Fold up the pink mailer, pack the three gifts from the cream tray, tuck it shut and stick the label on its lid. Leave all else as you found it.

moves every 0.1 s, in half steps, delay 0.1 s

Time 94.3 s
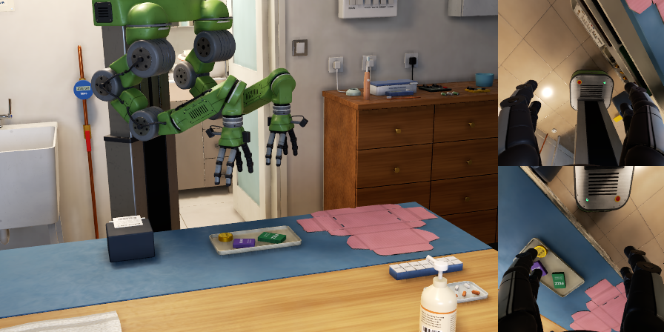C515 R487630713500600500544500590126t518426647i518574647m482574647r482426647e421595741 L526633778500600500456500410126t518574647i518426647m482426647r482574647e472596826

R498500500 L498500500
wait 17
R506500499 L506498501t500499500i500501500m500501500r500499500
R535504490t500506500i500494500m500494500r500506500 L540502495t500494500i500506500m500506500r500494500
R567510478t500512500i500489500m500489500r500511500 L579506490t500488500i500512500m500512500r500488500
R584512471t500511500i500489500m500489500r500511500 L599508486t500489500i500512500m500512500r500488500
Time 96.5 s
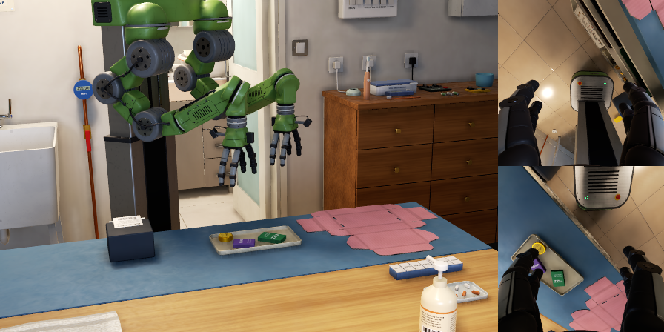C515 R494631711500600500544500590120t518432647i518568647m482568647r482432647e428596738 L534634776500600500456500410119t518568647i518432647m482432647r482568647e478596821

R588514468t500509499i500489499m500489499r500511499 L603508486t500491500i500511500m500511500r500489500
R586512468t500506500i500489500m500489500r500511500 L601508486t500494500i500511500m500511500r500489500e573488463
R582510471t500505500i500489500m500489500r500511500e576496470 L597506487t500495500i500511500m500511500r500489500e573482465
R580510471t500506500i500488500m500488500r500512500e570486473 L595504487t500495500i500511500m500511500r500489500e574482468
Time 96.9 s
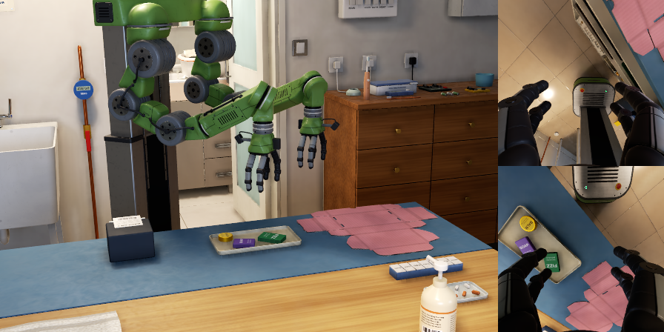C515 R513634704499600501544500590096t518442647i518554647m482554647r482446647e446596731 L556636773499600501456500410095t518557647i518446647m482446647r482554647e494594812

R582512471t500507500i500489498m500489498r500511498e572484473 L589504488t500493500i500511498m500511498r500489498e572484471
R584512471t500508500i500489494m500489494r500511494 L558504494t500492499i500511493m500511493r500489493
R578510472t500508500i500488488m500488488r500512488 Lt500491500i500512488m500512488r500488488
R548504483t500508498i500488486m500488486r500512486 Lt500491498i500512486m500512486r500488486
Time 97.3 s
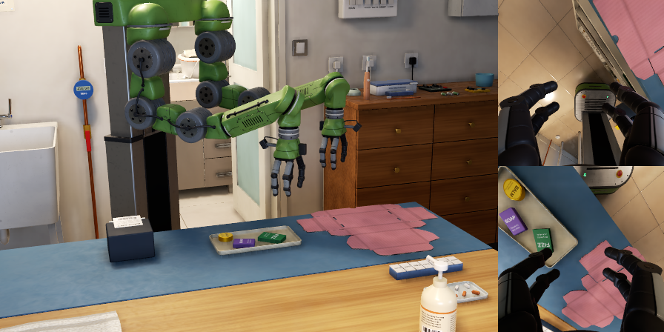C515 R531637697499600501544500590071t518451647i518539641m482539641r482461641e462593725 L569637771499600500456500410071t518548646i518461641m482461641r482539641e504591808

Rt500509494i500491489m500491489r500509489 Lt500491494i500509490m500509490r500491490
R496498501t500509491i500497495m500497495r500503495 Lt500491491i500504495m500504495r500496495
Rt500510487i500498498m500498498r500502498 Lt500491488i500502498m500502498r500498498
Rt500512492i500496499m500496499r500504499 Lt500489492i500503499m500503499r500497499
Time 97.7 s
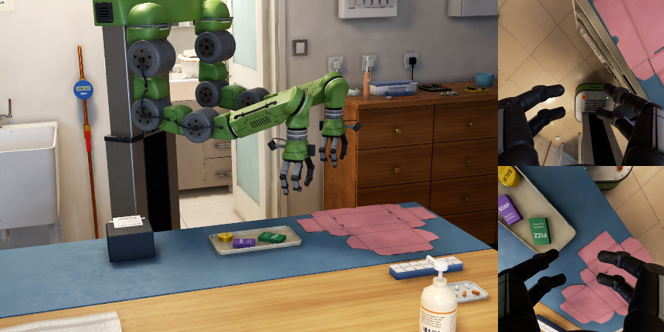C515 R532637697500600500544500590051t518464638i518531631m482531631r482469631e463593724 L568637771500600500456500410050t518536638i518470631m482470631r482530631e503591808

Rt500513499i500485494m500485494r500515494 Lt500488498i500514495m500514495r500486495
Rt500498500i500499500m500499500r500501500 Lt500502500i500500501m500500501r500500501
Rt500499497i500499500m500499500r500501500 L500500502502498498500t500502497i500497501m500497501r500503501
Rt500498495i500508503m500508503r500492503 L499500504504496497500t500502496
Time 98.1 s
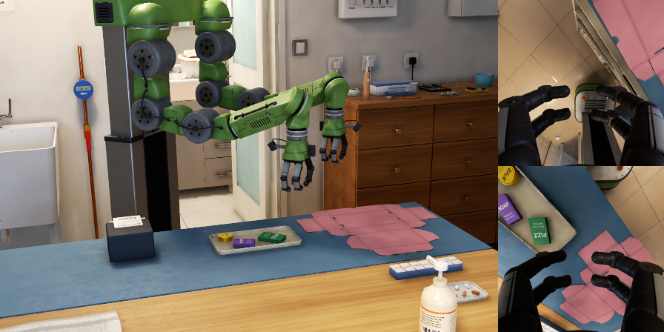C515 R533637697500600500544500590040t518469634i518525629m482525629r482475629e463593724 L569637771500600501457501410041t518531634i518474630m482474630r482526630e503591808

L499502506505494495500
R498498500 L501504506507490493500
L503506508509488492500
L506506509510486490500
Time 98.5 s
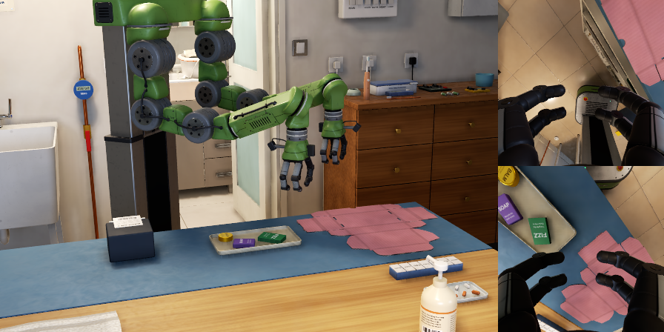C515 R533637697500600500544500590043t518471630i518529631m482529631r482471631e463593724 L570638772504600506463507407043t518530631i518471631m482471631r482529631e502593808

L508506511512482486500e493504495
L508506513513480481500e491502496
L508504513513478479500e487504496
L509502515514476477500e487508496
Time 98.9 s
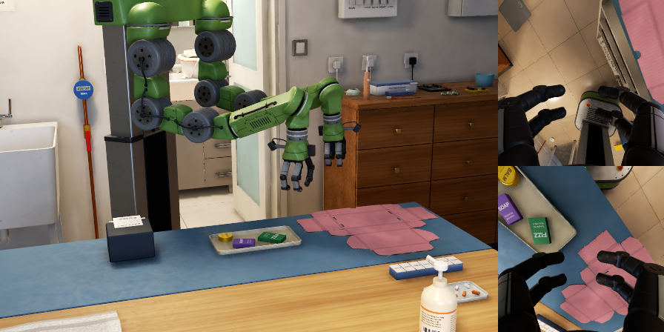C515 R533637697500600500544500590043t518471630i518530631m482530631r482470631e463593724 L572640775515598516478519404043t518530631i518471631m482471631r482529631e500594807

L513500514513474473500e485510495
L514498512513474469500e483510495
L514494512512474465500e481510497
L516486509511474459500e479510498
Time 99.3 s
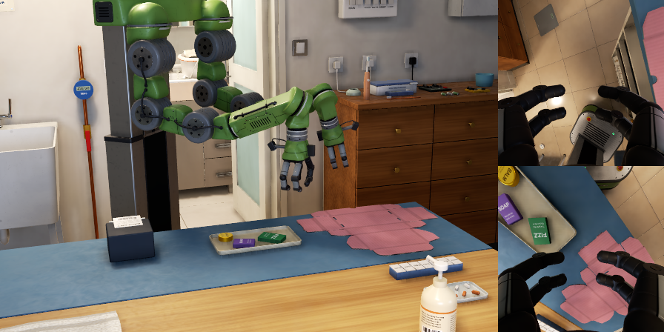C515 R533637697500600500544500590043t518471630i518530631m482530631r482470631e463593724 L576639778532590530503530405043t518530631i518471631m482471631r482529631e496596807

L516482507508474456500e479510498
L517476503506476452500e479508498
L516470497501478447500e478510500
L515464491498482443500e476512500
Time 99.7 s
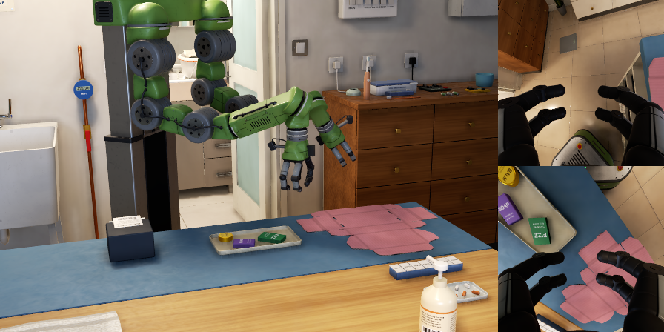C515 R533637697500600500544500590043t518471630i518530631m482530631r482470631e463593724 L581634779554574540531527409043t518530631i518471631m482471631r482529631e491598807

L514458485493484440500e476512502
L510452476489490437500e476512504
L507446468484496436500e475512507
L501442461480502434500e475512509
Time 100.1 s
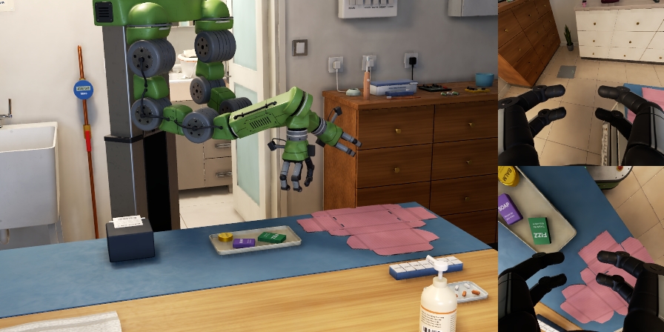C515 R533637697500600500544500590043t518471630i518530631m482530631r482470631e463593724 L584623774579546541545502411043t518530631i518471631m482471631r482529631e486600808

L496438456474508436500e475514511
L493438450472516436500e475516517
L491440449472526436500e476518523
L491448451477534441500
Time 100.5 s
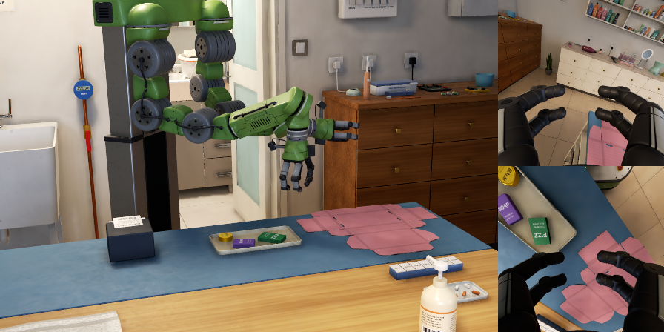C515 R533637697500600500544500590043t518471630i518530631m482530631r482470631e463594724 L584609762596511525527465410043t518530631i518471631m482471631r482529631e481603811

L493466463485542450500
L501494482495546460500
L507524503510544476500
L509548519522538488500
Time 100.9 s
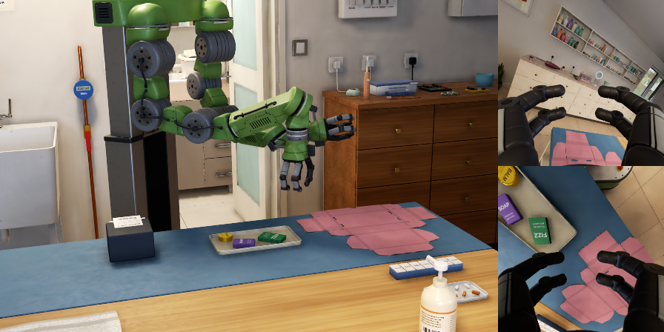C515 R533637697500600500544500590043t518471630i518530631m482530631r482470631e463594724 L584606756599484493487459410043t518530631i518471631m482471631r482529631e475609821

L509566525530534499500
L505576517537534503500
L500578500542536507500
L494578477546538508500
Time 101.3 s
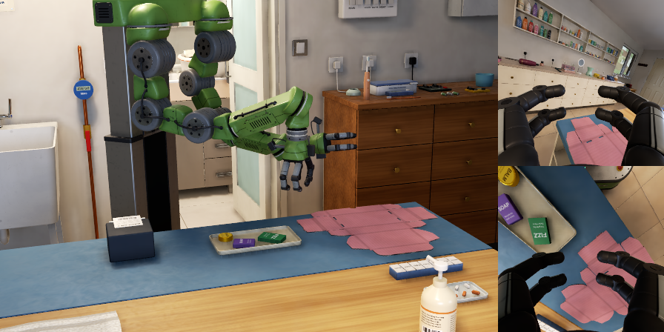C515 R533637697500600500544500590043t518471630i518530631m482530631r482470631e463594724 L585621758593491465464483408043t518530631i518471631m482471631r482529631e469612829

L490572455548542506500
L487564437549548501500
L482554424550552497500e523526484
L477540417551556489500
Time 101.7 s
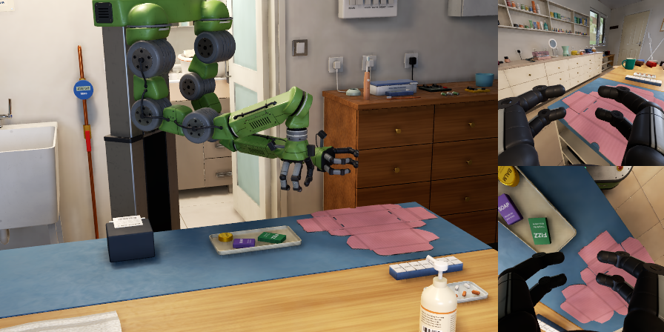C515 R533637697500600500544500590043t518471630i518530631m482530631r482470631e463593724 L582637745577510437436513425043t518530631i518471631m482471631r482529631e471618827

L468526414547562481500
L463520421543564478500
L459512428538566475500
L455504441533566470500
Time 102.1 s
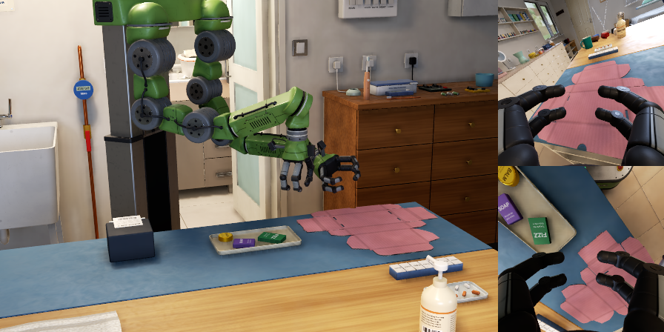C515 R533637697500600500544500590043t518471630i518530631m482530631r482470631e463593724 L573643728545525414416543468043t518530631i518471631m482471631r482529631e480620822

L451500454529566466500
L451496466523564467500
L453492476520564466500
L457490487518564462500
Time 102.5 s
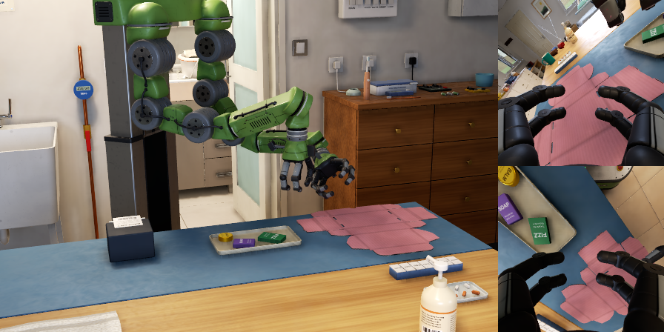C515 R533637697500600500544500590043t518471630i518530631m482530631r482470631e463593724 L562643720510535407426565516043t518530631i518471631m482471631r482529631e489618817

L461492499517562460500
L467494510519560460500
L475496521523558459500
L488498533527556459500
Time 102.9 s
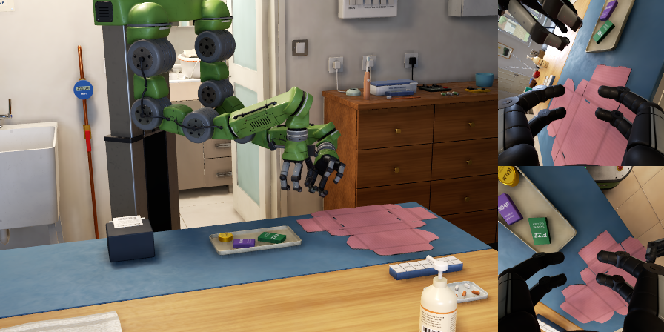C515 R533637697500600500544500590043t518471630i518530631m482530631r482470631e463593724 L555644723483550415462576552043t518530631i518471631m482471631r482529631e497615813

L500498545533554457500
L513498559537550457500
L523496569542544460500
L532490576544538464500
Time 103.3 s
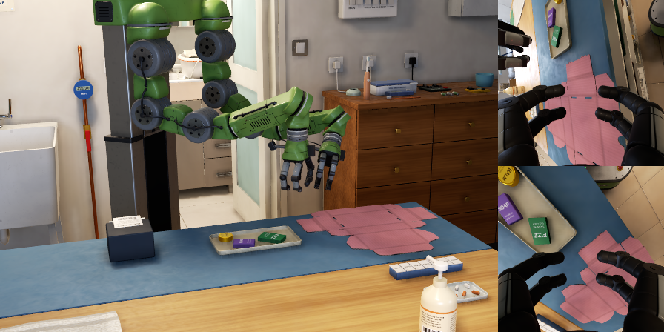C515 R533637697500600500544500590043t518471630i518530631m482530631r482470631e463593724 L557646736476576440508563577043t518530631i518471631m482471631r482529631e505609809

L535482573543532468500
L532478567540524473500
L529474560535520478500
L526472552529516481500
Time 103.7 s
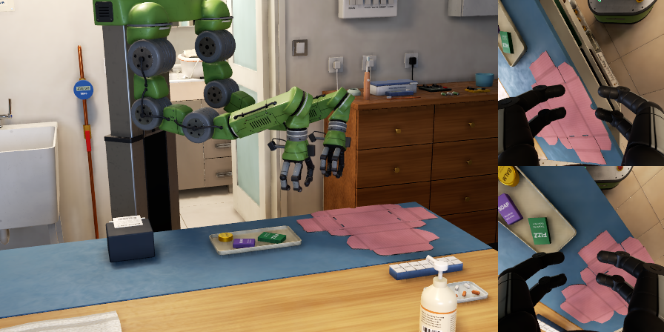C515 R533637697500600500544500590043t518471630i518530631m482530631r482470631e463593724 L565643752485594468533535588043t518530631i518471631m482471631r482529631e508604807

L522472545525512483500
L517476538520510488500
L514480530517508491500
L510484523511504494500
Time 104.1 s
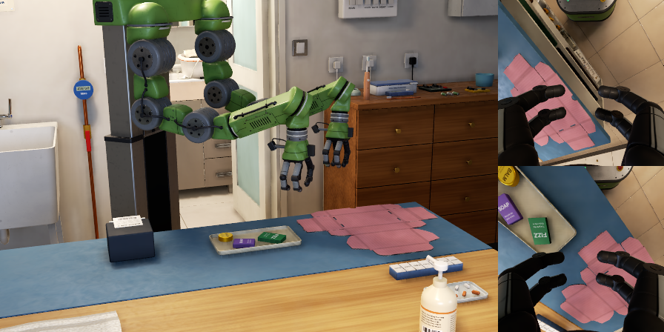C515 R533637697500600500544500590043t518471630i518530631m482530631r482470631e463593724 L570638761492598484542518589043t518530631i518471631m482471631r482529631e510600806

L504490513508502497500
hold
hold
L498498500
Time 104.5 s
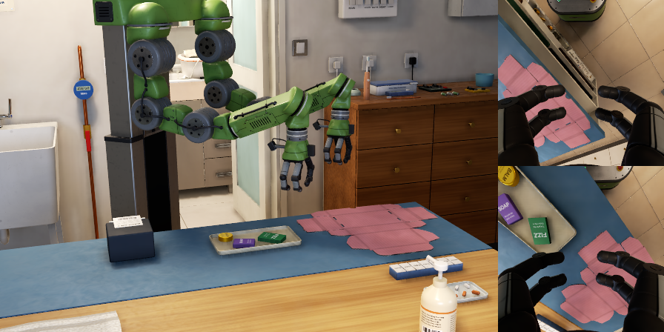C515 R533637697500600500544500590043t518471630i518530631m482530631r482470631e463593724 L571637763494599488543514589043t518530631i518471631m482471631r482529631e510599806

hold
hold
L496496501
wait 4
R498500498498498500500
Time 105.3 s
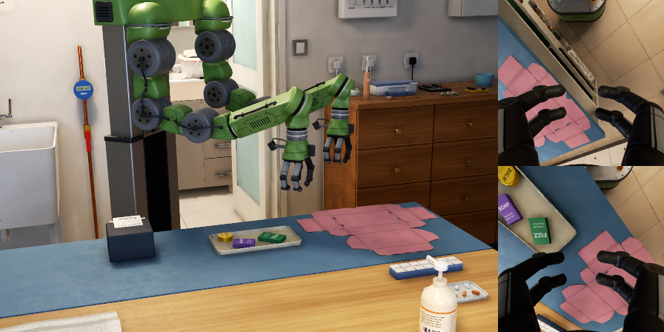C515 R533637697500600500544500590043t518471630i518530631m482530631r482470631e463593724 L570637763494599487543514589043t518530631i518471631m482471631r482529631e510599806

R497504494494494501500
R494508489488490500500
R493510483482486501500
R494512477478482502500
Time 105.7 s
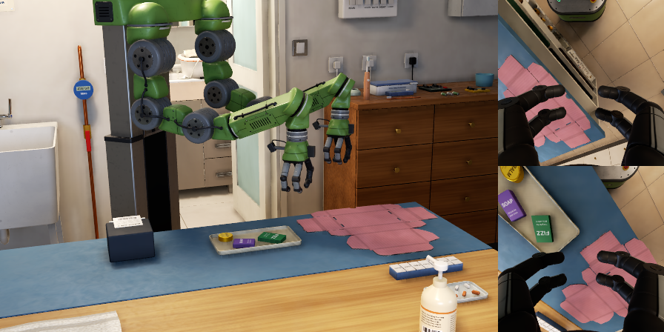C515 R532638694499600494539506592043t518471630i518530631m482530631r482470631e462595725 L571637763494599487543514589043t518530631i518471631m482471631r482529631e510599806

R493512473472476505500
R492512467467470506500
R493508463463466507500
R495504460457460510500
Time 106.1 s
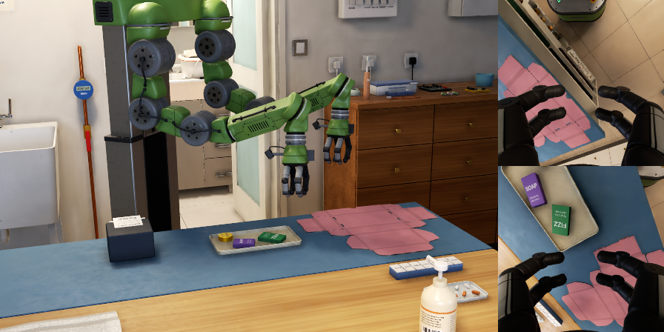C515 R531641687499596473520527594043t518471630i518530631m482530631r482470631e459598728 L571637763494599487543514589043t518530631i518471631m482471631r482529631e510599806

R498496458451456513500e479526520
R503486459446452516500
R508474464440448519500
R513460471437442523500
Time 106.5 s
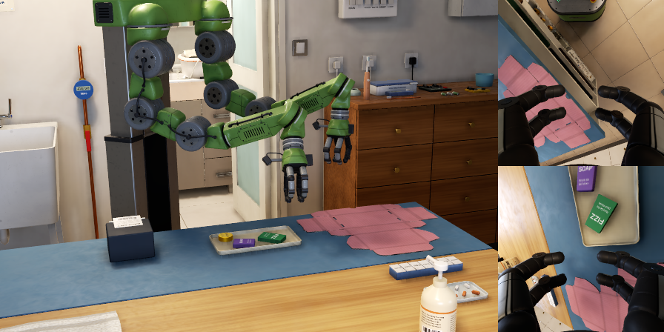C515 R531639677504580440485560579043t518471630i518530631m482530631r482470631e454603733 L571637763494599488543514589043t518530631i518471631m482471631r482529631e510599806

R519450482432440527500
R526438497428438529500
R533428514424438532500
R538424532422440528500
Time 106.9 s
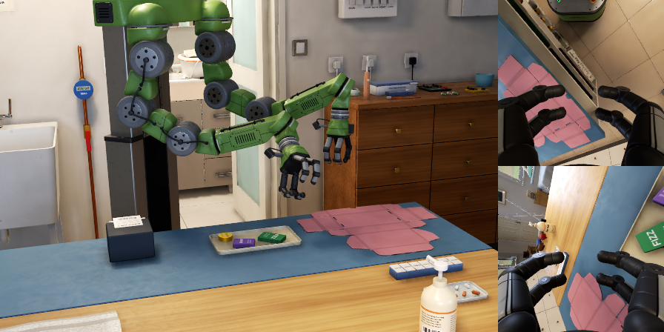C515 R537626674524545414444579526043t518471630i518530631m482530631r482470631e444607737 L570637763494599487543514589043t518530631i518471631m482471631r482529631e510599806

R545426545423444524500
R550434554428448517500
R558446561438450507500
R559464569450448503500
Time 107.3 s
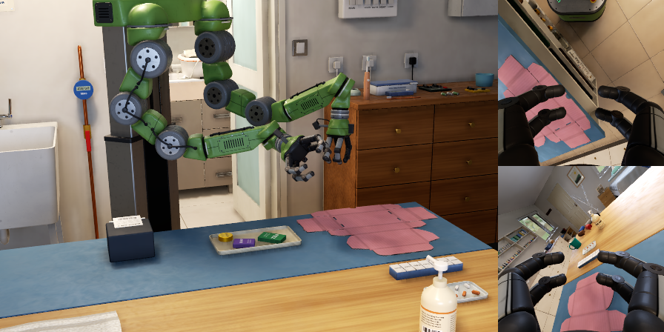C515 R549610683555505417434564460043t518471630i518530631m482530631r482470631e436611739 L570637763494599487543514589043t518530631i518471631m482471631r482529631e510599806

R559484579456444506500
R555506592461440509500e480504500
R549528601466440514500e484498499
R539546605467440522500e486500499
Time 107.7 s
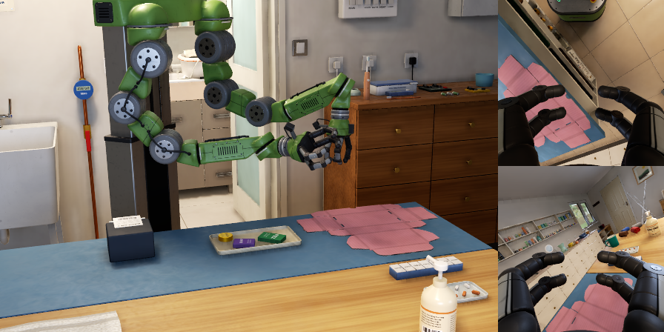C515 R562608702584487447456541420043t518471630i518530631m482530631r482470631e432612739 L571637763494599487543514589043t518530631i518471631m482471631r482529631e510599806

R531556602463442529500e488504500
R520558590451446533500e494506499
R511560571441450535500e500506498
R505562548431454537500e506504497
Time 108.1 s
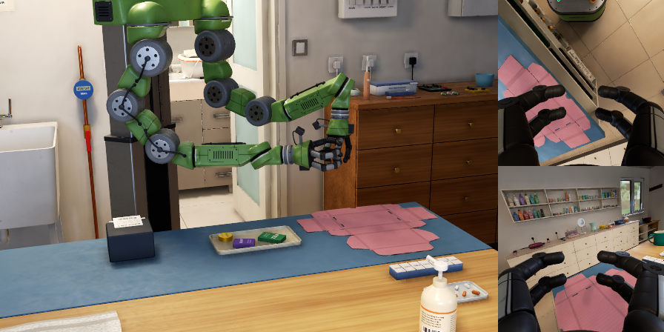C515 R569620724599498487487505401043t518471630i518530631m482530631r482470631e431613739 L571637763494599487543514589043t518530631i518471631m482471631r482529631e510599806

R499568529428458539500e513504496
R497570515426458540500e523502494
R498568502426458538500
R501558496427454535500
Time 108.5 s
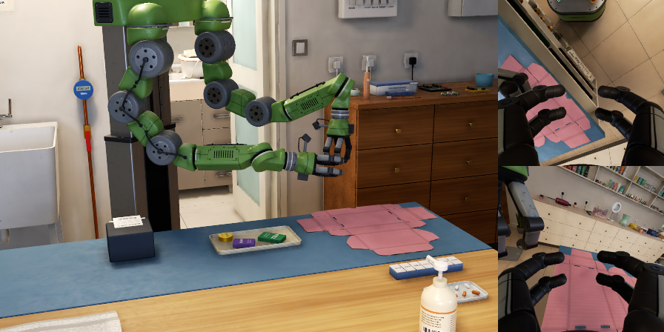C515 R569636731596527512524454414043t518471630i518530631m482530631r482470631e435613737 L570637763494599487543514589043t518530631i518471631m482471631r482529631e510599806

R503546491429450535500e560478483
R499534486433444532500e566464480 Le502500500
R491522481438442529500
R481514475442442529500
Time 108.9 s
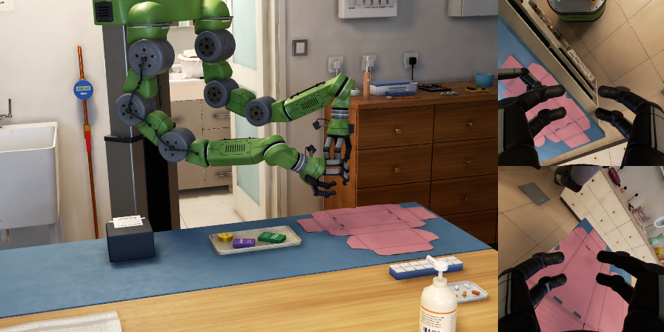C515 R569646729578558524562431462043t518471630i518530631m482530631r482470631e447608733 L571637763494599487543514589043t518530631i518471631m482471631r482529631e510599806

R474504468448442526500
R467498465454440525500
R461492462458442524500
R458486459461446523500
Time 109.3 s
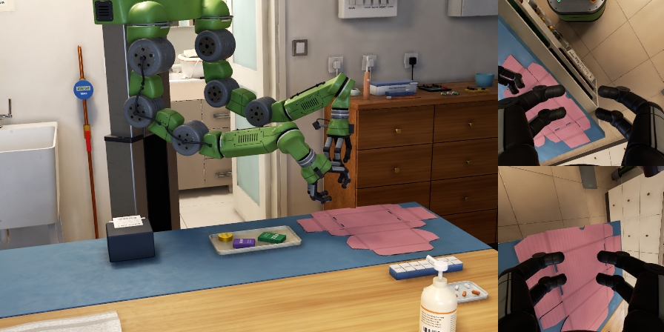C515 R563648722554580527578441519043t518471630i518530631m482530631r482470631e456602729 L571637763494599487543514589043t518530631i518471631m482471631r482529631e510599806

R456484457465448522500
R456478459471450521500
R456478459475454521500
R458476461479458518500
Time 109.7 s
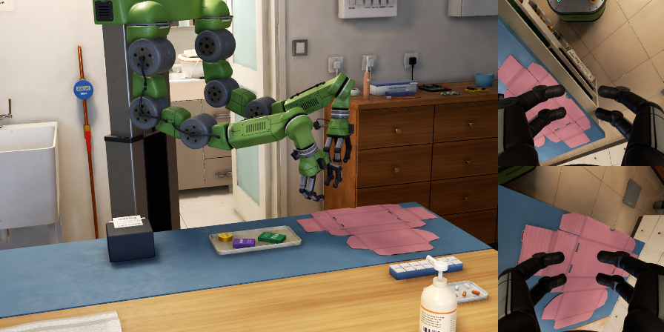C515 R553645712531592522570462560043t518471630i518530631m482530631r482470631e462596725 L571637763494599487543514589043t518530631i518471631m482471631r482529631e510599806

R461476464483462517500
R464476468484466515500
R468478471488472514500
R471482477490478512500
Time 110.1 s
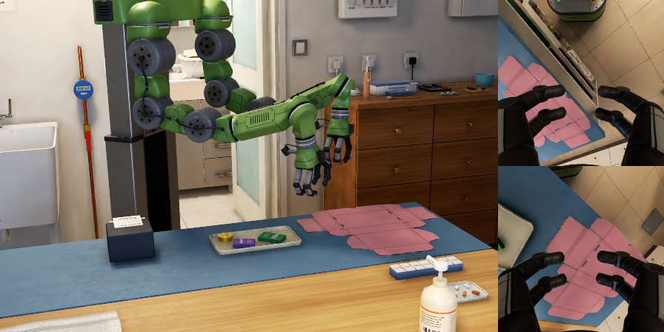C515 R544640704515598516554478582043t518471630i518530631m482530631r482470631e465591723 L571637763494599487543514589043t518530631i518471631m482471631r482529631e510599806

R478484482492482510500
R483490487495486507500
R491490494497492505500
R494496499498496502500
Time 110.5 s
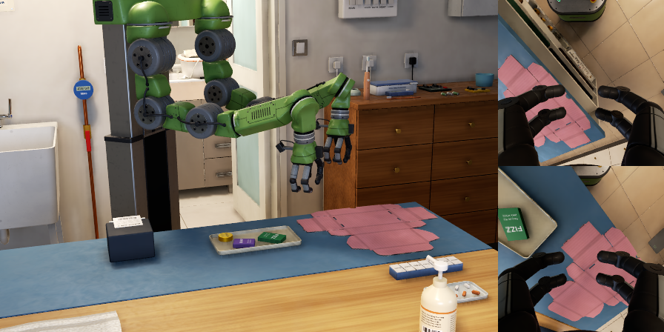C515 R540637700507599513544485589043t518471630i518530631m482530631r482470631e466589722 L571637763494599487543514589043t518530631i518471631m482471631r482529631e510599806

R496498501
hold
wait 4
R496498503
hold
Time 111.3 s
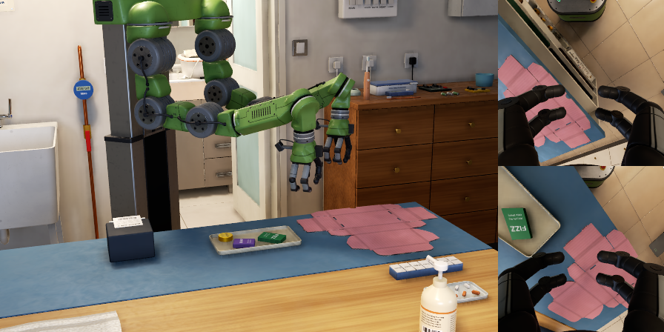C515 R540637700506599512543486589043t518471630i518530631m482530631r482470631e466589722 L571637763494599487543514589043t518530631i518471631m482471631r482529631e510599806

hold
hold
B501502498
B502506494
B504513487
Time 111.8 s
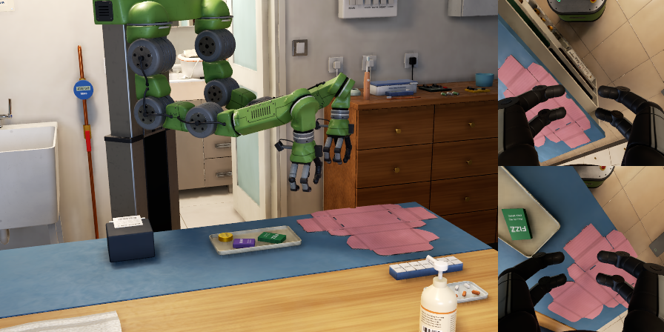C515 R540637700506599513544486589043t518471630i518530631m482530631r482470631e466589723 L571637763494599488544514589043t518530631i518471631m482471631r482529631e511599806

B507520480
B510527474
R503498506 B513533468
B515538463
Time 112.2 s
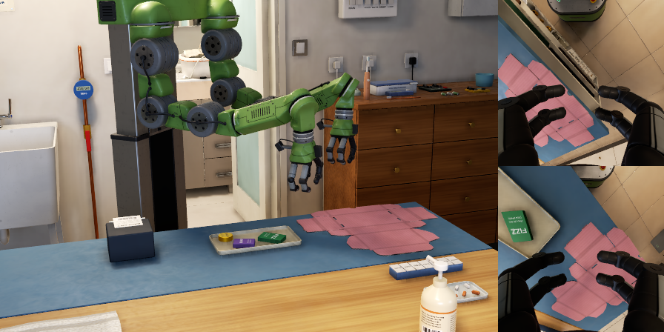C515 R540637700507599512549486586043t518471630i518530631m482530631r482470631e469589728 L575637760493599488549514586043t518530631i518471631m482471631r482529631e520599808

B517543457
B518547452
L498498502 B520552448
B522556444
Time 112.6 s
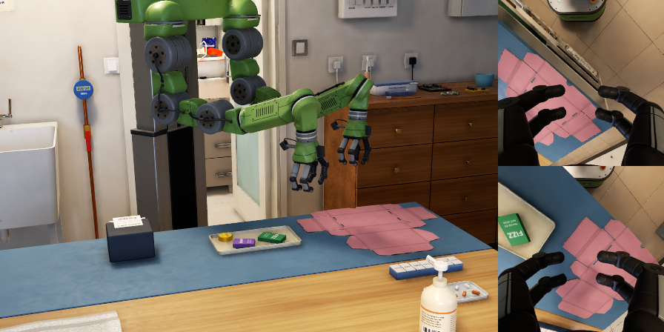C515 R543637699508599511560486578043t518471630i518530631m482530631r482470631e476589737 L586637755491599489560514578043t518530631i518471631m482471631r482529631e538599809

B524559441
B526561438
B527564436
B527565434
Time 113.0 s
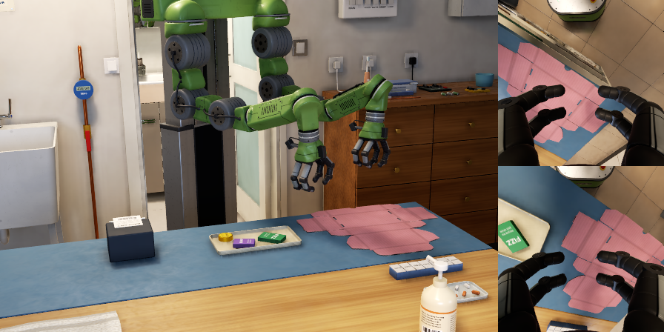C515 R546637699510599509574486566043t518471630i518530631m482530631r482470631e488589748 L598637745490599491574514566043t518530631i518471631m482471631r482529631e561599807

B527566433
B527567432
B527566433
B527564435
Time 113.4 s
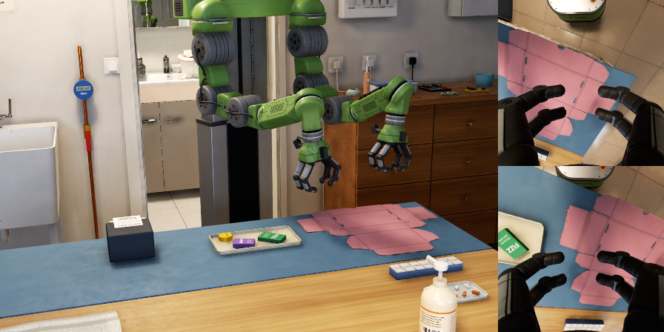C515 R549637697512599507585486550043t518471630i518530631m482530631r482470631e501589757 L609637732488599493585514550043t518530631i518471631m482471631r482529631e586599800

B526563437
B525561439
B524558442
B522554445
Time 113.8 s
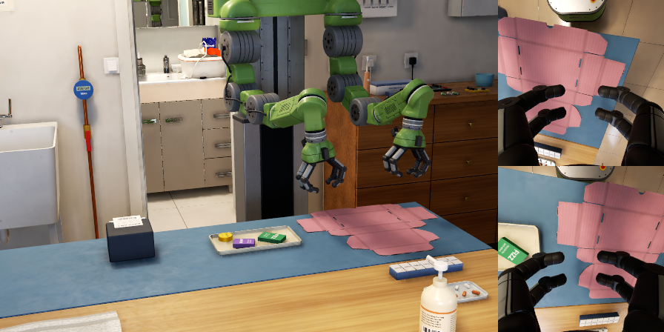C515 R551637694513599505593486533043t518471630i518530631m482530631r482470631e516589762 L618637718487599495593514533043t518530631i518471631m482471631r482529631e606599789

B519550450
B518545454
B516541459
B514536464
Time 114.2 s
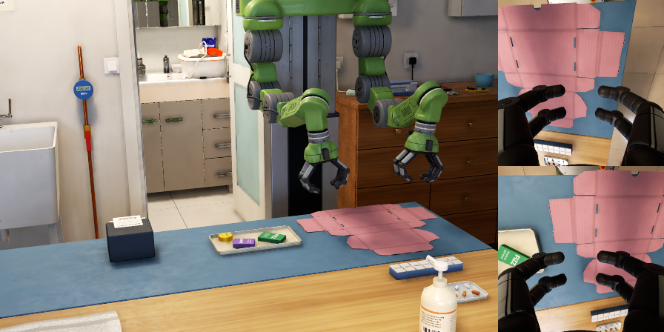C515 R553637693513599503597486519043t518471630i518530631m482530631r482470631e527589765 L622637706486599497597514519043t518530631i518471631m482471631r482529631e621599779

B511530471
B509523476
B506517483
B503511489
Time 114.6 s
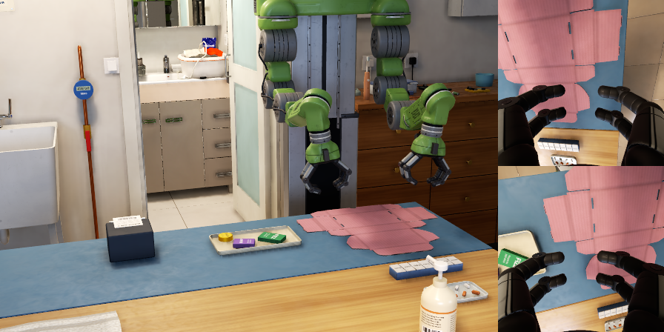C515 R554637691513599502598486511043t518471630i518530631m482530631r482470631e533589766 L624637698486599499598514511043t518530631i518471631m482471631r482529631e627599772

hold
hold
hold
hold
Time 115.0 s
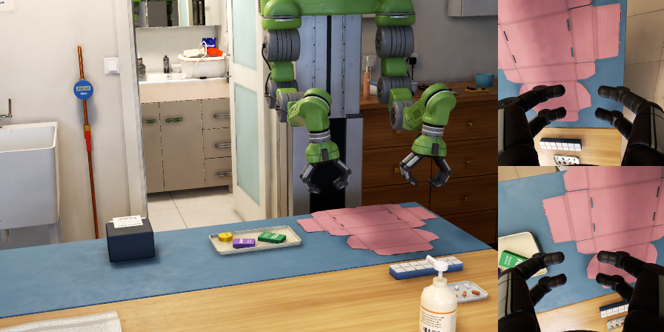C515 R553637691514599501599486510043t518471630i518530631m482530631r482470631e534589766 L623637698486599499599514510043t518530631i518471631m482471631r482529631e628599772

hold
hold
hold
hold
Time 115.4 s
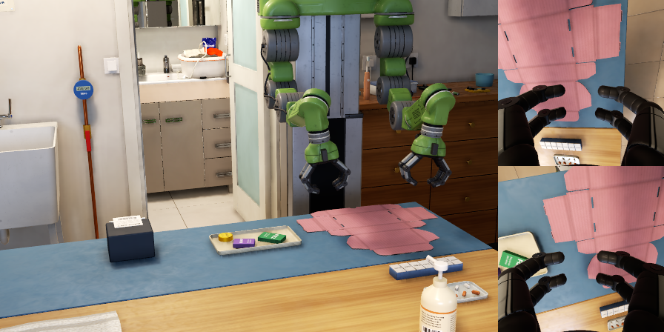C515 R553637691514599501599486509043t518471630i518530631m482530631r482470631e534589766 L623637698486599499599514510043t518530631i518471631m482471631r482529631e628599772

hold
R514516520498498502500 L501510504500498500500
R529532537499496504500 L503522506500496500500
R536538544497494505500 L505528505498494502500
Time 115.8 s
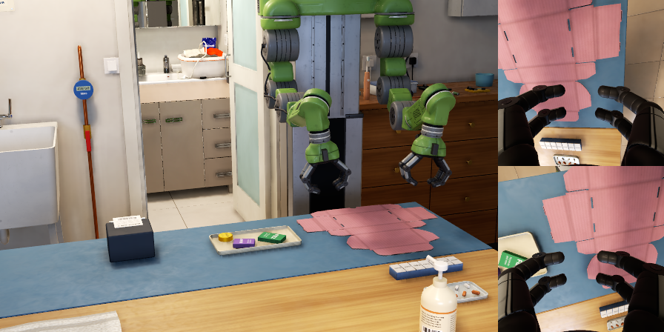C515 R555640694513599501599487511043t518471630i518530631m482530631r482470631e535592769 L623639698486599499598514511043t518530631i518471631m482471631r482529631e628601773

R536536544497494505500 L505526505498494502500
R534540545497496507500 L505526505
R532540543497496507500 L503526506500496500500
R534540543499494504500 L503526504500494502500
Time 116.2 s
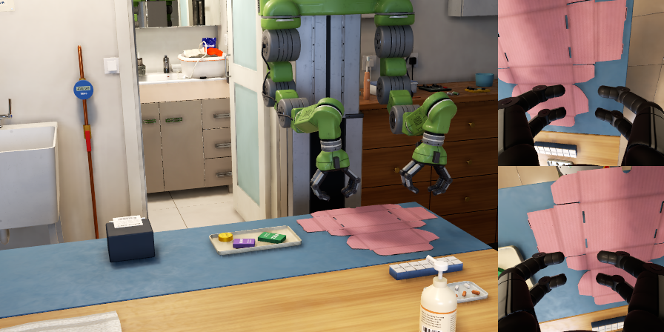C515 R563648703508600499599492514043t518471630i518530631m482530631r482470631e537597778 L625645699485599498598515514043t518530631i518471631m482471631r482529631e629604774

R534538543499494504500 L503526504498494502500
R534538545497496505500 L503526506498494500500
R534538545497496505500 L505528507500494500500
R534538545499494504500 L505526505500494502500
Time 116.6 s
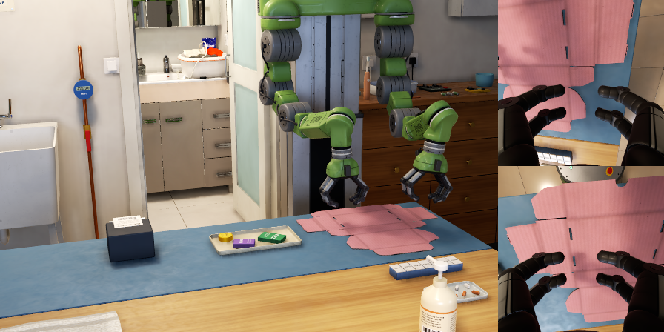C515 R571657712504600498598496518043t518471630i518530631m482530631r482470631e538602785 L625651699484599497597516518043t518530631i518471631m482471631r482529631e629607776

R532538541499494504500 L503526506
R526536532498496502500 L503524504498496500500
R516532521498498502500 L501524504
R506528513 L500522502
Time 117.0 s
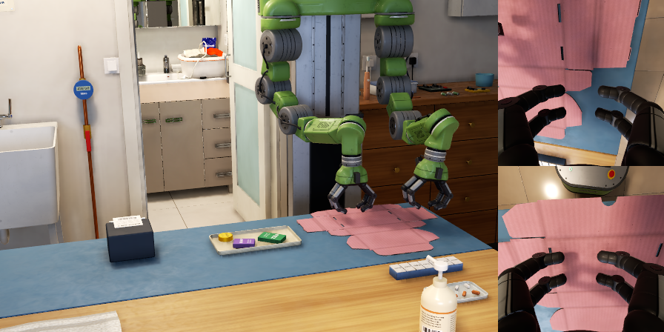C515 R577665719501600497598500522043t518471630i518530631m482530631r482470631e539605789 L626657700483599496596517521043t518530631i518471631m482471631r482529631e629609778

R501524506 L498520502
L498512500
R498504500
hold
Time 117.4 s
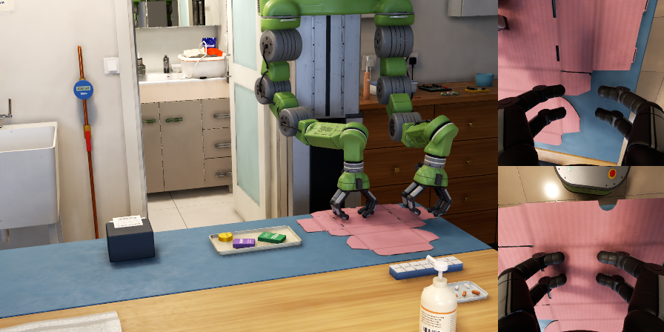C515 R578669720501600497598500522043t518471630i518529630m482530631r482470631e539606789 L626661700483599496596517521043t518530631i518471631m482471631r482529631e629610778

hold
R498506502 L498518500500498500500
R498510502 L498536500
Ri500500502 L496538501
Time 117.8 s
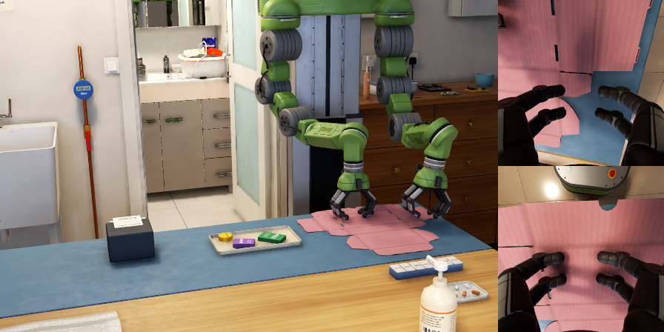C515 R578669720501600497598500522043t518471630i518529629m482530630r482470630e539606789 L626664700483599496596517522043t518530631i518471631m482471631r482529631e629611778

R498510502t500500501 L496530499
L493518497
Rt500500502 L491506497
Ri500501503 L486502499
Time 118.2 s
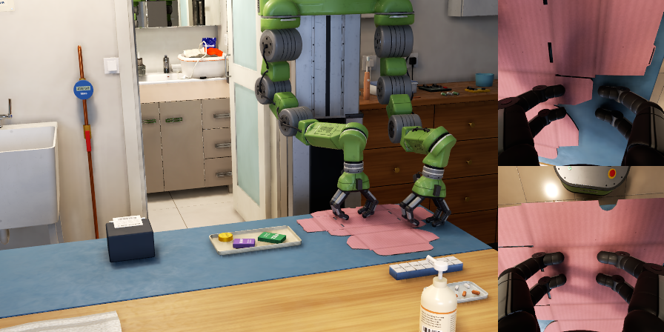C515 R578669720501600497598500522043t518470630i518529629m482529630r482470630e539606789 L625668699484599496596517522043t518530630i518471631m482471631r482529630e629612778

Rr500501500 L482502499
L486500499500500502500
Ri500501503 L492498499
Rt500500502 L492484499499500504500t500498500
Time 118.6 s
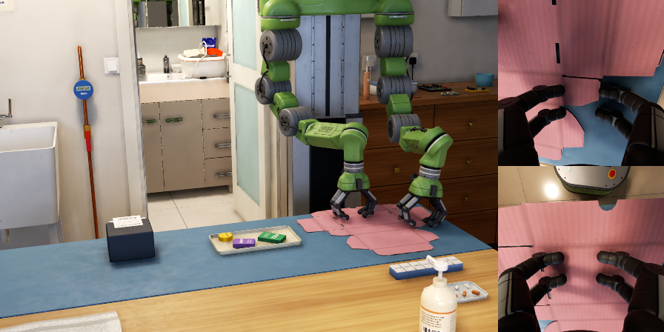C515 R578669720501600497598500522043t518470630i518529630m482530631r482471630e539606788 L623668699483599496596517522044t518531631i518471631m482471631r482529631e628612778

L490466500497500509500
L486458499498500511500t500496499
Ri500502503 L479460496496498513500t500495499
L473464495496500513500
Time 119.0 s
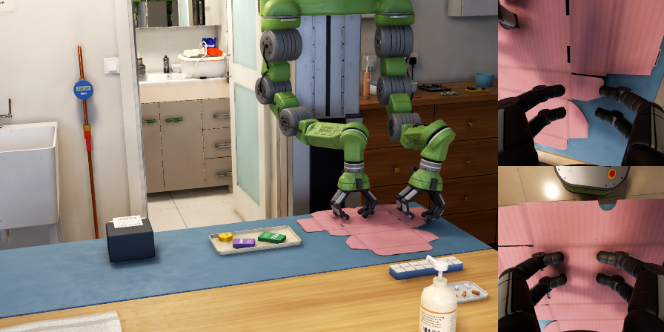C515 R578669720501600497598500522042t518470631i518529630m482530631r482471630e539605788 L619661698476597494594524522042t518529631i518471631m482471631r482529631e629610778

L471470495498500513500t500500499
Ri500502503 L466480492498500513500t500501500
Ri500503503 L462490491498500511500
L462502491497500507500
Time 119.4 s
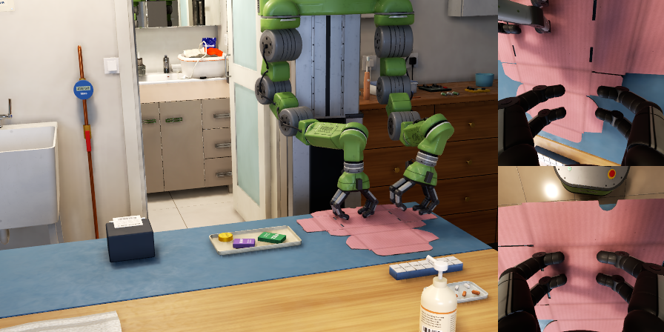C515 R578669720501600497598500522042t518471631i518529630m482530631r482471630e539605788 L612656697468595493592533522042t518529630i518471631m482471631r482529631e628609777

L462514493
L464522492500500498500
L468526493501500496500
L475526494501500496500
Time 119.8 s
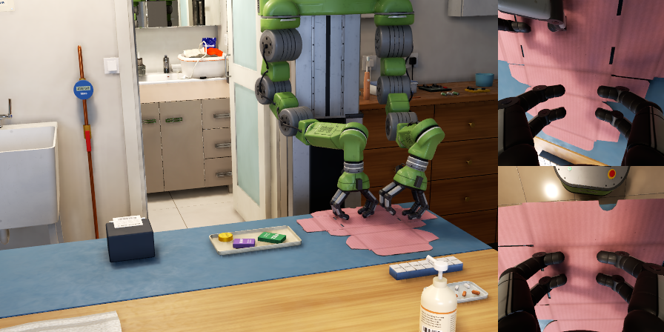C515 R578669720501600497598500522042t518471631i518529630m482530631r482471630e539605788 L604661695469595493592532522042t518529631i518471631m482471631r482529631e625610776

R498512502i500503504 L483522497
L502492502500500498500
Ri500504504 L524468508501500496500
L540458509503500491500e508496501
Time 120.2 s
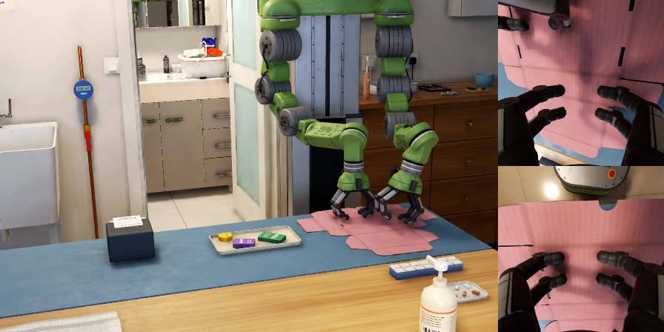C515 R578669720501600497598500522042t519471631i518529630m482530631r482471630e539605788 L605660695471596493593530522042t518529631i518471631m482471631r482529631e625609776

R494508503 L546462510504500487500e508494499
R484486499 L534472508503500485500e501494494
R470462489i500504503 L514478510503500485500
R467450461499498496500t500500499i500501500 L489486530503500483500
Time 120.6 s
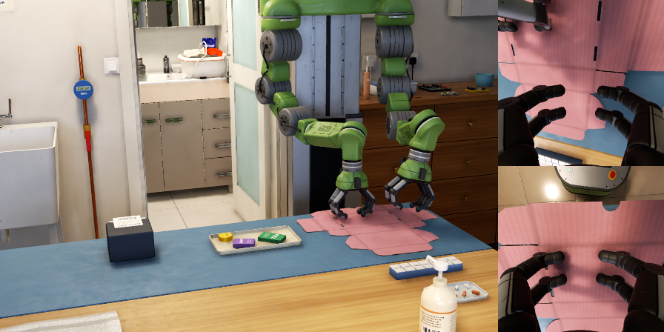C515 R575665718501600497598500522046t518470632i518533634m482530631r482471630e538605789 L612654697481598495595520522042t518529631i518471631m482471631r482529631e625608775

R470456436503498493500i500498497 L469490554503500481500
R476466411504500491500i500497497 L451498576503500483500
R479474394506500489500 L441504588501500484500
R478478390506500487500 L437510593501500484500
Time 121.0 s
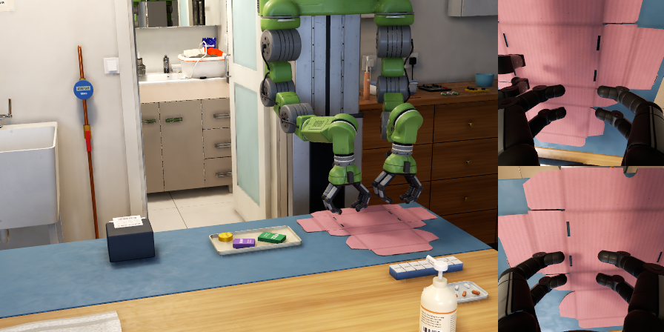C515 R569658701508600501597492522044t518471631i518530631m482530631r482471630e539599773 L603653711494600496597507523042t518529631i518471631m482471631r482529631e620611787

R474484399504500487500 L442516586501500486500
R468496433502500489500 L459534554503500491500
R465508466501500494500 L476550523
R467518488499500496500 L487556506
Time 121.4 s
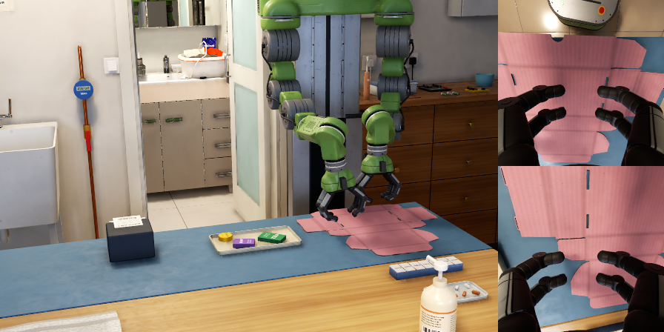C515 R563657685515599505596484522043t518471631i518530631m482530631r482471630e538593758 L595660723501600496597500523042t518529631i518471631m482471631r482529631e619614797

R472520493 L492554501
R484522499500500498500 L496544501
R494518501 L498532500
R498512502 L500516502
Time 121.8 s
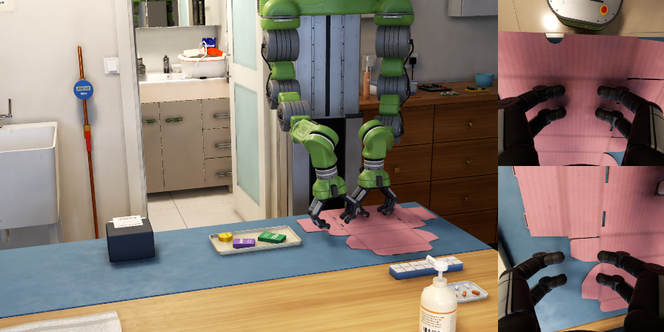C515 R559662684517598505596482522043t518471631i518530631m482530631r482471630e536595758 L594669723501600497597500523042t518529630i518471629m482471631r482529630e619617797

hold
hold
Lt500501501i500499502
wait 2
R502514502498502500500 Lt500501502i500498503
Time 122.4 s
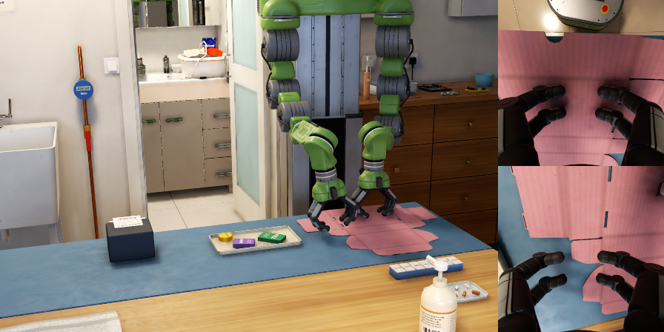C515 R559662684517598504596482522043t518471631i518530631m482530631r482471630e536595758 L594669723500600496597500523042t518529630i518471629m482471630r482529630e619617797

R502528500
R502532502
R502524502 Lt500501502
R505514503
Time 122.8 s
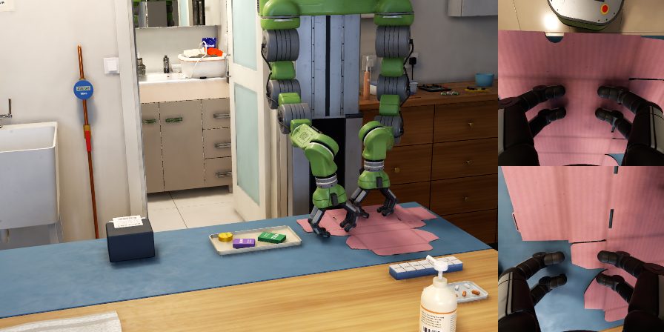C515 R559668684517598504596483522043t518471631i518530631m482530631r482471630e536597758 L593669723500600497597500523042t518529630i518471630m482471631r482529630e619617797

R509504503 Li500497503
R515502503r500499500
R517502505 Lt500502502
R515502505
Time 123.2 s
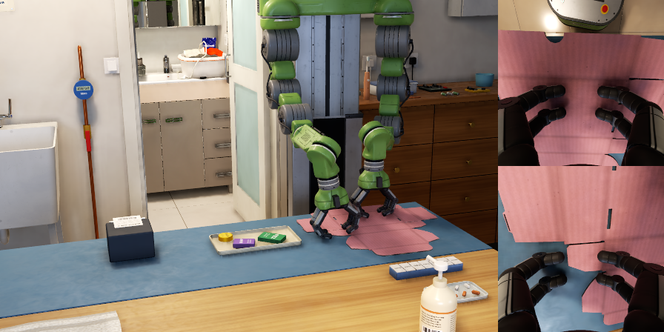C515 R561668684517599503596483522043t518471630i518530631m482530631r482471630e537597758 L593669723500600497597500523041t518529630i518471630m482471631r482529630e619617797

R509498504
R507484505501500496500r500500501 Lt500502503i500496504
R509468504503500491500
R515458503502502489500
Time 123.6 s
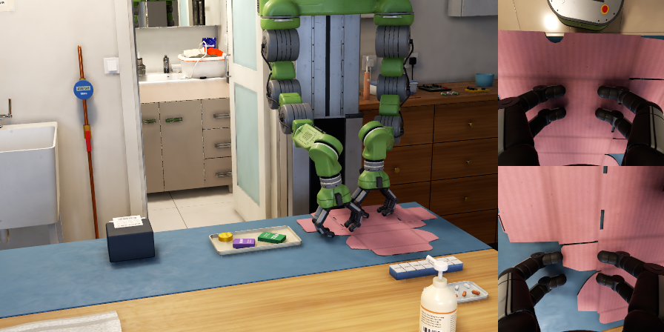C515 R563665685519598504596480522046t518468632i518530631m482530631r482470631e537596758 L593669723500600497597500523041t518529631i518472630m482471631r482529631e619617797

R521460506504502487500t500503499
R528464507504500487500t500505499 Li500495503
R534472510504500487500
R541484511504500487500t500506499 Li500494503
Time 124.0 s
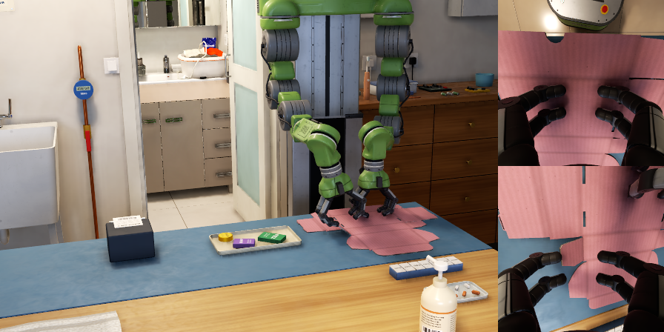C515 R567657686527596505594472521046t518468630i518530631m482530631r482470631e537594758 L593669723500600497597500523041t518529631i518472630m482471631r482529631e618617797

R545496512504500487500t500505500e506506501
R545510514e511512504 Lt500502502
R543524513e513514506 Li500494503e501504506
R539534511500500500500t500495505 Li500493503
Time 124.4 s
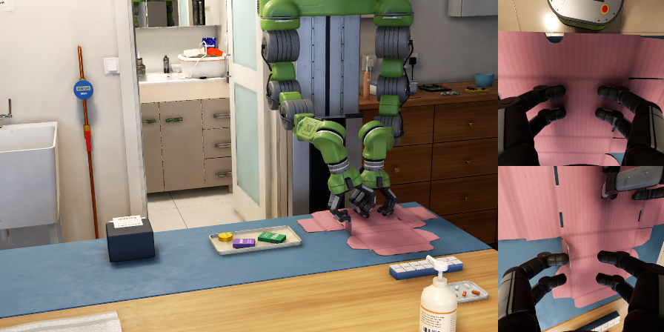C515 R576658688532594507592467520040t518474629i518530631m482530631r482470631e539595758 L594669723500600497597500523041t518529631i518471630m482471631r482529631e618617797

R534526506498500502500t500497503
R526524508t500497502
R517520505498500502500r500500499
R496496501499500504500t500498501 L501512504t500503502
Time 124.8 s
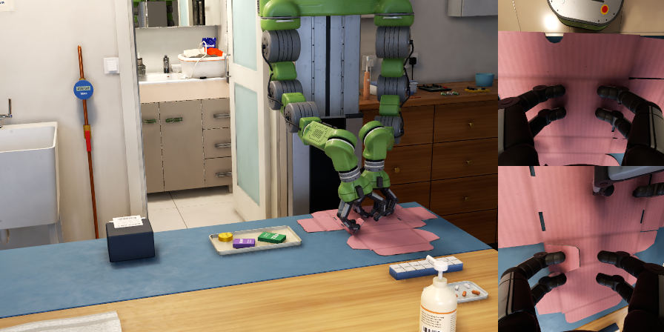C515 R582663689530595507593469521043t518471632i518530631m482530631r482470631e542596759 L594669723500600497597500523042t519529631i518471630m482471631r482529631e619617797

R477468496497500505500t500498500
R460460493497500509500
R455464490498500511500 L503506504i500493504
R466470492497500515500t500501499 L515484505
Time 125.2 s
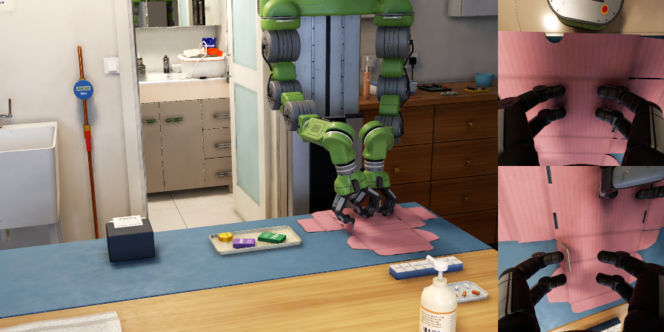C515 R575656688525597505594475521045t518469632i518530631m482530631r482470630e540594759 L594669723500600497597500523042t519529631i518471630m482471631r482529631e619617797

R479478496497500517500 L529458505t500503502
R490482500495500519500 L541436489498502500500t500500499i500499500
R492488501495500519500t500504500i500497500m500497500r500502501 L550430471500502500500t500499498i500502497m500503500r500497500
R491496504500500520500t500505500i500495500m500495500r500505500 L555444445506500501500t500496498i500505497m500505500r500495500
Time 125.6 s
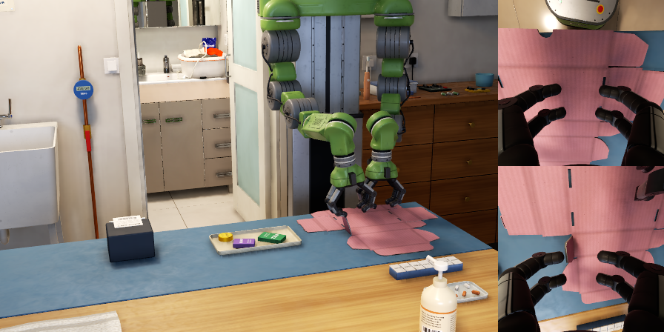C515 R571652687512599502597488522043t518471631i518530631m482529631r482471630e542592760 L602657720500600497598501522049t519531631i518466633m482471631r482529631e620614795

R487502506506500519500i500495500 L559466422513500502500i500505498
R485506507511500516500t500501499i500496499m500497499r500504499 L560488406517500503500t500495500i500505499
R487508508513500514500t500506497i500489495m500489496r500511496 L557500409519500503500t500496500i500504499
R493504507508498509500t500499500i500499500m500499500r500501500 L536502443t500501500i500501499
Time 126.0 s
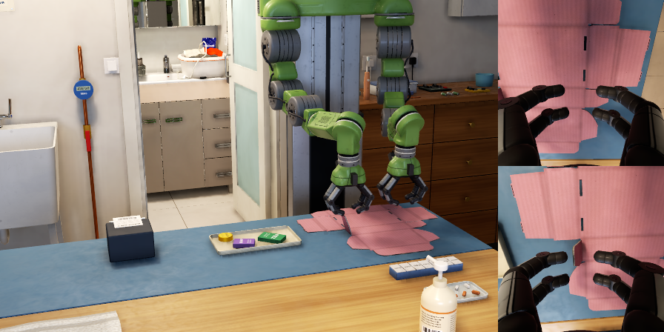C515 R568654688499600509598499521031t518476630i518523630m482523629r482477629e544590756 L614654702498600509598500522038t519526631i518471631m482475630r482525630e622603772

Rt500503499i500493498m500493498r500507498 L511498484502500500500t500498499i500506498m500506498r500494498
Rt500498501i500505502m500505502r500495502 L499498506t500499500i500502500m500500501r500499500
Rt500499501 Lt500498499i500503499m500503499r500497499
Ri500505502m500505502r500495502 Lt500499500i500501501m500497501r500503501
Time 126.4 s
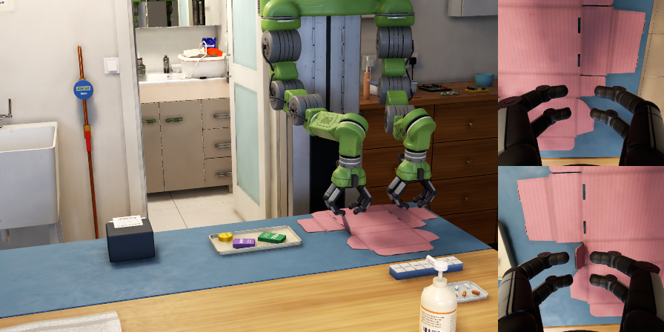C515 R568653689498600510598500522030t518476630i518522630m482522630r482478630e545589756 L616653700498599510598500522034t519525630i518475630m482478630r482522630e622602770

hold
Lt500500501
hold
hold
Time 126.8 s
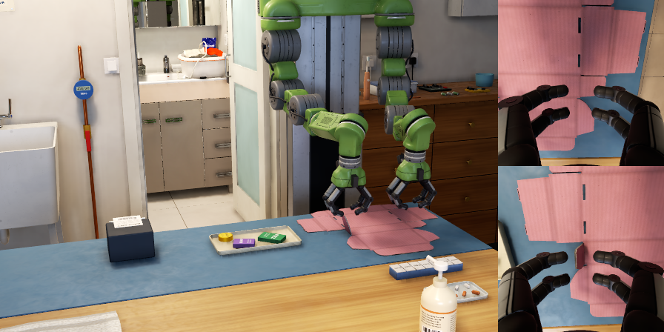C515 R568654688498599510598500522033t518475631i518524631m482524631r482476631e545589756 L616654699498599510598500522033t519524631i518476630m482476631r482524630e622602769

R498498502 L498500502
hold
hold
hold
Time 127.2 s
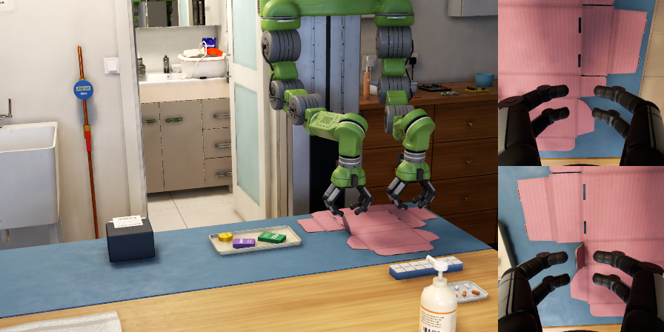C515 R567654688498600510598500522033t518475631i518524631m482524631r482476631e545589756 L616654699498599510598500522033t519524631i518476630m482476631r482524630e622602769

R510500545494500499500t500495500i500505500m500505500r500495500e501498496 L504500499495500505500t500505500i500495500m500495500r500505500e507514503
R522500589489500498500e488544594 L508502499490498510500e507512503
R525500615485500497500e490544569 L511502502488498510500e513520518
R524500613485500497500e477544610 L511500504486500511500e508514509
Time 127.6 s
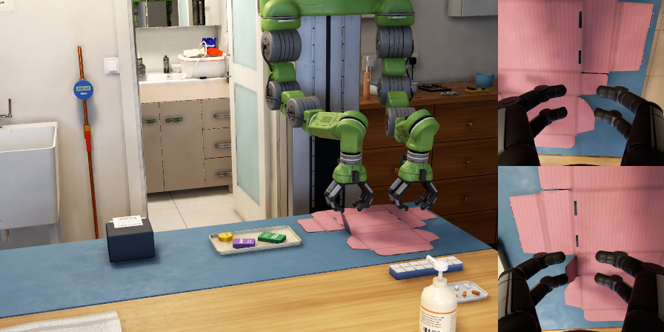C515 R571654703499600504598500522042t518471631i518529631m482529631r482471631e543595772 L617655698492600505597506523041t519529631i518471631m482471631r482529631e624605772

R522506598487500496500e477536596 L514502501488500510500
R518520578491498497500 L518508501489498508500
R516538544 L527516501493498507500
R511554518 L531520505495500507500
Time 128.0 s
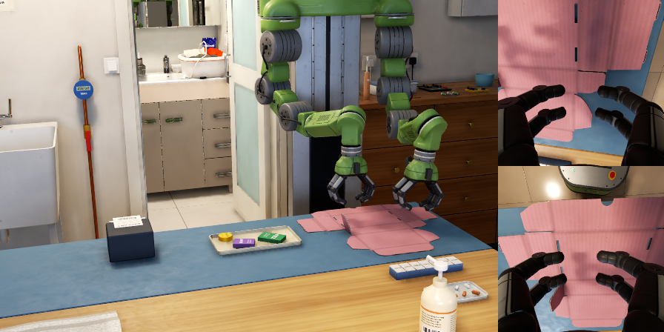C515 R576658718501600496597500523043t518470631i518529631m482529631r482471631e538602788 L621656698486599497596515523043t519529631i518471631m482471631r482529631e627608776

R507556505 L530520507
R505546503 L524518508498500502500
R503536504 L514518508
R499528504 L503516506
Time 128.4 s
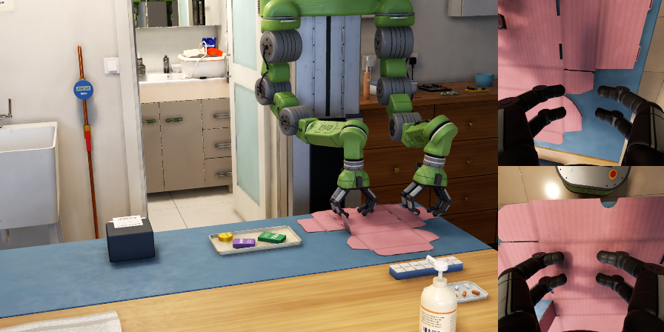C515 R577669719500600497597500523043t518470631i518529630m482529631r482471631e539605788 L626661699483598496596518522043t519529631i518471631m482471631r482529631e629611778

R498514502 L498508502
L498504500
hold
Ri500501502
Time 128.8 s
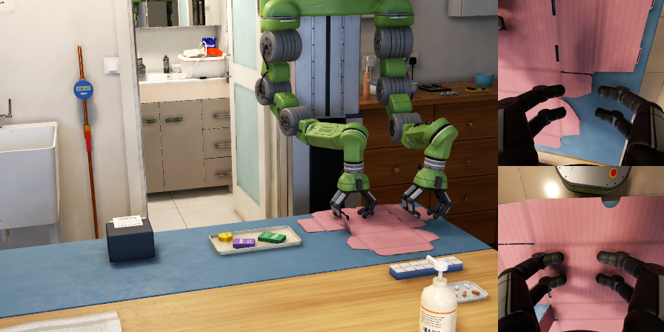C515 R578669719501600497597500523043t518470630i518529629m482529630r482471630e539605788 L626662700483598496596517522043t519529631i518471631m482471631r482529631e629611778

hold
hold
Rt500501502i500501503 L500514500
L500528500
Ri500502503 L498530498
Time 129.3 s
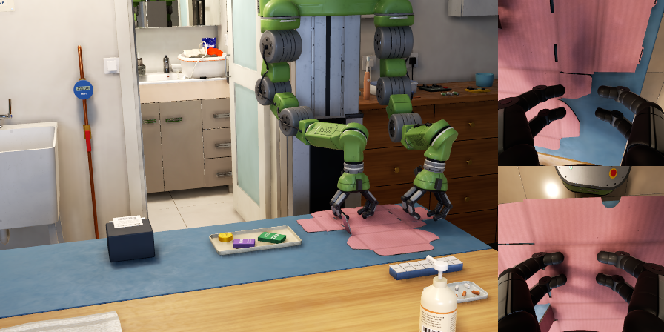C515 R577669719501600497597500523043t518470630i518529630m482529630r482471630e539605788 L626665699483598496596517522043t519529631i518471631m482471631r482529631e629612778

L496524499
Ri500502503 L494512499
L492504499
L487502498
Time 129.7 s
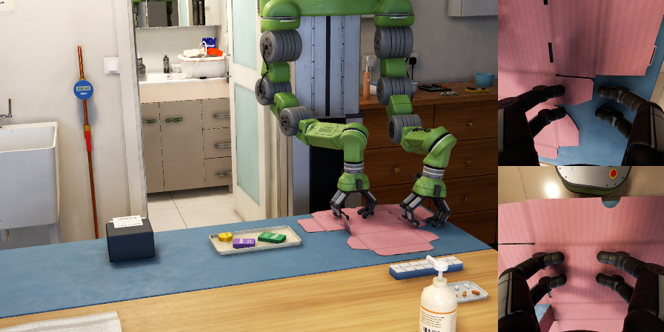C515 R577669719501600497597500523043t519471630i518529630m482529630r482471630e539605788 L625668699483599496596517522042t519529630i518471631m482471631r482529630e629612778

Ri500502504 L483502497
Rt500500502 L486502499
L490498500500500502500
Ri500503504 L492484499499500504500
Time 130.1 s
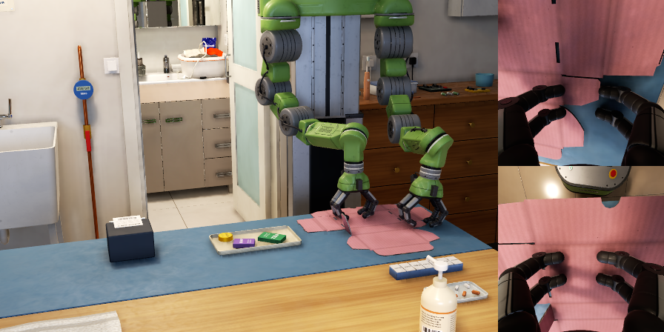C515 R578669719501600497597500523042t519470631i518529630m482530631r482471631e539605787 L623668698483599496596517522045t518532631i518471631m482471631r482529630e628612777

L490468500497500509500
L486458499498498511500t500496499
L479460496498498513500
Ri500504504 L470466493497500515500t500494499
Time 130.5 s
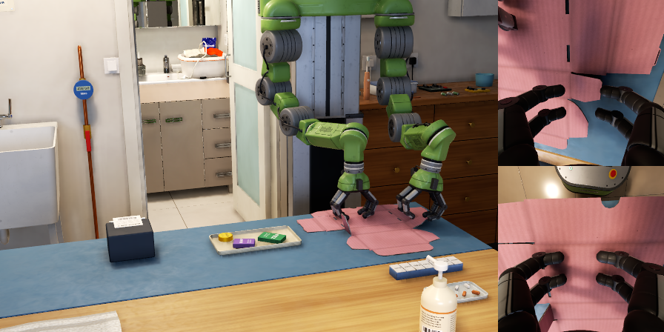C515 R578669719501600497597500523042t519470631i518528630m482530631r482471631e539605787 L620661698477597494595524522046t518533631i518471631m482471631r482529630e629610777

Rt499501502 L464472492497500515500t500494499
Ri500505504 L462480493498500513500t500497499
L462490493498500511500t500501500
L462502491
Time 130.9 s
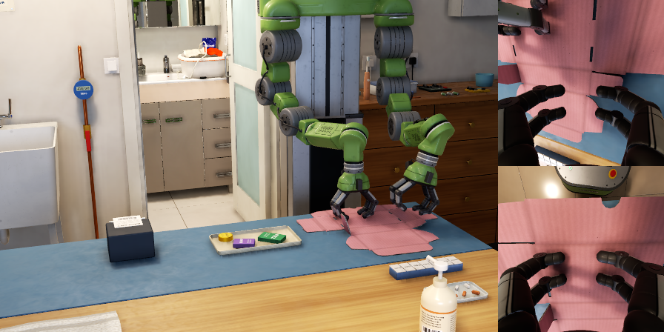C515 R577669719501600497597500523041t518472631i518529630m482530631r482471631e539605787 L612656696468594493592533521041t518528630i518471631m482471631r482529630e628609777

Ri500505503 L462514491
Rt500499501 L464522492500500498500t500501500
L468524493501500496500
L475526494
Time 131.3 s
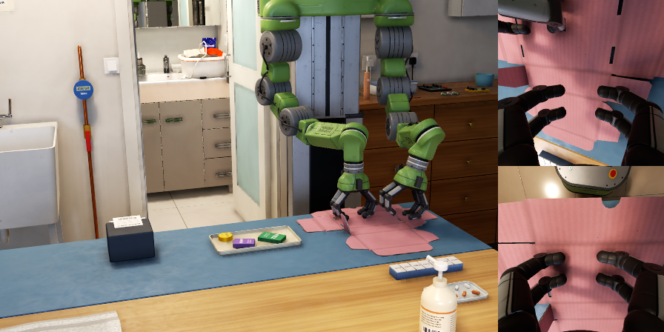C515 R577669719501600497597500523041t518472631i518529630m482530631r482471631e539605787 L604661694469595493592532522042t518529630i518471631m482471631r482529630e625610775

Ri500506504 L485522497500500498500
Rt501498502 L504494501499500496500
L523466506501500494500
L539458511503500491500
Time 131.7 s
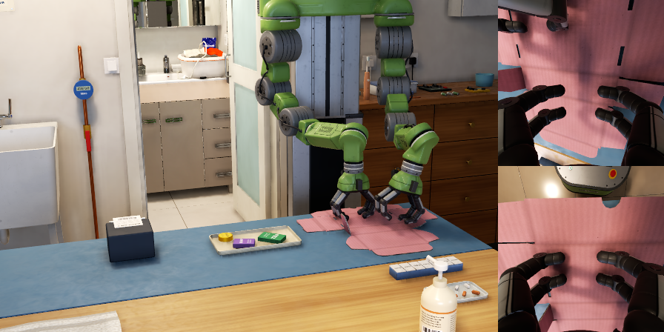C515 R577669719501600497597500523041t519471630i518529630m482530631r482471631e539605787 L605660694472596494593529522042t518529630i518471631m482471631r482529630e625609775

R497508505 L545464512502500489500
R484486501498502500500 L534472510504500487500
R473460495 L519476505505500483500
R469436473t500500499i500501500 L511482504505500481500
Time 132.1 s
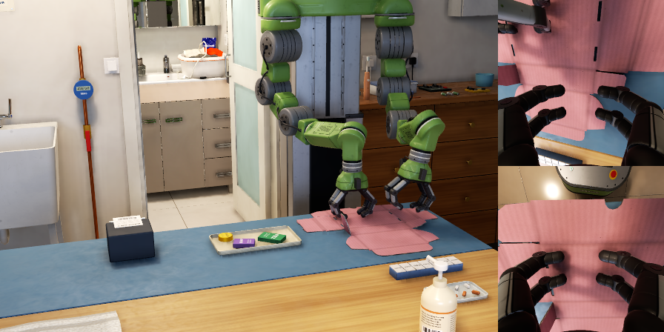C515 R575665718501600497597500522048t519470632i518534634m482530631r482471631e538604788 L613654696481598496596519522043t518529630i518471631m482471631r482529630e625607775

R469430453500500500500t500502498i500499497m500497500r500503500 L509488504505500481500t500497500i500503500m500503500r500497500
R476446425506500501500i500496497m500495500r500505500 L507496507509500482500i500503499m500504499r500497499
R483468406511500504500t500505499i500495498 L508502509514500485500t500491497i500514495m500514495r500487495
R488486401515500505500i500495499 L508508511514500489500t500497500i500503500m500503500r500497500
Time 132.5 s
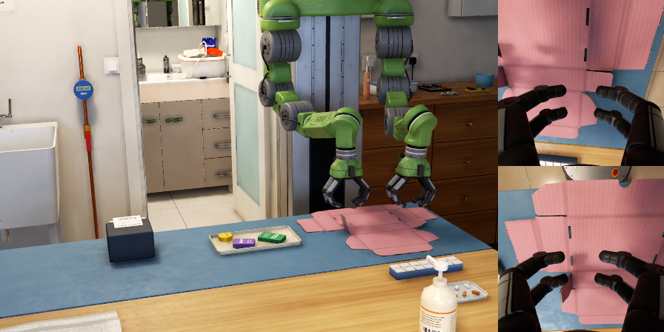C515 R569654703500600501597500523043t519472630i518531631m482526631r482474631e541597774 L615653698494600502597506523034t518525630i518475629m482476629r482525629e623604772

R493500404517500505500i500495499 L506508513515500493500t500495498i500509497m500509497r500491497
R495502428511500504500t500499500i500498499m500498499r500502499 L504504511513500496500t500503502i500496503m500496503r500503503
R496498468504500501500t500503499i500492497m500491497r500508497 L501500508t500502501r500503502
R498498498t500499500i500499500m500499500r500501500 Lm500495502
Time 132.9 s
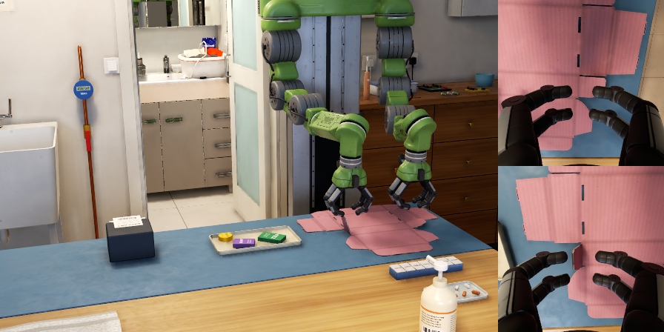C515 R568654688498599511597500522035t519475630i518526630m482523630r482477630e545588755 L616654699498599511597500523030t518524630i518478630m482478630r482522630e622602769

Rt500504499i500493498m500494498r500506498
R501498504t500499501i500501502m500505502r500496502 Li500499500
hold
hold
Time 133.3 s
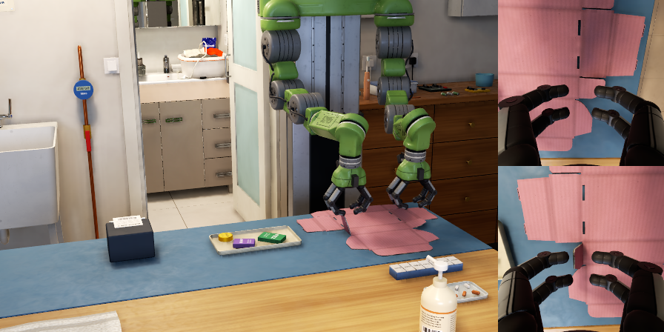C515 R568654688498599510597500522031t519476630i518523630m482522630r482478630e545588755 L616654700498599510597500523033t518525630i518476631m482476630r482524630e622602769

hold
R510500547494500499500t500498500i500502500m500502500r500497500e502498498 L504500501495502505500t500502500i500498500m500497500r500503500e507520505
R521500592487500498500t500495500i500505500m500505500r500494500e485540600 L510502498488502510500t500505500i500495500m500495500r500505500e507518503
R523500616483502497500r500495500e478558624 L512502498486500511500r500505500
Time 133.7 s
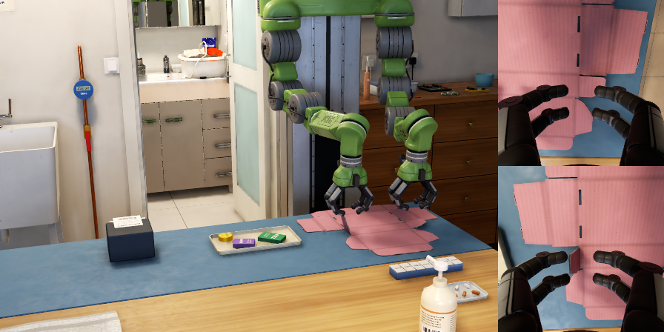C515 R570654696498600507597500523036t519473631i518526631m482526631r482474631e544592765 L617655698494600507597504522037t518527630i518474631m482474631r482526631e624604771

R522498614485502497500 L512502500486500511500
R523508593489500496500 L514508499488500510500
R519522572491500497500 L520512498491500508500
R516542542 L526516499493500507500
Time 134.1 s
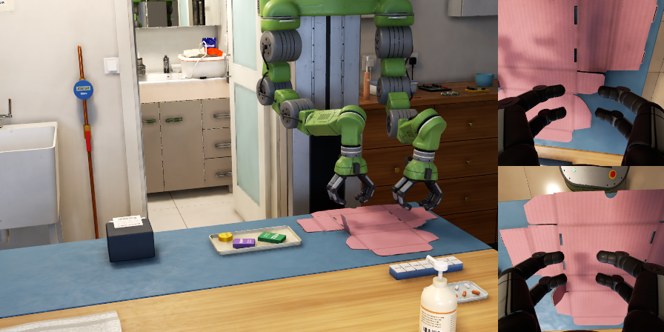C515 R575656717500600496598500522043t519470631i518529631m482529631r482471631e539599787 L620656698487599498597513522043t518530630i518471631m482471631r482529631e627607775

R511554516 L529520503495500507500
R509552504 L523524506
R505544503 L518528507
R501534504 L509534506
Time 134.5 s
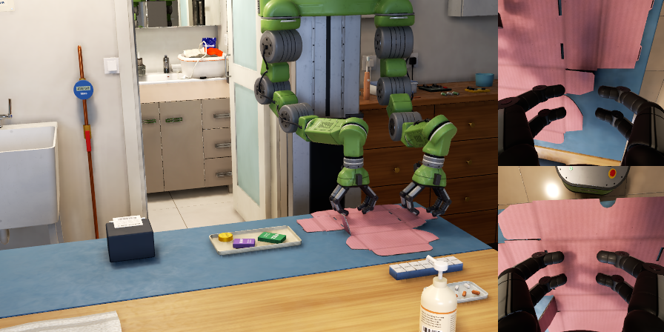C515 R577667718500600497598501522043t519470631i518529631m482529631r482471631e539603788 L625661698483599496596517521043t518530630i518471631m482471631r482529631e629610777

R499524504 L503536504500500500500
R498514502 L496532503
Ri500501501 L494524499
Rt499501501 L485514497
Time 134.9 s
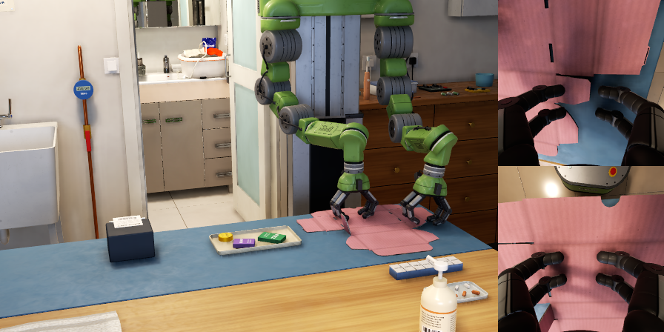C515 R578669718501600496598500522043t519470630i518529629m482529630r482471630e539603788 L625668699483599497596517521043t518530630i518471631m482471631r482529631e629612777

Ri500501502 L479504496
L481500497
Ri500502503 L489498498
Rt500500502 L494488499499500504500t500499501
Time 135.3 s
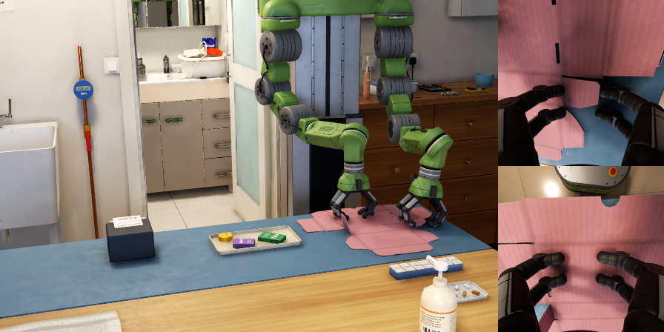C515 R578669718501600496598500522042t518471630i518529629m482529630r482471630e539604788 L622668698484599497596517521044t518531630i518471631m482471631r482529630e628611777

L492478499497500507500t500499501i500504499m500504499r500496499
L491472497497500507500t500495499i500509497m500509497r500491497
Ri500502503m500501500 L489472498499500506500t500492498i500513495m500513495r500487495
Ri500503504m500501501 L487474498499500506500t500499499i500497501m500496501r500503501
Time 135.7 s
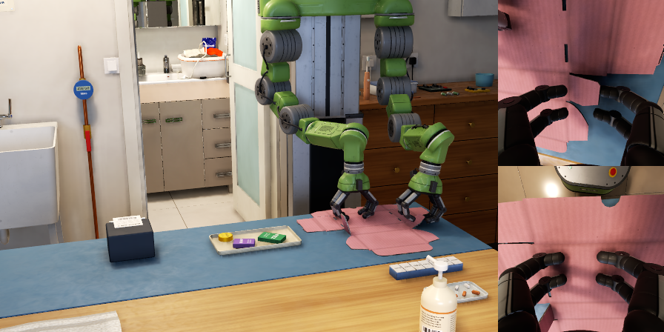C515 R578669718501600497598500522042t518471630i518529629m482529630r482471630e539603787 L620663698479598495595521521033t518528630i518478628m482478628r482522628e628610777

Rt500499503 L487478498499500506500t500502500
Rr500499501 L491484497
Rt501499502i500503504 Lt500502500m500496501
Rt501499502
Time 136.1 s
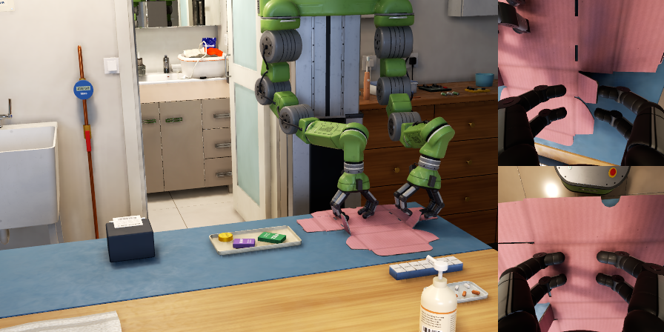C515 R578669718501600497598500522042t518471631i518529630m482530631r482470631e539603787 L619660697476597495595524520043t518530631i518471631m482471630r482529630e628610777

Rr500500499
R497514505i500504504
Lt500499500
Rt500498502 L496498501
Rr500500501 L489492498499500504500t500498500
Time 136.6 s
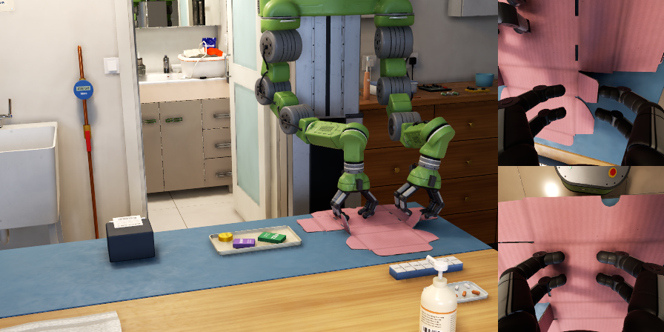C515 R578669718501600497598500522041t519471631i518529630m482530631r482470630e539603787 L619660697476597495595524521044t518531631i518471631m482471630r482529630e628610777

Ri500505504 L481484495497500509500
Rt499498502 L475484494498500511500
L471488495498500511500t500498500
Ri500506504m500500499 L470494493497500509500
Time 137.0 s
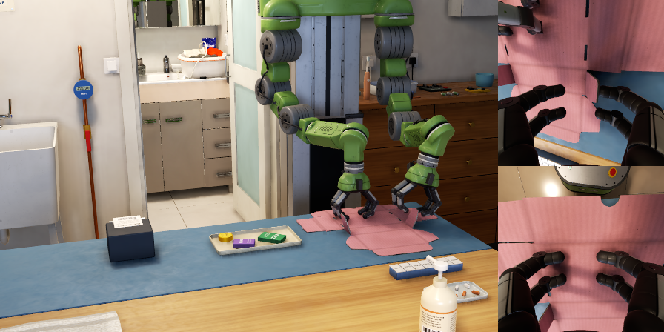C515 R578669718501600497598500522041t518471631i518528630m482530631r482470631e539603787 L614657696471595493593530520043t518530631i518471631m482471630r482529630e628609776

L468500493499500506500
L468510493
L466516494
Ri500507504 L468522493500500498500
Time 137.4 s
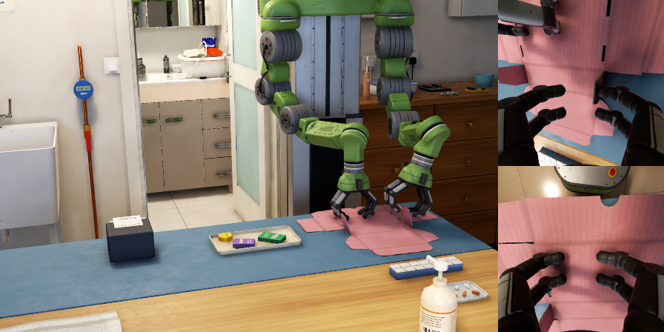C515 R578669718501600497598500521041t518471631i518528630m482530630r482470631e539603787 L608658695467594493592534520041t518529631i518471631m482471630r482529630e626609775

L473524495501500496500t500500499
Rt500497502 L479524496501500496500
L487518496t500501500
Ri500508505 L505494503499500496500
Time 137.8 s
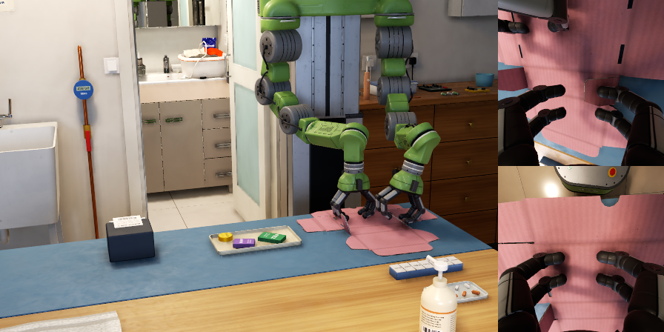C515 R578669718501600497598500521041t518471630i518529630m482530630r482471631e539603787 L602663694470595494593531520041t518528630i518471631m482471630r482529630e624609774

L523466506499500496500
L540458509501500492500
R494510503t501497503r500500499 L546464510504500487500
R484488501 L534470508505500485500
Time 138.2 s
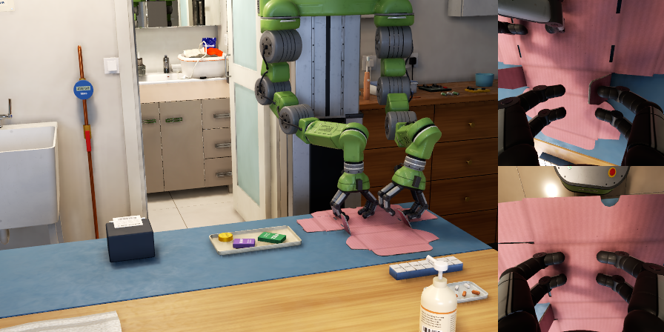C515 R578669718501600497598500521042t518471631i518529630m482530630r482471631e539603787 L608657695474596494594526520042t518529630i518471631m482471630r482529630e625608775

R471462495t501497502 L517478505505500485500
R467438473t500500499i500504501 L509484504505500483500
R469430451t499501498i500498497m500498501r500502501 L509488506505500481500t500497500i500503500m500503500r500498500
R475446427504500501500t499504498i500491496m500495501r500504501 L508496509509500482500i500503499m500503499r500497499
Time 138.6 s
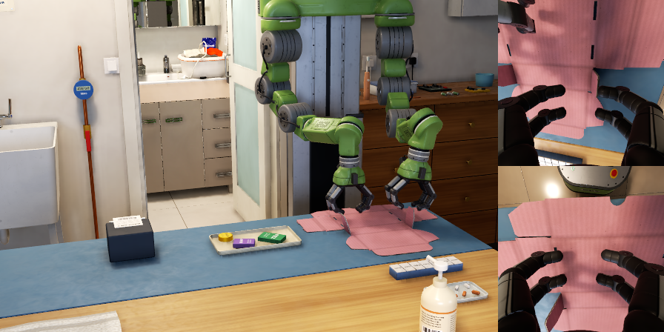C515 R572659714501600496598500522051t519469632i518536635m482530630r482471630e538600785 L613653696486599497597514521042t518529630i518471631m482471630r482529630e624605773

R481466408511500504500i500489497r500505501 L508502511512500486500t500491497i500513495m500513495r500487495
R488486401515500505500t500504499i500495498 L508506511514500489500t500497500i500503500m500503500r500497500
R492498402517500505500t500504500i500497499r500502500 L508506511515500491500t500495498i500509497m500509497r500491497
R493500428513500504500t500501500i500497499m500497499r500502499 L504504509513500494500t500503502i500496503m500496503r500503503
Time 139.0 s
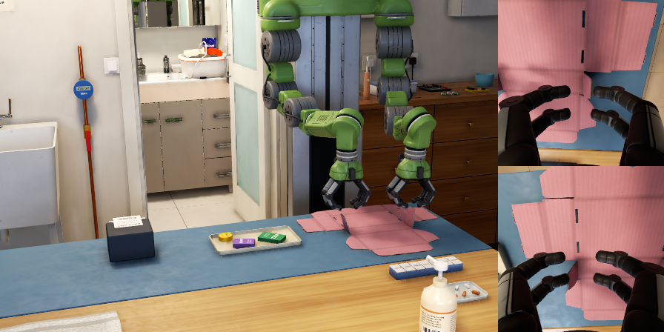C515 R568654695498600506598500522038t518473631i518527631m482525631r482475631e544590761 L615654698496600506598503522028t518523629i518479629m482479628r482522628e623602770

R496498468t500504498i500492497m500492497r500507497 L501500508t500502501m500497502r500503502
Rt500499499i500499499m500499499r500501499 Li500495502
Rt500501501i500500501m500502501r500498501
Rt500500501
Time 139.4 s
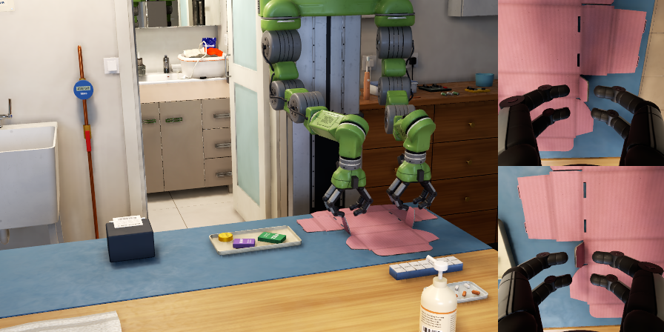C515 R567654688497599510598500522032t518475630i518523629m482521629r482479629e545587755 L616654699498599510598500522032t518524630i518476631m482476630r482524630e622602769

hold
Rm500501500r500499500
hold
R498502502502500500500t500504500i500497500m500497500r500503500 L500502502502502502500t500496500i500503500m500503500r500497500
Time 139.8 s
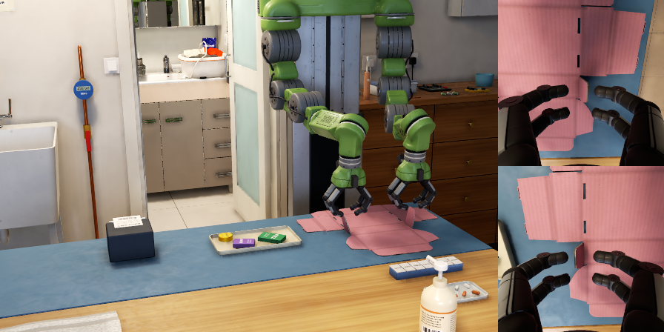C515 R567654688497599510598500522033t518476630i518524631m482524631r482476631e545587755 L616654699498599510598500522033t518525630i518476630m482476631r482524630e622602769

R496512503511502502500t500505500i500495500m500495500r500505500 L503512504511502504500t500494500i500505500m500505500r500495500
R494524501519502505500i500495500m500495500r500505500 L505526503519500505500
R498532498521500504500t500503500i500495500m500495500r500505500 L502532500521500504500t500497500i500505500m500505500r500495500
R500534500519500505500i500495500m500495500r500505500 L500534498519500505500t500498500i500505500m500505500r500495500
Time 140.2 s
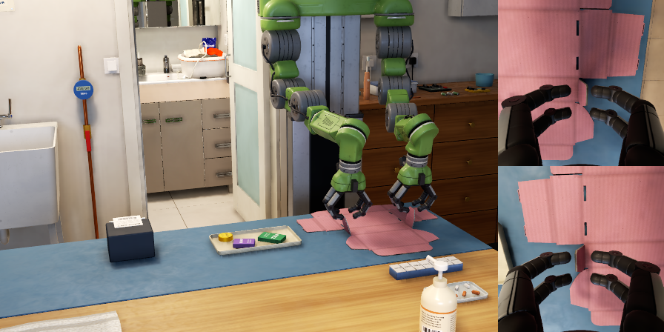C515 R567658688496598520598500521024t518480630i518520631m482520631r482480631e547584747 L616658699496598520598500521023t518519630i518480630m482480631r482520630e623598763

R500532502517500503500t500502500i500495500m500495500r500505500 L498532500515500503500i500505500m500505500r500495500
R501524504514500501500t500503500i500495500m500495500r500505500 L499526504513500504500t500497500i500505500m500505500r500495500
R501512506t500503500i500495500m500495500r500505500e508506476 L497512505t500497500i500505500m500505500r500495500e503488481
R503502506502500502500t500504500i500495500m500495500r500505500 L496500503t500496500i500505500m500505500r500495500
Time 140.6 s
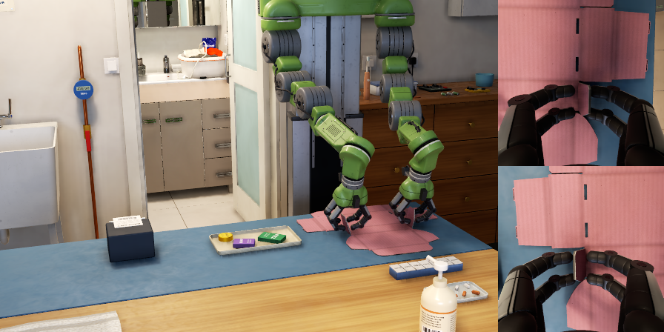C515 R567664688494595532598500521015t518483631i518514631m482514631r482485631e549581739 L616665699493595532598500521015t518517630i518485630m482486631r482514630e623595756

R503500508t500504500i500495500m500495500r500505500 L494498503500500500500t500496500i500505500m500505500r500495500
R505494505t500504500i500495500m500495500r500505500e502504502 L494498503t500496500i500505500m500505500r500495500
Rt500504500i500495500m500495500r500505500 L494498501t500496500i500505500m500505500r500495500
R503498504498500498500t500504500i500495500m500495500r500501500 L496498501498500498500t500496500i500505500m500505500r500501500
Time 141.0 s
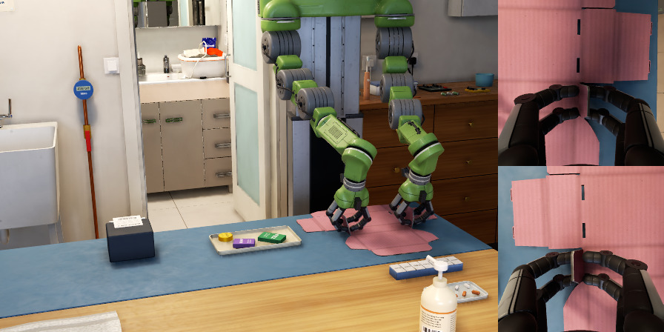C515 R568665689493594532598500521005t518488631i518509631m482509631r482491631e550582739 L615665699493594532598500521005t518512631i518491631m482491631r482509631e623595756

R501496506487500496500t500504500i500496500m500500499 L496496503487500496500t500496500i500504500m500500499r500501500
R498494511477500494500t500500499i500498499m500498499r500502499 L495494507477500494500t500500499i500501499m500502499r500498499
R495492515468500493500t500506496i500490493m500488492r500513492 L494490511468500493500t500494496i500510494m500511493r500487493
R493492516464502492500t500512492i500481486m500480486r500521485 L494490513464502492500t500488491i500518486m500520486r500479486
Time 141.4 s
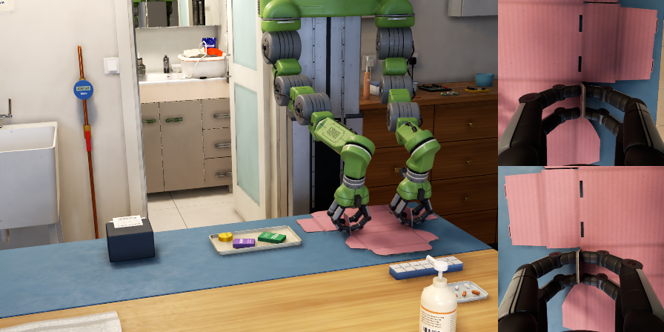C515 R568664689496598521598500521000t518490631i518506631m482507631r482491632e546592751 L614664699495598521598500521000t518510630i518494631m482493631r482510631e622602766

R492492514460502491500t500515490i500477482m500477482r500526480 L496492511460502491500t500485489i500523482m500523481r500476481
R492494512456502492500 L495494507458502491500t500486490m500523482r500476482
R490496512454504492500 L495494505455504490500
R490496512452504490500 L495496507454504490500t500487491
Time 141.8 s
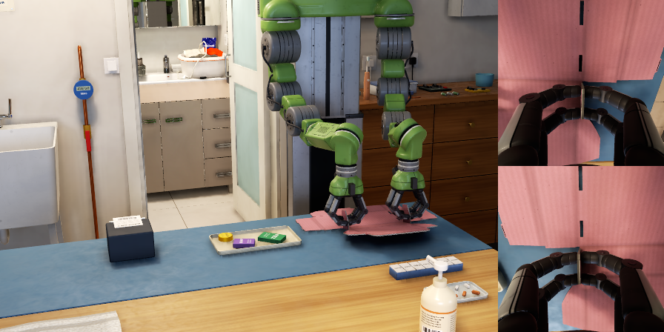C515 R567662690502600490598500519000t518492629i518506630m482506630r482492631e540604772 L613662700501600490598501520000t519508629i518494630m482494630r482508630e621613784

R490498514450502491500 L496498509452502490500
R491498516450502491500 L496498511449502489500
R491500516450502491500 L496500511449502489500
R491504516448504491500 L496502511449502489500
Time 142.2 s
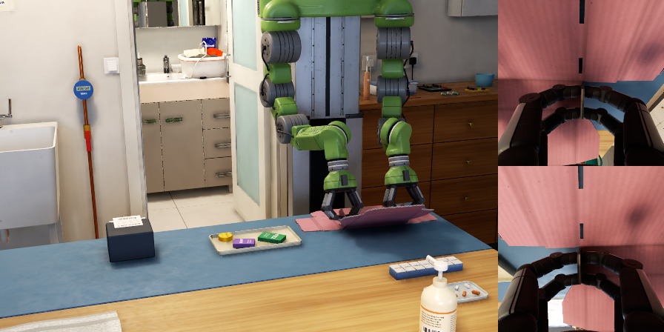C515 R566661692508590457599499517000t518492629i518506630m482506631r482492631e533614794 L612661700508589456599500517000t519508629i518494630m482494630r482508631e623621805

R493506516448502493500 L496504511450502491500
R493508516450502493500 L496506513450502491500
R492510514452502492500 L499508514454502492500
R493510516456500494500 L499510514456500492500
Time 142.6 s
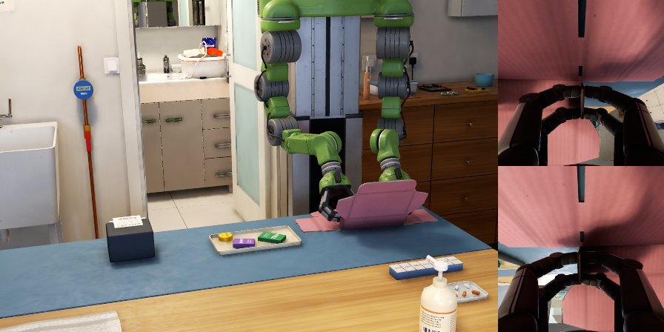C515 R565661694512567427599499515000t518492629i518506630m482506631r482492631e526619812 L611661702512567427599500516000t519508629i518494630m482494630r482508631e627624822

R496510513469500495500 L498510511468500493500
R497508507
R497504494515500503500 L503504495515500503500
R499502486542500509500 L506500487542498507500
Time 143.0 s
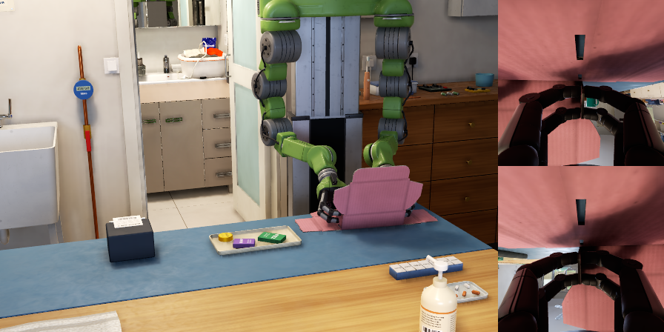C515 R565661696514554417599499516000t518492629i518506630m482506631r482492631e524620816 L611661703513554417599500515000t519508629i518494630m482494630r482508631e629624826

R501500482557500510500 L505500481559500510500
R500502480563500511500 L504500479563500511500
R500504480563500511500 L505502481563500511500
R501504482561500511500 L505502481563500509500
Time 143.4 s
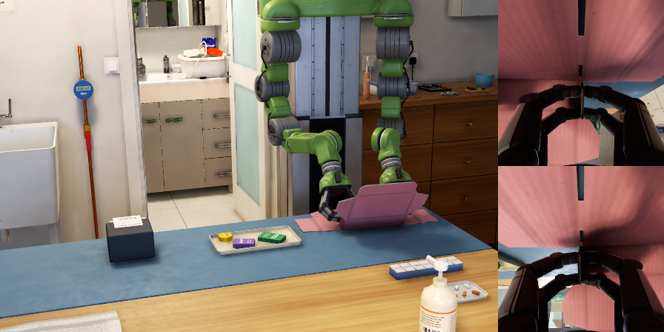C515 R565661692509583445599499515000t518492629i518506630m482506631r482492631e533615795 L612661700508583445599500516000t519508629i518494630m482494630r482508631e623621805

R500502488544500508500 L504500487544500506500
R497500496519500505500t500513491m500477481r500525479 L502500498519500503500
L501498504
hold
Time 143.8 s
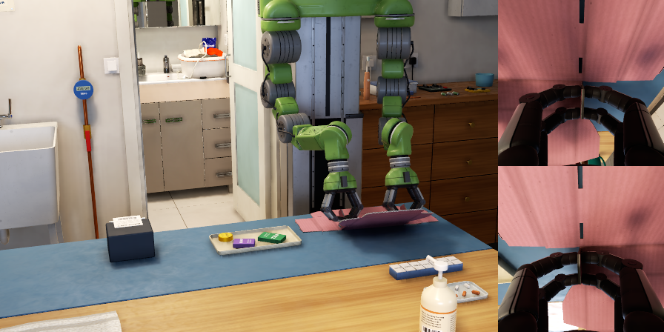C515 R565662690505595468599500515000t518492629i518506630m482506631r482492631e536610783 L612662698505595468599500516000t519508629i518494630m482494630r482508631e621617793

Rt501511492i500479484m500478483r500523481 Lt500488492i500521484m500521484r500478483
Rt500505497i500489494m500489494r500512493 L504498499500500500500t500495497i500510494m500511494r500489494
R495500497502500502500t500499500i500499500m500499500r500501500 L506500499502500500500t500501500i500501500m500501500r500499500
Ri500501500m500501500r500499500 L506500499504500499500i500499500m500499500r500501500
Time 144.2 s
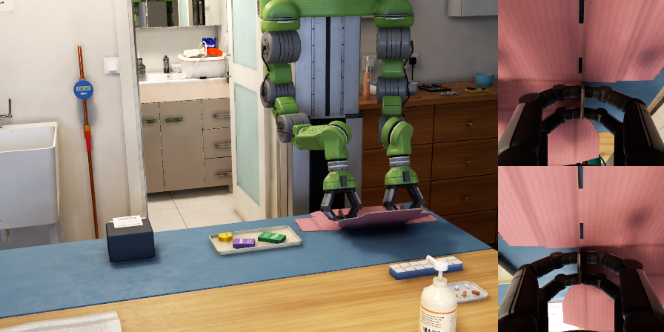C515 R565662691505595468599500515000t518492630i518506630m482506631r482492631e536610783 L612662698504595468599500515000t519508630i518494630m482494631r482508631e622617793

R493500497502500502500t500498500i500502500m500502500r500498500 L506500499t500502500i500498500m500498500r500502500
R494500499504500501500t500498499i500503500m500502499r500498499 L506498501502500502500t500502499i500497500m500498499r500502499
R496500499t500496499i500504500m500503499r500496499 L504498501504500501500t500504499i500496500m500497499r500504499
R496498499502500500500t500489501i500511500m500512499r500490499 L504498501504500501500t500510500i500489500m500488499r500509499
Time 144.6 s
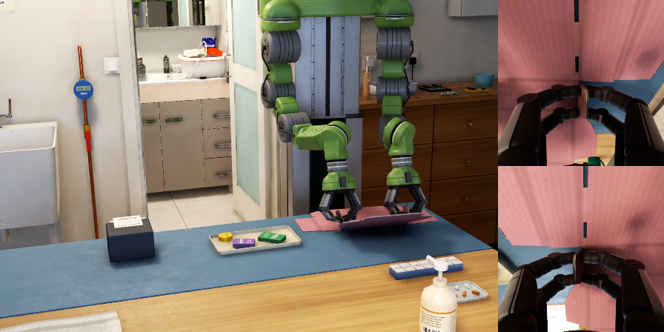C515 R564662690504596472599500515004t518489630i518508630m482509631r482490631e537609781 L613662698504596471599500515004t519511630i518492630m482491631r482510631e622616791

R496498499504500499500t500486502i500515500m500517500r500486500 Lt500514502i500485500m500483500r500514500e500504488
R495496507504500499500t500484501i500518500m500518500r500483500 L503498508504500501500t500516501i500482500m500482500r500517500
R493496518504500499500t500491500r500488500 L501498518504500501500t500510500r500512500
R490494534506498497500 L498496537505500503500
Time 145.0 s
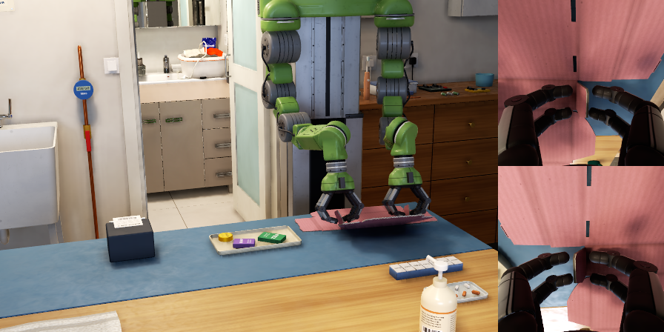C515 R563662691505596474599499515035t518473631i518524630m482526631r482475631e536608781 L614662699503597474599501515035t519527631i518476630m482474631r482525631e622616791

R485492553505498495500 L496492556503500508500t500501500
R485492564507498495500e484510546 L493490564504502509500t500500501
R487494565507498495500e485510543 L494492568506502509500
R507502550510500498500 L499494571510502508500e508508547
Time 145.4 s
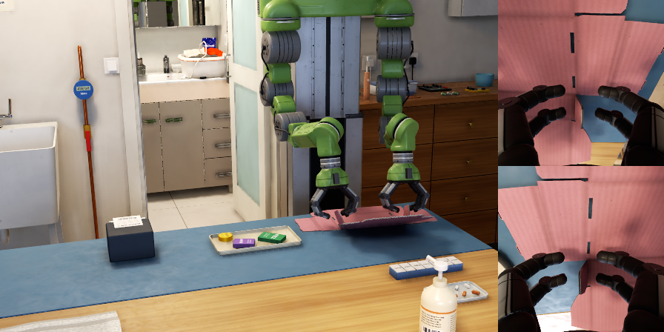C515 R561660702509597478598495517042t518471631i518529630m482530630r482471631e533610790 L613660711498597477599505514043t519530631i518471630m482471630r482529630e624617801

R534512532515500503500 L506498578514502512500e508508547
R554518519518500509500 L511500583519502513500e508504543
R563520513516500509500e518490476 L513500585521500515500e506492546
R561524511514500510500 L512502579519500513500
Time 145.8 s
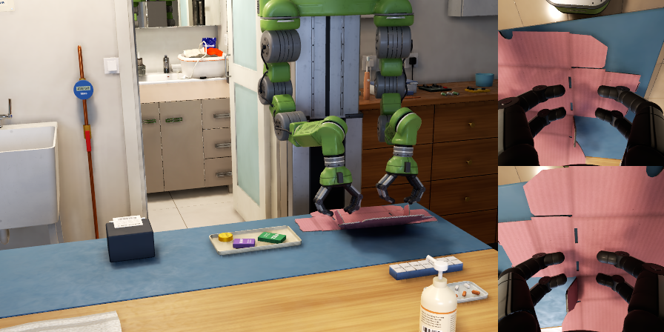C515 R568663709505599488599497516042t518471631i518529630m482530630r482471631e537609786 L614660728490599487598512514043t519530631i518471630m482471630r482529630e625618812

R552522509514500508500 L508504570516502511500
R534524506509500504500 L504510546512502508500
R513526504 L502516520507500503500
R500520502 L501514504
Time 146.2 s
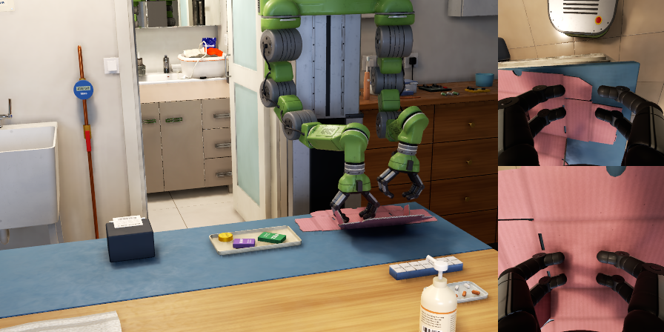C515 R578669710500600496599500516042t518471630i518529630m482530630r482471631e542607781 L616661740483598496597518515043t519530631i518471630m482471630r482529630e626617818

hold
Ri500501502
hold
Rt501500502
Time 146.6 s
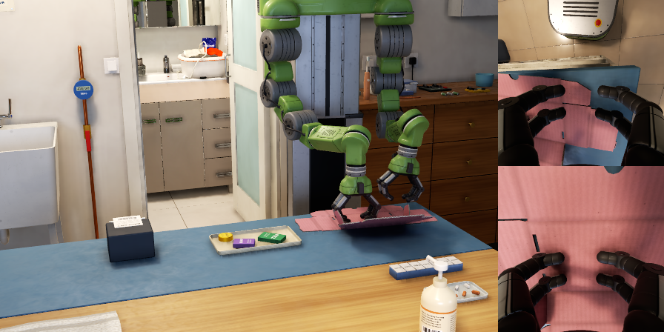C515 R578669710500600496599500516042t518471630i518529629m482530630r482471630e542607781 L616662740483598497597517515043t519530631i518471630m482471630r482529630e626617817

Ri500502503m500500501
L498500500
L499510504
Ri500503504m500500501 L498524511
R497514505500502500500 L496530509
Rt500499503 L494528503
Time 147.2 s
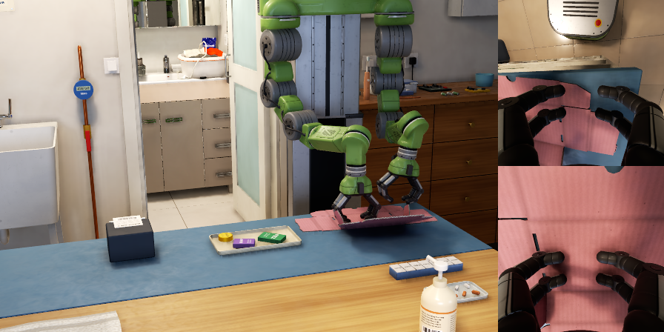C515 R578669710501600496599500516042t519471630i518528630m482529631r482471631e542607781 L616666742483598497597517515043t519530631i518471630m482471630r482529630e626618819

L494518501
L494506499
Ri500504504 L488506500
Rt499499502i500505504 L482504499
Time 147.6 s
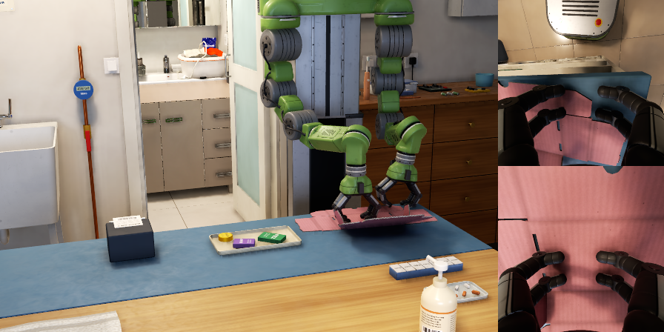C515 R578669710501600496599500516041t519471631i518528630m482529631r482470631e542607780 L615668742483599497597517515042t519529630i518471630m482471630r482529630e626618819

L484504499
L490502500r500501501
Ri500506504 L492492499499500504500
L492478499499500508500
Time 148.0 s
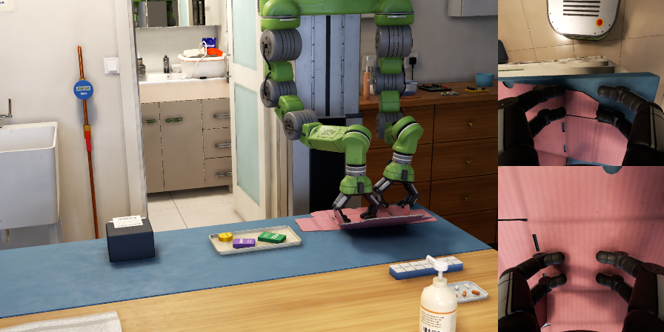C515 R578669710501600497599500515041t518471631i518528630m482529631r482470631e542607780 L612668741483599497597517515043t519530631i518471630m482471630r482532631e626618819

Rt500499502i500507504m500501500 L489468498500500510500r500496500
L485466497500502510500
L479468496498502511500r500493498
Ri500508504 L473472495498500513500r500490497
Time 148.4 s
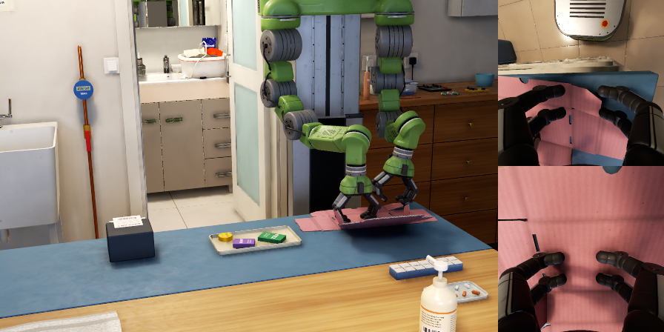C515 R578669710500600497599500515041t518471631i518528630m482530631r482470631e542607780 L610662741477597497596523515043t519530631i518471630m482471630r482537633e626616818

Rm500500499 L468476493498500513500r500487497
L462482495498502513500r500485497
Rt500499502i500509504 L458492493498502513500r500483497
L456506492500502512500r500485500
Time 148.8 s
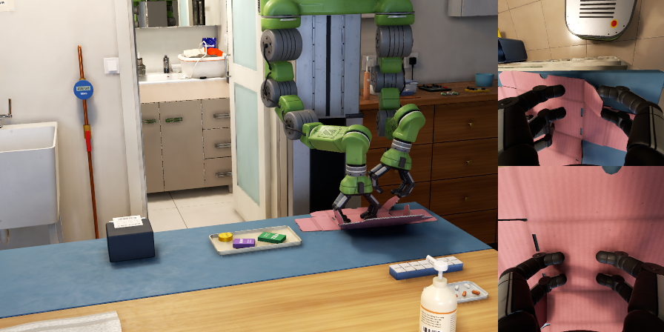C515 R578669710500600497599500516041t518471631i518528630m482530630r482470631e542607780 L605656740470595494594530515042t519529631i518471630m482471630r482531627e626615818

Ri500510504m500500501 L458516493
Rt501498502 L464520494r500502506
L470522493500502500500r500504505
Rt501497502 L473524495501502496500r500505504
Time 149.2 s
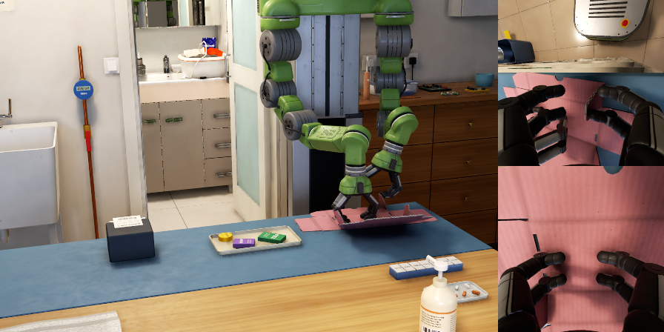C515 R578669710501600497599500516041t519472630i518529630m482530631r482470631e542607780 L596659739467594495593533514042t519529631i518471630m482471630r482521629e626617816

Rt500497502 L475524496r500506503
Rt500497502 L481522497500500498500r500506501
L498502500r500506501
Rt500496502 L517476505500500498500r500505500
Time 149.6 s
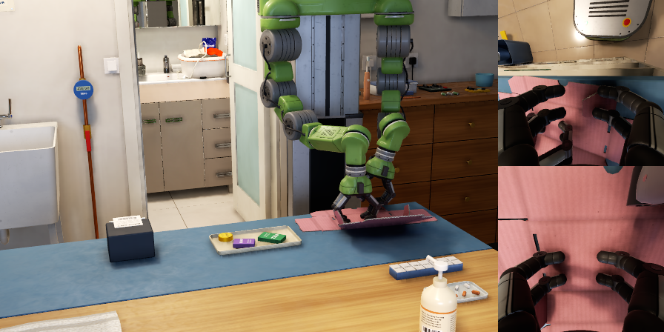C515 R578669710501600497599500516042t519471630i518529630m482529631r482470631e542607780 L592664738470595495594531514042t519529631i518471630m482470630r482527632e625617815

Ri500510505 L536462506501500494500r500504500
R497514505 L546462506502500489500
R489498506m500500499 L538468507504500487500r500500499
R475478509t499496502 L523476504503500485500r500499499
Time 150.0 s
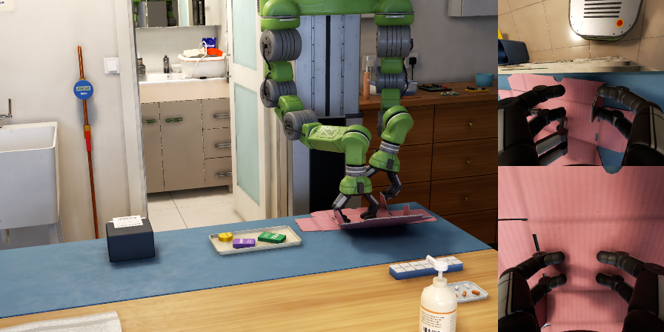C515 R578668710501600497599500516043t519470631i518530631m482529631r482470631e541607781 L600656739475597496596526514043t519530631i518471630m482471630r482531632e625614816

R463460519500500498500t499500500 L508482488503500483500
R453450533501500496500t500502499i500498499m500500501 L495488470501500482500e490500453
R441458555503502491500i500493497m500500501 L484494444499500482500e483500428
R434470573506500487500t500502499i500492496 L475502419499498482500
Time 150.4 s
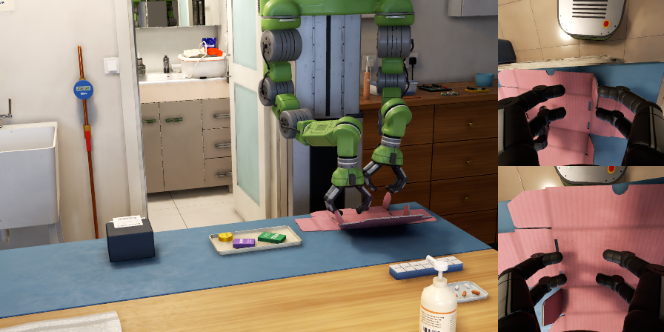C515 R570660715503600497599497515052t518469632i518537634m482529630r482470631e535607790 L601653735487599497598513514043t519530631i518471630m482471630r482530631e623614806

R431478578508500486500t500501499i500494497 L472506410499498482500
R432486571508500486500 L473514416499500484500
R441496547506500489500 L479530441498500488500
R453508519503500493500 L485548474
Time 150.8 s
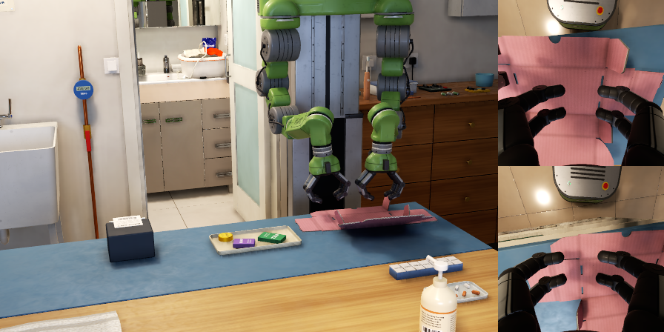C515 R556656731514599501598486515044t518470631i518530631m482529631r482470631e528606805 L596656717499600498599501515043t519530631i518471630m482470630r482530631e617611789

R464516502501500496500 L491556496
R471520499502500498500 L494554501
R482520499 L496544503
R494520501500500500500 L498534502
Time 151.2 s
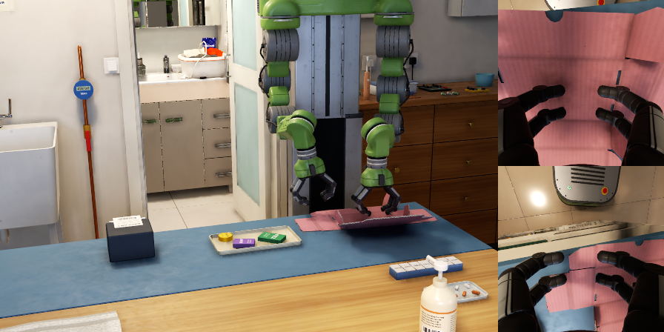C515 R548660731517598503597483515043t518470630i518530631m482529631r482470631e528607806 L594667715501600497599500515043t519530631i518471630m482470630r482530631e617614789

R500514502 L500520502
R500506502 L501514504i500499501
Li500499502
Lr500499500
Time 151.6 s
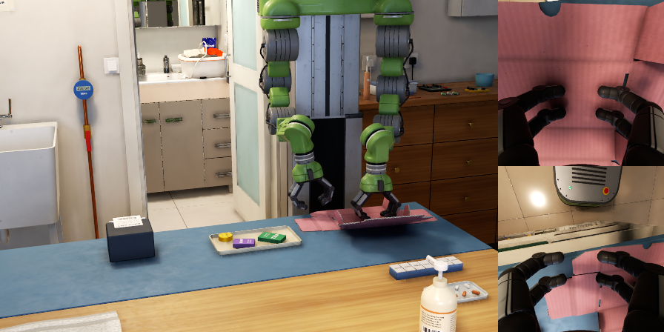C515 R548662732517598502597483515043t518470630i518530631m482529631r482470631e528608806 L594669714501600496599500515042t519529630i518471629m482470630r482530630e617614789

hold
Li500499503m500500501
R500500500 Lr500499501
R500510500 Li500498503
R500526500 Lt500500502i500498503
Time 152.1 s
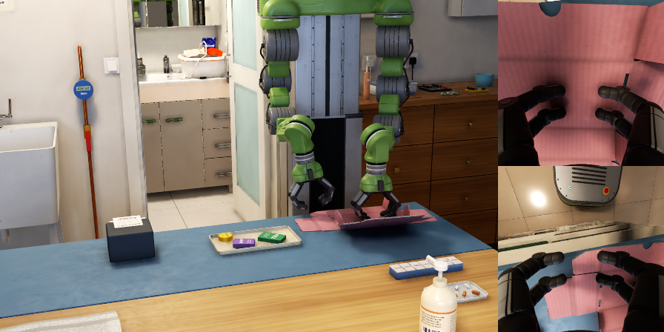C515 R548663731517599502597483515043t518470630i518530631m482529631r482470631e528608806 L594669714500600497599500515042t519530630i518472629m482471630r482529630e617614789

R500532500
R502526500500498500500 Li500497503
R506516499 Lt499500502
R508508501500500500500
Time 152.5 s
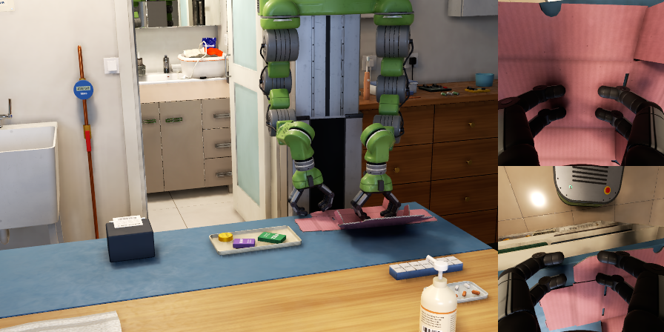C515 R548668731517598503597483515043t518470630i518530631m482529631r482471630e528610806 L594669714500600497599500515042t519530630i518471630m482471631r482529631e617614789

R511504504 Li500497503
R517504505 Li500496503
R515504503 Li500496504
R511502502 Lr500501500
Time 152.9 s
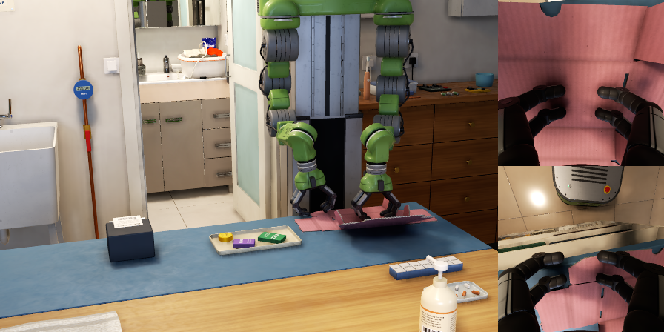C515 R551668732517599502597483515043t518470630i518530631m482529631r482471630e528610806 L594669714500600497599500515041t518529630i518471630m482471631r482529631e617614789

R507492503501500496500
R507478503503500493500r500500502 Lt500501503
R511468502503500491500r500501501 Li500495504m500499500
R514466501502500489500 Lt501501503
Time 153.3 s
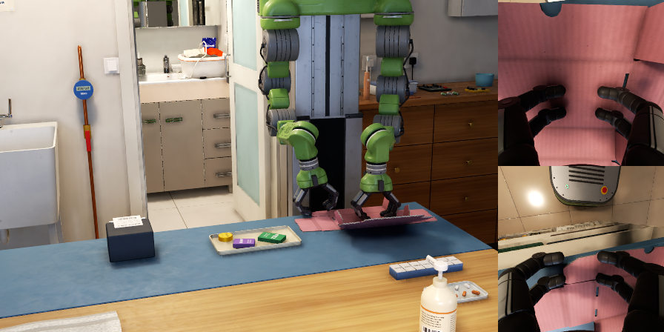C515 R552665732520598503597480515043t518470630i518530631m482529631r482468632e528609806 L594669714500600497599500515041t518529630i518472630m482471631r482530631e617614789

R521468502502500489500r500504499
R525472504502500489500r500506498 Li500494504
R529476505502498487500r500509498
R536482506502498487500r500512497 Lm500501500
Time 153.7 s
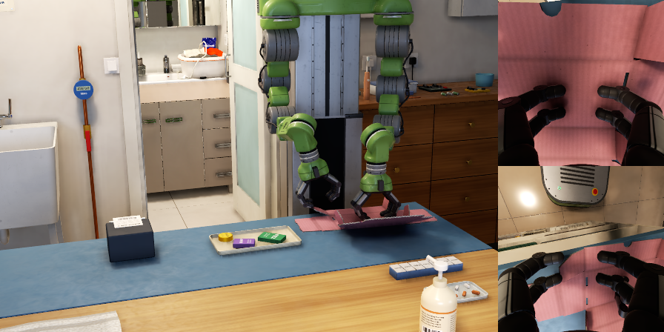C515 R556659733526596504595473514043t518470630i518530631m482529631r482462632e528606806 L593669714500600497599500515041t519529631i518472630m482470631r482530631e617614789

R540492505502498487500r500514497 Li500493504
R544504506504498489500r500514499
R544518506r500508502 Li500492504
R540524505r500500506 Lt500501502
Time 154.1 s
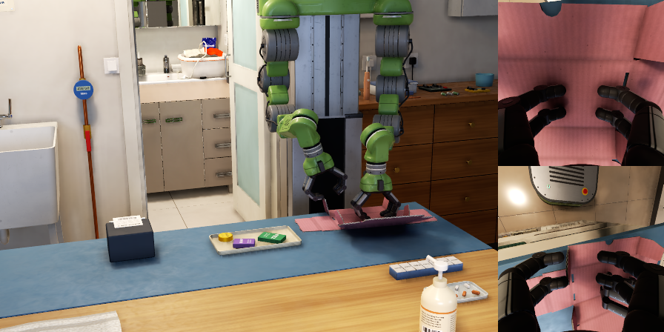C515 R563656734533594504593467514043t518470630i518530631m482529631r482480624e528606806 L594669714500600497599500515041t519529631i518471631m482471631r482530631e617614789

R533526504500500502500r500495506
R527524505499500504500r500496504
R523524506r500495502 Lt500502502
R517524505r500495501 Li500492504
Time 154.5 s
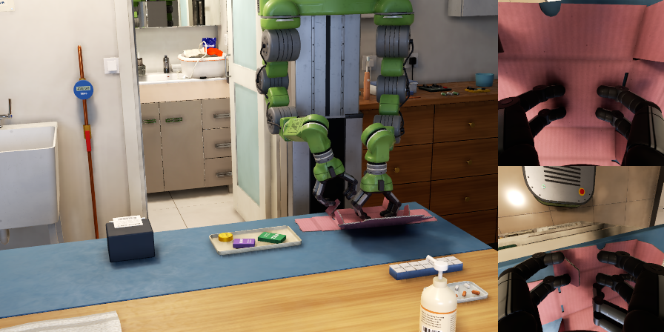C515 R570661735531595505594469514043t518470630i518530631m482529631r482476631e528608805 L594669714500600497599500515041t519529631i518471631m482471631r482530631e617614789

R502502500500500502500r500495501
R481474495499500504500r500495501
R464460492497500509500r500496500 Lt500503502
R454462492498500511500r500498499 L501514506
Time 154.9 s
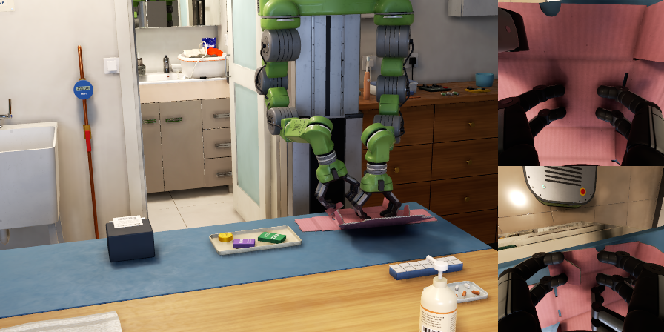C515 R568660735529596504595471515043t518470630i518530631m482529631r482470632e528607805 L594669714500600497599501515041t519529631i518471630m482471631r482530631e617614789

R460468493499500514500r500500499 L509496506
R477476496499500516500r500501499 L524470510
R487482498497500519500 L533442525t500501500i500494502
R492486501495500519500t500502500i500499500m500499499r500502499 L535428547t500501498i500499500m500501500r500499500
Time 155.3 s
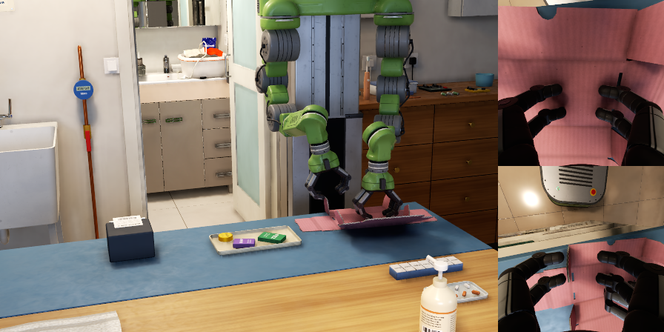C515 R561654733518598503597481515043t518470630i518530631m482529631r482470631e528604804 L597664715500600497599500515051t519531633i518464634m482471631r482530631e618614792

R491492504485500517500t500505500i500495500m500495500r500505500 L530440568489500498500t500496498i500508497m500505500r500495500
R488498500470502514500r500505500 L529458580475500494500i500512497
R487502498455502508500t500501500i500499500m500499500r500501500 L526478587462500493500i500506497
R489500498443502502500t500504498i500492497m500492497r500508497 L524492587452500490500t500496500i500502499
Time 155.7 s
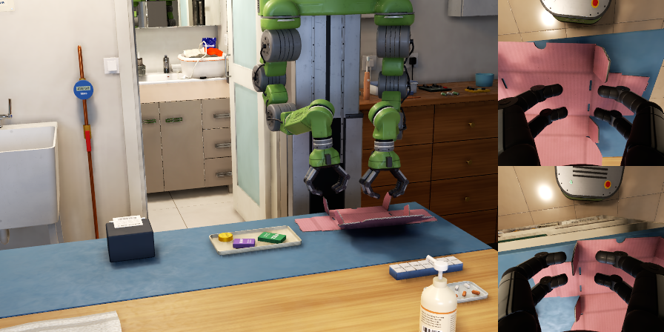C515 R558653732507599487599495515035t518475630i518526631m482525631r482474631e525607813 L603653729502599484599500515040t519528631i518471632m482475631r482526631e625616814

R491498497455502500500t500501500i500499500m500499500r500502500e464524570 L519496562462500493500t500499500i500501499e544518620
R496498499480500500500t500502499i500494498m500494498r500506498e483512529 L511496526483500497500t500497499i500507498m500505498r500495498e521508551
R499500496494500501500t500499501i500502501m500503501r500498501 Lt500499500i500504500m500500499r500499500e504504509
Ri500502501r500498501 L499502496500500500500t500497499i500505498m500505498r500495498
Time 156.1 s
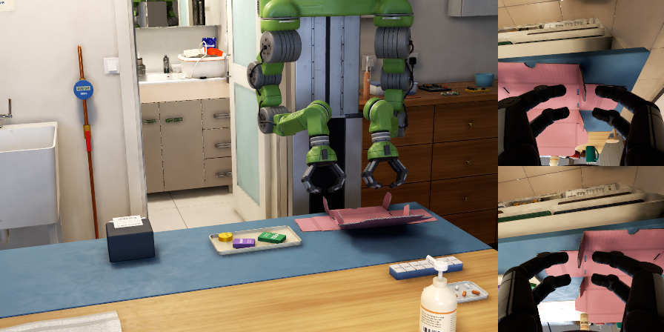C515 R557652731506593463599500515029t518476630i518522629m482521629r482478629e521610822 L607652739505593463599500515034t519525630i518475630m482478630r482523630e631619829

Lt500500501i500499501m500498501r500502501
Lm500498501
R501500504
L500500502
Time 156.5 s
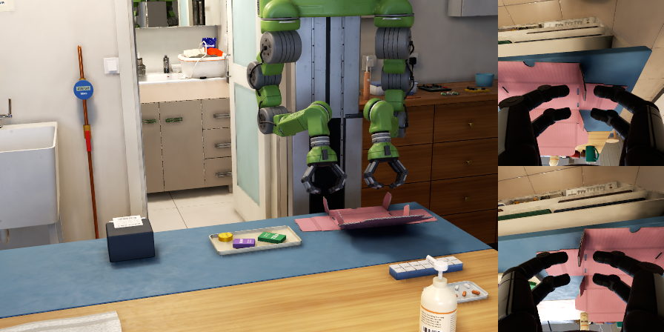C515 R557652731506593463599500515033t518476630i518524630m482525630r482476631e521610822 L607652739505593463599500515033t519525631i518476631m482477630r482524630e631619829

R500500502
R500500502
hold
R500500502
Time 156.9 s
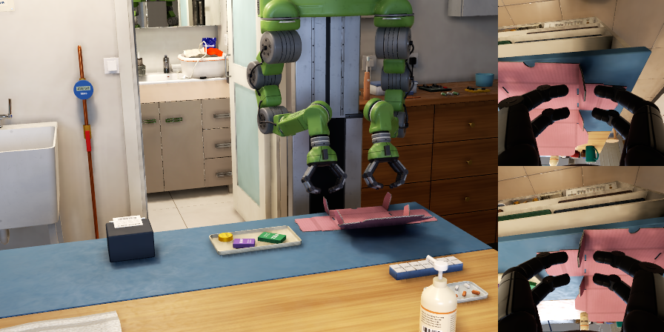C515 R557652731506593463599500515033t518476630i518524630m482525630r482476631e521610822 L607652739505593463599500515033t519525631i518475631m482476630r482524631e631619829

hold
hold
R500516500483500497500t500505500i500496500m500497500r500504500 L500516500483500497500t500495500i500504500m500504500r500496500
R500532498466500494500t500506500i500495500m500495500r500505500 L500532500464500494500t500494500i500505500m500505500r500495500
R500538498454500492500r500505500 L502536500454500492500i500505500r500495500
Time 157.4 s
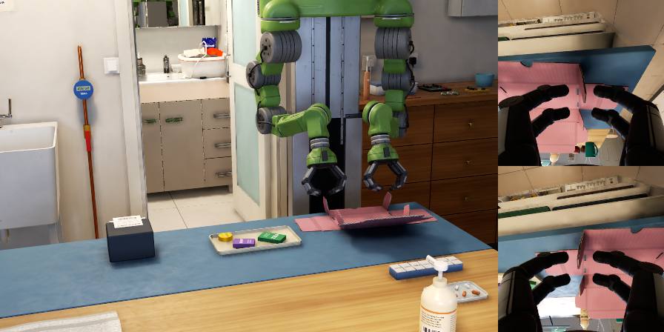C515 R557656730507588453599500515027t518479630i518522630m482523630r482478631e517612828 L607656738507588452599500516027t519521631i518478631m482479630r482522631e634620835

R500536498448500491500t500503500i500495500m500496500r500505500 L502534498448500491500t500497500i500505500m500505500r500495500
R500536498446500491500i500495500m500496500r500505500 L499534496448500491500i500505500m500505500r500495500
R501532496452500492500t500502500i500495500m500496500r500505500 L497532496452502492500t500498500i500505500m500505500r500495500
R506520497469498495500t500502500i500495500m500496500r500505500 L495522497469502495500t500497500i500505500m500505500r500495500
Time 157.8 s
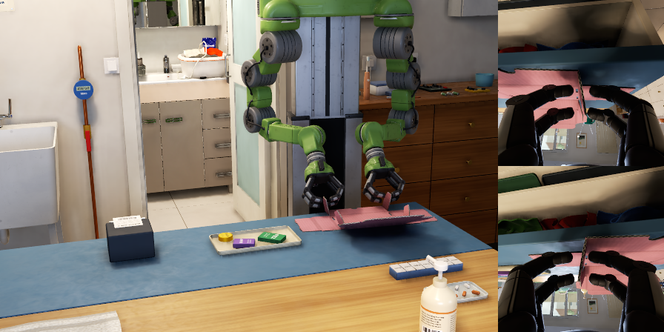C515 R557662729511565425599500514018t518482631i518516630m482518630r482484631e506612838 L607662736512565425599500516018t519518631i518484631m482484630r482516631e646618844

R506508501t500503500i500495500m500496500r500505500 L496508499486502499500t500496500i500505500m500505500r500495500
R504502501t500504500i500495500m500496500r500505500 L496500499t500496500i500505500m500505500r500495500
R504502501t500504500i500495500m500496500r500505500 L496500501t500496500i500505500m500505500r500495500
R504500501t500504500i500495500m500496500r500505500 L496500501t500496499i500505500m500505500r500495500
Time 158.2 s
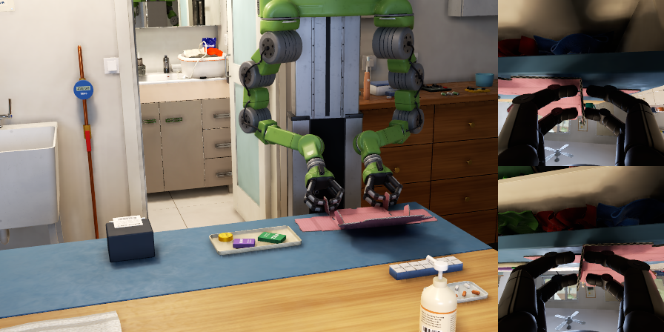C515 R558663729512560421599500515008t518486631i518511630m482513630r482489631e504613838 L606663736512560421599500515008t519513631i518489631m482490631r482511631e648618844

R504500501502500500500t500504500i500495500m500496500r500505500 L498500498504500499500t500496499i500505500m500505500r500495500
R501496496514500501500t500504500i500501500m500496501r500505500 L499498494514500501500t500496500i500505500m500505500r500495500
R501494494527502505500t500504500m500496501r500499500 L501494492527500505500t500496500i500500499m500500499r500500499
R503492491536502506500t500504500m500498500 L502492489538502505500t500496500m500499499
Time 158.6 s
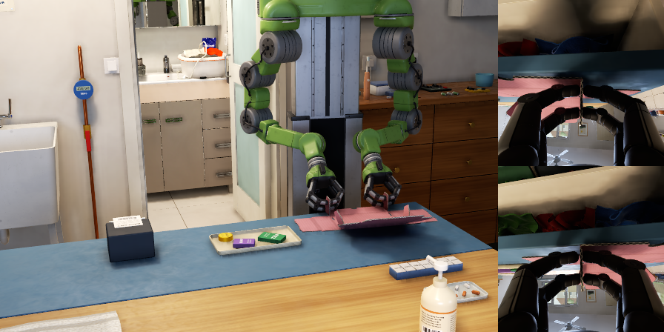C515 R559663728511568428599500514003t518491631i518510631m482509631r482493631e508613836 L606663735511568428599500515001t519509631i518492632m482493631r482508632e644619843

R503492491542502507500t500504500m500500499 L502492487542502507500t500498498i500507496m500506497r500494497
R502492489548502508500t500502498i500495497m500495497r500507497 L501492486546502508500t500492493i500517490m500516491r500484491
R504494489552502507500t500508493i500486491m500486491r500516490 L501492484550504507500t500487488i500524483m500523484r500477484
R504494489554502507500t500513489i500478485m500478485r500523484 L501494484554504507500t500484487i500523482m500524482r500476482
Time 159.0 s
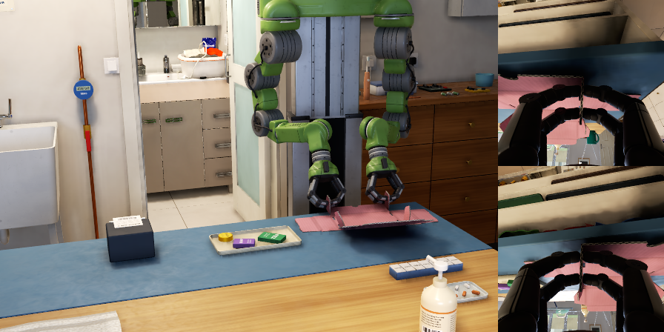C515 R559662727506588454599500513000t518493630i518508629m482508630r482493630e519614824 L606662733506588453599500513000t519508631i518494630m482494630r482508630e632621832

R502496489554504507500t500514488i500478484m500477483r500523482 L501496484556504506500m500523483
R502496487552504507500t500514490i500479485r500523483 L503498483554504509500
R502498487552504507500t500514489 L503500481554502507500r500475483
R502500487554504507500m500477484 L503502483556502506500
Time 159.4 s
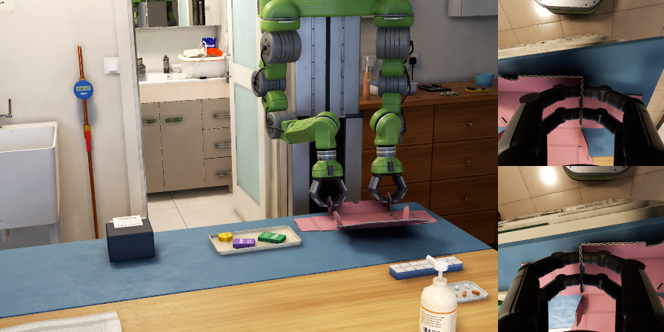C515 R560662726502599490599499511000t518494630i518508629m482508630r482493630e530610802 L606662731501599490599500510000t519508631i518494631m482494630r482508630e624618809

R500504488556502506500 L501504484556502506500
R500508488554502507500 L501508484554500505500
R500510488550502507500e519474438 L501510486554500505500e490426390
R500514490548502506500e514500453 L502514487549500503500e493422394
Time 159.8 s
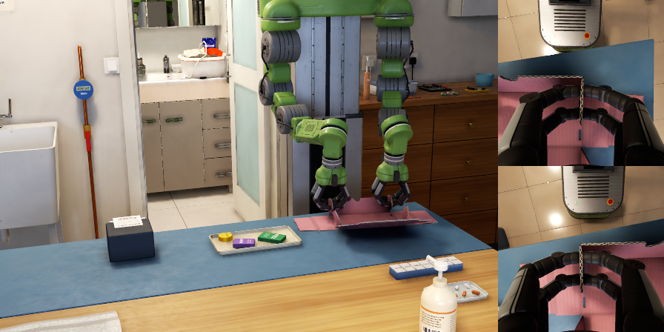C515 R560662724498596528600499509000t518494630i518508629m482508630r482493630e537602779 L607662728497596528600501508000t519508631i518494630m482494630r482508630e621605786

R500516490548500506500e512510451 L500516490547500504500e493428396
R500520490548500508500 L501518492545500504500
R500520490546500508500e530414383 L501518494543498502500e497476440
R499516496529500503500e517440426 L500516500529498501500
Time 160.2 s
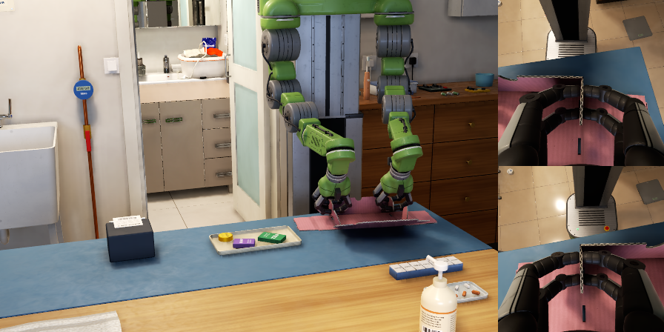C515 R560662722495581558600500509000t518494629i518508629m482508630r482493630e543591756 L607662726494582557600501509000t519508630i518494630m482494630r482508630e619593764

L499512504t499486489i500524482m500524482r500475481
R497510509
hold
hold
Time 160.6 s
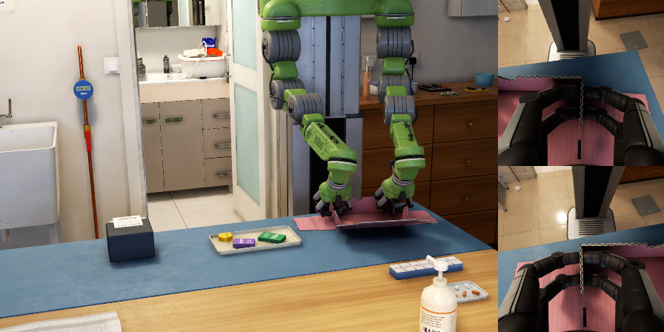C515 R560663721495579561600499509000t518494629i518508629m482508630r482493630e543589753 L607663725494579561600501509000t518508630i518494630m482494630r482508631e619593761

R496510509t500509494i500485491m500484490r500516489 Li500523483m500523483r500476482
R493510507t500502499i500496498m500495498r500505498
R491510508500500502500t500499500i500500501m500501500r500499500 Lt501487490i500521484m500521484r500477483
R489510508t500498500i500501500 Lt501487491i500521485m500521485r500478484
Rt500497500i500501500m500502500r500498500 Lt501488491r500478485
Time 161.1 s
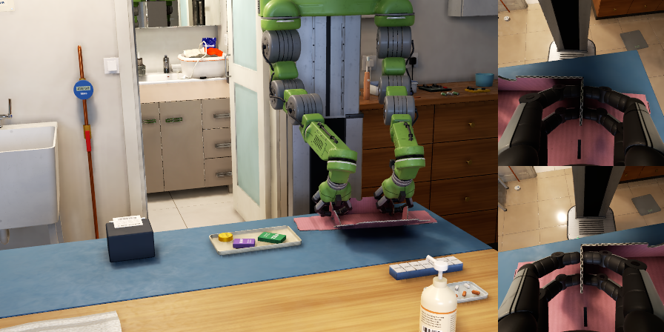C515 R559663721495579561600500509000t518493629i518510630m482508630r482492631e543589753 L607663725494579561600501509000t518508630i518494630m482494630r482508631e619593761

R491502506498500500500t500497500i500501499m500503500r500498500 Lt500488491m500520485
R491476506486500499500t500493501i500505500m500508500r500491500
R493452505473496497500t500497501i500501500m500504500r500494500 Li500520486m500520486r500479485
R501446508470480491500t500492501i500506500m500507501r500491500
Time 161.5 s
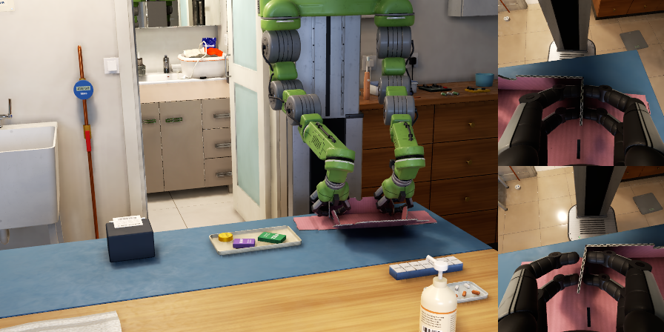C515 R558660722495583556600500509011t518488629i518515630m482513630r482487631e540588761 L607663725494579561600501509000t519508630i518494630m482494630r482508631e619593761

R510458510473460487500t500492501i500508500m500507500r500493500
R519478513476440482500i500506501e502508557
R525492514480424479500m500504500e503506552
R527498513482416479500e501518551
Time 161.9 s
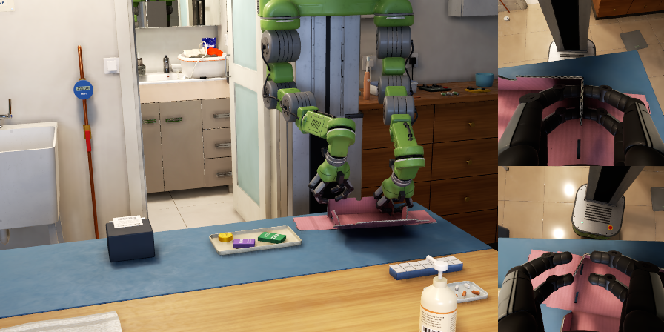C515 R560653723490593535590493543025t518480631i518521630m482520630r482480631e540590775 L607663725494579561600501509000t519508630i518494630m482494630r482508631e619593761

R527500515482414479500t500499500
R525500516482414479500
R525498516480414477500
R525500516482414477500
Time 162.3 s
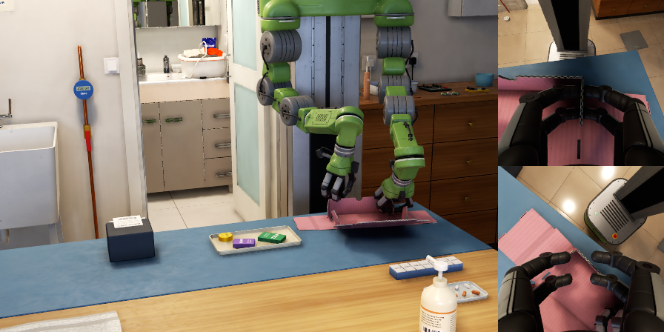C515 R566653725489598514545492589027t518479631i518522631m482521630r482479631e538599787 L607663725494579561600501509000t519508630i518494630m482494630r482508631e619593761

R523502514482418479500
R516514509487440486500
R509526504492464491500t500503500i500497500m500497500r500503500
R504536501t500505500i500495500m500495500r500505500
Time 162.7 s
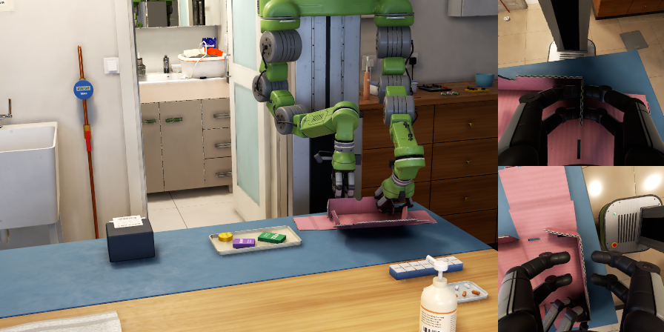C515 R570655727499600499494501600027t518479631i518522631m482521631r482479631e535607794 L607663725494579561600501509000t519508630i518494630m482494630r482508631e619593761

R500538502500496498500t500505500i500495500r500505500
R500526500t500504500i500495500m500495500r500505500
R500510500i500495500m500495500r500505500
R500502500t500502500i500495500m500495500r500505500
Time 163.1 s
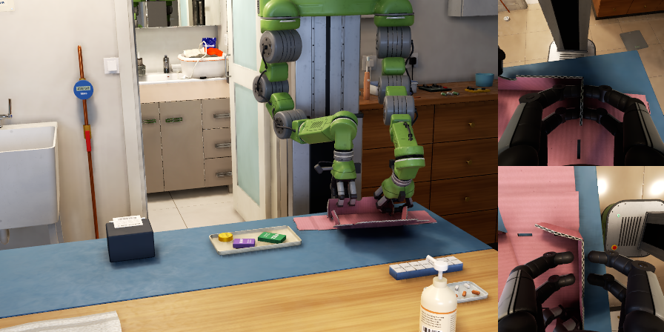C515 R571661727500600499490501600016t518484631i518516631m482515631r482485631e534609795 L607663725494579561600501509000t519508630i518494630m482494630r482508631e619593761

R500502500t500503500i500494500m500495500r500505500
R500502500t500504500i500494500m500495500r500505500
R500502500t500504500i500494500m500495500r500505500
R502502498t500504500i500500499m500501500r500505500
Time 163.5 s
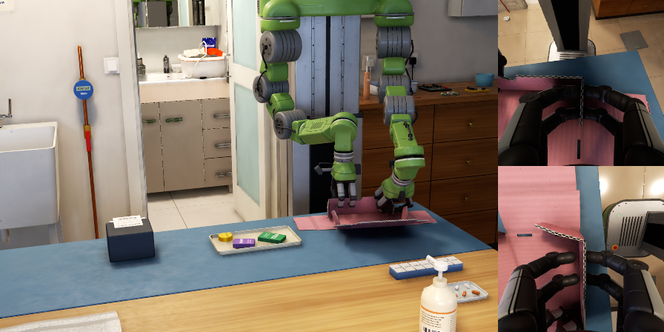C515 R571662727500600499490501600006t518488631i518510631m482510631r482490631e535609795 L607663725494579561600501509000t519508630i518494630m482494630r482508631e619593761

R502502498t500504500m500502500r500505500 Lt500491494i500515490m500515490r500484490
Rt500504500r500500499 L501508508t500497498i500506497m500506497r500494497
Rt500505500i500501500 L506508509t500501500i500500501m500500501r500500501
Rt500501499i500496499m500496498r500504498 Lt500502500i500499500m500499500r500501500e502500500
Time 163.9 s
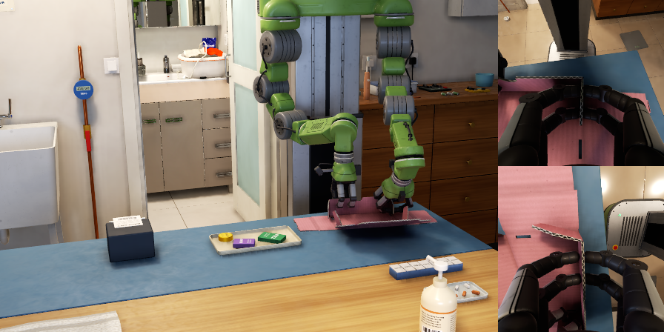C515 R571662726500600499490501600002t518493631i518511630m482511631r482493631e535609794 L607663725494579561600501509000t519508630i518494630m482494630r482508631e619593761

R500500502t500505495i500488493m500488493r500512493 L508508509t500502500i500499500m500498500r500502500
Rt500509492i500482488m500481488r500519488 L507506507t500503500i500498500m500497500r500502500
Rt500511492i500481487m500480487r500519487 L507500505498500498500t500506500i500494500m500492500r500505500
L507478507487500498500t500511500i500487499m500488500r500512499
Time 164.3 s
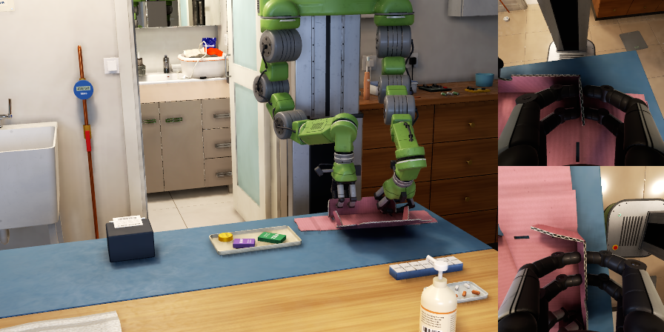C515 R571663726500600499490501600000t518494629i518509630m482509630r482494629e535609795 L608664726494579561600501509005t519511630i518490631m482491631r482511631e620593762

Ri500482488m500482488 L509454506479498498500t500502500i500494499m500497500r500504499
L514444501477488498500t499504501i500494500m500495500r500505500
L521452492484474501500t499507500i500493500m500492500r500506500
L528472477499448508500t500514501i500488501m500486500r500512500
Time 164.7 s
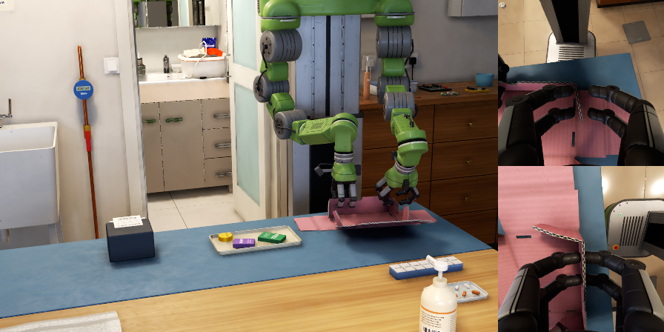C515 R571662726500600498490502600000t518494630i518508629m482509630r482494630e535609795 L611655726491587549599501515020t519517631i518481630m482484631r482518631e623590772

L538488463513426516500t500516504i500485504m500483503r500515503
L541494456520418519500t500510503m500488503
Re502498498 L541496456520416519500e563502477
L540494460518414519500e560516495
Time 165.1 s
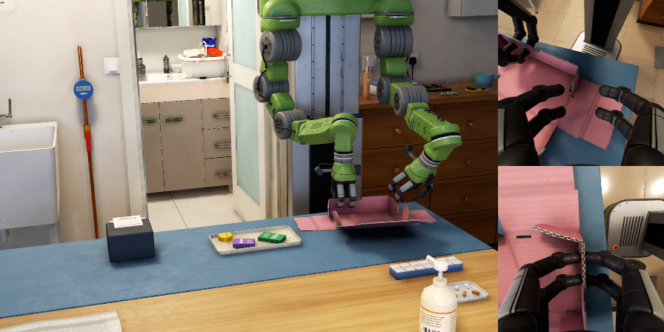C515 R571662726500600498490502600000t518494630i518508629m482509630r482494630e535609795 L618652717457580543577507564051t518534634i518467634m482467633r482533633e635587765

L540494462518414519500
L538492463518414519500
L534494465515422518500
Rr500520486 L521498480508452511500
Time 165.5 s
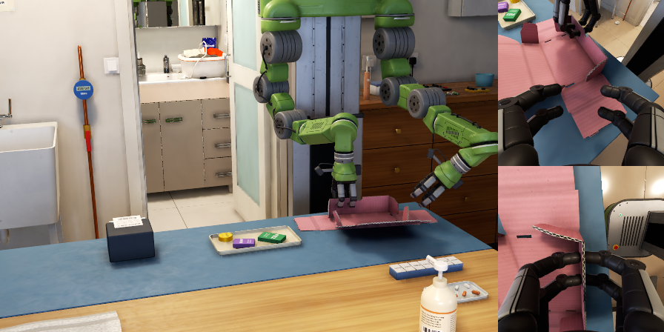C515 R571662726500600498490502600000t518494630i518508629m482509630r482494630e534609795 L625650707427567515522502597052t518534634i518465634m482466634r482534634e645589768

L505500493503482504500
hold
hold
hold
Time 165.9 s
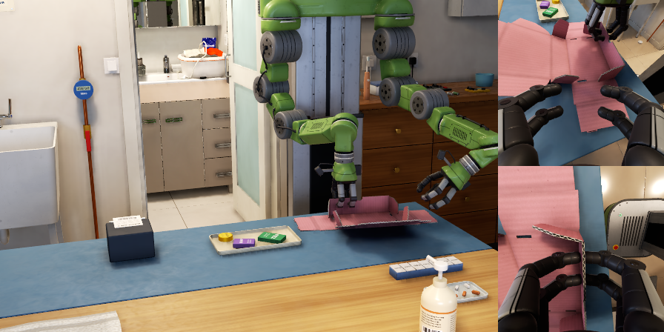C515 R571662726500600498491502600000t518494630i518508629m482509630r482494630e535609795 L627650705423564506508500600052t518534634i518465634m482466634r482534634e646590770

hold
L499498504
R498500500 Le495520507
Le497520507
L498498502
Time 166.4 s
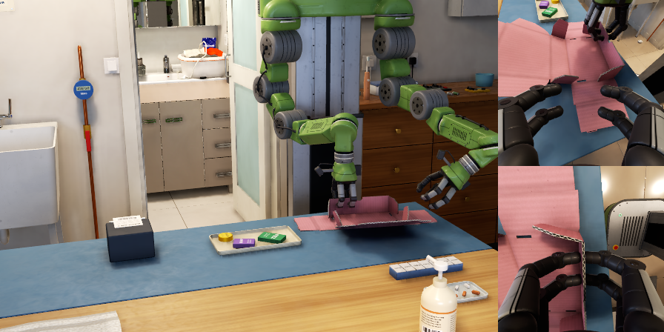C515 R571662726500600498490502600000t518494630i518508629m482509630r482494630e535609795 L627650705424564506508500600052t518534634i518465634m482466634r482534634e646592771

hold
hold
Lt500504502i500497502m500497502r500504502
Lt500520506i500481507m500481507r500520507
Lt500544504i500456505m500455506r500545506
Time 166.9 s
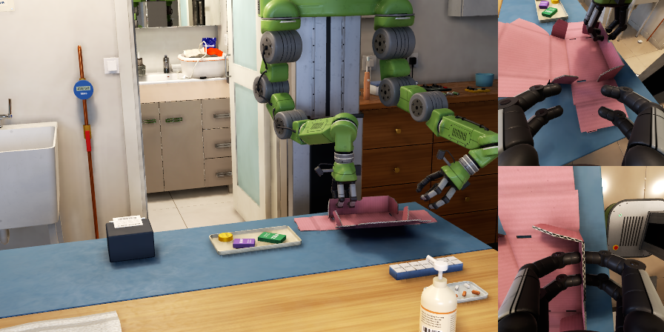C515 R571662726500600498490502600000t518494630i518508629m482509630r482494630e535609795 L627650705424564506508500600063t518540636i518461637m482461637r482539637e645592771

Lt500554495i500446497m500445497r500554497
Lt500545489i500454490m500454490r500546490
Lt500524489i500471487m500471487r500529487
Lt500511493
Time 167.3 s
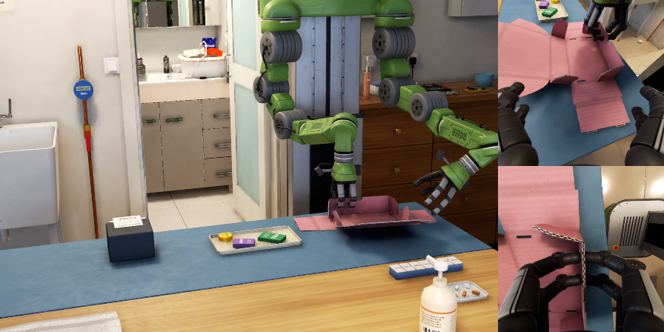C515 R571662726500600498490502600000t518494630i518508629m482509630r482494630e535609795 L627650705424564506508500600126t518597630i518404633m482404633r482597633e645592771

hold
Li500497498
L497510494498496502500
L493528485499492508500
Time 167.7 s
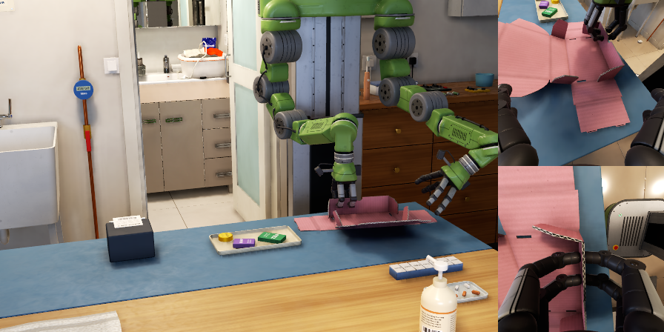C515 R571662726500600498490502600000t518494630i518508629m482509630r482494630e535609795 L627651705423564505507500600126t518601627i518398629m482398629r482602629e646592770

L492542477500490512500
Rt500509493r500520485 L493546473501488514500
L489542474498488513500
L484536479500488510500
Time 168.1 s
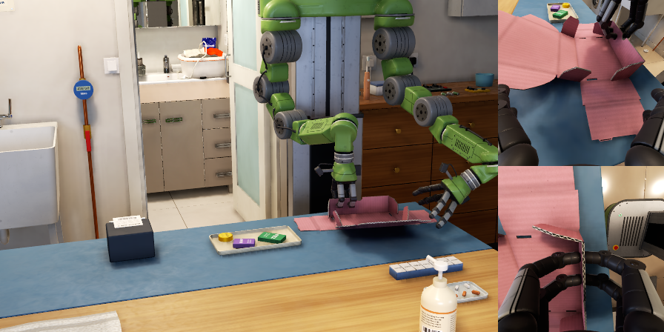C515 R571662726500600498490502600000t518494630i518508629m482509630r482494629e535609795 L625660699417555500499500600126t518601627i518397628m482398629r482602629e649596765

L477526486499492506500
L470514491
L467502500498502500500
L474494511500508498500
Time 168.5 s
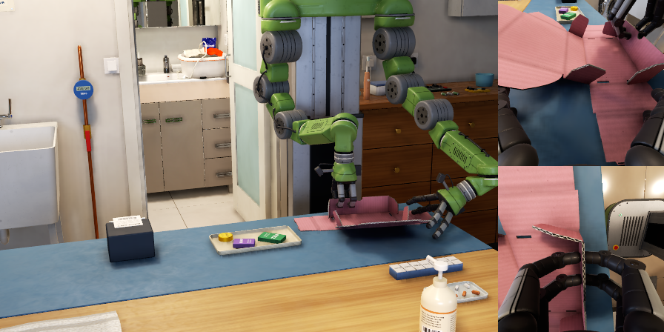C515 R571662726500600498490502600000t518494630i518508629m482509630r482494629e535609795 L619664696415553497497500600126t518601627i518397628m482398629r482602629e647597763

L481490520500514498500
L485486527500520500500
L483486529500518500500i500501501
L477492531
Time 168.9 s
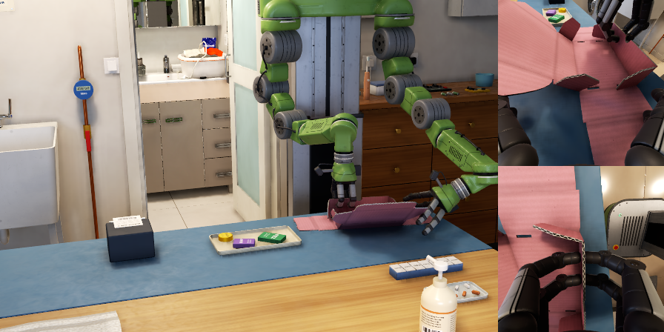C515 R571663726500600498491502600000t518494630i518509630m482509630r482494630e534609795 L616662701416553507508500600126t518601627i518397628m482398629r482602629e645596763

L473498531500500500500e479522540
L471500530500492500500
L471502530500488498500t500494505i500508505m500507504r500493504
L470504528500484498500t500488510i500514509m500513508r500487508
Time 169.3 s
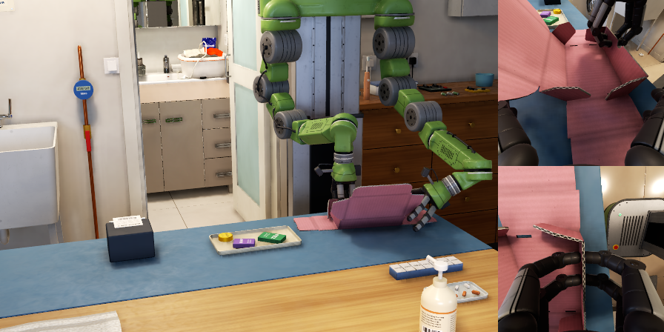C515 R571662726501600498491502600000t518494630i518509630m482509630r482494629e534609795 L610662707416554503503500600126t518600628i518398629m482399630r482600630e640601774

L476502523498484498500t500488510i500513509m500513509r500487509
L484498515498490500500t500497502i500504503m500504503r500496503
L492496510500494500500t500490505i500517510m500516508r500484508
L495496505500496500500t500479508i500534514m500533511r500467511
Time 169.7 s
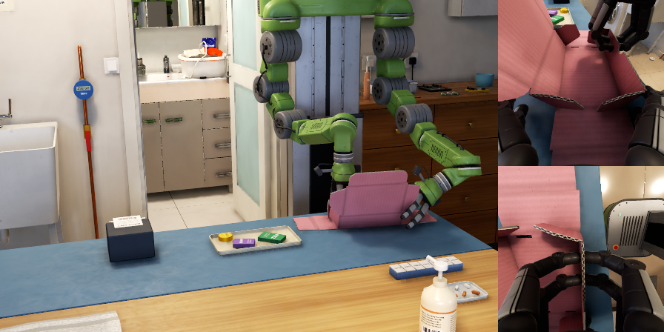C515 R571662726500600499491501600000t518494630i518509630m482509630r482494629e534609795 L607662710416554495494500600126t518590636i518407635m482412638r482588638e637604783

L495498507500496500500t500472511i500546515m500545512r500455512
L497494505498496500500t500479507i500534509m500532507r500468507
Rt500509494m500484490r500522484 L495494505498496502500t500484505i500527505m500524503r500468505
L494494503500494502500t500474507i500530504m500533502r500456504
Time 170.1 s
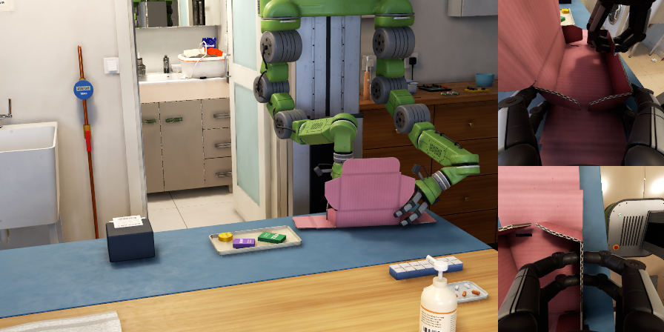C515 R570662726500600499492501600000t518494630i518509630m482508630r482493630e535609794 L607661712416554493492500600118t518572643i518438648m482441648r482568646e636605786

L494494503500494502500t500466508i500537503m500545501r500446503
L494496501t501472507i500525504m500535503r500458505
L492498501t501482505i500513503m500523503r500471505
L491500504t500492503i500502501m500512503r500485504
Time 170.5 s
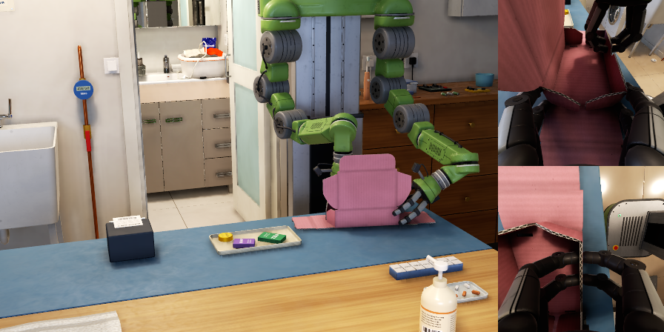C515 R570662726500600499492501600000t518494630i518508630m482508630r482493630e535609794 L608661713416554493492500600112t518567648i518439650m482440650r482563649e636605787

L491500504t500497502i500497500m500506502r500492503
L491500504t500501500i500494498m500502501r500498501
L492500503500494502500t500495502i500504501m500519503r500488503
L493500505t500495501i500506501m500517502r500489502
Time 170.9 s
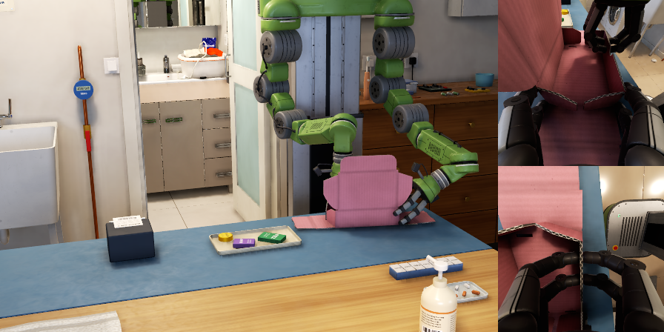C515 R570662726500600499492501600000t518494630i518508630m482508630r482493630e534609795 L608661714416554492491500600122t518569648i518431648m482437650r482564649e636605789

Rr500522483 Lm500517503
L491502504t501500500i500500499m500507501r500495501
Lt501502500i500496499m500501501r500500501
Lr500499501
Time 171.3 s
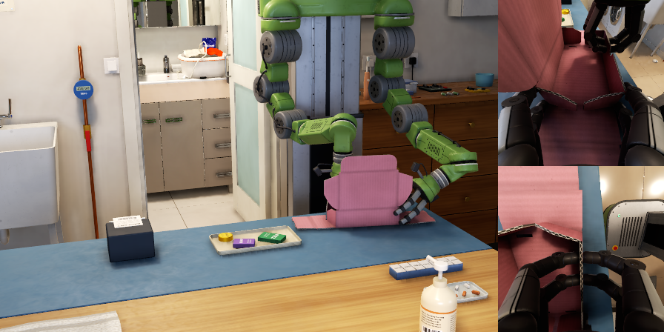C515 R570663726500600499491501600000t518494630i518508630m482508630r482494630e534609795 L607661715416554492490500600123t518570648i518431647m482437650r482565649e635605790

Lt500501500m500502501r500499501
Lt500499500i500503501m500506501r500497501
Li500505502m500509502r500496501
Lt500497500i500507502m500511502r500494501
Lt500497501i500509503m500513503r500492502
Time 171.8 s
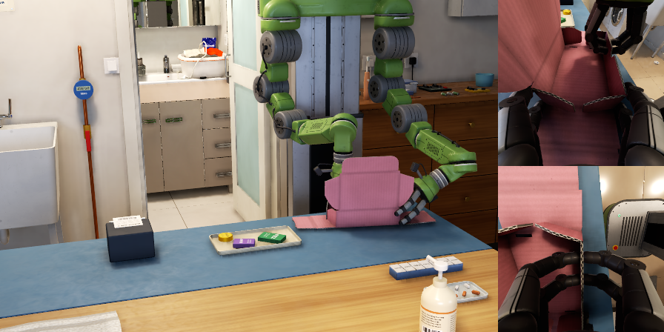C515 R570663726500600499491501600000t518495630i518509630m482508630r482494630e534609795 L607661715416553491489500599126t518571647i518427646m482434649r482566649e635605790

Lt500497501i500510503m500515503r500491502
Lt500496501i500511503m500517503r500489502
Rt500507495i500485490m500487492r500518486 Lt500496501i500511503m500519503r500487502
Rt500503499i500494497m500495498r500508496 Lt500495502i500511503m500521504r500486503
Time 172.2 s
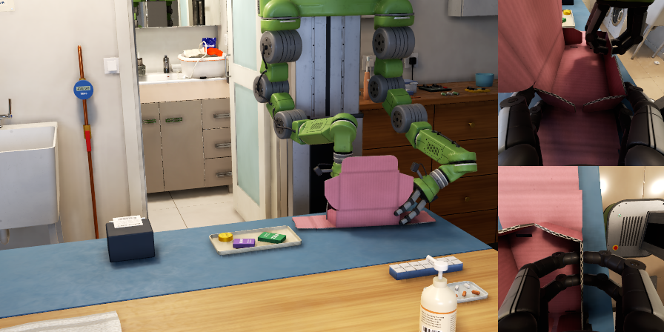C515 R570662726500600499491501600000t518495630i518509630m482508630r482494630e535609795 L607661715416553490489500599120t518568648i518431648m482435649r482565649e635606791

R502498502t500499500i500500501m500500501r500500501 Lt500495502i500511503m500523504r500484503
Ri500501500m500501500r500499500 Li500511503m500525504r500482504
Rt500498500i500502500m500502500r500498500 Lt500494501i500511502m500527503r500481503
Rt500497499i500502499m500502499r500498499 Lt500493501i501512502m500529503r501479503
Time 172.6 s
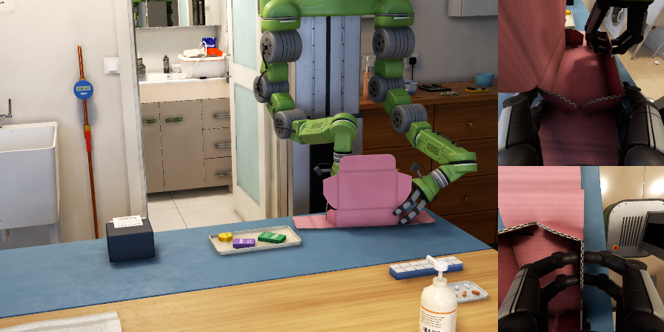C515 R570662726500600499491501600001t518493630i518510631m482509631r482492631e534609795 L607661715416553491489500599116t519567649i518435649m482437650r482564650e635606790

Rt500494500i500504500m500505500r500494500 Lt499492502i501513503m500531503r501477503
Rt500491500i500509500m500510500r500491500 Li501515503m500533503r501475503
Rt500492501i500510500 Lt499491502i501516503m500535502r501473503
Ri500506500m500504500 Lt500490502i501518503m500536502r501472503
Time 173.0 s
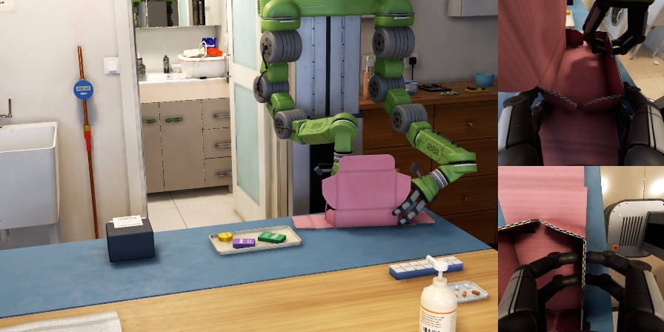C515 R571662726500600499490501600015t518486630i518517630m482516630r482486630e535609795 L607661715416553491489500599115t518567648i518436649m482438650r482564649e635605790

Ri500500501r500497500 Lt500489502i501519503m500537501r501470503
Ri500497500 Lt500488503i501521503m500539501r501468503
Lt500487503i501522503m500541501r501466503
Lt500486503i501524503m500543501r501464503
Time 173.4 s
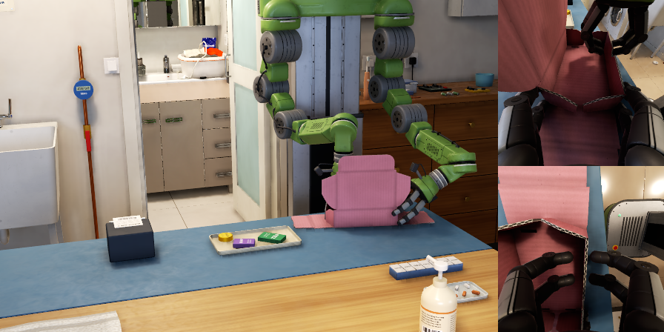C515 R571662726500600499490501600020t518482631i518519631m482518630r482482630e535609795 L607661715416553491489500599114t518566648i518436649m482439650r482564649e635605790

R500496502t500497500i500502500m500502500r500498500 Li501524503m500543500r501463503
R500478502t500492500i500508500m500508500r500492500 Li501523503m500542500r501464503
R498458500500502500500t500492500 Lt500489503i501518503m500532502r501471504
R495456495500518500500 Lt500496501i500507501m500511502r500489502
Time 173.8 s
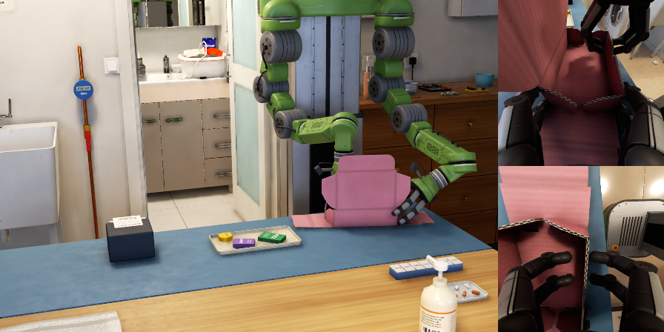C515 R571659726500600499491501600029t518477631i518522631m482522630r482478630e535607794 L607661715416554491490499599114t518566648i518437649m482441651r482565649e635605790

R490466488500536500500 Lt500501500i500499500m500498500r500501500
R484482479500560500500
R478494469500582498500e502490479
R476500466500592498500e502492477
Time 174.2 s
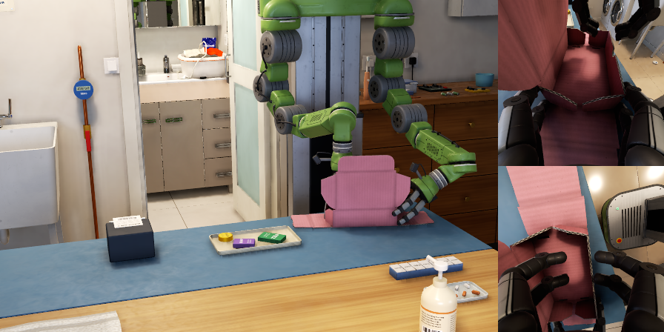C515 R568653722500600499525501597036t518474631i518526631m482526630r482474630e535604791 L607661715416553491489499599120t518569648i518433649m482439651r482567649e635606790

R476500466500592498500e502492477 Li500504501
R476500468500592498500e502488477 Lt500497501r500498501
R476500468500592498500 Li500505501
R476498466500594498500 Lt500496501i500506502r500497501
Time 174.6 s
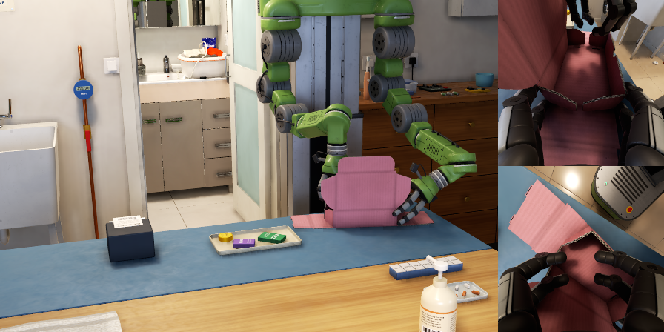C515 R563654715501600499581500559036t518474631i518526631m482526630r482474630e535601786 L607661715416553491489500599121t519569648i518433648m482439651r482567649e635605790

R476500468500588500500
R484498480500558500500 Lt500496501i500507502
Lt500496501i500508502r500497501
R498498502498504500500 Li500508502
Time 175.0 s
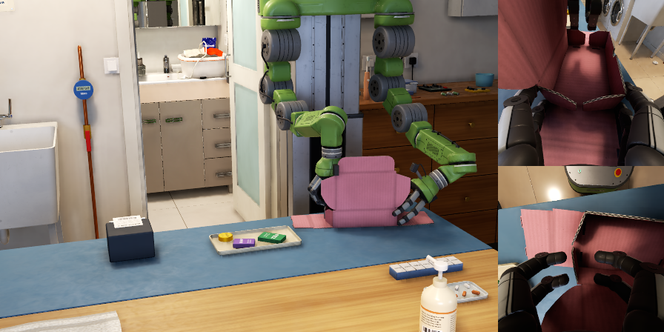C515 R559654709500600499599500511036t518474631i518526631m482526630r482474630e535599783 L607661715416553491489500599119t519568648i518433649m482439651r482566649e635605790

R500498502 Li500508502
Li500508502r500496501
Lt499496501
Li500509502
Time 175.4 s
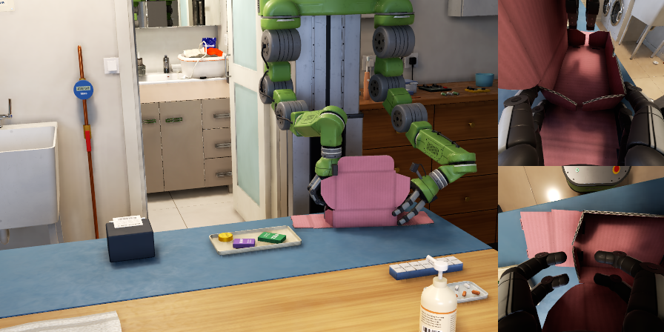C515 R559654709500600498599500510036t518474631i518526631m482526630r482474630e535599783 L607661715416553491489500599117t519568648i518434649m482439651r482566650e635605790

hold
L500498500
Li500509502
hold
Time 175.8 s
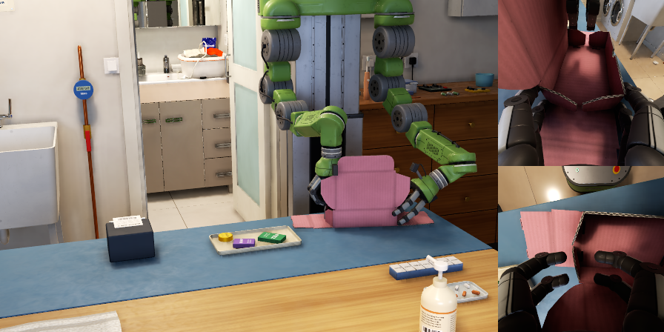C515 R559654709500600498599500510036t518474631i518526631m482526630r482474630e535599783 L607661714416553491489500599116t518567648i518435649m482439651r482566650e635605790

hold
Lt500499501i500508502m500499500r500498500
Lm500498500
Li500507503
hold
Lt501498502m500498500r500498501
Lt501499501
Lr500498501
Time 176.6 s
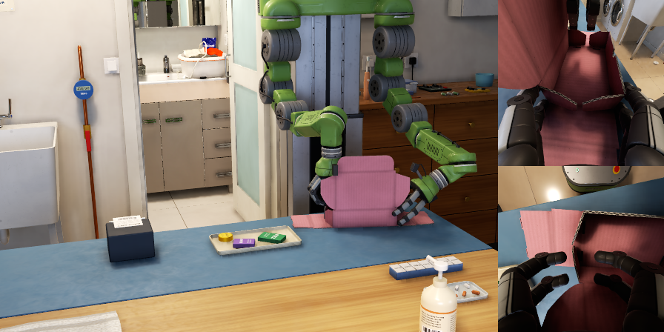C515 R559654709500600498599500510036t518474631i518526631m482526630r482474630e535599783 L607661714416553491489500599119t519569649i518434650m482437651r482566649e635605790

Lt500502499i500497499m500491496r500505498
Lt500499500i500498499m500495498r500501500
Li500500499m500499499r500499500
Lt500498501i500504501m500505502r500498501
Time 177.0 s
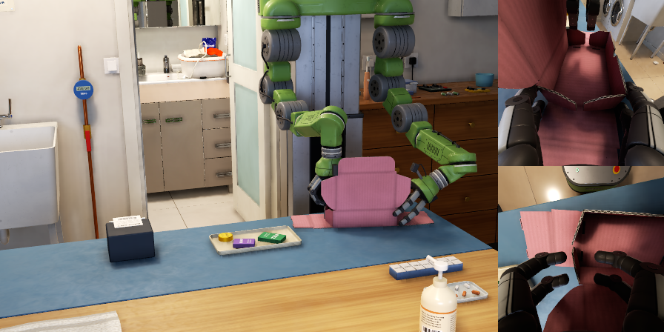C515 R559654709500600498599500510036t518474631i518526631m482526630r482474630e535599783 L607661715416553491489500599125t519571648i518430648m482432649r482568649e635605790

hold
Li500504502
hold
hold
R494516509496504499500t500502500i500498500m500498500r500501500 Lt500497501i500506502
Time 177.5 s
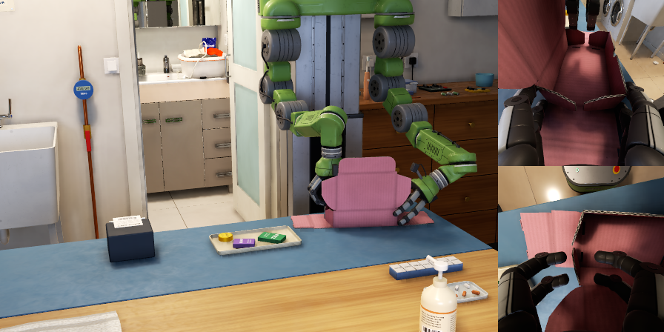C515 R559654709500600498599500510036t518474631i518526631m482526630r482474630e535599783 L607661714416553491489500599126t519572648i518430648m482436651r482568649e635605790

R487532517494508499500t500503500m500497500r500502500
R483538519494510499500t500504499i500497499m500497499r500503499 Lt500496501i500507502r500498500
R487536517492510499500t500501500i500499500m500499500r500502500 Li500508502
R492534512t500501499i500496499m500496499r500504499 Lt500496502i500509503
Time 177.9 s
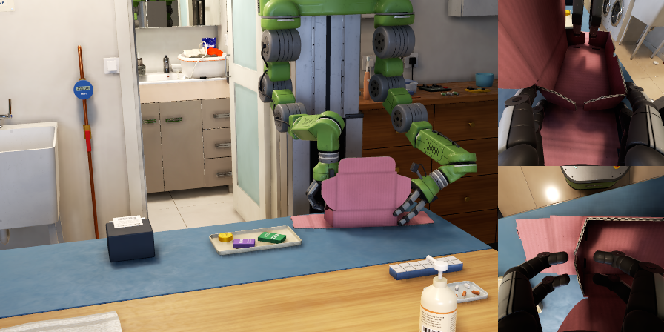C515 R557660712501600494600500505031t518477630i518524630m482524630r482476630e533603790 L607661715416553491489500599125t519571648i518431649m482436651r482567649e635605790

R497530507494502501500t500499501i500500501m500500501r500500501 Lt500496502
R500528502494500499500 L500500500i500508503
R500526502t500501501i500498501m500498501r500502501 Li500508503r500498501
R500514502498500500500t500505500i500495500m500495500r500505500 Lt500496501i500508502
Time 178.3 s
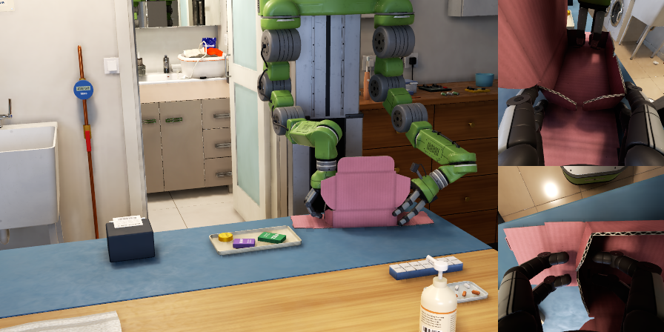C515 R556667713501600490600500503030t518477631i518523631m482523631r482477631e532606792 L607661714416553491489500599121t519570648i518433650m482436651r482567649e635605790

R502504502498500500500 Li500508502
Rt500504500i500495500m500495500r500505500 Li500508502
R502500502t500503500i500495500m500495500r500505500
Ri500495500m500495500r500505500
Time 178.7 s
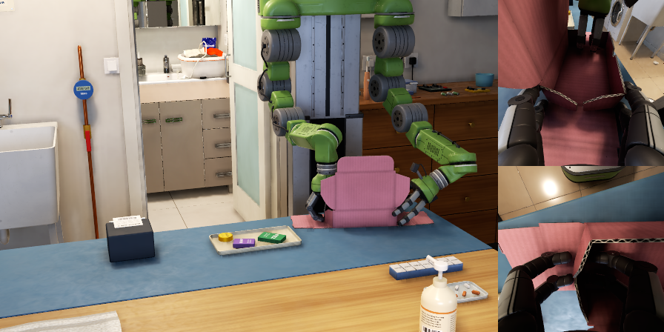C515 R557668713500599490600500503020t518482631i518518631m482517631r482483631e532606793 L607661714416553491489500599118t519569649i518435650m482436651r482567649e635605790

R502500502t500503500i500495500m500495500r500505500
R502500502t500503500i500495500m500495500r500505500
Rt500504500i500495500m500495500r500505500 Lt499498501
R502500502t500504500i500495500m500495500r500505500
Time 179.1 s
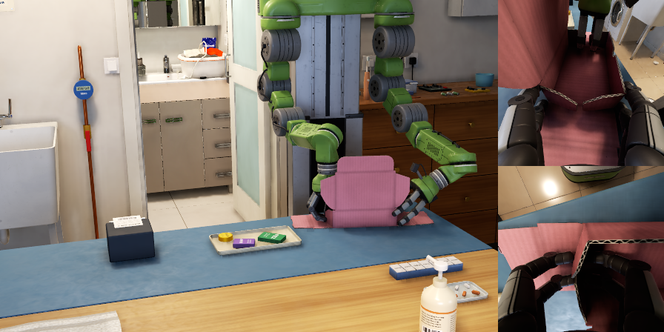C515 R557668713500599490600500503011t518485631i518512631m482512631r482488631e533606792 L607661714416553491489500599118t519569649i518435650m482436651r482567649e635605790

Rt500504500i500500499m500495500r500500499
R502500502t500504500i500501500m500495500r500499500 Li500507501
Rt500504500m500496500
Rt500504500m500500499r500499500 Lt500497501r500497501
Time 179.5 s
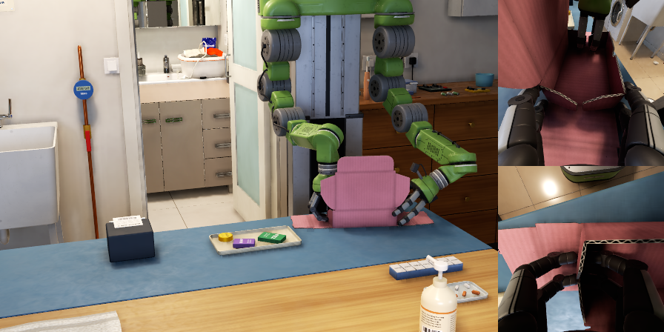C515 R558668713500599490600500503005t518490630i518511630m482506631r482489631e533606792 L607661714416553491489500599119t519570649i518435650m482436651r482567649e635605790

R500500500t500504500m500501500
R502506500506500501500t500504500 Li500506502
R502510502514500499500t500503497i500492496m500491495r500508495 Li500505502
R500512502512500500500t500507494i500485491m500483489r500516490
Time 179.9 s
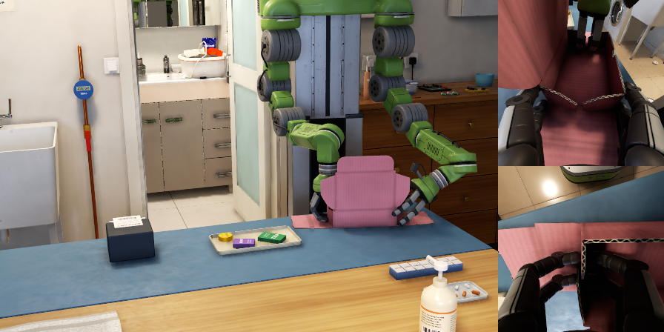C515 R558669713500600493600500503001t518494630i518511630m482507631r482488631e534605789 L607661715416553491490500599119t519570649i518435650m482436651r482567649e635605789

R500516502508500501500t500511491i500479486m500479484r500521486
R498520502i500481488m500480486
R498524502
R499526504
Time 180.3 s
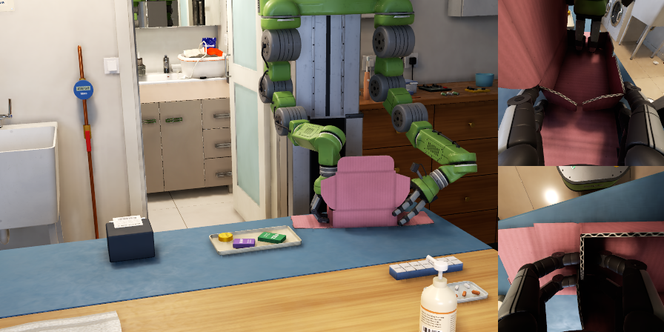C515 R558669713500600497600500503000t518494628i518509629m482505629r482489629e534605787 L607661715416553491489500599119t519569649i518434650m482436651r482566650e635605789

Lt501499500i500507502
hold
Lr500499500
Lt500502500i500505501m500498499r500502499
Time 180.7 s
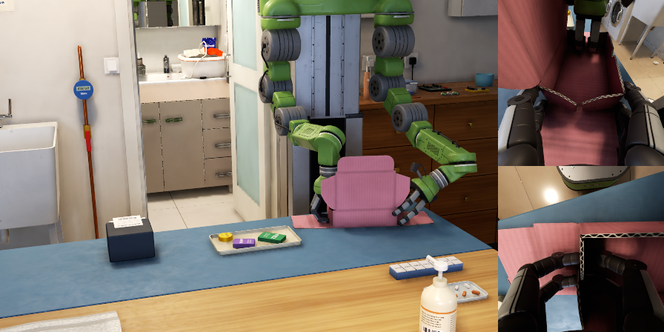C515 R558669713500600497600500503000t518494628i518509628m482505629r482489629e534605787 L607661715416553491489500599119t520569649i518434650m482436651r482566649e635605789

L496500499500502500500t499511496i500495497m500489495r500511495
L493498497500506500500t499519490i500484491m500480490r500521489
L493498497500508500500t499517489i500480488m500481490r500518490
L493498497500506500500t500510493i500483490m500486492
L493500497500506500500t500502498i500491495
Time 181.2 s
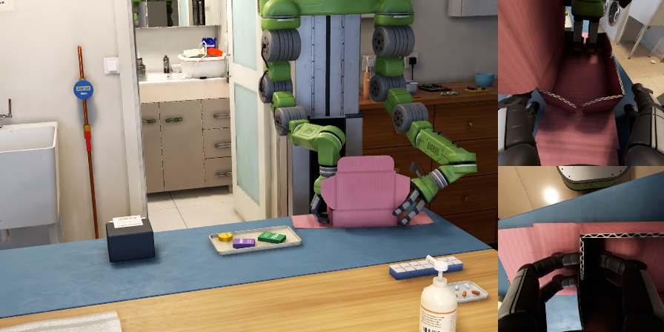C515 R558669713501600497600500503000t518494628i518509628m482505629r482489629e534605787 L606661715415553494493500600126t519587639i518419641m482419642r482584640e636604787

L495498497500506500500
L513494496500504498500m500498499
L532490498499502494500t500499500m500499499
L547488500501502494500
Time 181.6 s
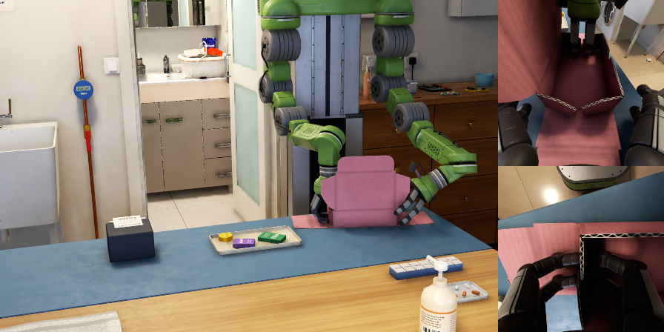C515 R558669713501600497600500504000t518494628i518509628m482505629r482489629e534605787 L607660715416554497496500600126t519588638i518413638m482414639r482586638e637603786

L555484500501502492500
L563466499501500482500
L571448501503500471500
L578434502502500465500e507470505
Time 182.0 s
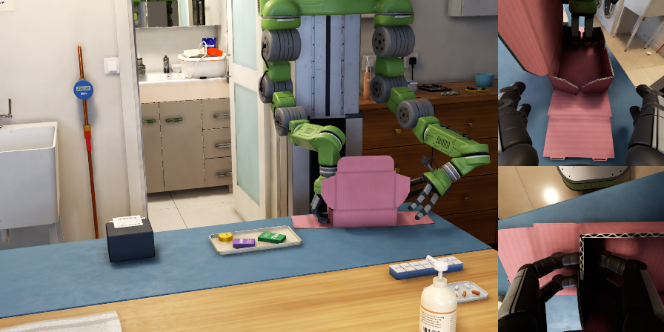C515 R559669713500600497600500504000t518494628i518509628m482505629r482489629e534605787 L620654715422562497497501600126t519587638i518413638m482413639r482587638e640598786

L573434501502500465500
L547458500502500477500
L516484497
L501500496502502498500
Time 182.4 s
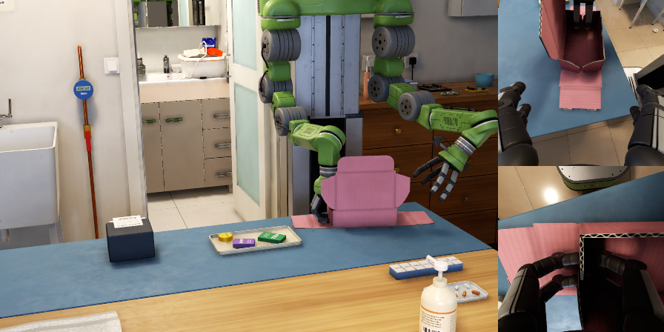C515 R559669713501600497600500504000t518494628i518509628m482505629r482489629e534605787 L633644716435576497497501600126t519587638i518413638m482413638r482587638e641594786

L497500496
L498500498
Lt500498502i500502502m500502502r500499502
Lt500494504i500506504m500506504r500494504
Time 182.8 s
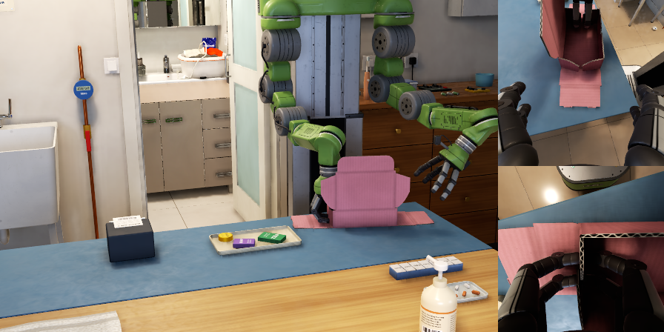C515 R559669713500600497600500504000t518494628i518509628m482505629r482489629e534605787 L633643716436577498497500600126t519587638i518413638m482413638r482587638e641594786

Lt500490507i500511507m500510507r500490507
Lt500489507i500511507m500511507r500489507
Li500508505r500492505
Lt500496502
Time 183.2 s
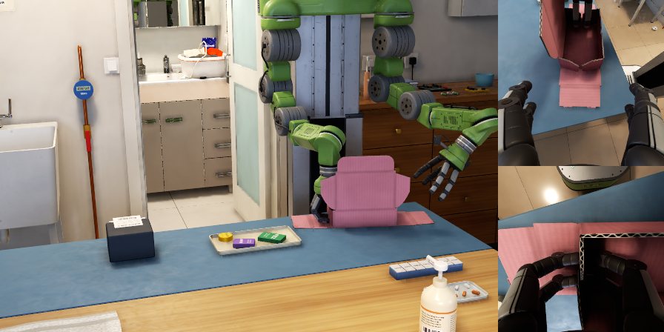C515 R559669713500600497600500504000t518494628i518509628m482505629r482489629e534605787 L633643716436577498497500600126t519576646i518423645m482423645r482578645e641594786

hold
Lm500501500
L497502496500502498500t500497500i500504500m500503500r500496500
L497506496493514495500t500492500i500509500m500509500r500491500
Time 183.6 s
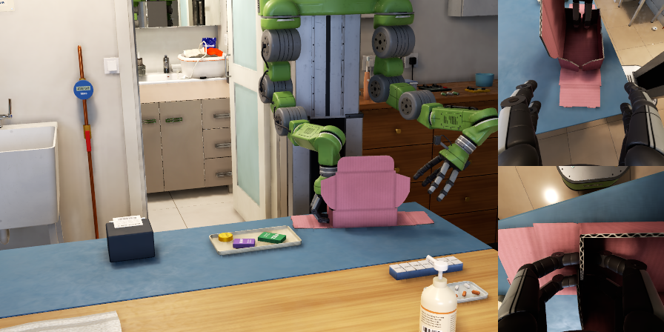C515 R559669713500600497600500504000t518494628i518509628m482505629r482489629e534605787 L633644716436577498498501600126t519573647i518426647m482427647r482574647e641594786

L495510497486530492500t500489500i500512500m500511500r500488500
L495512497484536489500t500490500i500511500m500511500r500489500
L495514497482536489500t500492499i500511499m500510499r500490499
L495512497482536489500t500494500i500511500m500510500r500490500
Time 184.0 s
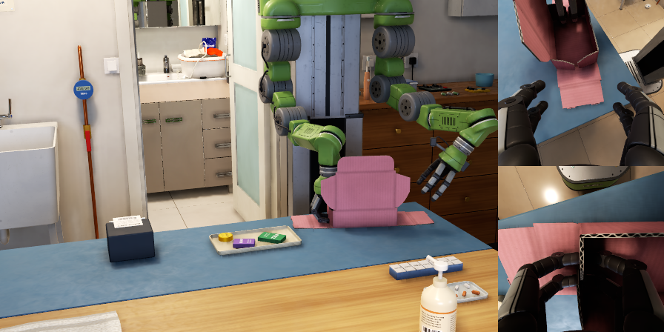C515 R559669713500600497600500504000t518494628i518509628m482505629r482489629e534605787 L633646715442581503522512597103t519560647i518441647m482440647r482559647e640595784

L494512499484538489500t500495500i500511500m500511500r500489500
L493512497484538489500t500494500i500512499m500512500r500488500
L495512497482536489500t500493499i500512495m500511497r500489497
L495512497482536489500t500492499i500512490m500511492r500489492
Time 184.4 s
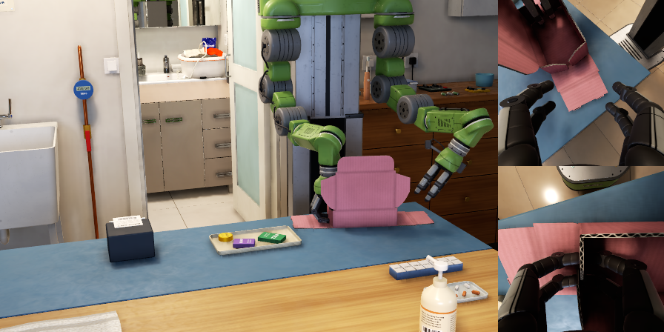C515 R559669713500600497600500504000t518494628i518509628m482505629r482489629e534605787 L632649715450586508549521585081t519553647i518455645m482454646r482546646e638597783

L494512499484536489500t500492500i500513485m500512486r500488486
L493512497484536489500t500491497i500505493m500510486r500490486
L493514497484536489500t500491493i500504493m500504493r500496493
L495512497482536489500t500491490m500502496r500498496
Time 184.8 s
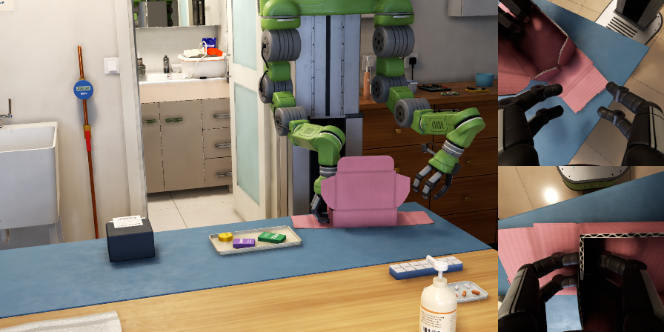C515 R559669713500600497600500504000t518494628i518509628m482505629r482489629e534605787 L631651715459591508572526565059t519541643i518466633m482467632r482532632e635600783

L496512499484536489500t500493491
L494512499484536491500t500496494m500501499
L494512499484536491500t500497495
L496514499484534491500t500497497i500501500m500501500r500499500
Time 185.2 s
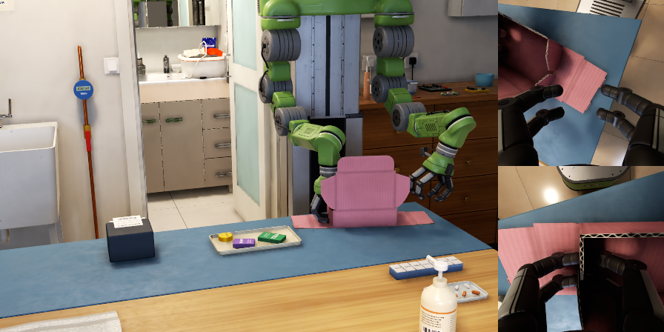C515 R559669713500600497600500504000t518494628i518509628m482505629r482489629e534605787 L630654715468595506588527539050t519534634i518468630m482468631r482532630e633604785

Re500504500 L496514499486530490500t500498502i500505499m500505499r500495499e490528512
L496512499486526492500t500500501i500500501m500499500r500501500
L496514499488526492500t500499499i500501500m500501500r500501500
L496520499488526492500t500499496i500497500m500498500
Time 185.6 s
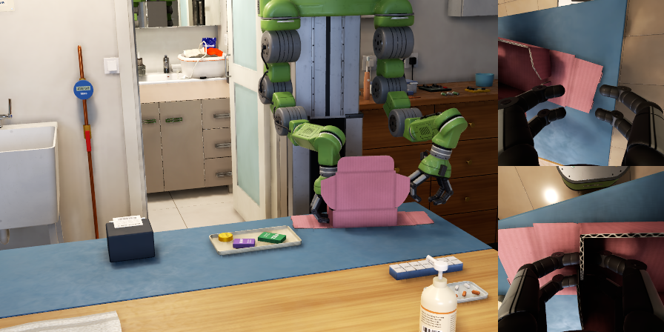C515 R559669713501600497600500504000t518494628i518509628m482505629r482489629e534605787 L630656715475597502596524516047t519533633i518470631m482469630r482531630e631610788

L494526499488526492500i500498500
L496532499491518496500
L495534497
L498522498
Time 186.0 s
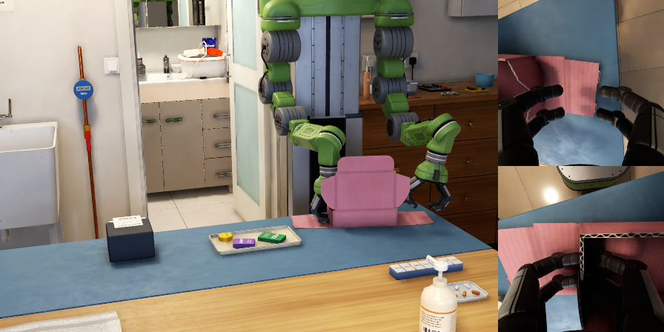C515 R559669713501600497600500504000t518494628i518509628m482505629r482489629e534605787 L629663715479598499598521502047t519532630i518468631m482469630r482531630e630614790

hold
hold
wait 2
L499502496
L499504494
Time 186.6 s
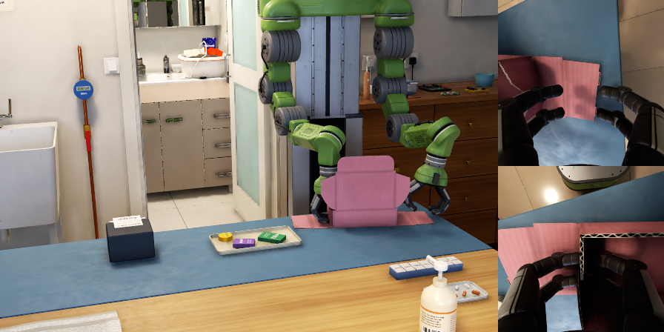C515 R559669713501600497600500504000t518494628i518509628m482505629r482489629e534605787 L629664715479598499598521502047t519532630i518468631m482469630r482531630e630614790

hold
hold
hold
L500508498500500498500
L501518496
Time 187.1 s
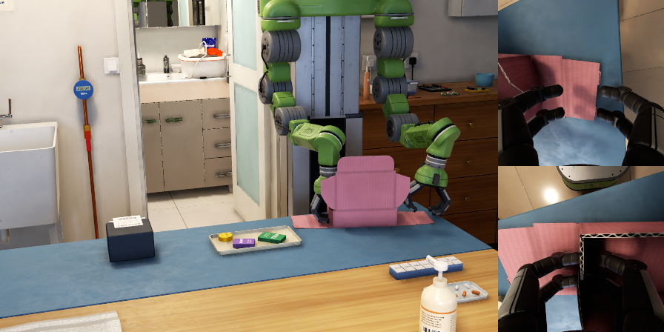C515 R559669713501600497600500504000t518494628i518509628m482505629r482489629e534605787 L629665715479598499598521503047t519532630i518468631m482469630r482531630e630614790

L501522496
L501520496
L497514496
L494506499
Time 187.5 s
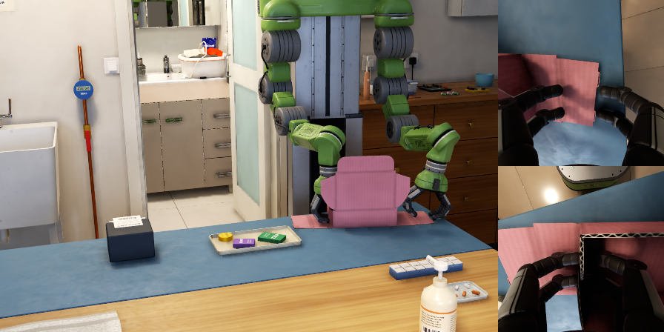C515 R559669713501600497600500504000t518494628i518509628m482505629r482489629e534605787 L629668714480598499598520502047t519531630i518468631m482469630r482531630e630615790

L487504498r500501501
L482504499t500501501
L484504499
L488502500
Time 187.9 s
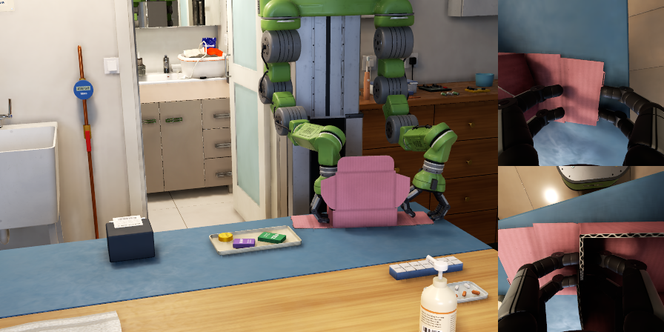C515 R559669713500600497600500504000t518494628i518509628m482505629r482489629e534605787 L628668714480598499598520503050t519534631i518468631m482469630r482535631e629615790

L488492500t500497500r500496500
L484478499
L479468498t500495499r500494499
L475468498r500491498
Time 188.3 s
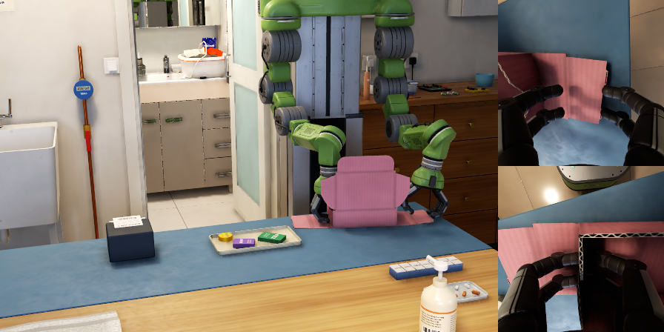C515 R559669713500600497600500504000t518494628i518508628m482505629r482489629e534605787 L626663714480598499598520503052t518536632i518468631m482469630r482538632e629614790

L469472499t500493498r500490498
L465478498t500492498r500488498
L461486499t500492497r500488498
L465492498t500500499r500484498
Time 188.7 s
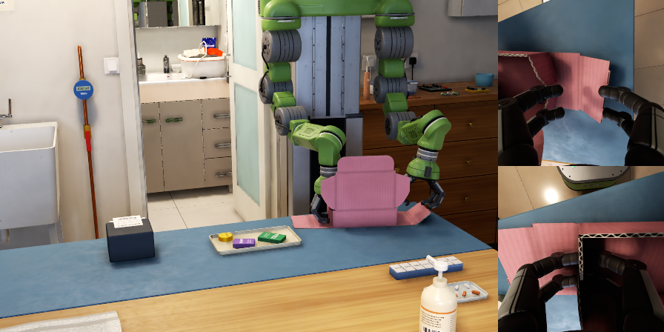C515 R559669713500600497600500504000t518494628i518508628m482505629r482489629e534605787 L622657714481598498598519503045t518529630i518468631m482469630r482541631e628612790

L471500499t500503500r500482497
L482506499r500483499
L508508501t500502501
L535508502r500496503
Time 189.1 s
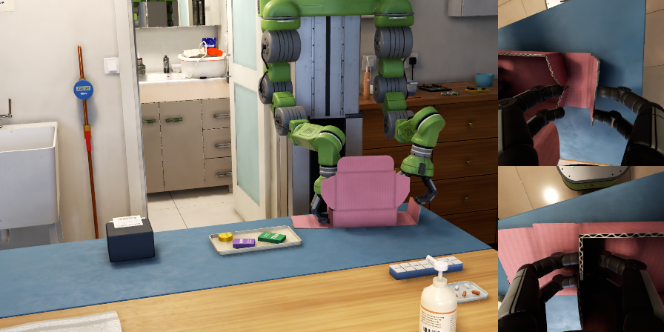C515 R559669713501600497600499504000t518494628i518508628m482505629r482490629e534605787 L620656714480598498598520503047t518532630i518468631m482469630r482522627e627611790

L545516502r500501504
L543528500r500504503
L532536498r500508502
L518542499500500498500r500508500
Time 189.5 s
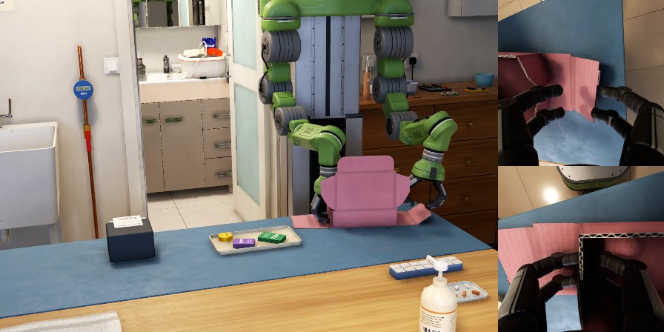C515 R559669713501600497600500504000t518494628i518508628m482505629r482490629e534605787 L628661714479598499598521502048t518532631i518468631m482469630r482525630e630613789

L504540499501500494500r500507500
L495530497501500494500
L491518497499500496500
L488508500
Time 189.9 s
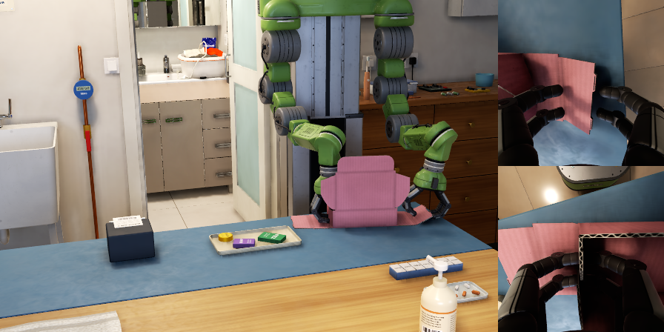C515 R559669713501600497600500504000t518494628i518508628m482505629r482490629e534605787 L629668714482598499598518502048t518532631i518468631m482469630r482531630e629615790

L480502500499500496500
L471500497501500496500
L467502496501500496500
L467500496499500496500
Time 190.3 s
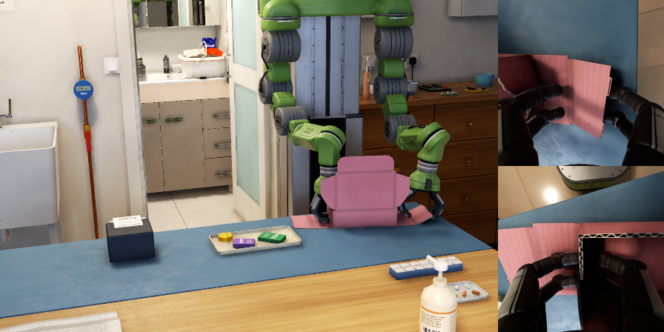C515 R559669713501600497600500504000t518494628i518508628m482505629r482490629e534605787 L623668714485599500599515502048t518532631i518468631m482469630r482532630e628615790

L473486499
L479472498m500499501
L479462498m500498501
L477460498501500504500
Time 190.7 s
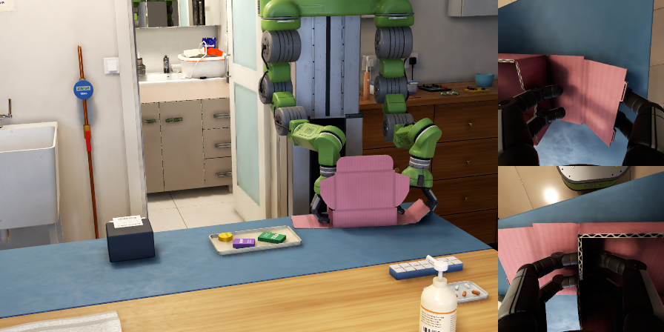C515 R559669713501600497600500504000t518494628i518508628m482505629r482490629e534605787 L619663714486599499599514502048t518532631i518468631m482469631r482532630e626613791

L473458497501500506500m500498501e497488492
L467460496501500506500m500499500e496490489
L460462495501500508500r500499500
L459468497501500508500m500500499
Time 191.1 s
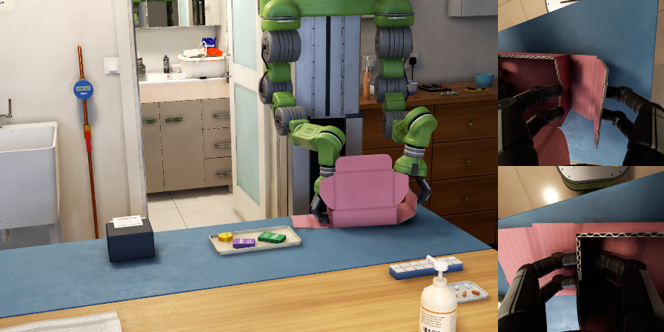C515 R559669713501600497600499504000t518494628i518508628m482505628r482489628e534605787 L612654714481598499598519503049t518533631i518468631m482468631r482533631e625611789

L455476498501502508500
L461484497499502508500t500498499
L498498498501500504500r500496499
L539514501502500498500t500491498r500492499
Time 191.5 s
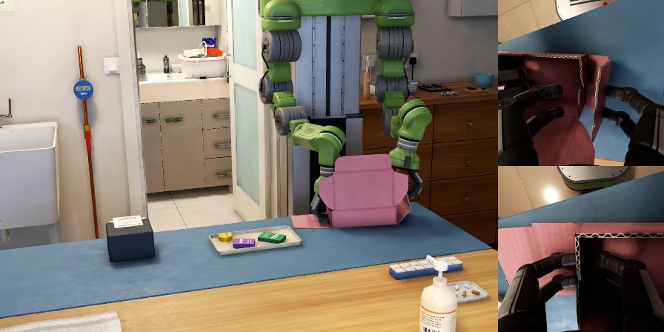C515 R559669713501600497600500504000t518494628i518507627m482505628r482490628e534605787 L608650714477597499597523502052t518537631i518468631m482468630r482536631e624609788

R497524505 L567524502t500492498r500493499
L575530501500500498500r500498500
L565544500499498496500
L549554501t500501500r500501500
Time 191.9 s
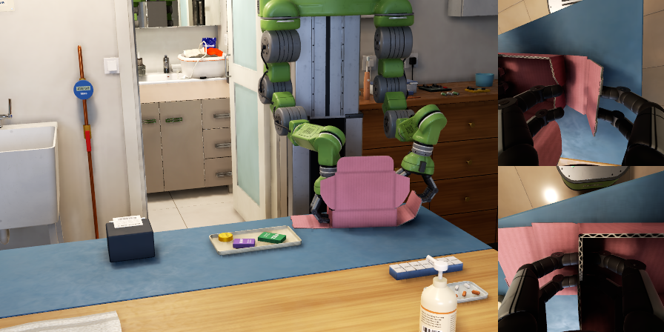C515 R559669712501600497600500504000t518494627i518508627m482505628r482490628e534605787 L622657714479598499598521502045t518529629i518468631m482468630r482531630e628611789

L526538499501500496500t500503501
Lr500501500
L498502500500500498500
hold
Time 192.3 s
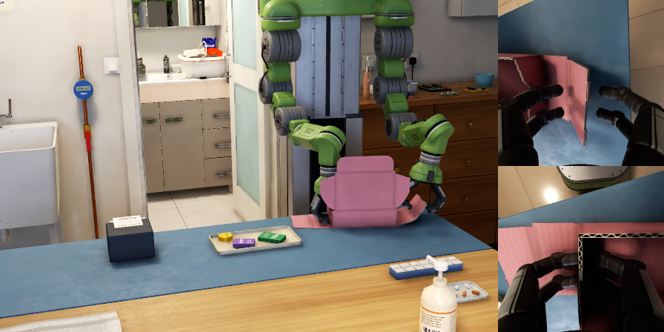C515 R559669712501600497600499504000t518494627i518508627m482505628r482490628e534605787 L625661714481598500598519502048t518532630i518468631m482468630r482531630e629613790

hold
L500500498
L497504496
L485518497499500496500
L471530495501500492500
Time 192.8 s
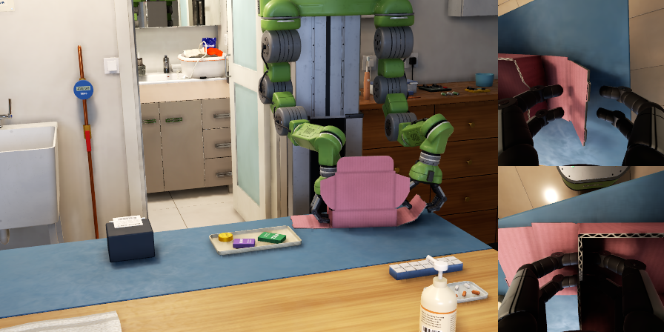C515 R559669712501600497600500504000t518494628i518508628m482505628r482490628e534605787 L625662714481598499598519502048t518532630i518468631m482468630r482532630e628614790

L459520495501502492500
L453502496
L457484498500500500500
L467472498500500502500
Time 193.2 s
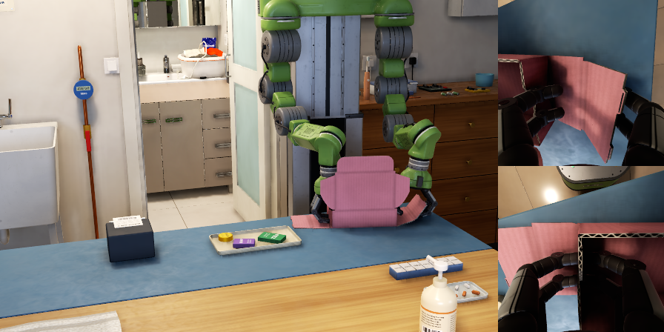C515 R559669712501600497600500504000t518494628i518508628m482505628r482490628e534605787 L616665714486599500599514501048t518532630i518468631m482468630r482532630e625614790

L469466497499500504500m500500501
L467466498499500506500
L465470498501500506500
L463474497501500506500
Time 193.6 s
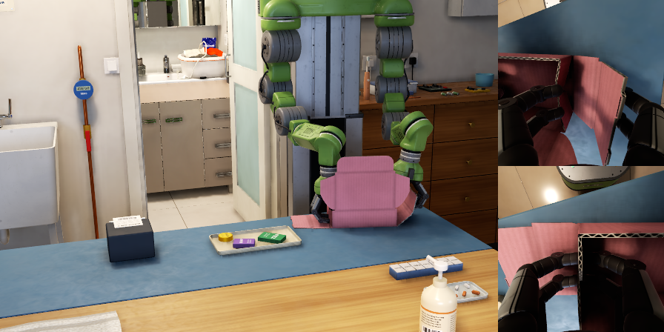C515 R559669712501600497600500504000t518494628i518508628m482505628r482490628e534605787 L610657714483599499598517502049t518533630i518468631m482468631r482533631e624611789

L459478497501500506500e493496493
L459480497501500508500t500498500r500498500e493498495
L463488497501500508500r500497500e495496497
L469494497501500506500t500497500e496498499
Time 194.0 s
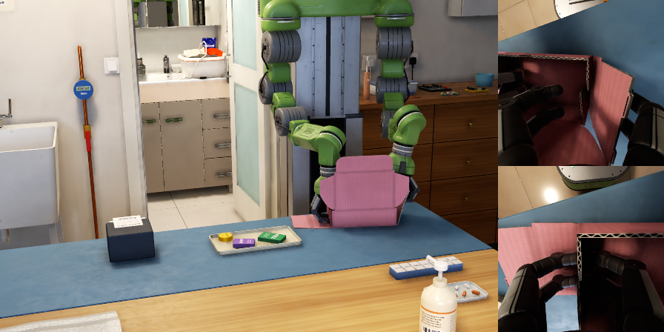C515 R559669712501600497600499504000t518494628i518508627m482505628r482490628e534605787 L602653714478598499598522502049t518534631i518468631m482468631r482534631e623610788

L475502498
L477510498r500495499
L475514498500500502500t500495499
L473516499t500494499r500493499
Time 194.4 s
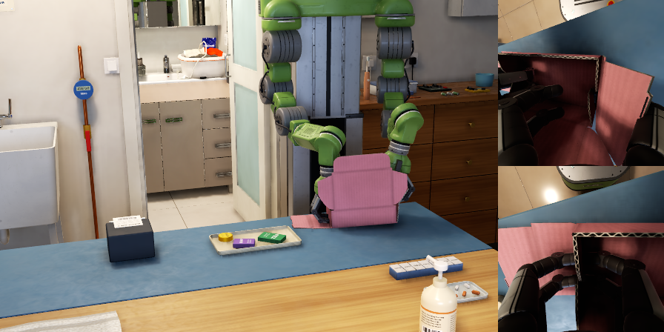C515 R558669712500600497600500503000t518494627i518507627m482504628r482489629e534605787 L599652713476597500597524502051t518535631i518468631m482468631r482535631e622610787

L475514498t500494499r500493499
L478516500t500493499r500492499
L476518500
L473520499r500491499
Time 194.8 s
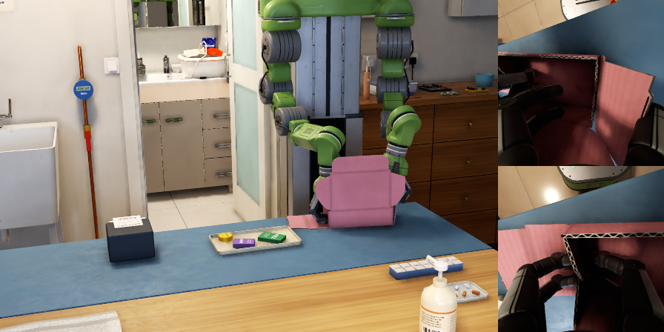C515 R558669712500600497600500503000t518494627i518507627m482503628r482487629e534605787 L598654713476597499597524502050t518534631i518468631m482468631r482535630e622611788

L473518499t500492500
Lr500490499
hold
Lt500492501r500489500
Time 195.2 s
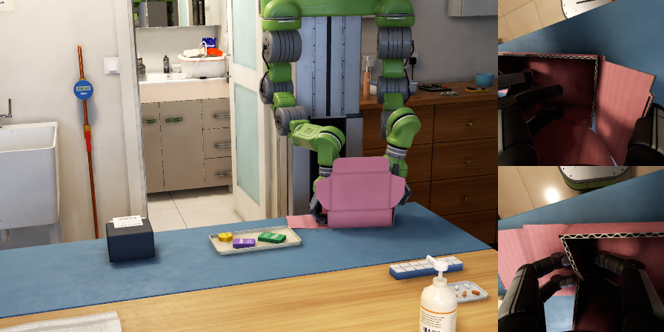C515 R557669712499600496600501503000t518494627i518506627m482503628r482487629e534605787 L598655713476597499597524502050t518534631i518468631m482468631r482535630e622611787

hold
Lt500491501r500488500
Lr500489499
L482508501
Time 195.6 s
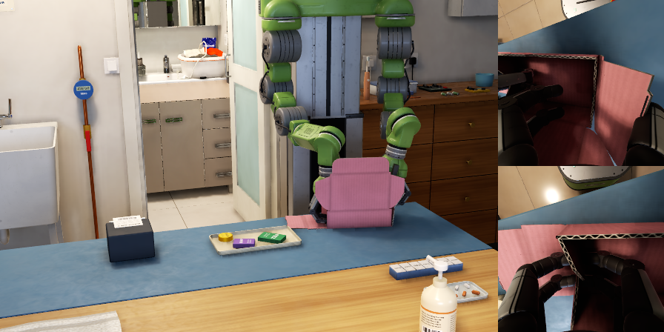C515 R558669712500600497600500503000t518493627i518506627m482502628r482487629e534605787 L597655713476597499597524502048t518532632i518468631m482468631r482533631e622611787

L488502502r500489498
L494498501
L500494500r500490498
L502490500t500495500
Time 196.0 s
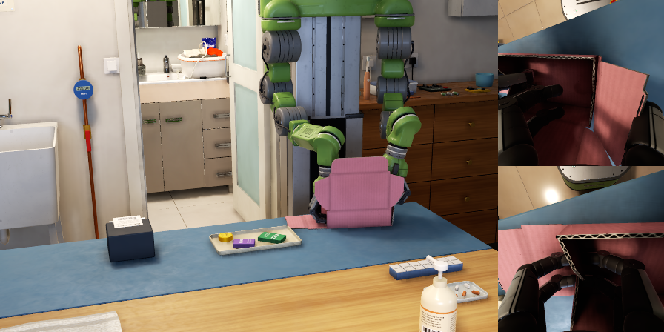C515 R557669712500600497600500503000t518493627i518506627m482502628r482487628e534605787 L598654713476597500597524501045t518529633i518468631m482468631r482530631e622611787

L504486499t500497500r500494498
L502490500t500499500
L496496499t500501500r500497498
L492502499t500502500r500498498
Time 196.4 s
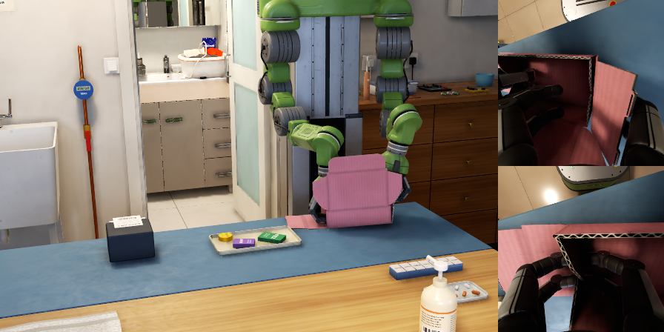C515 R557669712501600497600499503000t518493627i518506627m482502628r482487629e534605787 L598652713476597500597524502043t518527633i518468631m482468631r482527631e622610787

L490504500t500503500r500499498
L487506498t499503499
L487508498r500498497
L486510499t500501499
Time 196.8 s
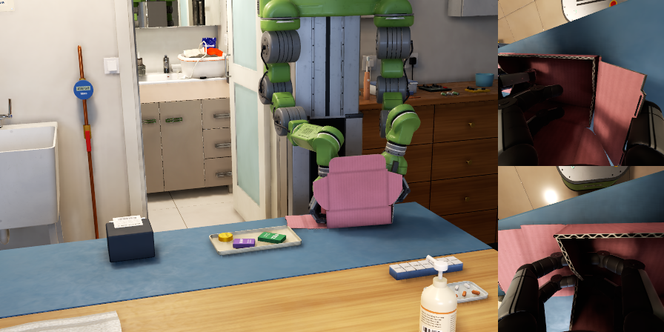C515 R558669712501600497600499503000t518493627i518506627m482502628r482487629e534605787 L597653713476597500597524502048t518532633i518468631m482468631r482532631e622610787

L484512499
L484514499
L482516499t500497500r500493499
L482516499
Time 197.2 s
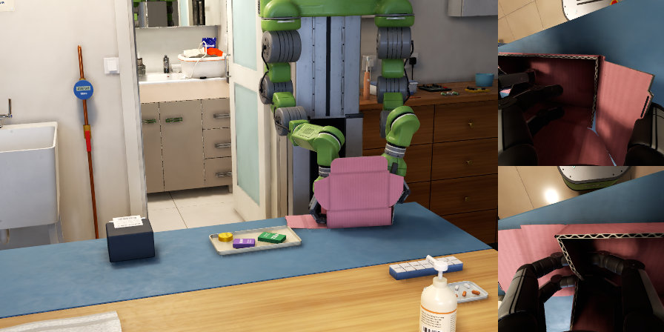C515 R558669712500600497600500503000t518493627i518506627m482502628r482487628e534605787 L597654713476597500597524502051t518535632i518468631m482468631r482535629e622611787

Lt500495500r500491500
Lt500494500r500489500
hold
Lt500493500r500488499
L480510502t501492500r500488499
Lr500487499
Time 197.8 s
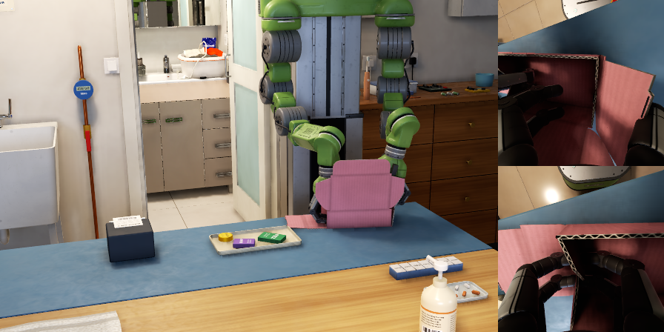C515 R558669712500600497600500503000t518493627i518506627m482502627r482487628e534605787 L597655713476597499597524502051t518535633i518468631m482468631r482535630e622611787

Lt500492499r500487499
Lt500492499r500487499
Lr500487499
L482508501t500492500r500487499
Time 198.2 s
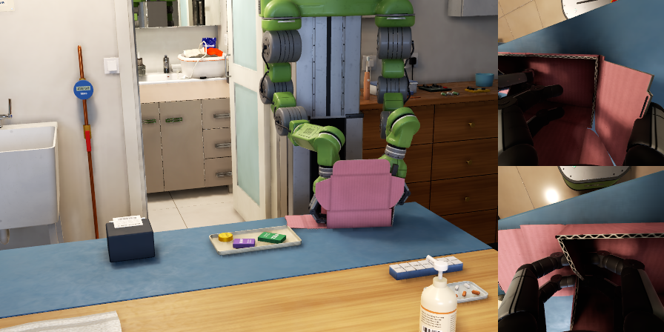C515 R558669712500600497600500503000t518493627i518506627m482502627r482487628e534605787 L597655713476597499597524502049t519533633i518468631m482468631r482534631e622611787

L490504500t500492499r500487498
L496502501r500487498
L502500500500498498500
L506494499t499495499
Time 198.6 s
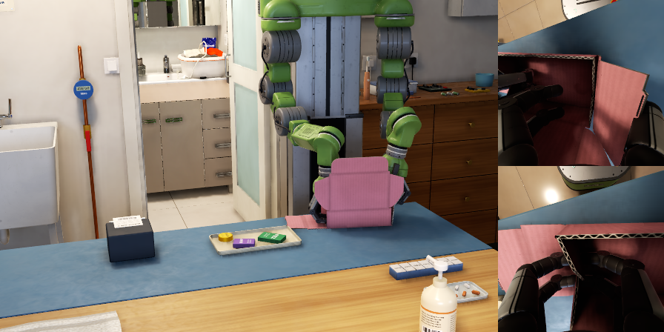C515 R557669712500600497600500503000t518493627i518506627m482502628r482487628e534605787 L598654713476597499597524502044t519528633i518468631m482468631r482528631e622611788

L508484499499500496500t499497499r500493498
L508472501501500494500t499500500r500495498
L510462500500500490500r500498498
L512454498500500488500t500503500r500499498
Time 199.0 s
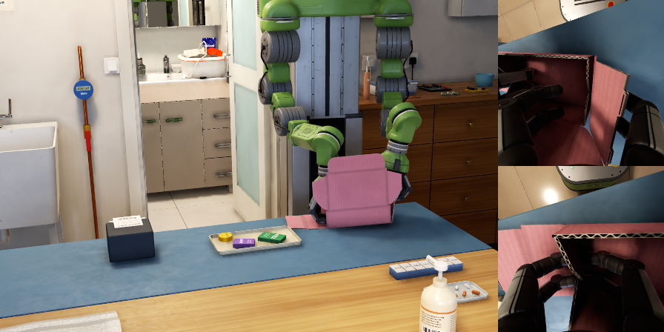C515 R558669712501600497600499503000t518493627i518506627m482502628r482487629e534605787 L600649713480598499598520503043t518527632i518468631m482468631r482526631e622608787

L512452498499500486500t501500500i500501500r500497498
L508462499497500484500t501500498i500505500m500505499r500498499
L506480501495500483500r500500501
L502506500489500484500i500505500m500505500r500501501
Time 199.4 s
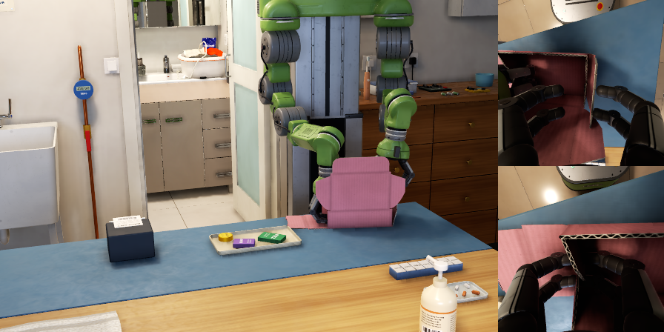C515 R558670712501600497600499503000t518494627i518506627m482502628r482488628e534605787 L602642713490599497600510503040t519528631i518471631m482471630r482526630e620605787

L502534498479498487500t500497498i500504498m500504498r500495498
L502550500474498488500r500494498
L504554501474500488500t500495499i500504498m500504498r500493498
L504540499480500491500t500500501i500499502m500499502r500503502
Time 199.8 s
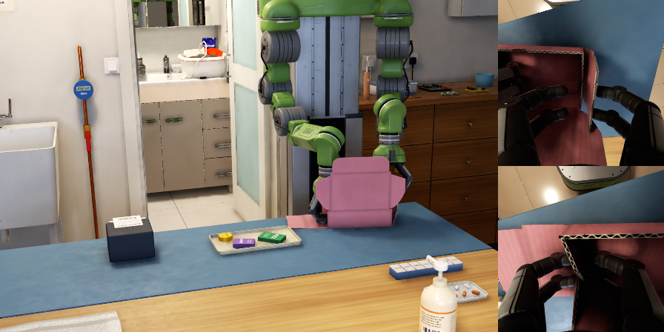C515 R558670712500600497600500503000t518494627i518506627m482502628r482488628e534605787 L602650713500598480600501503033t519525629i518475629m482475629r482521629e620614795

L502518500489500498500r500506502
Li500498502m500498502r500507503
L502502498500500500500i500499500r500505501
Lr500501500
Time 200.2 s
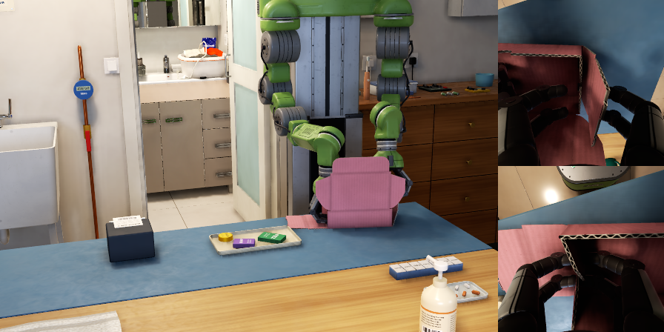C515 R558670712500600497600500503000t518494627i518506627m482502628r482488628e534605787 L603653713501597476600500503036t519526631i518474631m482474631r482528631e621616798

Lr500499500
L500500500r500498499
hold
hold
L502500500r500499500
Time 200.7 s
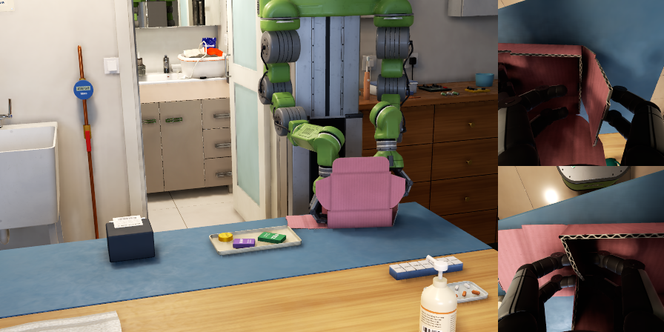C515 R558670712500600497600500503000t518494627i518506627m482502628r482488628e534605787 L603652713501597476600500503036t519526631i518474631m482474631r482527631e621616798

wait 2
L500502500502500502500t500501500m500499500r500501500
R503526506 L498504498510502508500t500506500i500494500m500494500r500506500
R503528506 L493506497517504515500r500507500
L493506497522504518500r500506500
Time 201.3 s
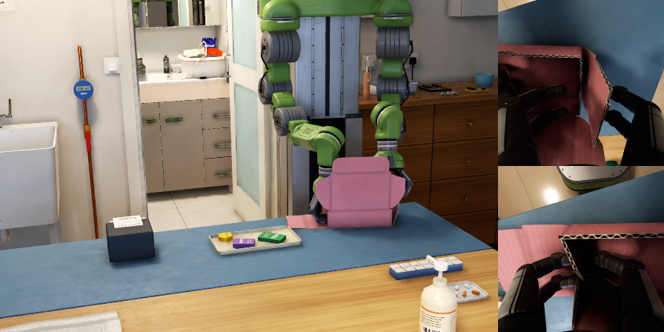C515 R558670712500600497600500503000t518494627i518506627m482502628r482488628e534605787 L602653713497598480600504502042t519529631i518471631m482471631r482530631e621615795

L493506495522502518500i500498500r500504500
L487502496522502520500r500501500
L481494495518502521500r500499500
L477494496511502516500r500498500
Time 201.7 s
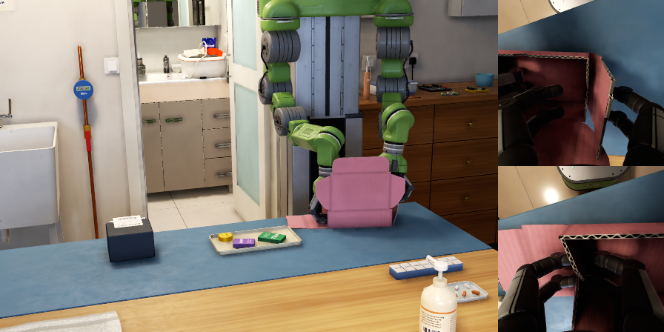C515 R558670712500600497600500503000t518494627i518506627m482502628r482488628e534605787 L599653713482598496598518501049t519533631i518468631m482468631r482534631e621611788

L477496498504500509500
L482502499501500506500t500499500
L487506498
L485510497t499497499r500497500
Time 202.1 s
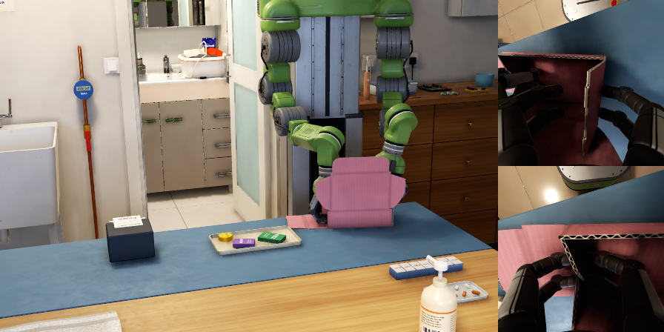C515 R558670712500600497600500503000t518494627i518506627m482502628r482488628e534605787 L595652713476597499597524502050t519534631i518468631m482468631r482535631e621610787

L483514497t499496499r500496500
L481518497r500495500
L479520498t500494500r500493500
L481520497t500493501
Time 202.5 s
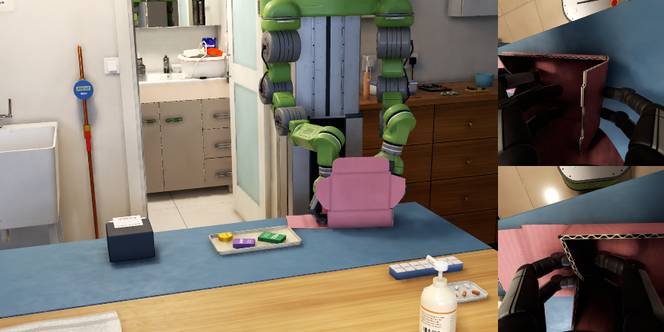C515 R558670712500600497600500503000t518494627i518506627m482502628r482487628e534605787 L595653713478597499597523502052t518536629i518468631m482468631r482537631e621610787

Lt500492502r500491500
Lt500491502r500490500
Lt500491502r500489500
Lt500491502
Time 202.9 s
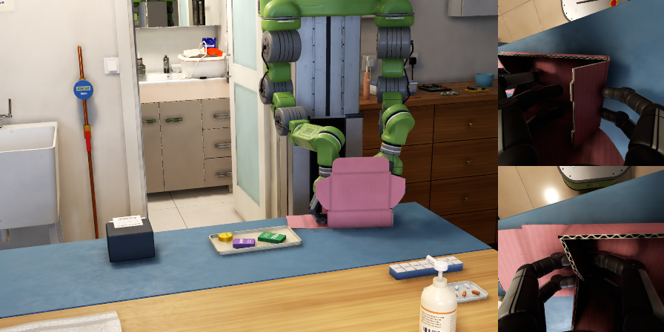C515 R558670712500600497600500503000t518494627i518506627m482502628r482487628e534605787 L594653713478598499598522502049t518534630i518468631m482468631r482536630e620610786

Lr500489499
R503528506
Lt500500502r500498500
Lt500501502r500504501
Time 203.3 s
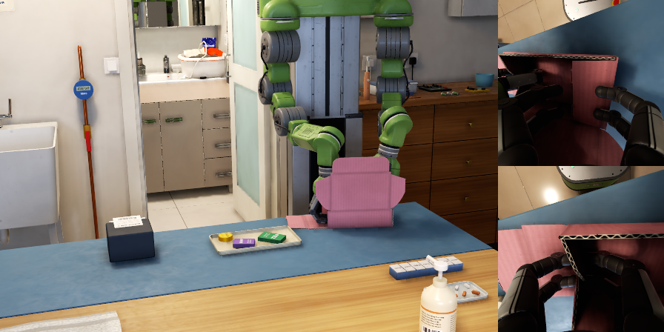C515 R558670712500600497600500503000t518494627i518506627m482502628r482488628e534605787 L592654713477597499597523501042t518526630i518468631m482468631r482525630e620610786

Lt500502502r500506501
Lt500503502r500506501
Lt500504502r500505501
Lt500504502
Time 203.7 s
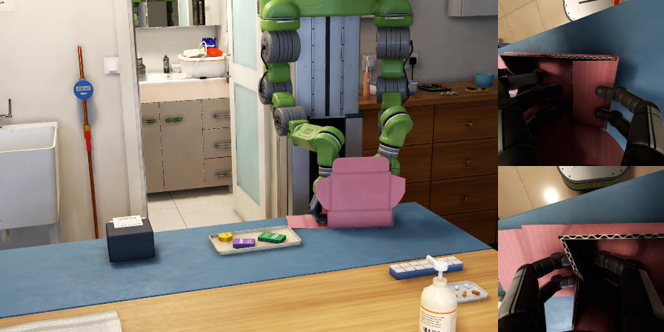C515 R558670712500600497600500503000t518494627i518506627m482502628r482488628e534605787 L592654713476597499597524501042t518527630i518468631m482468631r482529630e620610787

L500510500t500505502r500504501
L506494501498500500500t500505502r500504501
L516474501494500503500t500499502i500502500m500501500r500500501
L535464500492500512500t500495500i500505500m500505500r500496500
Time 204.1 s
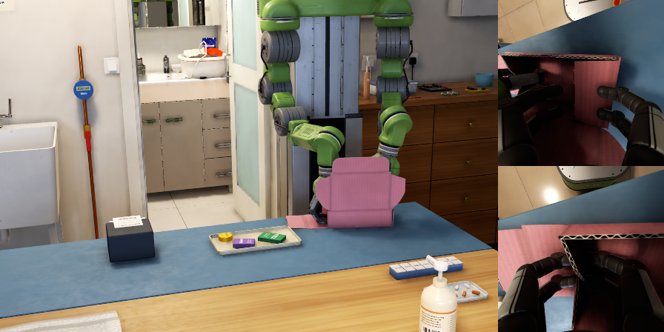C515 R558670712500600497600500503000t518494627i518506627m482502628r482488628e534605787 L592652713476597498597524501046t518530632i518468631m482468631r482533631e621610788

L555464500493500519500t500497499r500495500
L571470501494500525500t500496499i500505500m500505500r500496500
Re500506500 L577476500494502525500t500497499i500505500m500505500r500495500e534502508
L583488499498502523500t500500499i500502499m500503499r500497499e535500502
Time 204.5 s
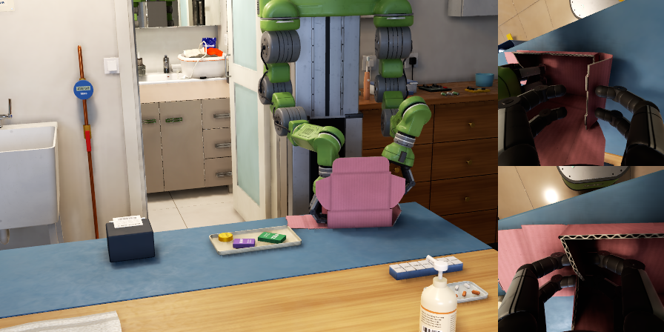C515 R558670712500600497600500503000t518494627i518506627m482502628r482488628e534605787 L604644714462592493592538500036t518526631i518473631m482473631r482528631e627610791

L587498501500502520500t500493496i500513494m500514494r500486494e533494494
L577520500501500514500t500499500i500502500m500502500r500497500e530502495
L561544499501500506500t500497499i500507498m500507498r500493498
L530560499t500502502i500496503m500495503r500504503
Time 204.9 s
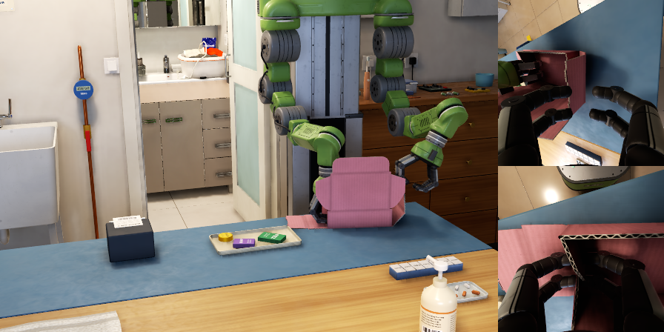C515 R558670712500600497600500503000t518494627i518506627m482502628r482488628e534605787 L621646714450586493587550498025t518521629i518481628m482481629r482520629e633610790

L506564497
L496548499
hold
Lr500501500
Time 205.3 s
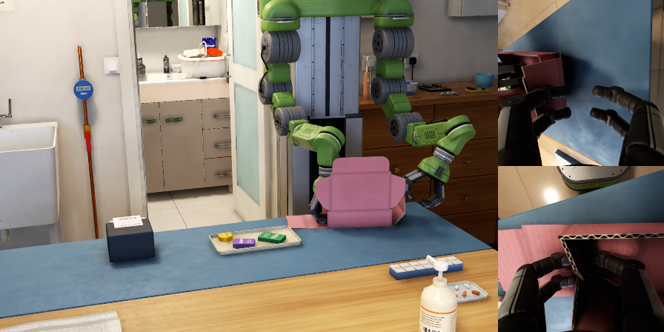C515 R558670712500600497600500503000t518494627i518506627m482502628r482488628e534605787 L623656714450586493587550498029t518523631i518478630m482478631r482522631e633614791

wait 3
L500502498
hold
L499504496
hold
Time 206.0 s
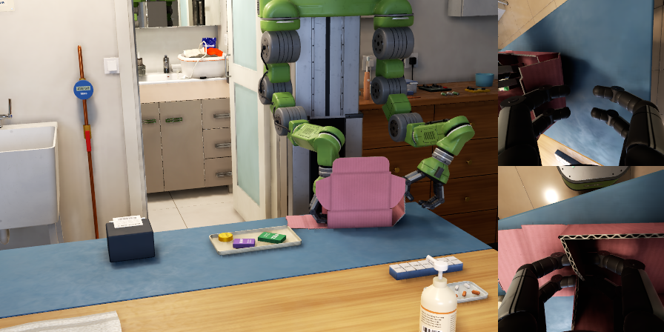C515 R558670712500600497600500503000t518494627i518506627m482502628r482488628e534605787 L623656714450587493587550498029t518523631i518478630m482477631r482523631e633614791

hold
hold
L481502497
L461502497
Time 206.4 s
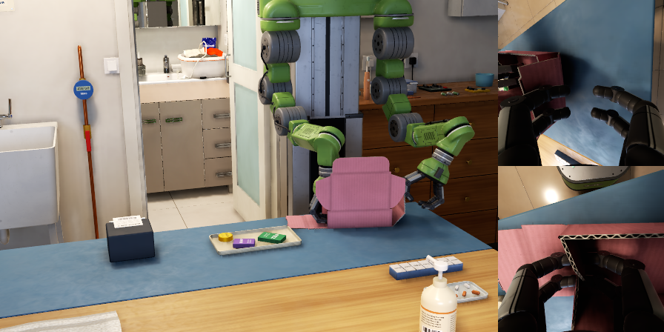C515 R558670712500600497600500503000t518494627i518506627m482502628r482488628e534605787 L621657713450586493587550498029t518523631i518478630m482477631r482523631e633614791

L453504498
L455504498
L455504498i500499500
L455504496
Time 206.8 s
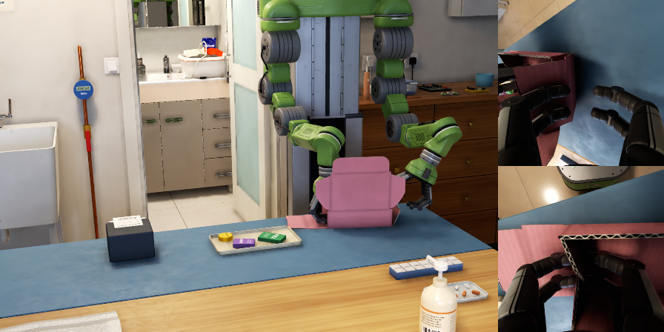C515 R558670712500600497600500503000t518494627i518506627m482502628r482488628e534605787 L611657714451587493587549498029t518523631i518478630m482477631r482523631e630615792

L459504497
L465504496i500499501
L465504498
L467504498500498500500i500496503
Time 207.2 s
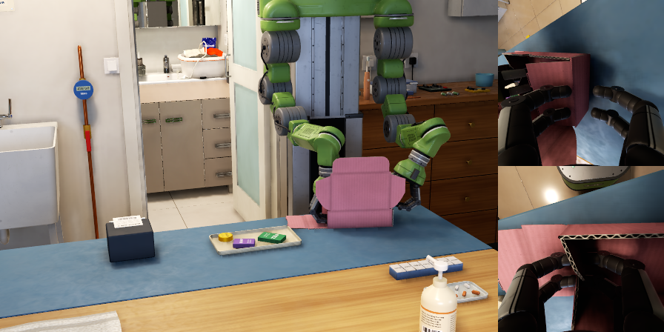C515 R558670712500600497600500503000t518494627i518506627m482502628r482488628e534605787 L603657713450587493587550498026t518523631i518481627m482478630r482523631e628615793

L473510499500498488500i500494504
L483514497500498476500i500493505
L491518496500498467500
L495518497502496463500
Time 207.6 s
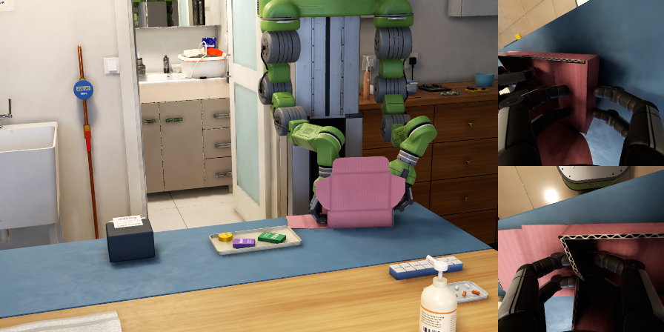C515 R558670712500600497600500503000t518494627i518506627m482502628r482488628e534605787 L599659713464593492593536499032t518523631i518475631m482477631r482523631e625615793

L498520498503496461500
L498522498503498461500t500497500i500500499m500503500r500497500
L499522496504498465500t500494500i500501499m500505500r500495500
L501520496503498471500t500497500i500502499m500501500r500495500
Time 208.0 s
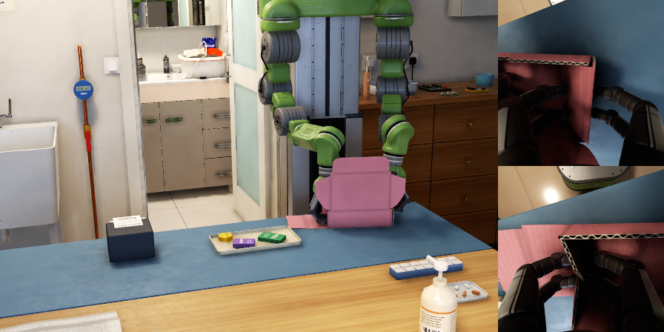C515 R558670712500600497600500503000t518494627i518506627m482502628r482488628e534605787 L600663713491599494600509502030t518521631i518474631m482478631r482521631e620614791

L504516497503498481500t500494496i500513494m500511495r500489495
L506510499503500491500t500487492i500524487m500521487r500479487
L508508499504500499500t500482488i500530480m500529480r500473480
L506506499t500485491i500522486m500524484r500476483
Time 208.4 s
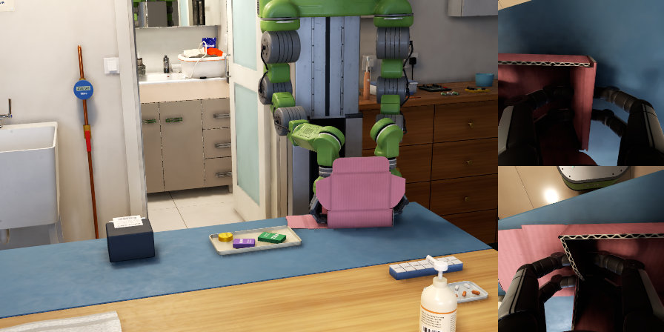C515 R558670712500600497600500503000t518494627i518506627m482502628r482488628e534605787 L601665713500600496600500503011t518514627i518487626m482487626r482514627e619614789

L502512500t500488494i500516491m500518489r500480487
L500516498t500493497i500508497m500510495r500486492
L498518498t500492496i500510496m500512494r500484491
Lt500491495i500512494m500514492r500482489
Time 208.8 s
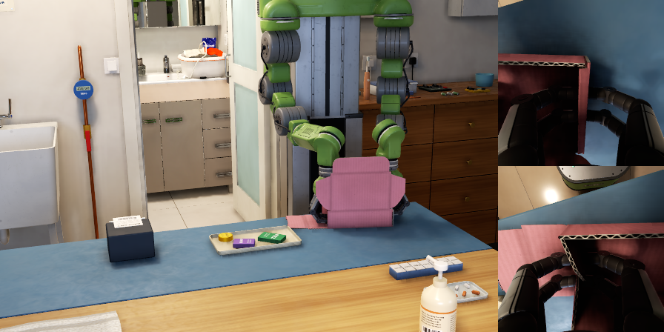C515 R558670712500600497600500503000t518494627i518506627m482502628r482488628e534605787 L602666713500600495600500503006t518512626i518490624m482490625r482512626e619614789

Lt500490494i500514492m500516490r500481488
hold
L498520498
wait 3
L500514498t500495498i500508497m500509496r500489495
L500508498498500500500t501500500i500501500m500501500r500499500
L500502498496500501500t500501500i500499500m500499500r500501500
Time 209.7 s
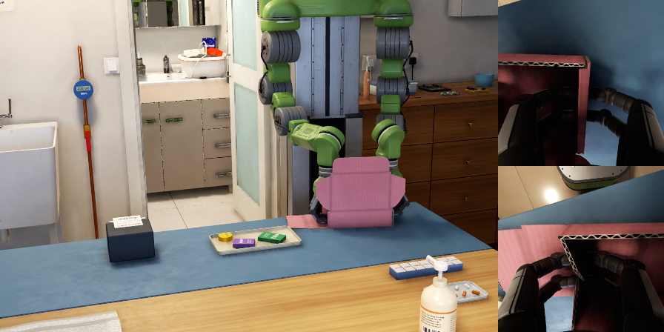C515 R558670712500600497600500503000t518494627i518506627m482502628r482488628e534605787 L602666713500600495600500503006t518512626i518490624m482490625r482512626e619615790

L500498498492502501500t500502500
L499492494474502501500
L500486488453500498500
L502486487443500498500
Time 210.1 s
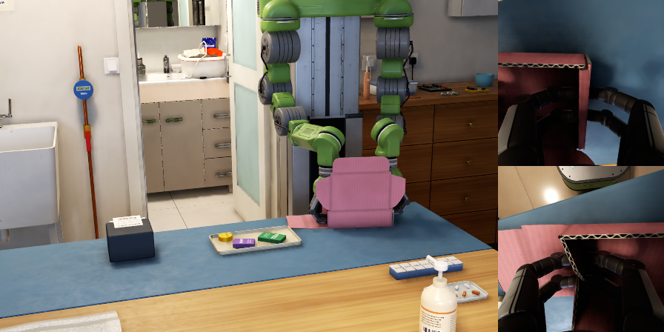C515 R558670712500600497600500503000t518494627i518506627m482502628r482488628e534605787 L602665712500598481600500502009t518514626i518489624m482489625r482514626e621618799

L501486486441500498500
L500486488439500499500
L502486487439500499500
L502486489438500497500r500499499
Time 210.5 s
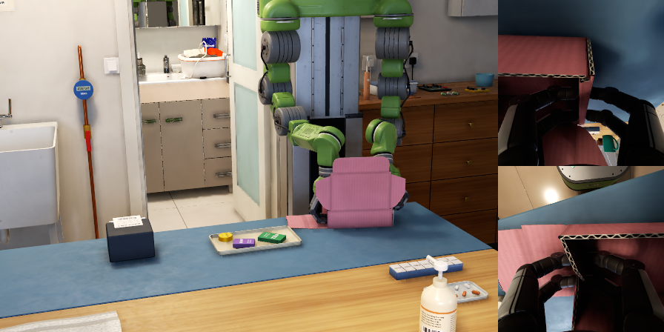C515 R558670712500600497600500503000t518494627i518506627m482502628r482488628e534605787 L602661709501581441600500502009t518515626i518489624m482489625r482514626e626623819

L500488490443500498500t500499505i500496507m500496506r500502504
L499492494463500498500t500497505i500493507m500499506r500500505
L499500496486500501500
L501502496496500501500t500501501m500503502r500497502
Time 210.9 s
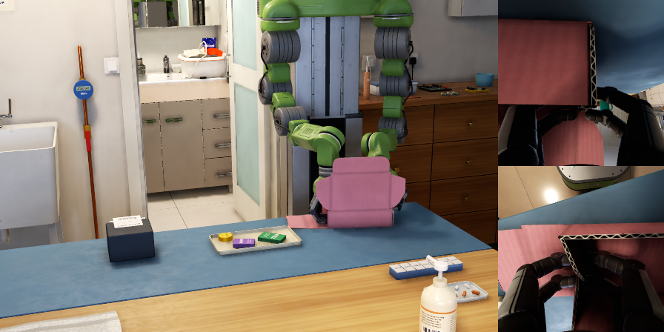C515 R558670712500600497600500503000t518494627i518506627m482502628r482488628e534605787 L602657707502558419600500502013t518513631i518485630m482487630r482515630e630624828

Lm500505500r500495500
Lm500505500r500495500
L500504498m500505500r500495500
Lm500505500r500495500
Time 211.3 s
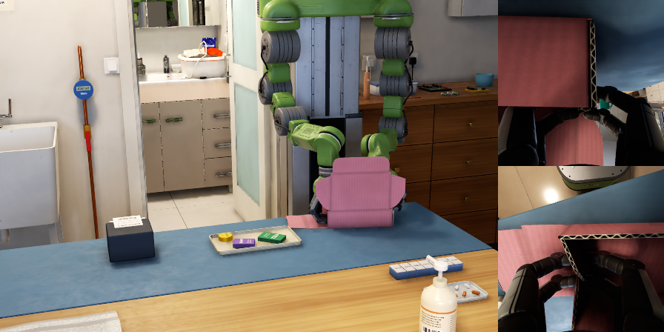C515 R558670712500600497600500503000t518494627i518506627m482502628r482488628e534605787 L602657706502557418600500502016t518515631i518482631m482492631r482510631e630624828

Lr500495500
Lt500495497i500507497m500506496r500494496
Lt500487492i500519489m500517487r500483487
Lt500480487i500528481m500526477r500475478
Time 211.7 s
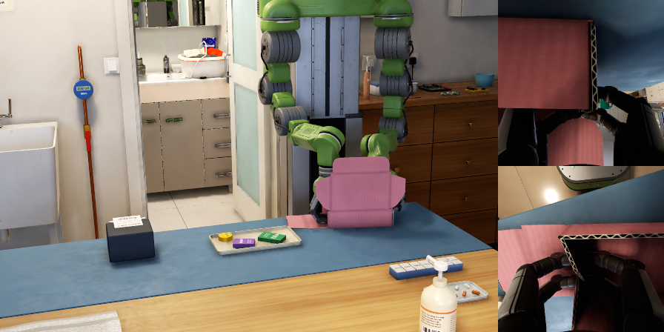C515 R558670712500600497600500503000t518494627i518506627m482502628r482488628e534605787 L602658707502557418600500502012t518513630i518485629m482495630r482507630e630624828

Lt500481487i500524483m500527476r500473477
Lt500481487i500523484m500528475r500472476
Li500524483m500527476r500473477
Lt501481486
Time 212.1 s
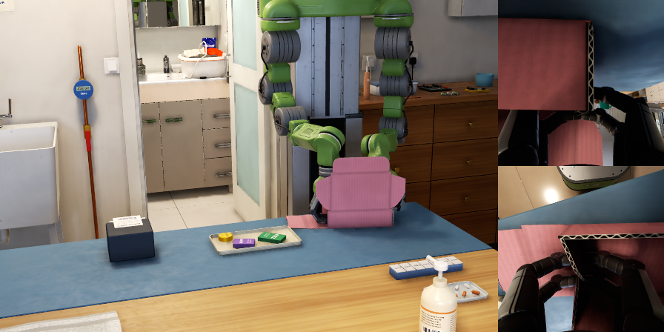C515 R558670712500600497600500503000t518494627i518506627m482502628r482488628e534605787 L602658707502557418600500502005t518510630i518490628m482496629r482506629e630624829

hold
hold
L499502496502500502500
L499506496513500502500
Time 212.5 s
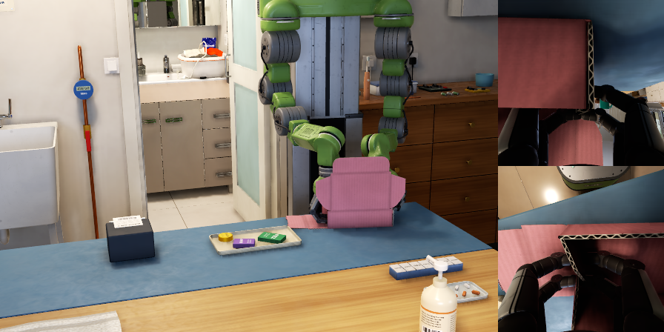C515 R558670712500600497600500503000t518494627i518506627m482502628r482488628e534605787 L602657707502557418600499502004t520511630i518490628m482496629r482506629e630624828

L499508494523498502500
L499512494527500501500
L497514494525500502500
L499520496521500502500
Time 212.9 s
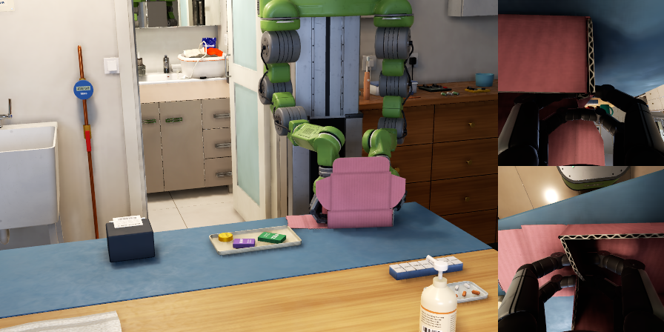C515 R558670712500600497600500503000t518494627i518506627m482502628r482488628e534605787 L602658706502568427600499502004t520511631i518491629m482496629r482506629e628624822

L499524496514498501500t498480483m500527477r500473478
L499524496510498500500
Lt499480484i500523480m500528478r500473479
hold
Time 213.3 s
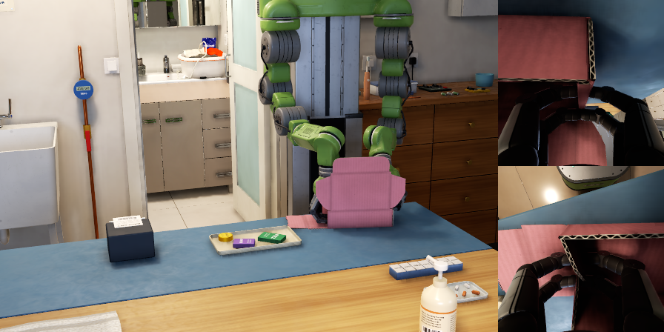C515 R558670712500600497600500503000t518494627i518506627m482502628r482488628e534605787 L602658706502572431600500502005t516512631i518491629m482495628r482506628e627623820

hold
R497522505t500506498i500491496m500491495r500512495
R493516505t500499500i500499500m500499500r500501500 L500522498506500501500
R489510504i500501500m500501500r500499500
R486504502t500498500
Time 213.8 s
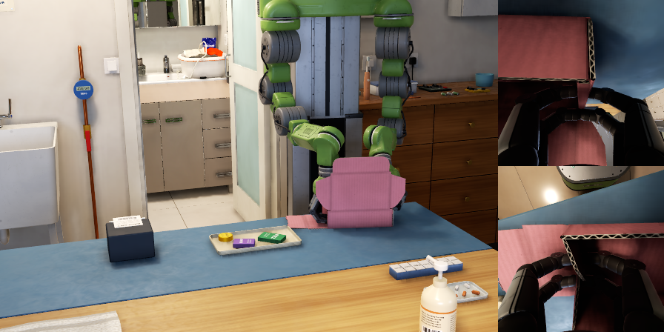C515 R557669712501600497600499503000t518493627i518508627m482503628r482488628e534605787 L602658706501572431600500502004t517511631i518491629m482495628r482505628e627624821

R484496501t500498500i500501500m500502500r500498501
R486490499t500500499i500499500m500499500r500500501
R489478496500502500500t500494500i500506500m500507500r500494500
R491470497t500486504i500513502m500517502r500488501
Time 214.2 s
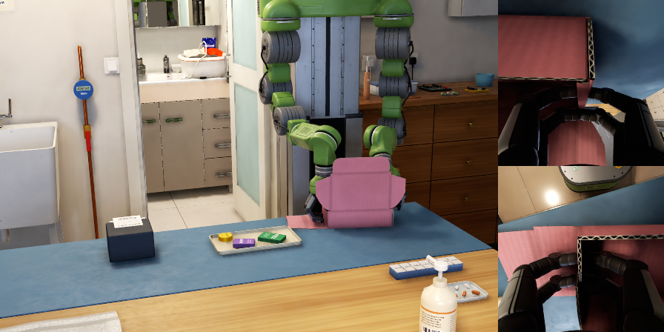C515 R554668713500600498600500503002t518491627i518509627m482504628r482486629e533604788 L602658706501573431600500502004t517511631i518491629m482495628r482505628e627624820

R495466497t500480504i500519503m500523502r500483502
R496468499t500483503i500518503m500522502r500483506
R493468497t500490500r500490503
R491468497i500507500r500497499
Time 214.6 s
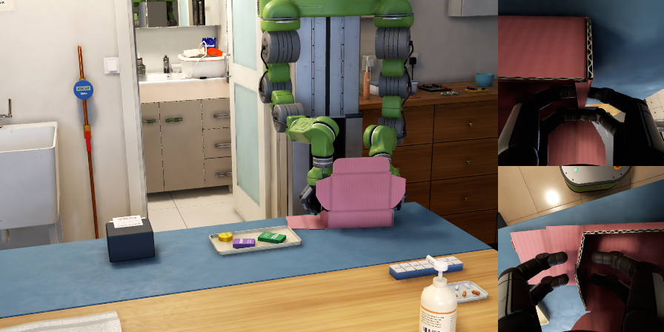C515 R553660713500600498600500502041t518471631i518527630m482527630r482469633e533601788 L602658706501573431600500502004t517511631i518491629m482495628r482505628e627623820

R475474496501500496500i500503500
R453486496502500487500
R420500494504500479500
R399512494506498475500
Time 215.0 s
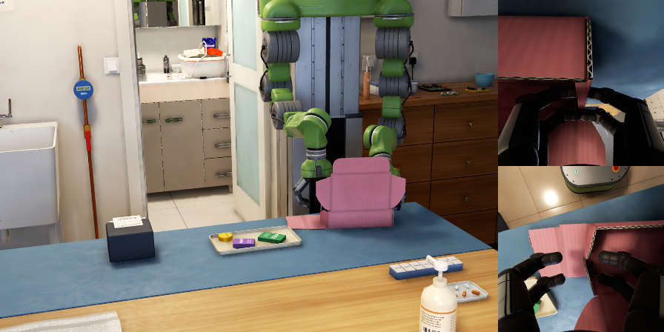C515 R546655712507600498600493502047t518468630i518531630m482532630r482468631e529600789 L602658706501573431600500502004t517511631i518491629m482495628r482505628e627623820

R416522495504500477500e473516497 Le499500496
R449530497501500486500
R479534498 L502522498
R498534498
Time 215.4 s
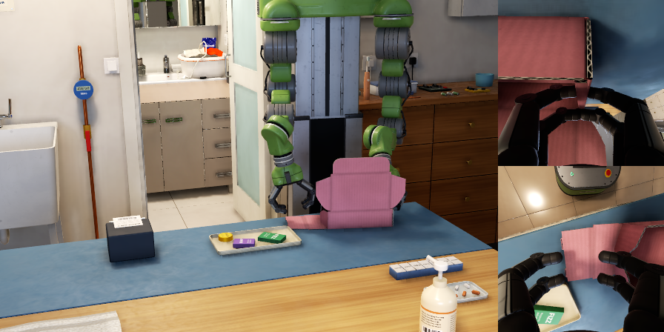C515 R530660712521598501598479503047t518468630i518531630m482532630r482468631e525603788 L602658706502573431600500502004t517511631i518491629m482495628r482506628e627623820

R502520498
R502508498
hold
hold
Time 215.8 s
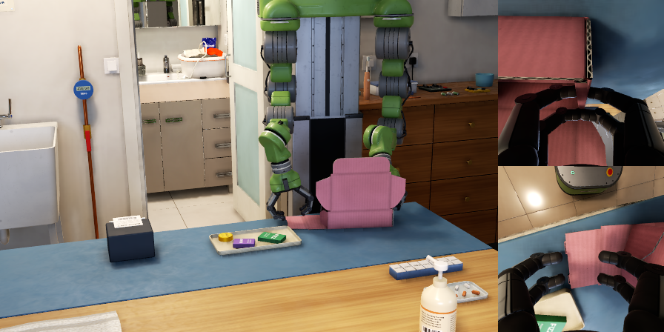C515 R531664712521598500598479503047t518468630i518531630m482532630r482468631e525604788 L602658706502573431600500502004t517511631i518491629m482495628r482505628e627623820

hold
hold
hold
R503502493
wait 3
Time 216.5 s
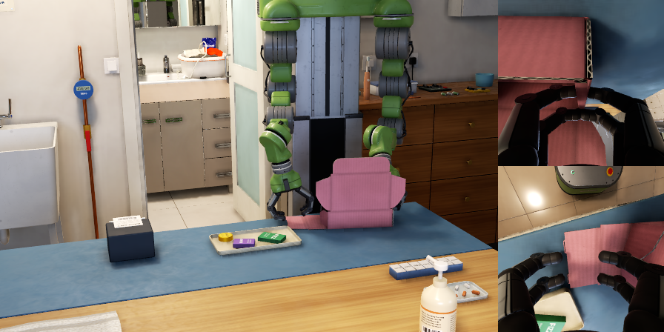C515 R531664712521598500598479503047t518468630i518531630m482532630r482468631e525604787 L602658706501573431600500502004t517511631i518491629m482495628r482505628e627623820

R501512494
R501520492500498500500
R502524489
R502522489500498500500
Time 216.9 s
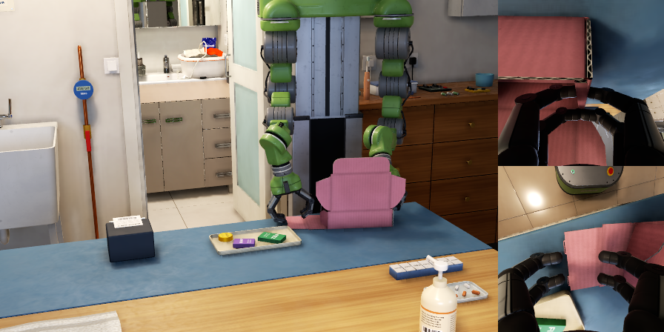C515 R531666711521598501598479503047t518468630i518531630m482532630r482468631e525605786 L602658706501573431600500502004t517511631i518491629m482495628r482505628e627623820

R503514493
R506508497
R514506499t500499501
R518506501
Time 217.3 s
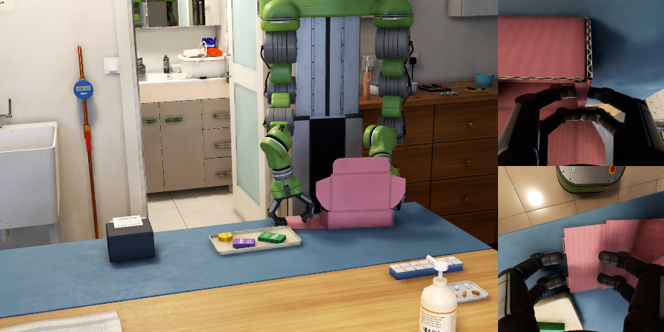C515 R532668710520598500598480504047t518469630i518531630m482532630r482468630e526606786 L602658706501573431600500502004t517511631i518491629m482495628r482505628e627623820

R514506501
R512504500t500500501r500501501
R512492500r500503501
R514478499r500504501
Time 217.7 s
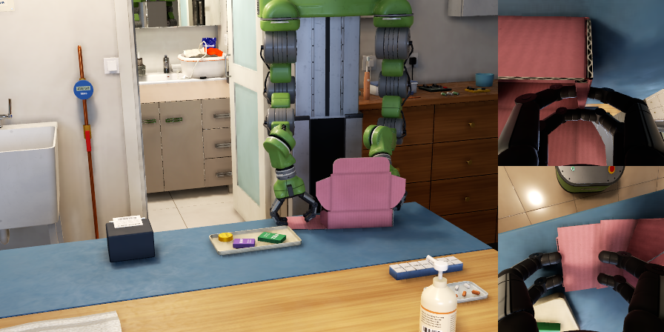C515 R533668710520598500598480504049t518466631i518531630m482532630r482464631e526605786 L602658706502573431600500502004t517511631i518491629m482495628r482506628e627623820

R518470499t500503500r500506500
R524468498t500504499r500508499
R528472499t500506498r500510498
R533476500t500507498r500512498
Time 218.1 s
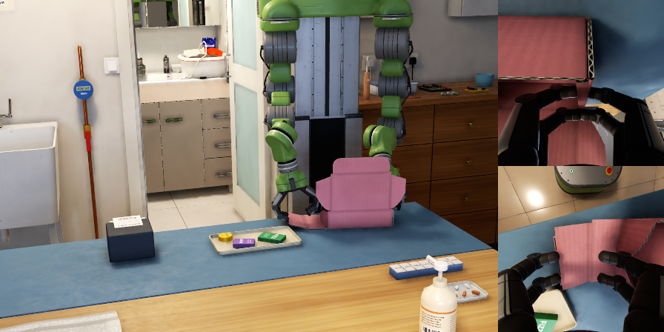C515 R536661710520598500598480504052t518463633i518531630m482532630r482461632e527603786 L602658706502573431600500502004t517511631i518491629m482495628r482506628e627623820

R536482500t500508498r500514498
R538492499t500508497r500515498
R533502500r500514499
R518508499t501503499r500511500
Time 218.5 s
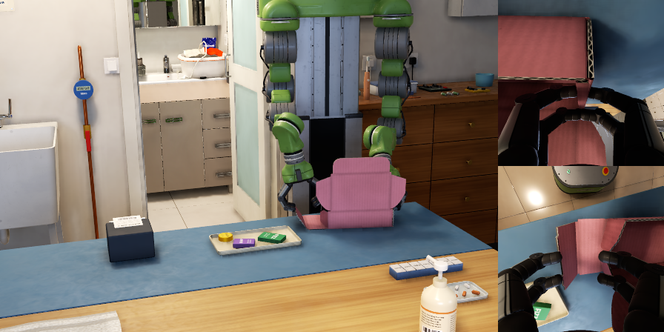C515 R541656710519598499598481503045t518471630i518531630m482532630r482469628e528601787 L602658706502572431600500502004t517511631i518491629m482495628r482505628e627623820

R489510498t500500501r500505502
R463508497t500497501r500499504
R455518496r500495505
R457528496t500497500r500494504
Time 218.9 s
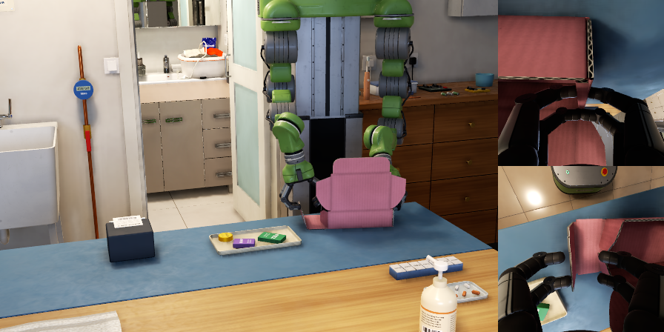C515 R537657710520598500598480504045t518470630i518531630m482532630r482477628e526601786 L602658706501573431600500502004t517511631i518491629m482495628r482505628e627623820

R469538497r500494503
R481544497500500502500r500494501
R495540497501500504500
R504532497499500506500r500497499
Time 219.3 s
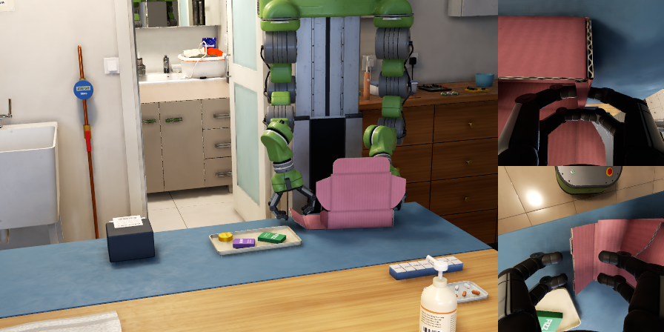C515 R531665710520598501598480504047t519468630i518531630m482532630r482470632e525604785 L602658706501573431600500502004t517511631i518491629m482495628r482505628e627623820

R508518499
R512508500500500502500
R520502500501500504500
R529502501
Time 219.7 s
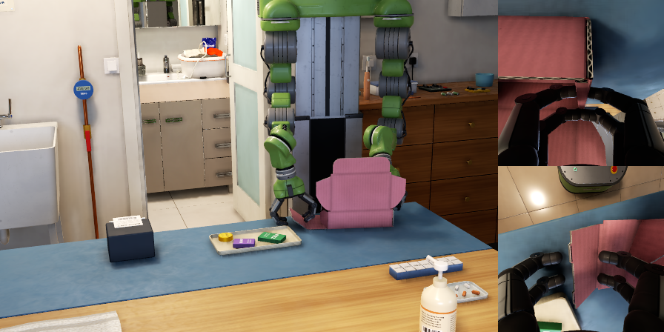C515 R533668710517598501598483504047t519468630i518531630m482532630r482468631e527605786 L602658706501573431600500502004t517511631i518491629m482495628r482506628e627623820

R533502500499500504500
R530500499499500504500
R526486499
R520472498
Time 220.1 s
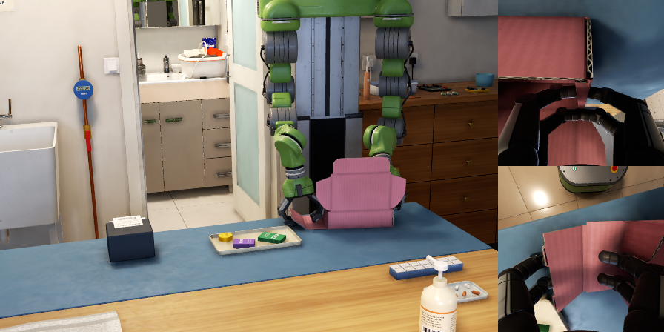C515 R540668710514599500599486504047t519468630i518531630m482532630r482468631e528605787 L602658706501573431600500502004t517511631i518491629m482495628r482505628e627623820

R518462499502500498500
R520460500501500496500
R526460499501500494500
R530460499501500494500
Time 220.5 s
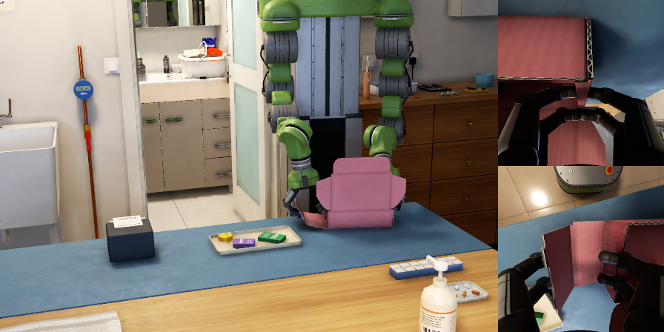C515 R544660711516599500599484504048t519468630i518531630m482532630r482467631e529602787 L602658706502573431600500502004t517511631i518491629m482495628r482506628e627623820

R536464500503500493500t500501500
R543468500503500491500r500502499
R547474500501500492500
R538482499501500494500
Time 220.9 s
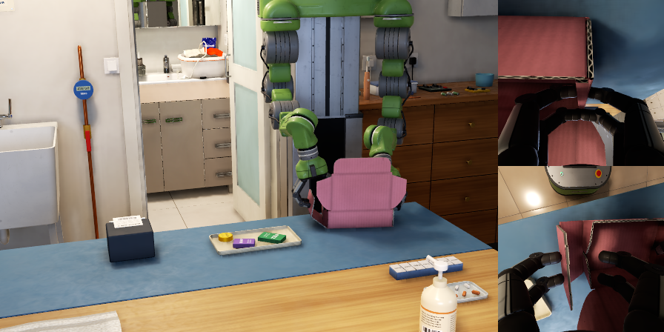C515 R552652711521598501598479504048t519467631i518531630m482532630r482468631e530598786 L602658706501573431600500502004t517511631i518491629m482495628r482505628e627623820

R496498499502500498500r500501500
R446512495501500504500r500500501
R424522493
R424528493
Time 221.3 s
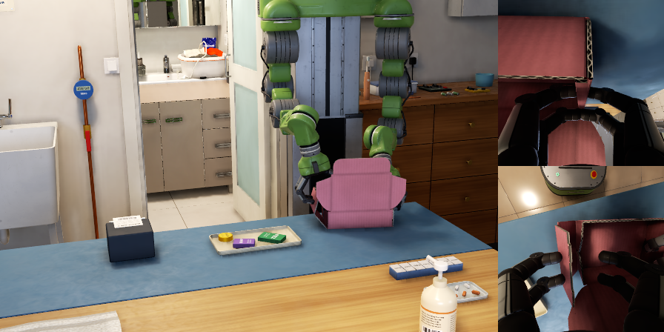C515 R548652711522598501598478504047t519468630i518531630m482532630r482468631e529599786 L602658706501573431600500502004t517511631i518491629m482495628r482505628e627623820

R436544495501500504500
R452554494499500506500
R475540496
Rr500500499
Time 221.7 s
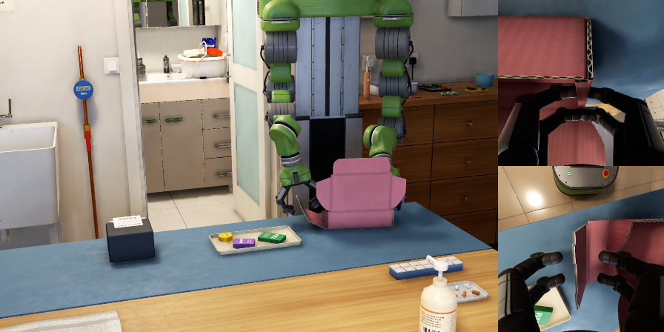C515 R536661710520598501598480504047t519468630i518531630m482532630r482468631e526603786 L602658706501573431600500502004t517511631i518491629m482495628r482506628e627623820

R500502498
hold
hold
R510510500501500486500
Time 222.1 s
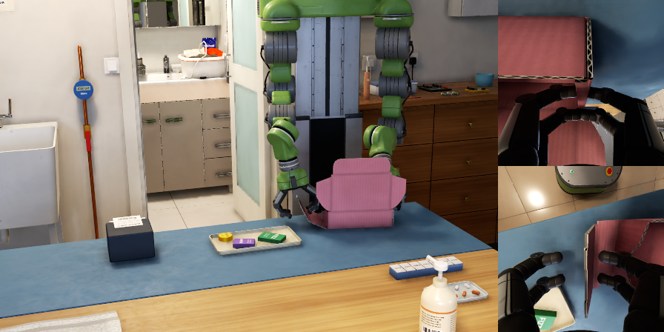C515 R535662710519598501598481504047t519468630i518531630m482532630r482468630e526603786 L602658706501573431600500502004t517511631i518491629m482495628r482506628e627623820

R523518504503502471500
R533510502501502471500
R539498501500500480500
R539486501
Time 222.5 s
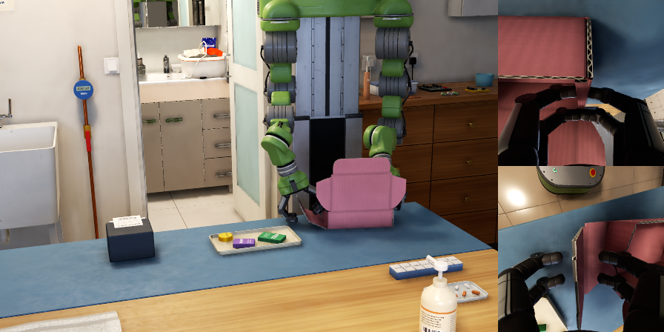C515 R542663711537593501593463503047t519468630i518531630m482532630r482468630e526603786 L602658706502573431600500502004t517511631i518491629m482495628r482506628e627623820

R535478500501500494500
R530472499500500498500
R530472499501500504500
R535472500500500510500
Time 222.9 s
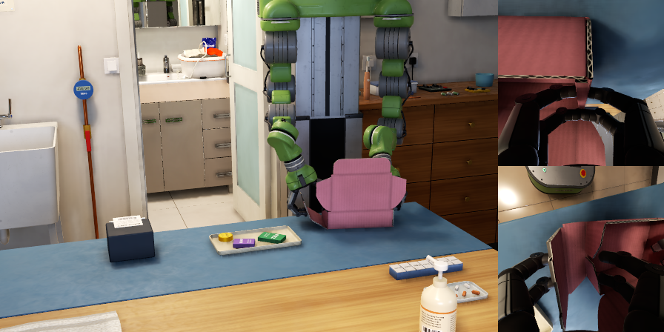C515 R549657711537593501593463503047t519468630i518531630m482532630r482467630e527601787 L602658706502573431600500502004t517511631i518491629m482495628r482506628e627623820

R538476499500500512500
R540482499500500512500
R538486499500500512500r500501500
R536492500500500510500
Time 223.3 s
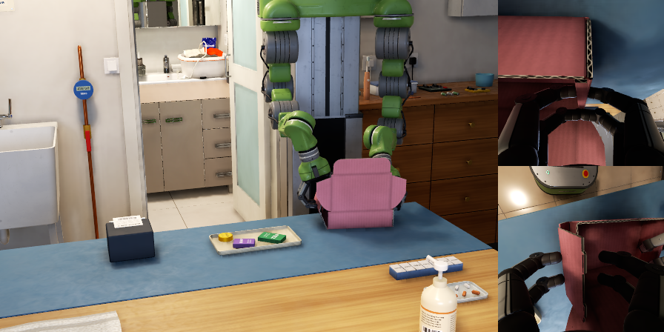C515 R557653711528596501596472503048t519467631i518531630m482532630r482468630e530599786 L602658706502573431600500502004t517511631i518491629m482495628r482506628e627623820

R533496500499500508500
R524502500
R516506499
R514508498502500500500r500501500
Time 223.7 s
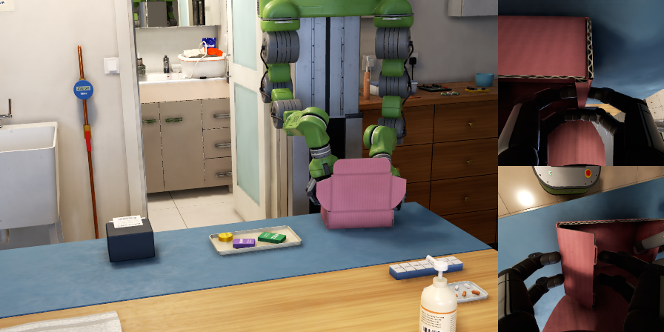C515 R561652712524597500597476503050t519465631i518531630m482532630r482466630e532599786 L602658706502573431600500502004t517511631i518491629m482495628r482506628e627623820

R516512497t500504500
R518514499t500505500r500504500
R520518500t500507500
R520520500t499509500r500506501
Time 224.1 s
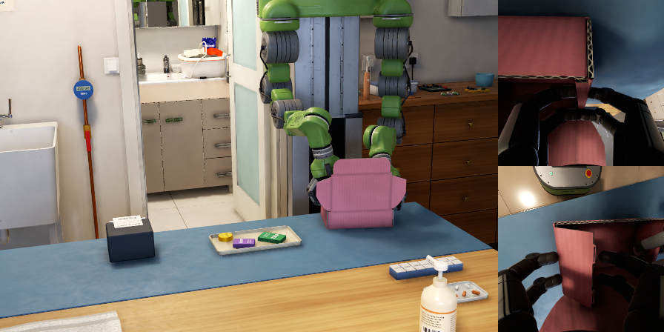C515 R562653711522597501597478503053t519463630i518531630m482532630r482463630e532599785 L602658706502573431600500502004t517511631i518491629m482495628r482506628e627623820

R522524500t499510500r500508501
Rt500511500
Rt500512499r500510500
Rt500513499r500510500
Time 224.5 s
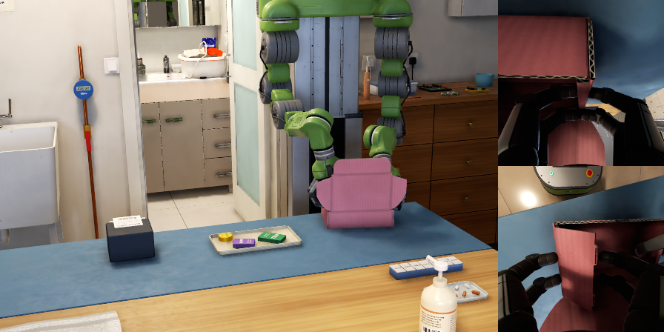C515 R563654711522598501598478503052t518463631i518531630m482532630r482463630e533599785 L602658706502573431600500502004t517511631i518491629m482495628r482506628e627623820

Rt500514499r500511500
Rt500514500r500512500
Rt500515500r500512500
Rr500512500
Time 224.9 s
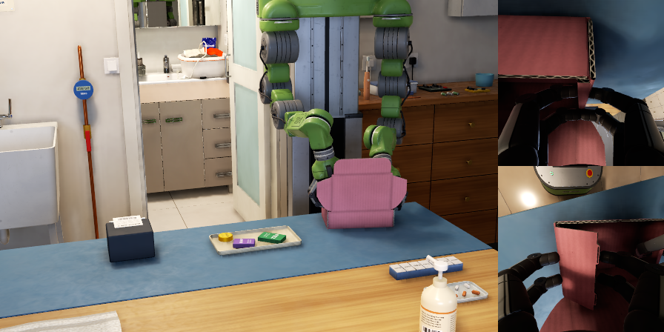C515 R562654711522598501598478503050t518466631i518531630m482532630r482465631e533599785 L602658706502573431600499502004t517512631i518491629m482495628r482506628e627623820

Rt500513500r500512500
R514510499t500512500r500512499
R508506499r500512499
R504500499
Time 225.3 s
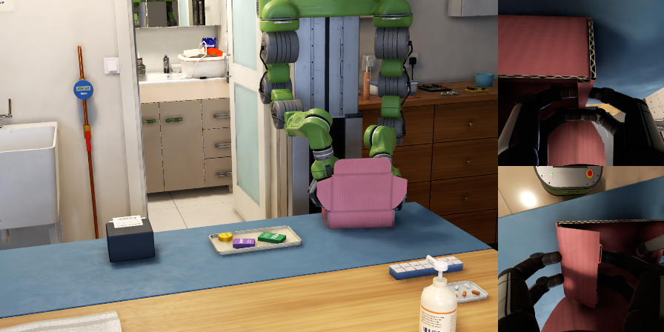C515 R562654711522597501597478503047t518469632i518531630m482532630r482468632e532599785 L603658706502573431600500502004t517512631i518491629m482495628r482506628e627623820

R502492500t501509499r500510498e497508505 Le499498496
R504488497t501507499e498504502
R506490497
R510496498t500503500r500506497
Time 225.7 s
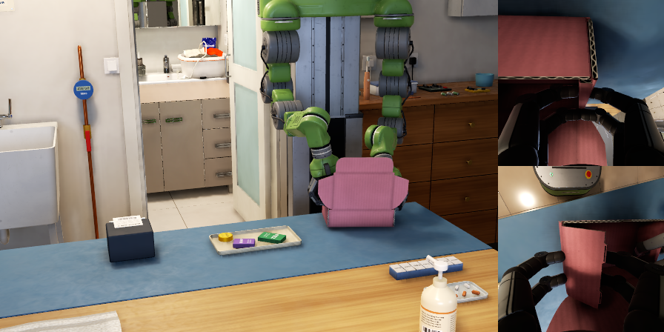C515 R561652712523597501597477503043t519472633i518531630m482532630r482471632e532599786 L603658706502573431600500502004t517511631i518491629m482496628r482506628e627623820

R512502500500500498500
R516506499t500502499r500506496
R518510497t500502499r500506496
R520512496
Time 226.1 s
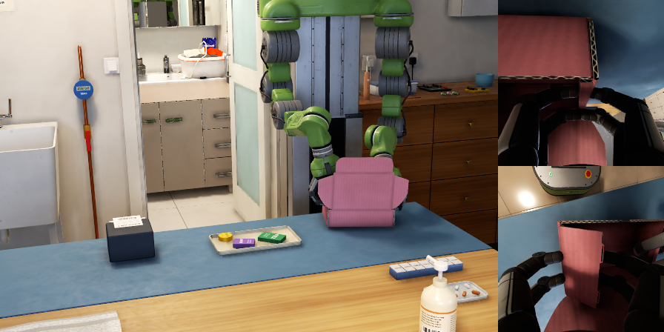C515 R562653712523597501597477503048t519468633i518531630m482532630r482467632e532599786 L603658706502573431600500502004t517512631i518491629m482495628r482506628e627623820

R520512498r500509496
R520512498t500506499
R522514498r500512495
hold
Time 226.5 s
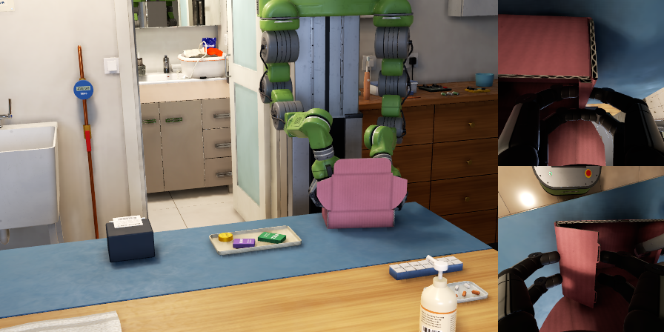C515 R563654712522597501597478503051t519465632i518531630m482532630r482464631e532600785 L603658706502573431600499502004t517512631i518491629m482495628r482506628e627623820

Rt500509500r500513496
Rr500514496
Rt500510501r500515496
R520512498r500516496
Rt500511501
R518512499t500512500r500517495
R512508498r500517495
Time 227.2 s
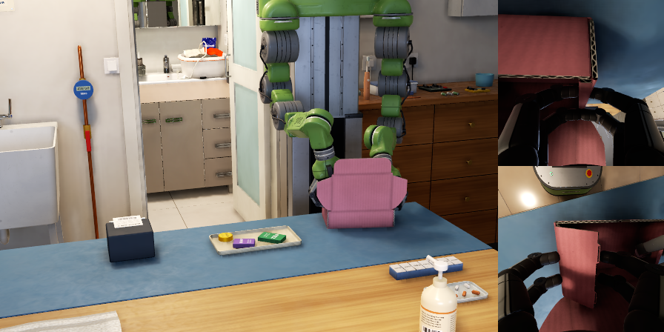C515 R563654712522598501598478503050t518466631i518531630m482532630r482465630e533600785 L603658706502573431600499502004t517512631i518491629m482495628r482506628e627623820

R504504497r500517495
R499498496t500510500r500517495
R499490496
R499484496r500513495
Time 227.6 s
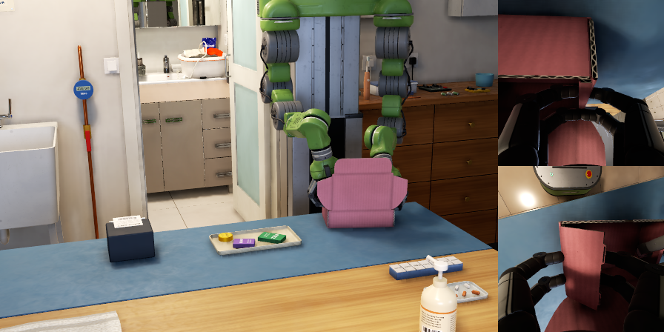C515 R561653712523597501597477503043t518473632i518531630m482532630r482472631e532599786 L603658706502573431600500502004t517512631i518491629m482496628r482506628e627623820

R497482496t500504501r500510495
Rt500502501
R502496498t500500501r500507495
R508500499t500498500r500505495
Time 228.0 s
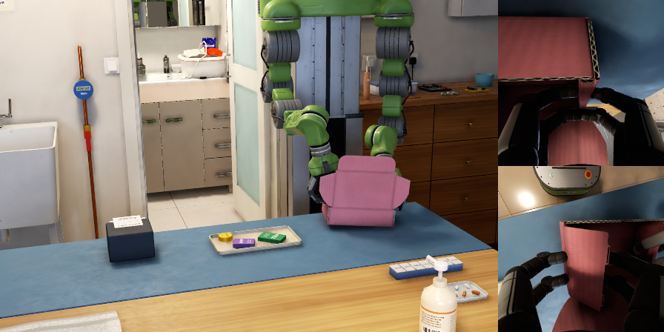C515 R561651712524597501597476503040t518475632i518531630m482532630r482474631e532599786 L603658705501573431600501503005t517512631i518491629m482496628r482506628e627623820

R514502499t500497500r500504495
R518504499t500497500
R520506498t500498501r500506496
R520508498
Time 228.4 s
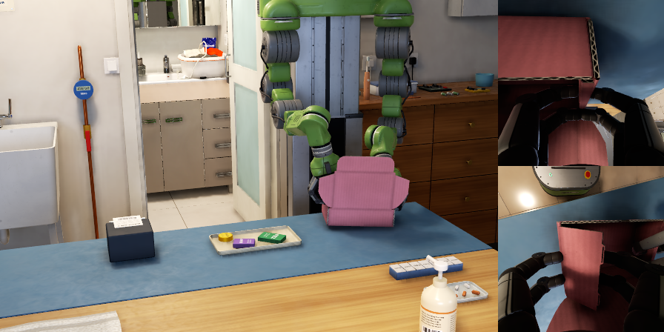C515 R562652712523597501597477503048t518468632i518531630m482532630r482467630e532599785 L603658705502573431600500503004t517512631i518491629m482496628r482506628e627623820

R522508498
R520506498
Rr500514495
hold
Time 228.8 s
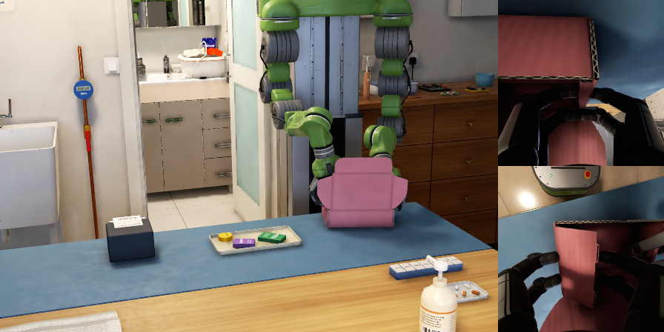C515 R563653712523597501597477503051t518464632i518531630m482532630r482463631e532599785 L602658705502573431600499502004t517512631i518491629m482496629r482506628e627623820

Rt501507500r500516495
Rt501508500r500517495
Rr500518495
R514502498t500508500r500518494
R506504497t500509500r500519494
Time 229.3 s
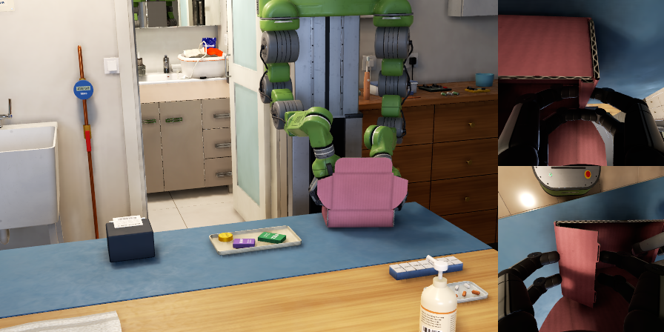C515 R563652712523597501597477503050t519465632i518531630m482532630r482464631e532599785 L603658705502573431600499502004t517512631i518491629m482496629r482506628e627623820

R493506497t500509500r500519494
R485508495499500494500r500518493
R477510496501500492500t500505501
R465514496500498488500r500512494
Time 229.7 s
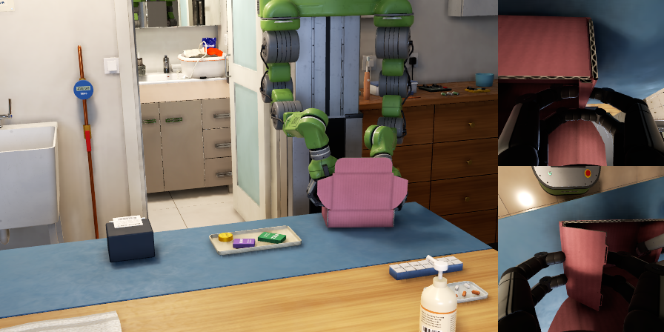C515 R560654711526597501597474503040t518476631i518531630m482532630r482474630e531600786 L602658705501573431600500502004t517512631i518491629m482496629r482506628e627623820

R455516498499498486500t500498502r500508495
R451516499501500482500t500494502r500505498
R453512498503500481500t500492501r500500501
R461496497501500484500t500494499r500494503
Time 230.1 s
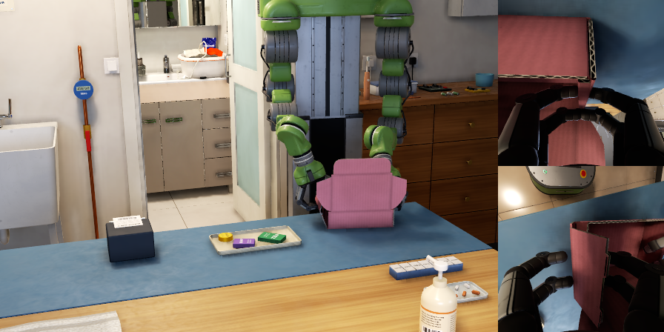C515 R550656711538592501592462503043t518472633i518531630m482532630r482481626e527601787 L602658705502573431600500502004t517512631i518491629m482495629r482506628e627623820

R471482497500500488500t500496498r500489504
R486484499501500492500r500490503
Rr500492502
Rr500496501
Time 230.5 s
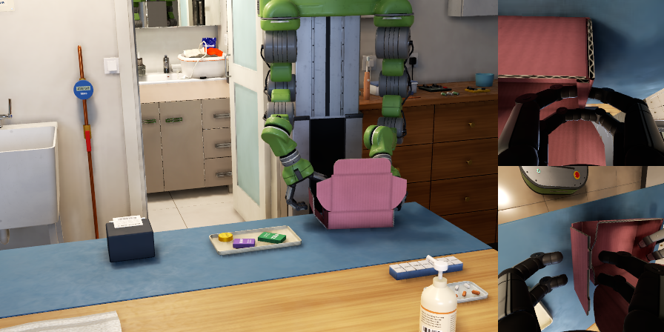C515 R546654711544590501590456503047t518468631i518531630m482532630r482470630e525600786 L602658705502573431600500502004t517512631i518491629m482495629r482506628e627623820

hold
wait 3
R498500500
hold
hold
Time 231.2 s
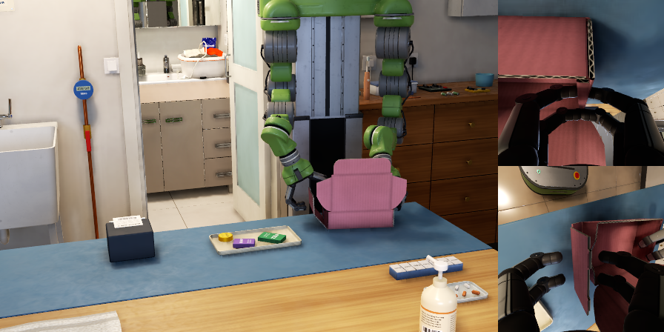C515 R546654711544590502590456503047t518468631i518531630m482532630r482468630e525600786 L602658705502573431600500502004t517512631i518491629m482495629r482506628e627623820

hold
R514496498500500502500
R526492497
R532490498499500508500
R535492500499500514500
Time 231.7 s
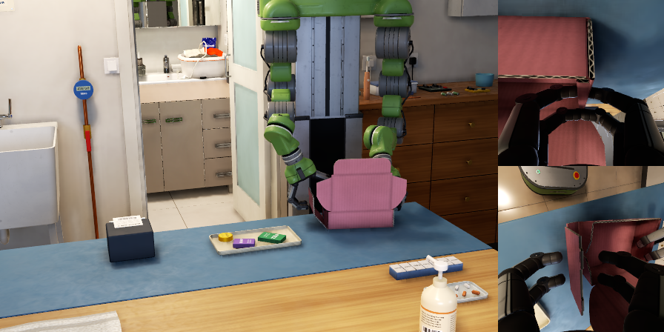C515 R550653711543590502590457503047t518468631i518531630m482532630r482468630e527600786 L602658705502573431600500502004t517512631i518491629m482495629r482506628e627623820

R537492502499500516500
R535494502499500516500
R533496500499500514500
R533500500500500512500
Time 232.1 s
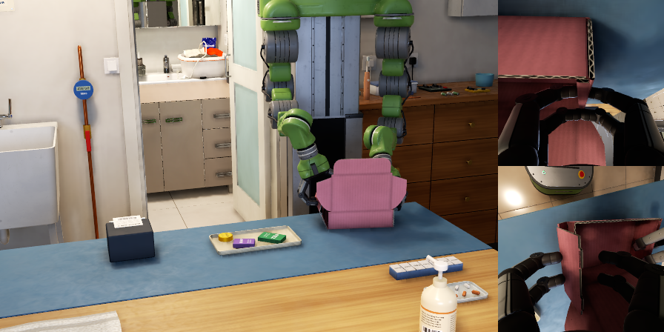C515 R557651711531595501595469503047t518468631i518531630m482532630r482468630e530599787 L602658705502573431600500502004t517512631i518491629m482495629r482506628e627623820

R529502501500500510500
R522506500499500508500
R516508499
R514508499
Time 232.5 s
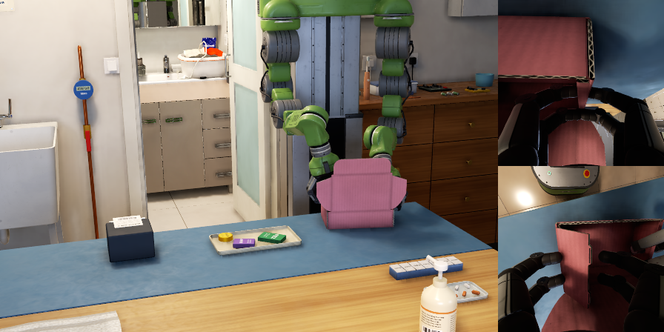C515 R562651711524597501597476503048t518468630i518531630m482532630r482468630e532599786 L602658705502573431600500502004t517512631i518491629m482495629r482506628e627623820

R512510500
R512514500
R512516500r500502501
R512518500t500501501
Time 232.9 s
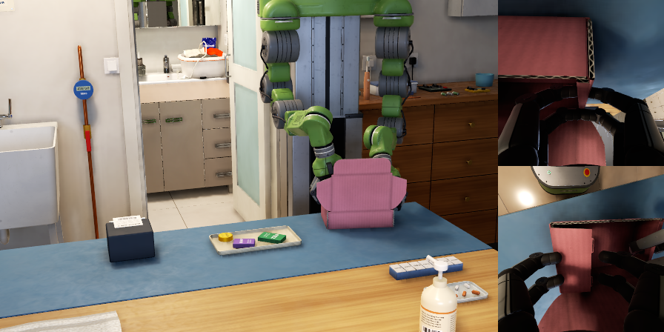C515 R564652711523597500597477503048t518467630i518531630m482532630r482467630e533599785 L602658705502573431600500502004t517512631i518491629m482496629r482506628e627623820

R511522502
R509524503
Rt500500502
Rt500500503
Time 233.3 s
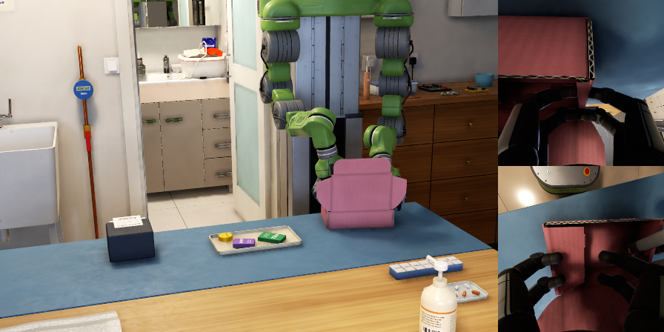C515 R566653711523597500597477503047t518469629i518531630m482532630r482469630e533599785 L602658705502573431600500502004t517512631i518491629m482495629r482506628e627623820

R502516502r500499502
Rt500499503
Rt500499503
hold
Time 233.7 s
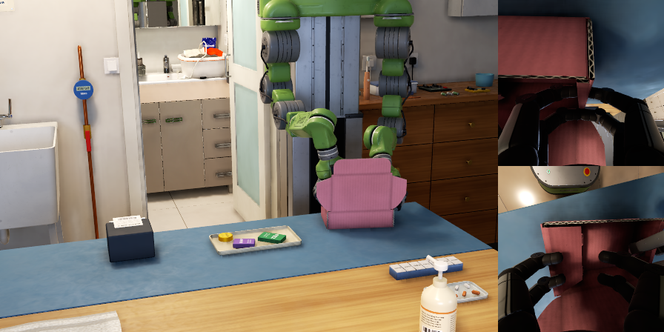C515 R566654711523597500597477503046t518469630i518531630m482532630r482469631e533599785 L602658705502573431600500502004t517512631i518491629m482495629r482506628e627623820

Rr500499500
R496504501
R486484501497500496500t500499502r500498500
R470468501493500493500t500506500i500495500m500495500r500504499
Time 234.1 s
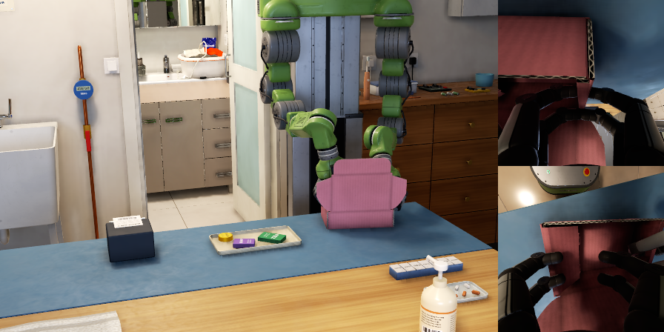C515 R565653711523597500597477503046t518469631i518531630m482532630r482468631e533599786 L602658705502573431600500502004t517511631i518491629m482495629r482506628e627623820

R451462499493498483500t500504499
R435466498495498474500i500495500m500495500
R426470495497500472500t500504499i500495500m500495500r500505500
R420478494497498474500i500496500m500496500r500505500
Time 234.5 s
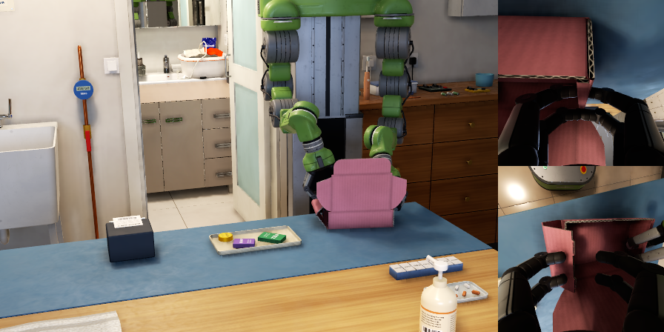C515 R554645711536593496593464505038t518473631i518527630m482527630r482472630e528598790 L602658705502573431600500502004t517512631i518491629m482495629r482506628e627623820

R414490495500498478500
R416510495501498484500t500500499i500496499m500496499r500504499
R430534496501500492500t500506497i500488495m500488495r500512495
R455552498t500501500i500500501m500500501r500501500
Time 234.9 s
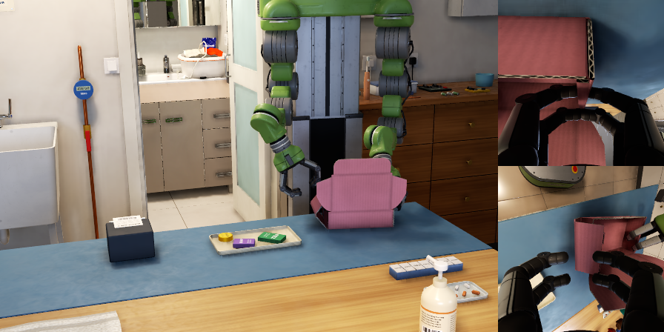C515 R537645710550587496587451507030t518476630i518522630m482522630r482477630e522598787 L602658705502573431600500502004t517512631i518491629m482495629r482506628e627623820

R486564499500500500500t500503499i500495498m500495498r500506498
R504556499t500498502i500506503m500506503r500494503
R504530499
R502508500i500505502r500495502
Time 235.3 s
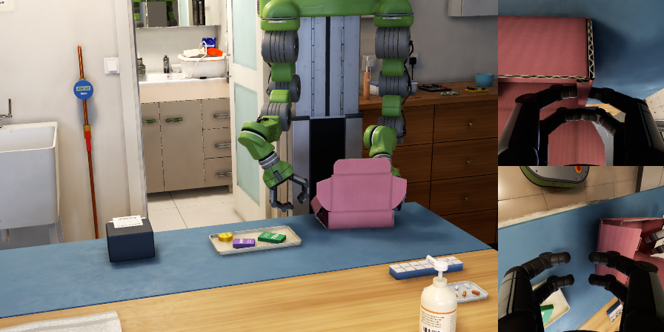C515 R534656710551586496586450507025t518479630i518519629m482520629r482481629e522602787 L602658705502573431600500502004t517512631i518491629m482495629r482506628e627623820

hold
Rm500501500
hold
hold
R520502500
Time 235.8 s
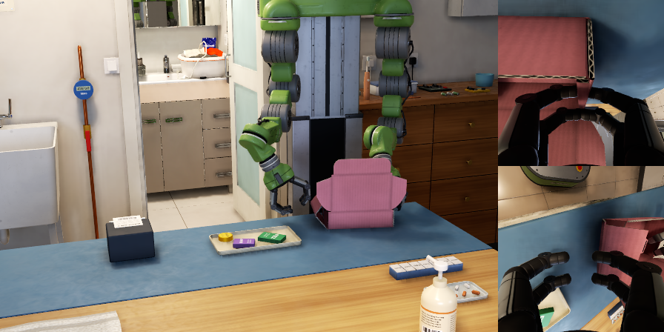C515 R534656710550586495586450507029t518477631i518523631m482523631r482477631e522602787 L602658705502573431600500502004t517512631i518491629m482495629r482506628e627623820

R539502501
R547502500
R547502500
R547504500
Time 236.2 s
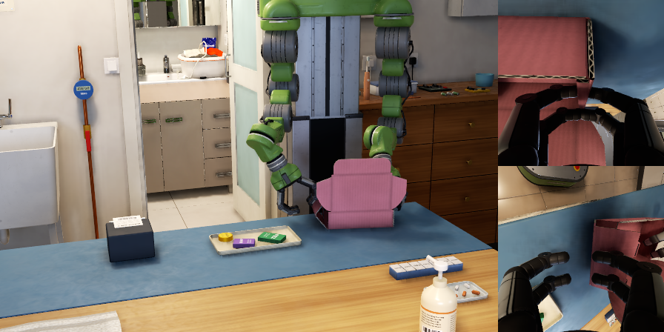C515 R542657711550587495587450507029t518477631i518523631m482523631r482477631e524603789 L602658705502573431600500502004t517512631i518491629m482495629r482506628e627623820

R545504502
R541504501
R537504502
R537504502
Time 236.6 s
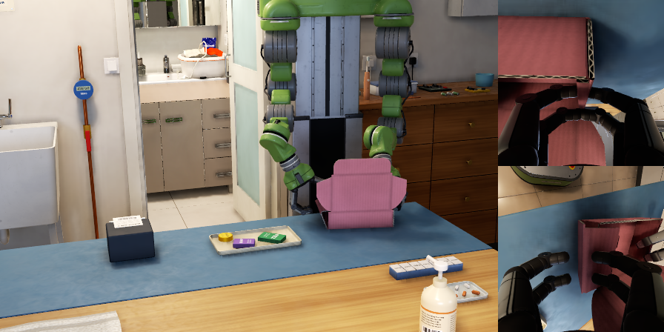C515 R551657711550587496587450507029t518477631i518522630m482523631r482477631e526603790 L602658705502573431600500502004t517512631i518491629m482495629r482506628e627623820

R533504500500500502500
R522506500500500512500i500501501
R516510499500502522500
R510514498497502531500i500501501
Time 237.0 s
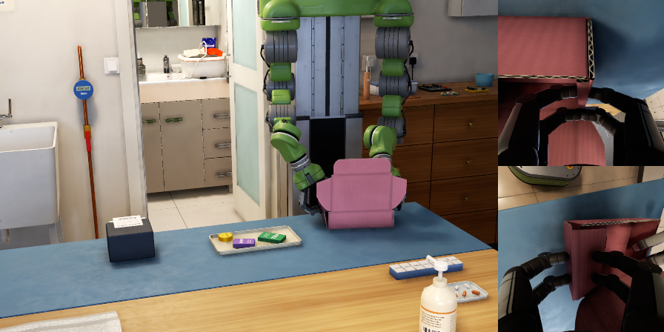C515 R557658711545589496589456506030t518477631i518523630m482523631r482477631e528603790 L602658705502573431600500502004t517512631i518491629m482495629r482506628e627623820

R506516499498502537500
R504520499499504539500
R502522498499504539500t500503500m500497500
R502522498500502536500t500501500m500495500
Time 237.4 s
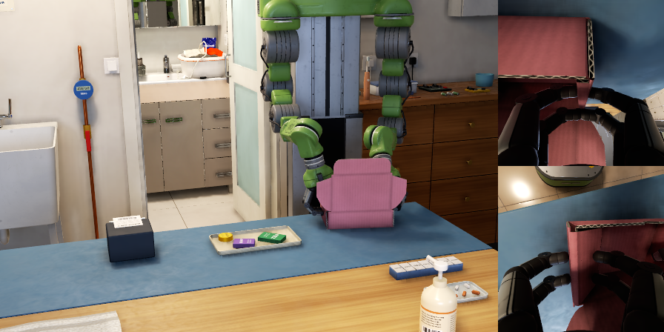C515 R557662711519598494598481504031t518477631i518524631m482523631r482477631e531603789 L602658705502573431600500502004t517512631i518491629m482495629r482506628e627623820

R500518498501500530500i500499500m500495500
R496512499501500518500t500503499i500493497m500495498r500506498
R494508499501500508500t500510495i500483491m500485492r500517492
R492506499503502504500t500507497i500488495m500490495r500512495
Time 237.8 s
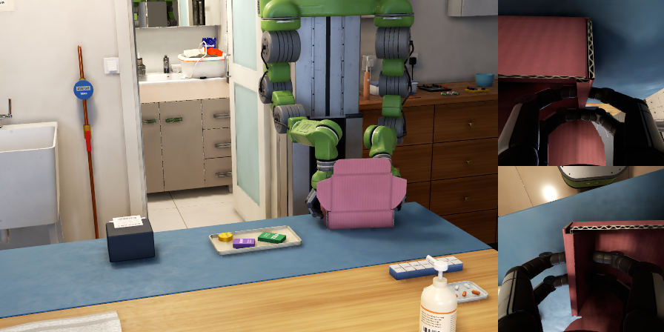C515 R557665711501600495600500504025t518480630i518521630m482519630r482480630e534603787 L602658705501573431600500502004t517511631i518491629m482495629r482506628e627623820

R492504499t500505498m500491496r500509497
R494510499502500500500t500504499i500495499m500494498r500507498
R496518501m500493498
R498518500i500494498m500492497r500507497
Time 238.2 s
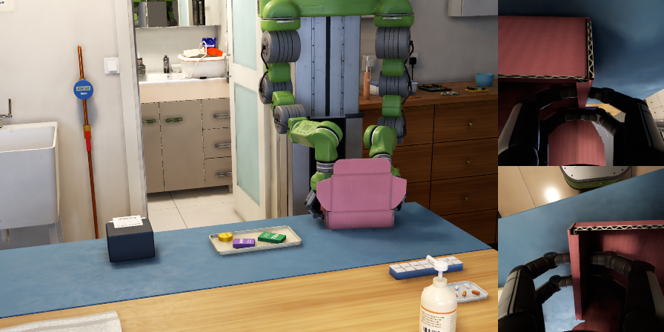C515 R556666711500600496600500503013t518486628i518514627m482514627r482486628e534603786 L602658705501573431600500502004t517511631i518491629m482496629r482506628e627623820

Rt500504499i500493498m500491497r500508497
R498516500i500493498r500508497
Ri500493498m500492497r500508497e499512504 Le500510500
Rt500503499m500493497r500508497
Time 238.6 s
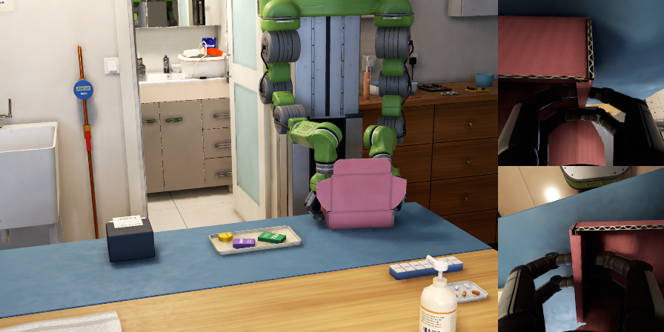C515 R555667711500600496600500503007t518488627i518510626m482510626r482488626e534604786 L602658705502573431600500502004t517511631i518491629m482496629r482506628e627623820

Rt500507499i500491498m500489497r500512497
Rt500508498i500490497m500489496r500513496
Rm500488495r500514495
Rt500508495i500488494m500487493r500514493
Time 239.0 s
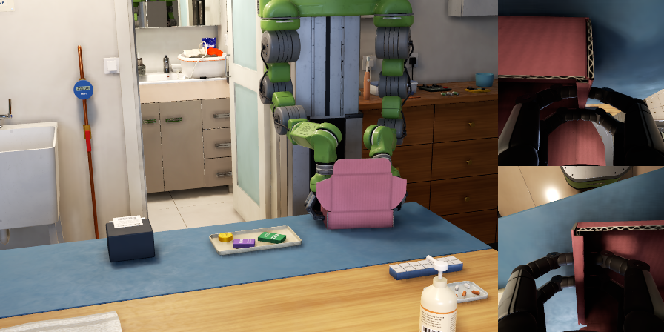C515 R555667711500600496600500503005t518489628i518510627m482510628r482489627e534604786 L602658705502573431600500502004t517511631i518491629m482496629r482506628e627624820

Rt500509495m500486492r500515492
Rt500507496i500490495m500489494r500512494
R502508502500500500500t500502499i500496499m500496499r500504499
R502502502498500498500t500499500i500501500m500500501r500500501
R500496502496500499500t500498500m500501500r500499500
R500492500492500499500t500498500i500502500m500502500r500498500
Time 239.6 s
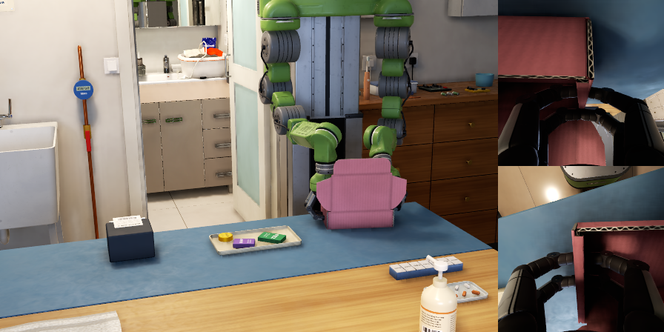C515 R555666711500600495600500503007t518488628i518511628m482510628r482488628e533604788 L602658705502573431600500502004t517511631i518491629m482495629r482506628e627624820

R501488494473500499500t500498500i500502500m500503499r500497499
R500486490453500498500t500497500i500503500
R500484488443500498500t500498500i500502500
R502484487440500496500t500498501i500503501m500503501r500499501
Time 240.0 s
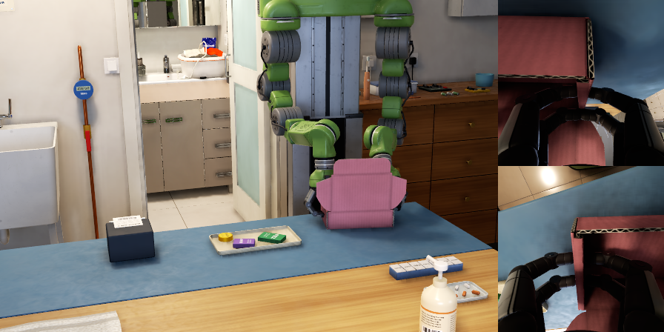C515 R555664709500596471600500503012t518485628i518513628m482513628r482485627e530609802 L602658705501573431600500502004t517511631i518491629m482496629r482506628e627624820

R500486488438500497500i500503502m500503502r500498502
R500486490438500497500t500498502r500498503
R500486490438500497500i500502502m500502502r500498502
R501488492441500498500t500503501i500499501m500499501r500501501
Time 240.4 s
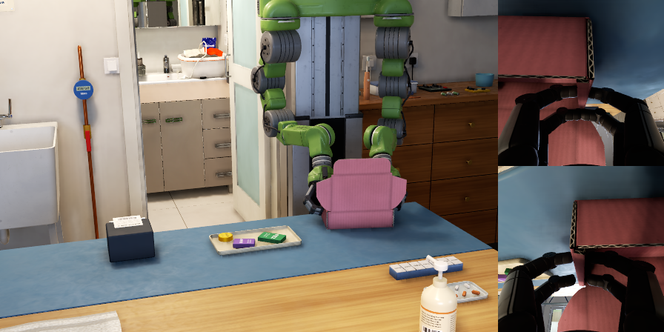C515 R555659705502574433600500503017t518483630i518516629m482516629r482483630e522613819 L602658705502573431600500502004t517511631i518491629m482496629r482506628e627624820

R503492495461498499500t500506501i500496501m500496501r500504501
hold
Rt500504500i500495500m500495500r500505500
Rt500498500i500495500m500495500r500505500
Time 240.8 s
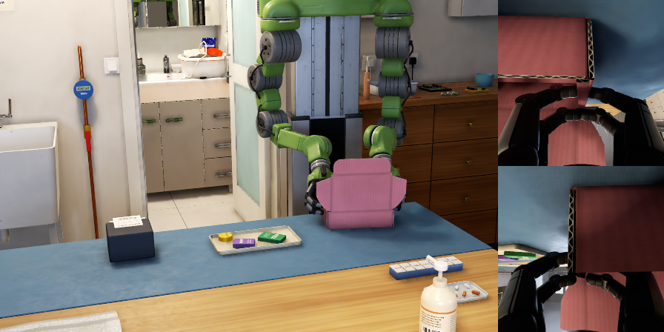C515 R555657704503558418600500503010t518488631i518513631m482513631r482486631e520614824 L602658705502573431600500502004t517511631i518491629m482496629r482506628e627624820

Ri500495500m500495500r500505500
Ri500499500m500495500r500505500
Ri500501500m500495500r500505500
Rt500504498i500494497m500496497r500505497
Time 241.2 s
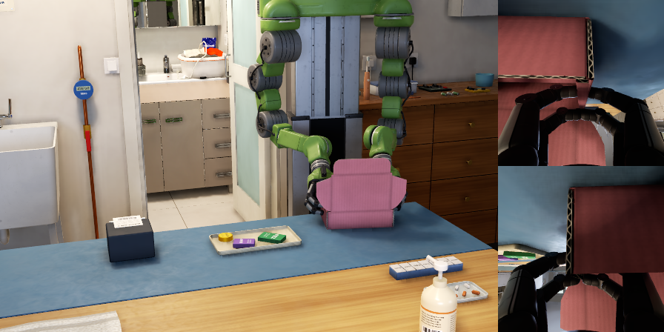C515 R555657704503557418600500503009t518486631i518510631m482508631r482492631e520614824 L602658705502573431600500502004t517511631i518491629m482496629r482506628e627624820

Rt500512493i500482489m500485489r500515489
Rt500518487i500473479m500477479r500523479
Rt500519486i500472477m500475478r500525478
Rt500520486i500471476m500474479r500526479
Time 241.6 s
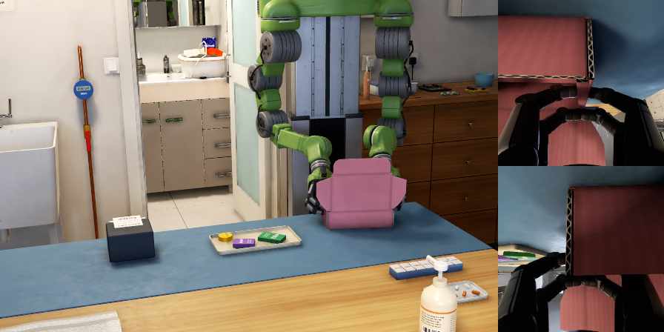C515 R555658704503557418600500503004t518488630i518509630m482505628r482495628e520614824 L602658705502573431600500502004t517511631i518491629m482496629r482506628e627624820

hold
hold
Rr500526478
R500502498502500500500
R499504496512500500500
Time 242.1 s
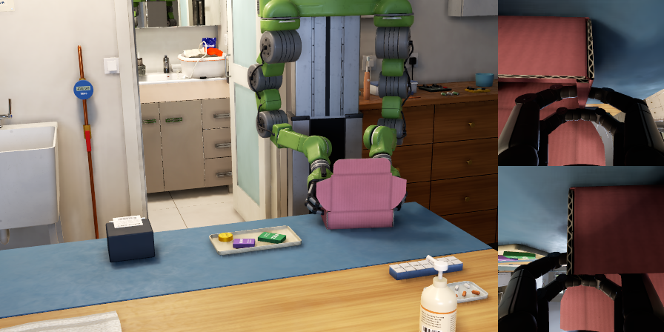C515 R555657704503558418600500504004t518489630i518509630m482505629r482495629e520614824 L602658705502573431600500502004t517511631i518491629m482496629r482506628e627624820

R499508496523500502500
R499512496525500502500
R499516496525500502500
R500520498521500502500
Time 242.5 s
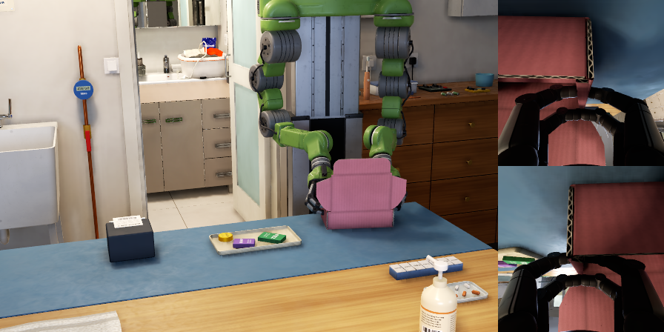C515 R555658704503570428600500504004t518489631i518508631m482505628r482494628e523613819 L602658705501572431600500502004t517511631i518491629m482496629r482506628e627624820

R500522498514500501500
R500524498
R498524498506502501500
hold
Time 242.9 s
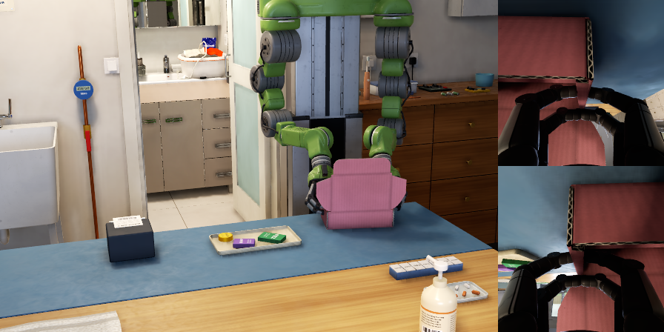C515 R555658704503572431600499504004t518489631i518508631m482505627r482494628e524613817 L602658705502572431600500502004t517511631i518491629m482496629r482506628e626624820

hold
R498526498509500503500t500519485i500473476m500476482r500524482
Rt500516488i500476481m500480487r500520486
R498528498t500514490i500479484m500483490r500518489
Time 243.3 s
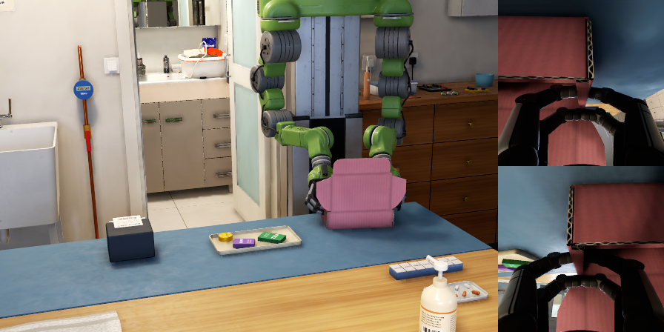C515 R555658704503573432600500504004t518489631i518508631m482505627r482494627e524613817 L602658705501572431600500502004t517511631i518491629m482496629r482506628e626624820

R498528498506502501500t500512492i500481486m500485492r500516492
Rt500511493i500483488m500486494r500514493
Rt500510493i500484489m500487494r500513494
Rt500510494i500485490m500488495r500512495
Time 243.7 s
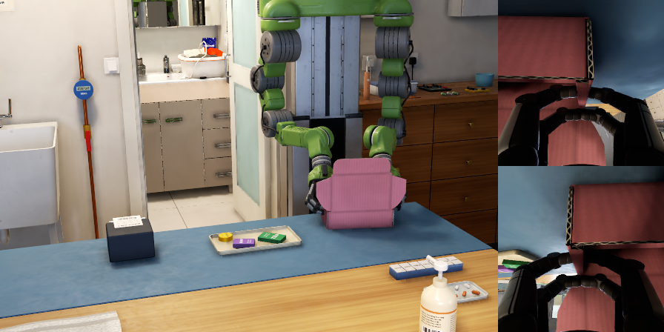C515 R555658704503573432600500504004t518488631i518508631m482505627r482494627e524613817 L602658705501572431600500502004t517511631i518491629m482496629r482506628e626624820

Rt500509494
Ri500486490m500489496r500511495
Ri500486491r500511496
Rt501511493i500484488m500487494r500513494
Rt501517488i500476480m500479487r500521487
Rt500520485i500472475m500475482r500525482
Ri500471474r500526481
Rt500516489i500476482m500480487r500521487 Lt502484488i500519485m500522484r500478485
R498522498t501506497i500491495m500492497r500508497 L500520502t501494497i500507496m500509496r500491496
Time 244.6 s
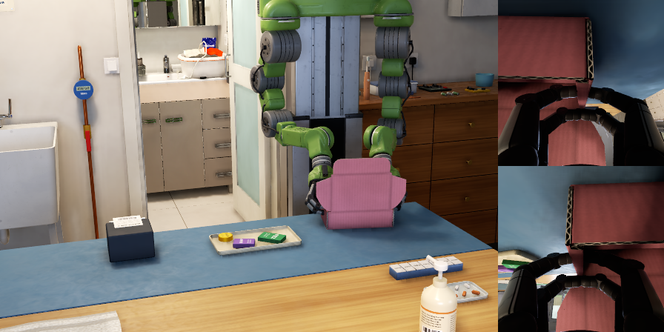C515 R555658704503573432600500504004t518488631i518508631m482505626r482494627e524613816 L602658705501572431600500502004t518511631i518491629m482496629r482506628e626624820

R498518500504500501500t501500500i500500501m500499500r500500501 L502516502504500499500t500501500i500500501m500501500r500499500
R498516500502500502500t500498500i500501500m500501500r500499500 L502514502t499502500i500499500m500499500r500501500
R498512500500500500500i500502499m500502500r500498500 L502510500502498500500t500503500i500498500m500498500r500502500
R498508500t500498500i500502500m500502501r500497501 L502506500t500503500i500498499m500498500r500502500
R498502500500500500500t500495500i500507500m500507502r500493502 L502502500500500500500t500506500i500494500m500493502r500507502
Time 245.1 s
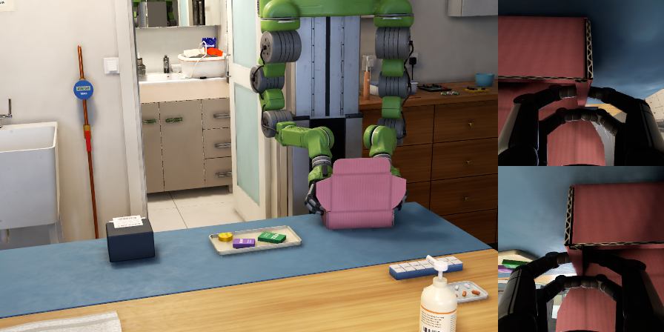C515 R555659704503573432600500504008t519486631i518510631m482506625r482494626e524613817 L602658705502573431600500503009t517514631i518489630m482495628r482507628e627624820

R500498500498500500500t500490500i500513499m500512504r500485504 L502500500498500500500t500508500i500490500m500486502r500514502
R500494500t500494500i500511499m500515505r500483505 L502494500t501505500m500485503r500515503
R500484502t500498499i500506499m500510503r500489503 L500482502t501502499i500495500m500486502r500508501
R501476506498500500500t500501500i500501500m500504502r500497501 L499470506i500499501m500495501
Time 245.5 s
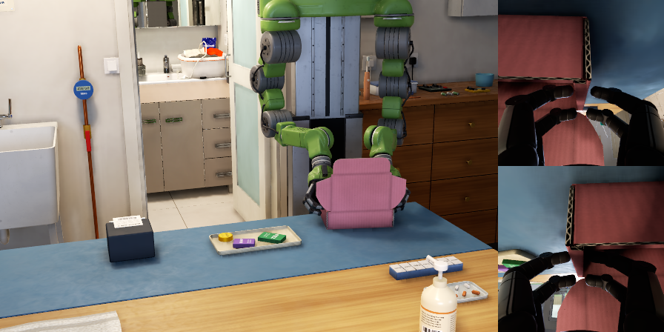C515 R555658704503573432600500504027t519478631i518521630m482518630r482479630e523612818 L603658705502572431600500503025t518521631i518480630m482482630r482520630e627624820

R501468508t500501500 L500464510
R498464511t500499500i500501500m500502500r500501500 L502462512502498500500t500501500i500499500m500499500r500501500
R492462512504500499500t500493500i500507500m500507500r500494500 L519460515513500502500t500507501i500493500m500494500r500506500
R480464516514502499500t500488502i500512502m500513502r500488502 L538462520525502504500r500507500
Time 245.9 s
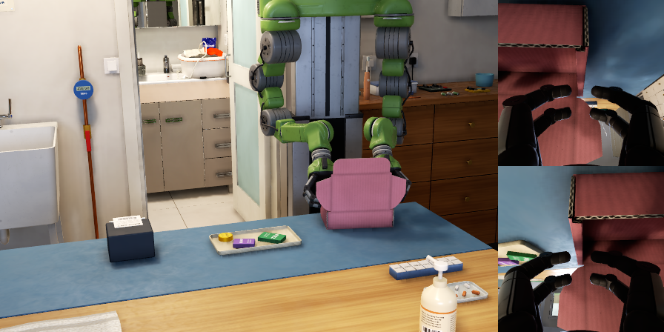C515 R555651705503573431600500504027t519478630i518522630m482521631r482478630e523610819 L603650707502573432600500504026t518521630i518479630m482478631r482522630e626622820

R461464521529502501500t500488503i500512503m500512503r500488503 L557464524540502505500t500505500m500495500
R442466529543500502500t500493503i500508503r500492503e520478466 L572466528548500508500e494488465
R432466530551500503500 L578464529552502507500
R430464531553500503500 L578464527556502506500
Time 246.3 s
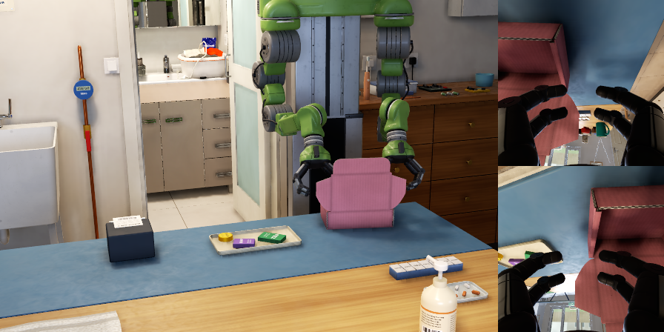C515 R546643711502587450600499503052t519466634i518534633m482533633r482466633e526606813 L616643713498589455600504503039t518527631i518473631m482473631r482528630e625617808

R429464533554500505500 L580464526556502506500
R434466530549500503500e506458430 L576466525550502505500e512458451
R457478520533500502500 L548476518531502503500
hold
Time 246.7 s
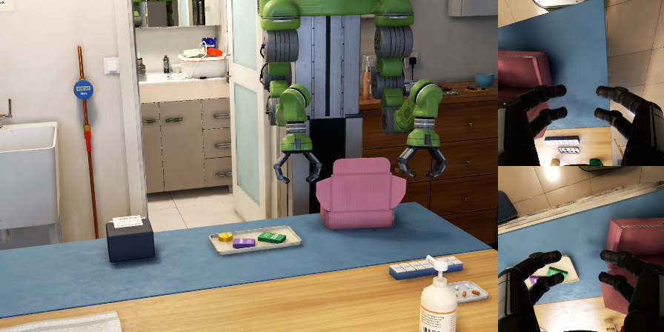C515 R532637718501599483600499504052t519466634i518534634m482534633r482466634e528598801 L631636719493599489600507503039t518528631i518473631m482472631r482528630e628606794

hold
L501500504
hold
hold
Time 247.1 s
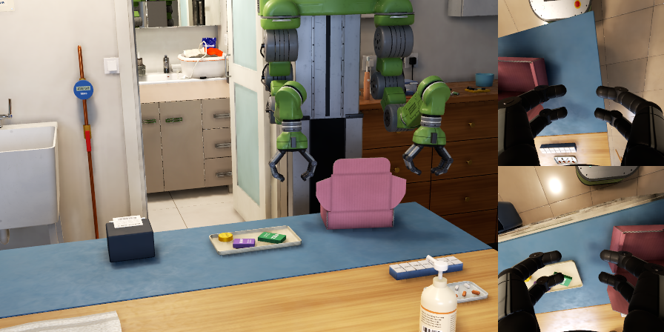C515 R531637719501599486600500504052t519466634i518534634m482534633r482466634e528597801 L632635720493599493600507503039t518528631i518473631m482472631r482528630e628605794

hold
hold
R499498504 L501496504
hold
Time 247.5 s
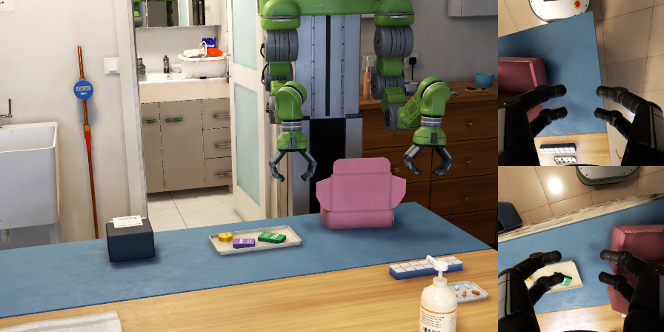C515 R531637718500599486600500503052t519466634i518534634m482534633r482466634e528597801 L632636719493600493600507503039t518528631i518473631m482472631r482528630e628605794

hold
hold
hold
hold
Lt500505506i500494506m500494506r500505506
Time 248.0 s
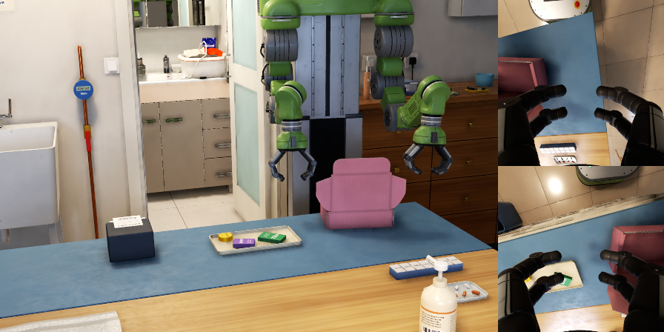C515 R531637719500599486600500503052t519466634i518534634m482534633r482466634e528597801 L632635720493600493600507503039t518528631i518473631m482472631r482528630e628605794

L499498504t500519514i500480514m500480514r500519514
Lt500530516i500464516m500464516r500535516
Lt500537510i500461510m500461510r500539510
Lt500528503
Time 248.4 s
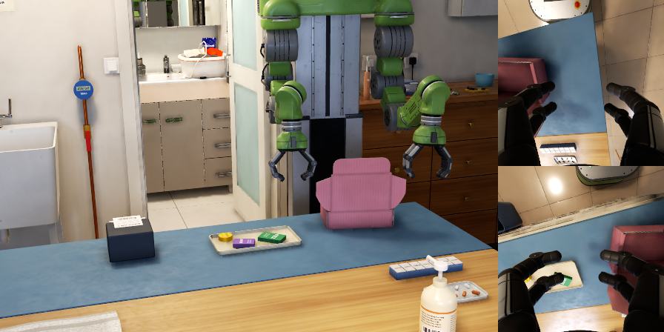C515 R531636719500599486600500503052t519466634i518534634m482534633r482466634e528597801 L632635720493600493600507503103t518558648i518438648m482438648r482561647e628605794

Lt500516499m500488499
Li500497499
Lr500501500
hold
Rt500495505i500505505m500505505r500495505
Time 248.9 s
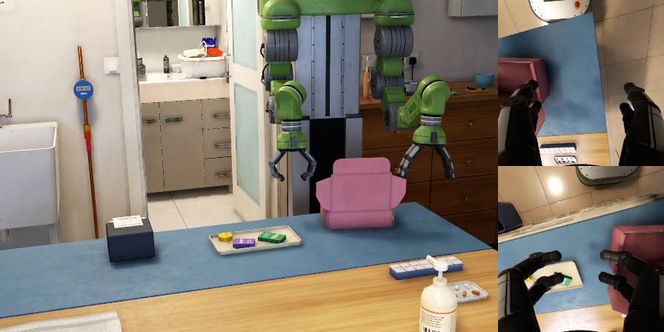C515 R531637719500599486600500503052t519466634i518534634m482534633r482466634e528597801 L632635720493600493600507503126t518574647i518427647m482426647r482574647e628605794

Rt500483511i500517511m500518512r500482511
Rt500472513i500528513m500528513r500472513
Rt500472508i500532508m500532508r500468508
Rt500478502i500521503r500479503
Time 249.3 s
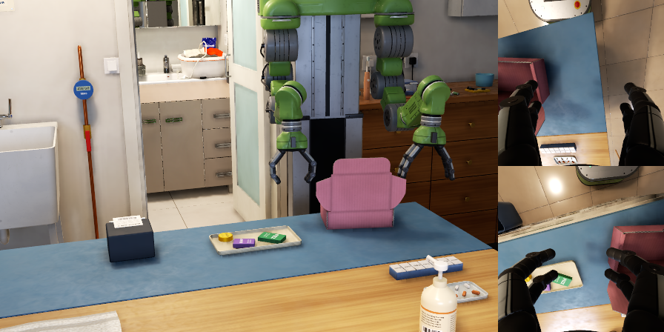C515 R531637719500599486600500503097t519444647i518557646m482557646r482443646e528597801 L632635720493600493600507503126t518574647i518426646m482426647r482574647e628605794

Rt500487499i500512499m500512499r500488499
hold
Rm500502500
Ri500501500r500499500
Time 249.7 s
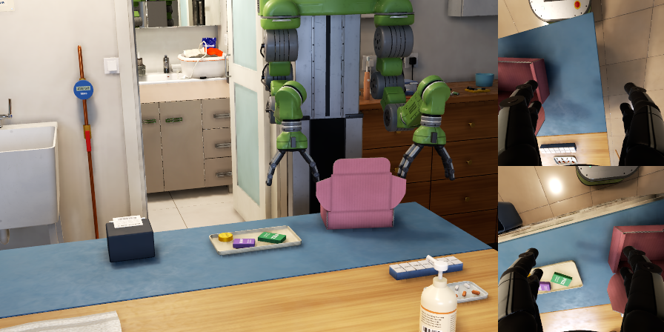C515 R531637719500599486600500503126t519426647i518573647m482573646r482427647e528597801 L632635720493600493600507503126t518574647i518426646m482426647r482574647e628605794

R497500492500494500500t500510500i500495500m500494500r500505500 Lt500495500i500505500m500505500r500495500
R489504474502480502500t500513500i500489500m500488500r500511500 L496500503t500489500i500511500m500510500r500489500
R482508458503468504500t500511500i500488500m500488500r500512500 L496500503500498500500t500488500i500512500m500511500r500489500
R481510451503464504500t500507500i500489500m500489500r500511500 Lt500490500i500511500m500511500r500490500
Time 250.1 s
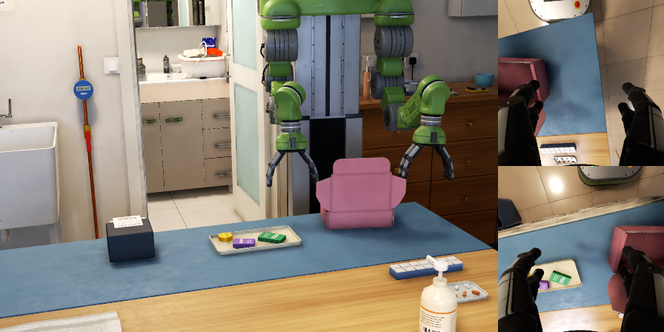C515 R529637715501599488599501513113t519437647i518566647m482565647r482434647e527598795 L632635720493599493600507503115t518566647i518434647m482434647r482566647e628605794

R481510451505464503500t500506500i500489500m500489500r500512500 Lt500493500i500511500m500511500r500489500
R481508453505464503500i500488500m500489500r500512500 Lt500495500i500512500m500511500r500489500
R480508455502464502500t500505500i500489500m500489500r500511500 Lt500495500i500511500m500511500r500490500
R480508455500466502500t500506500i500488500m500489500r500512500 Lt500494500i500511500m500511500r500489500
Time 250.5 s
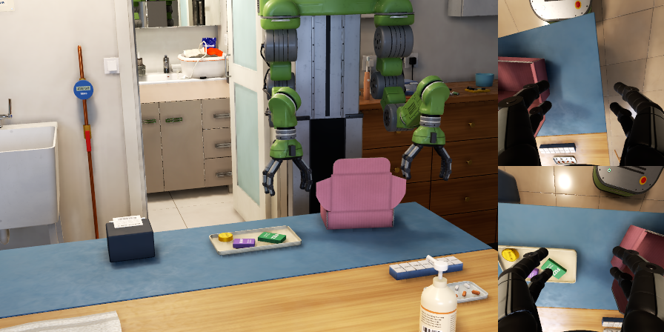C515 R525640704502600492592501540092t519444647i518552647m482553647r482448647e526597782 L632635720493600493600507504092t518556647i518448647m482447647r482553647e628605794

R482508455501466504500t500507500i500488500m500489500r500512500 Lt500493500i500512500m500511500r500489500
R481508453503466504500t500508500i500489500m500489500r500511500 Lt500492500i500512500m500511500r500489500e501478504
R481508453503464504500t500509500i500495500m500495500r500505500 Lt500492500i500512500m500511500r500489500e501478504
R481508453503464504500t500509500i500496500m500495500r500504500 Lt500491500i500512500m500512500r500488500e501478504
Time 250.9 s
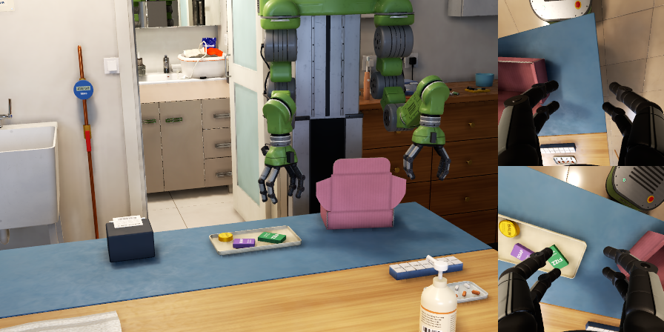C515 R521642694502600495578501562071t519452647i518539647m482540647r482461647e525596770 L632635720493600493600507504070t518548647i518461647m482460647r482541647e628605794

R482508455503464504500t500509500 Lt500491500i500512500m500512500r500488500e501478504
R482508455502466502500t500499500i500495500m500495500r500505500 Lt500490500i500512500m500513500r500487500e501478504
R482510456500466502500t500503500i500490499m500490499r500510499 Lt500488500i500506500m500512500r500487500
R485510460501470504500t500501500i500499500m500499500r500501500 Lt500488500i500506500m500506500r500494500
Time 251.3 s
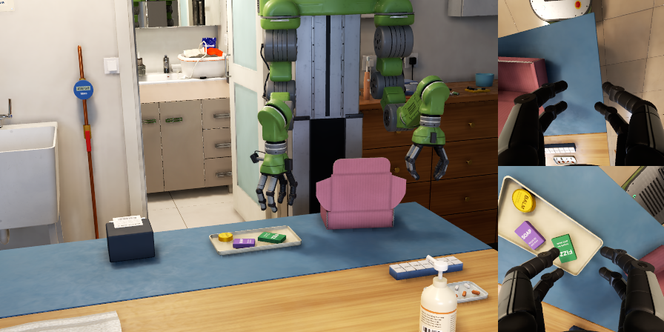C515 R517644683502600499559500581060t519459647i518536647m482536647r482465647e523594759 L632635720493600493600507504045t518536647i518475647m482474647r482527647e628605794

R488518468501474504500t500507499i500495499m500495499r500505499 Lt500487500i500504500m500504500r500495500
R492534477500482502500t500503499i500505500m500505500r500495500 Lt500498499i500504499m500505499r500495499
R494538487500490500500 Lt500496498i500510497m500510497r500490497
R497520496498496500500 Lt500496500i500501500m500501500r500499500
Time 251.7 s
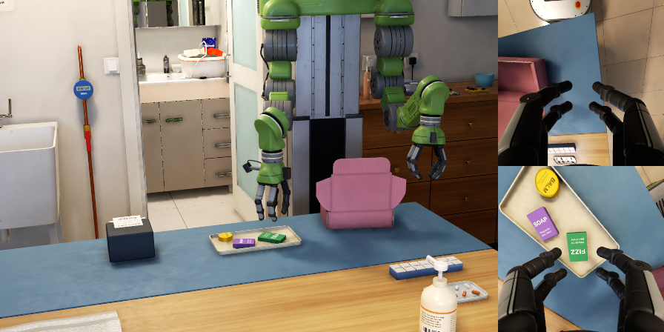C515 R514650677500600501544499590053t519464646i518533646m482533646r482467646e522594753 L632635720493600493600507504029t518525647i518480646m482481647r482520647e628605794

R500504502 Lt500494500i500505499m500504499r500496499
Lt500492498i500508497m500508497r500492497
Lt500499501i500497501m500497501r500503501
Lt500501501
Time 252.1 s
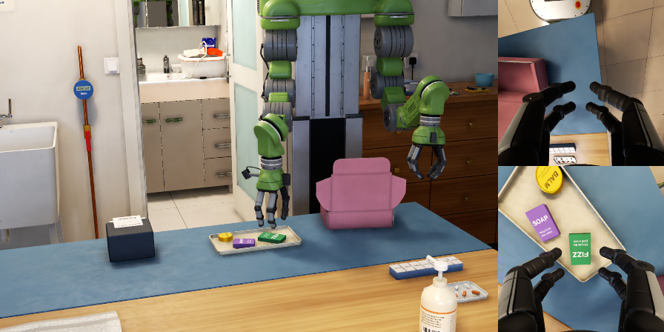C515 R514652676500600500543500590056t519464646i518536646m482536646r482464646e522595753 L632635720493600493600507504014t518518645i518487644m482488644r482512644e628605794

Lm500492502r500508502
R498510502t500498500i500502500m500502500r500498500
R496530501500498500500
R496542501
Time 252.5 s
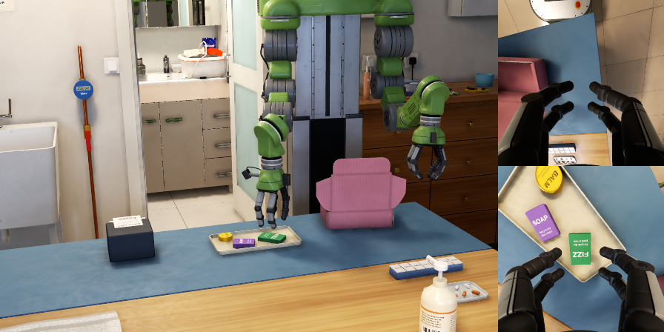C515 R513654676500600500543500590058t519463646i518537646m482537646r482463646e521596753 L632635720493600493600507504023t518520647i518481647m482480646r482520647e628605794

R498538500
R498530500
R498526502
R501520504
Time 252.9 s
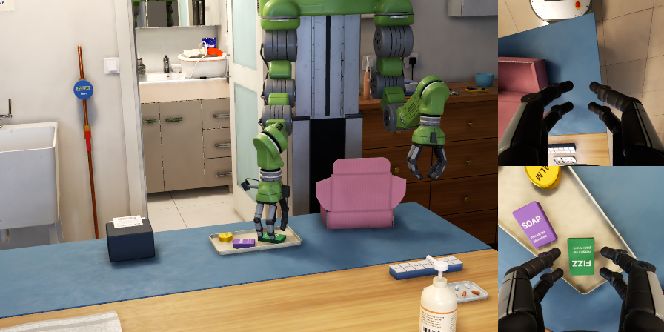C515 R513662676500600500543500591060t519462646i518538646m482538646r482463646e521597753 L632635720493600493600507504023t518520647i518480647m482480646r482520647e628605794

R500510502
hold
hold
Rt500505500i500495500m500495500r500505500
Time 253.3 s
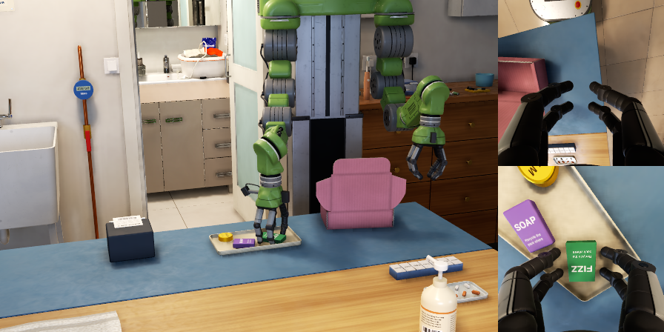C515 R513664676500600500543500591059t519462646i518538646m482538646r482463646e521598753 L632635720493600493600507504023t518520647i518480647m482480646r482520647e628605794

Rt500510500i500490500m500489500r500510500
Rt500512500i500488500m500488500r500512500
Rt500502500i500496500m500496500r500504500
Rt500505499i500491498m500491498r500509498
Rt500509497i500486496m500486496r500514496
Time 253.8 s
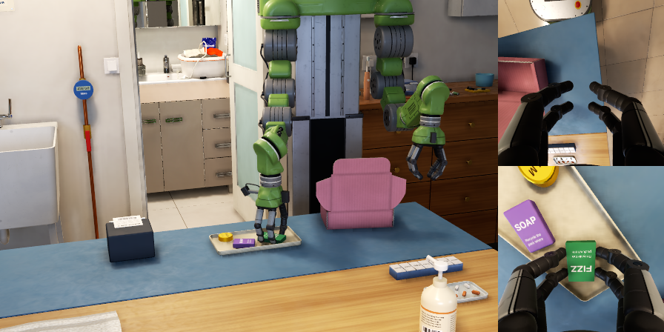C515 R513664676500600500543500590043t519471646i518529647m482529647r482471647e521598753 L632635720493600493600507504023t518520647i518480647m482480646r482520647e628605794

Rt500512497i500483495m500484495r500517495
Ri500485496m500485496r500516496
Rt500510498
hold
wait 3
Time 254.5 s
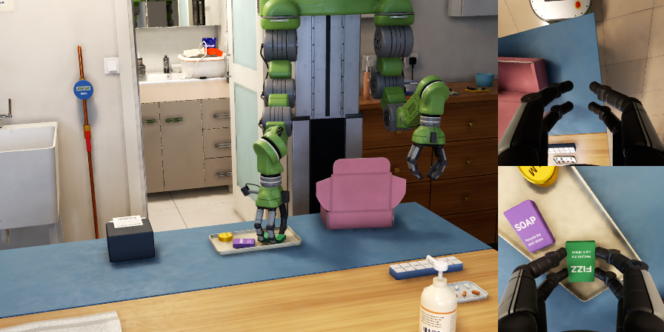C515 R513664676500600500543500590038t519473646i518527646m482527646r482473646e521598753 L632635720493600493600507504023t518520647i518480647m482480646r482520647e628605794

R501498504
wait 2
R500496502
hold
R500494502
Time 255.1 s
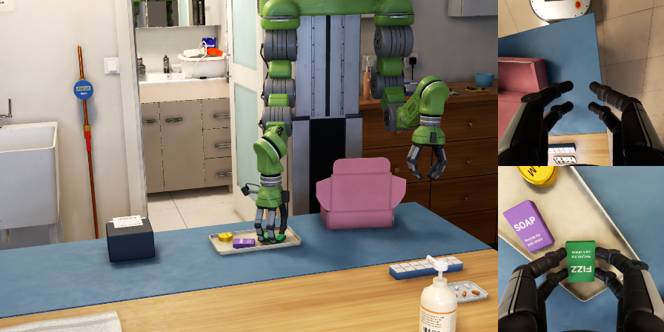C515 R513664676500600500543500590038t519473646i518527646m482527646r482473646e521598753 L632635720493600493600507504023t518520647i518480647m482480646r482520647e628605794

R500474502
R501448504
R503438508500504500500
R507440515500512500500
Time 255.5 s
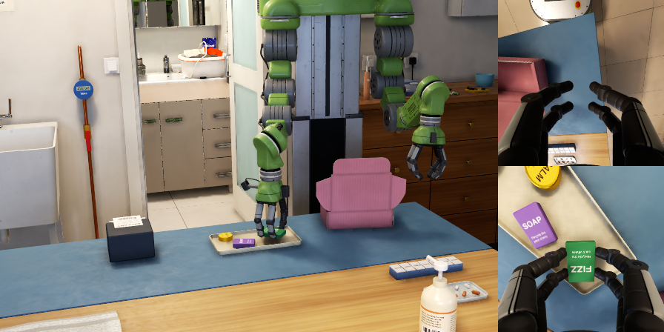C515 R513657676500600500543501590038t519473646i518527646m482527646r482473646e521596754 L632635720493600493600507504023t518520647i518480647m482480646r482520647e628605794

R517450540500534498500
R528460568500558498500
R539472593498580498500
R547480605497594496500
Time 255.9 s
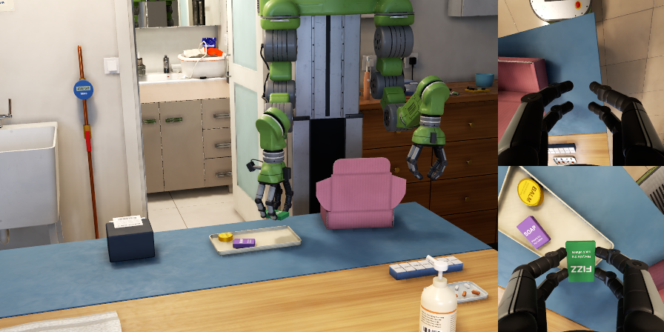C515 R517647686500600498569501573038t519473646i518527646m482527646r482473646e524597767 L632635720493600493600507504023t518520647i518480647m482480646r482520647e628605794

R555486604497592496500
R565490592499580496500
R578494569501560496500
R590496547502542498500
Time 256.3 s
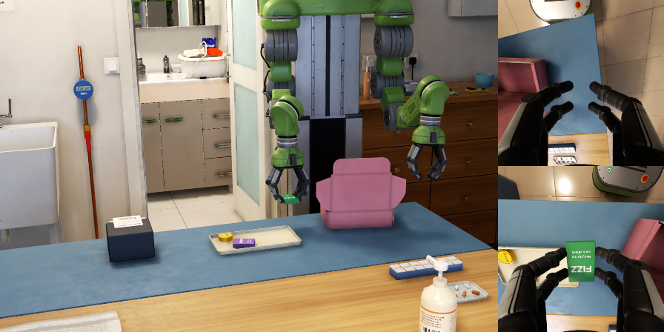C515 R530644706500600494598501518038t519473646i518527646m482527646r482473646e529597786 L632635720493600493600507504023t518520647i518480647m482480646r482520647e628605794

R605500528502522500500
R615504516502508498500
R617502507e529496483
R619502507e534496476
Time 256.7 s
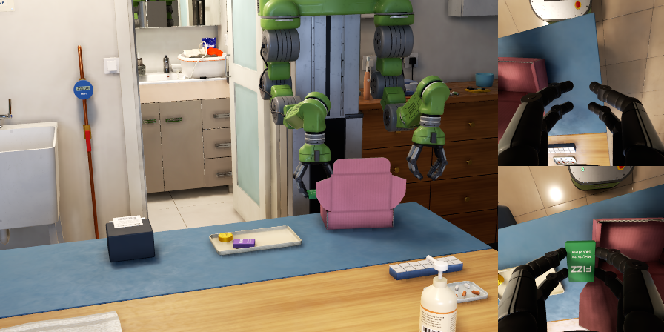C515 R553644711499600495600501504038t519473646i518527646m482527646r482473646e534595787 L632635720493600493600507504023t518520647i518480647m482480646r482520647e628605794

R619502507e540492473
R613500506e542490472
R574500505e529494481
Re511498492
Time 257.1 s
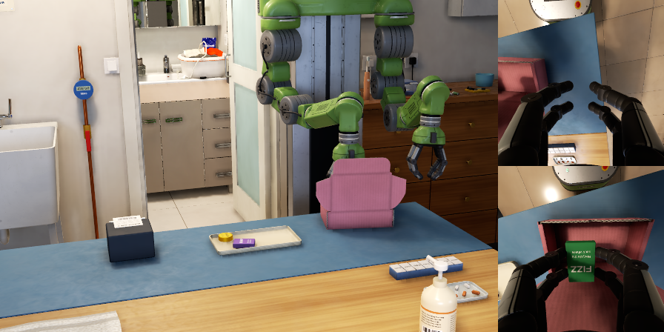C515 R577644712499600495600501504038t519473646i518527646m482527646r482473646e542594782 L632635720493600493600507504023t518520647i518480647m482480646r482520647e628605794

hold
hold
R498498502
hold
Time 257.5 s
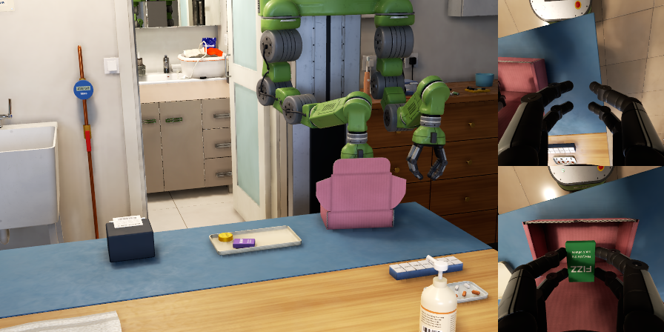C515 R578644712500600495600500504038t519473646i518527646m482527646r482473646e542594782 L632635720493600493600507504023t518520647i518480647m482480646r482520647e628605794

R500512502
R498538500
R498556500
R498558502
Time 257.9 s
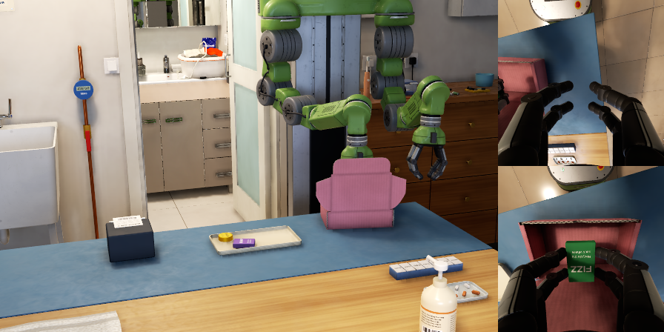C515 R578650712500600495600500504038t519473646i518527646m482527646r482473646e542597782 L632635720493600493600507504023t518520647i518480647m482480646r482520647e628605794

R498552502
R498546502 L498498502
R498538502
R498528502
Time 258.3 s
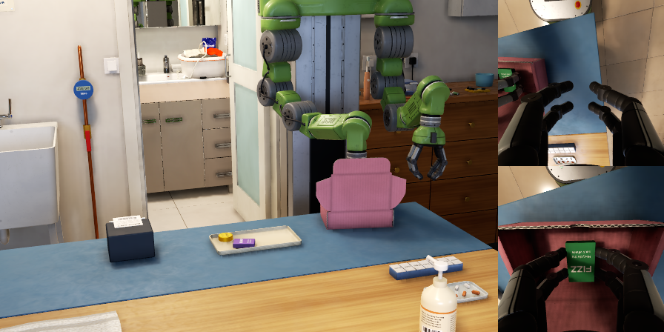C515 R578661712500600495600500504038t519473646i518527646m482527646r482473646e541601783 L632635720493600493600507504023t518520647i518480647m482480646r482520647e628605794

R498516502t500506498i500492498m500492498r500509498
Rt500501500i500499500m500499500r500501500
Rt500499500i500501500m500501500r500499500
Rt500498500i500501500m500501500r500498500
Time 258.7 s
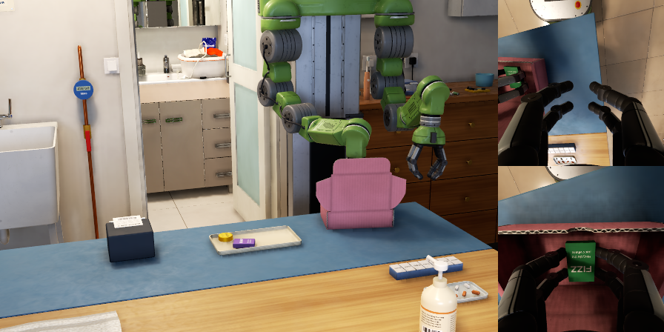C515 R578664712500600495600500504040t519472646i518528646m482528646r482472646e541601783 L632635720493600493600507504023t518520647i518480647m482480646r482520647e628605794

Rt500498500i500502500m500502500r500498500
Rt500497500i500502500m500502500r500498500
Ri500503500m500503500r500498500
Rt500498500r500497500
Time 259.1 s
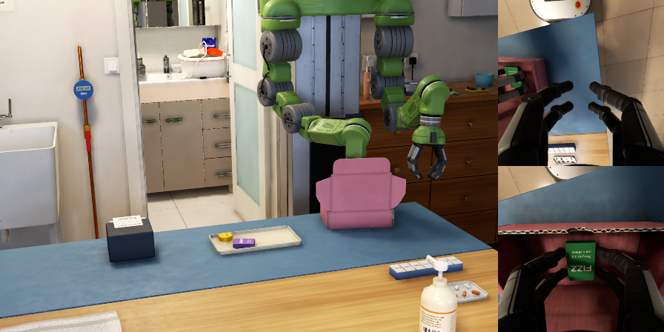C515 R578664712500600495600500504046t519469646i518531646m482531646r482469646e541601783 L632635720493600493600507504023t518520647i518480647m482480646r482520647e628605794

Rt500498500
Ri500502500m500502500
hold
hold
Ri500501501
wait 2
R500470502
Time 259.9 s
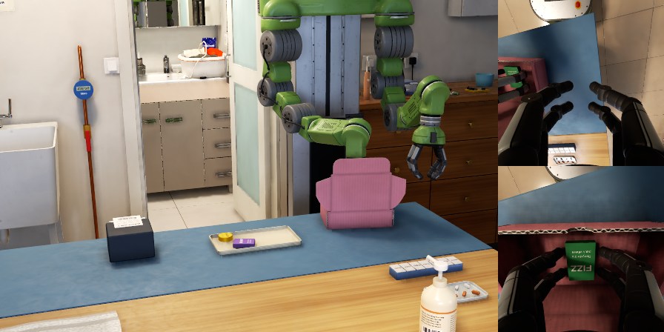C515 R578664712500600495600500504051t519467646i518534647m482533646r482467646e541601783 L632635720493600493600507504023t518520647i518480647m482480646r482520647e628605794

R500442502
R498424502
R492424501t500496501i500503500m500503501r500496501
R467438500500502502500t500495501i500504500m500504501r500495501
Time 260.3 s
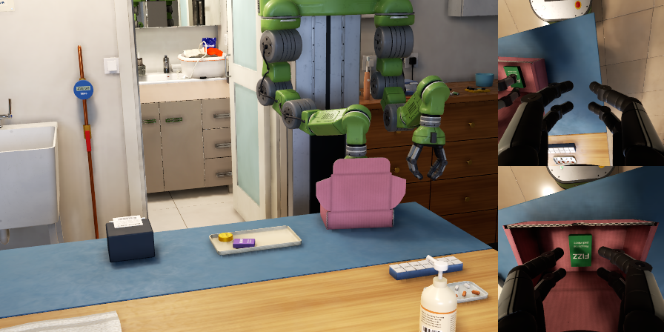C515 R578650712500600495600500504052t519466646i518534647m482534646r482467646e541596783 L632635720493600493600507504023t518520647i518480647m482480646r482520647e628605794

R439458499t500496500
R408478498502502500500r500498500
R390490497502502500500
R384496497502504502500e468510514
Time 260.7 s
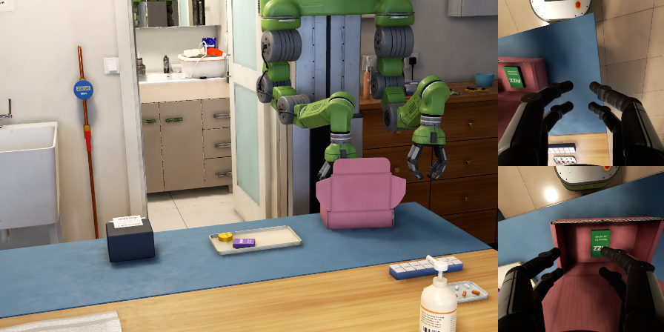C515 R560644711501600495600500503059t519462646i518538647m482537647r482463647e535595786 L632635720493600493600507504023t518520647i518480647m482480646r482520647e628605794

R384498497e471510509
R387498492500502502500e474508503 Le500498498
R391498483500504502500
R394500466502504502500
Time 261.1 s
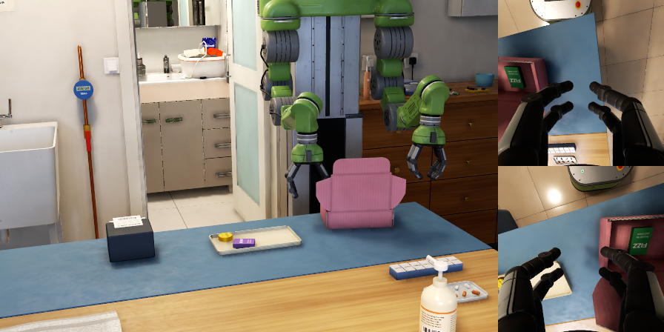C515 R536643709500600496600500500059t519462646i518538647m482537647r482463647e529596787 L632635720493600493600507504023t518520647i518480647m482480646r482520647e628605794

R401502447502504502500
R409502421502506502500
R414504404500508502500
R418502397500506502500
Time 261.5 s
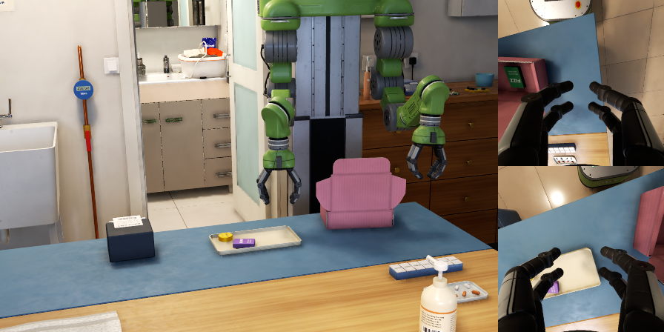C515 R515645694501600499600499496060t519462646i518538647m482537647r482463647e523594771 L632635720493599493600507504023t518520647i518480647m482480646r482520647e628605794

R420502394500506502500
R425502398500506502500
R430504405498506502500
R449518432
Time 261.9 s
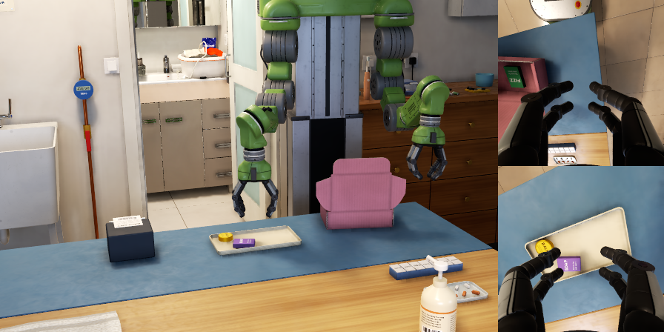C515 R498646673500600501600500492060t519462646i518538647m482537647r482463647e514584748 L631635720493600493600507504023t518520647i518480647m482480646r482520647e628605794

R471534461496504503500
R491530483
hold
R504500499498500500500
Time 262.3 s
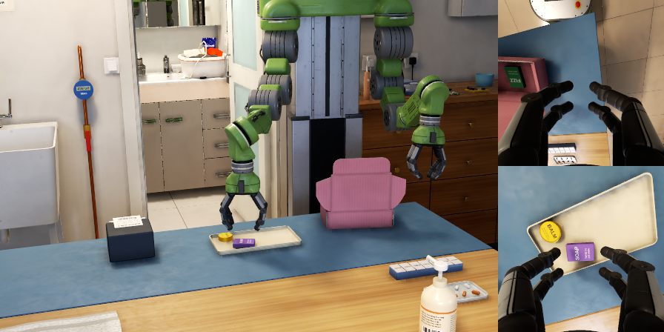C515 R494652667500600501600500490060t519462646i518538647m482537647r482463647e512582742 L631635720493600493600507504023t518520647i518480647m482480646r482520647e628605795

hold
hold
hold
hold
R500520502500498500500t500499501i500502500m500502500r500498500
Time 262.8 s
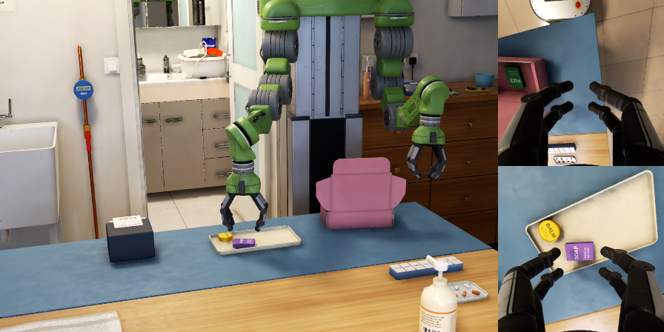C515 R494652667500600500600500490060t519462646i518538647m482537647r482463647e512582742 L631635720493600493600507504023t518520647i518480647m482480646r482520647e628605794

R498540502500496500500t500497501i500503500m500503500r500497500
R498542502t500498500
R498534500498498500500
R498530502
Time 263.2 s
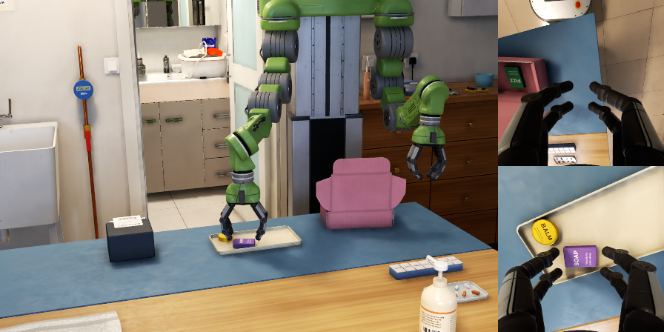C515 R494660667500600501600500492064t519460647i518540647m482540647r482460647e511584741 L631635720493600493600507504023t518520647i518480647m482480646r482520647e628605795

R501522504
R501512504
hold
hold
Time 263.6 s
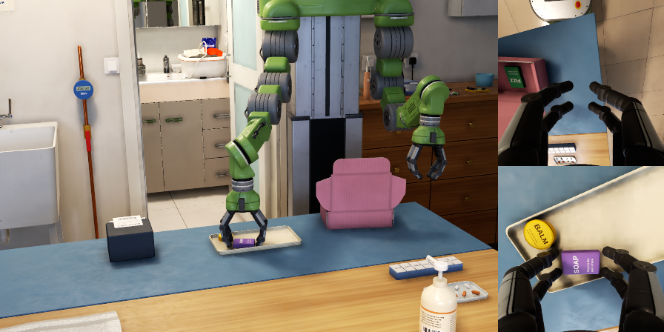C515 R493664667500600500600500492064t519460647i518540647m482540647r482460647e511585741 L631635720493600493600507504023t518520647i518480647m482480646r482520647e628605795

Rt500503500i500497500m500497500r500503500
Rt500505500i500495500m500495500r500505500
R502498502t500505500
Rt500505500i500495500m500495500r500505500
Rt500502499m500496499r500504499
Rt500507499i500490498m500490498r500510498
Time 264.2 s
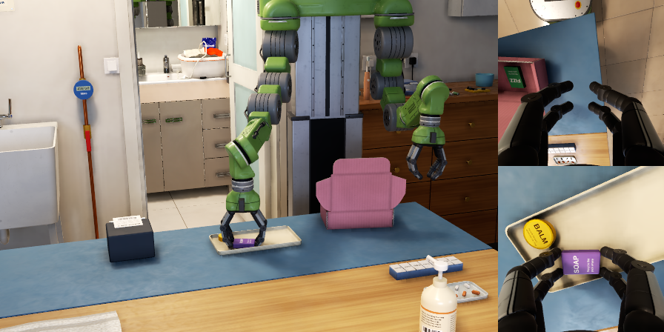C515 R493664667500600500600500492056t519464646i518536647m482536647r482464647e511585740 L631635720493600493600507504023t518520647i518480647m482480646r482520647e628605795

Rt500511498i500484497m500483497r500517497
Rt500512498i500482496m500482496r500518496
Rt500512498
hold
hold
R501498504
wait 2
R500470502
R501444504
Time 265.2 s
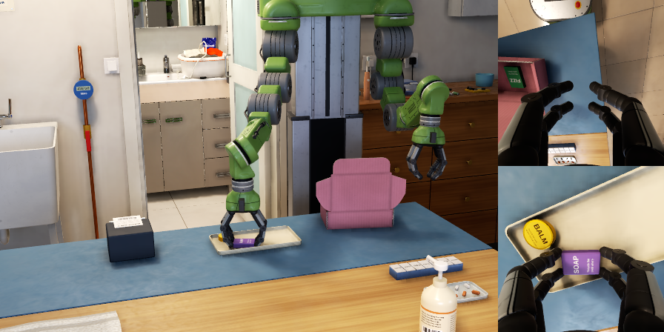C515 R493662667500600500600500492055t519465646i518535646m482535646r482465647e511585741 L631635720493600493600507504023t518520647i518480647m482480646r482520647e628605795

R505436507
R513442516
R531452539500496500500
R551462568498494500500e531538570
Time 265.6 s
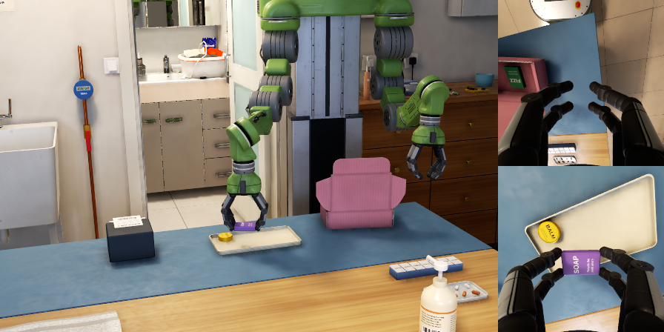C515 R496650670500600499600500493055t519465646i518535646m482535646r482465647e514585746 L631635720493600493600507504023t518520647i518480647m482480646r482520647e628605795

R570474593498494500500e539554593
R578482606498492500500
R585490611498492498500
R586490606500492498500
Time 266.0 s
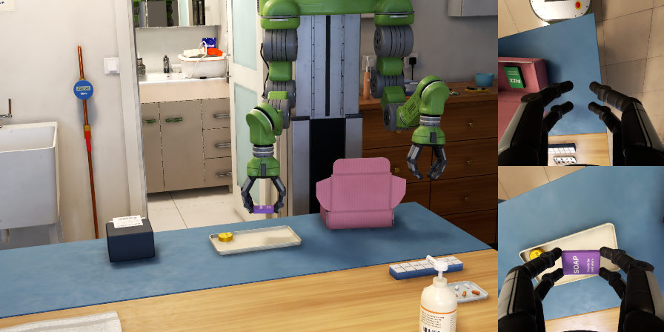C515 R512645691499600496600501499055t519465646i518535646m482535646r482465647e522596769 L632635720493600493600507504023t518520647i518480647m482480646r482520647e628605795

R589490598500492498500
R592494585500494500500
R599496564502496500500
R605498542502496498500
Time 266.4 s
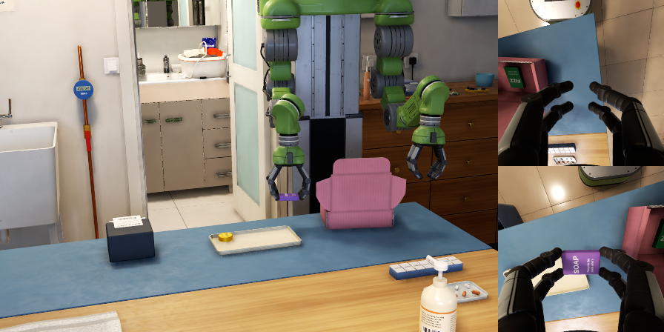C515 R532643708499600494600501503055t519465646i518535646m482535646r482465647e529597787 L632635720493600493600507504023t518520647i518480647m482480646r482520647e628605794

R610502523
R616504512
R619502507
R619502507
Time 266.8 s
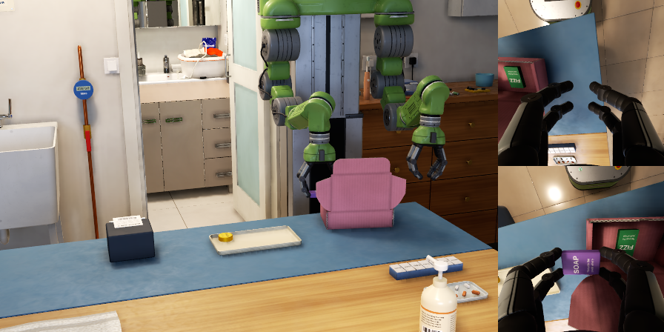C515 R557644711499600495600501504055t519465646i518535646m482535646r482465647e534596787 L632635720493600493600507504023t518520647i518480647m482480646r482520647e628605794

R617502507
R609502507
R570500504
R525500502
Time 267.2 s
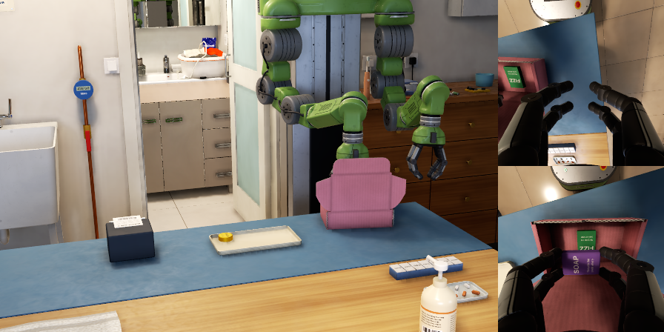C515 R578644712499600495600501504055t519465646i518535646m482535646r482465646e542594782 L632635720493600493600507504023t518520647i518480647m482480646r482520647e628605794

hold
R496500503
hold
hold
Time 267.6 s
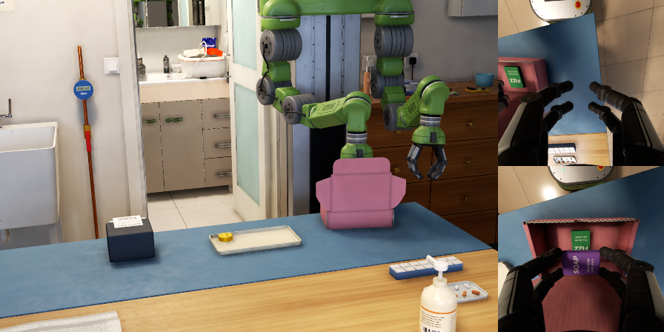C515 R578644712500600495600500504055t519465646i518535646m482535646r482465646e542594782 L632635720493600493600507504023t518520647i518480647m482480646r482520647e628605794

hold
R498500500
hold
hold
hold
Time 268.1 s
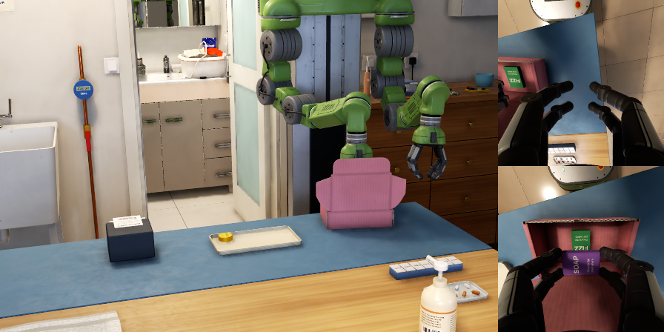C515 R578645712500600495600500504055t519465646i518535646m482535646r482465646e542594782 L632635720493600493600507504023t518520647i518480647m482480646r482520647e628605794

R501530504
R501560504
R498566502
R498556500
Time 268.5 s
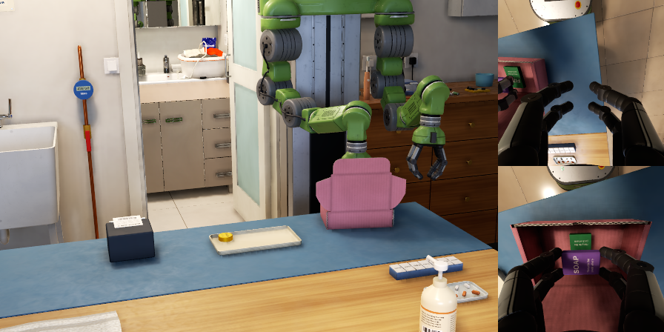C515 R578655712500600495600500504055t519465646i518535646m482535646r482465646e541598783 L632635720493600493600507504023t518520647i518480647m482480646r482520647e628605794

R500540502
R500524502t500509498i500487498m500487498r500513498
R498510502t500503500i500496500m500496500r500504500
Rt500499500i500501500m500501500r500499500
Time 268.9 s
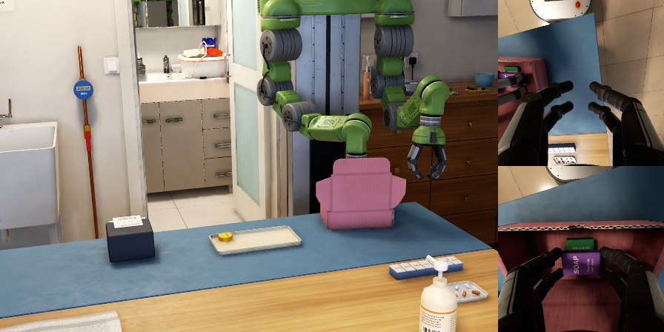C515 R578661712500600495600500504055t519464646i518536647m482536647r482464647e541600783 L632635720493600493600507504023t518520647i518480647m482480646r482520647e628605794

Rt500499500i500501500m500501500r500499500
Rt500498500i500502500m500501500r500498500
Rt500498500i500502500m500502500r500498500
R500500502t500497500i500503500m500503500r500497500
hold
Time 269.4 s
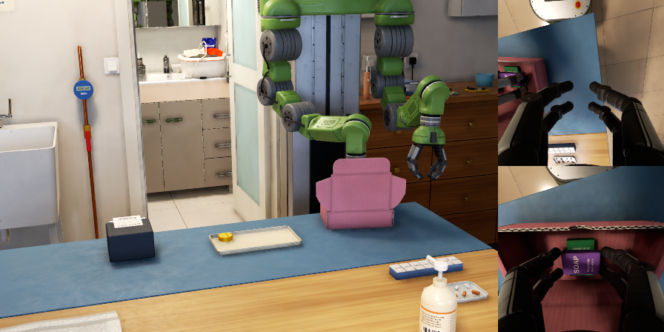C515 R578661712500600495600500504061t519462647i518539647m482538647r482462647e541600783 L632635720493600493600507504023t518520647i518480647m482480646r482520647e628605794

hold
hold
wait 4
R498468500
R498440500t500503500i500497500m500497500r500503500
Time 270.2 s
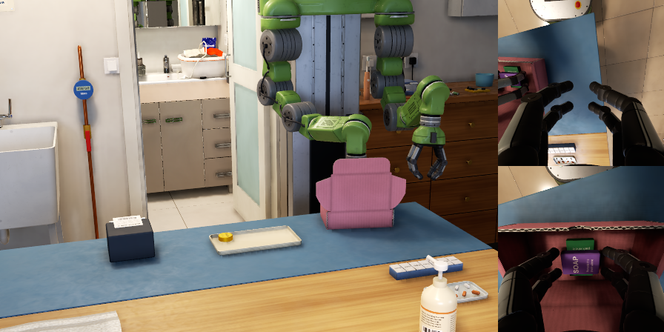C515 R578661712500600495600500504064t519460647i518540647m482540647r482460647e541599783 L632635720493600493600507504023t518520647i518480647m482480646r482520647e628605794

R492428501t500505500i500495500m500495500r500505500
R480432502t500505500
R447452499502498502500t500505500i500495500m500495500r500505500e484490503
R414476499502496502500t500505500i500495500m500495500r500505500
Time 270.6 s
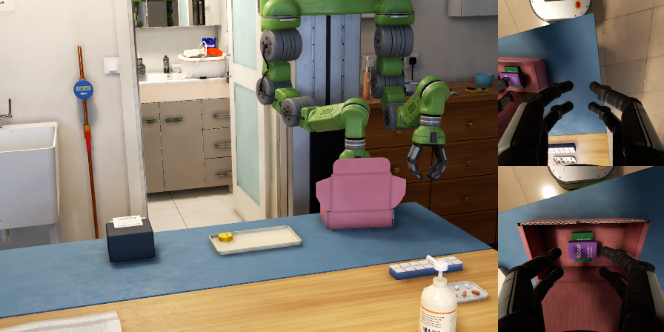C515 R575646712500600494600500504056t519465647i518536647m482536647r482464647e539595783 L632635720493600493600507504023t518520647i518480647m482480646r482520647e628605794

R394492499502496500500t500502500i500497500m500497500r500503500
R386494498502496500500t500506499i500491498m500491498r500509498
R386496496500494502500t500501500i500498500m500498500r500502500
R387498496500494502500
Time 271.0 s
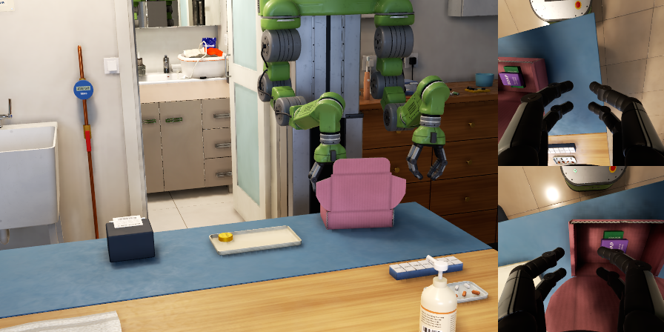C515 R552644711501600496600499508044t519470646i518530646m482530646r482471646e532596788 L632635720493600493600507504023t518520647i518480647m482480646r482520647e628605794

R389500492500494502500
R391500483502494502500
R390500465502492502500m500501500r500499500
R390500451501492504500
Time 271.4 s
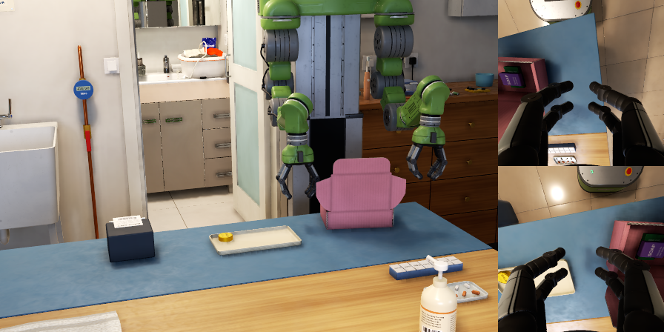C515 R529644708501600497599499513046t519469647i518531647m482531647r482470647e527597784 L632635720493599493600507504023t518520647i518480647m482480646r482520647e628605794

R391502438501490504500
R394504430502488502500
R393502424500488502500
R395502423500488502500
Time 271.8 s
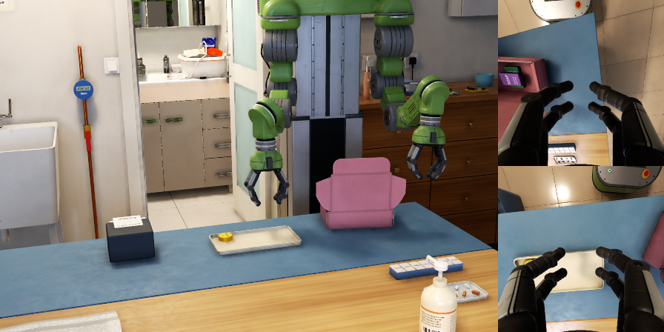C515 R505645695501600499598499520046t519469647i518531647m482531647r482469647e518594768 L632635720493600493600507504023t518520647i518480647m482480646r482520647e628605794

R397502425500488502500
R404506432498490502500
R433524453498494502500
R465538476499496504500e483508471 Le500498498
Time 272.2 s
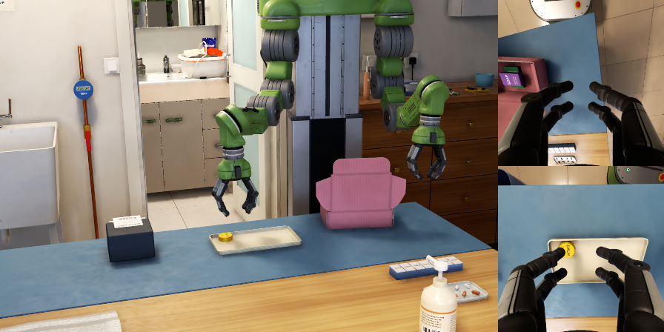C515 R483647680501600501596499528046t519469647i518531647m482531647r482469647e507588752 L631635720493600493600507504023t518520647i518480647m482480646r482520647e628605795

R490528492
R502506498
R504496499
R502498502498500500500
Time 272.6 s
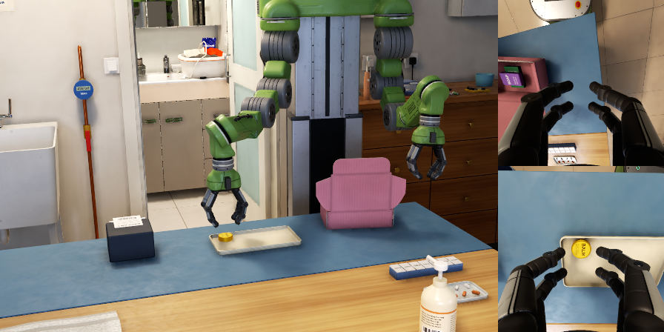C515 R480652678500600501596500529046t519469647i518531647m482531647r482469647e507589750 L631635720493600493600507504023t518520647i518480647m482480646r482520647e628605795

R502500502
hold
hold
hold
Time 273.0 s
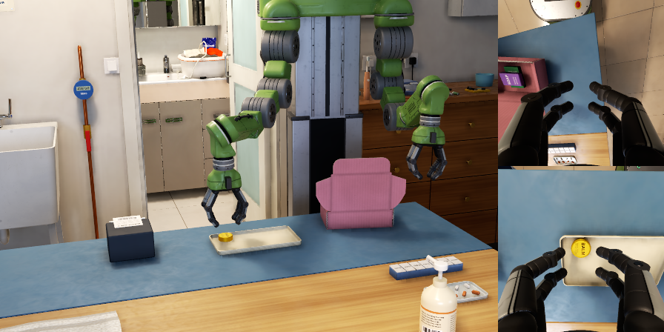C515 R481652678500600500596500529046t519469647i518531647m482531647r482469647e507590751 L631635720493600493600507504023t518520647i518480647m482480646r482520647e628605795

hold
R505496503
hold
hold
hold
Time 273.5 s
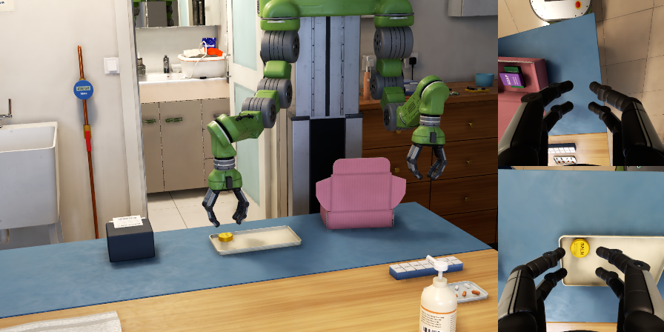C515 R481652678500600500596500529046t519469647i518531647m482531647r482469647e507590751 L631635720493600493600507504023t518520647i518480647m482480646r482520647e628605795

R500520502m500499500r500501500
R501540504
R501544506
R501534504
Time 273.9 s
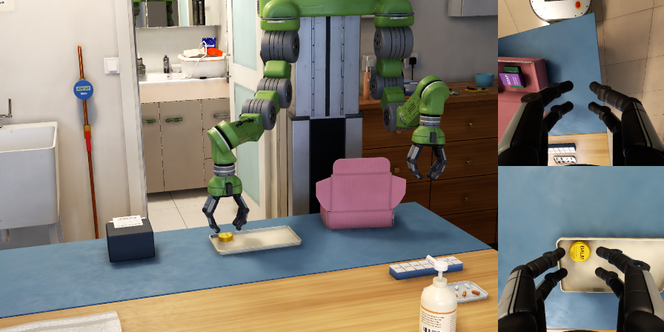C515 R481659678500600500596500529046t519469647i518531647m482531647r482469647e507592751 L631635720493600493600507504023t518520647i518480647m482480646r482520647e628605795

R500528502
R500522502
R500512502
hold
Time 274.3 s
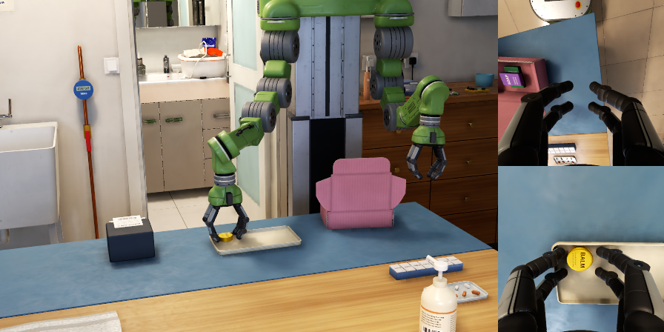C515 R481664678500600500596500529046t519469647i518531647m482530647r482470647e507593751 L631635720493600493600507504023t518520647i518480647m482480646r482520647e628605795

hold
R503498504t500503500i500497500m500497500r500503500
Rt500508500i500491500m500491500r500509500
Rt500512500i500488500m500488500r500512500
Rt500512500i500488500m500488500r500512500
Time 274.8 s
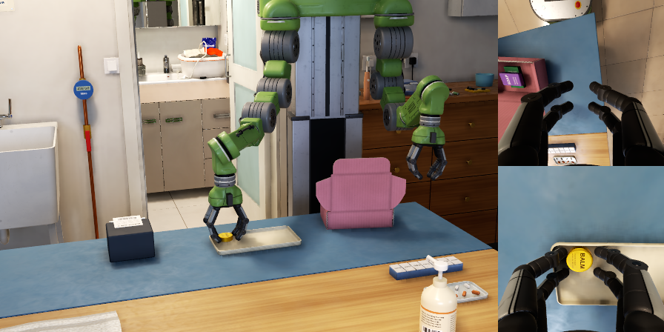C515 R481664678500600500596500529032t519476647i518524647m482524647r482476647e507594751 L631635720493600493600507504023t518520647i518480647m482480646r482520647e628605795

Rt500502499i500497499m500497499r500503499
Rt500503498i500494497m500494497r500505497
Rt500506497i500489496m500491496r500509496
Ri500490497r500509497
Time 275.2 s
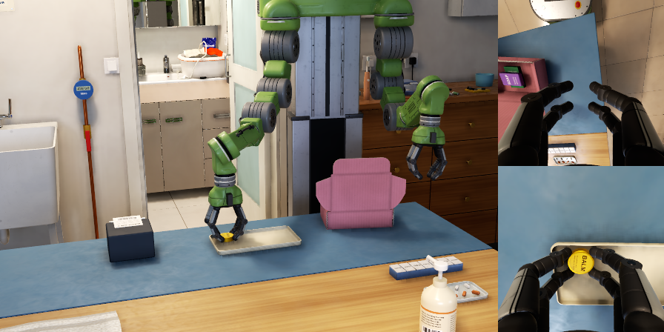C515 R481664678500600500596500529024t519480646i518520646m482518645r482482645e507594751 L631635720493600493600507504023t518520647i518480647m482480646r482520647e628605795

Ri500492497m500494498
Ri500492497r500507498
R500500502r500506498
hold
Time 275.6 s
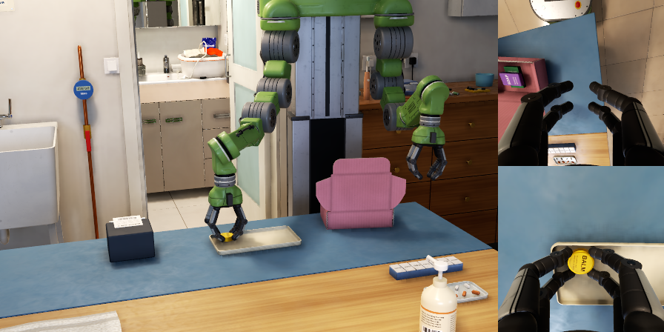C515 R481664678500600500596500529023t519480646i518519646m482517645r482483645e507594751 L631635720493600493600507504023t518520647i518480647m482480646r482520647e628605795

hold
hold
R502470502
R503442504
R507434505
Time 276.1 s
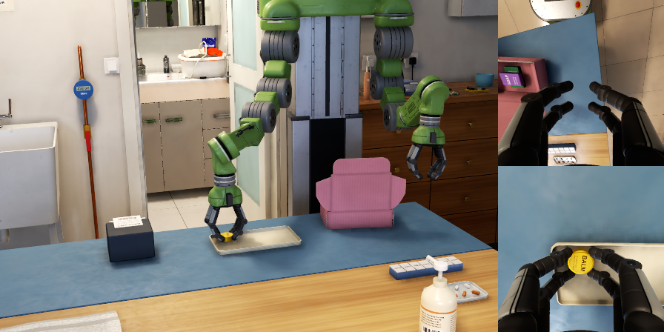C515 R481660678500600500596500529023t519480646i518519646m482517645r482483645e507592751 L631635720493600493600507504023t518520647i518480647m482480646r482520647e628605795

R517442513500502500500t500507497i500489496m500492497r500509497
R542452529500506500500t500508497i500487496m500491497r500510497
R570464548498512498500t499509497i500487495m500490497r500511496
R595474564498516498500
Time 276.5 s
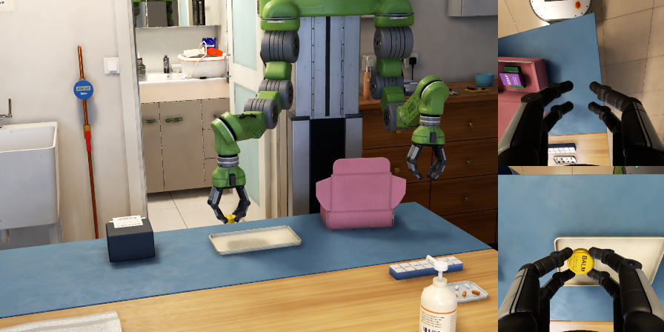C515 R487649682499600499596501526022t519481645i518519645m482517645r482483645e512593758 L631635720494600493600507504023t518520647i518480647m482480646r482520647e628605795

R609482574498516498500
R614488579500516498500
R614490579500518498500e545514581
R616490571500518498500e539510572
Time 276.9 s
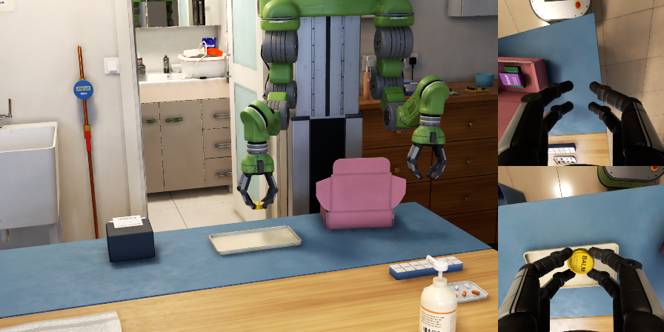C515 R510645697499600496599501514022t518481645i518519645m482517645r482483645e523597777 L632635720493600493600507504023t518520647i518480647m482480646r482520647e628605795

R617492562500514498500e533504561
R616496546500510498500
R615500532500506498500
R617502518
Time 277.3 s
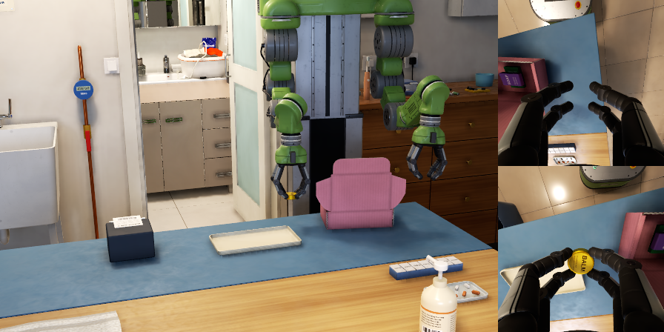C515 R535643708499600494600502505022t518481645i518519645m482517645r482483645e530598787 L632635720493600493600507504023t518520647i518480647m482480646r482520647e628604795

R618502509502502498500
R619502505
R619502507
R619502507
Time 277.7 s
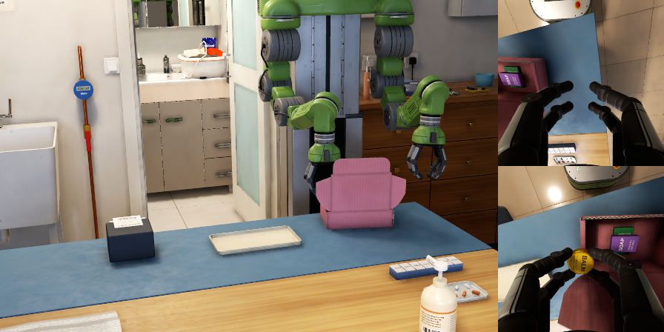C515 R560644710499600495600502503022t518481645i518519645m482517645r482483645e537595784 L632635720493600493600507504023t518520647i518480647m482480646r482520647e628604795

R611502506
R570500504
hold
Rt500507498i500489497m500493498r500507498
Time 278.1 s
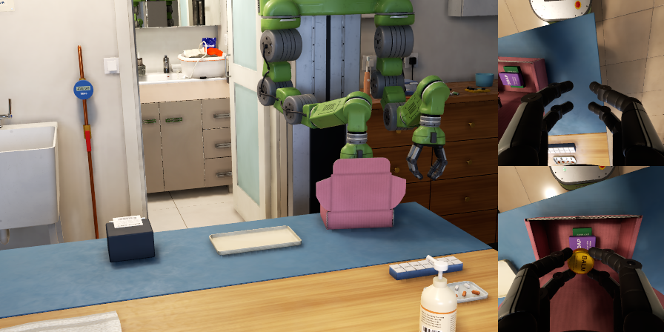C515 R579644710499600495600502503022t518481645i518519645m482517645r482483645e543593781 L632635720493600493600507504023t518520647i518480647m482480646r482520647e628604795

Rt500505498i500492498m500496499r500505499
R498498502500500498500
hold
R500514502i500491497
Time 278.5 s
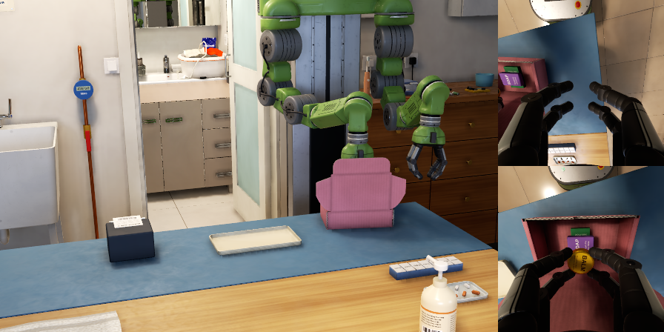C515 R578644710500600495600500503023t519481645i518519646m482517646r482483646e542594781 L632635720493600493600507504023t518520647i518480647m482480646r482520647e628604795

R500540502
R498552502
R498548502
R498536502
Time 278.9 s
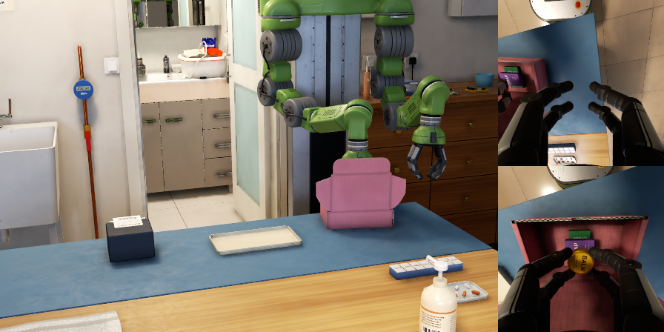C515 R579653711500600495600500504023t519480645i518519646m482517646r482483646e542598781 L632635720493600493600507504023t518520647i518480647m482480646r482520647e628604795

R498524502
R498514502t500503499i500496499m500498499r500503499
Rt500501500i500499500m500499500r500501500
Rt500499500i500501500m500501500r500499500
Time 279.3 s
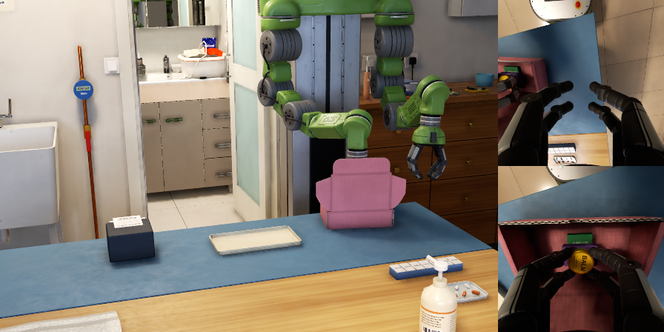C515 R578658711500600495600500503023t519480645i518520646m482517646r482483646e542599782 L632635720493600493600507504023t518520647i518480647m482480646r482520647e628604795

Rt500498500i500502500m500502500r500498500
Rt500497500i500502500m500503500r500497500
Rt500497500i500503500m500503500r500497500
Rt500497500i500503500m500503500r500497500
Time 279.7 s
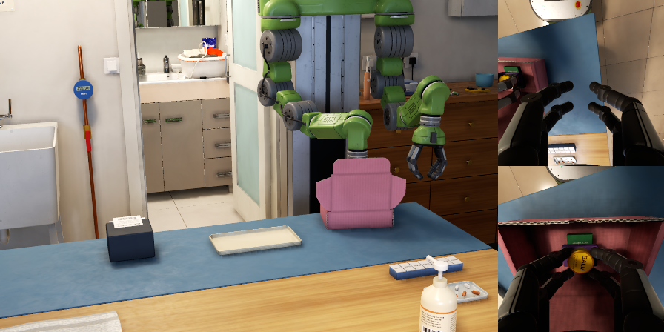C515 R578658711500600495600500503028t519478646i518522646m482520646r482480646e542599782 L632635720493600493600507504023t518520647i518480647m482480646r482520647e628604795

Rt500499500m500504500r500496500
Rt500499500i500502500m500504500r500496500
Rt500499501m500504501
Ri500502501r500497501
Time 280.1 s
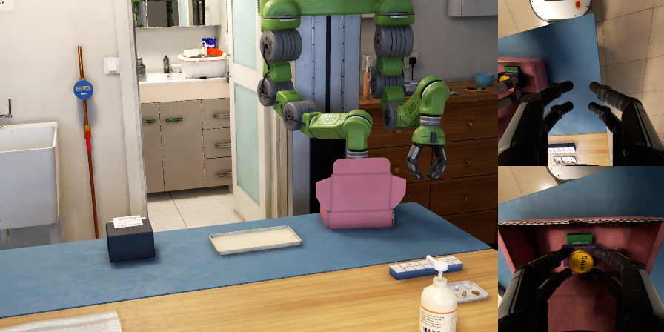C515 R578658711500600495600500503033t519476646i518525646m482524646r482476646e542599782 L632635720493600493600507504023t518520647i518480647m482480646r482520647e628604795

Rt500499501
Ri500501500m500501500
Ri500501500
hold
R500498500
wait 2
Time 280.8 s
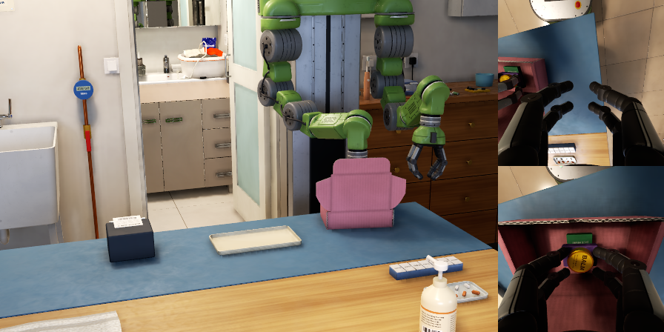C515 R579658710500600495600500503036t519474647i518526646m482526647r482474647e542599781 L632635720493600493600507504023t518520647i518480647m482480646r482520647e628604795

hold
hold
R496500503
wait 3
R498498502t500497500i500502500m500502500r500498500
R498492502i500503500
R498474500m500502500
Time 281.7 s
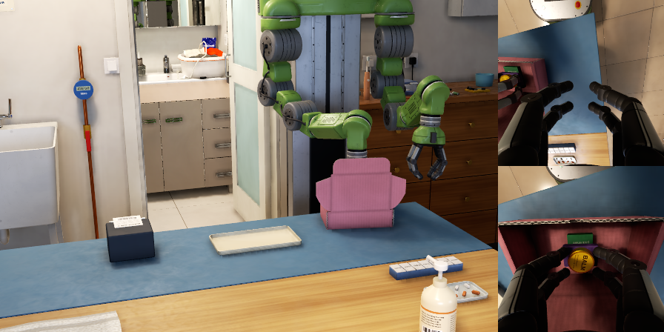C515 R578657711500600495600500503038t519473647i518527647m482527647r482473647e542599782 L632635720493600493600507504023t518520647i518480647m482480646r482520647e628604795

R498452500500498500500t499504500i500497500m500497500r500504500 L498498502500502500500
R486436502498488500500t499506500i500495500m500495500r500506500e498486500 L494496501500510500500
R472428505498476500500t500506500 L490490500498524498500
R445432508496450501500t500505500i500495500m500495500r500505500 L477480498493550495500e493492497
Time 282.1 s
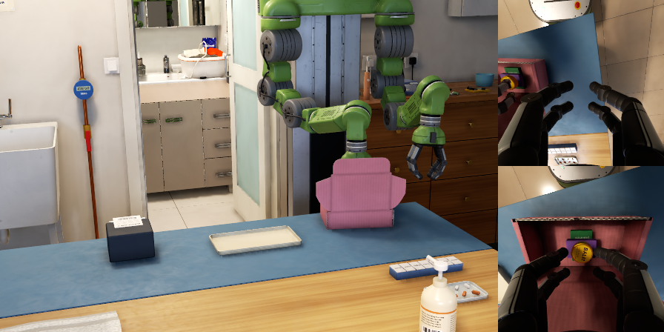C515 R576647711500600494600500510033t518476647i518525647m482525647r482476647e541596782 L631635720493600493600507498023t518520647i518480647m482480646r482520647e628604794

R416440509492428503500t500501500i500498500m500499500r500501500e482496513 L467472496490572492500e490482502
R402446509491416504500t500505499i500494499m500494499r500507498 L462468495488582492500
R401448512491412504500t500501500i500498500m500498500r500501500 L462470493488584492500
R404448509492414503500t500503499i500497499m500496499r500504499 L465472488491580494500
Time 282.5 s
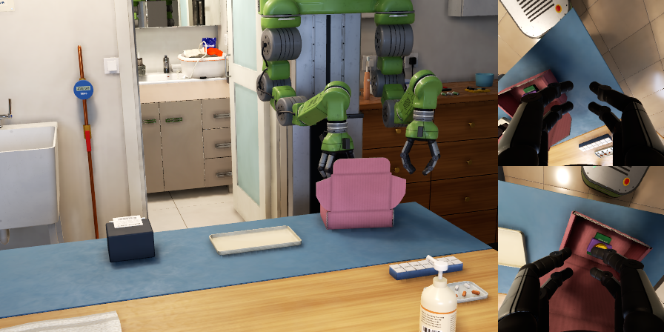C515 R559634712504599489581504559024t518481646i518521646m482520646r482481646e533597789 L624629719493599489585500448023t518520647i518480647m482480646r482520647e626602794

R409450504492416503500t500499500i500500501m500500501r500498500 L469474485493574495500
R433458488496424501500m500501500r500499500 L469476477495570497500
R458468471500434498500 L472478466498566498500
R485478452506446497500 L475482450501560504500
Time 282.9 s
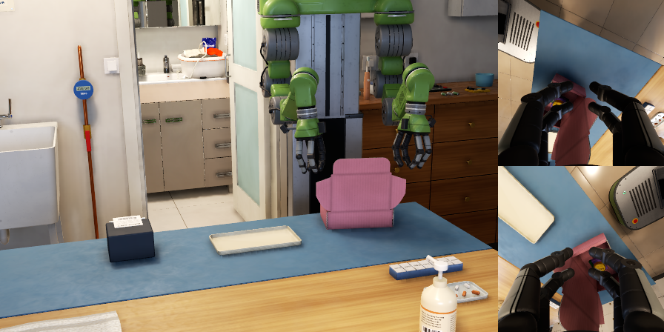C515 R543624711510599488535508594024t518481646i518520647m482520646r482481646e529594786 L617624714491599489545494411023t518520647i518480647m482480646r482520647e625597788

R507486440509456496500 L478488437505552507500
R518490432511462496500 L481490430509542506500
R521490435509466494500 L484490434509536506500
R515492461505480495500 L491492459505522505500
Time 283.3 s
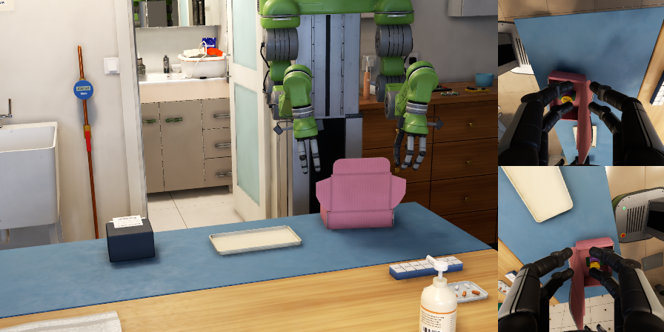C515 R544621698516599500502499600024t518480646i518520647m482520646r482480646e530586768 L612622701484599499510501400023t518520647i518480647m482480646r482520647e624588770

hold
R501496508498500500500
hold
hold
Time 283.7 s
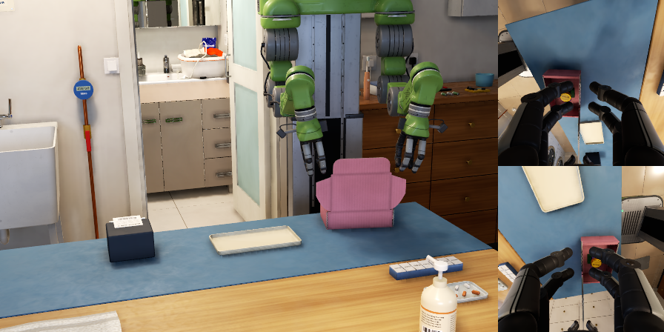C515 R546621695517598503496498600024t518480646i518520647m482520646r482480646e530585766 L611621697483598502503502400023t518520647i518480647m482480646r482520647e624587768

hold
L500500498
hold
R500498502
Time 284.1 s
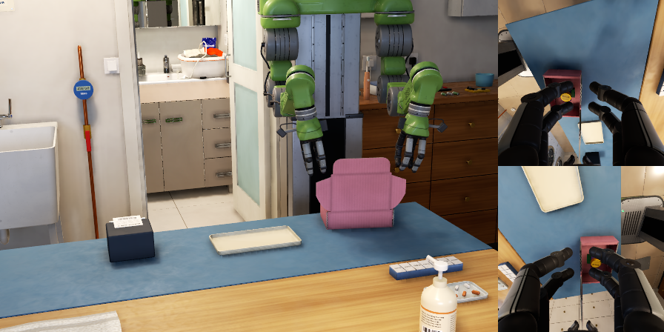C515 R546621695517598503496498600024t518480646i518520647m482520646r482480646e530585766 L611621697483598502504502400023t518520647i518480647m482480646r482520647e624587768

hold
hold
hold
hold
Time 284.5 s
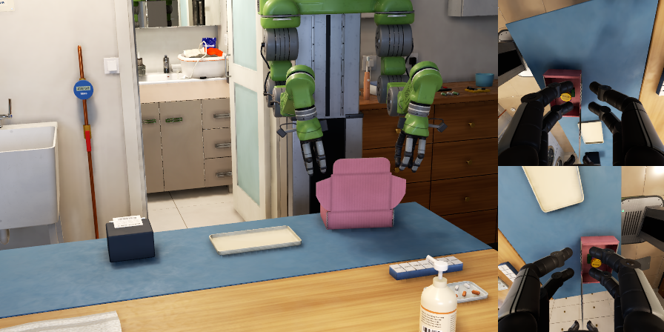C515 R546621695517598502496498600024t518480646i518520647m482520646r482480646e530585766 L611621697483598502504502400023t518520647i518480647m482480646r482520647e624587768

R503526504500506500500e499500494 L502526502500502500500e502514502
R503550506500512500500e501504504 L503550504500504500500e501526508
R501550508500510500500 L503550506e501526508
R501538506498506500500e499514506 L501536504e501518506
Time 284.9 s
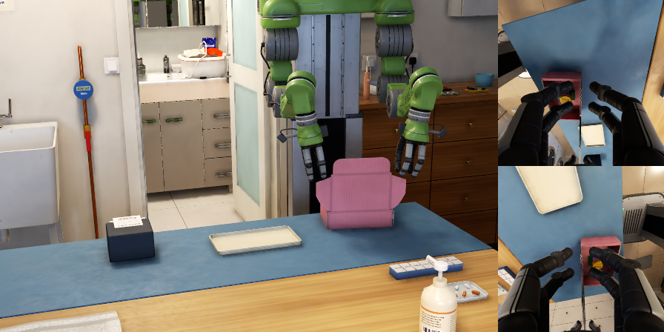C515 R546628695517598502501497600024t518480646i518520647m482520646r482480646e530587768 L612628697483598502502503400023t518520647i518480647m482480646r482520647e624591770

R501532504e501504504 L501530504e501514506
R500524502t500502500i500496499m500498500r500502500 L501526504t500497500i500503500m500502500r500497500e501510504
R499516504t500504500i500494499m500496500r500504500 L501516504t500495500i500505500m500505500r500495500
Rt500504500 Lt500495500i500505500
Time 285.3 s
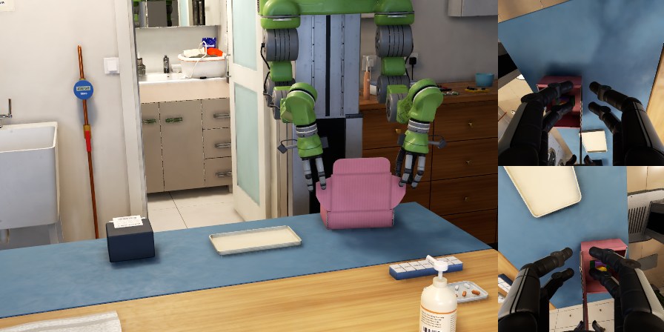C515 R546634695517599502503498600022t518481646i518519647m482520646r482481646e530588770 L612634698483598502502503400021t518519647i518481647m482481646r482519647e625593771

Rt500504500i500495500m500496500r500504500 Lt500495500i500505500m500505500r500495500
Rt500504500i500496500m500496500r500504500 Lt500495500i500505500m500505500r500495500
Rt500504500i500496500m500496500r500504500 Lt500495500i500505500m500505500r500495500
Rt500504500i500496500m500496500r500504500 Lt500495500i500505500m500505500r500495500
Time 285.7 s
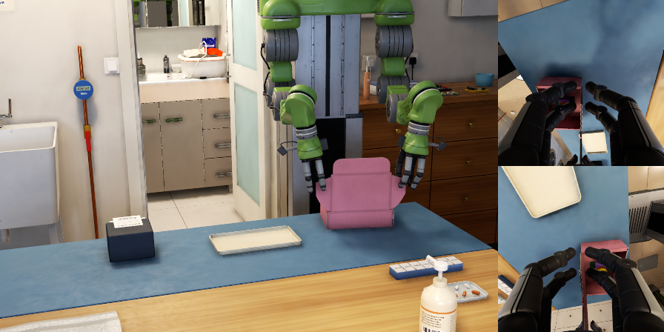C515 R546634695517599502503498600010t518486646i518513646m482515646r482486646e530588770 L612634698483598502502502400009t518512647i518487647m482487647r482513647e625593771

Rt500504500i500496500m500496500r500504500 Lt500495500i500505500m500505500r500495500
Rt500504500i500496500m500496500r500504500 Lt500495500i500506500m500505500r500495500
Rt500504500i500495500m500496500r500504500 Lt500496500i500505500m500505500r500495500
Rt500504500m500496500r500504500 Lt500497498i500505498m500504498r500495498
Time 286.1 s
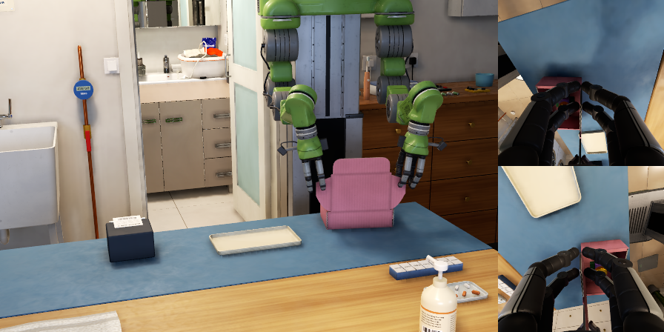C515 R546634695517599502503498600001t518491646i518508646m482510646r482490646e530588770 L612634698483598502502502400000t518507647i518492647m482492647r482509647e625593771

Rt500504500i500496500m500496500r500504500 Lt500487493i500518489m500518490r500482490
Rt500501500i500498500m500499500r500501500 Lt500493496i500511494m500510494r500489494
Rt500508496i500487494m500488494r500512494 Lt500498499i500504498m500504498r500496498
R501500504500504500500t500502498i500495497m500495497r500504497 L498498502500498500500i500503499
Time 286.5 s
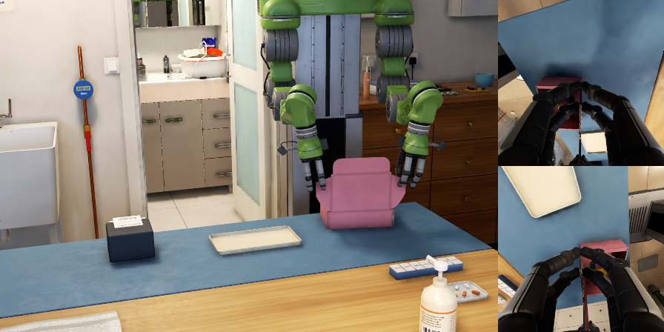C515 R546634695517599502503498600000t518493647i518507647m482509647r482492647e530588770 L612635698483598502502502400000t518505646i518494646m482493646r482507646e625593771

R502502510500522500500m500496498r500504498 L498502511500478500500
R503504518500542500500t500502499i500496498 L495506519500456500500i500503498
R507504525500550502500 L494504525500446500500
R509504525500552502500 L492502526500444500500
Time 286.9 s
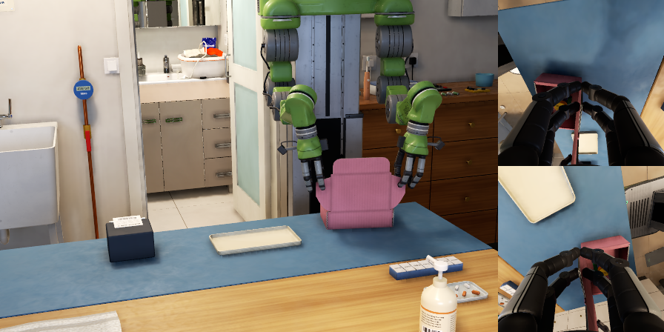C515 R546635697517599498524498597000t518493646i518506646m482508646r482492646e530589775 L611635700483599498523502403000t518506646i518493646m482492646r482508646e624595776

R510504521500552500500 L490502522500446498500t500498499
R513502518500552500500 L487502519500446498500
R515502518500550502500i500496498 L483502517500446500500
R518500519500550502500 L481502520502444500500
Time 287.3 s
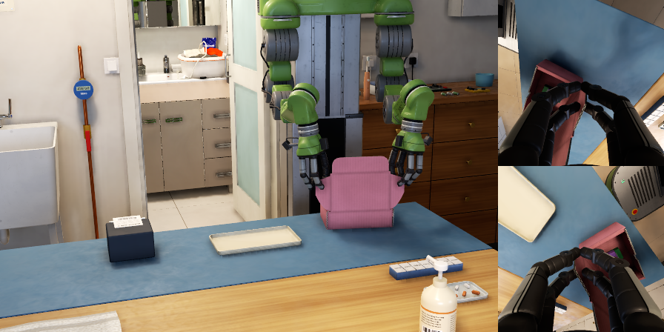C515 R548635701514599492558499581000t518493646i518506646m482508646r482490647e531590782 L610635704486599491560501420000t518506646i518493646m482493646r482510647e623596784

R520500519500552500500 L481500518502444500500
R519498517500552500500t500502499 L479500516500446500500
R521498515500552500500 L478500512500446500500
R523498512500552500500 L475498511500446500500
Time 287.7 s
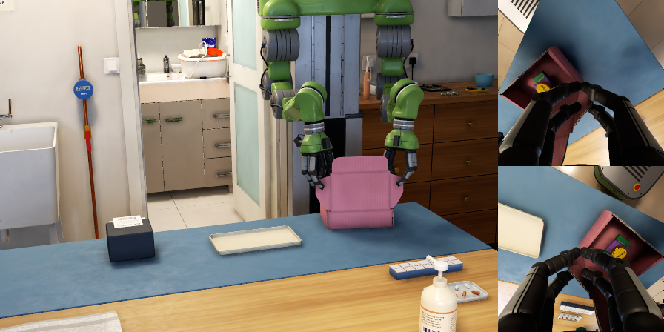C515 R551635704508599487585500553000t518493646i518506646m482507646r482487648e532589787 L607635707492599487587501450000t518506646i518493646m482494645r482513648e621596788

R524498510500550500500 L475498509500446500500
R526498508500550500500 L475498509500446500500
R525498506500552500500 L472498505500446500500
R527496505500550500500 L472498501500446500500e486494492
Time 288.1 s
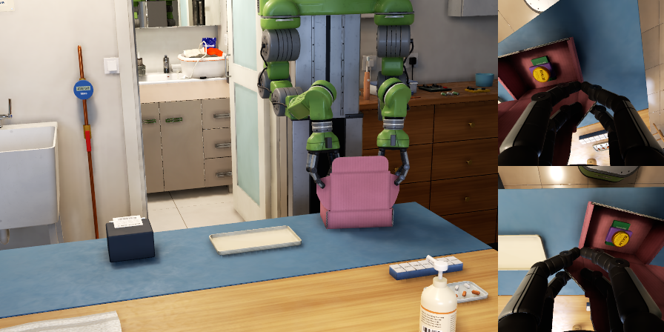C515 R555635706502599485598501518000t518493646i518506646m482506645r482485648e533587788 L602635708499599485599500489000t518506646i518493646m482495645r482515648e619594790

R535496500500546500500 L465496496500448500500
R536496498500538500500 L462494493500454500500
R523496502500516498500 L477496498500478502500
R503498508500494498500 L495496507498504502500
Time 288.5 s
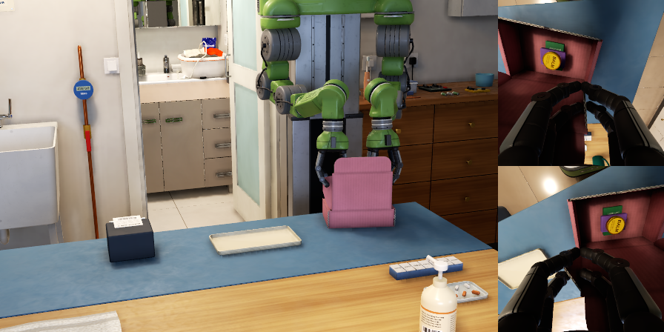C515 R560634705497599485599501487000t518493646i518506646m482504645r482485649e536586786 L596634707505599486597499524000t518506646i518493646m482496645r482515649e616592788

R497498509500490498500 L502498510
R499496506
Ri500497498
hold
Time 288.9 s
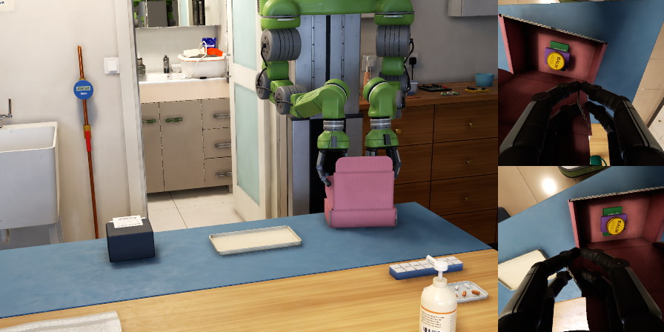C515 R560634706498599485600501491000t518493646i518506646m482505645r482487648e535586787 L597634708504599485598500521000t518506646i518493646m482496645r482513648e617593789

hold
R511498502498504498500e504510497 Le500498498
R517498505498510498500t500502499e506512499 L498498502498498500500
R520498509496512499500i500496499 L498500502496496501500
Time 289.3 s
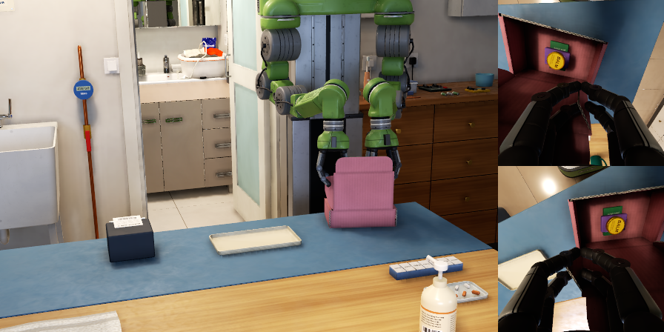C515 R560634706498599484599500488000t518493646i518506646m482505645r482487648e535588787 L597634708504599485598499521000t518506646i518493646m482496645r482514648e617593789

R522498508496512501500 L498498500496496501500
R521498506496514501500 L496498501496496501500
R521498504498512498500 L496500499
R515498503498506498500 L496500501498500500500
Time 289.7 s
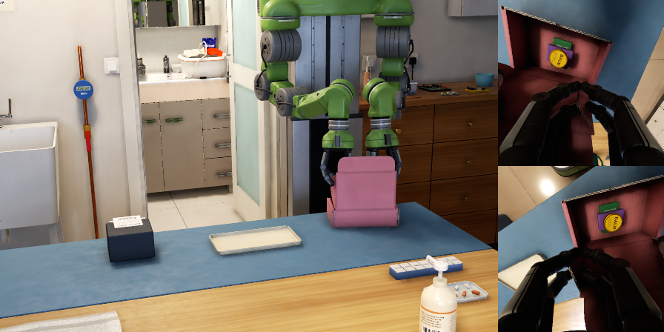C515 R564635707495598482598501478000t518493646i518506646m482504645r482486648e536588788 L597634708505598482597500525000t518506646i518493646m482496645r482515649e617593790

R507498503t500507497i500489495m500493497r500518493 L496498503498500500500
R499498506t500519489i500472483m500477486r500535480 L501498506
R496498511t500529481i500460469m500465473r500548465 L504498509
R497498509t500529480i500460467m500466472r500547464 L503498508
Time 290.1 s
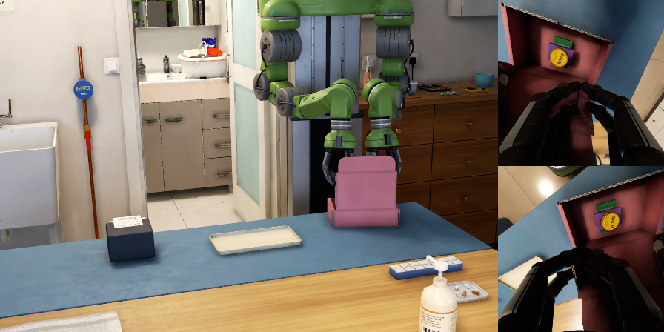C515 R564635708495598482597500476000t518495645i518505646m482501643r482488648e536588789 L598635708505598482597500525000t518506646i518493646m482495645r482514648e617594791

Ri500460468m500466473r500546465
hold
hold
R501504514492496499500 L500504510492508501500
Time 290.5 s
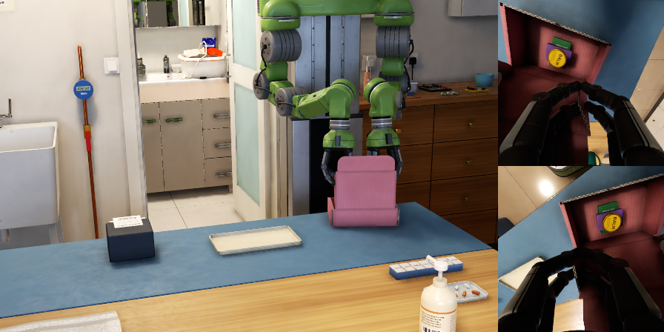C515 R564635708495598482597500476000t518496645i518505645m482501643r482489647e536588789 L599634709505598482597500525000t518506646i518493646m482495645r482513648e618594791

R501508528484492499500 L504508520484516501500
R501510538480490500500 L505510526480518500500
R501514538480490500500 L504510524480518500500
R502518532478490500500 L502514522478516500500
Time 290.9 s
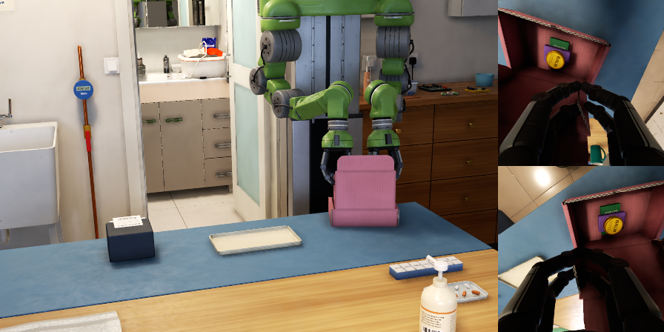C515 R563636713496595470598498481000t518496645i518505645m482501643r482489647e531593801 L600636712502596470599502516000t518506646i518493646m482495645r482512648e621600802

R501522528476492500500 L502518522474512501500
R501528528476494500500 L500522524473508499500
R501530528476494500500r500545466 L500524524473506499500
R500532522480494500500 L504524524478506500500
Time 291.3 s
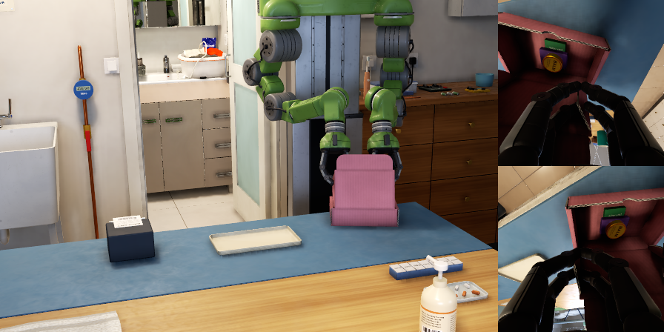C515 R564639719497588453599496486000t518496645i518505645m482501643r482489647e524597814 L600640716500589453600504508000t518506646i518493646m482495645r482512648e626607817

R499532518484492501500 L506524523482508499500
R499532514484492503500 L507526519481508497500
R500534512482494503500m500466474 L509528517479506498500
R498536513482494503500 L511530514479504498500
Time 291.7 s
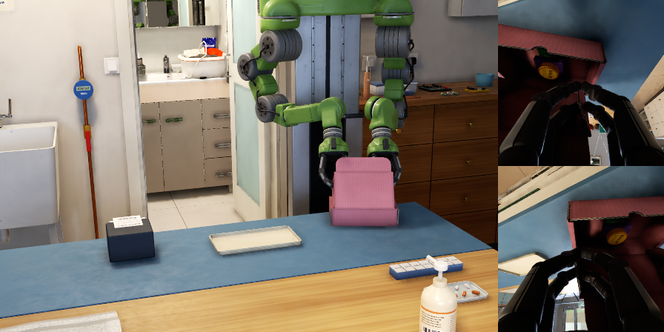C515 R564643722498580440600496491000t518496645i518505645m482502643r482490647e517600821 L602644721498581441600504502000t518506646i518493646m482494645r482511647e630609830

R498536511482494503500 L512528512479504496500
R499528506490496502500 L507516507487504496500
L500506502
hold
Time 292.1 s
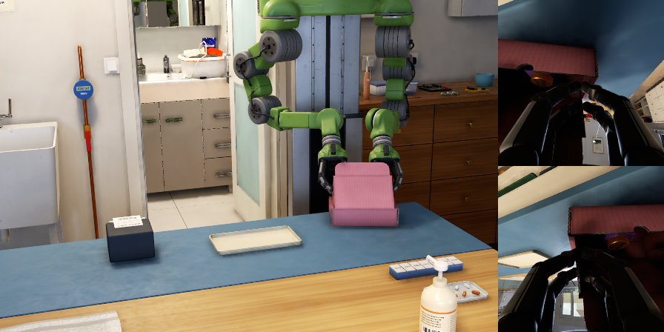C515 R564647724498572430600498494000t518496645i518505645m482502643r482490647e513601824 L604649723498573432600502499000t518506646i518493646m482494645r482510647e633610836

L500500498
hold
R498512498t500523485i500465474m500471479r500540472
Rt500508494i500484489m500489493r500521488
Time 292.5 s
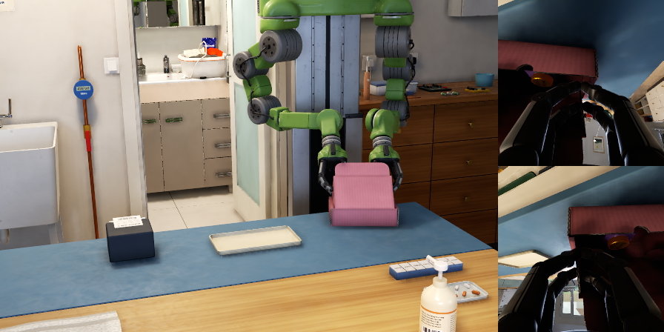C515 R564647724498572430600497494000t518496645i518505645m482502643r482490647e513601824 L604649723498573432600502499000t518506646i518493646m482494645r482510647e633610836

R496512499t500490500i500508499m500511502r500498498e502510502 Le500498500
R496510499t500485502i500515501m500518504r500490500e502512502
R496508499m500519504r500488500e502512502 Le500498500
R498500498m500513503r500490502e502510500 Le500496500
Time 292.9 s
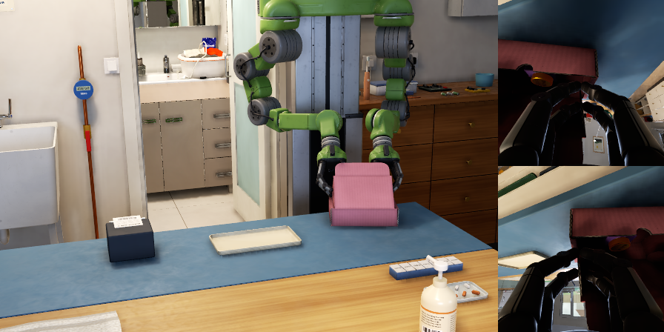C515 R563648724498573431600498495012t519485646i518513645m482513645r482486646e513603824 L604648722498573432600502499000t518506646i518493646m482494645r482510647e633610836

R498498500m500504501r500496501
R498496502r500500501
R498488513r500501500
R499470529
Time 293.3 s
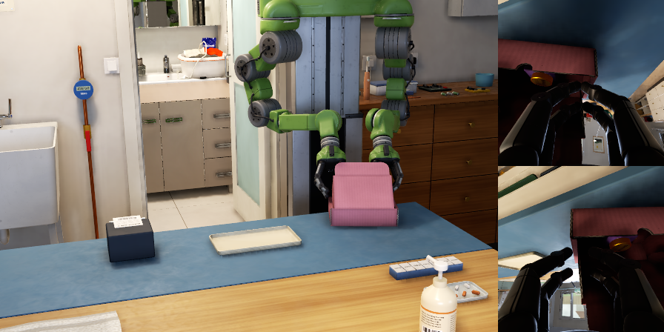C515 R562648724498573432600498495023t519480647i518519646m482521647r482479647e513604825 L604648722498573432600502499000t518506646i518493646m482494645r482510647e633610836

R500454543
R497446549
R499440551499492508500t500499500i500502501m500501500r500499500
R505438550500478522500
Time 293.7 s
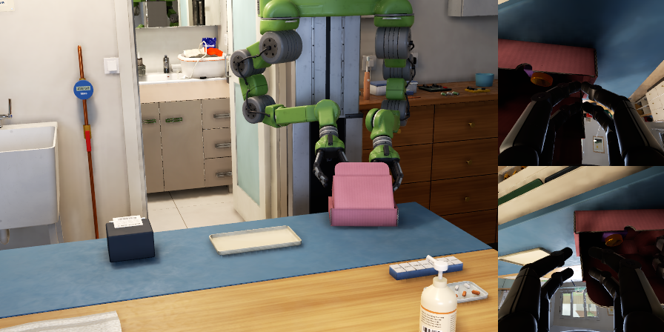C515 R562638733498573432600498496023t519480647i518519646m482520647r482480647e505601827 L604648723498573432600502499000t518506646i518493646m482494645r482510647e633610836

R510450535500464536500i500501500
R519468513501452549500
R526478495500440559500
R528482489500432567500
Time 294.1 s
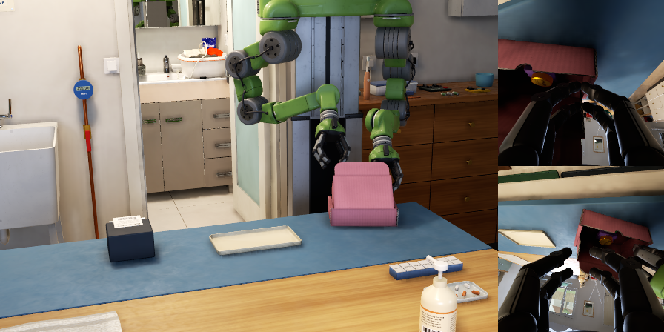C515 R565628739497573431593527525025t519479647i518520647m482521647r482479647e505602823 L604649723498573432600502499000t518506646i518493646m482494645r482510647e633610837

R528484489498428569500
R530484488498428569500
R530484488500428569500
R528484489500428569500
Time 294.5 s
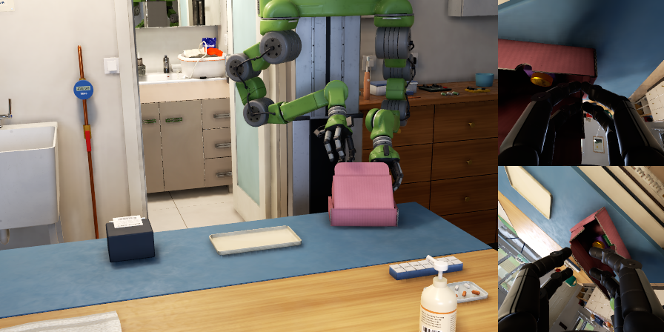C515 R571625736497571430544564563025t519479647i518521646m482521647r482479647e511603818 L604649723498573432600502499000t518506646i518493646m482494645r482510647e633610837

R521488492499446553500
R510494498498474525500
R502498500
Re528574485
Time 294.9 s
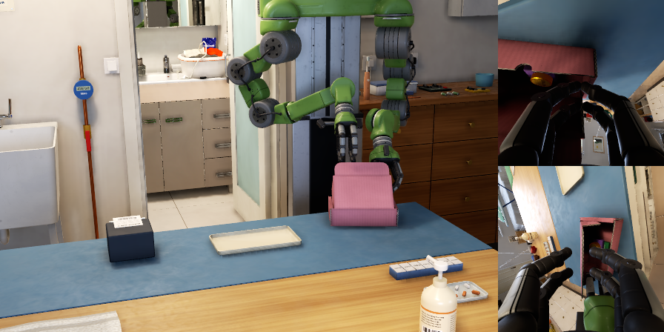C515 R575623735498570429502571570025t519479647i518521646m482521647r482479647e514603816 L604649723498573432600502499000t518506646i518493646m482494645r482510647e633610837

hold
hold
R504512499500506500500e509510494
R506526497500510500500t500503500i500498500m500497500r500503500
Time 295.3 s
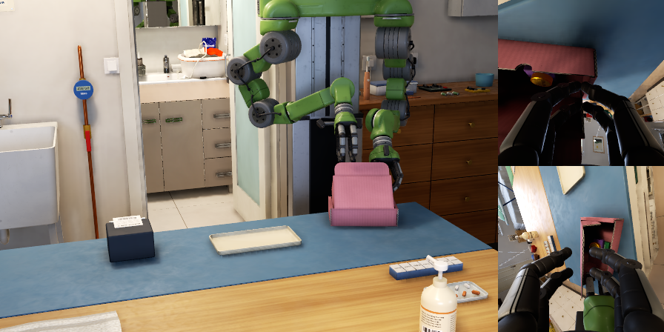C515 R575624735497570429503571570025t519479647i518521646m482521647r482479647e514604816 L604649723498573432600502499000t518506646i518493646m482494645r482510647e633610837

R504526491500508500500t500505498i500495498m500494498r500506498
R502520487500504500500t500502500i500498500m500497500r500502500
R497516484t500505498i500494498m500494498r500506498
R497512484t500508497i500489496m500488496r500512496
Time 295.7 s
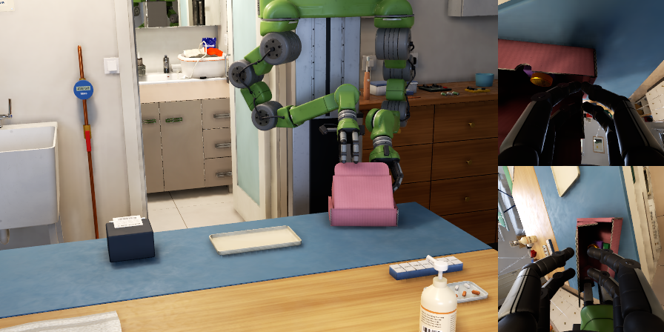C515 R576629732494570429506571570018t519483646i518517646m482517646r482483646e516605815 L604649723498573432600502499000t518506646i518493646m482494645r482510647e633610836

R498506490t500499501i500501501m500501501r500499501
R499502496t500496502r500496502
Rr500492503
Rt500502501i500500501m500499501r500501501
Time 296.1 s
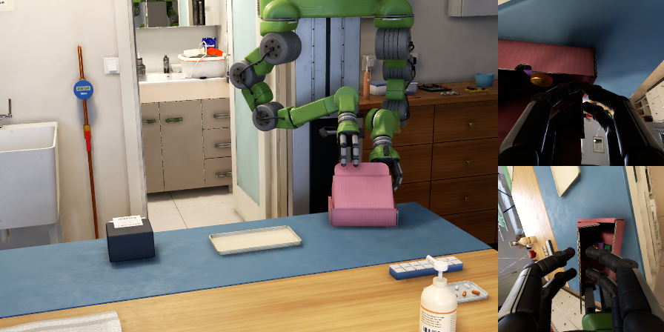C515 R576630730494570429506571570018t519483647i518517646m482517647r482483647e517606815 L604649723498573432600502499000t518506646i518493646m482494645r482510647e633610836

Rt500505500i500496500m500495500r500505500
Rt500506500i500495500m500494500
Rt500506500i500495500m500494500r500506500
Rt500505500i500495500m500494500r500505500
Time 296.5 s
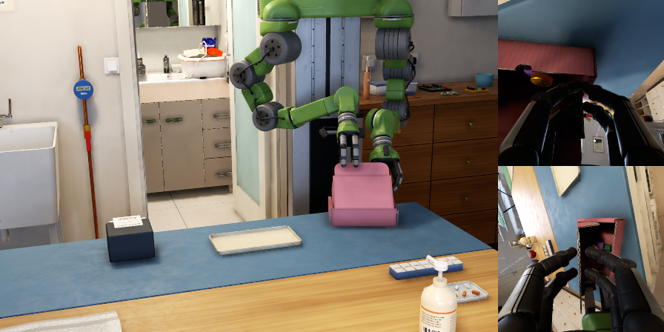C515 R576630731494570429506571570008t519489647i518513647m482512647r482488647e517606815 L604649723498573432600502499000t518506646i518493646m482494645r482510647e633610836

Rt500501500i500495500m500494500r500505500
Ri500495500m500494499r500506499
Ri500495500r500501499
Rt500502499i500499499m500497499r500503499
Rt500508497i500491496m500489495r500511495
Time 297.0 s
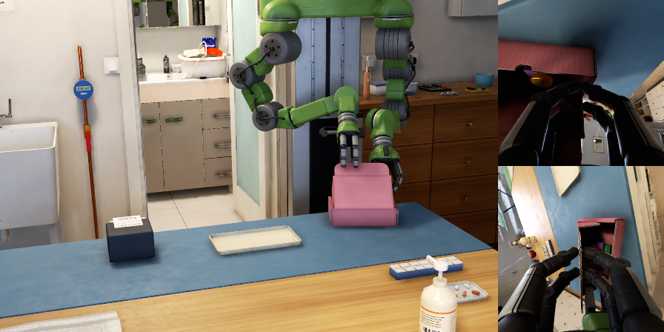C515 R576630731494570429506571570002t519489647i518507647m482507647r482490647e517606815 L604649723498573432600502499000t518506646i518493646m482494645r482510647e633610836

Rt500514493i500484491m500481490r500520490
Rt500517492i500479488m500476486r500525487
Rt500515492
Rt500514493r500523488
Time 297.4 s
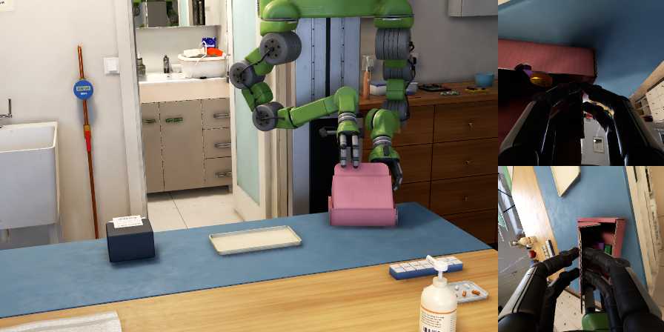C515 R576630730494570429506571570000t519493646i518506645m482506646r482492646e517606815 L604649723498573432600502499000t518506646i518493646m482494645r482509647e633610836

R500500500
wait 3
L500500500t500499499i500502499m500501500r500495498
L502500500t500505500i500496500m500495501r500501499
Lt500512500i500489500m500489501r500508499
L502498500t500513501i500487501m500487501r500510500
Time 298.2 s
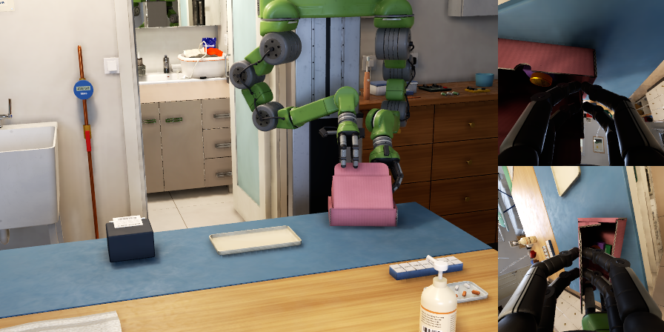C515 R576630730494570429506571570000t519493646i518506645m482506646r482492646e517606815 L604649722498573432600502499001t518509646i518492646m482492646r482510647e633610837

Re500498500 L504498501t500511501i500490501r500510500e498510502
Re500496500 Lt501509501e498514502
L502498500t500503500r500502500
L502494502t501500500
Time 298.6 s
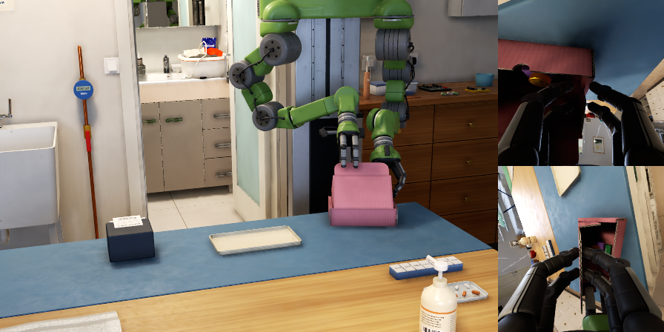C515 R576630730494570429506571570000t519493646i518506645m482505646r482492646e517605815 L605649723498573432600502499025t518521647i518480647m482480647r482520646e633612837

L503482516t500498500
L503466530
L507454539
R500502502 L515448540
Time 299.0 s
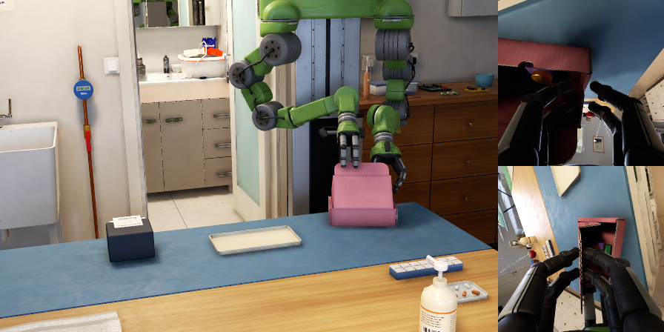C515 R576630730494570429506571570000t519493646i518506645m482505646r482492646e517605815 L606643727498573432600502499024t519520647i518480647m482480647r482520646e635609841

R501508508496500501500 L526444522506502501500
R501514514492500499500 L534442498516504499500
R499526518492500499500i500481490r500524487 L519442468528504497500
R500540522492500501500m500482489 L497446448536506498500
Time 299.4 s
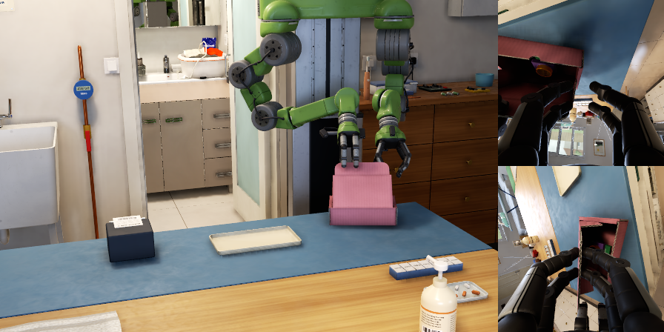C515 R576630732494567426507574567000t519493646i518506645m482501645r482488648e514606816 L611632730497579438600501497024t519520647i518480647m482479647r482520646e630606836

R500542522490500502500m500484491r500532483 L479454441540508497500
R500538520490498502500m500481489r500528484 L470466444540506497500
R501536516492498501500 L448484448536504498500
R501534514492500499500r500526485 L427502454534504496500
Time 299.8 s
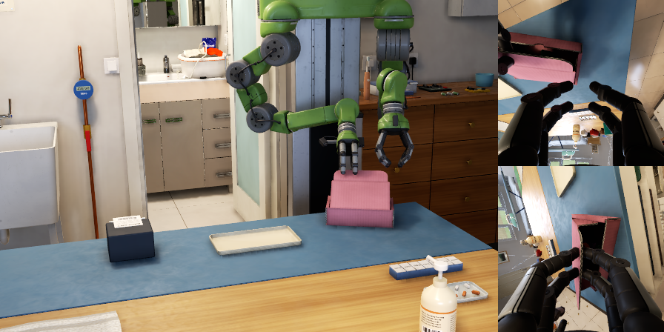C515 R576638737493562422505579562000t519492646i518506645m482504646r482490647e510607815 L606624719497593463600501493024t519520647i518480647m482480647r482520646e623596807

R500534512494500499500 L410518461532502496500
R500532510494498499500 L400530465530502499500
R500532510494498501500 L403542469526500499500
R499532508496500501500m500478488r500526485 L416550474520500498500
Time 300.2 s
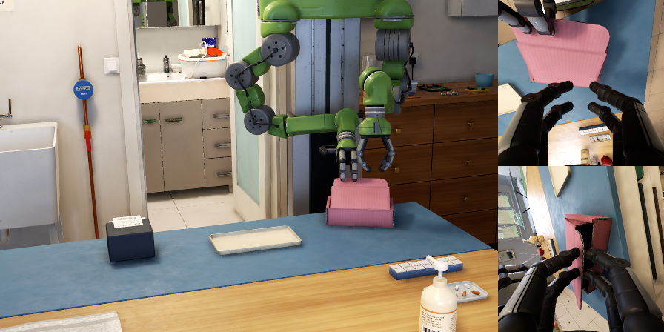C515 R576645739493557418505582557000t519493646i518506646m482505646r482491647e508609815 L586629711499599486600500491024t519520647i518480647m482480647r482520646e613587787

R501528508496500499500 L444556484512500500500
R501524506496500499500 L475558494506500501500
R501522506496500501500 L494564501
R501522506 L501564504
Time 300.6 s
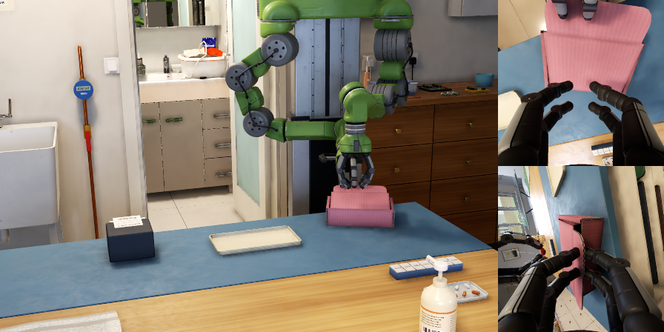C515 R576650740492554416505584553000t519493646i518507646m482506646r482492647e508610814 L576640708500600495600499492024t519520647i518480647m482480647r482520646e608589780

R501514504 L502542502
hold
hold
L501500504
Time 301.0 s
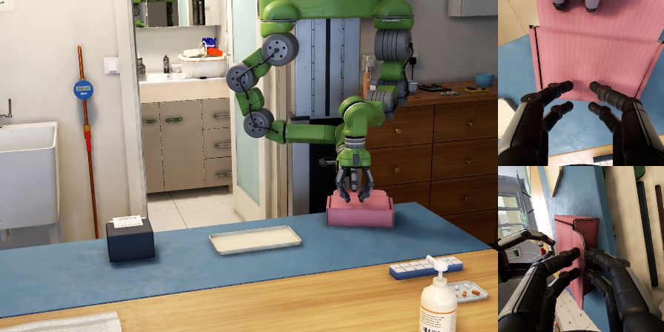C515 R576653740492553415504585553000t519493645i518507646m482506647r482491647e508611814 L576647708500600495600500492024t519520647i518480647m482480647r482520646e609592781

R500500502500500500500
hold
Rt500513494i500479488m500476486
Re500486502 L500500502e500490500
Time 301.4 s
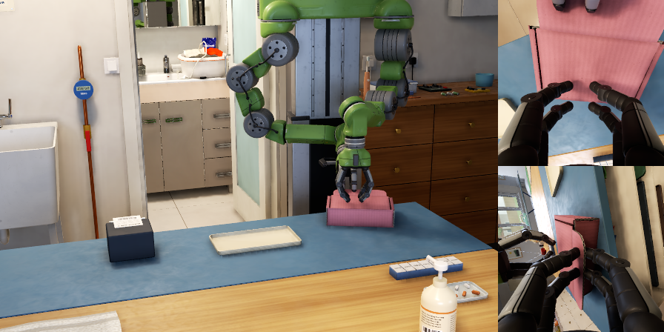C515 R576653740492552415504585552000t519493645i518507646m482506647r482491647e508611813 L576647708500600494600500492024t519520647i518480647m482480647r482520646e609592781

L498506502500502500500e500492500
L494514503500506500500e498502500
Re500502500 L495520505500508500500e498512500
Rt500510496i500484492m500482491r500520490 L492516503500506500500
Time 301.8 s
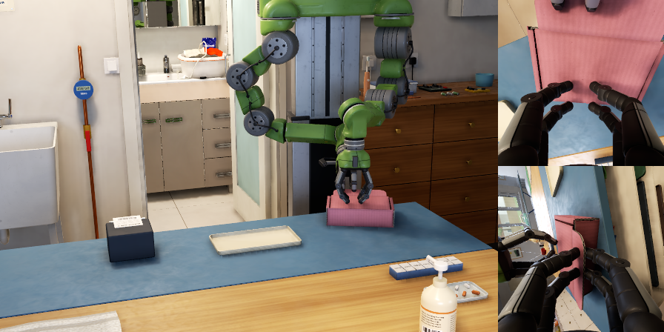C515 R576653740492552415504585552000t519493646i518507646m482506647r482492647e508609813 L575650708500600495599500489024t519520647i518480647m482480647r482520646e608592781

Rt500503499i500494498m500493497r500507497 L494514503500506500500
Rt500499500i500501500m500501500r500499500 L495516505
R501500506502502498500m500501500 L497516505500502502500
R501502508502506498500t500498500i500501500m500501500r500498500 L497516505500502502500
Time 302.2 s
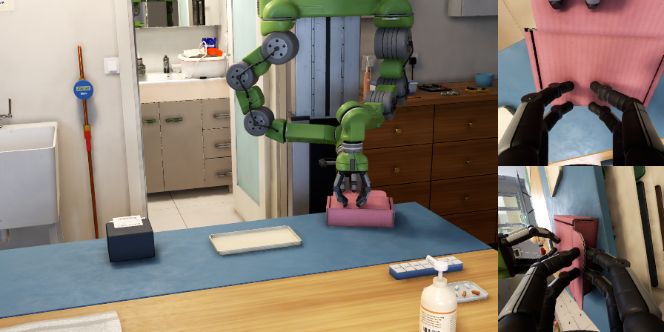C515 R576653740492553415504585553001t519491646i518509647m482508647r482490647e508609813 L574651709500600495599499485023t519521646i518482646m482480647r482520646e608592781

R502502510502508500500t500498499i500501499m500501499r500498499 Li500497501
R502502510502506500500t500494499i500506499m500506499r500494499 L499516504t499498500i500496501
R501506508502504500500t500493500i500508499m500509499 Lt499499500i500498501m500502500r500499500
R501510504504504499500t500495501i500506500m500507500r500496500 Lt499496499i500504499m500507498r500494498
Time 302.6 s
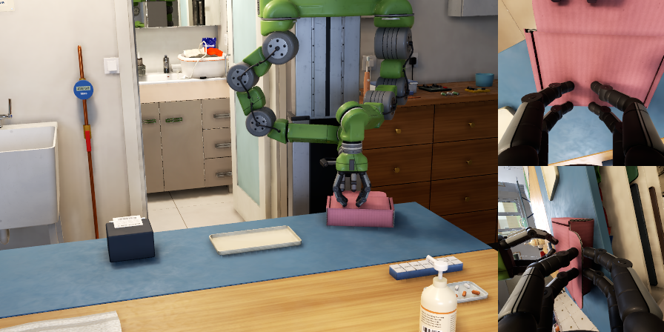C515 R577654742489554416508584553009t519487645i518512646m482511647r482487646e510610812 L574651709500600495599499485023t519521646i518482646m482480647r482520646e608592781

R500516502 Lt500492498i500510497m500512496r500489496
R500518500506502499500t500500501m500501500 Li500511497m500512496r500488496
R499520496508500501500t500503499i500495498m500494498r500506498 Lt500492498m500507497
R499522492510500500500t500506498i500492497m500491497r500509497 Lt500500501i500491503m500490503r500509503
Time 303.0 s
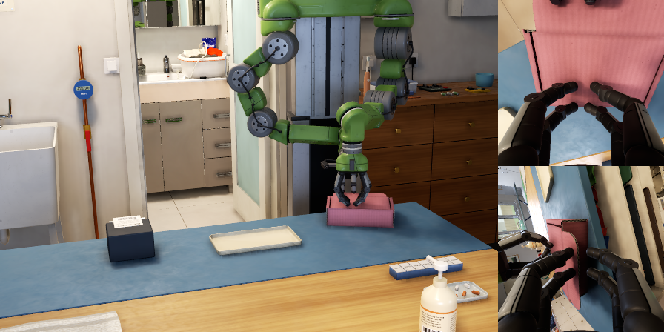C515 R577657743487557418509582556017t519483647i518516646m482517647r482482646e511610812 L574651709500600495599499484013t519520645i518491643m482491643r482510643e608592781

R496522489514500499500t500505498 Lt500501502
R496520487516500499500 Lt500502502
R497506492506500499500t500503499i500497499m500496499r500511497 Lt500501502i500493502
R498494500496500501500t500504499i500496499m500496499r500512497 Li500494502
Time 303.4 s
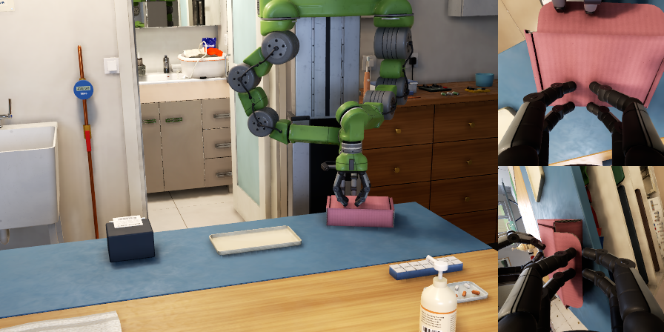C515 R577659741488563423510578562006t519487645i518509643m482508644r482484645e511610813 L574651709500600495599499484019t519520646i518484645m482481646r482519646e608592781

R499488504494500503500t500505499i500495499m500495498r500511497 L500512502i500493502
R499486504494500503500t500501500i500499500m500499500r500505499 L498508500t499502502i500493502
Rt500500501i500499500m500499500 L499496494501500504500i500493502
R500496498498500500500t500501500i500499500m500498500r500502500 L499486484499500508500
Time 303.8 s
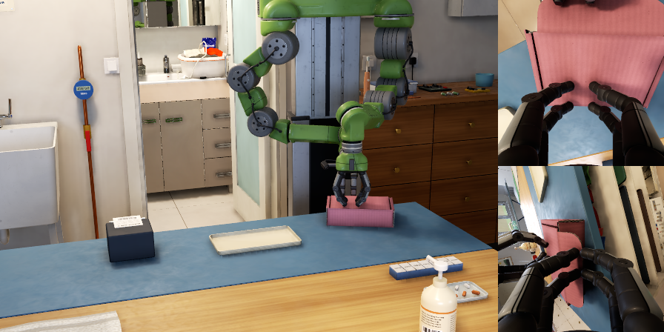C515 R576657742488559420509581558000t519491644i518506643m482507643r482492643e511610813 L574651708500600495599500484023t518520647i518480646m482480647r482520646e608592780

Rt500501500 L496486456502500520500i500499500
Ri500498501m500497500r500503500 L496492432503500530500t500499499i500502499
Rt500501500 L497500427503500530500i500503499
Rt500497502i500506503m500506502r500495502 L497510440503502526500t501499499
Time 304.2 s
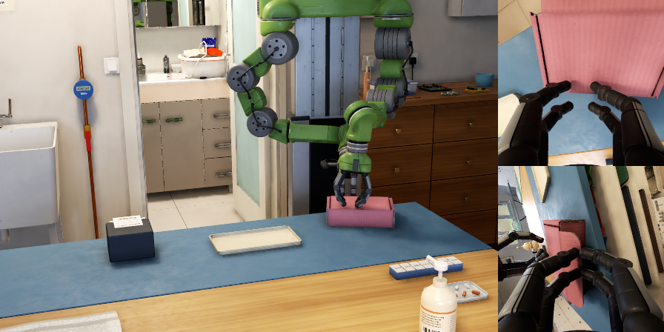C515 R576657742488559420509581558000t519491645i518506644m482506644r482492644e511610813 L572649698484599498598515484027t518521647i518478647m482480647r482520646e609589770

Rm500506502 L498526464i500502500
Rr500496502 L500538488
Rr500497501 L500526502
Rr500498501
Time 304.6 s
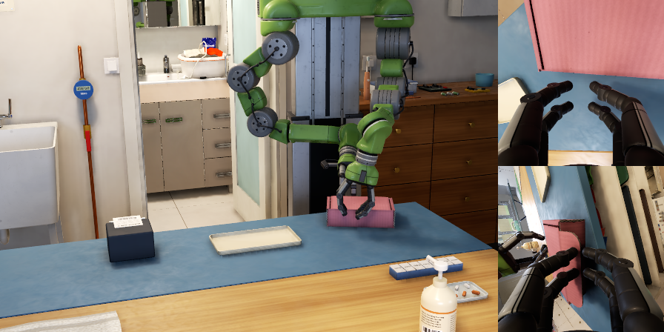C515 R576657742488559420509581558007t519488646i518511646m482511646r482488646e511610813 L572655691476597500596524484024t519520647i518480647m482480647r482520646e609590765

Rr500499501 L500498502498500502500
hold
Rr500501500
hold
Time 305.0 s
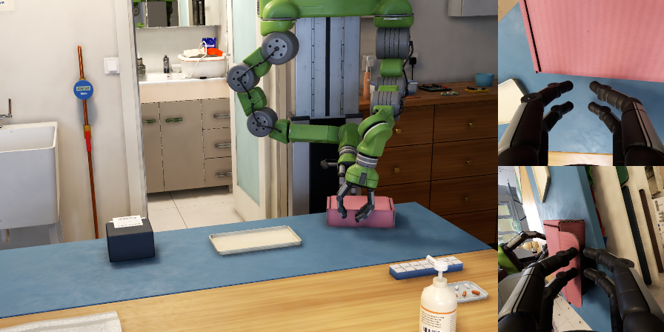C515 R576657742488559420509581558008t519488647i518512646m482512646r482487647e511610813 L571655691475597499596525484024t519520647i518480647m482480647r482520646e610590765

hold
L500500502
hold
Rr500502499
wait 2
R500498498 L501502506500498500500
R499496494 L501504508
R499498494t500504498i500494498m500495498r500506498 L502504510
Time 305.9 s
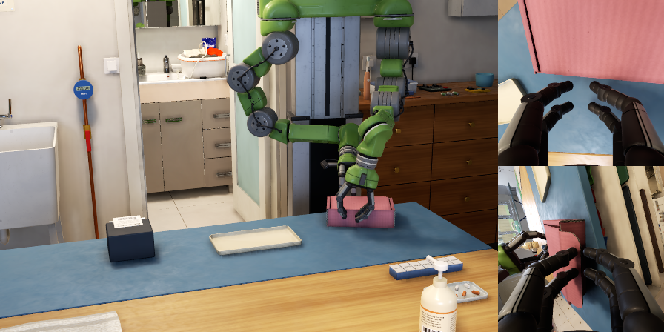C515 R576656741488559420509581558008t519488647i518512646m482512646r482488646e511610813 L572656692475597499596524484024t519520647i518480647m482480647r482520646e610590766

R499504496t500506498i500492497m500492497r500508497 L502502510
R499508496500498500500i500492497 L502502510
R497508494 L502504510
R498506490498500500500
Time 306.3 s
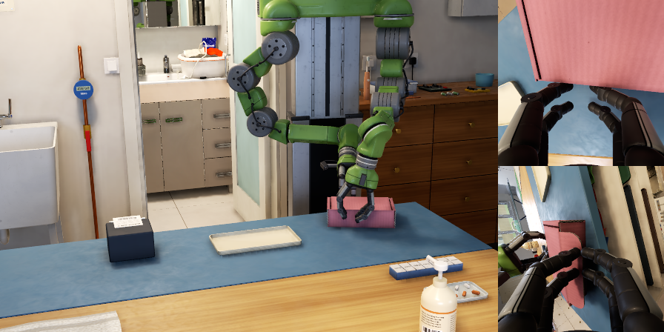C515 R576657740489559420509581558000t519493645i518508645m482509645r482490646e511610813 L572657693475597499596525485024t519520647i518480647m482480647r482520646e610591767

R497504482496500503500
R496494478491500504500
R496484480484500503500i500494498m500493498r500504499 L501504508500500498500
R499478482480500502500t500495502i500499500m500498500r500496503 L502504510
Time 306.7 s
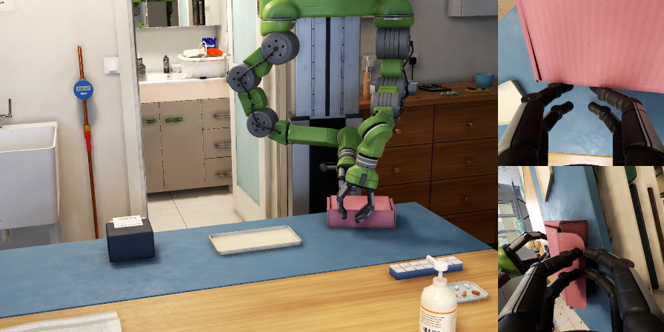C515 R575656737488554416508584553002t519494645i518512646m482513647r482492644e511611814 L572656692475597498596524485024t518520647i518480647m482480647r482520646e610591767

R499478482478500504500i500499500
R499480482478500504500t500494503r500495504
R497482482478502504500t500494502i500498500m500496499r500494504
R497482482478502504500i500499500r500493504 Lt500500499
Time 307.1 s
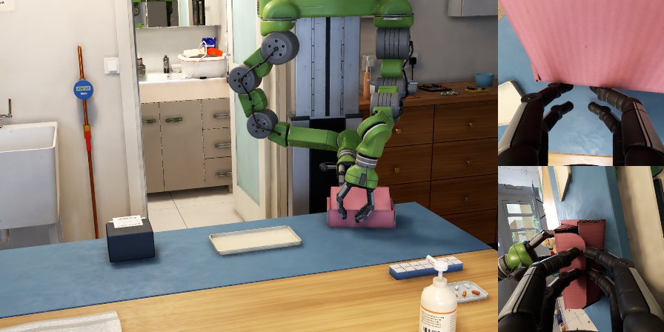C515 R575652734487540409506592540005t519490646i518511647m482511647r482492646e511612813 L572656693476597498596524485024t519520647i518480647m482480647r482520646e610591768

R498484480480500504500m500499500
R498488478484500501500t500498501m500501500r500492503
R496488476488500502500
R496492476r500493502 Li500499499
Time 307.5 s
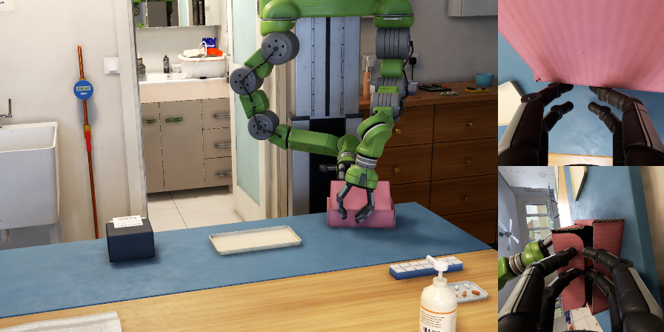C515 R574649729487529405504596529008t518486647i518511647m482511646r482489647e512613814 L572657693476597498596524485023t518520646i518480647m482480647r482520646e610591768

R496494476500500500500t500501500
Lt500500501i500499500
R499498496t500502500r500497501
R502502510502502500500
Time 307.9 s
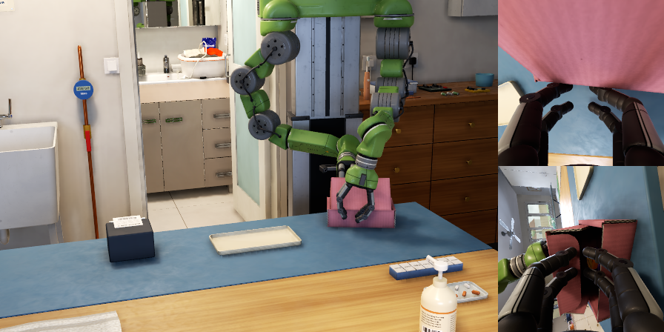C515 R574648726487529405504596529007t518487647i518511647m482511646r482486648e512613814 L572657693476597498596524485024t518520646i518480646m482480647r482520646e610591768

R504502524t500500499i500502500m500503501r500496500
R506498531504500499500t500499499 Lt500501500
R504494534508500499500i500502500m500502500
R504490536512502498500t500494500i500506500m500506500r500494499 Li500501500
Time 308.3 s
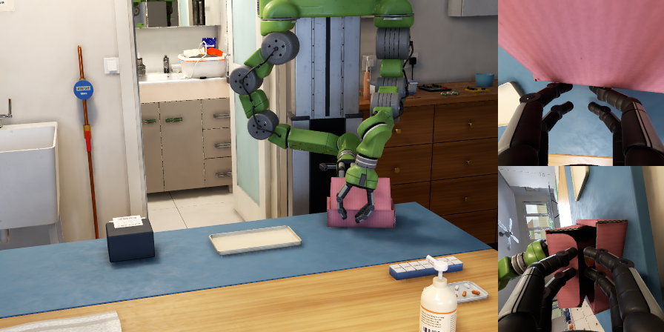C515 R575648732487533406505595532009t518487646i518512647m482513647r482483648e511612813 L572657693476597498596524485024t518520647i518479646m482480647r482520646e610592768

R507488537514502499500t500497500i500503500m500503500r500498499
R507490537516500499500t500493500i500508500m500507500r500493499
R506488535518500497500t500494500i500507500m500506500
R503474518516500497500r500498500 Li500500501
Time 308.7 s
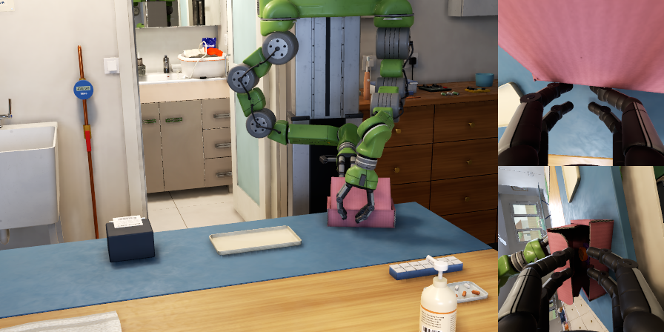C515 R576646740487543411506590543023t518480647i518519647m482519647r482477647e509610812 L572657694476597498596524485024t518520647i518480646m482480647r482520646e610592768

R500458498516500499500t500498500i500502500r500501500
R499454484516500499500t500498500i500502500m500502500r500501500e508502509 Le500498500
R498456478514500498500t500499500e514510510 Li500501500e500496500
R497464470512502498500
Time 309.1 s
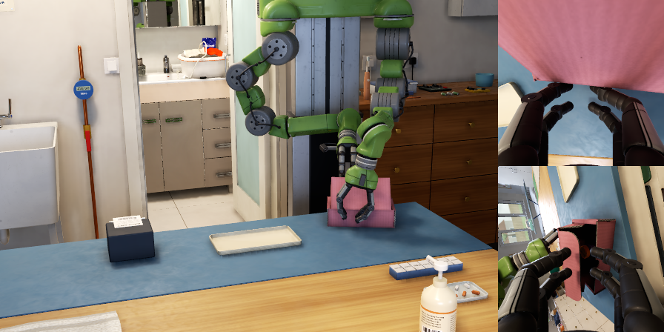C515 R575638737488554416508584553029t518477647i518522647m482522647r482477647e510610814 L572657694476597498596524485024t518520647i518480647m482480647r482520646e610591768

R496474466508502499500
R498488478504500499500 Li500500499
R499494494
R500498502
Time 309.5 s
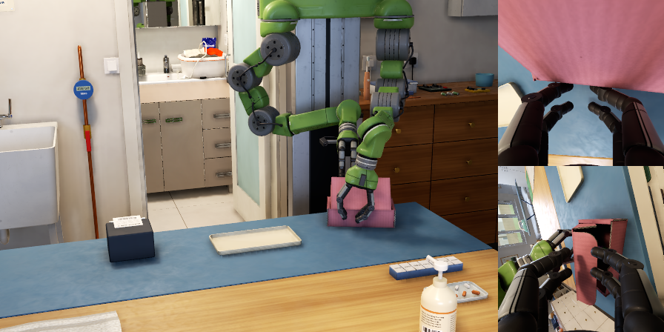C515 R575634732488557419509582557030t518477647i518523647m482523647r482477647e513609815 L572657694476597498596524485024t518520647i518480646m482480647r482520646e610591768

hold
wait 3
R503500504
hold
R501500504
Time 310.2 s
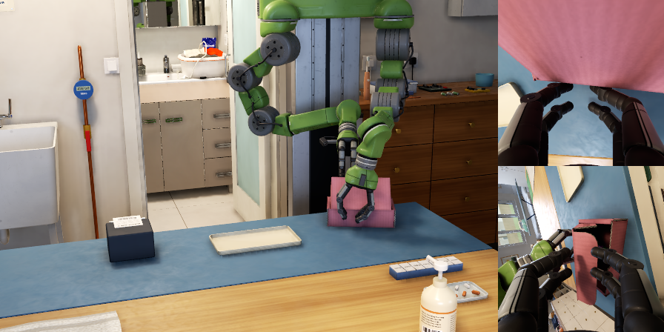C515 R575634733488557419509582556030t518477647i518523647m482523647r482477647e513609815 L572657694476597498596524485024t518520647i518480646m482480647r482520646e610591768

hold
hold
R501500492502500502500e506490501 Le500490498
R501500484t500501500i500498500m500498500r500502500
R500502480502498500500i500499500m500499500r500501500
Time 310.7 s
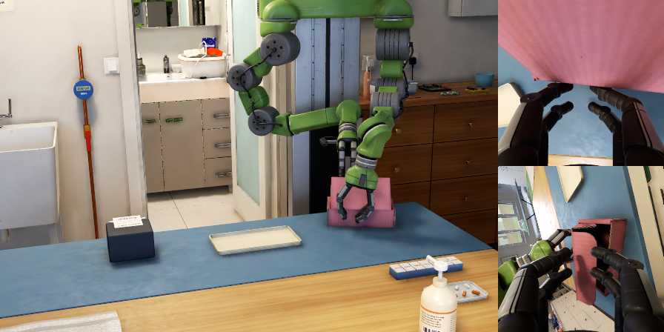C515 R575634731488558419508582557030t518477647i518523647m482523647r482477647e514608815 L572657693476597498596524485024t518520647i518480646m482480647r482520646e610590768

R499508482504498499500
R497510482
R497514484502500500500t500502500i500498500m500499500r500502500
R499514484504500499500t500504499i500494498m500494498r500506498
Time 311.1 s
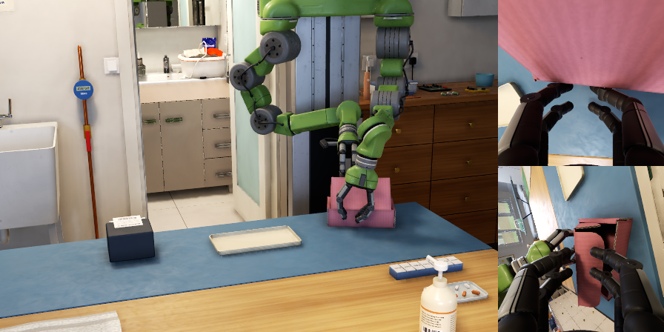C515 R574636727489560421508580559027t518478647i518522647m482521647r482478647e515609815 L572657693476597498596524485024t518520647i518480646m482480647r482520646e610590768

R499512484508500499500t500508497i500488496m500488496r500512496 Lt500499500
R500514488508500499500t500512495i500482493m500482493r500518493 Li500500501
R499518494506500499500t500509497i500487496m500487496r500513496
R500522500504500499500m500490497r500510497
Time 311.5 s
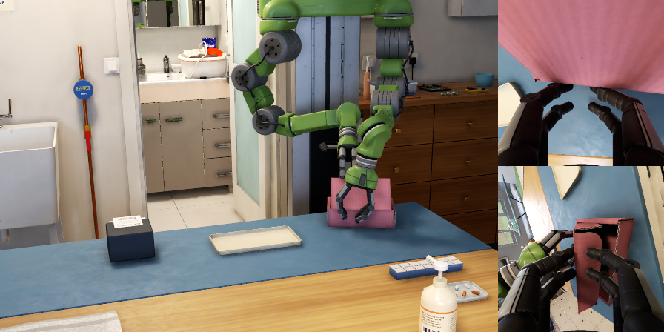C515 R574639725490564424509577563009t518487643i518512643m482512643r482488643e517609815 L572657693476597498596524485024t518520647i518480647m482480647r482520646e610590768

R498524502t500499501i500498500m500497500r500502500
R499524504502500502500t500497502i500500501m500499501r500499502
R499524506502500502500 Lt501499500
R501524506502500502500
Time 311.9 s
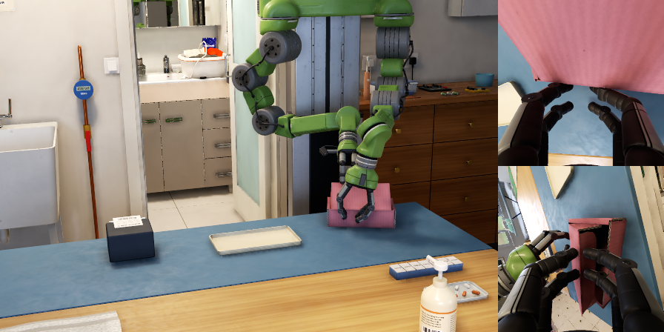C515 R574644726490566425509575565008t518487644i518511644m482511644r482489643e517609815 L572657693476597498596524485024t518520647i518480647m482480647r482520646e610590768

R501524508504502499500m500499500
R501520508508502499500t500498501i500502501m500502501r500498501 Li500500499
R501514508512500500500t500495501i500506501m500506501r500494501 Lt500499499
R499506508520500498500t500493502i500509502m500508502r500491502
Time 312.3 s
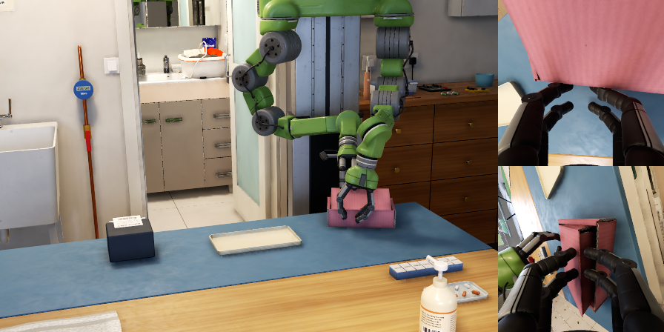C515 R575648728490569429510572569012t518485645i518513645m482513645r482487645e517610815 L572657693476597498596524485024t519520647i518480647m482480647r482520646e610590768

R499502508526500497500t500494501i500508502m500508502r500492502
R501498508528500497500r500494501
R503496508528500497500t500498500
R503498508526500497500 Lt500501500
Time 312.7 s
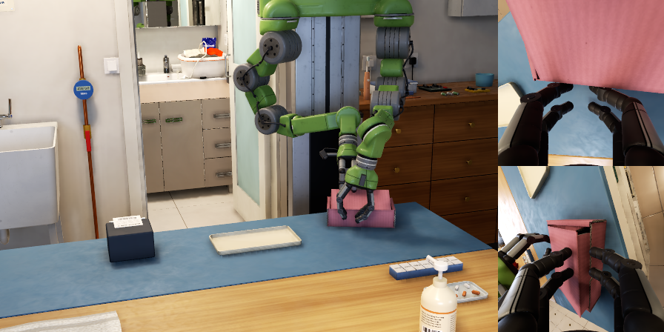C515 R575649729492582443511558581027t518479647i518521647m482521647r482479647e521608813 L572657694476597498596524485023t519519646i518480646m482480647r482520646e610590768

R502504510520500496500
R502512510510500498500r500501500
R499522508500500500500t500501500
R499524506496500501500r500502500
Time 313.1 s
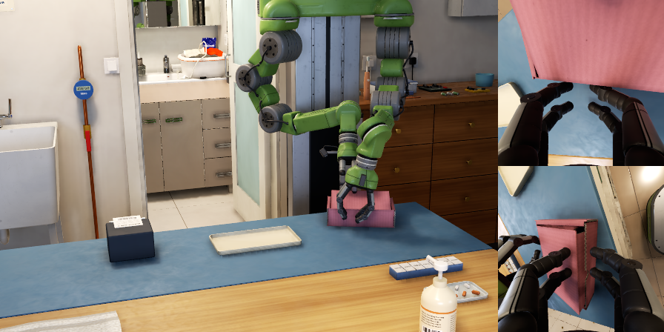C515 R575651731493588452512548587028t518477647i518522647m482522647r482476647e522607813 L572657694476597498596524485024t519520646i518480646m482480647r482520646e610590768

R501522506496500501500
R501520506t500501500r500503500
R500518502498500500500r500504499
R500510502r500505499
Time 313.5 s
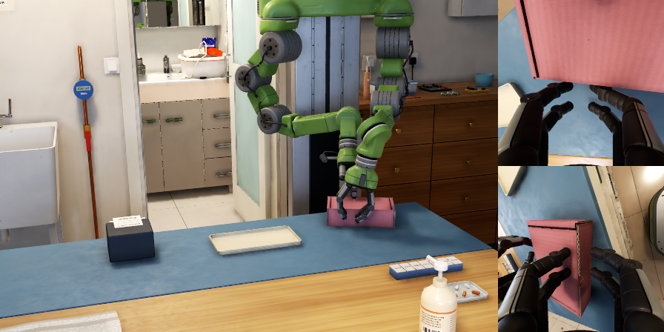C515 R575655732493586450512550586028t518478647i518522647m482522647r482475647e521608813 L572657694476597498596524485024t519520646i518480646m482480647r482520646e610590768

hold
Rr500506499
hold
Rr500507499
hold
R500502502t500504500i500497500m500497500r500506499 L500494500
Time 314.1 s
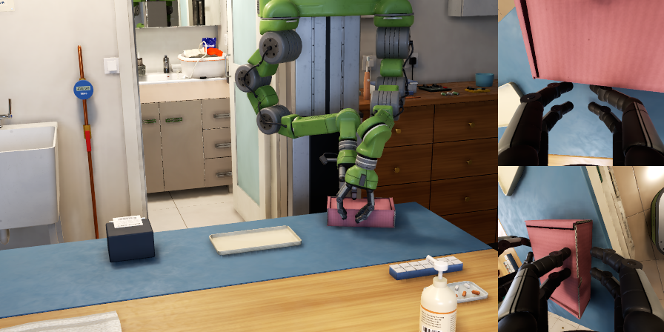C515 R575656732493586449512551585028t518478647i518522647m482522647r482476647e521608814 L572657694476597498596524485024t519520646i518480646m482480647r482520646e610590768

R501484506m500496500r500507500 L502474498
R501462508i500497500 L508454497500498500500t500502500i500498500m500498500r500502500
R498446502500504498500t500506497i500491497m500491497r500508497 L529452501502490498500
R492446487499512492500t500501500i500499500m500499500r500501500 L554460507503482495500
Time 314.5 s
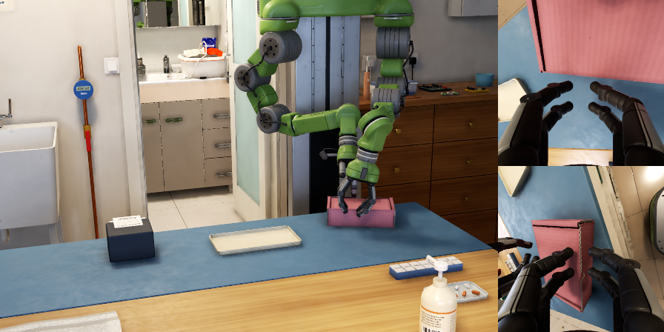C515 R575649732493586450513551585019t518483646i518518646m482517646r482483646e521607813 L574650693477597498597523488026t519522646i518479646m482479647r482521646e611587768

R478450445496532480500t500499500 L573468509503476493500
R463454405494550469500 L579472510504474491500
R447456388495558460500 L583474509506474491500
R435456388495558458500m500501500 L583474509504474491500
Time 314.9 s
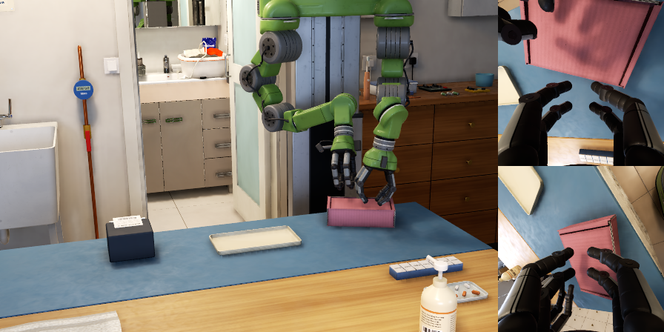C515 R567639715496586449549546574020t518482646i518518647m482517647r482482647e527605808 L591643694482598497598518506028t519522646i518478646m482478647r482522646e617585772

R422460394493558461500 L581474512504474489500
R411464402493556461500 L581474512504474489500
R403468410493554461500 L581474512504474491500
R394474418493554461500 L581472512504474491500
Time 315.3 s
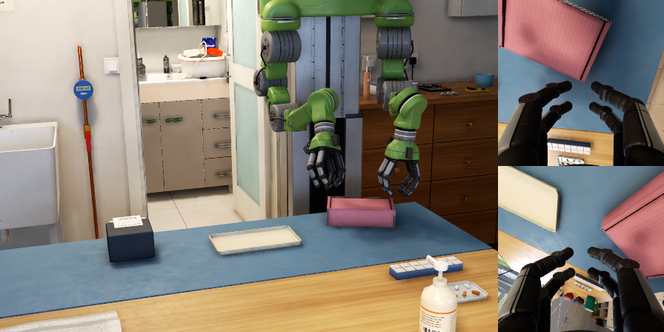C515 R549632694500585447585528544020t518482646i518518647m482518647r482482647e530604798 L609638696490599497596511526028t519522646i518478646m482478647r482522646e622582775

R387480427493552461500 L581474512506474489500
R382482434493550461500e489494475 L581474512506472489500e520498498
R374488443493550461500e475494462 L577474511504468491500e520500496
R370492454493550459500e469496465 L571476512504462491500e520492496
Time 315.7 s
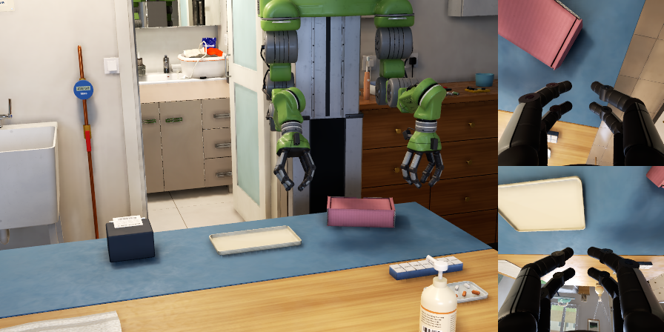C515 R524629679504582443600501508020t518482646i518518647m482518647r482482647e526601788 L627633698497600499589503546028t519522646i518478646m482478647r482522646e627581776

R366496467493548459500e462496472 L548482508503446493500e513494496
R364500478490546457500e459496477 L525490506502432498500e507494495
R364506488490544455500e456498483 L509496504502420498500e503498495
R361508497490544455500e452496484 L500498502500412498500e499498496
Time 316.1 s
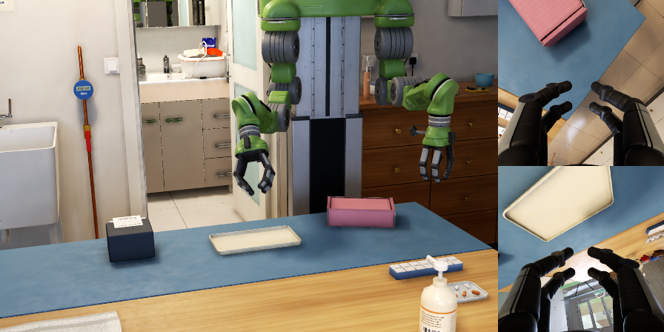C515 R495628673509576435592469476020t518482646i518518647m482518647r482482647e517600783 L634630699500600500557500582028t519522646i518478646m482478647r482522646e629580775

R364514510492542453500e450498491 L498500502500408500500e499502496
R366516522489540451500e447500497 L500500502500408500500
R372520533489538449500e445502502 L500498502500408500500e499500496
R378520542489536449500 L500498502500408500500
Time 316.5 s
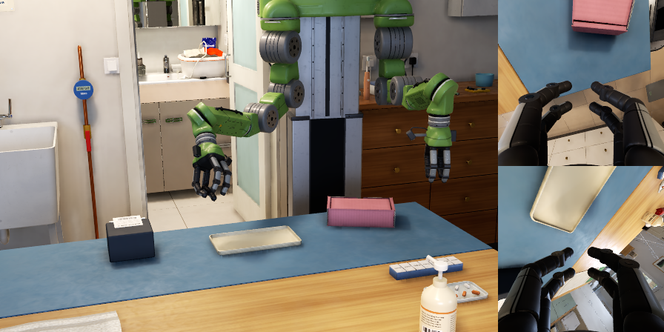C515 R466632677516566427563436456020t518482646i518518647m482518647r482482647e506600782 L634630699500600500492500600028t519522646i518478646m482478647r482522646e629579775

R390520554489532451500 L500500502500406500500
R401518562492528453500 L502498502500406500500
R408520567494524454500 L503500504500408500500
R416518564495522458500 L503500504498414500500
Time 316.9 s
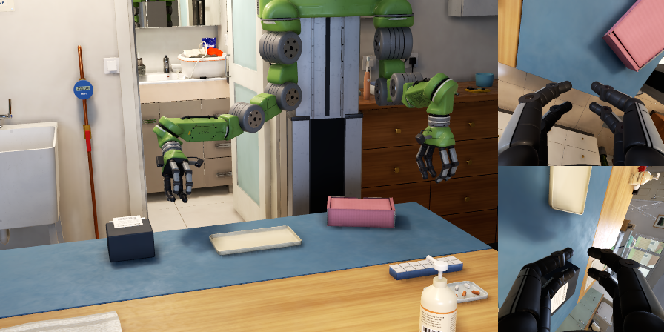C515 R444636690521554419526417451020t518482646i518518647m482518647r482482647e494599785 L634630699500600501430500571028t519522646i518478646m482478647r482522646e629576775

R448510540495514474500 L500498502498446500500
R484502515498506490500 L500498502500480500500
L502500502
hold
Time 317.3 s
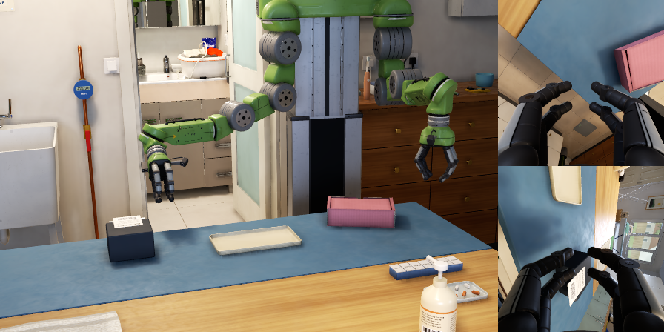C515 R437638695522550416512413452020t518482646i518518647m482518647r482482647e489599786 L633630699500600500415500552028t519522646i518478646m482478647r482522646e629574776

hold
hold
hold
R502496500 L501498504
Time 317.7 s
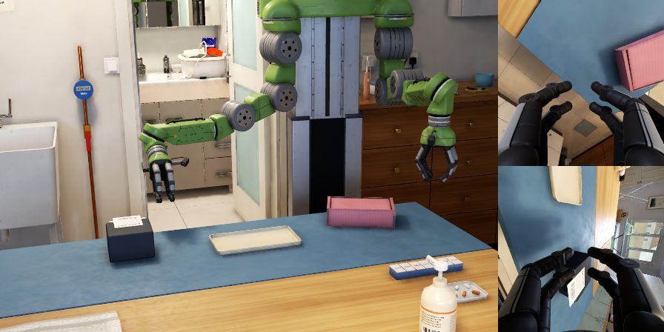C515 R437638695522550416512413452020t518482646i518518647m482518647r482482647e490599786 L634630699500600500415500552028t519522646i518478646m482478647r482522646e629574776

R502496500 L503498504
hold
hold
hold
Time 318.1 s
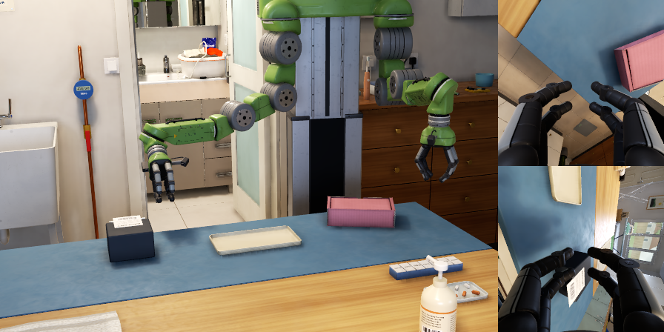C515 R437638694522550416512413452020t518482646i518518647m482518647r482482647e489599786 L634630699500600500415500552028t519522646i518478646m482478647r482522646e629574776

B499497500
B497487500
B494473500
R494502503500500500500 B491461501
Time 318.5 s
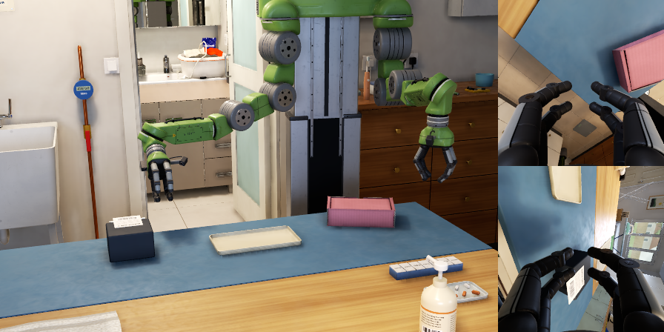C515 R433636695522550416513413452020t518482646i518518647m482518647r482482647e484599787 L630631700499600500415499552028t519522646i518478646m482478647r482522646e623574777

B489454501
B488453500
B489456500
B492465500
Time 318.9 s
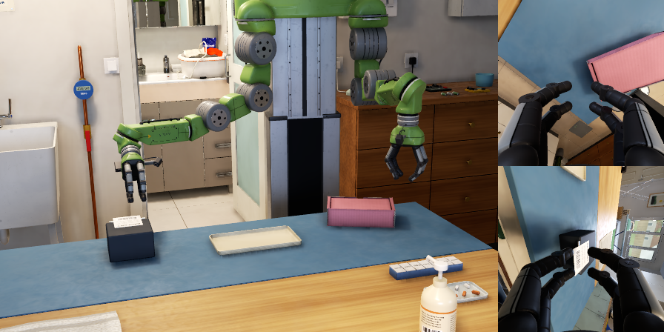C515 R411638698522550416512413452020t518482646i518518647m482518647r482482647e464599790 L607630703501600500415500552028t519522646i518478646m482478647r482522646e603574780

B495478500
hold
hold
hold
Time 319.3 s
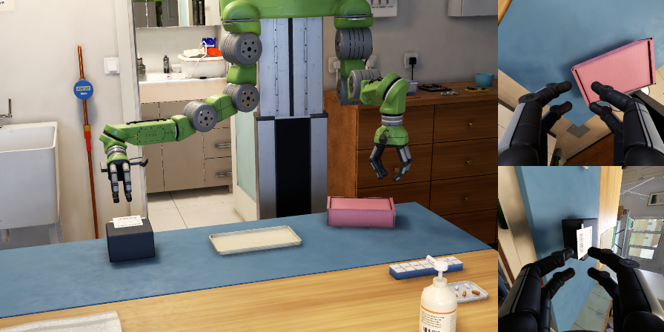C515 R406638698522550416513413452020t518482646i518518647m482518647r482482647e459599791 L603630704500600500415500552028t519522646i518478646m482478647r482522646e598574780

hold
hold
hold
hold
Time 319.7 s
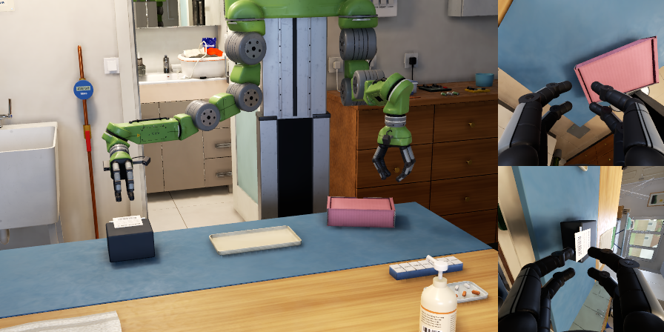C515 R406638699522550416513413452020t518482646i518518647m482518647r482482647e459599790 L603630704500600500415500552028t519522646i518478646m482478647r482522646e598574780

R502498502
hold
hold
R504514489489500498500
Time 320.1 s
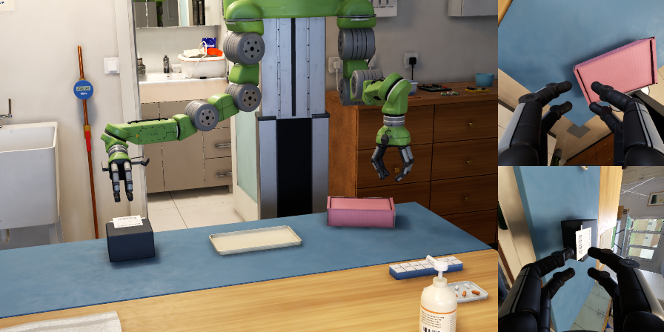C515 R406637699522550416513413452020t518482646i518518647m482518647r482482647e459599790 L603630704500600500415500552028t519522646i518478646m482478647r482522646e598574780

R502532477479500494500
R503542473474500492500
R503538473475500494500t500502500i500498500m500498500r500502500
R506532475477502496500i500496499m500496499r500505499
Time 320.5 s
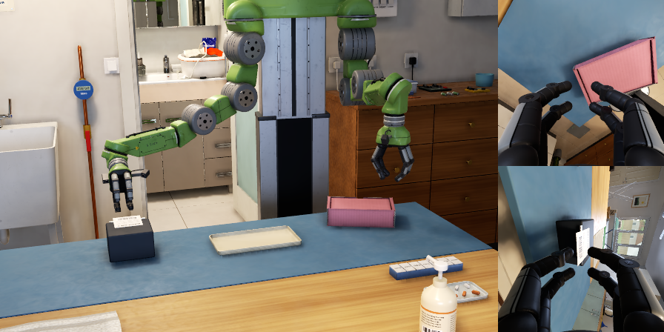C515 R407645692524534409509406467020t518482646i518518647m482518646r482482647e455602788 L603630704500600500415500552028t519522646i518478646m482478647r482522646e598574780

R508526474481502495500t500507498i500489496m500490497r500511496
R510516474487502496500t500501499i500498499m500498499r500502499
R509506472491500497500t500505499i500493498m500493498r500507498
R511504472494500499500t500498501i500505502m500504502r500495502
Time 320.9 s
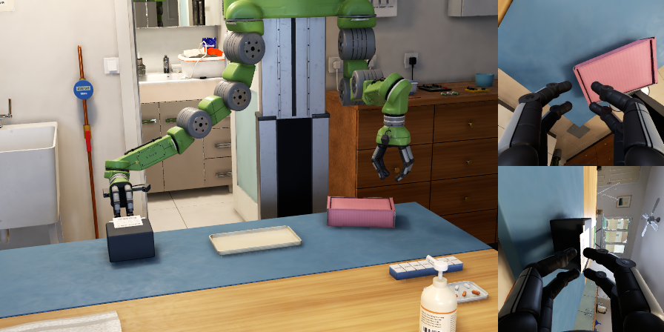C515 R408649686525523406506403477009t518486645i518511645m482512645r482489645e452603784 L603630704500600500415500552028t519522646i518478646m482478647r482522646e598574780

R510502474494500499500i500504502
R505500485
Rt500499501
hold
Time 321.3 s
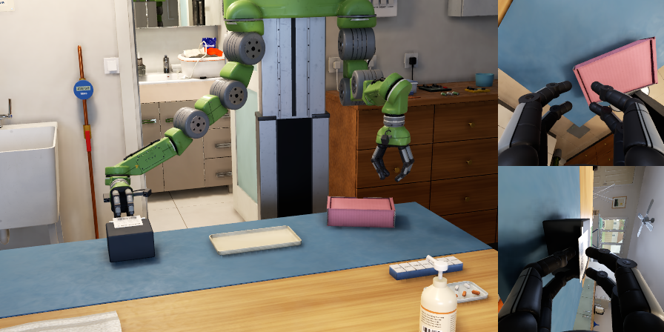C515 R409650682525521405505402480014t518485646i518515647m482515647r482485646e451602781 L603630704500600500415500552028t519522646i518478646m482478647r482522646e598574780

R503496504t500502500i500497500m500497500r500502500
Rt500505500i500495500m500495500r500504500
Rt500505500m500495500
Rt500505500i500495500m500495500r500504500
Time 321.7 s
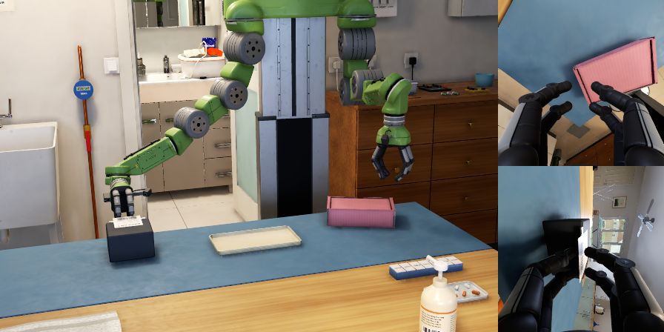C515 R409650682525521405505402480007t518488647i518511647m482511647r482488646e451603781 L603630704500600500415500552028t519522646i518478646m482478647r482522646e598574780

Rt500505500i500495500m500495500r500504500
Rt500505500i500495500m500495500r500504500
Rt500505500i500495500m500495500r500505500
R502498502t500501500i500499500m500499500r500505500
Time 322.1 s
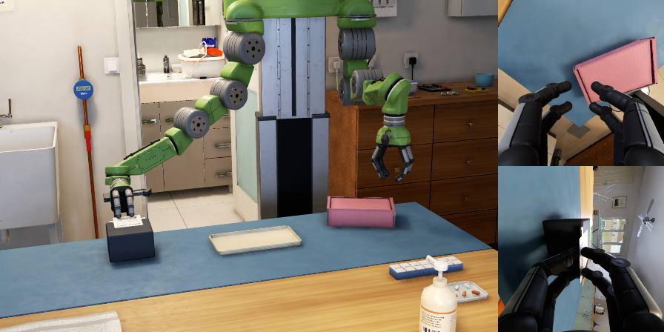C515 R409650682525521405505402480000t518493647i518507647m482507647r482492647e451603781 L603630704500600500415500552028t519522646i518478646m482478647r482522646e598574780

Rt500504498i500495497m500495497r500504498
Rt500508495i500487493m500487493r500511494
Rt500513493i500480489m500479489r500517490
Rt500513493i500479489r500518490
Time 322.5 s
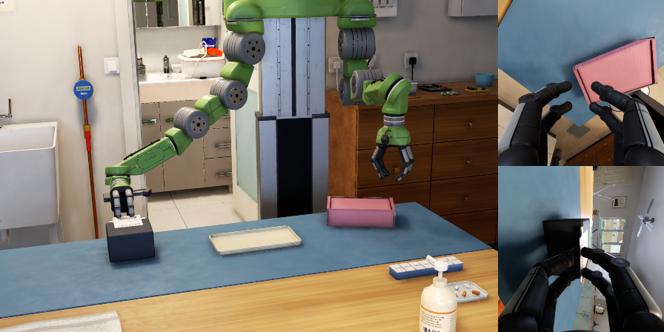C515 R409650682525521405505402480000t518495646i518506646m482506646r482493646e451603781 L603630704500600500415500552028t519522646i518478646m482478647r482522646e598574780

Ri500480490
Rr500517491
hold
R501498504
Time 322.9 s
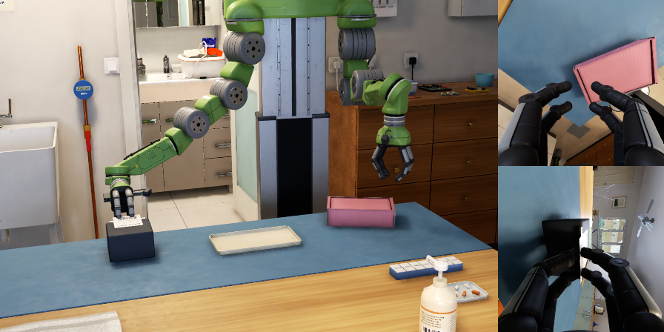C515 R409649682525521405506402480000t518495646i518506646m482506646r482494645e451602781 L603630704500600500415500552028t519522646i518478646m482478647r482522646e598574780

R499490508498500500500
R498482513496502499500
R497476519496502499500
R498472521494500499500
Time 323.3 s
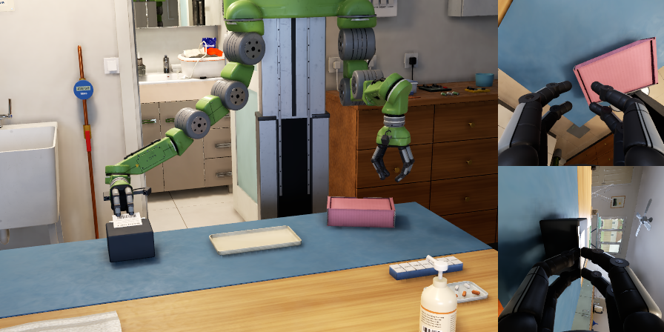C515 R409647684524519405505402482000t518495646i518506646m482505646r482494645e452604783 L603630703500600500415500552028t519522646i518478646m482478647r482522646e598574780

R498470521494498499500
R499470518496500499500
R513470502
R533470478504502501500
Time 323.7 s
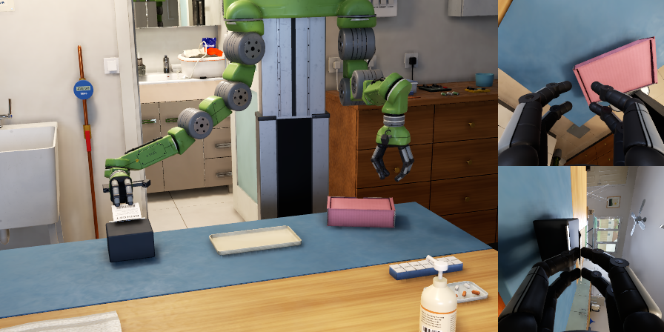C515 R409641686524516404504401485000t518495646i518506646m482505646r482494645e455605786 L603630704500600500415500552028t519522646i518478646m482478647r482522646e598574780

R563470444513504504500
R591470417519506505500
R605472408521506504500
R610472411521508506500
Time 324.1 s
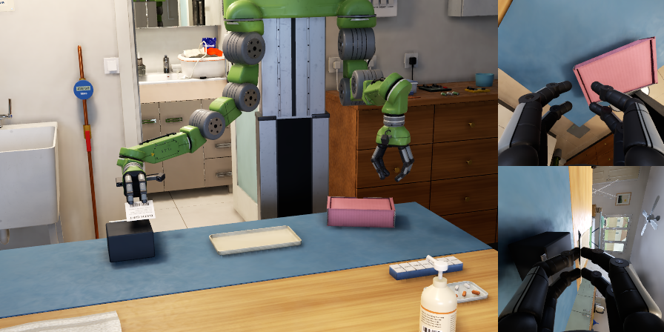C515 R426636670520529406506404472000t518495646i518506646m482505646r482494645e467604783 L603630704500600500415500552028t519522646i518478646m482478647r482522646e598574780

R617474426523508506500
R627474440523508504500
R634476452523506504500
R635478459521506504500
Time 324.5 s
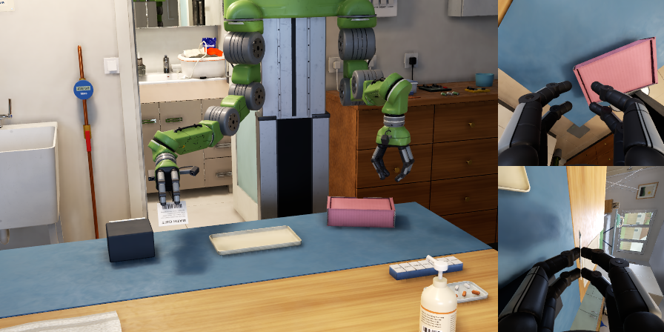C515 R452631655514545412507411455000t518495646i518506646m482505646r482494645e479600779 L603630704500600500415500552028t519522646i518478646m482478647r482522646e598574780

R639482471519508503500
R642486485514508501500
R643488493511506502500
R642490499508506501500
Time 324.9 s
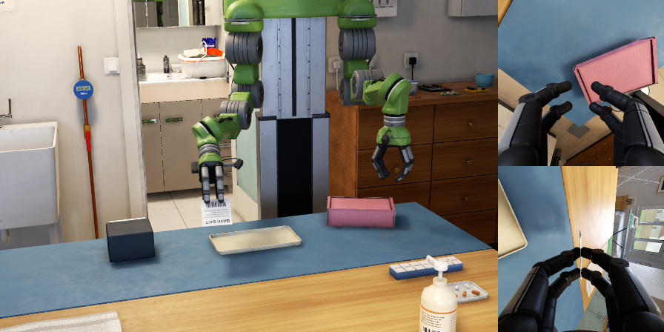C515 R482628650508555417506417445000t518495646i518506646m482505646r482494645e490596779 L603630704500600500415500552028t519522646i518478646m482478647r482522646e598574780

R640494511508508501500
R641498525506508501500
R640498534504506499500
R635500539504506499500
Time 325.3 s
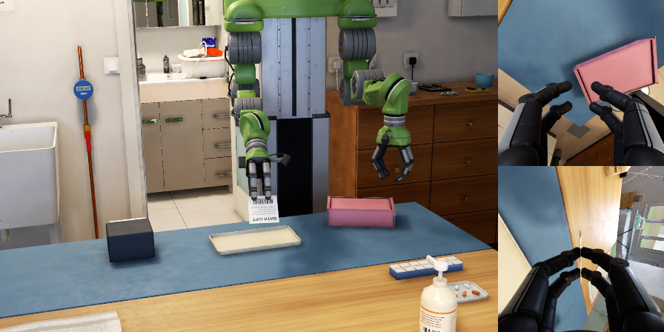C515 R513628654503559419503419441000t518495646i518506646m482505646r482494645e500595782 L603630704500600500415500552028t519522646i518478646m482478647r482522646e598574780

R631504552502506500500
R627508562500508498500
R623512571500508498500
R620512578500506498500
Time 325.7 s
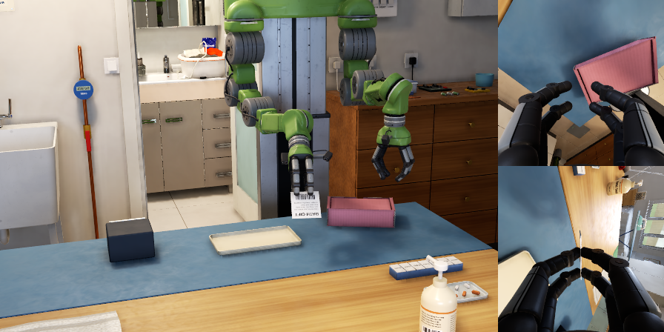C515 R541629666499559420500420441000t518495646i518506646m482505646r482494645e508596787 L603630704500600500415500552028t519522646i518478646m482478647r482522646e598574780

R611516588496506499500
R602520595494508499500
R594522603492508499500
R586522606490508500500
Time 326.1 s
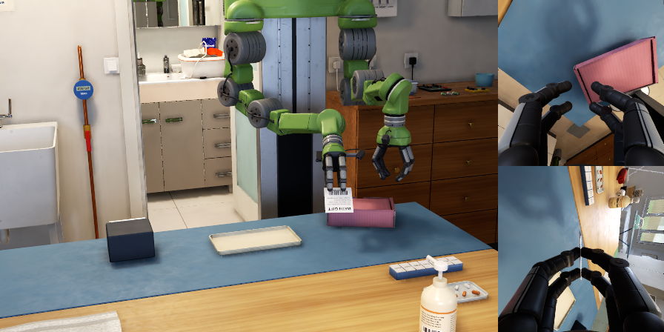C515 R564634686494556417497417444000t518495646i518506646m482505646r482494645e514599794 L603630704500600500415500552028t519522646i518478646m482478647r482522646e598574780

R568520597492506499500
R548520587494506499500
R535520583494506501500
R531518584494506501500
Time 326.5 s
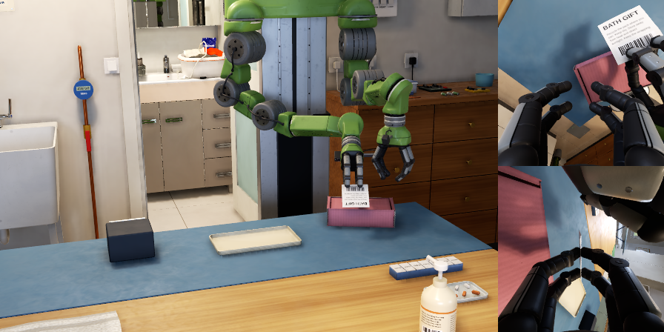C515 R576638706490550414495414450000t518495646i518506646m482505646r482494645e516602800 L603630704500600500415500552028t519522646i518478646m482478647r482522646e598574780

R532518586494506499500
R529518580494504501500
R517510550
R505502517500502500500
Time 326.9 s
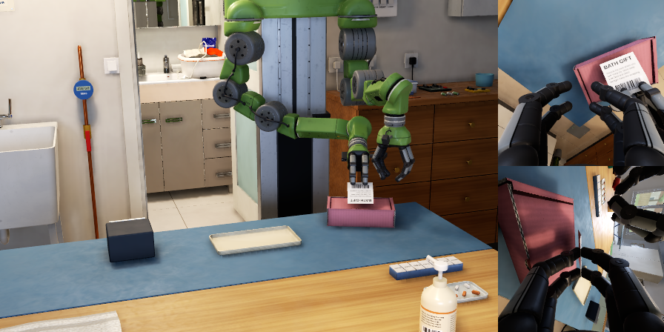C515 R582641721488547412494411454000t518495646i518506646m482505646r482494645e518603804 L603630704500600500415500552028t519522646i518478646m482478647r482522646e598574780

hold
hold
hold
hold
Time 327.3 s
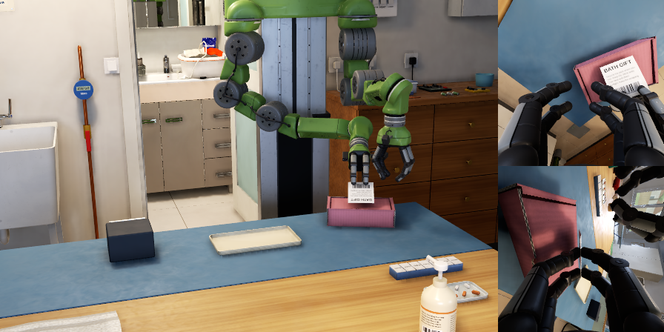C515 R582641721487547413494412453000t518495646i518506646m482505646r482494645e519603804 L603630704500600500415500552028t519522646i518478646m482478647r482522646e598574780

hold
hold
R496500501i500480489r500516492
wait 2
R498498502
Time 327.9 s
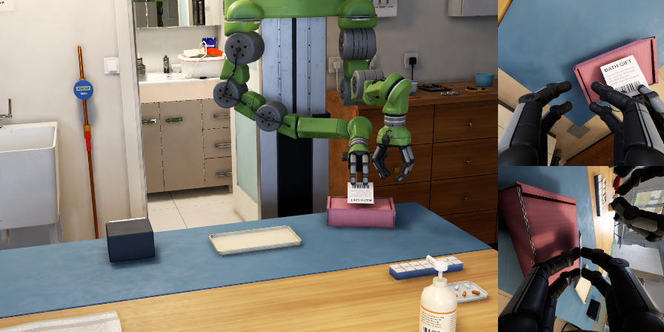C515 R582641721487547413494412453000t518495646i518506646m482505646r482494645e518603804 L603630704500600500415500552028t519522646i518478646m482478647r482522646e598574780

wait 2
R498512500502500500500e500498500 L455516508500482500500e485520507
R496524501504500499500 L413536514500464500500
R496526503506500499500 L400552520500460498500
R497520507506500497500 L412556520500466500500
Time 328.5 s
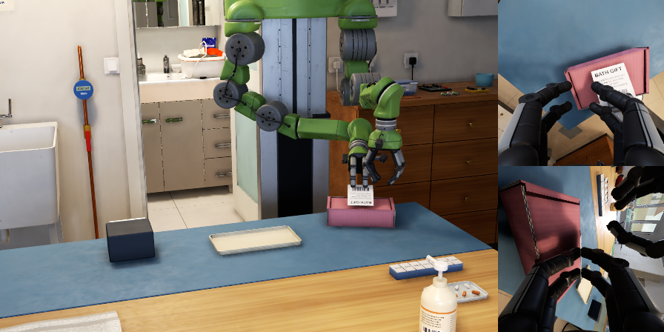C515 R582645721487549414493413452000t518495646i518506646m482505646r482494645e519603804 L592635705500600500407500537028t519522646i518478646m482478647r482522646e593578783

R497520509506500499500 L438558519500476500500
R499516506506500499500 L466552514498486500500
R503508504 L486540511498494502500
R500504502502500500500 L495530507
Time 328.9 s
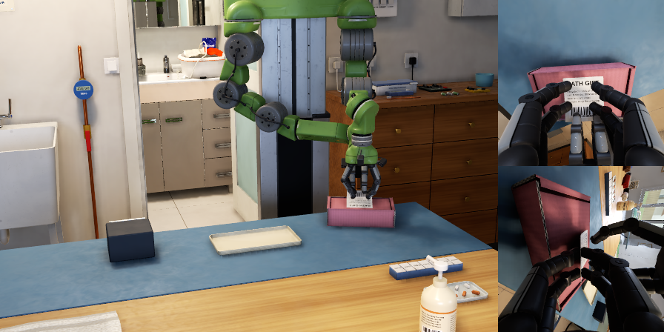C515 R581648722488552416492415448000t518495646i518506646m482505646r482494645e519604804 L580647709501600500402501522028t519522646i518478646m482478647r482522646e590582786

L499520504500500500500
R498500502 L498518502
L498520502
L499522504m500499501r500501501
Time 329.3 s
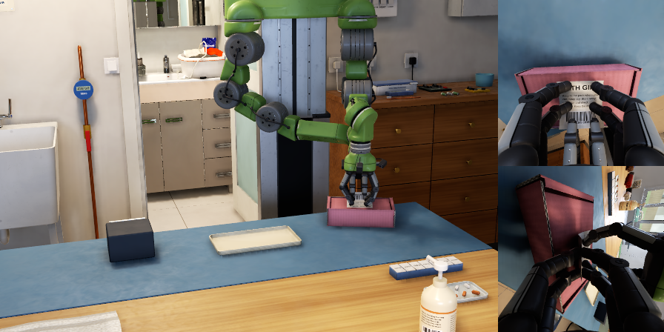C515 R581650722488553416492415447000t519495646i518506646m482505646r482494645e519604803 L580651709500600500402500522028t519522646i518478646m482479646r482521646e590583785

hold
L501520506i500501500
Lt500496499i500506499m500505499r500496500
Lt500492498i500512497m500511498r500490498
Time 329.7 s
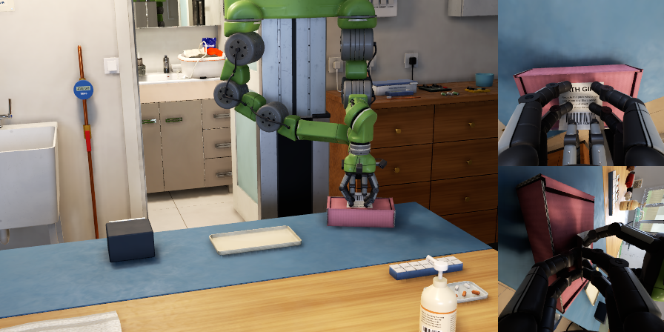C515 R581650722487554417492416447000t519494646i518505646m482506646r482494645e519604803 L580651709500600500402500522028t519522646i518478646m482479645r482521645e590584785

Lt500490497i500515495m500514496r500486496
Li500510497m500511497r500489498
Rt500510496i500485493m500485493r500511495 Lt500499501i500499501m500500501r500498501
R501492504t500503499i500495498m500495498r500504499 L503514506t500503502i500494503m500494503r500505503
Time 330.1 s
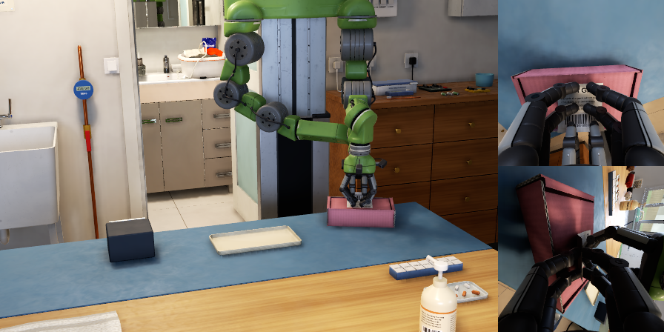C515 R581650722488553416492416447000t519494646i518505646m482505646r482494645e519604803 L580652709500600500402500522005t519513643i518492642m482492642r482509642e590584785

Rt500499500i500501500m500501500r500499500 Lt500505503i500492503m500492504r500508504
R501492504t500499500m500501500 Lt500506502i500493502m500491504r500509504
R501492506t500499499i500502499m500502499r500499499 Lt500506502i500493502m500491503
Rt500499499i500503500m500503500r500499499 Lt500506502i500493502m500491503r500509503
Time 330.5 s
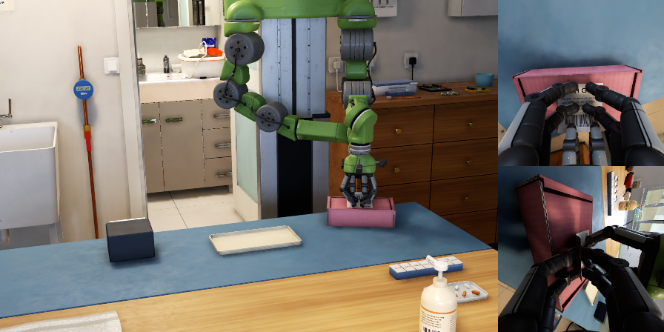C515 R581649722488553416492415448000t519490647i518506646m482506647r482491647e519604804 L580652709500600499402500522011t518514644i518487644m482490643r482511643e590584785

Rt500497499i500507500m500507500r500497499 Lt500506502m500491503
Rt500490499i500512501m500512501r500490499 Lr500509503
Rt500490498i500511500m500511500r500488498 Li500494502m500493503
R500498510t500491498r500488498 Lt500506502m500493503
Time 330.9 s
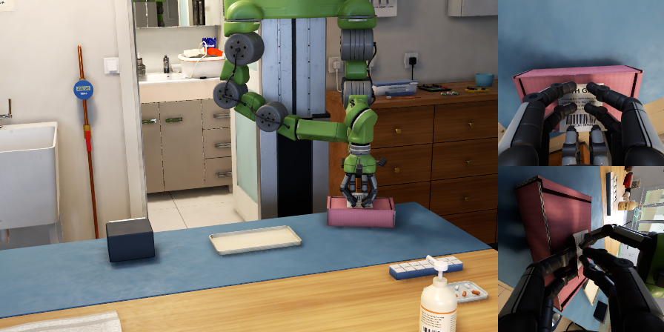C515 R581648722488553416492415448016t518482647i518514646m482515647r482485647e519604804 L580652709500600499402500522014t518515644i518485644m482486644r482514643e590584786

R497500517r500489499
R494502523r500490500 Li500495502
R492502526t500503499i500494498m500493498r500501499
R490502526t500510498i500486496m500486495r500510497
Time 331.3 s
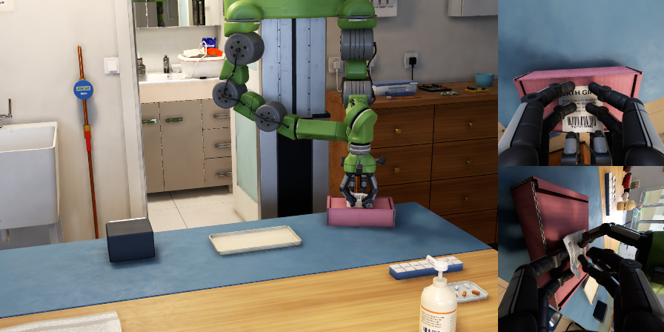C515 R581647724488552416492415448028t519475646i518520646m482520647r482481645e517604805 L580652709500600499402500522019t518518645i518483645m482485644r482516644e590584786

R490502524t500515496i500480493m500479492r500518494
R488498524i500485494m500485494
R486496523t500505499i500494498m500494498r500509497
R480496526t500501501i500500501m500499501r500505499
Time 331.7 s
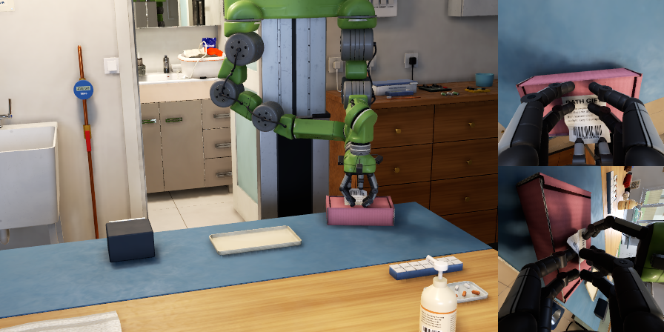C515 R579647729488553416492415448000t519487643i518504641m482504641r482491643e514604807 L580652709500600499402500522020t518519645i518483645m482483645r482519645e590584786

R478494526t500498502i500503503m500501502r500502500
R477494529i500504503m500502502r500501500
R476494527m500502502
R485498517i500503502m500502502r500501500
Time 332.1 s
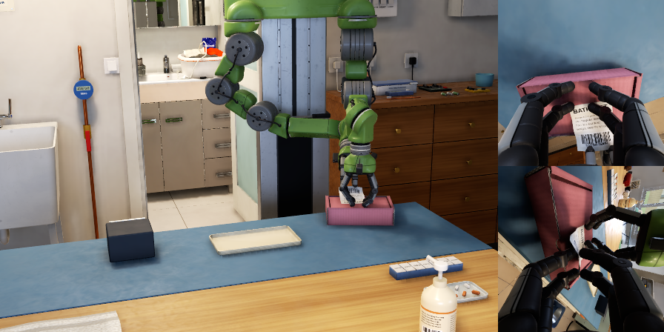C515 R575646734488553416492415448004t519487644i518507644m482506643r482490645e508604809 L580652709500600499402500522020t518519645i518483645m482482646r482520645e590584786

Rt500499501m500503501r500499500
R500500500t500499501i500502501m500502501r500498501
Ri500502501m500502501
hold
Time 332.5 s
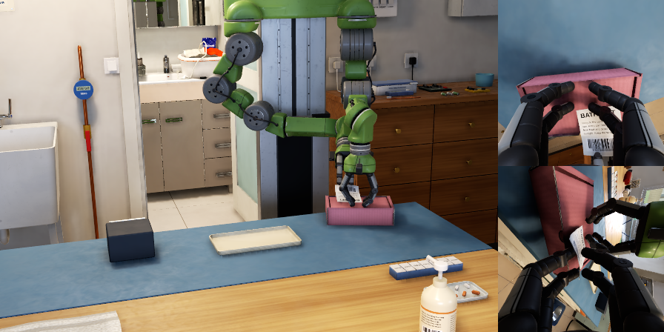C515 R574646736488553416492415448008t519485646i518509645m482509645r482489645e508604809 L580652709500600499402500522020t518519645i518483645m482482646r482520646e590584786

Rr500499501
Rt500499500i500501500
Rm500501500
R500502498
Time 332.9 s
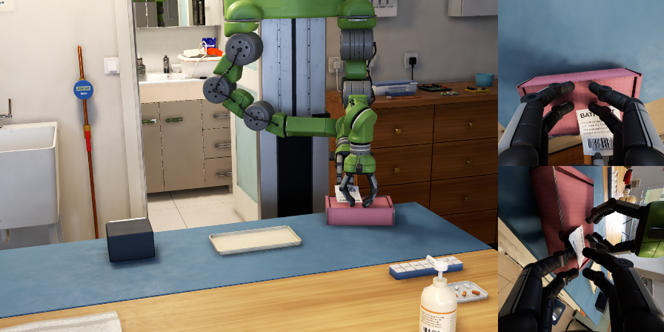C515 R573646736488553416492415448010t519484646i518510646m482509646r482488646e508604809 L580652709500600499402500522020t518518645i518483645m482482646r482520646e590584786

R501502496
hold
hold
Rr500499500
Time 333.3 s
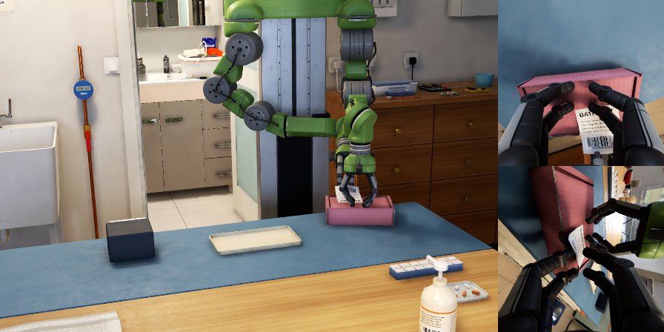C515 R574646735488553416492415448011t519484646i518511646m482510646r482488646e508604809 L580652709500600499402500522020t518518645i518483645m482482646r482520646e590584786

hold
R500498498498500500500
R499490496492500501500
R499482496488500500500
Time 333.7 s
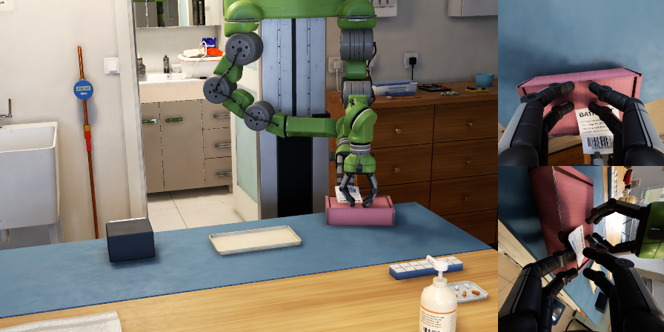C515 R574645735487552415492414449011t519484646i518511646m482510646r482487646e508604809 L580652709500600499402500522020t518518645i518483645m482482646r482520646e590584786

R500478498486500501500
R500478500484500501500
R501474504482500501500
R501478506486500502500
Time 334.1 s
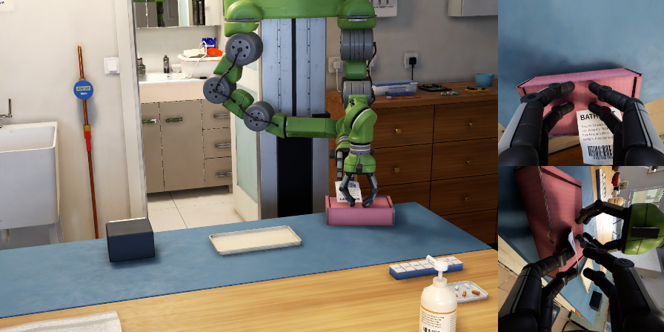C515 R574640735487542410493409459011t519484646i518511646m482510646r482487646e508605810 L580652709500600499402500522020t518518645i518483645m482482646r482520646e590584786

R498490502492500501500
hold
hold
hold
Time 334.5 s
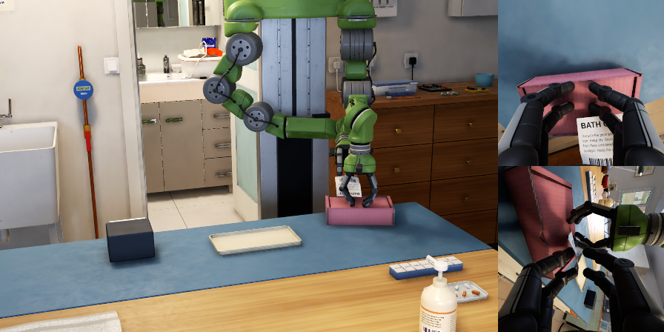C515 R573638736487537408494407464011t519484646i518511646m482510646r482487646e507605810 L580652709500600499402500522020t518518645i518483645m482482646r482520646e590584786

L501498504
L503478504
R504500497 L509460503
R505498495 L517448503500504500500t500501501i500498501m500498500r500502501
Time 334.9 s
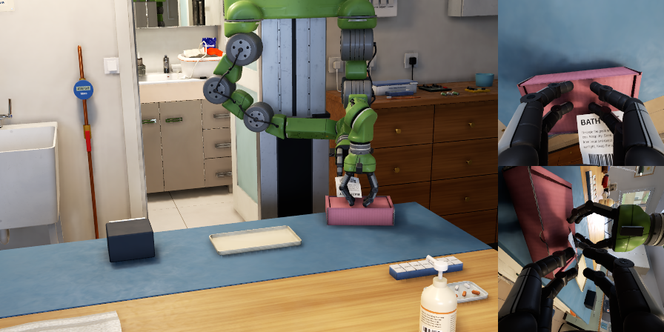C515 R574638735487537408494407463011t519484646i518511646m482510646r482487646e508605810 L580649709500600500402500522025t518521646i518480646m482480646r482520646e590582786

R509498492 L529446505500508500500
R514498487 L537448502500510500500
R518500476504504499500 L533462500500508500500i500499500
R520502466506508501500 L520476500
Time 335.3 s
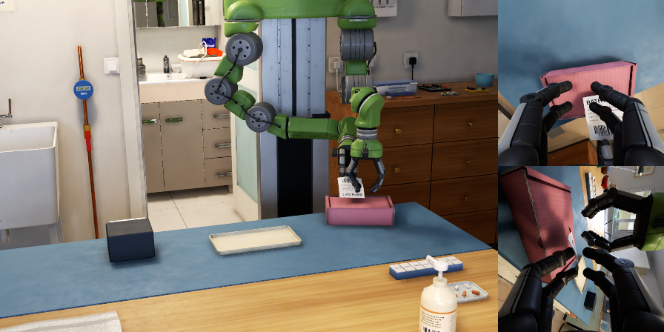C515 R576638732487537408494407463011t519484646i518511646m482510646r482487646e512605808 L587638709500600499404500527027t518522647i518479647m482478646r482522647e592579786

R523502459506510501500 L508490501502502500500
R523502459506510499500
R516500475506506499500
hold
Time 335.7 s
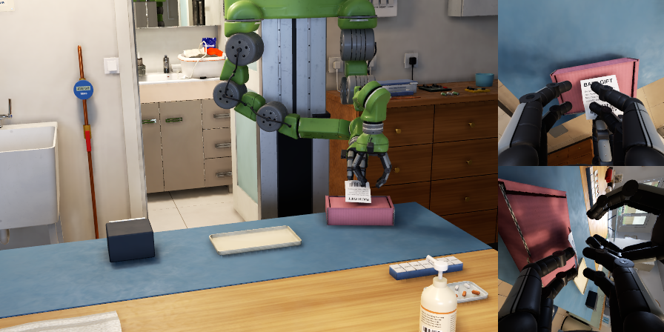C515 R581639724480542411491409459011t519484646i518511646m482510646r482487646e522603804 L589636709500600500404500528027t518522647i518478647m482478646r482522647e593579786

R496498503500500500500
hold
hold
hold
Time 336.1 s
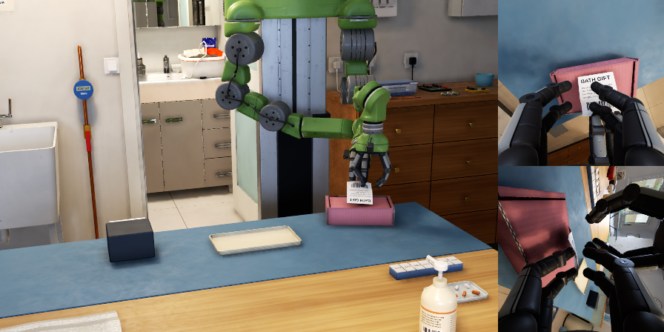C515 R581639723480542412491409459011t519484646i518511646m482510646r482487646e522603804 L589636709500600500404500528027t518522647i518478647m482478646r482522647e593579786

hold
hold
R499498504
L496500501
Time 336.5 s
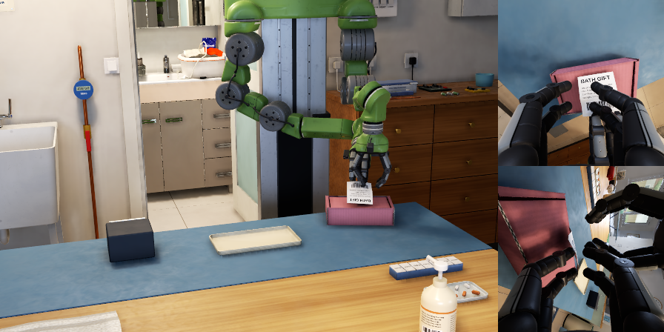C515 R581639723480542412491409459011t519484646i518511646m482510646r482487646e521603804 L589636709500600500404500528027t518522647i518478647m482478646r482522647e593579786

hold
R498498502 Le499548496
L498498502
hold
R499506504e500498500 L489504506500496500500e496512503
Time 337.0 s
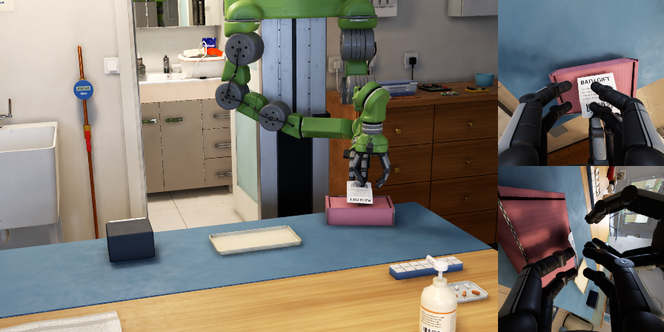C515 R581639724480542412491409459011t519484646i518511646m482510646r482487646e521603804 L588637709500600500404500528027t518522647i518478647m482478646r482522647e593579786

R497516507e500496500 L472518511498488500500e491524508
R497520509502500500500e500496500 L466528514500486498500e490530512
R498520511 L472528513500490498500
R500518512504500497500 L482526511500492500500
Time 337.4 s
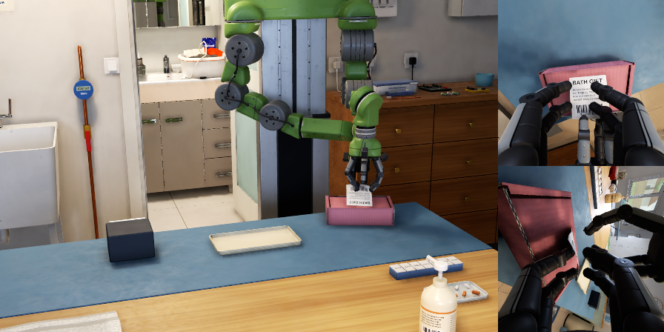C515 R581643725480543412491410458011t519484646i518511646m482510646r482487646e522603804 L583642711501600500402501521027t518522647i518478647m482478646r482522647e591584788

R500518510 L487526508
R500516510502500500500 L491526508500496500500
R499516508502500500500 L493524507
R499512506504500499500 L497522507
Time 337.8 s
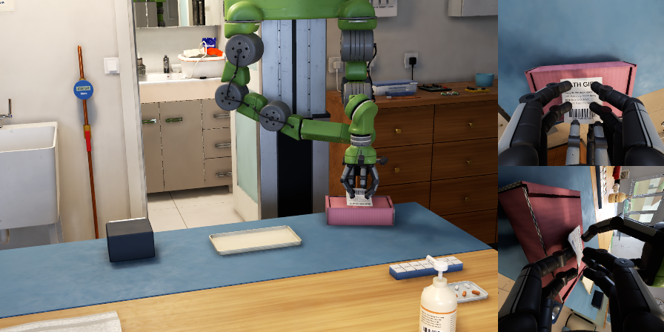C515 R581646727480545413490411456011t519484646i518511646m482510646r482487646e522603805 L581647713501600500402501517027t518522647i518478647m482478646r482522647e590587789

R499510504 L499520506
L499518504
R500502502 L498516502
L498516502
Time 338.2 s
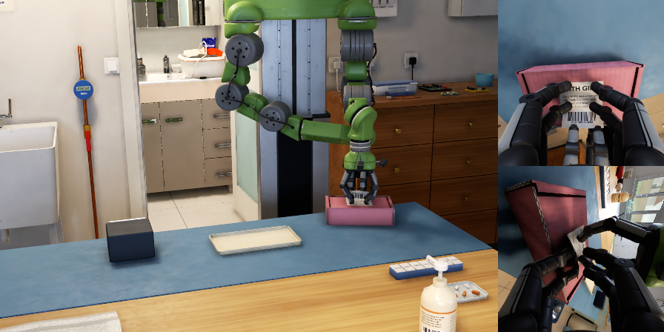C515 R581648727480546413490411455010t519484646i518511646m482510646r482488646e522604805 L581651713500600500402500517027t518522647i518478647m482478646r482522647e590588790

R498500502 L501518504
L501520504
L501520504
Lt501501500
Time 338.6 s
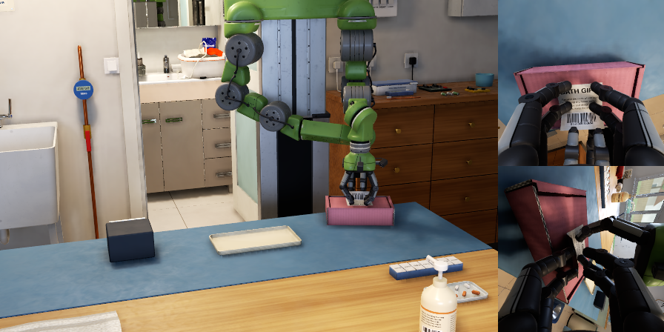C515 R581648728480546413489411455011t519483646i518511646m482510646r482488647e522604804 L580652713500600499402500518027t518521646i518478646m482478646r482521646e590589790

hold
Rt499496501i500509501m500510501r500491500 Lt501501501
R500500500r500489500
Rr500488501 Lt500499500i500502500m500503499r500497499
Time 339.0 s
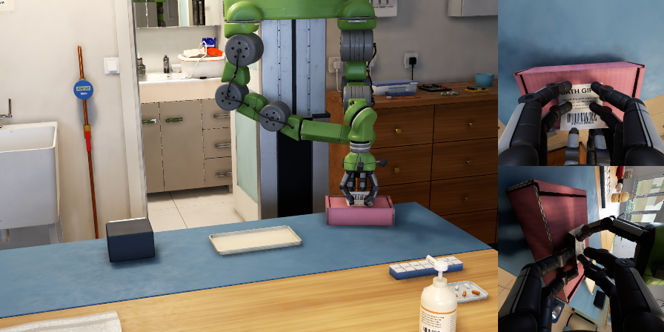C515 R581648728480546413490411455019t518481647i518516647m482516647r482485646e522604805 L581652713500600498402500518027t519521646i518478646m482478646r482522646e590589790

Rt500499500r500490501 Lt500495499i500508498m500509498r500491498
R499500496t500495500i500507500m500506500r500485501 Lt500494498i500511497m500511497r500489497
R499500496r500484501 Li500509498m500508498
R499500496r500484501 Lt500496500i500503500m500502500r500498500
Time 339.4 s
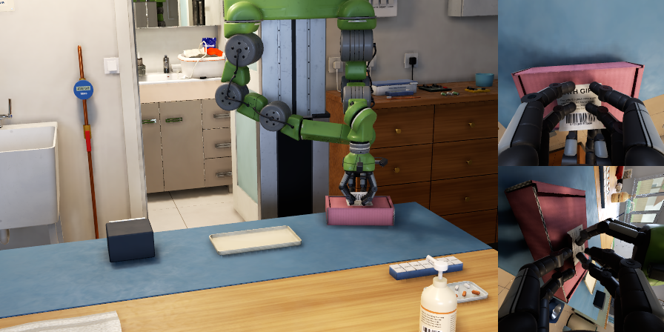C515 R581647728480546413490411455031t518476647i518523647m482523647r482480645e522603804 L580652713499600498402500518016t518519644i518487644m482488644r482512644e590589790

R500500498r500485502 Lt500504503i500491503m500490503r500510503
R500500498r500486502 Lt500505503
R499500496r500487502 Lt500506503i500491503
Lt500505503i500492502m500494501r500506501
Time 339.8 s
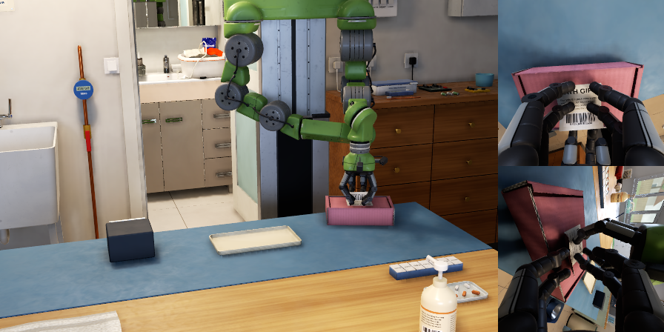C515 R581646727480546413490411455034t518475647i518525647m482525647r482474646e522603804 L580652713499600498402500518022t518520646i518482645m482481646r482519646e591589790

R499502496r500490502 Li500492502m500494501r500505501
Lt500505503i500492502m500495501r500505501
Rr500492502 Li500493502
R500504498 Lt500506502
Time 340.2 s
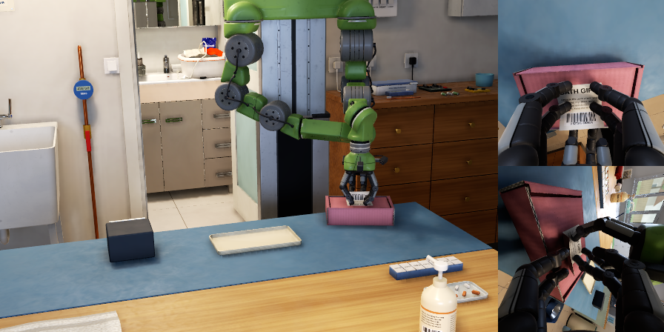C515 R581646727480546414490411455034t518475647i518525647m482525647r482471647e522603804 L580652713499600498402500517026t518521647i518478646m482477647r482524647e591589790

Rr500494502
Rr500495501 Lt500506502r500501500
Rr500496501 Lt500506502m500499501r500500501
R500504498 Lr500499500
R500500502r500497501 Lt500507502m500500501
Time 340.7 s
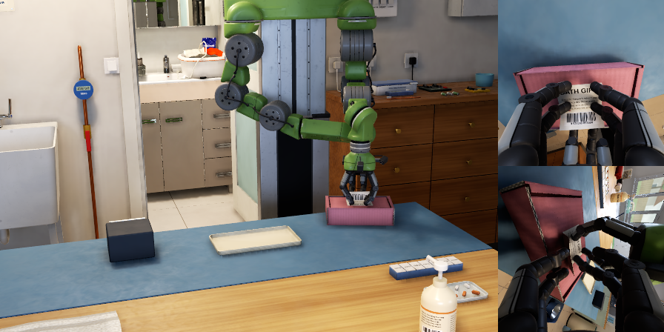C515 R581646727480546414490411455034t518475647i518525647m482525647r482472647e522603804 L580652713500600498402500517027t518521647i518478646m482477647r482524647e591589790

R499494508r500498501
R499492514498498500500r500499500
R495490519498496500500r500503499 Li500495502r500498500
R492492524498492500500r500505499
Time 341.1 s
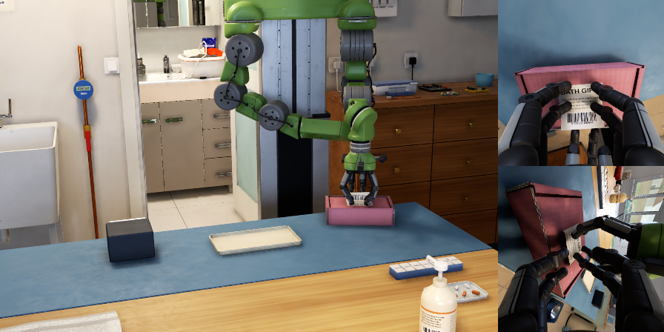C515 R581644730481545413490411456034t518475647i518525647m482525647r482470648e520603806 L581651713500600498402500517028t518522647i518478646m482478647r482523647e591589790

R487494529496490501500r500504499 Lm500499500
R475494533494488501500r500503499
R466494535494486501500 L499520506504500499500
R457496534496484501500 Lt501507501
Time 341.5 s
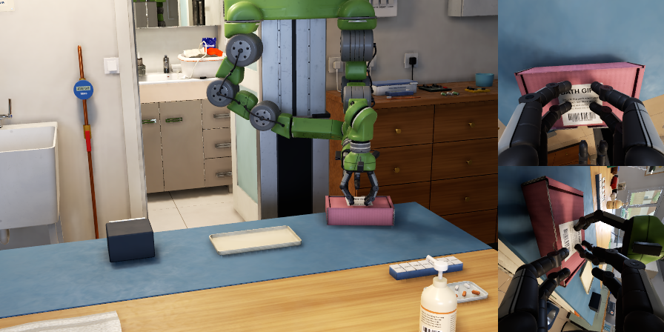C515 R576643737489542410495409458034t518475647i518525647m482525647r482475647e509604810 L581651713500600498402500517028t518522647i518478646m482478647r482522647e591589790

R457494532496484501500
R471496519496490501500
Lm500500501
Lt500504502m500501500
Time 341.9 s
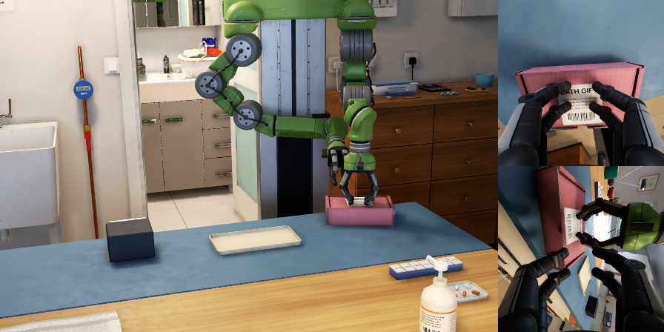C515 R570642742497540409498409460034t518475647i518525647m482525647r482475647e498603812 L580652713500600498402501517030t519524646i518477646m482477647r482521647e591589790

Lr500501500
hold
Lt500503501
hold
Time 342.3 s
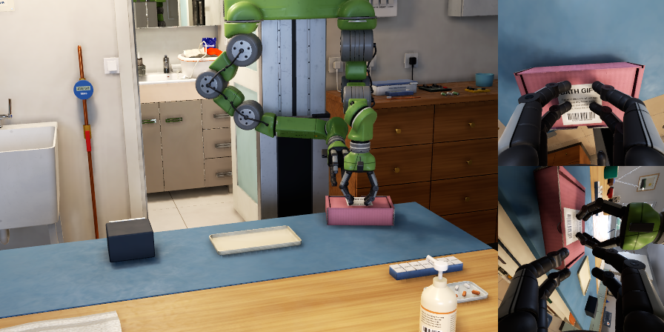C515 R571642742496540409499408460034t518475647i518525647m482525647r482475647e498603812 L580651713500600498402500517030t519524647i518477647m482477647r482522647e591589790

Li500496502
R500502498 Lt499502501
R502504498
hold
R500500498 Lm500501499
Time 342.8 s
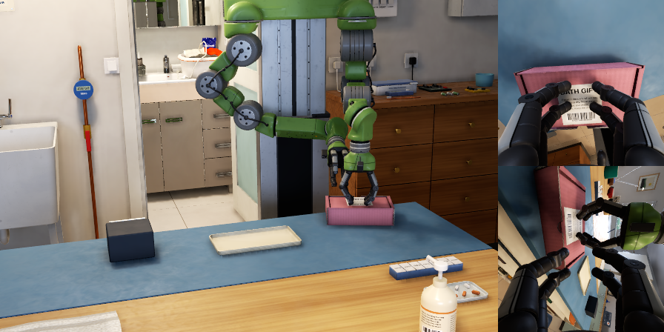C515 R571642742496540409499408460034t518475647i518525647m482525647r482475647e499604812 L580651713500600498401500517030t519523647i518477647m482478647r482522647e591589790

Lt499501501
Li500497502m500501500
L501512506
Re500498500 L501500506t500501501m500499501e499508496
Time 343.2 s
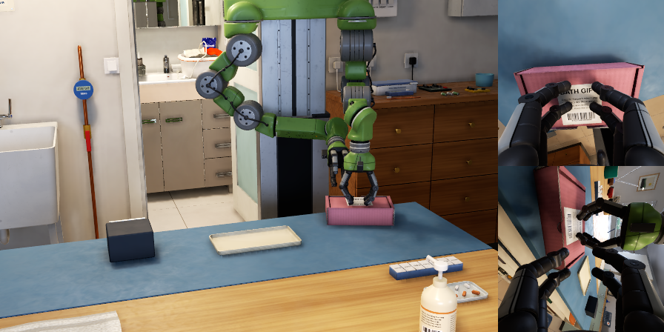C515 R571642742496540409499409460034t518475647i518525647m482525647r482475647e499604812 L580651713500600498401500517030t518523647i518477647m482478646r482522647e591589790

Re500496500 L501488508t500502501i500496502m500498500r500501500e500512500
Re500496500 L502478512e501510504
L502478522t500500499i500499499
L503494538t500499499i500502498
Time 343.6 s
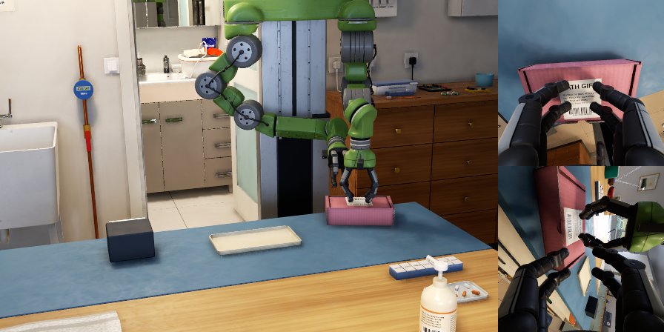C515 R571642741496541409499409459034t518475647i518525647m482525647r482475647e499603812 L581648716500600500402500517035t518525648i518474649m482477646r482523647e591591792

L504508536
L504518520i500502499
L501522506
L498524502
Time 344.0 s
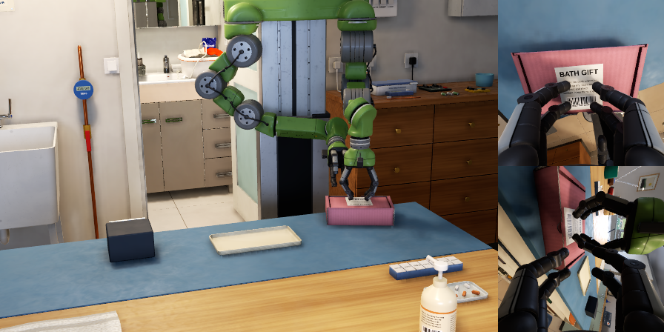C515 R571642741496540409499409460034t518475647i518525647m482525647r482475647e499603812 L582651720500600500402500517032t518524647i518476647m482477646r482523647e591593797

L498516502e500498502
L499516504t501500500
Lr500501500
hold
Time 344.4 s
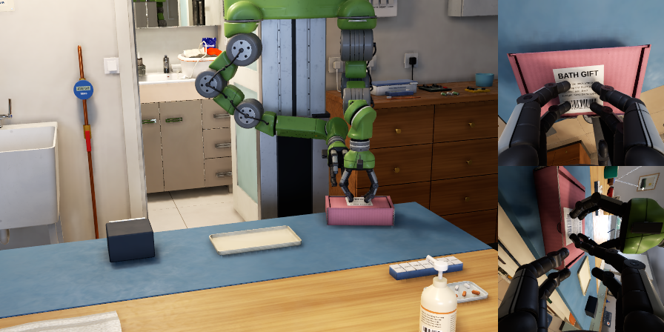C515 R571642742496540409499408460034t518475647i518525647m482525647r482475647e499602812 L581652720500600499402500517031t518523646i518476646m482476646r482523646e591592797

hold
R500498500 L501494504
R500496500e500498500 L501476504t500503500i500498501m500497500r500504500e500502498
R500492502 L502458500500502500500t500503500e499502494
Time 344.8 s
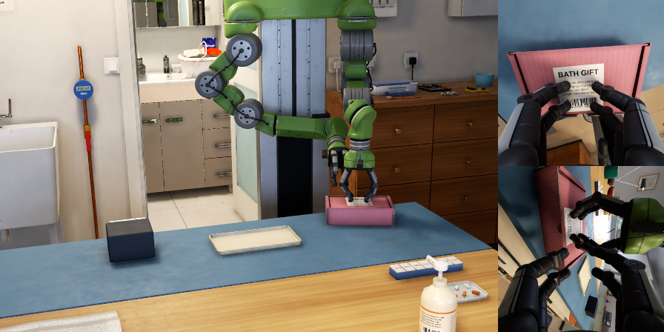C515 R571642741496541409499409460034t518475647i518525647m482525647r482475647e499602812 L582650720500600500402500517032t519524647i518476647m482476646r482524646e591592797

R496490503t500498500i500502500m500503500r500498500e494506501 L510450498500506500500r500502500
R483482505t500495500i500505500m500505500r500495500 L537444491500522500500
R469476506 L566444482500540500500t500503500i500496500m500497500r500503500
R460472505 L577448478502548500500t500504500i500495500m500496500r500504500
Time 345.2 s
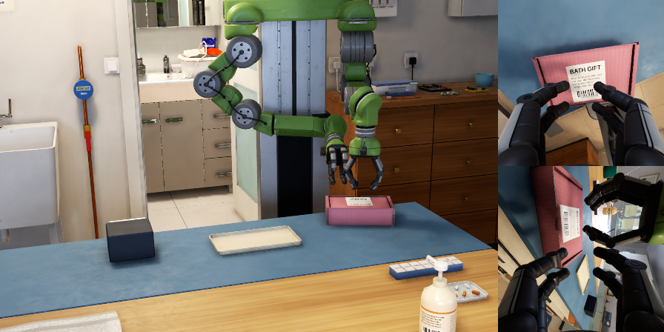C515 R567638742496541409499409459042t518471647i518529647m482529647r482471647e495602813 L589639718500600499406500533037t519527647i518474647m482473646r482526646e593589794

R460470503 L577454476502548500500
R458472503 L571464477500544498500
R458470503 L562472483500538498500
R458470505 L535486492500522498500
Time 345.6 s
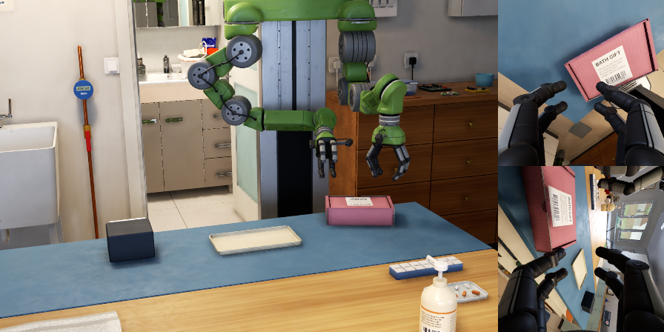C515 R559632742497541409499409459044t518470647i518530647m482530647r482470647e486598815 L605631713500600500421500562044t519530647i518470647m482470646r482530646e598586788

R462472505e480494504 L512494498e505534485
R476484502
R490494502
L498500502500500500500
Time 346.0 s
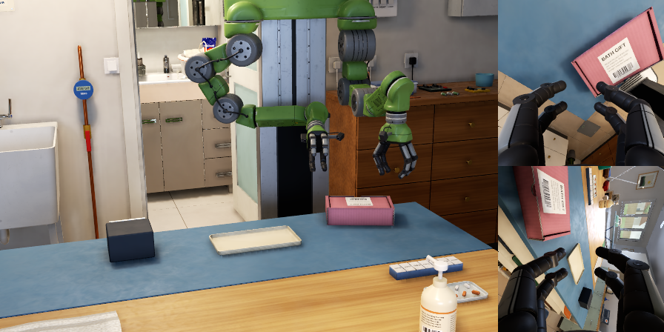C515 R553628743496541409498409459044t518470647i518530647m482530647r482470647e480598816 L606630712500600500423500564044t519530647i518470647m482470646r482530646e598590786

hold
hold
R500500502
hold
R501500504
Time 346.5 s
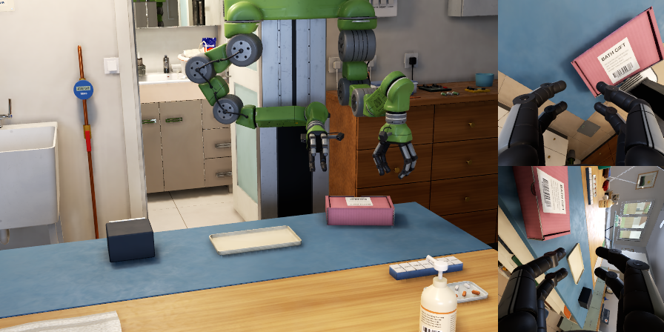C515 R553628743496540409499409460044t518470647i518530647m482530647r482470647e481598816 L606630712500600500423500564044t519530647i518470647m482470646r482530646e598590786

hold
hold
R498498502
hold
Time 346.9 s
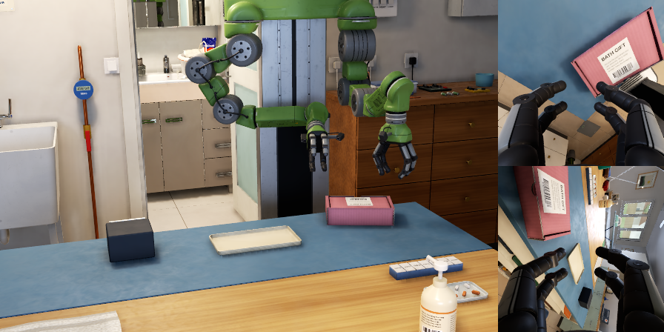C515 R553628743496540409499409460044t518470647i518530647m482530647r482470647e481598816 L606630712500600500423500564044t519530647i518470647m482470646r482530646e598590786

hold
hold
hold
hold
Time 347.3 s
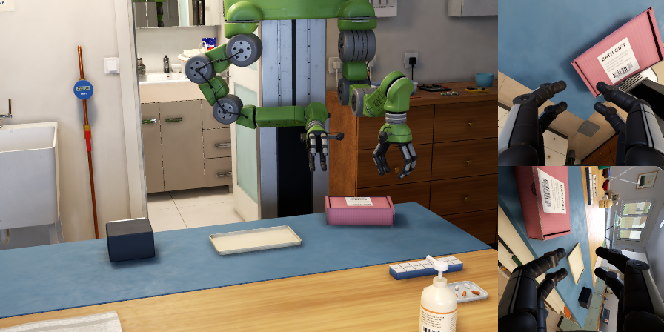C515 R553628743496540409499409460044t518470647i518530647m482530647r482470647e480598816 L606630712500600500423500564044t519530647i518470647m482470646r482530646e598590786

done
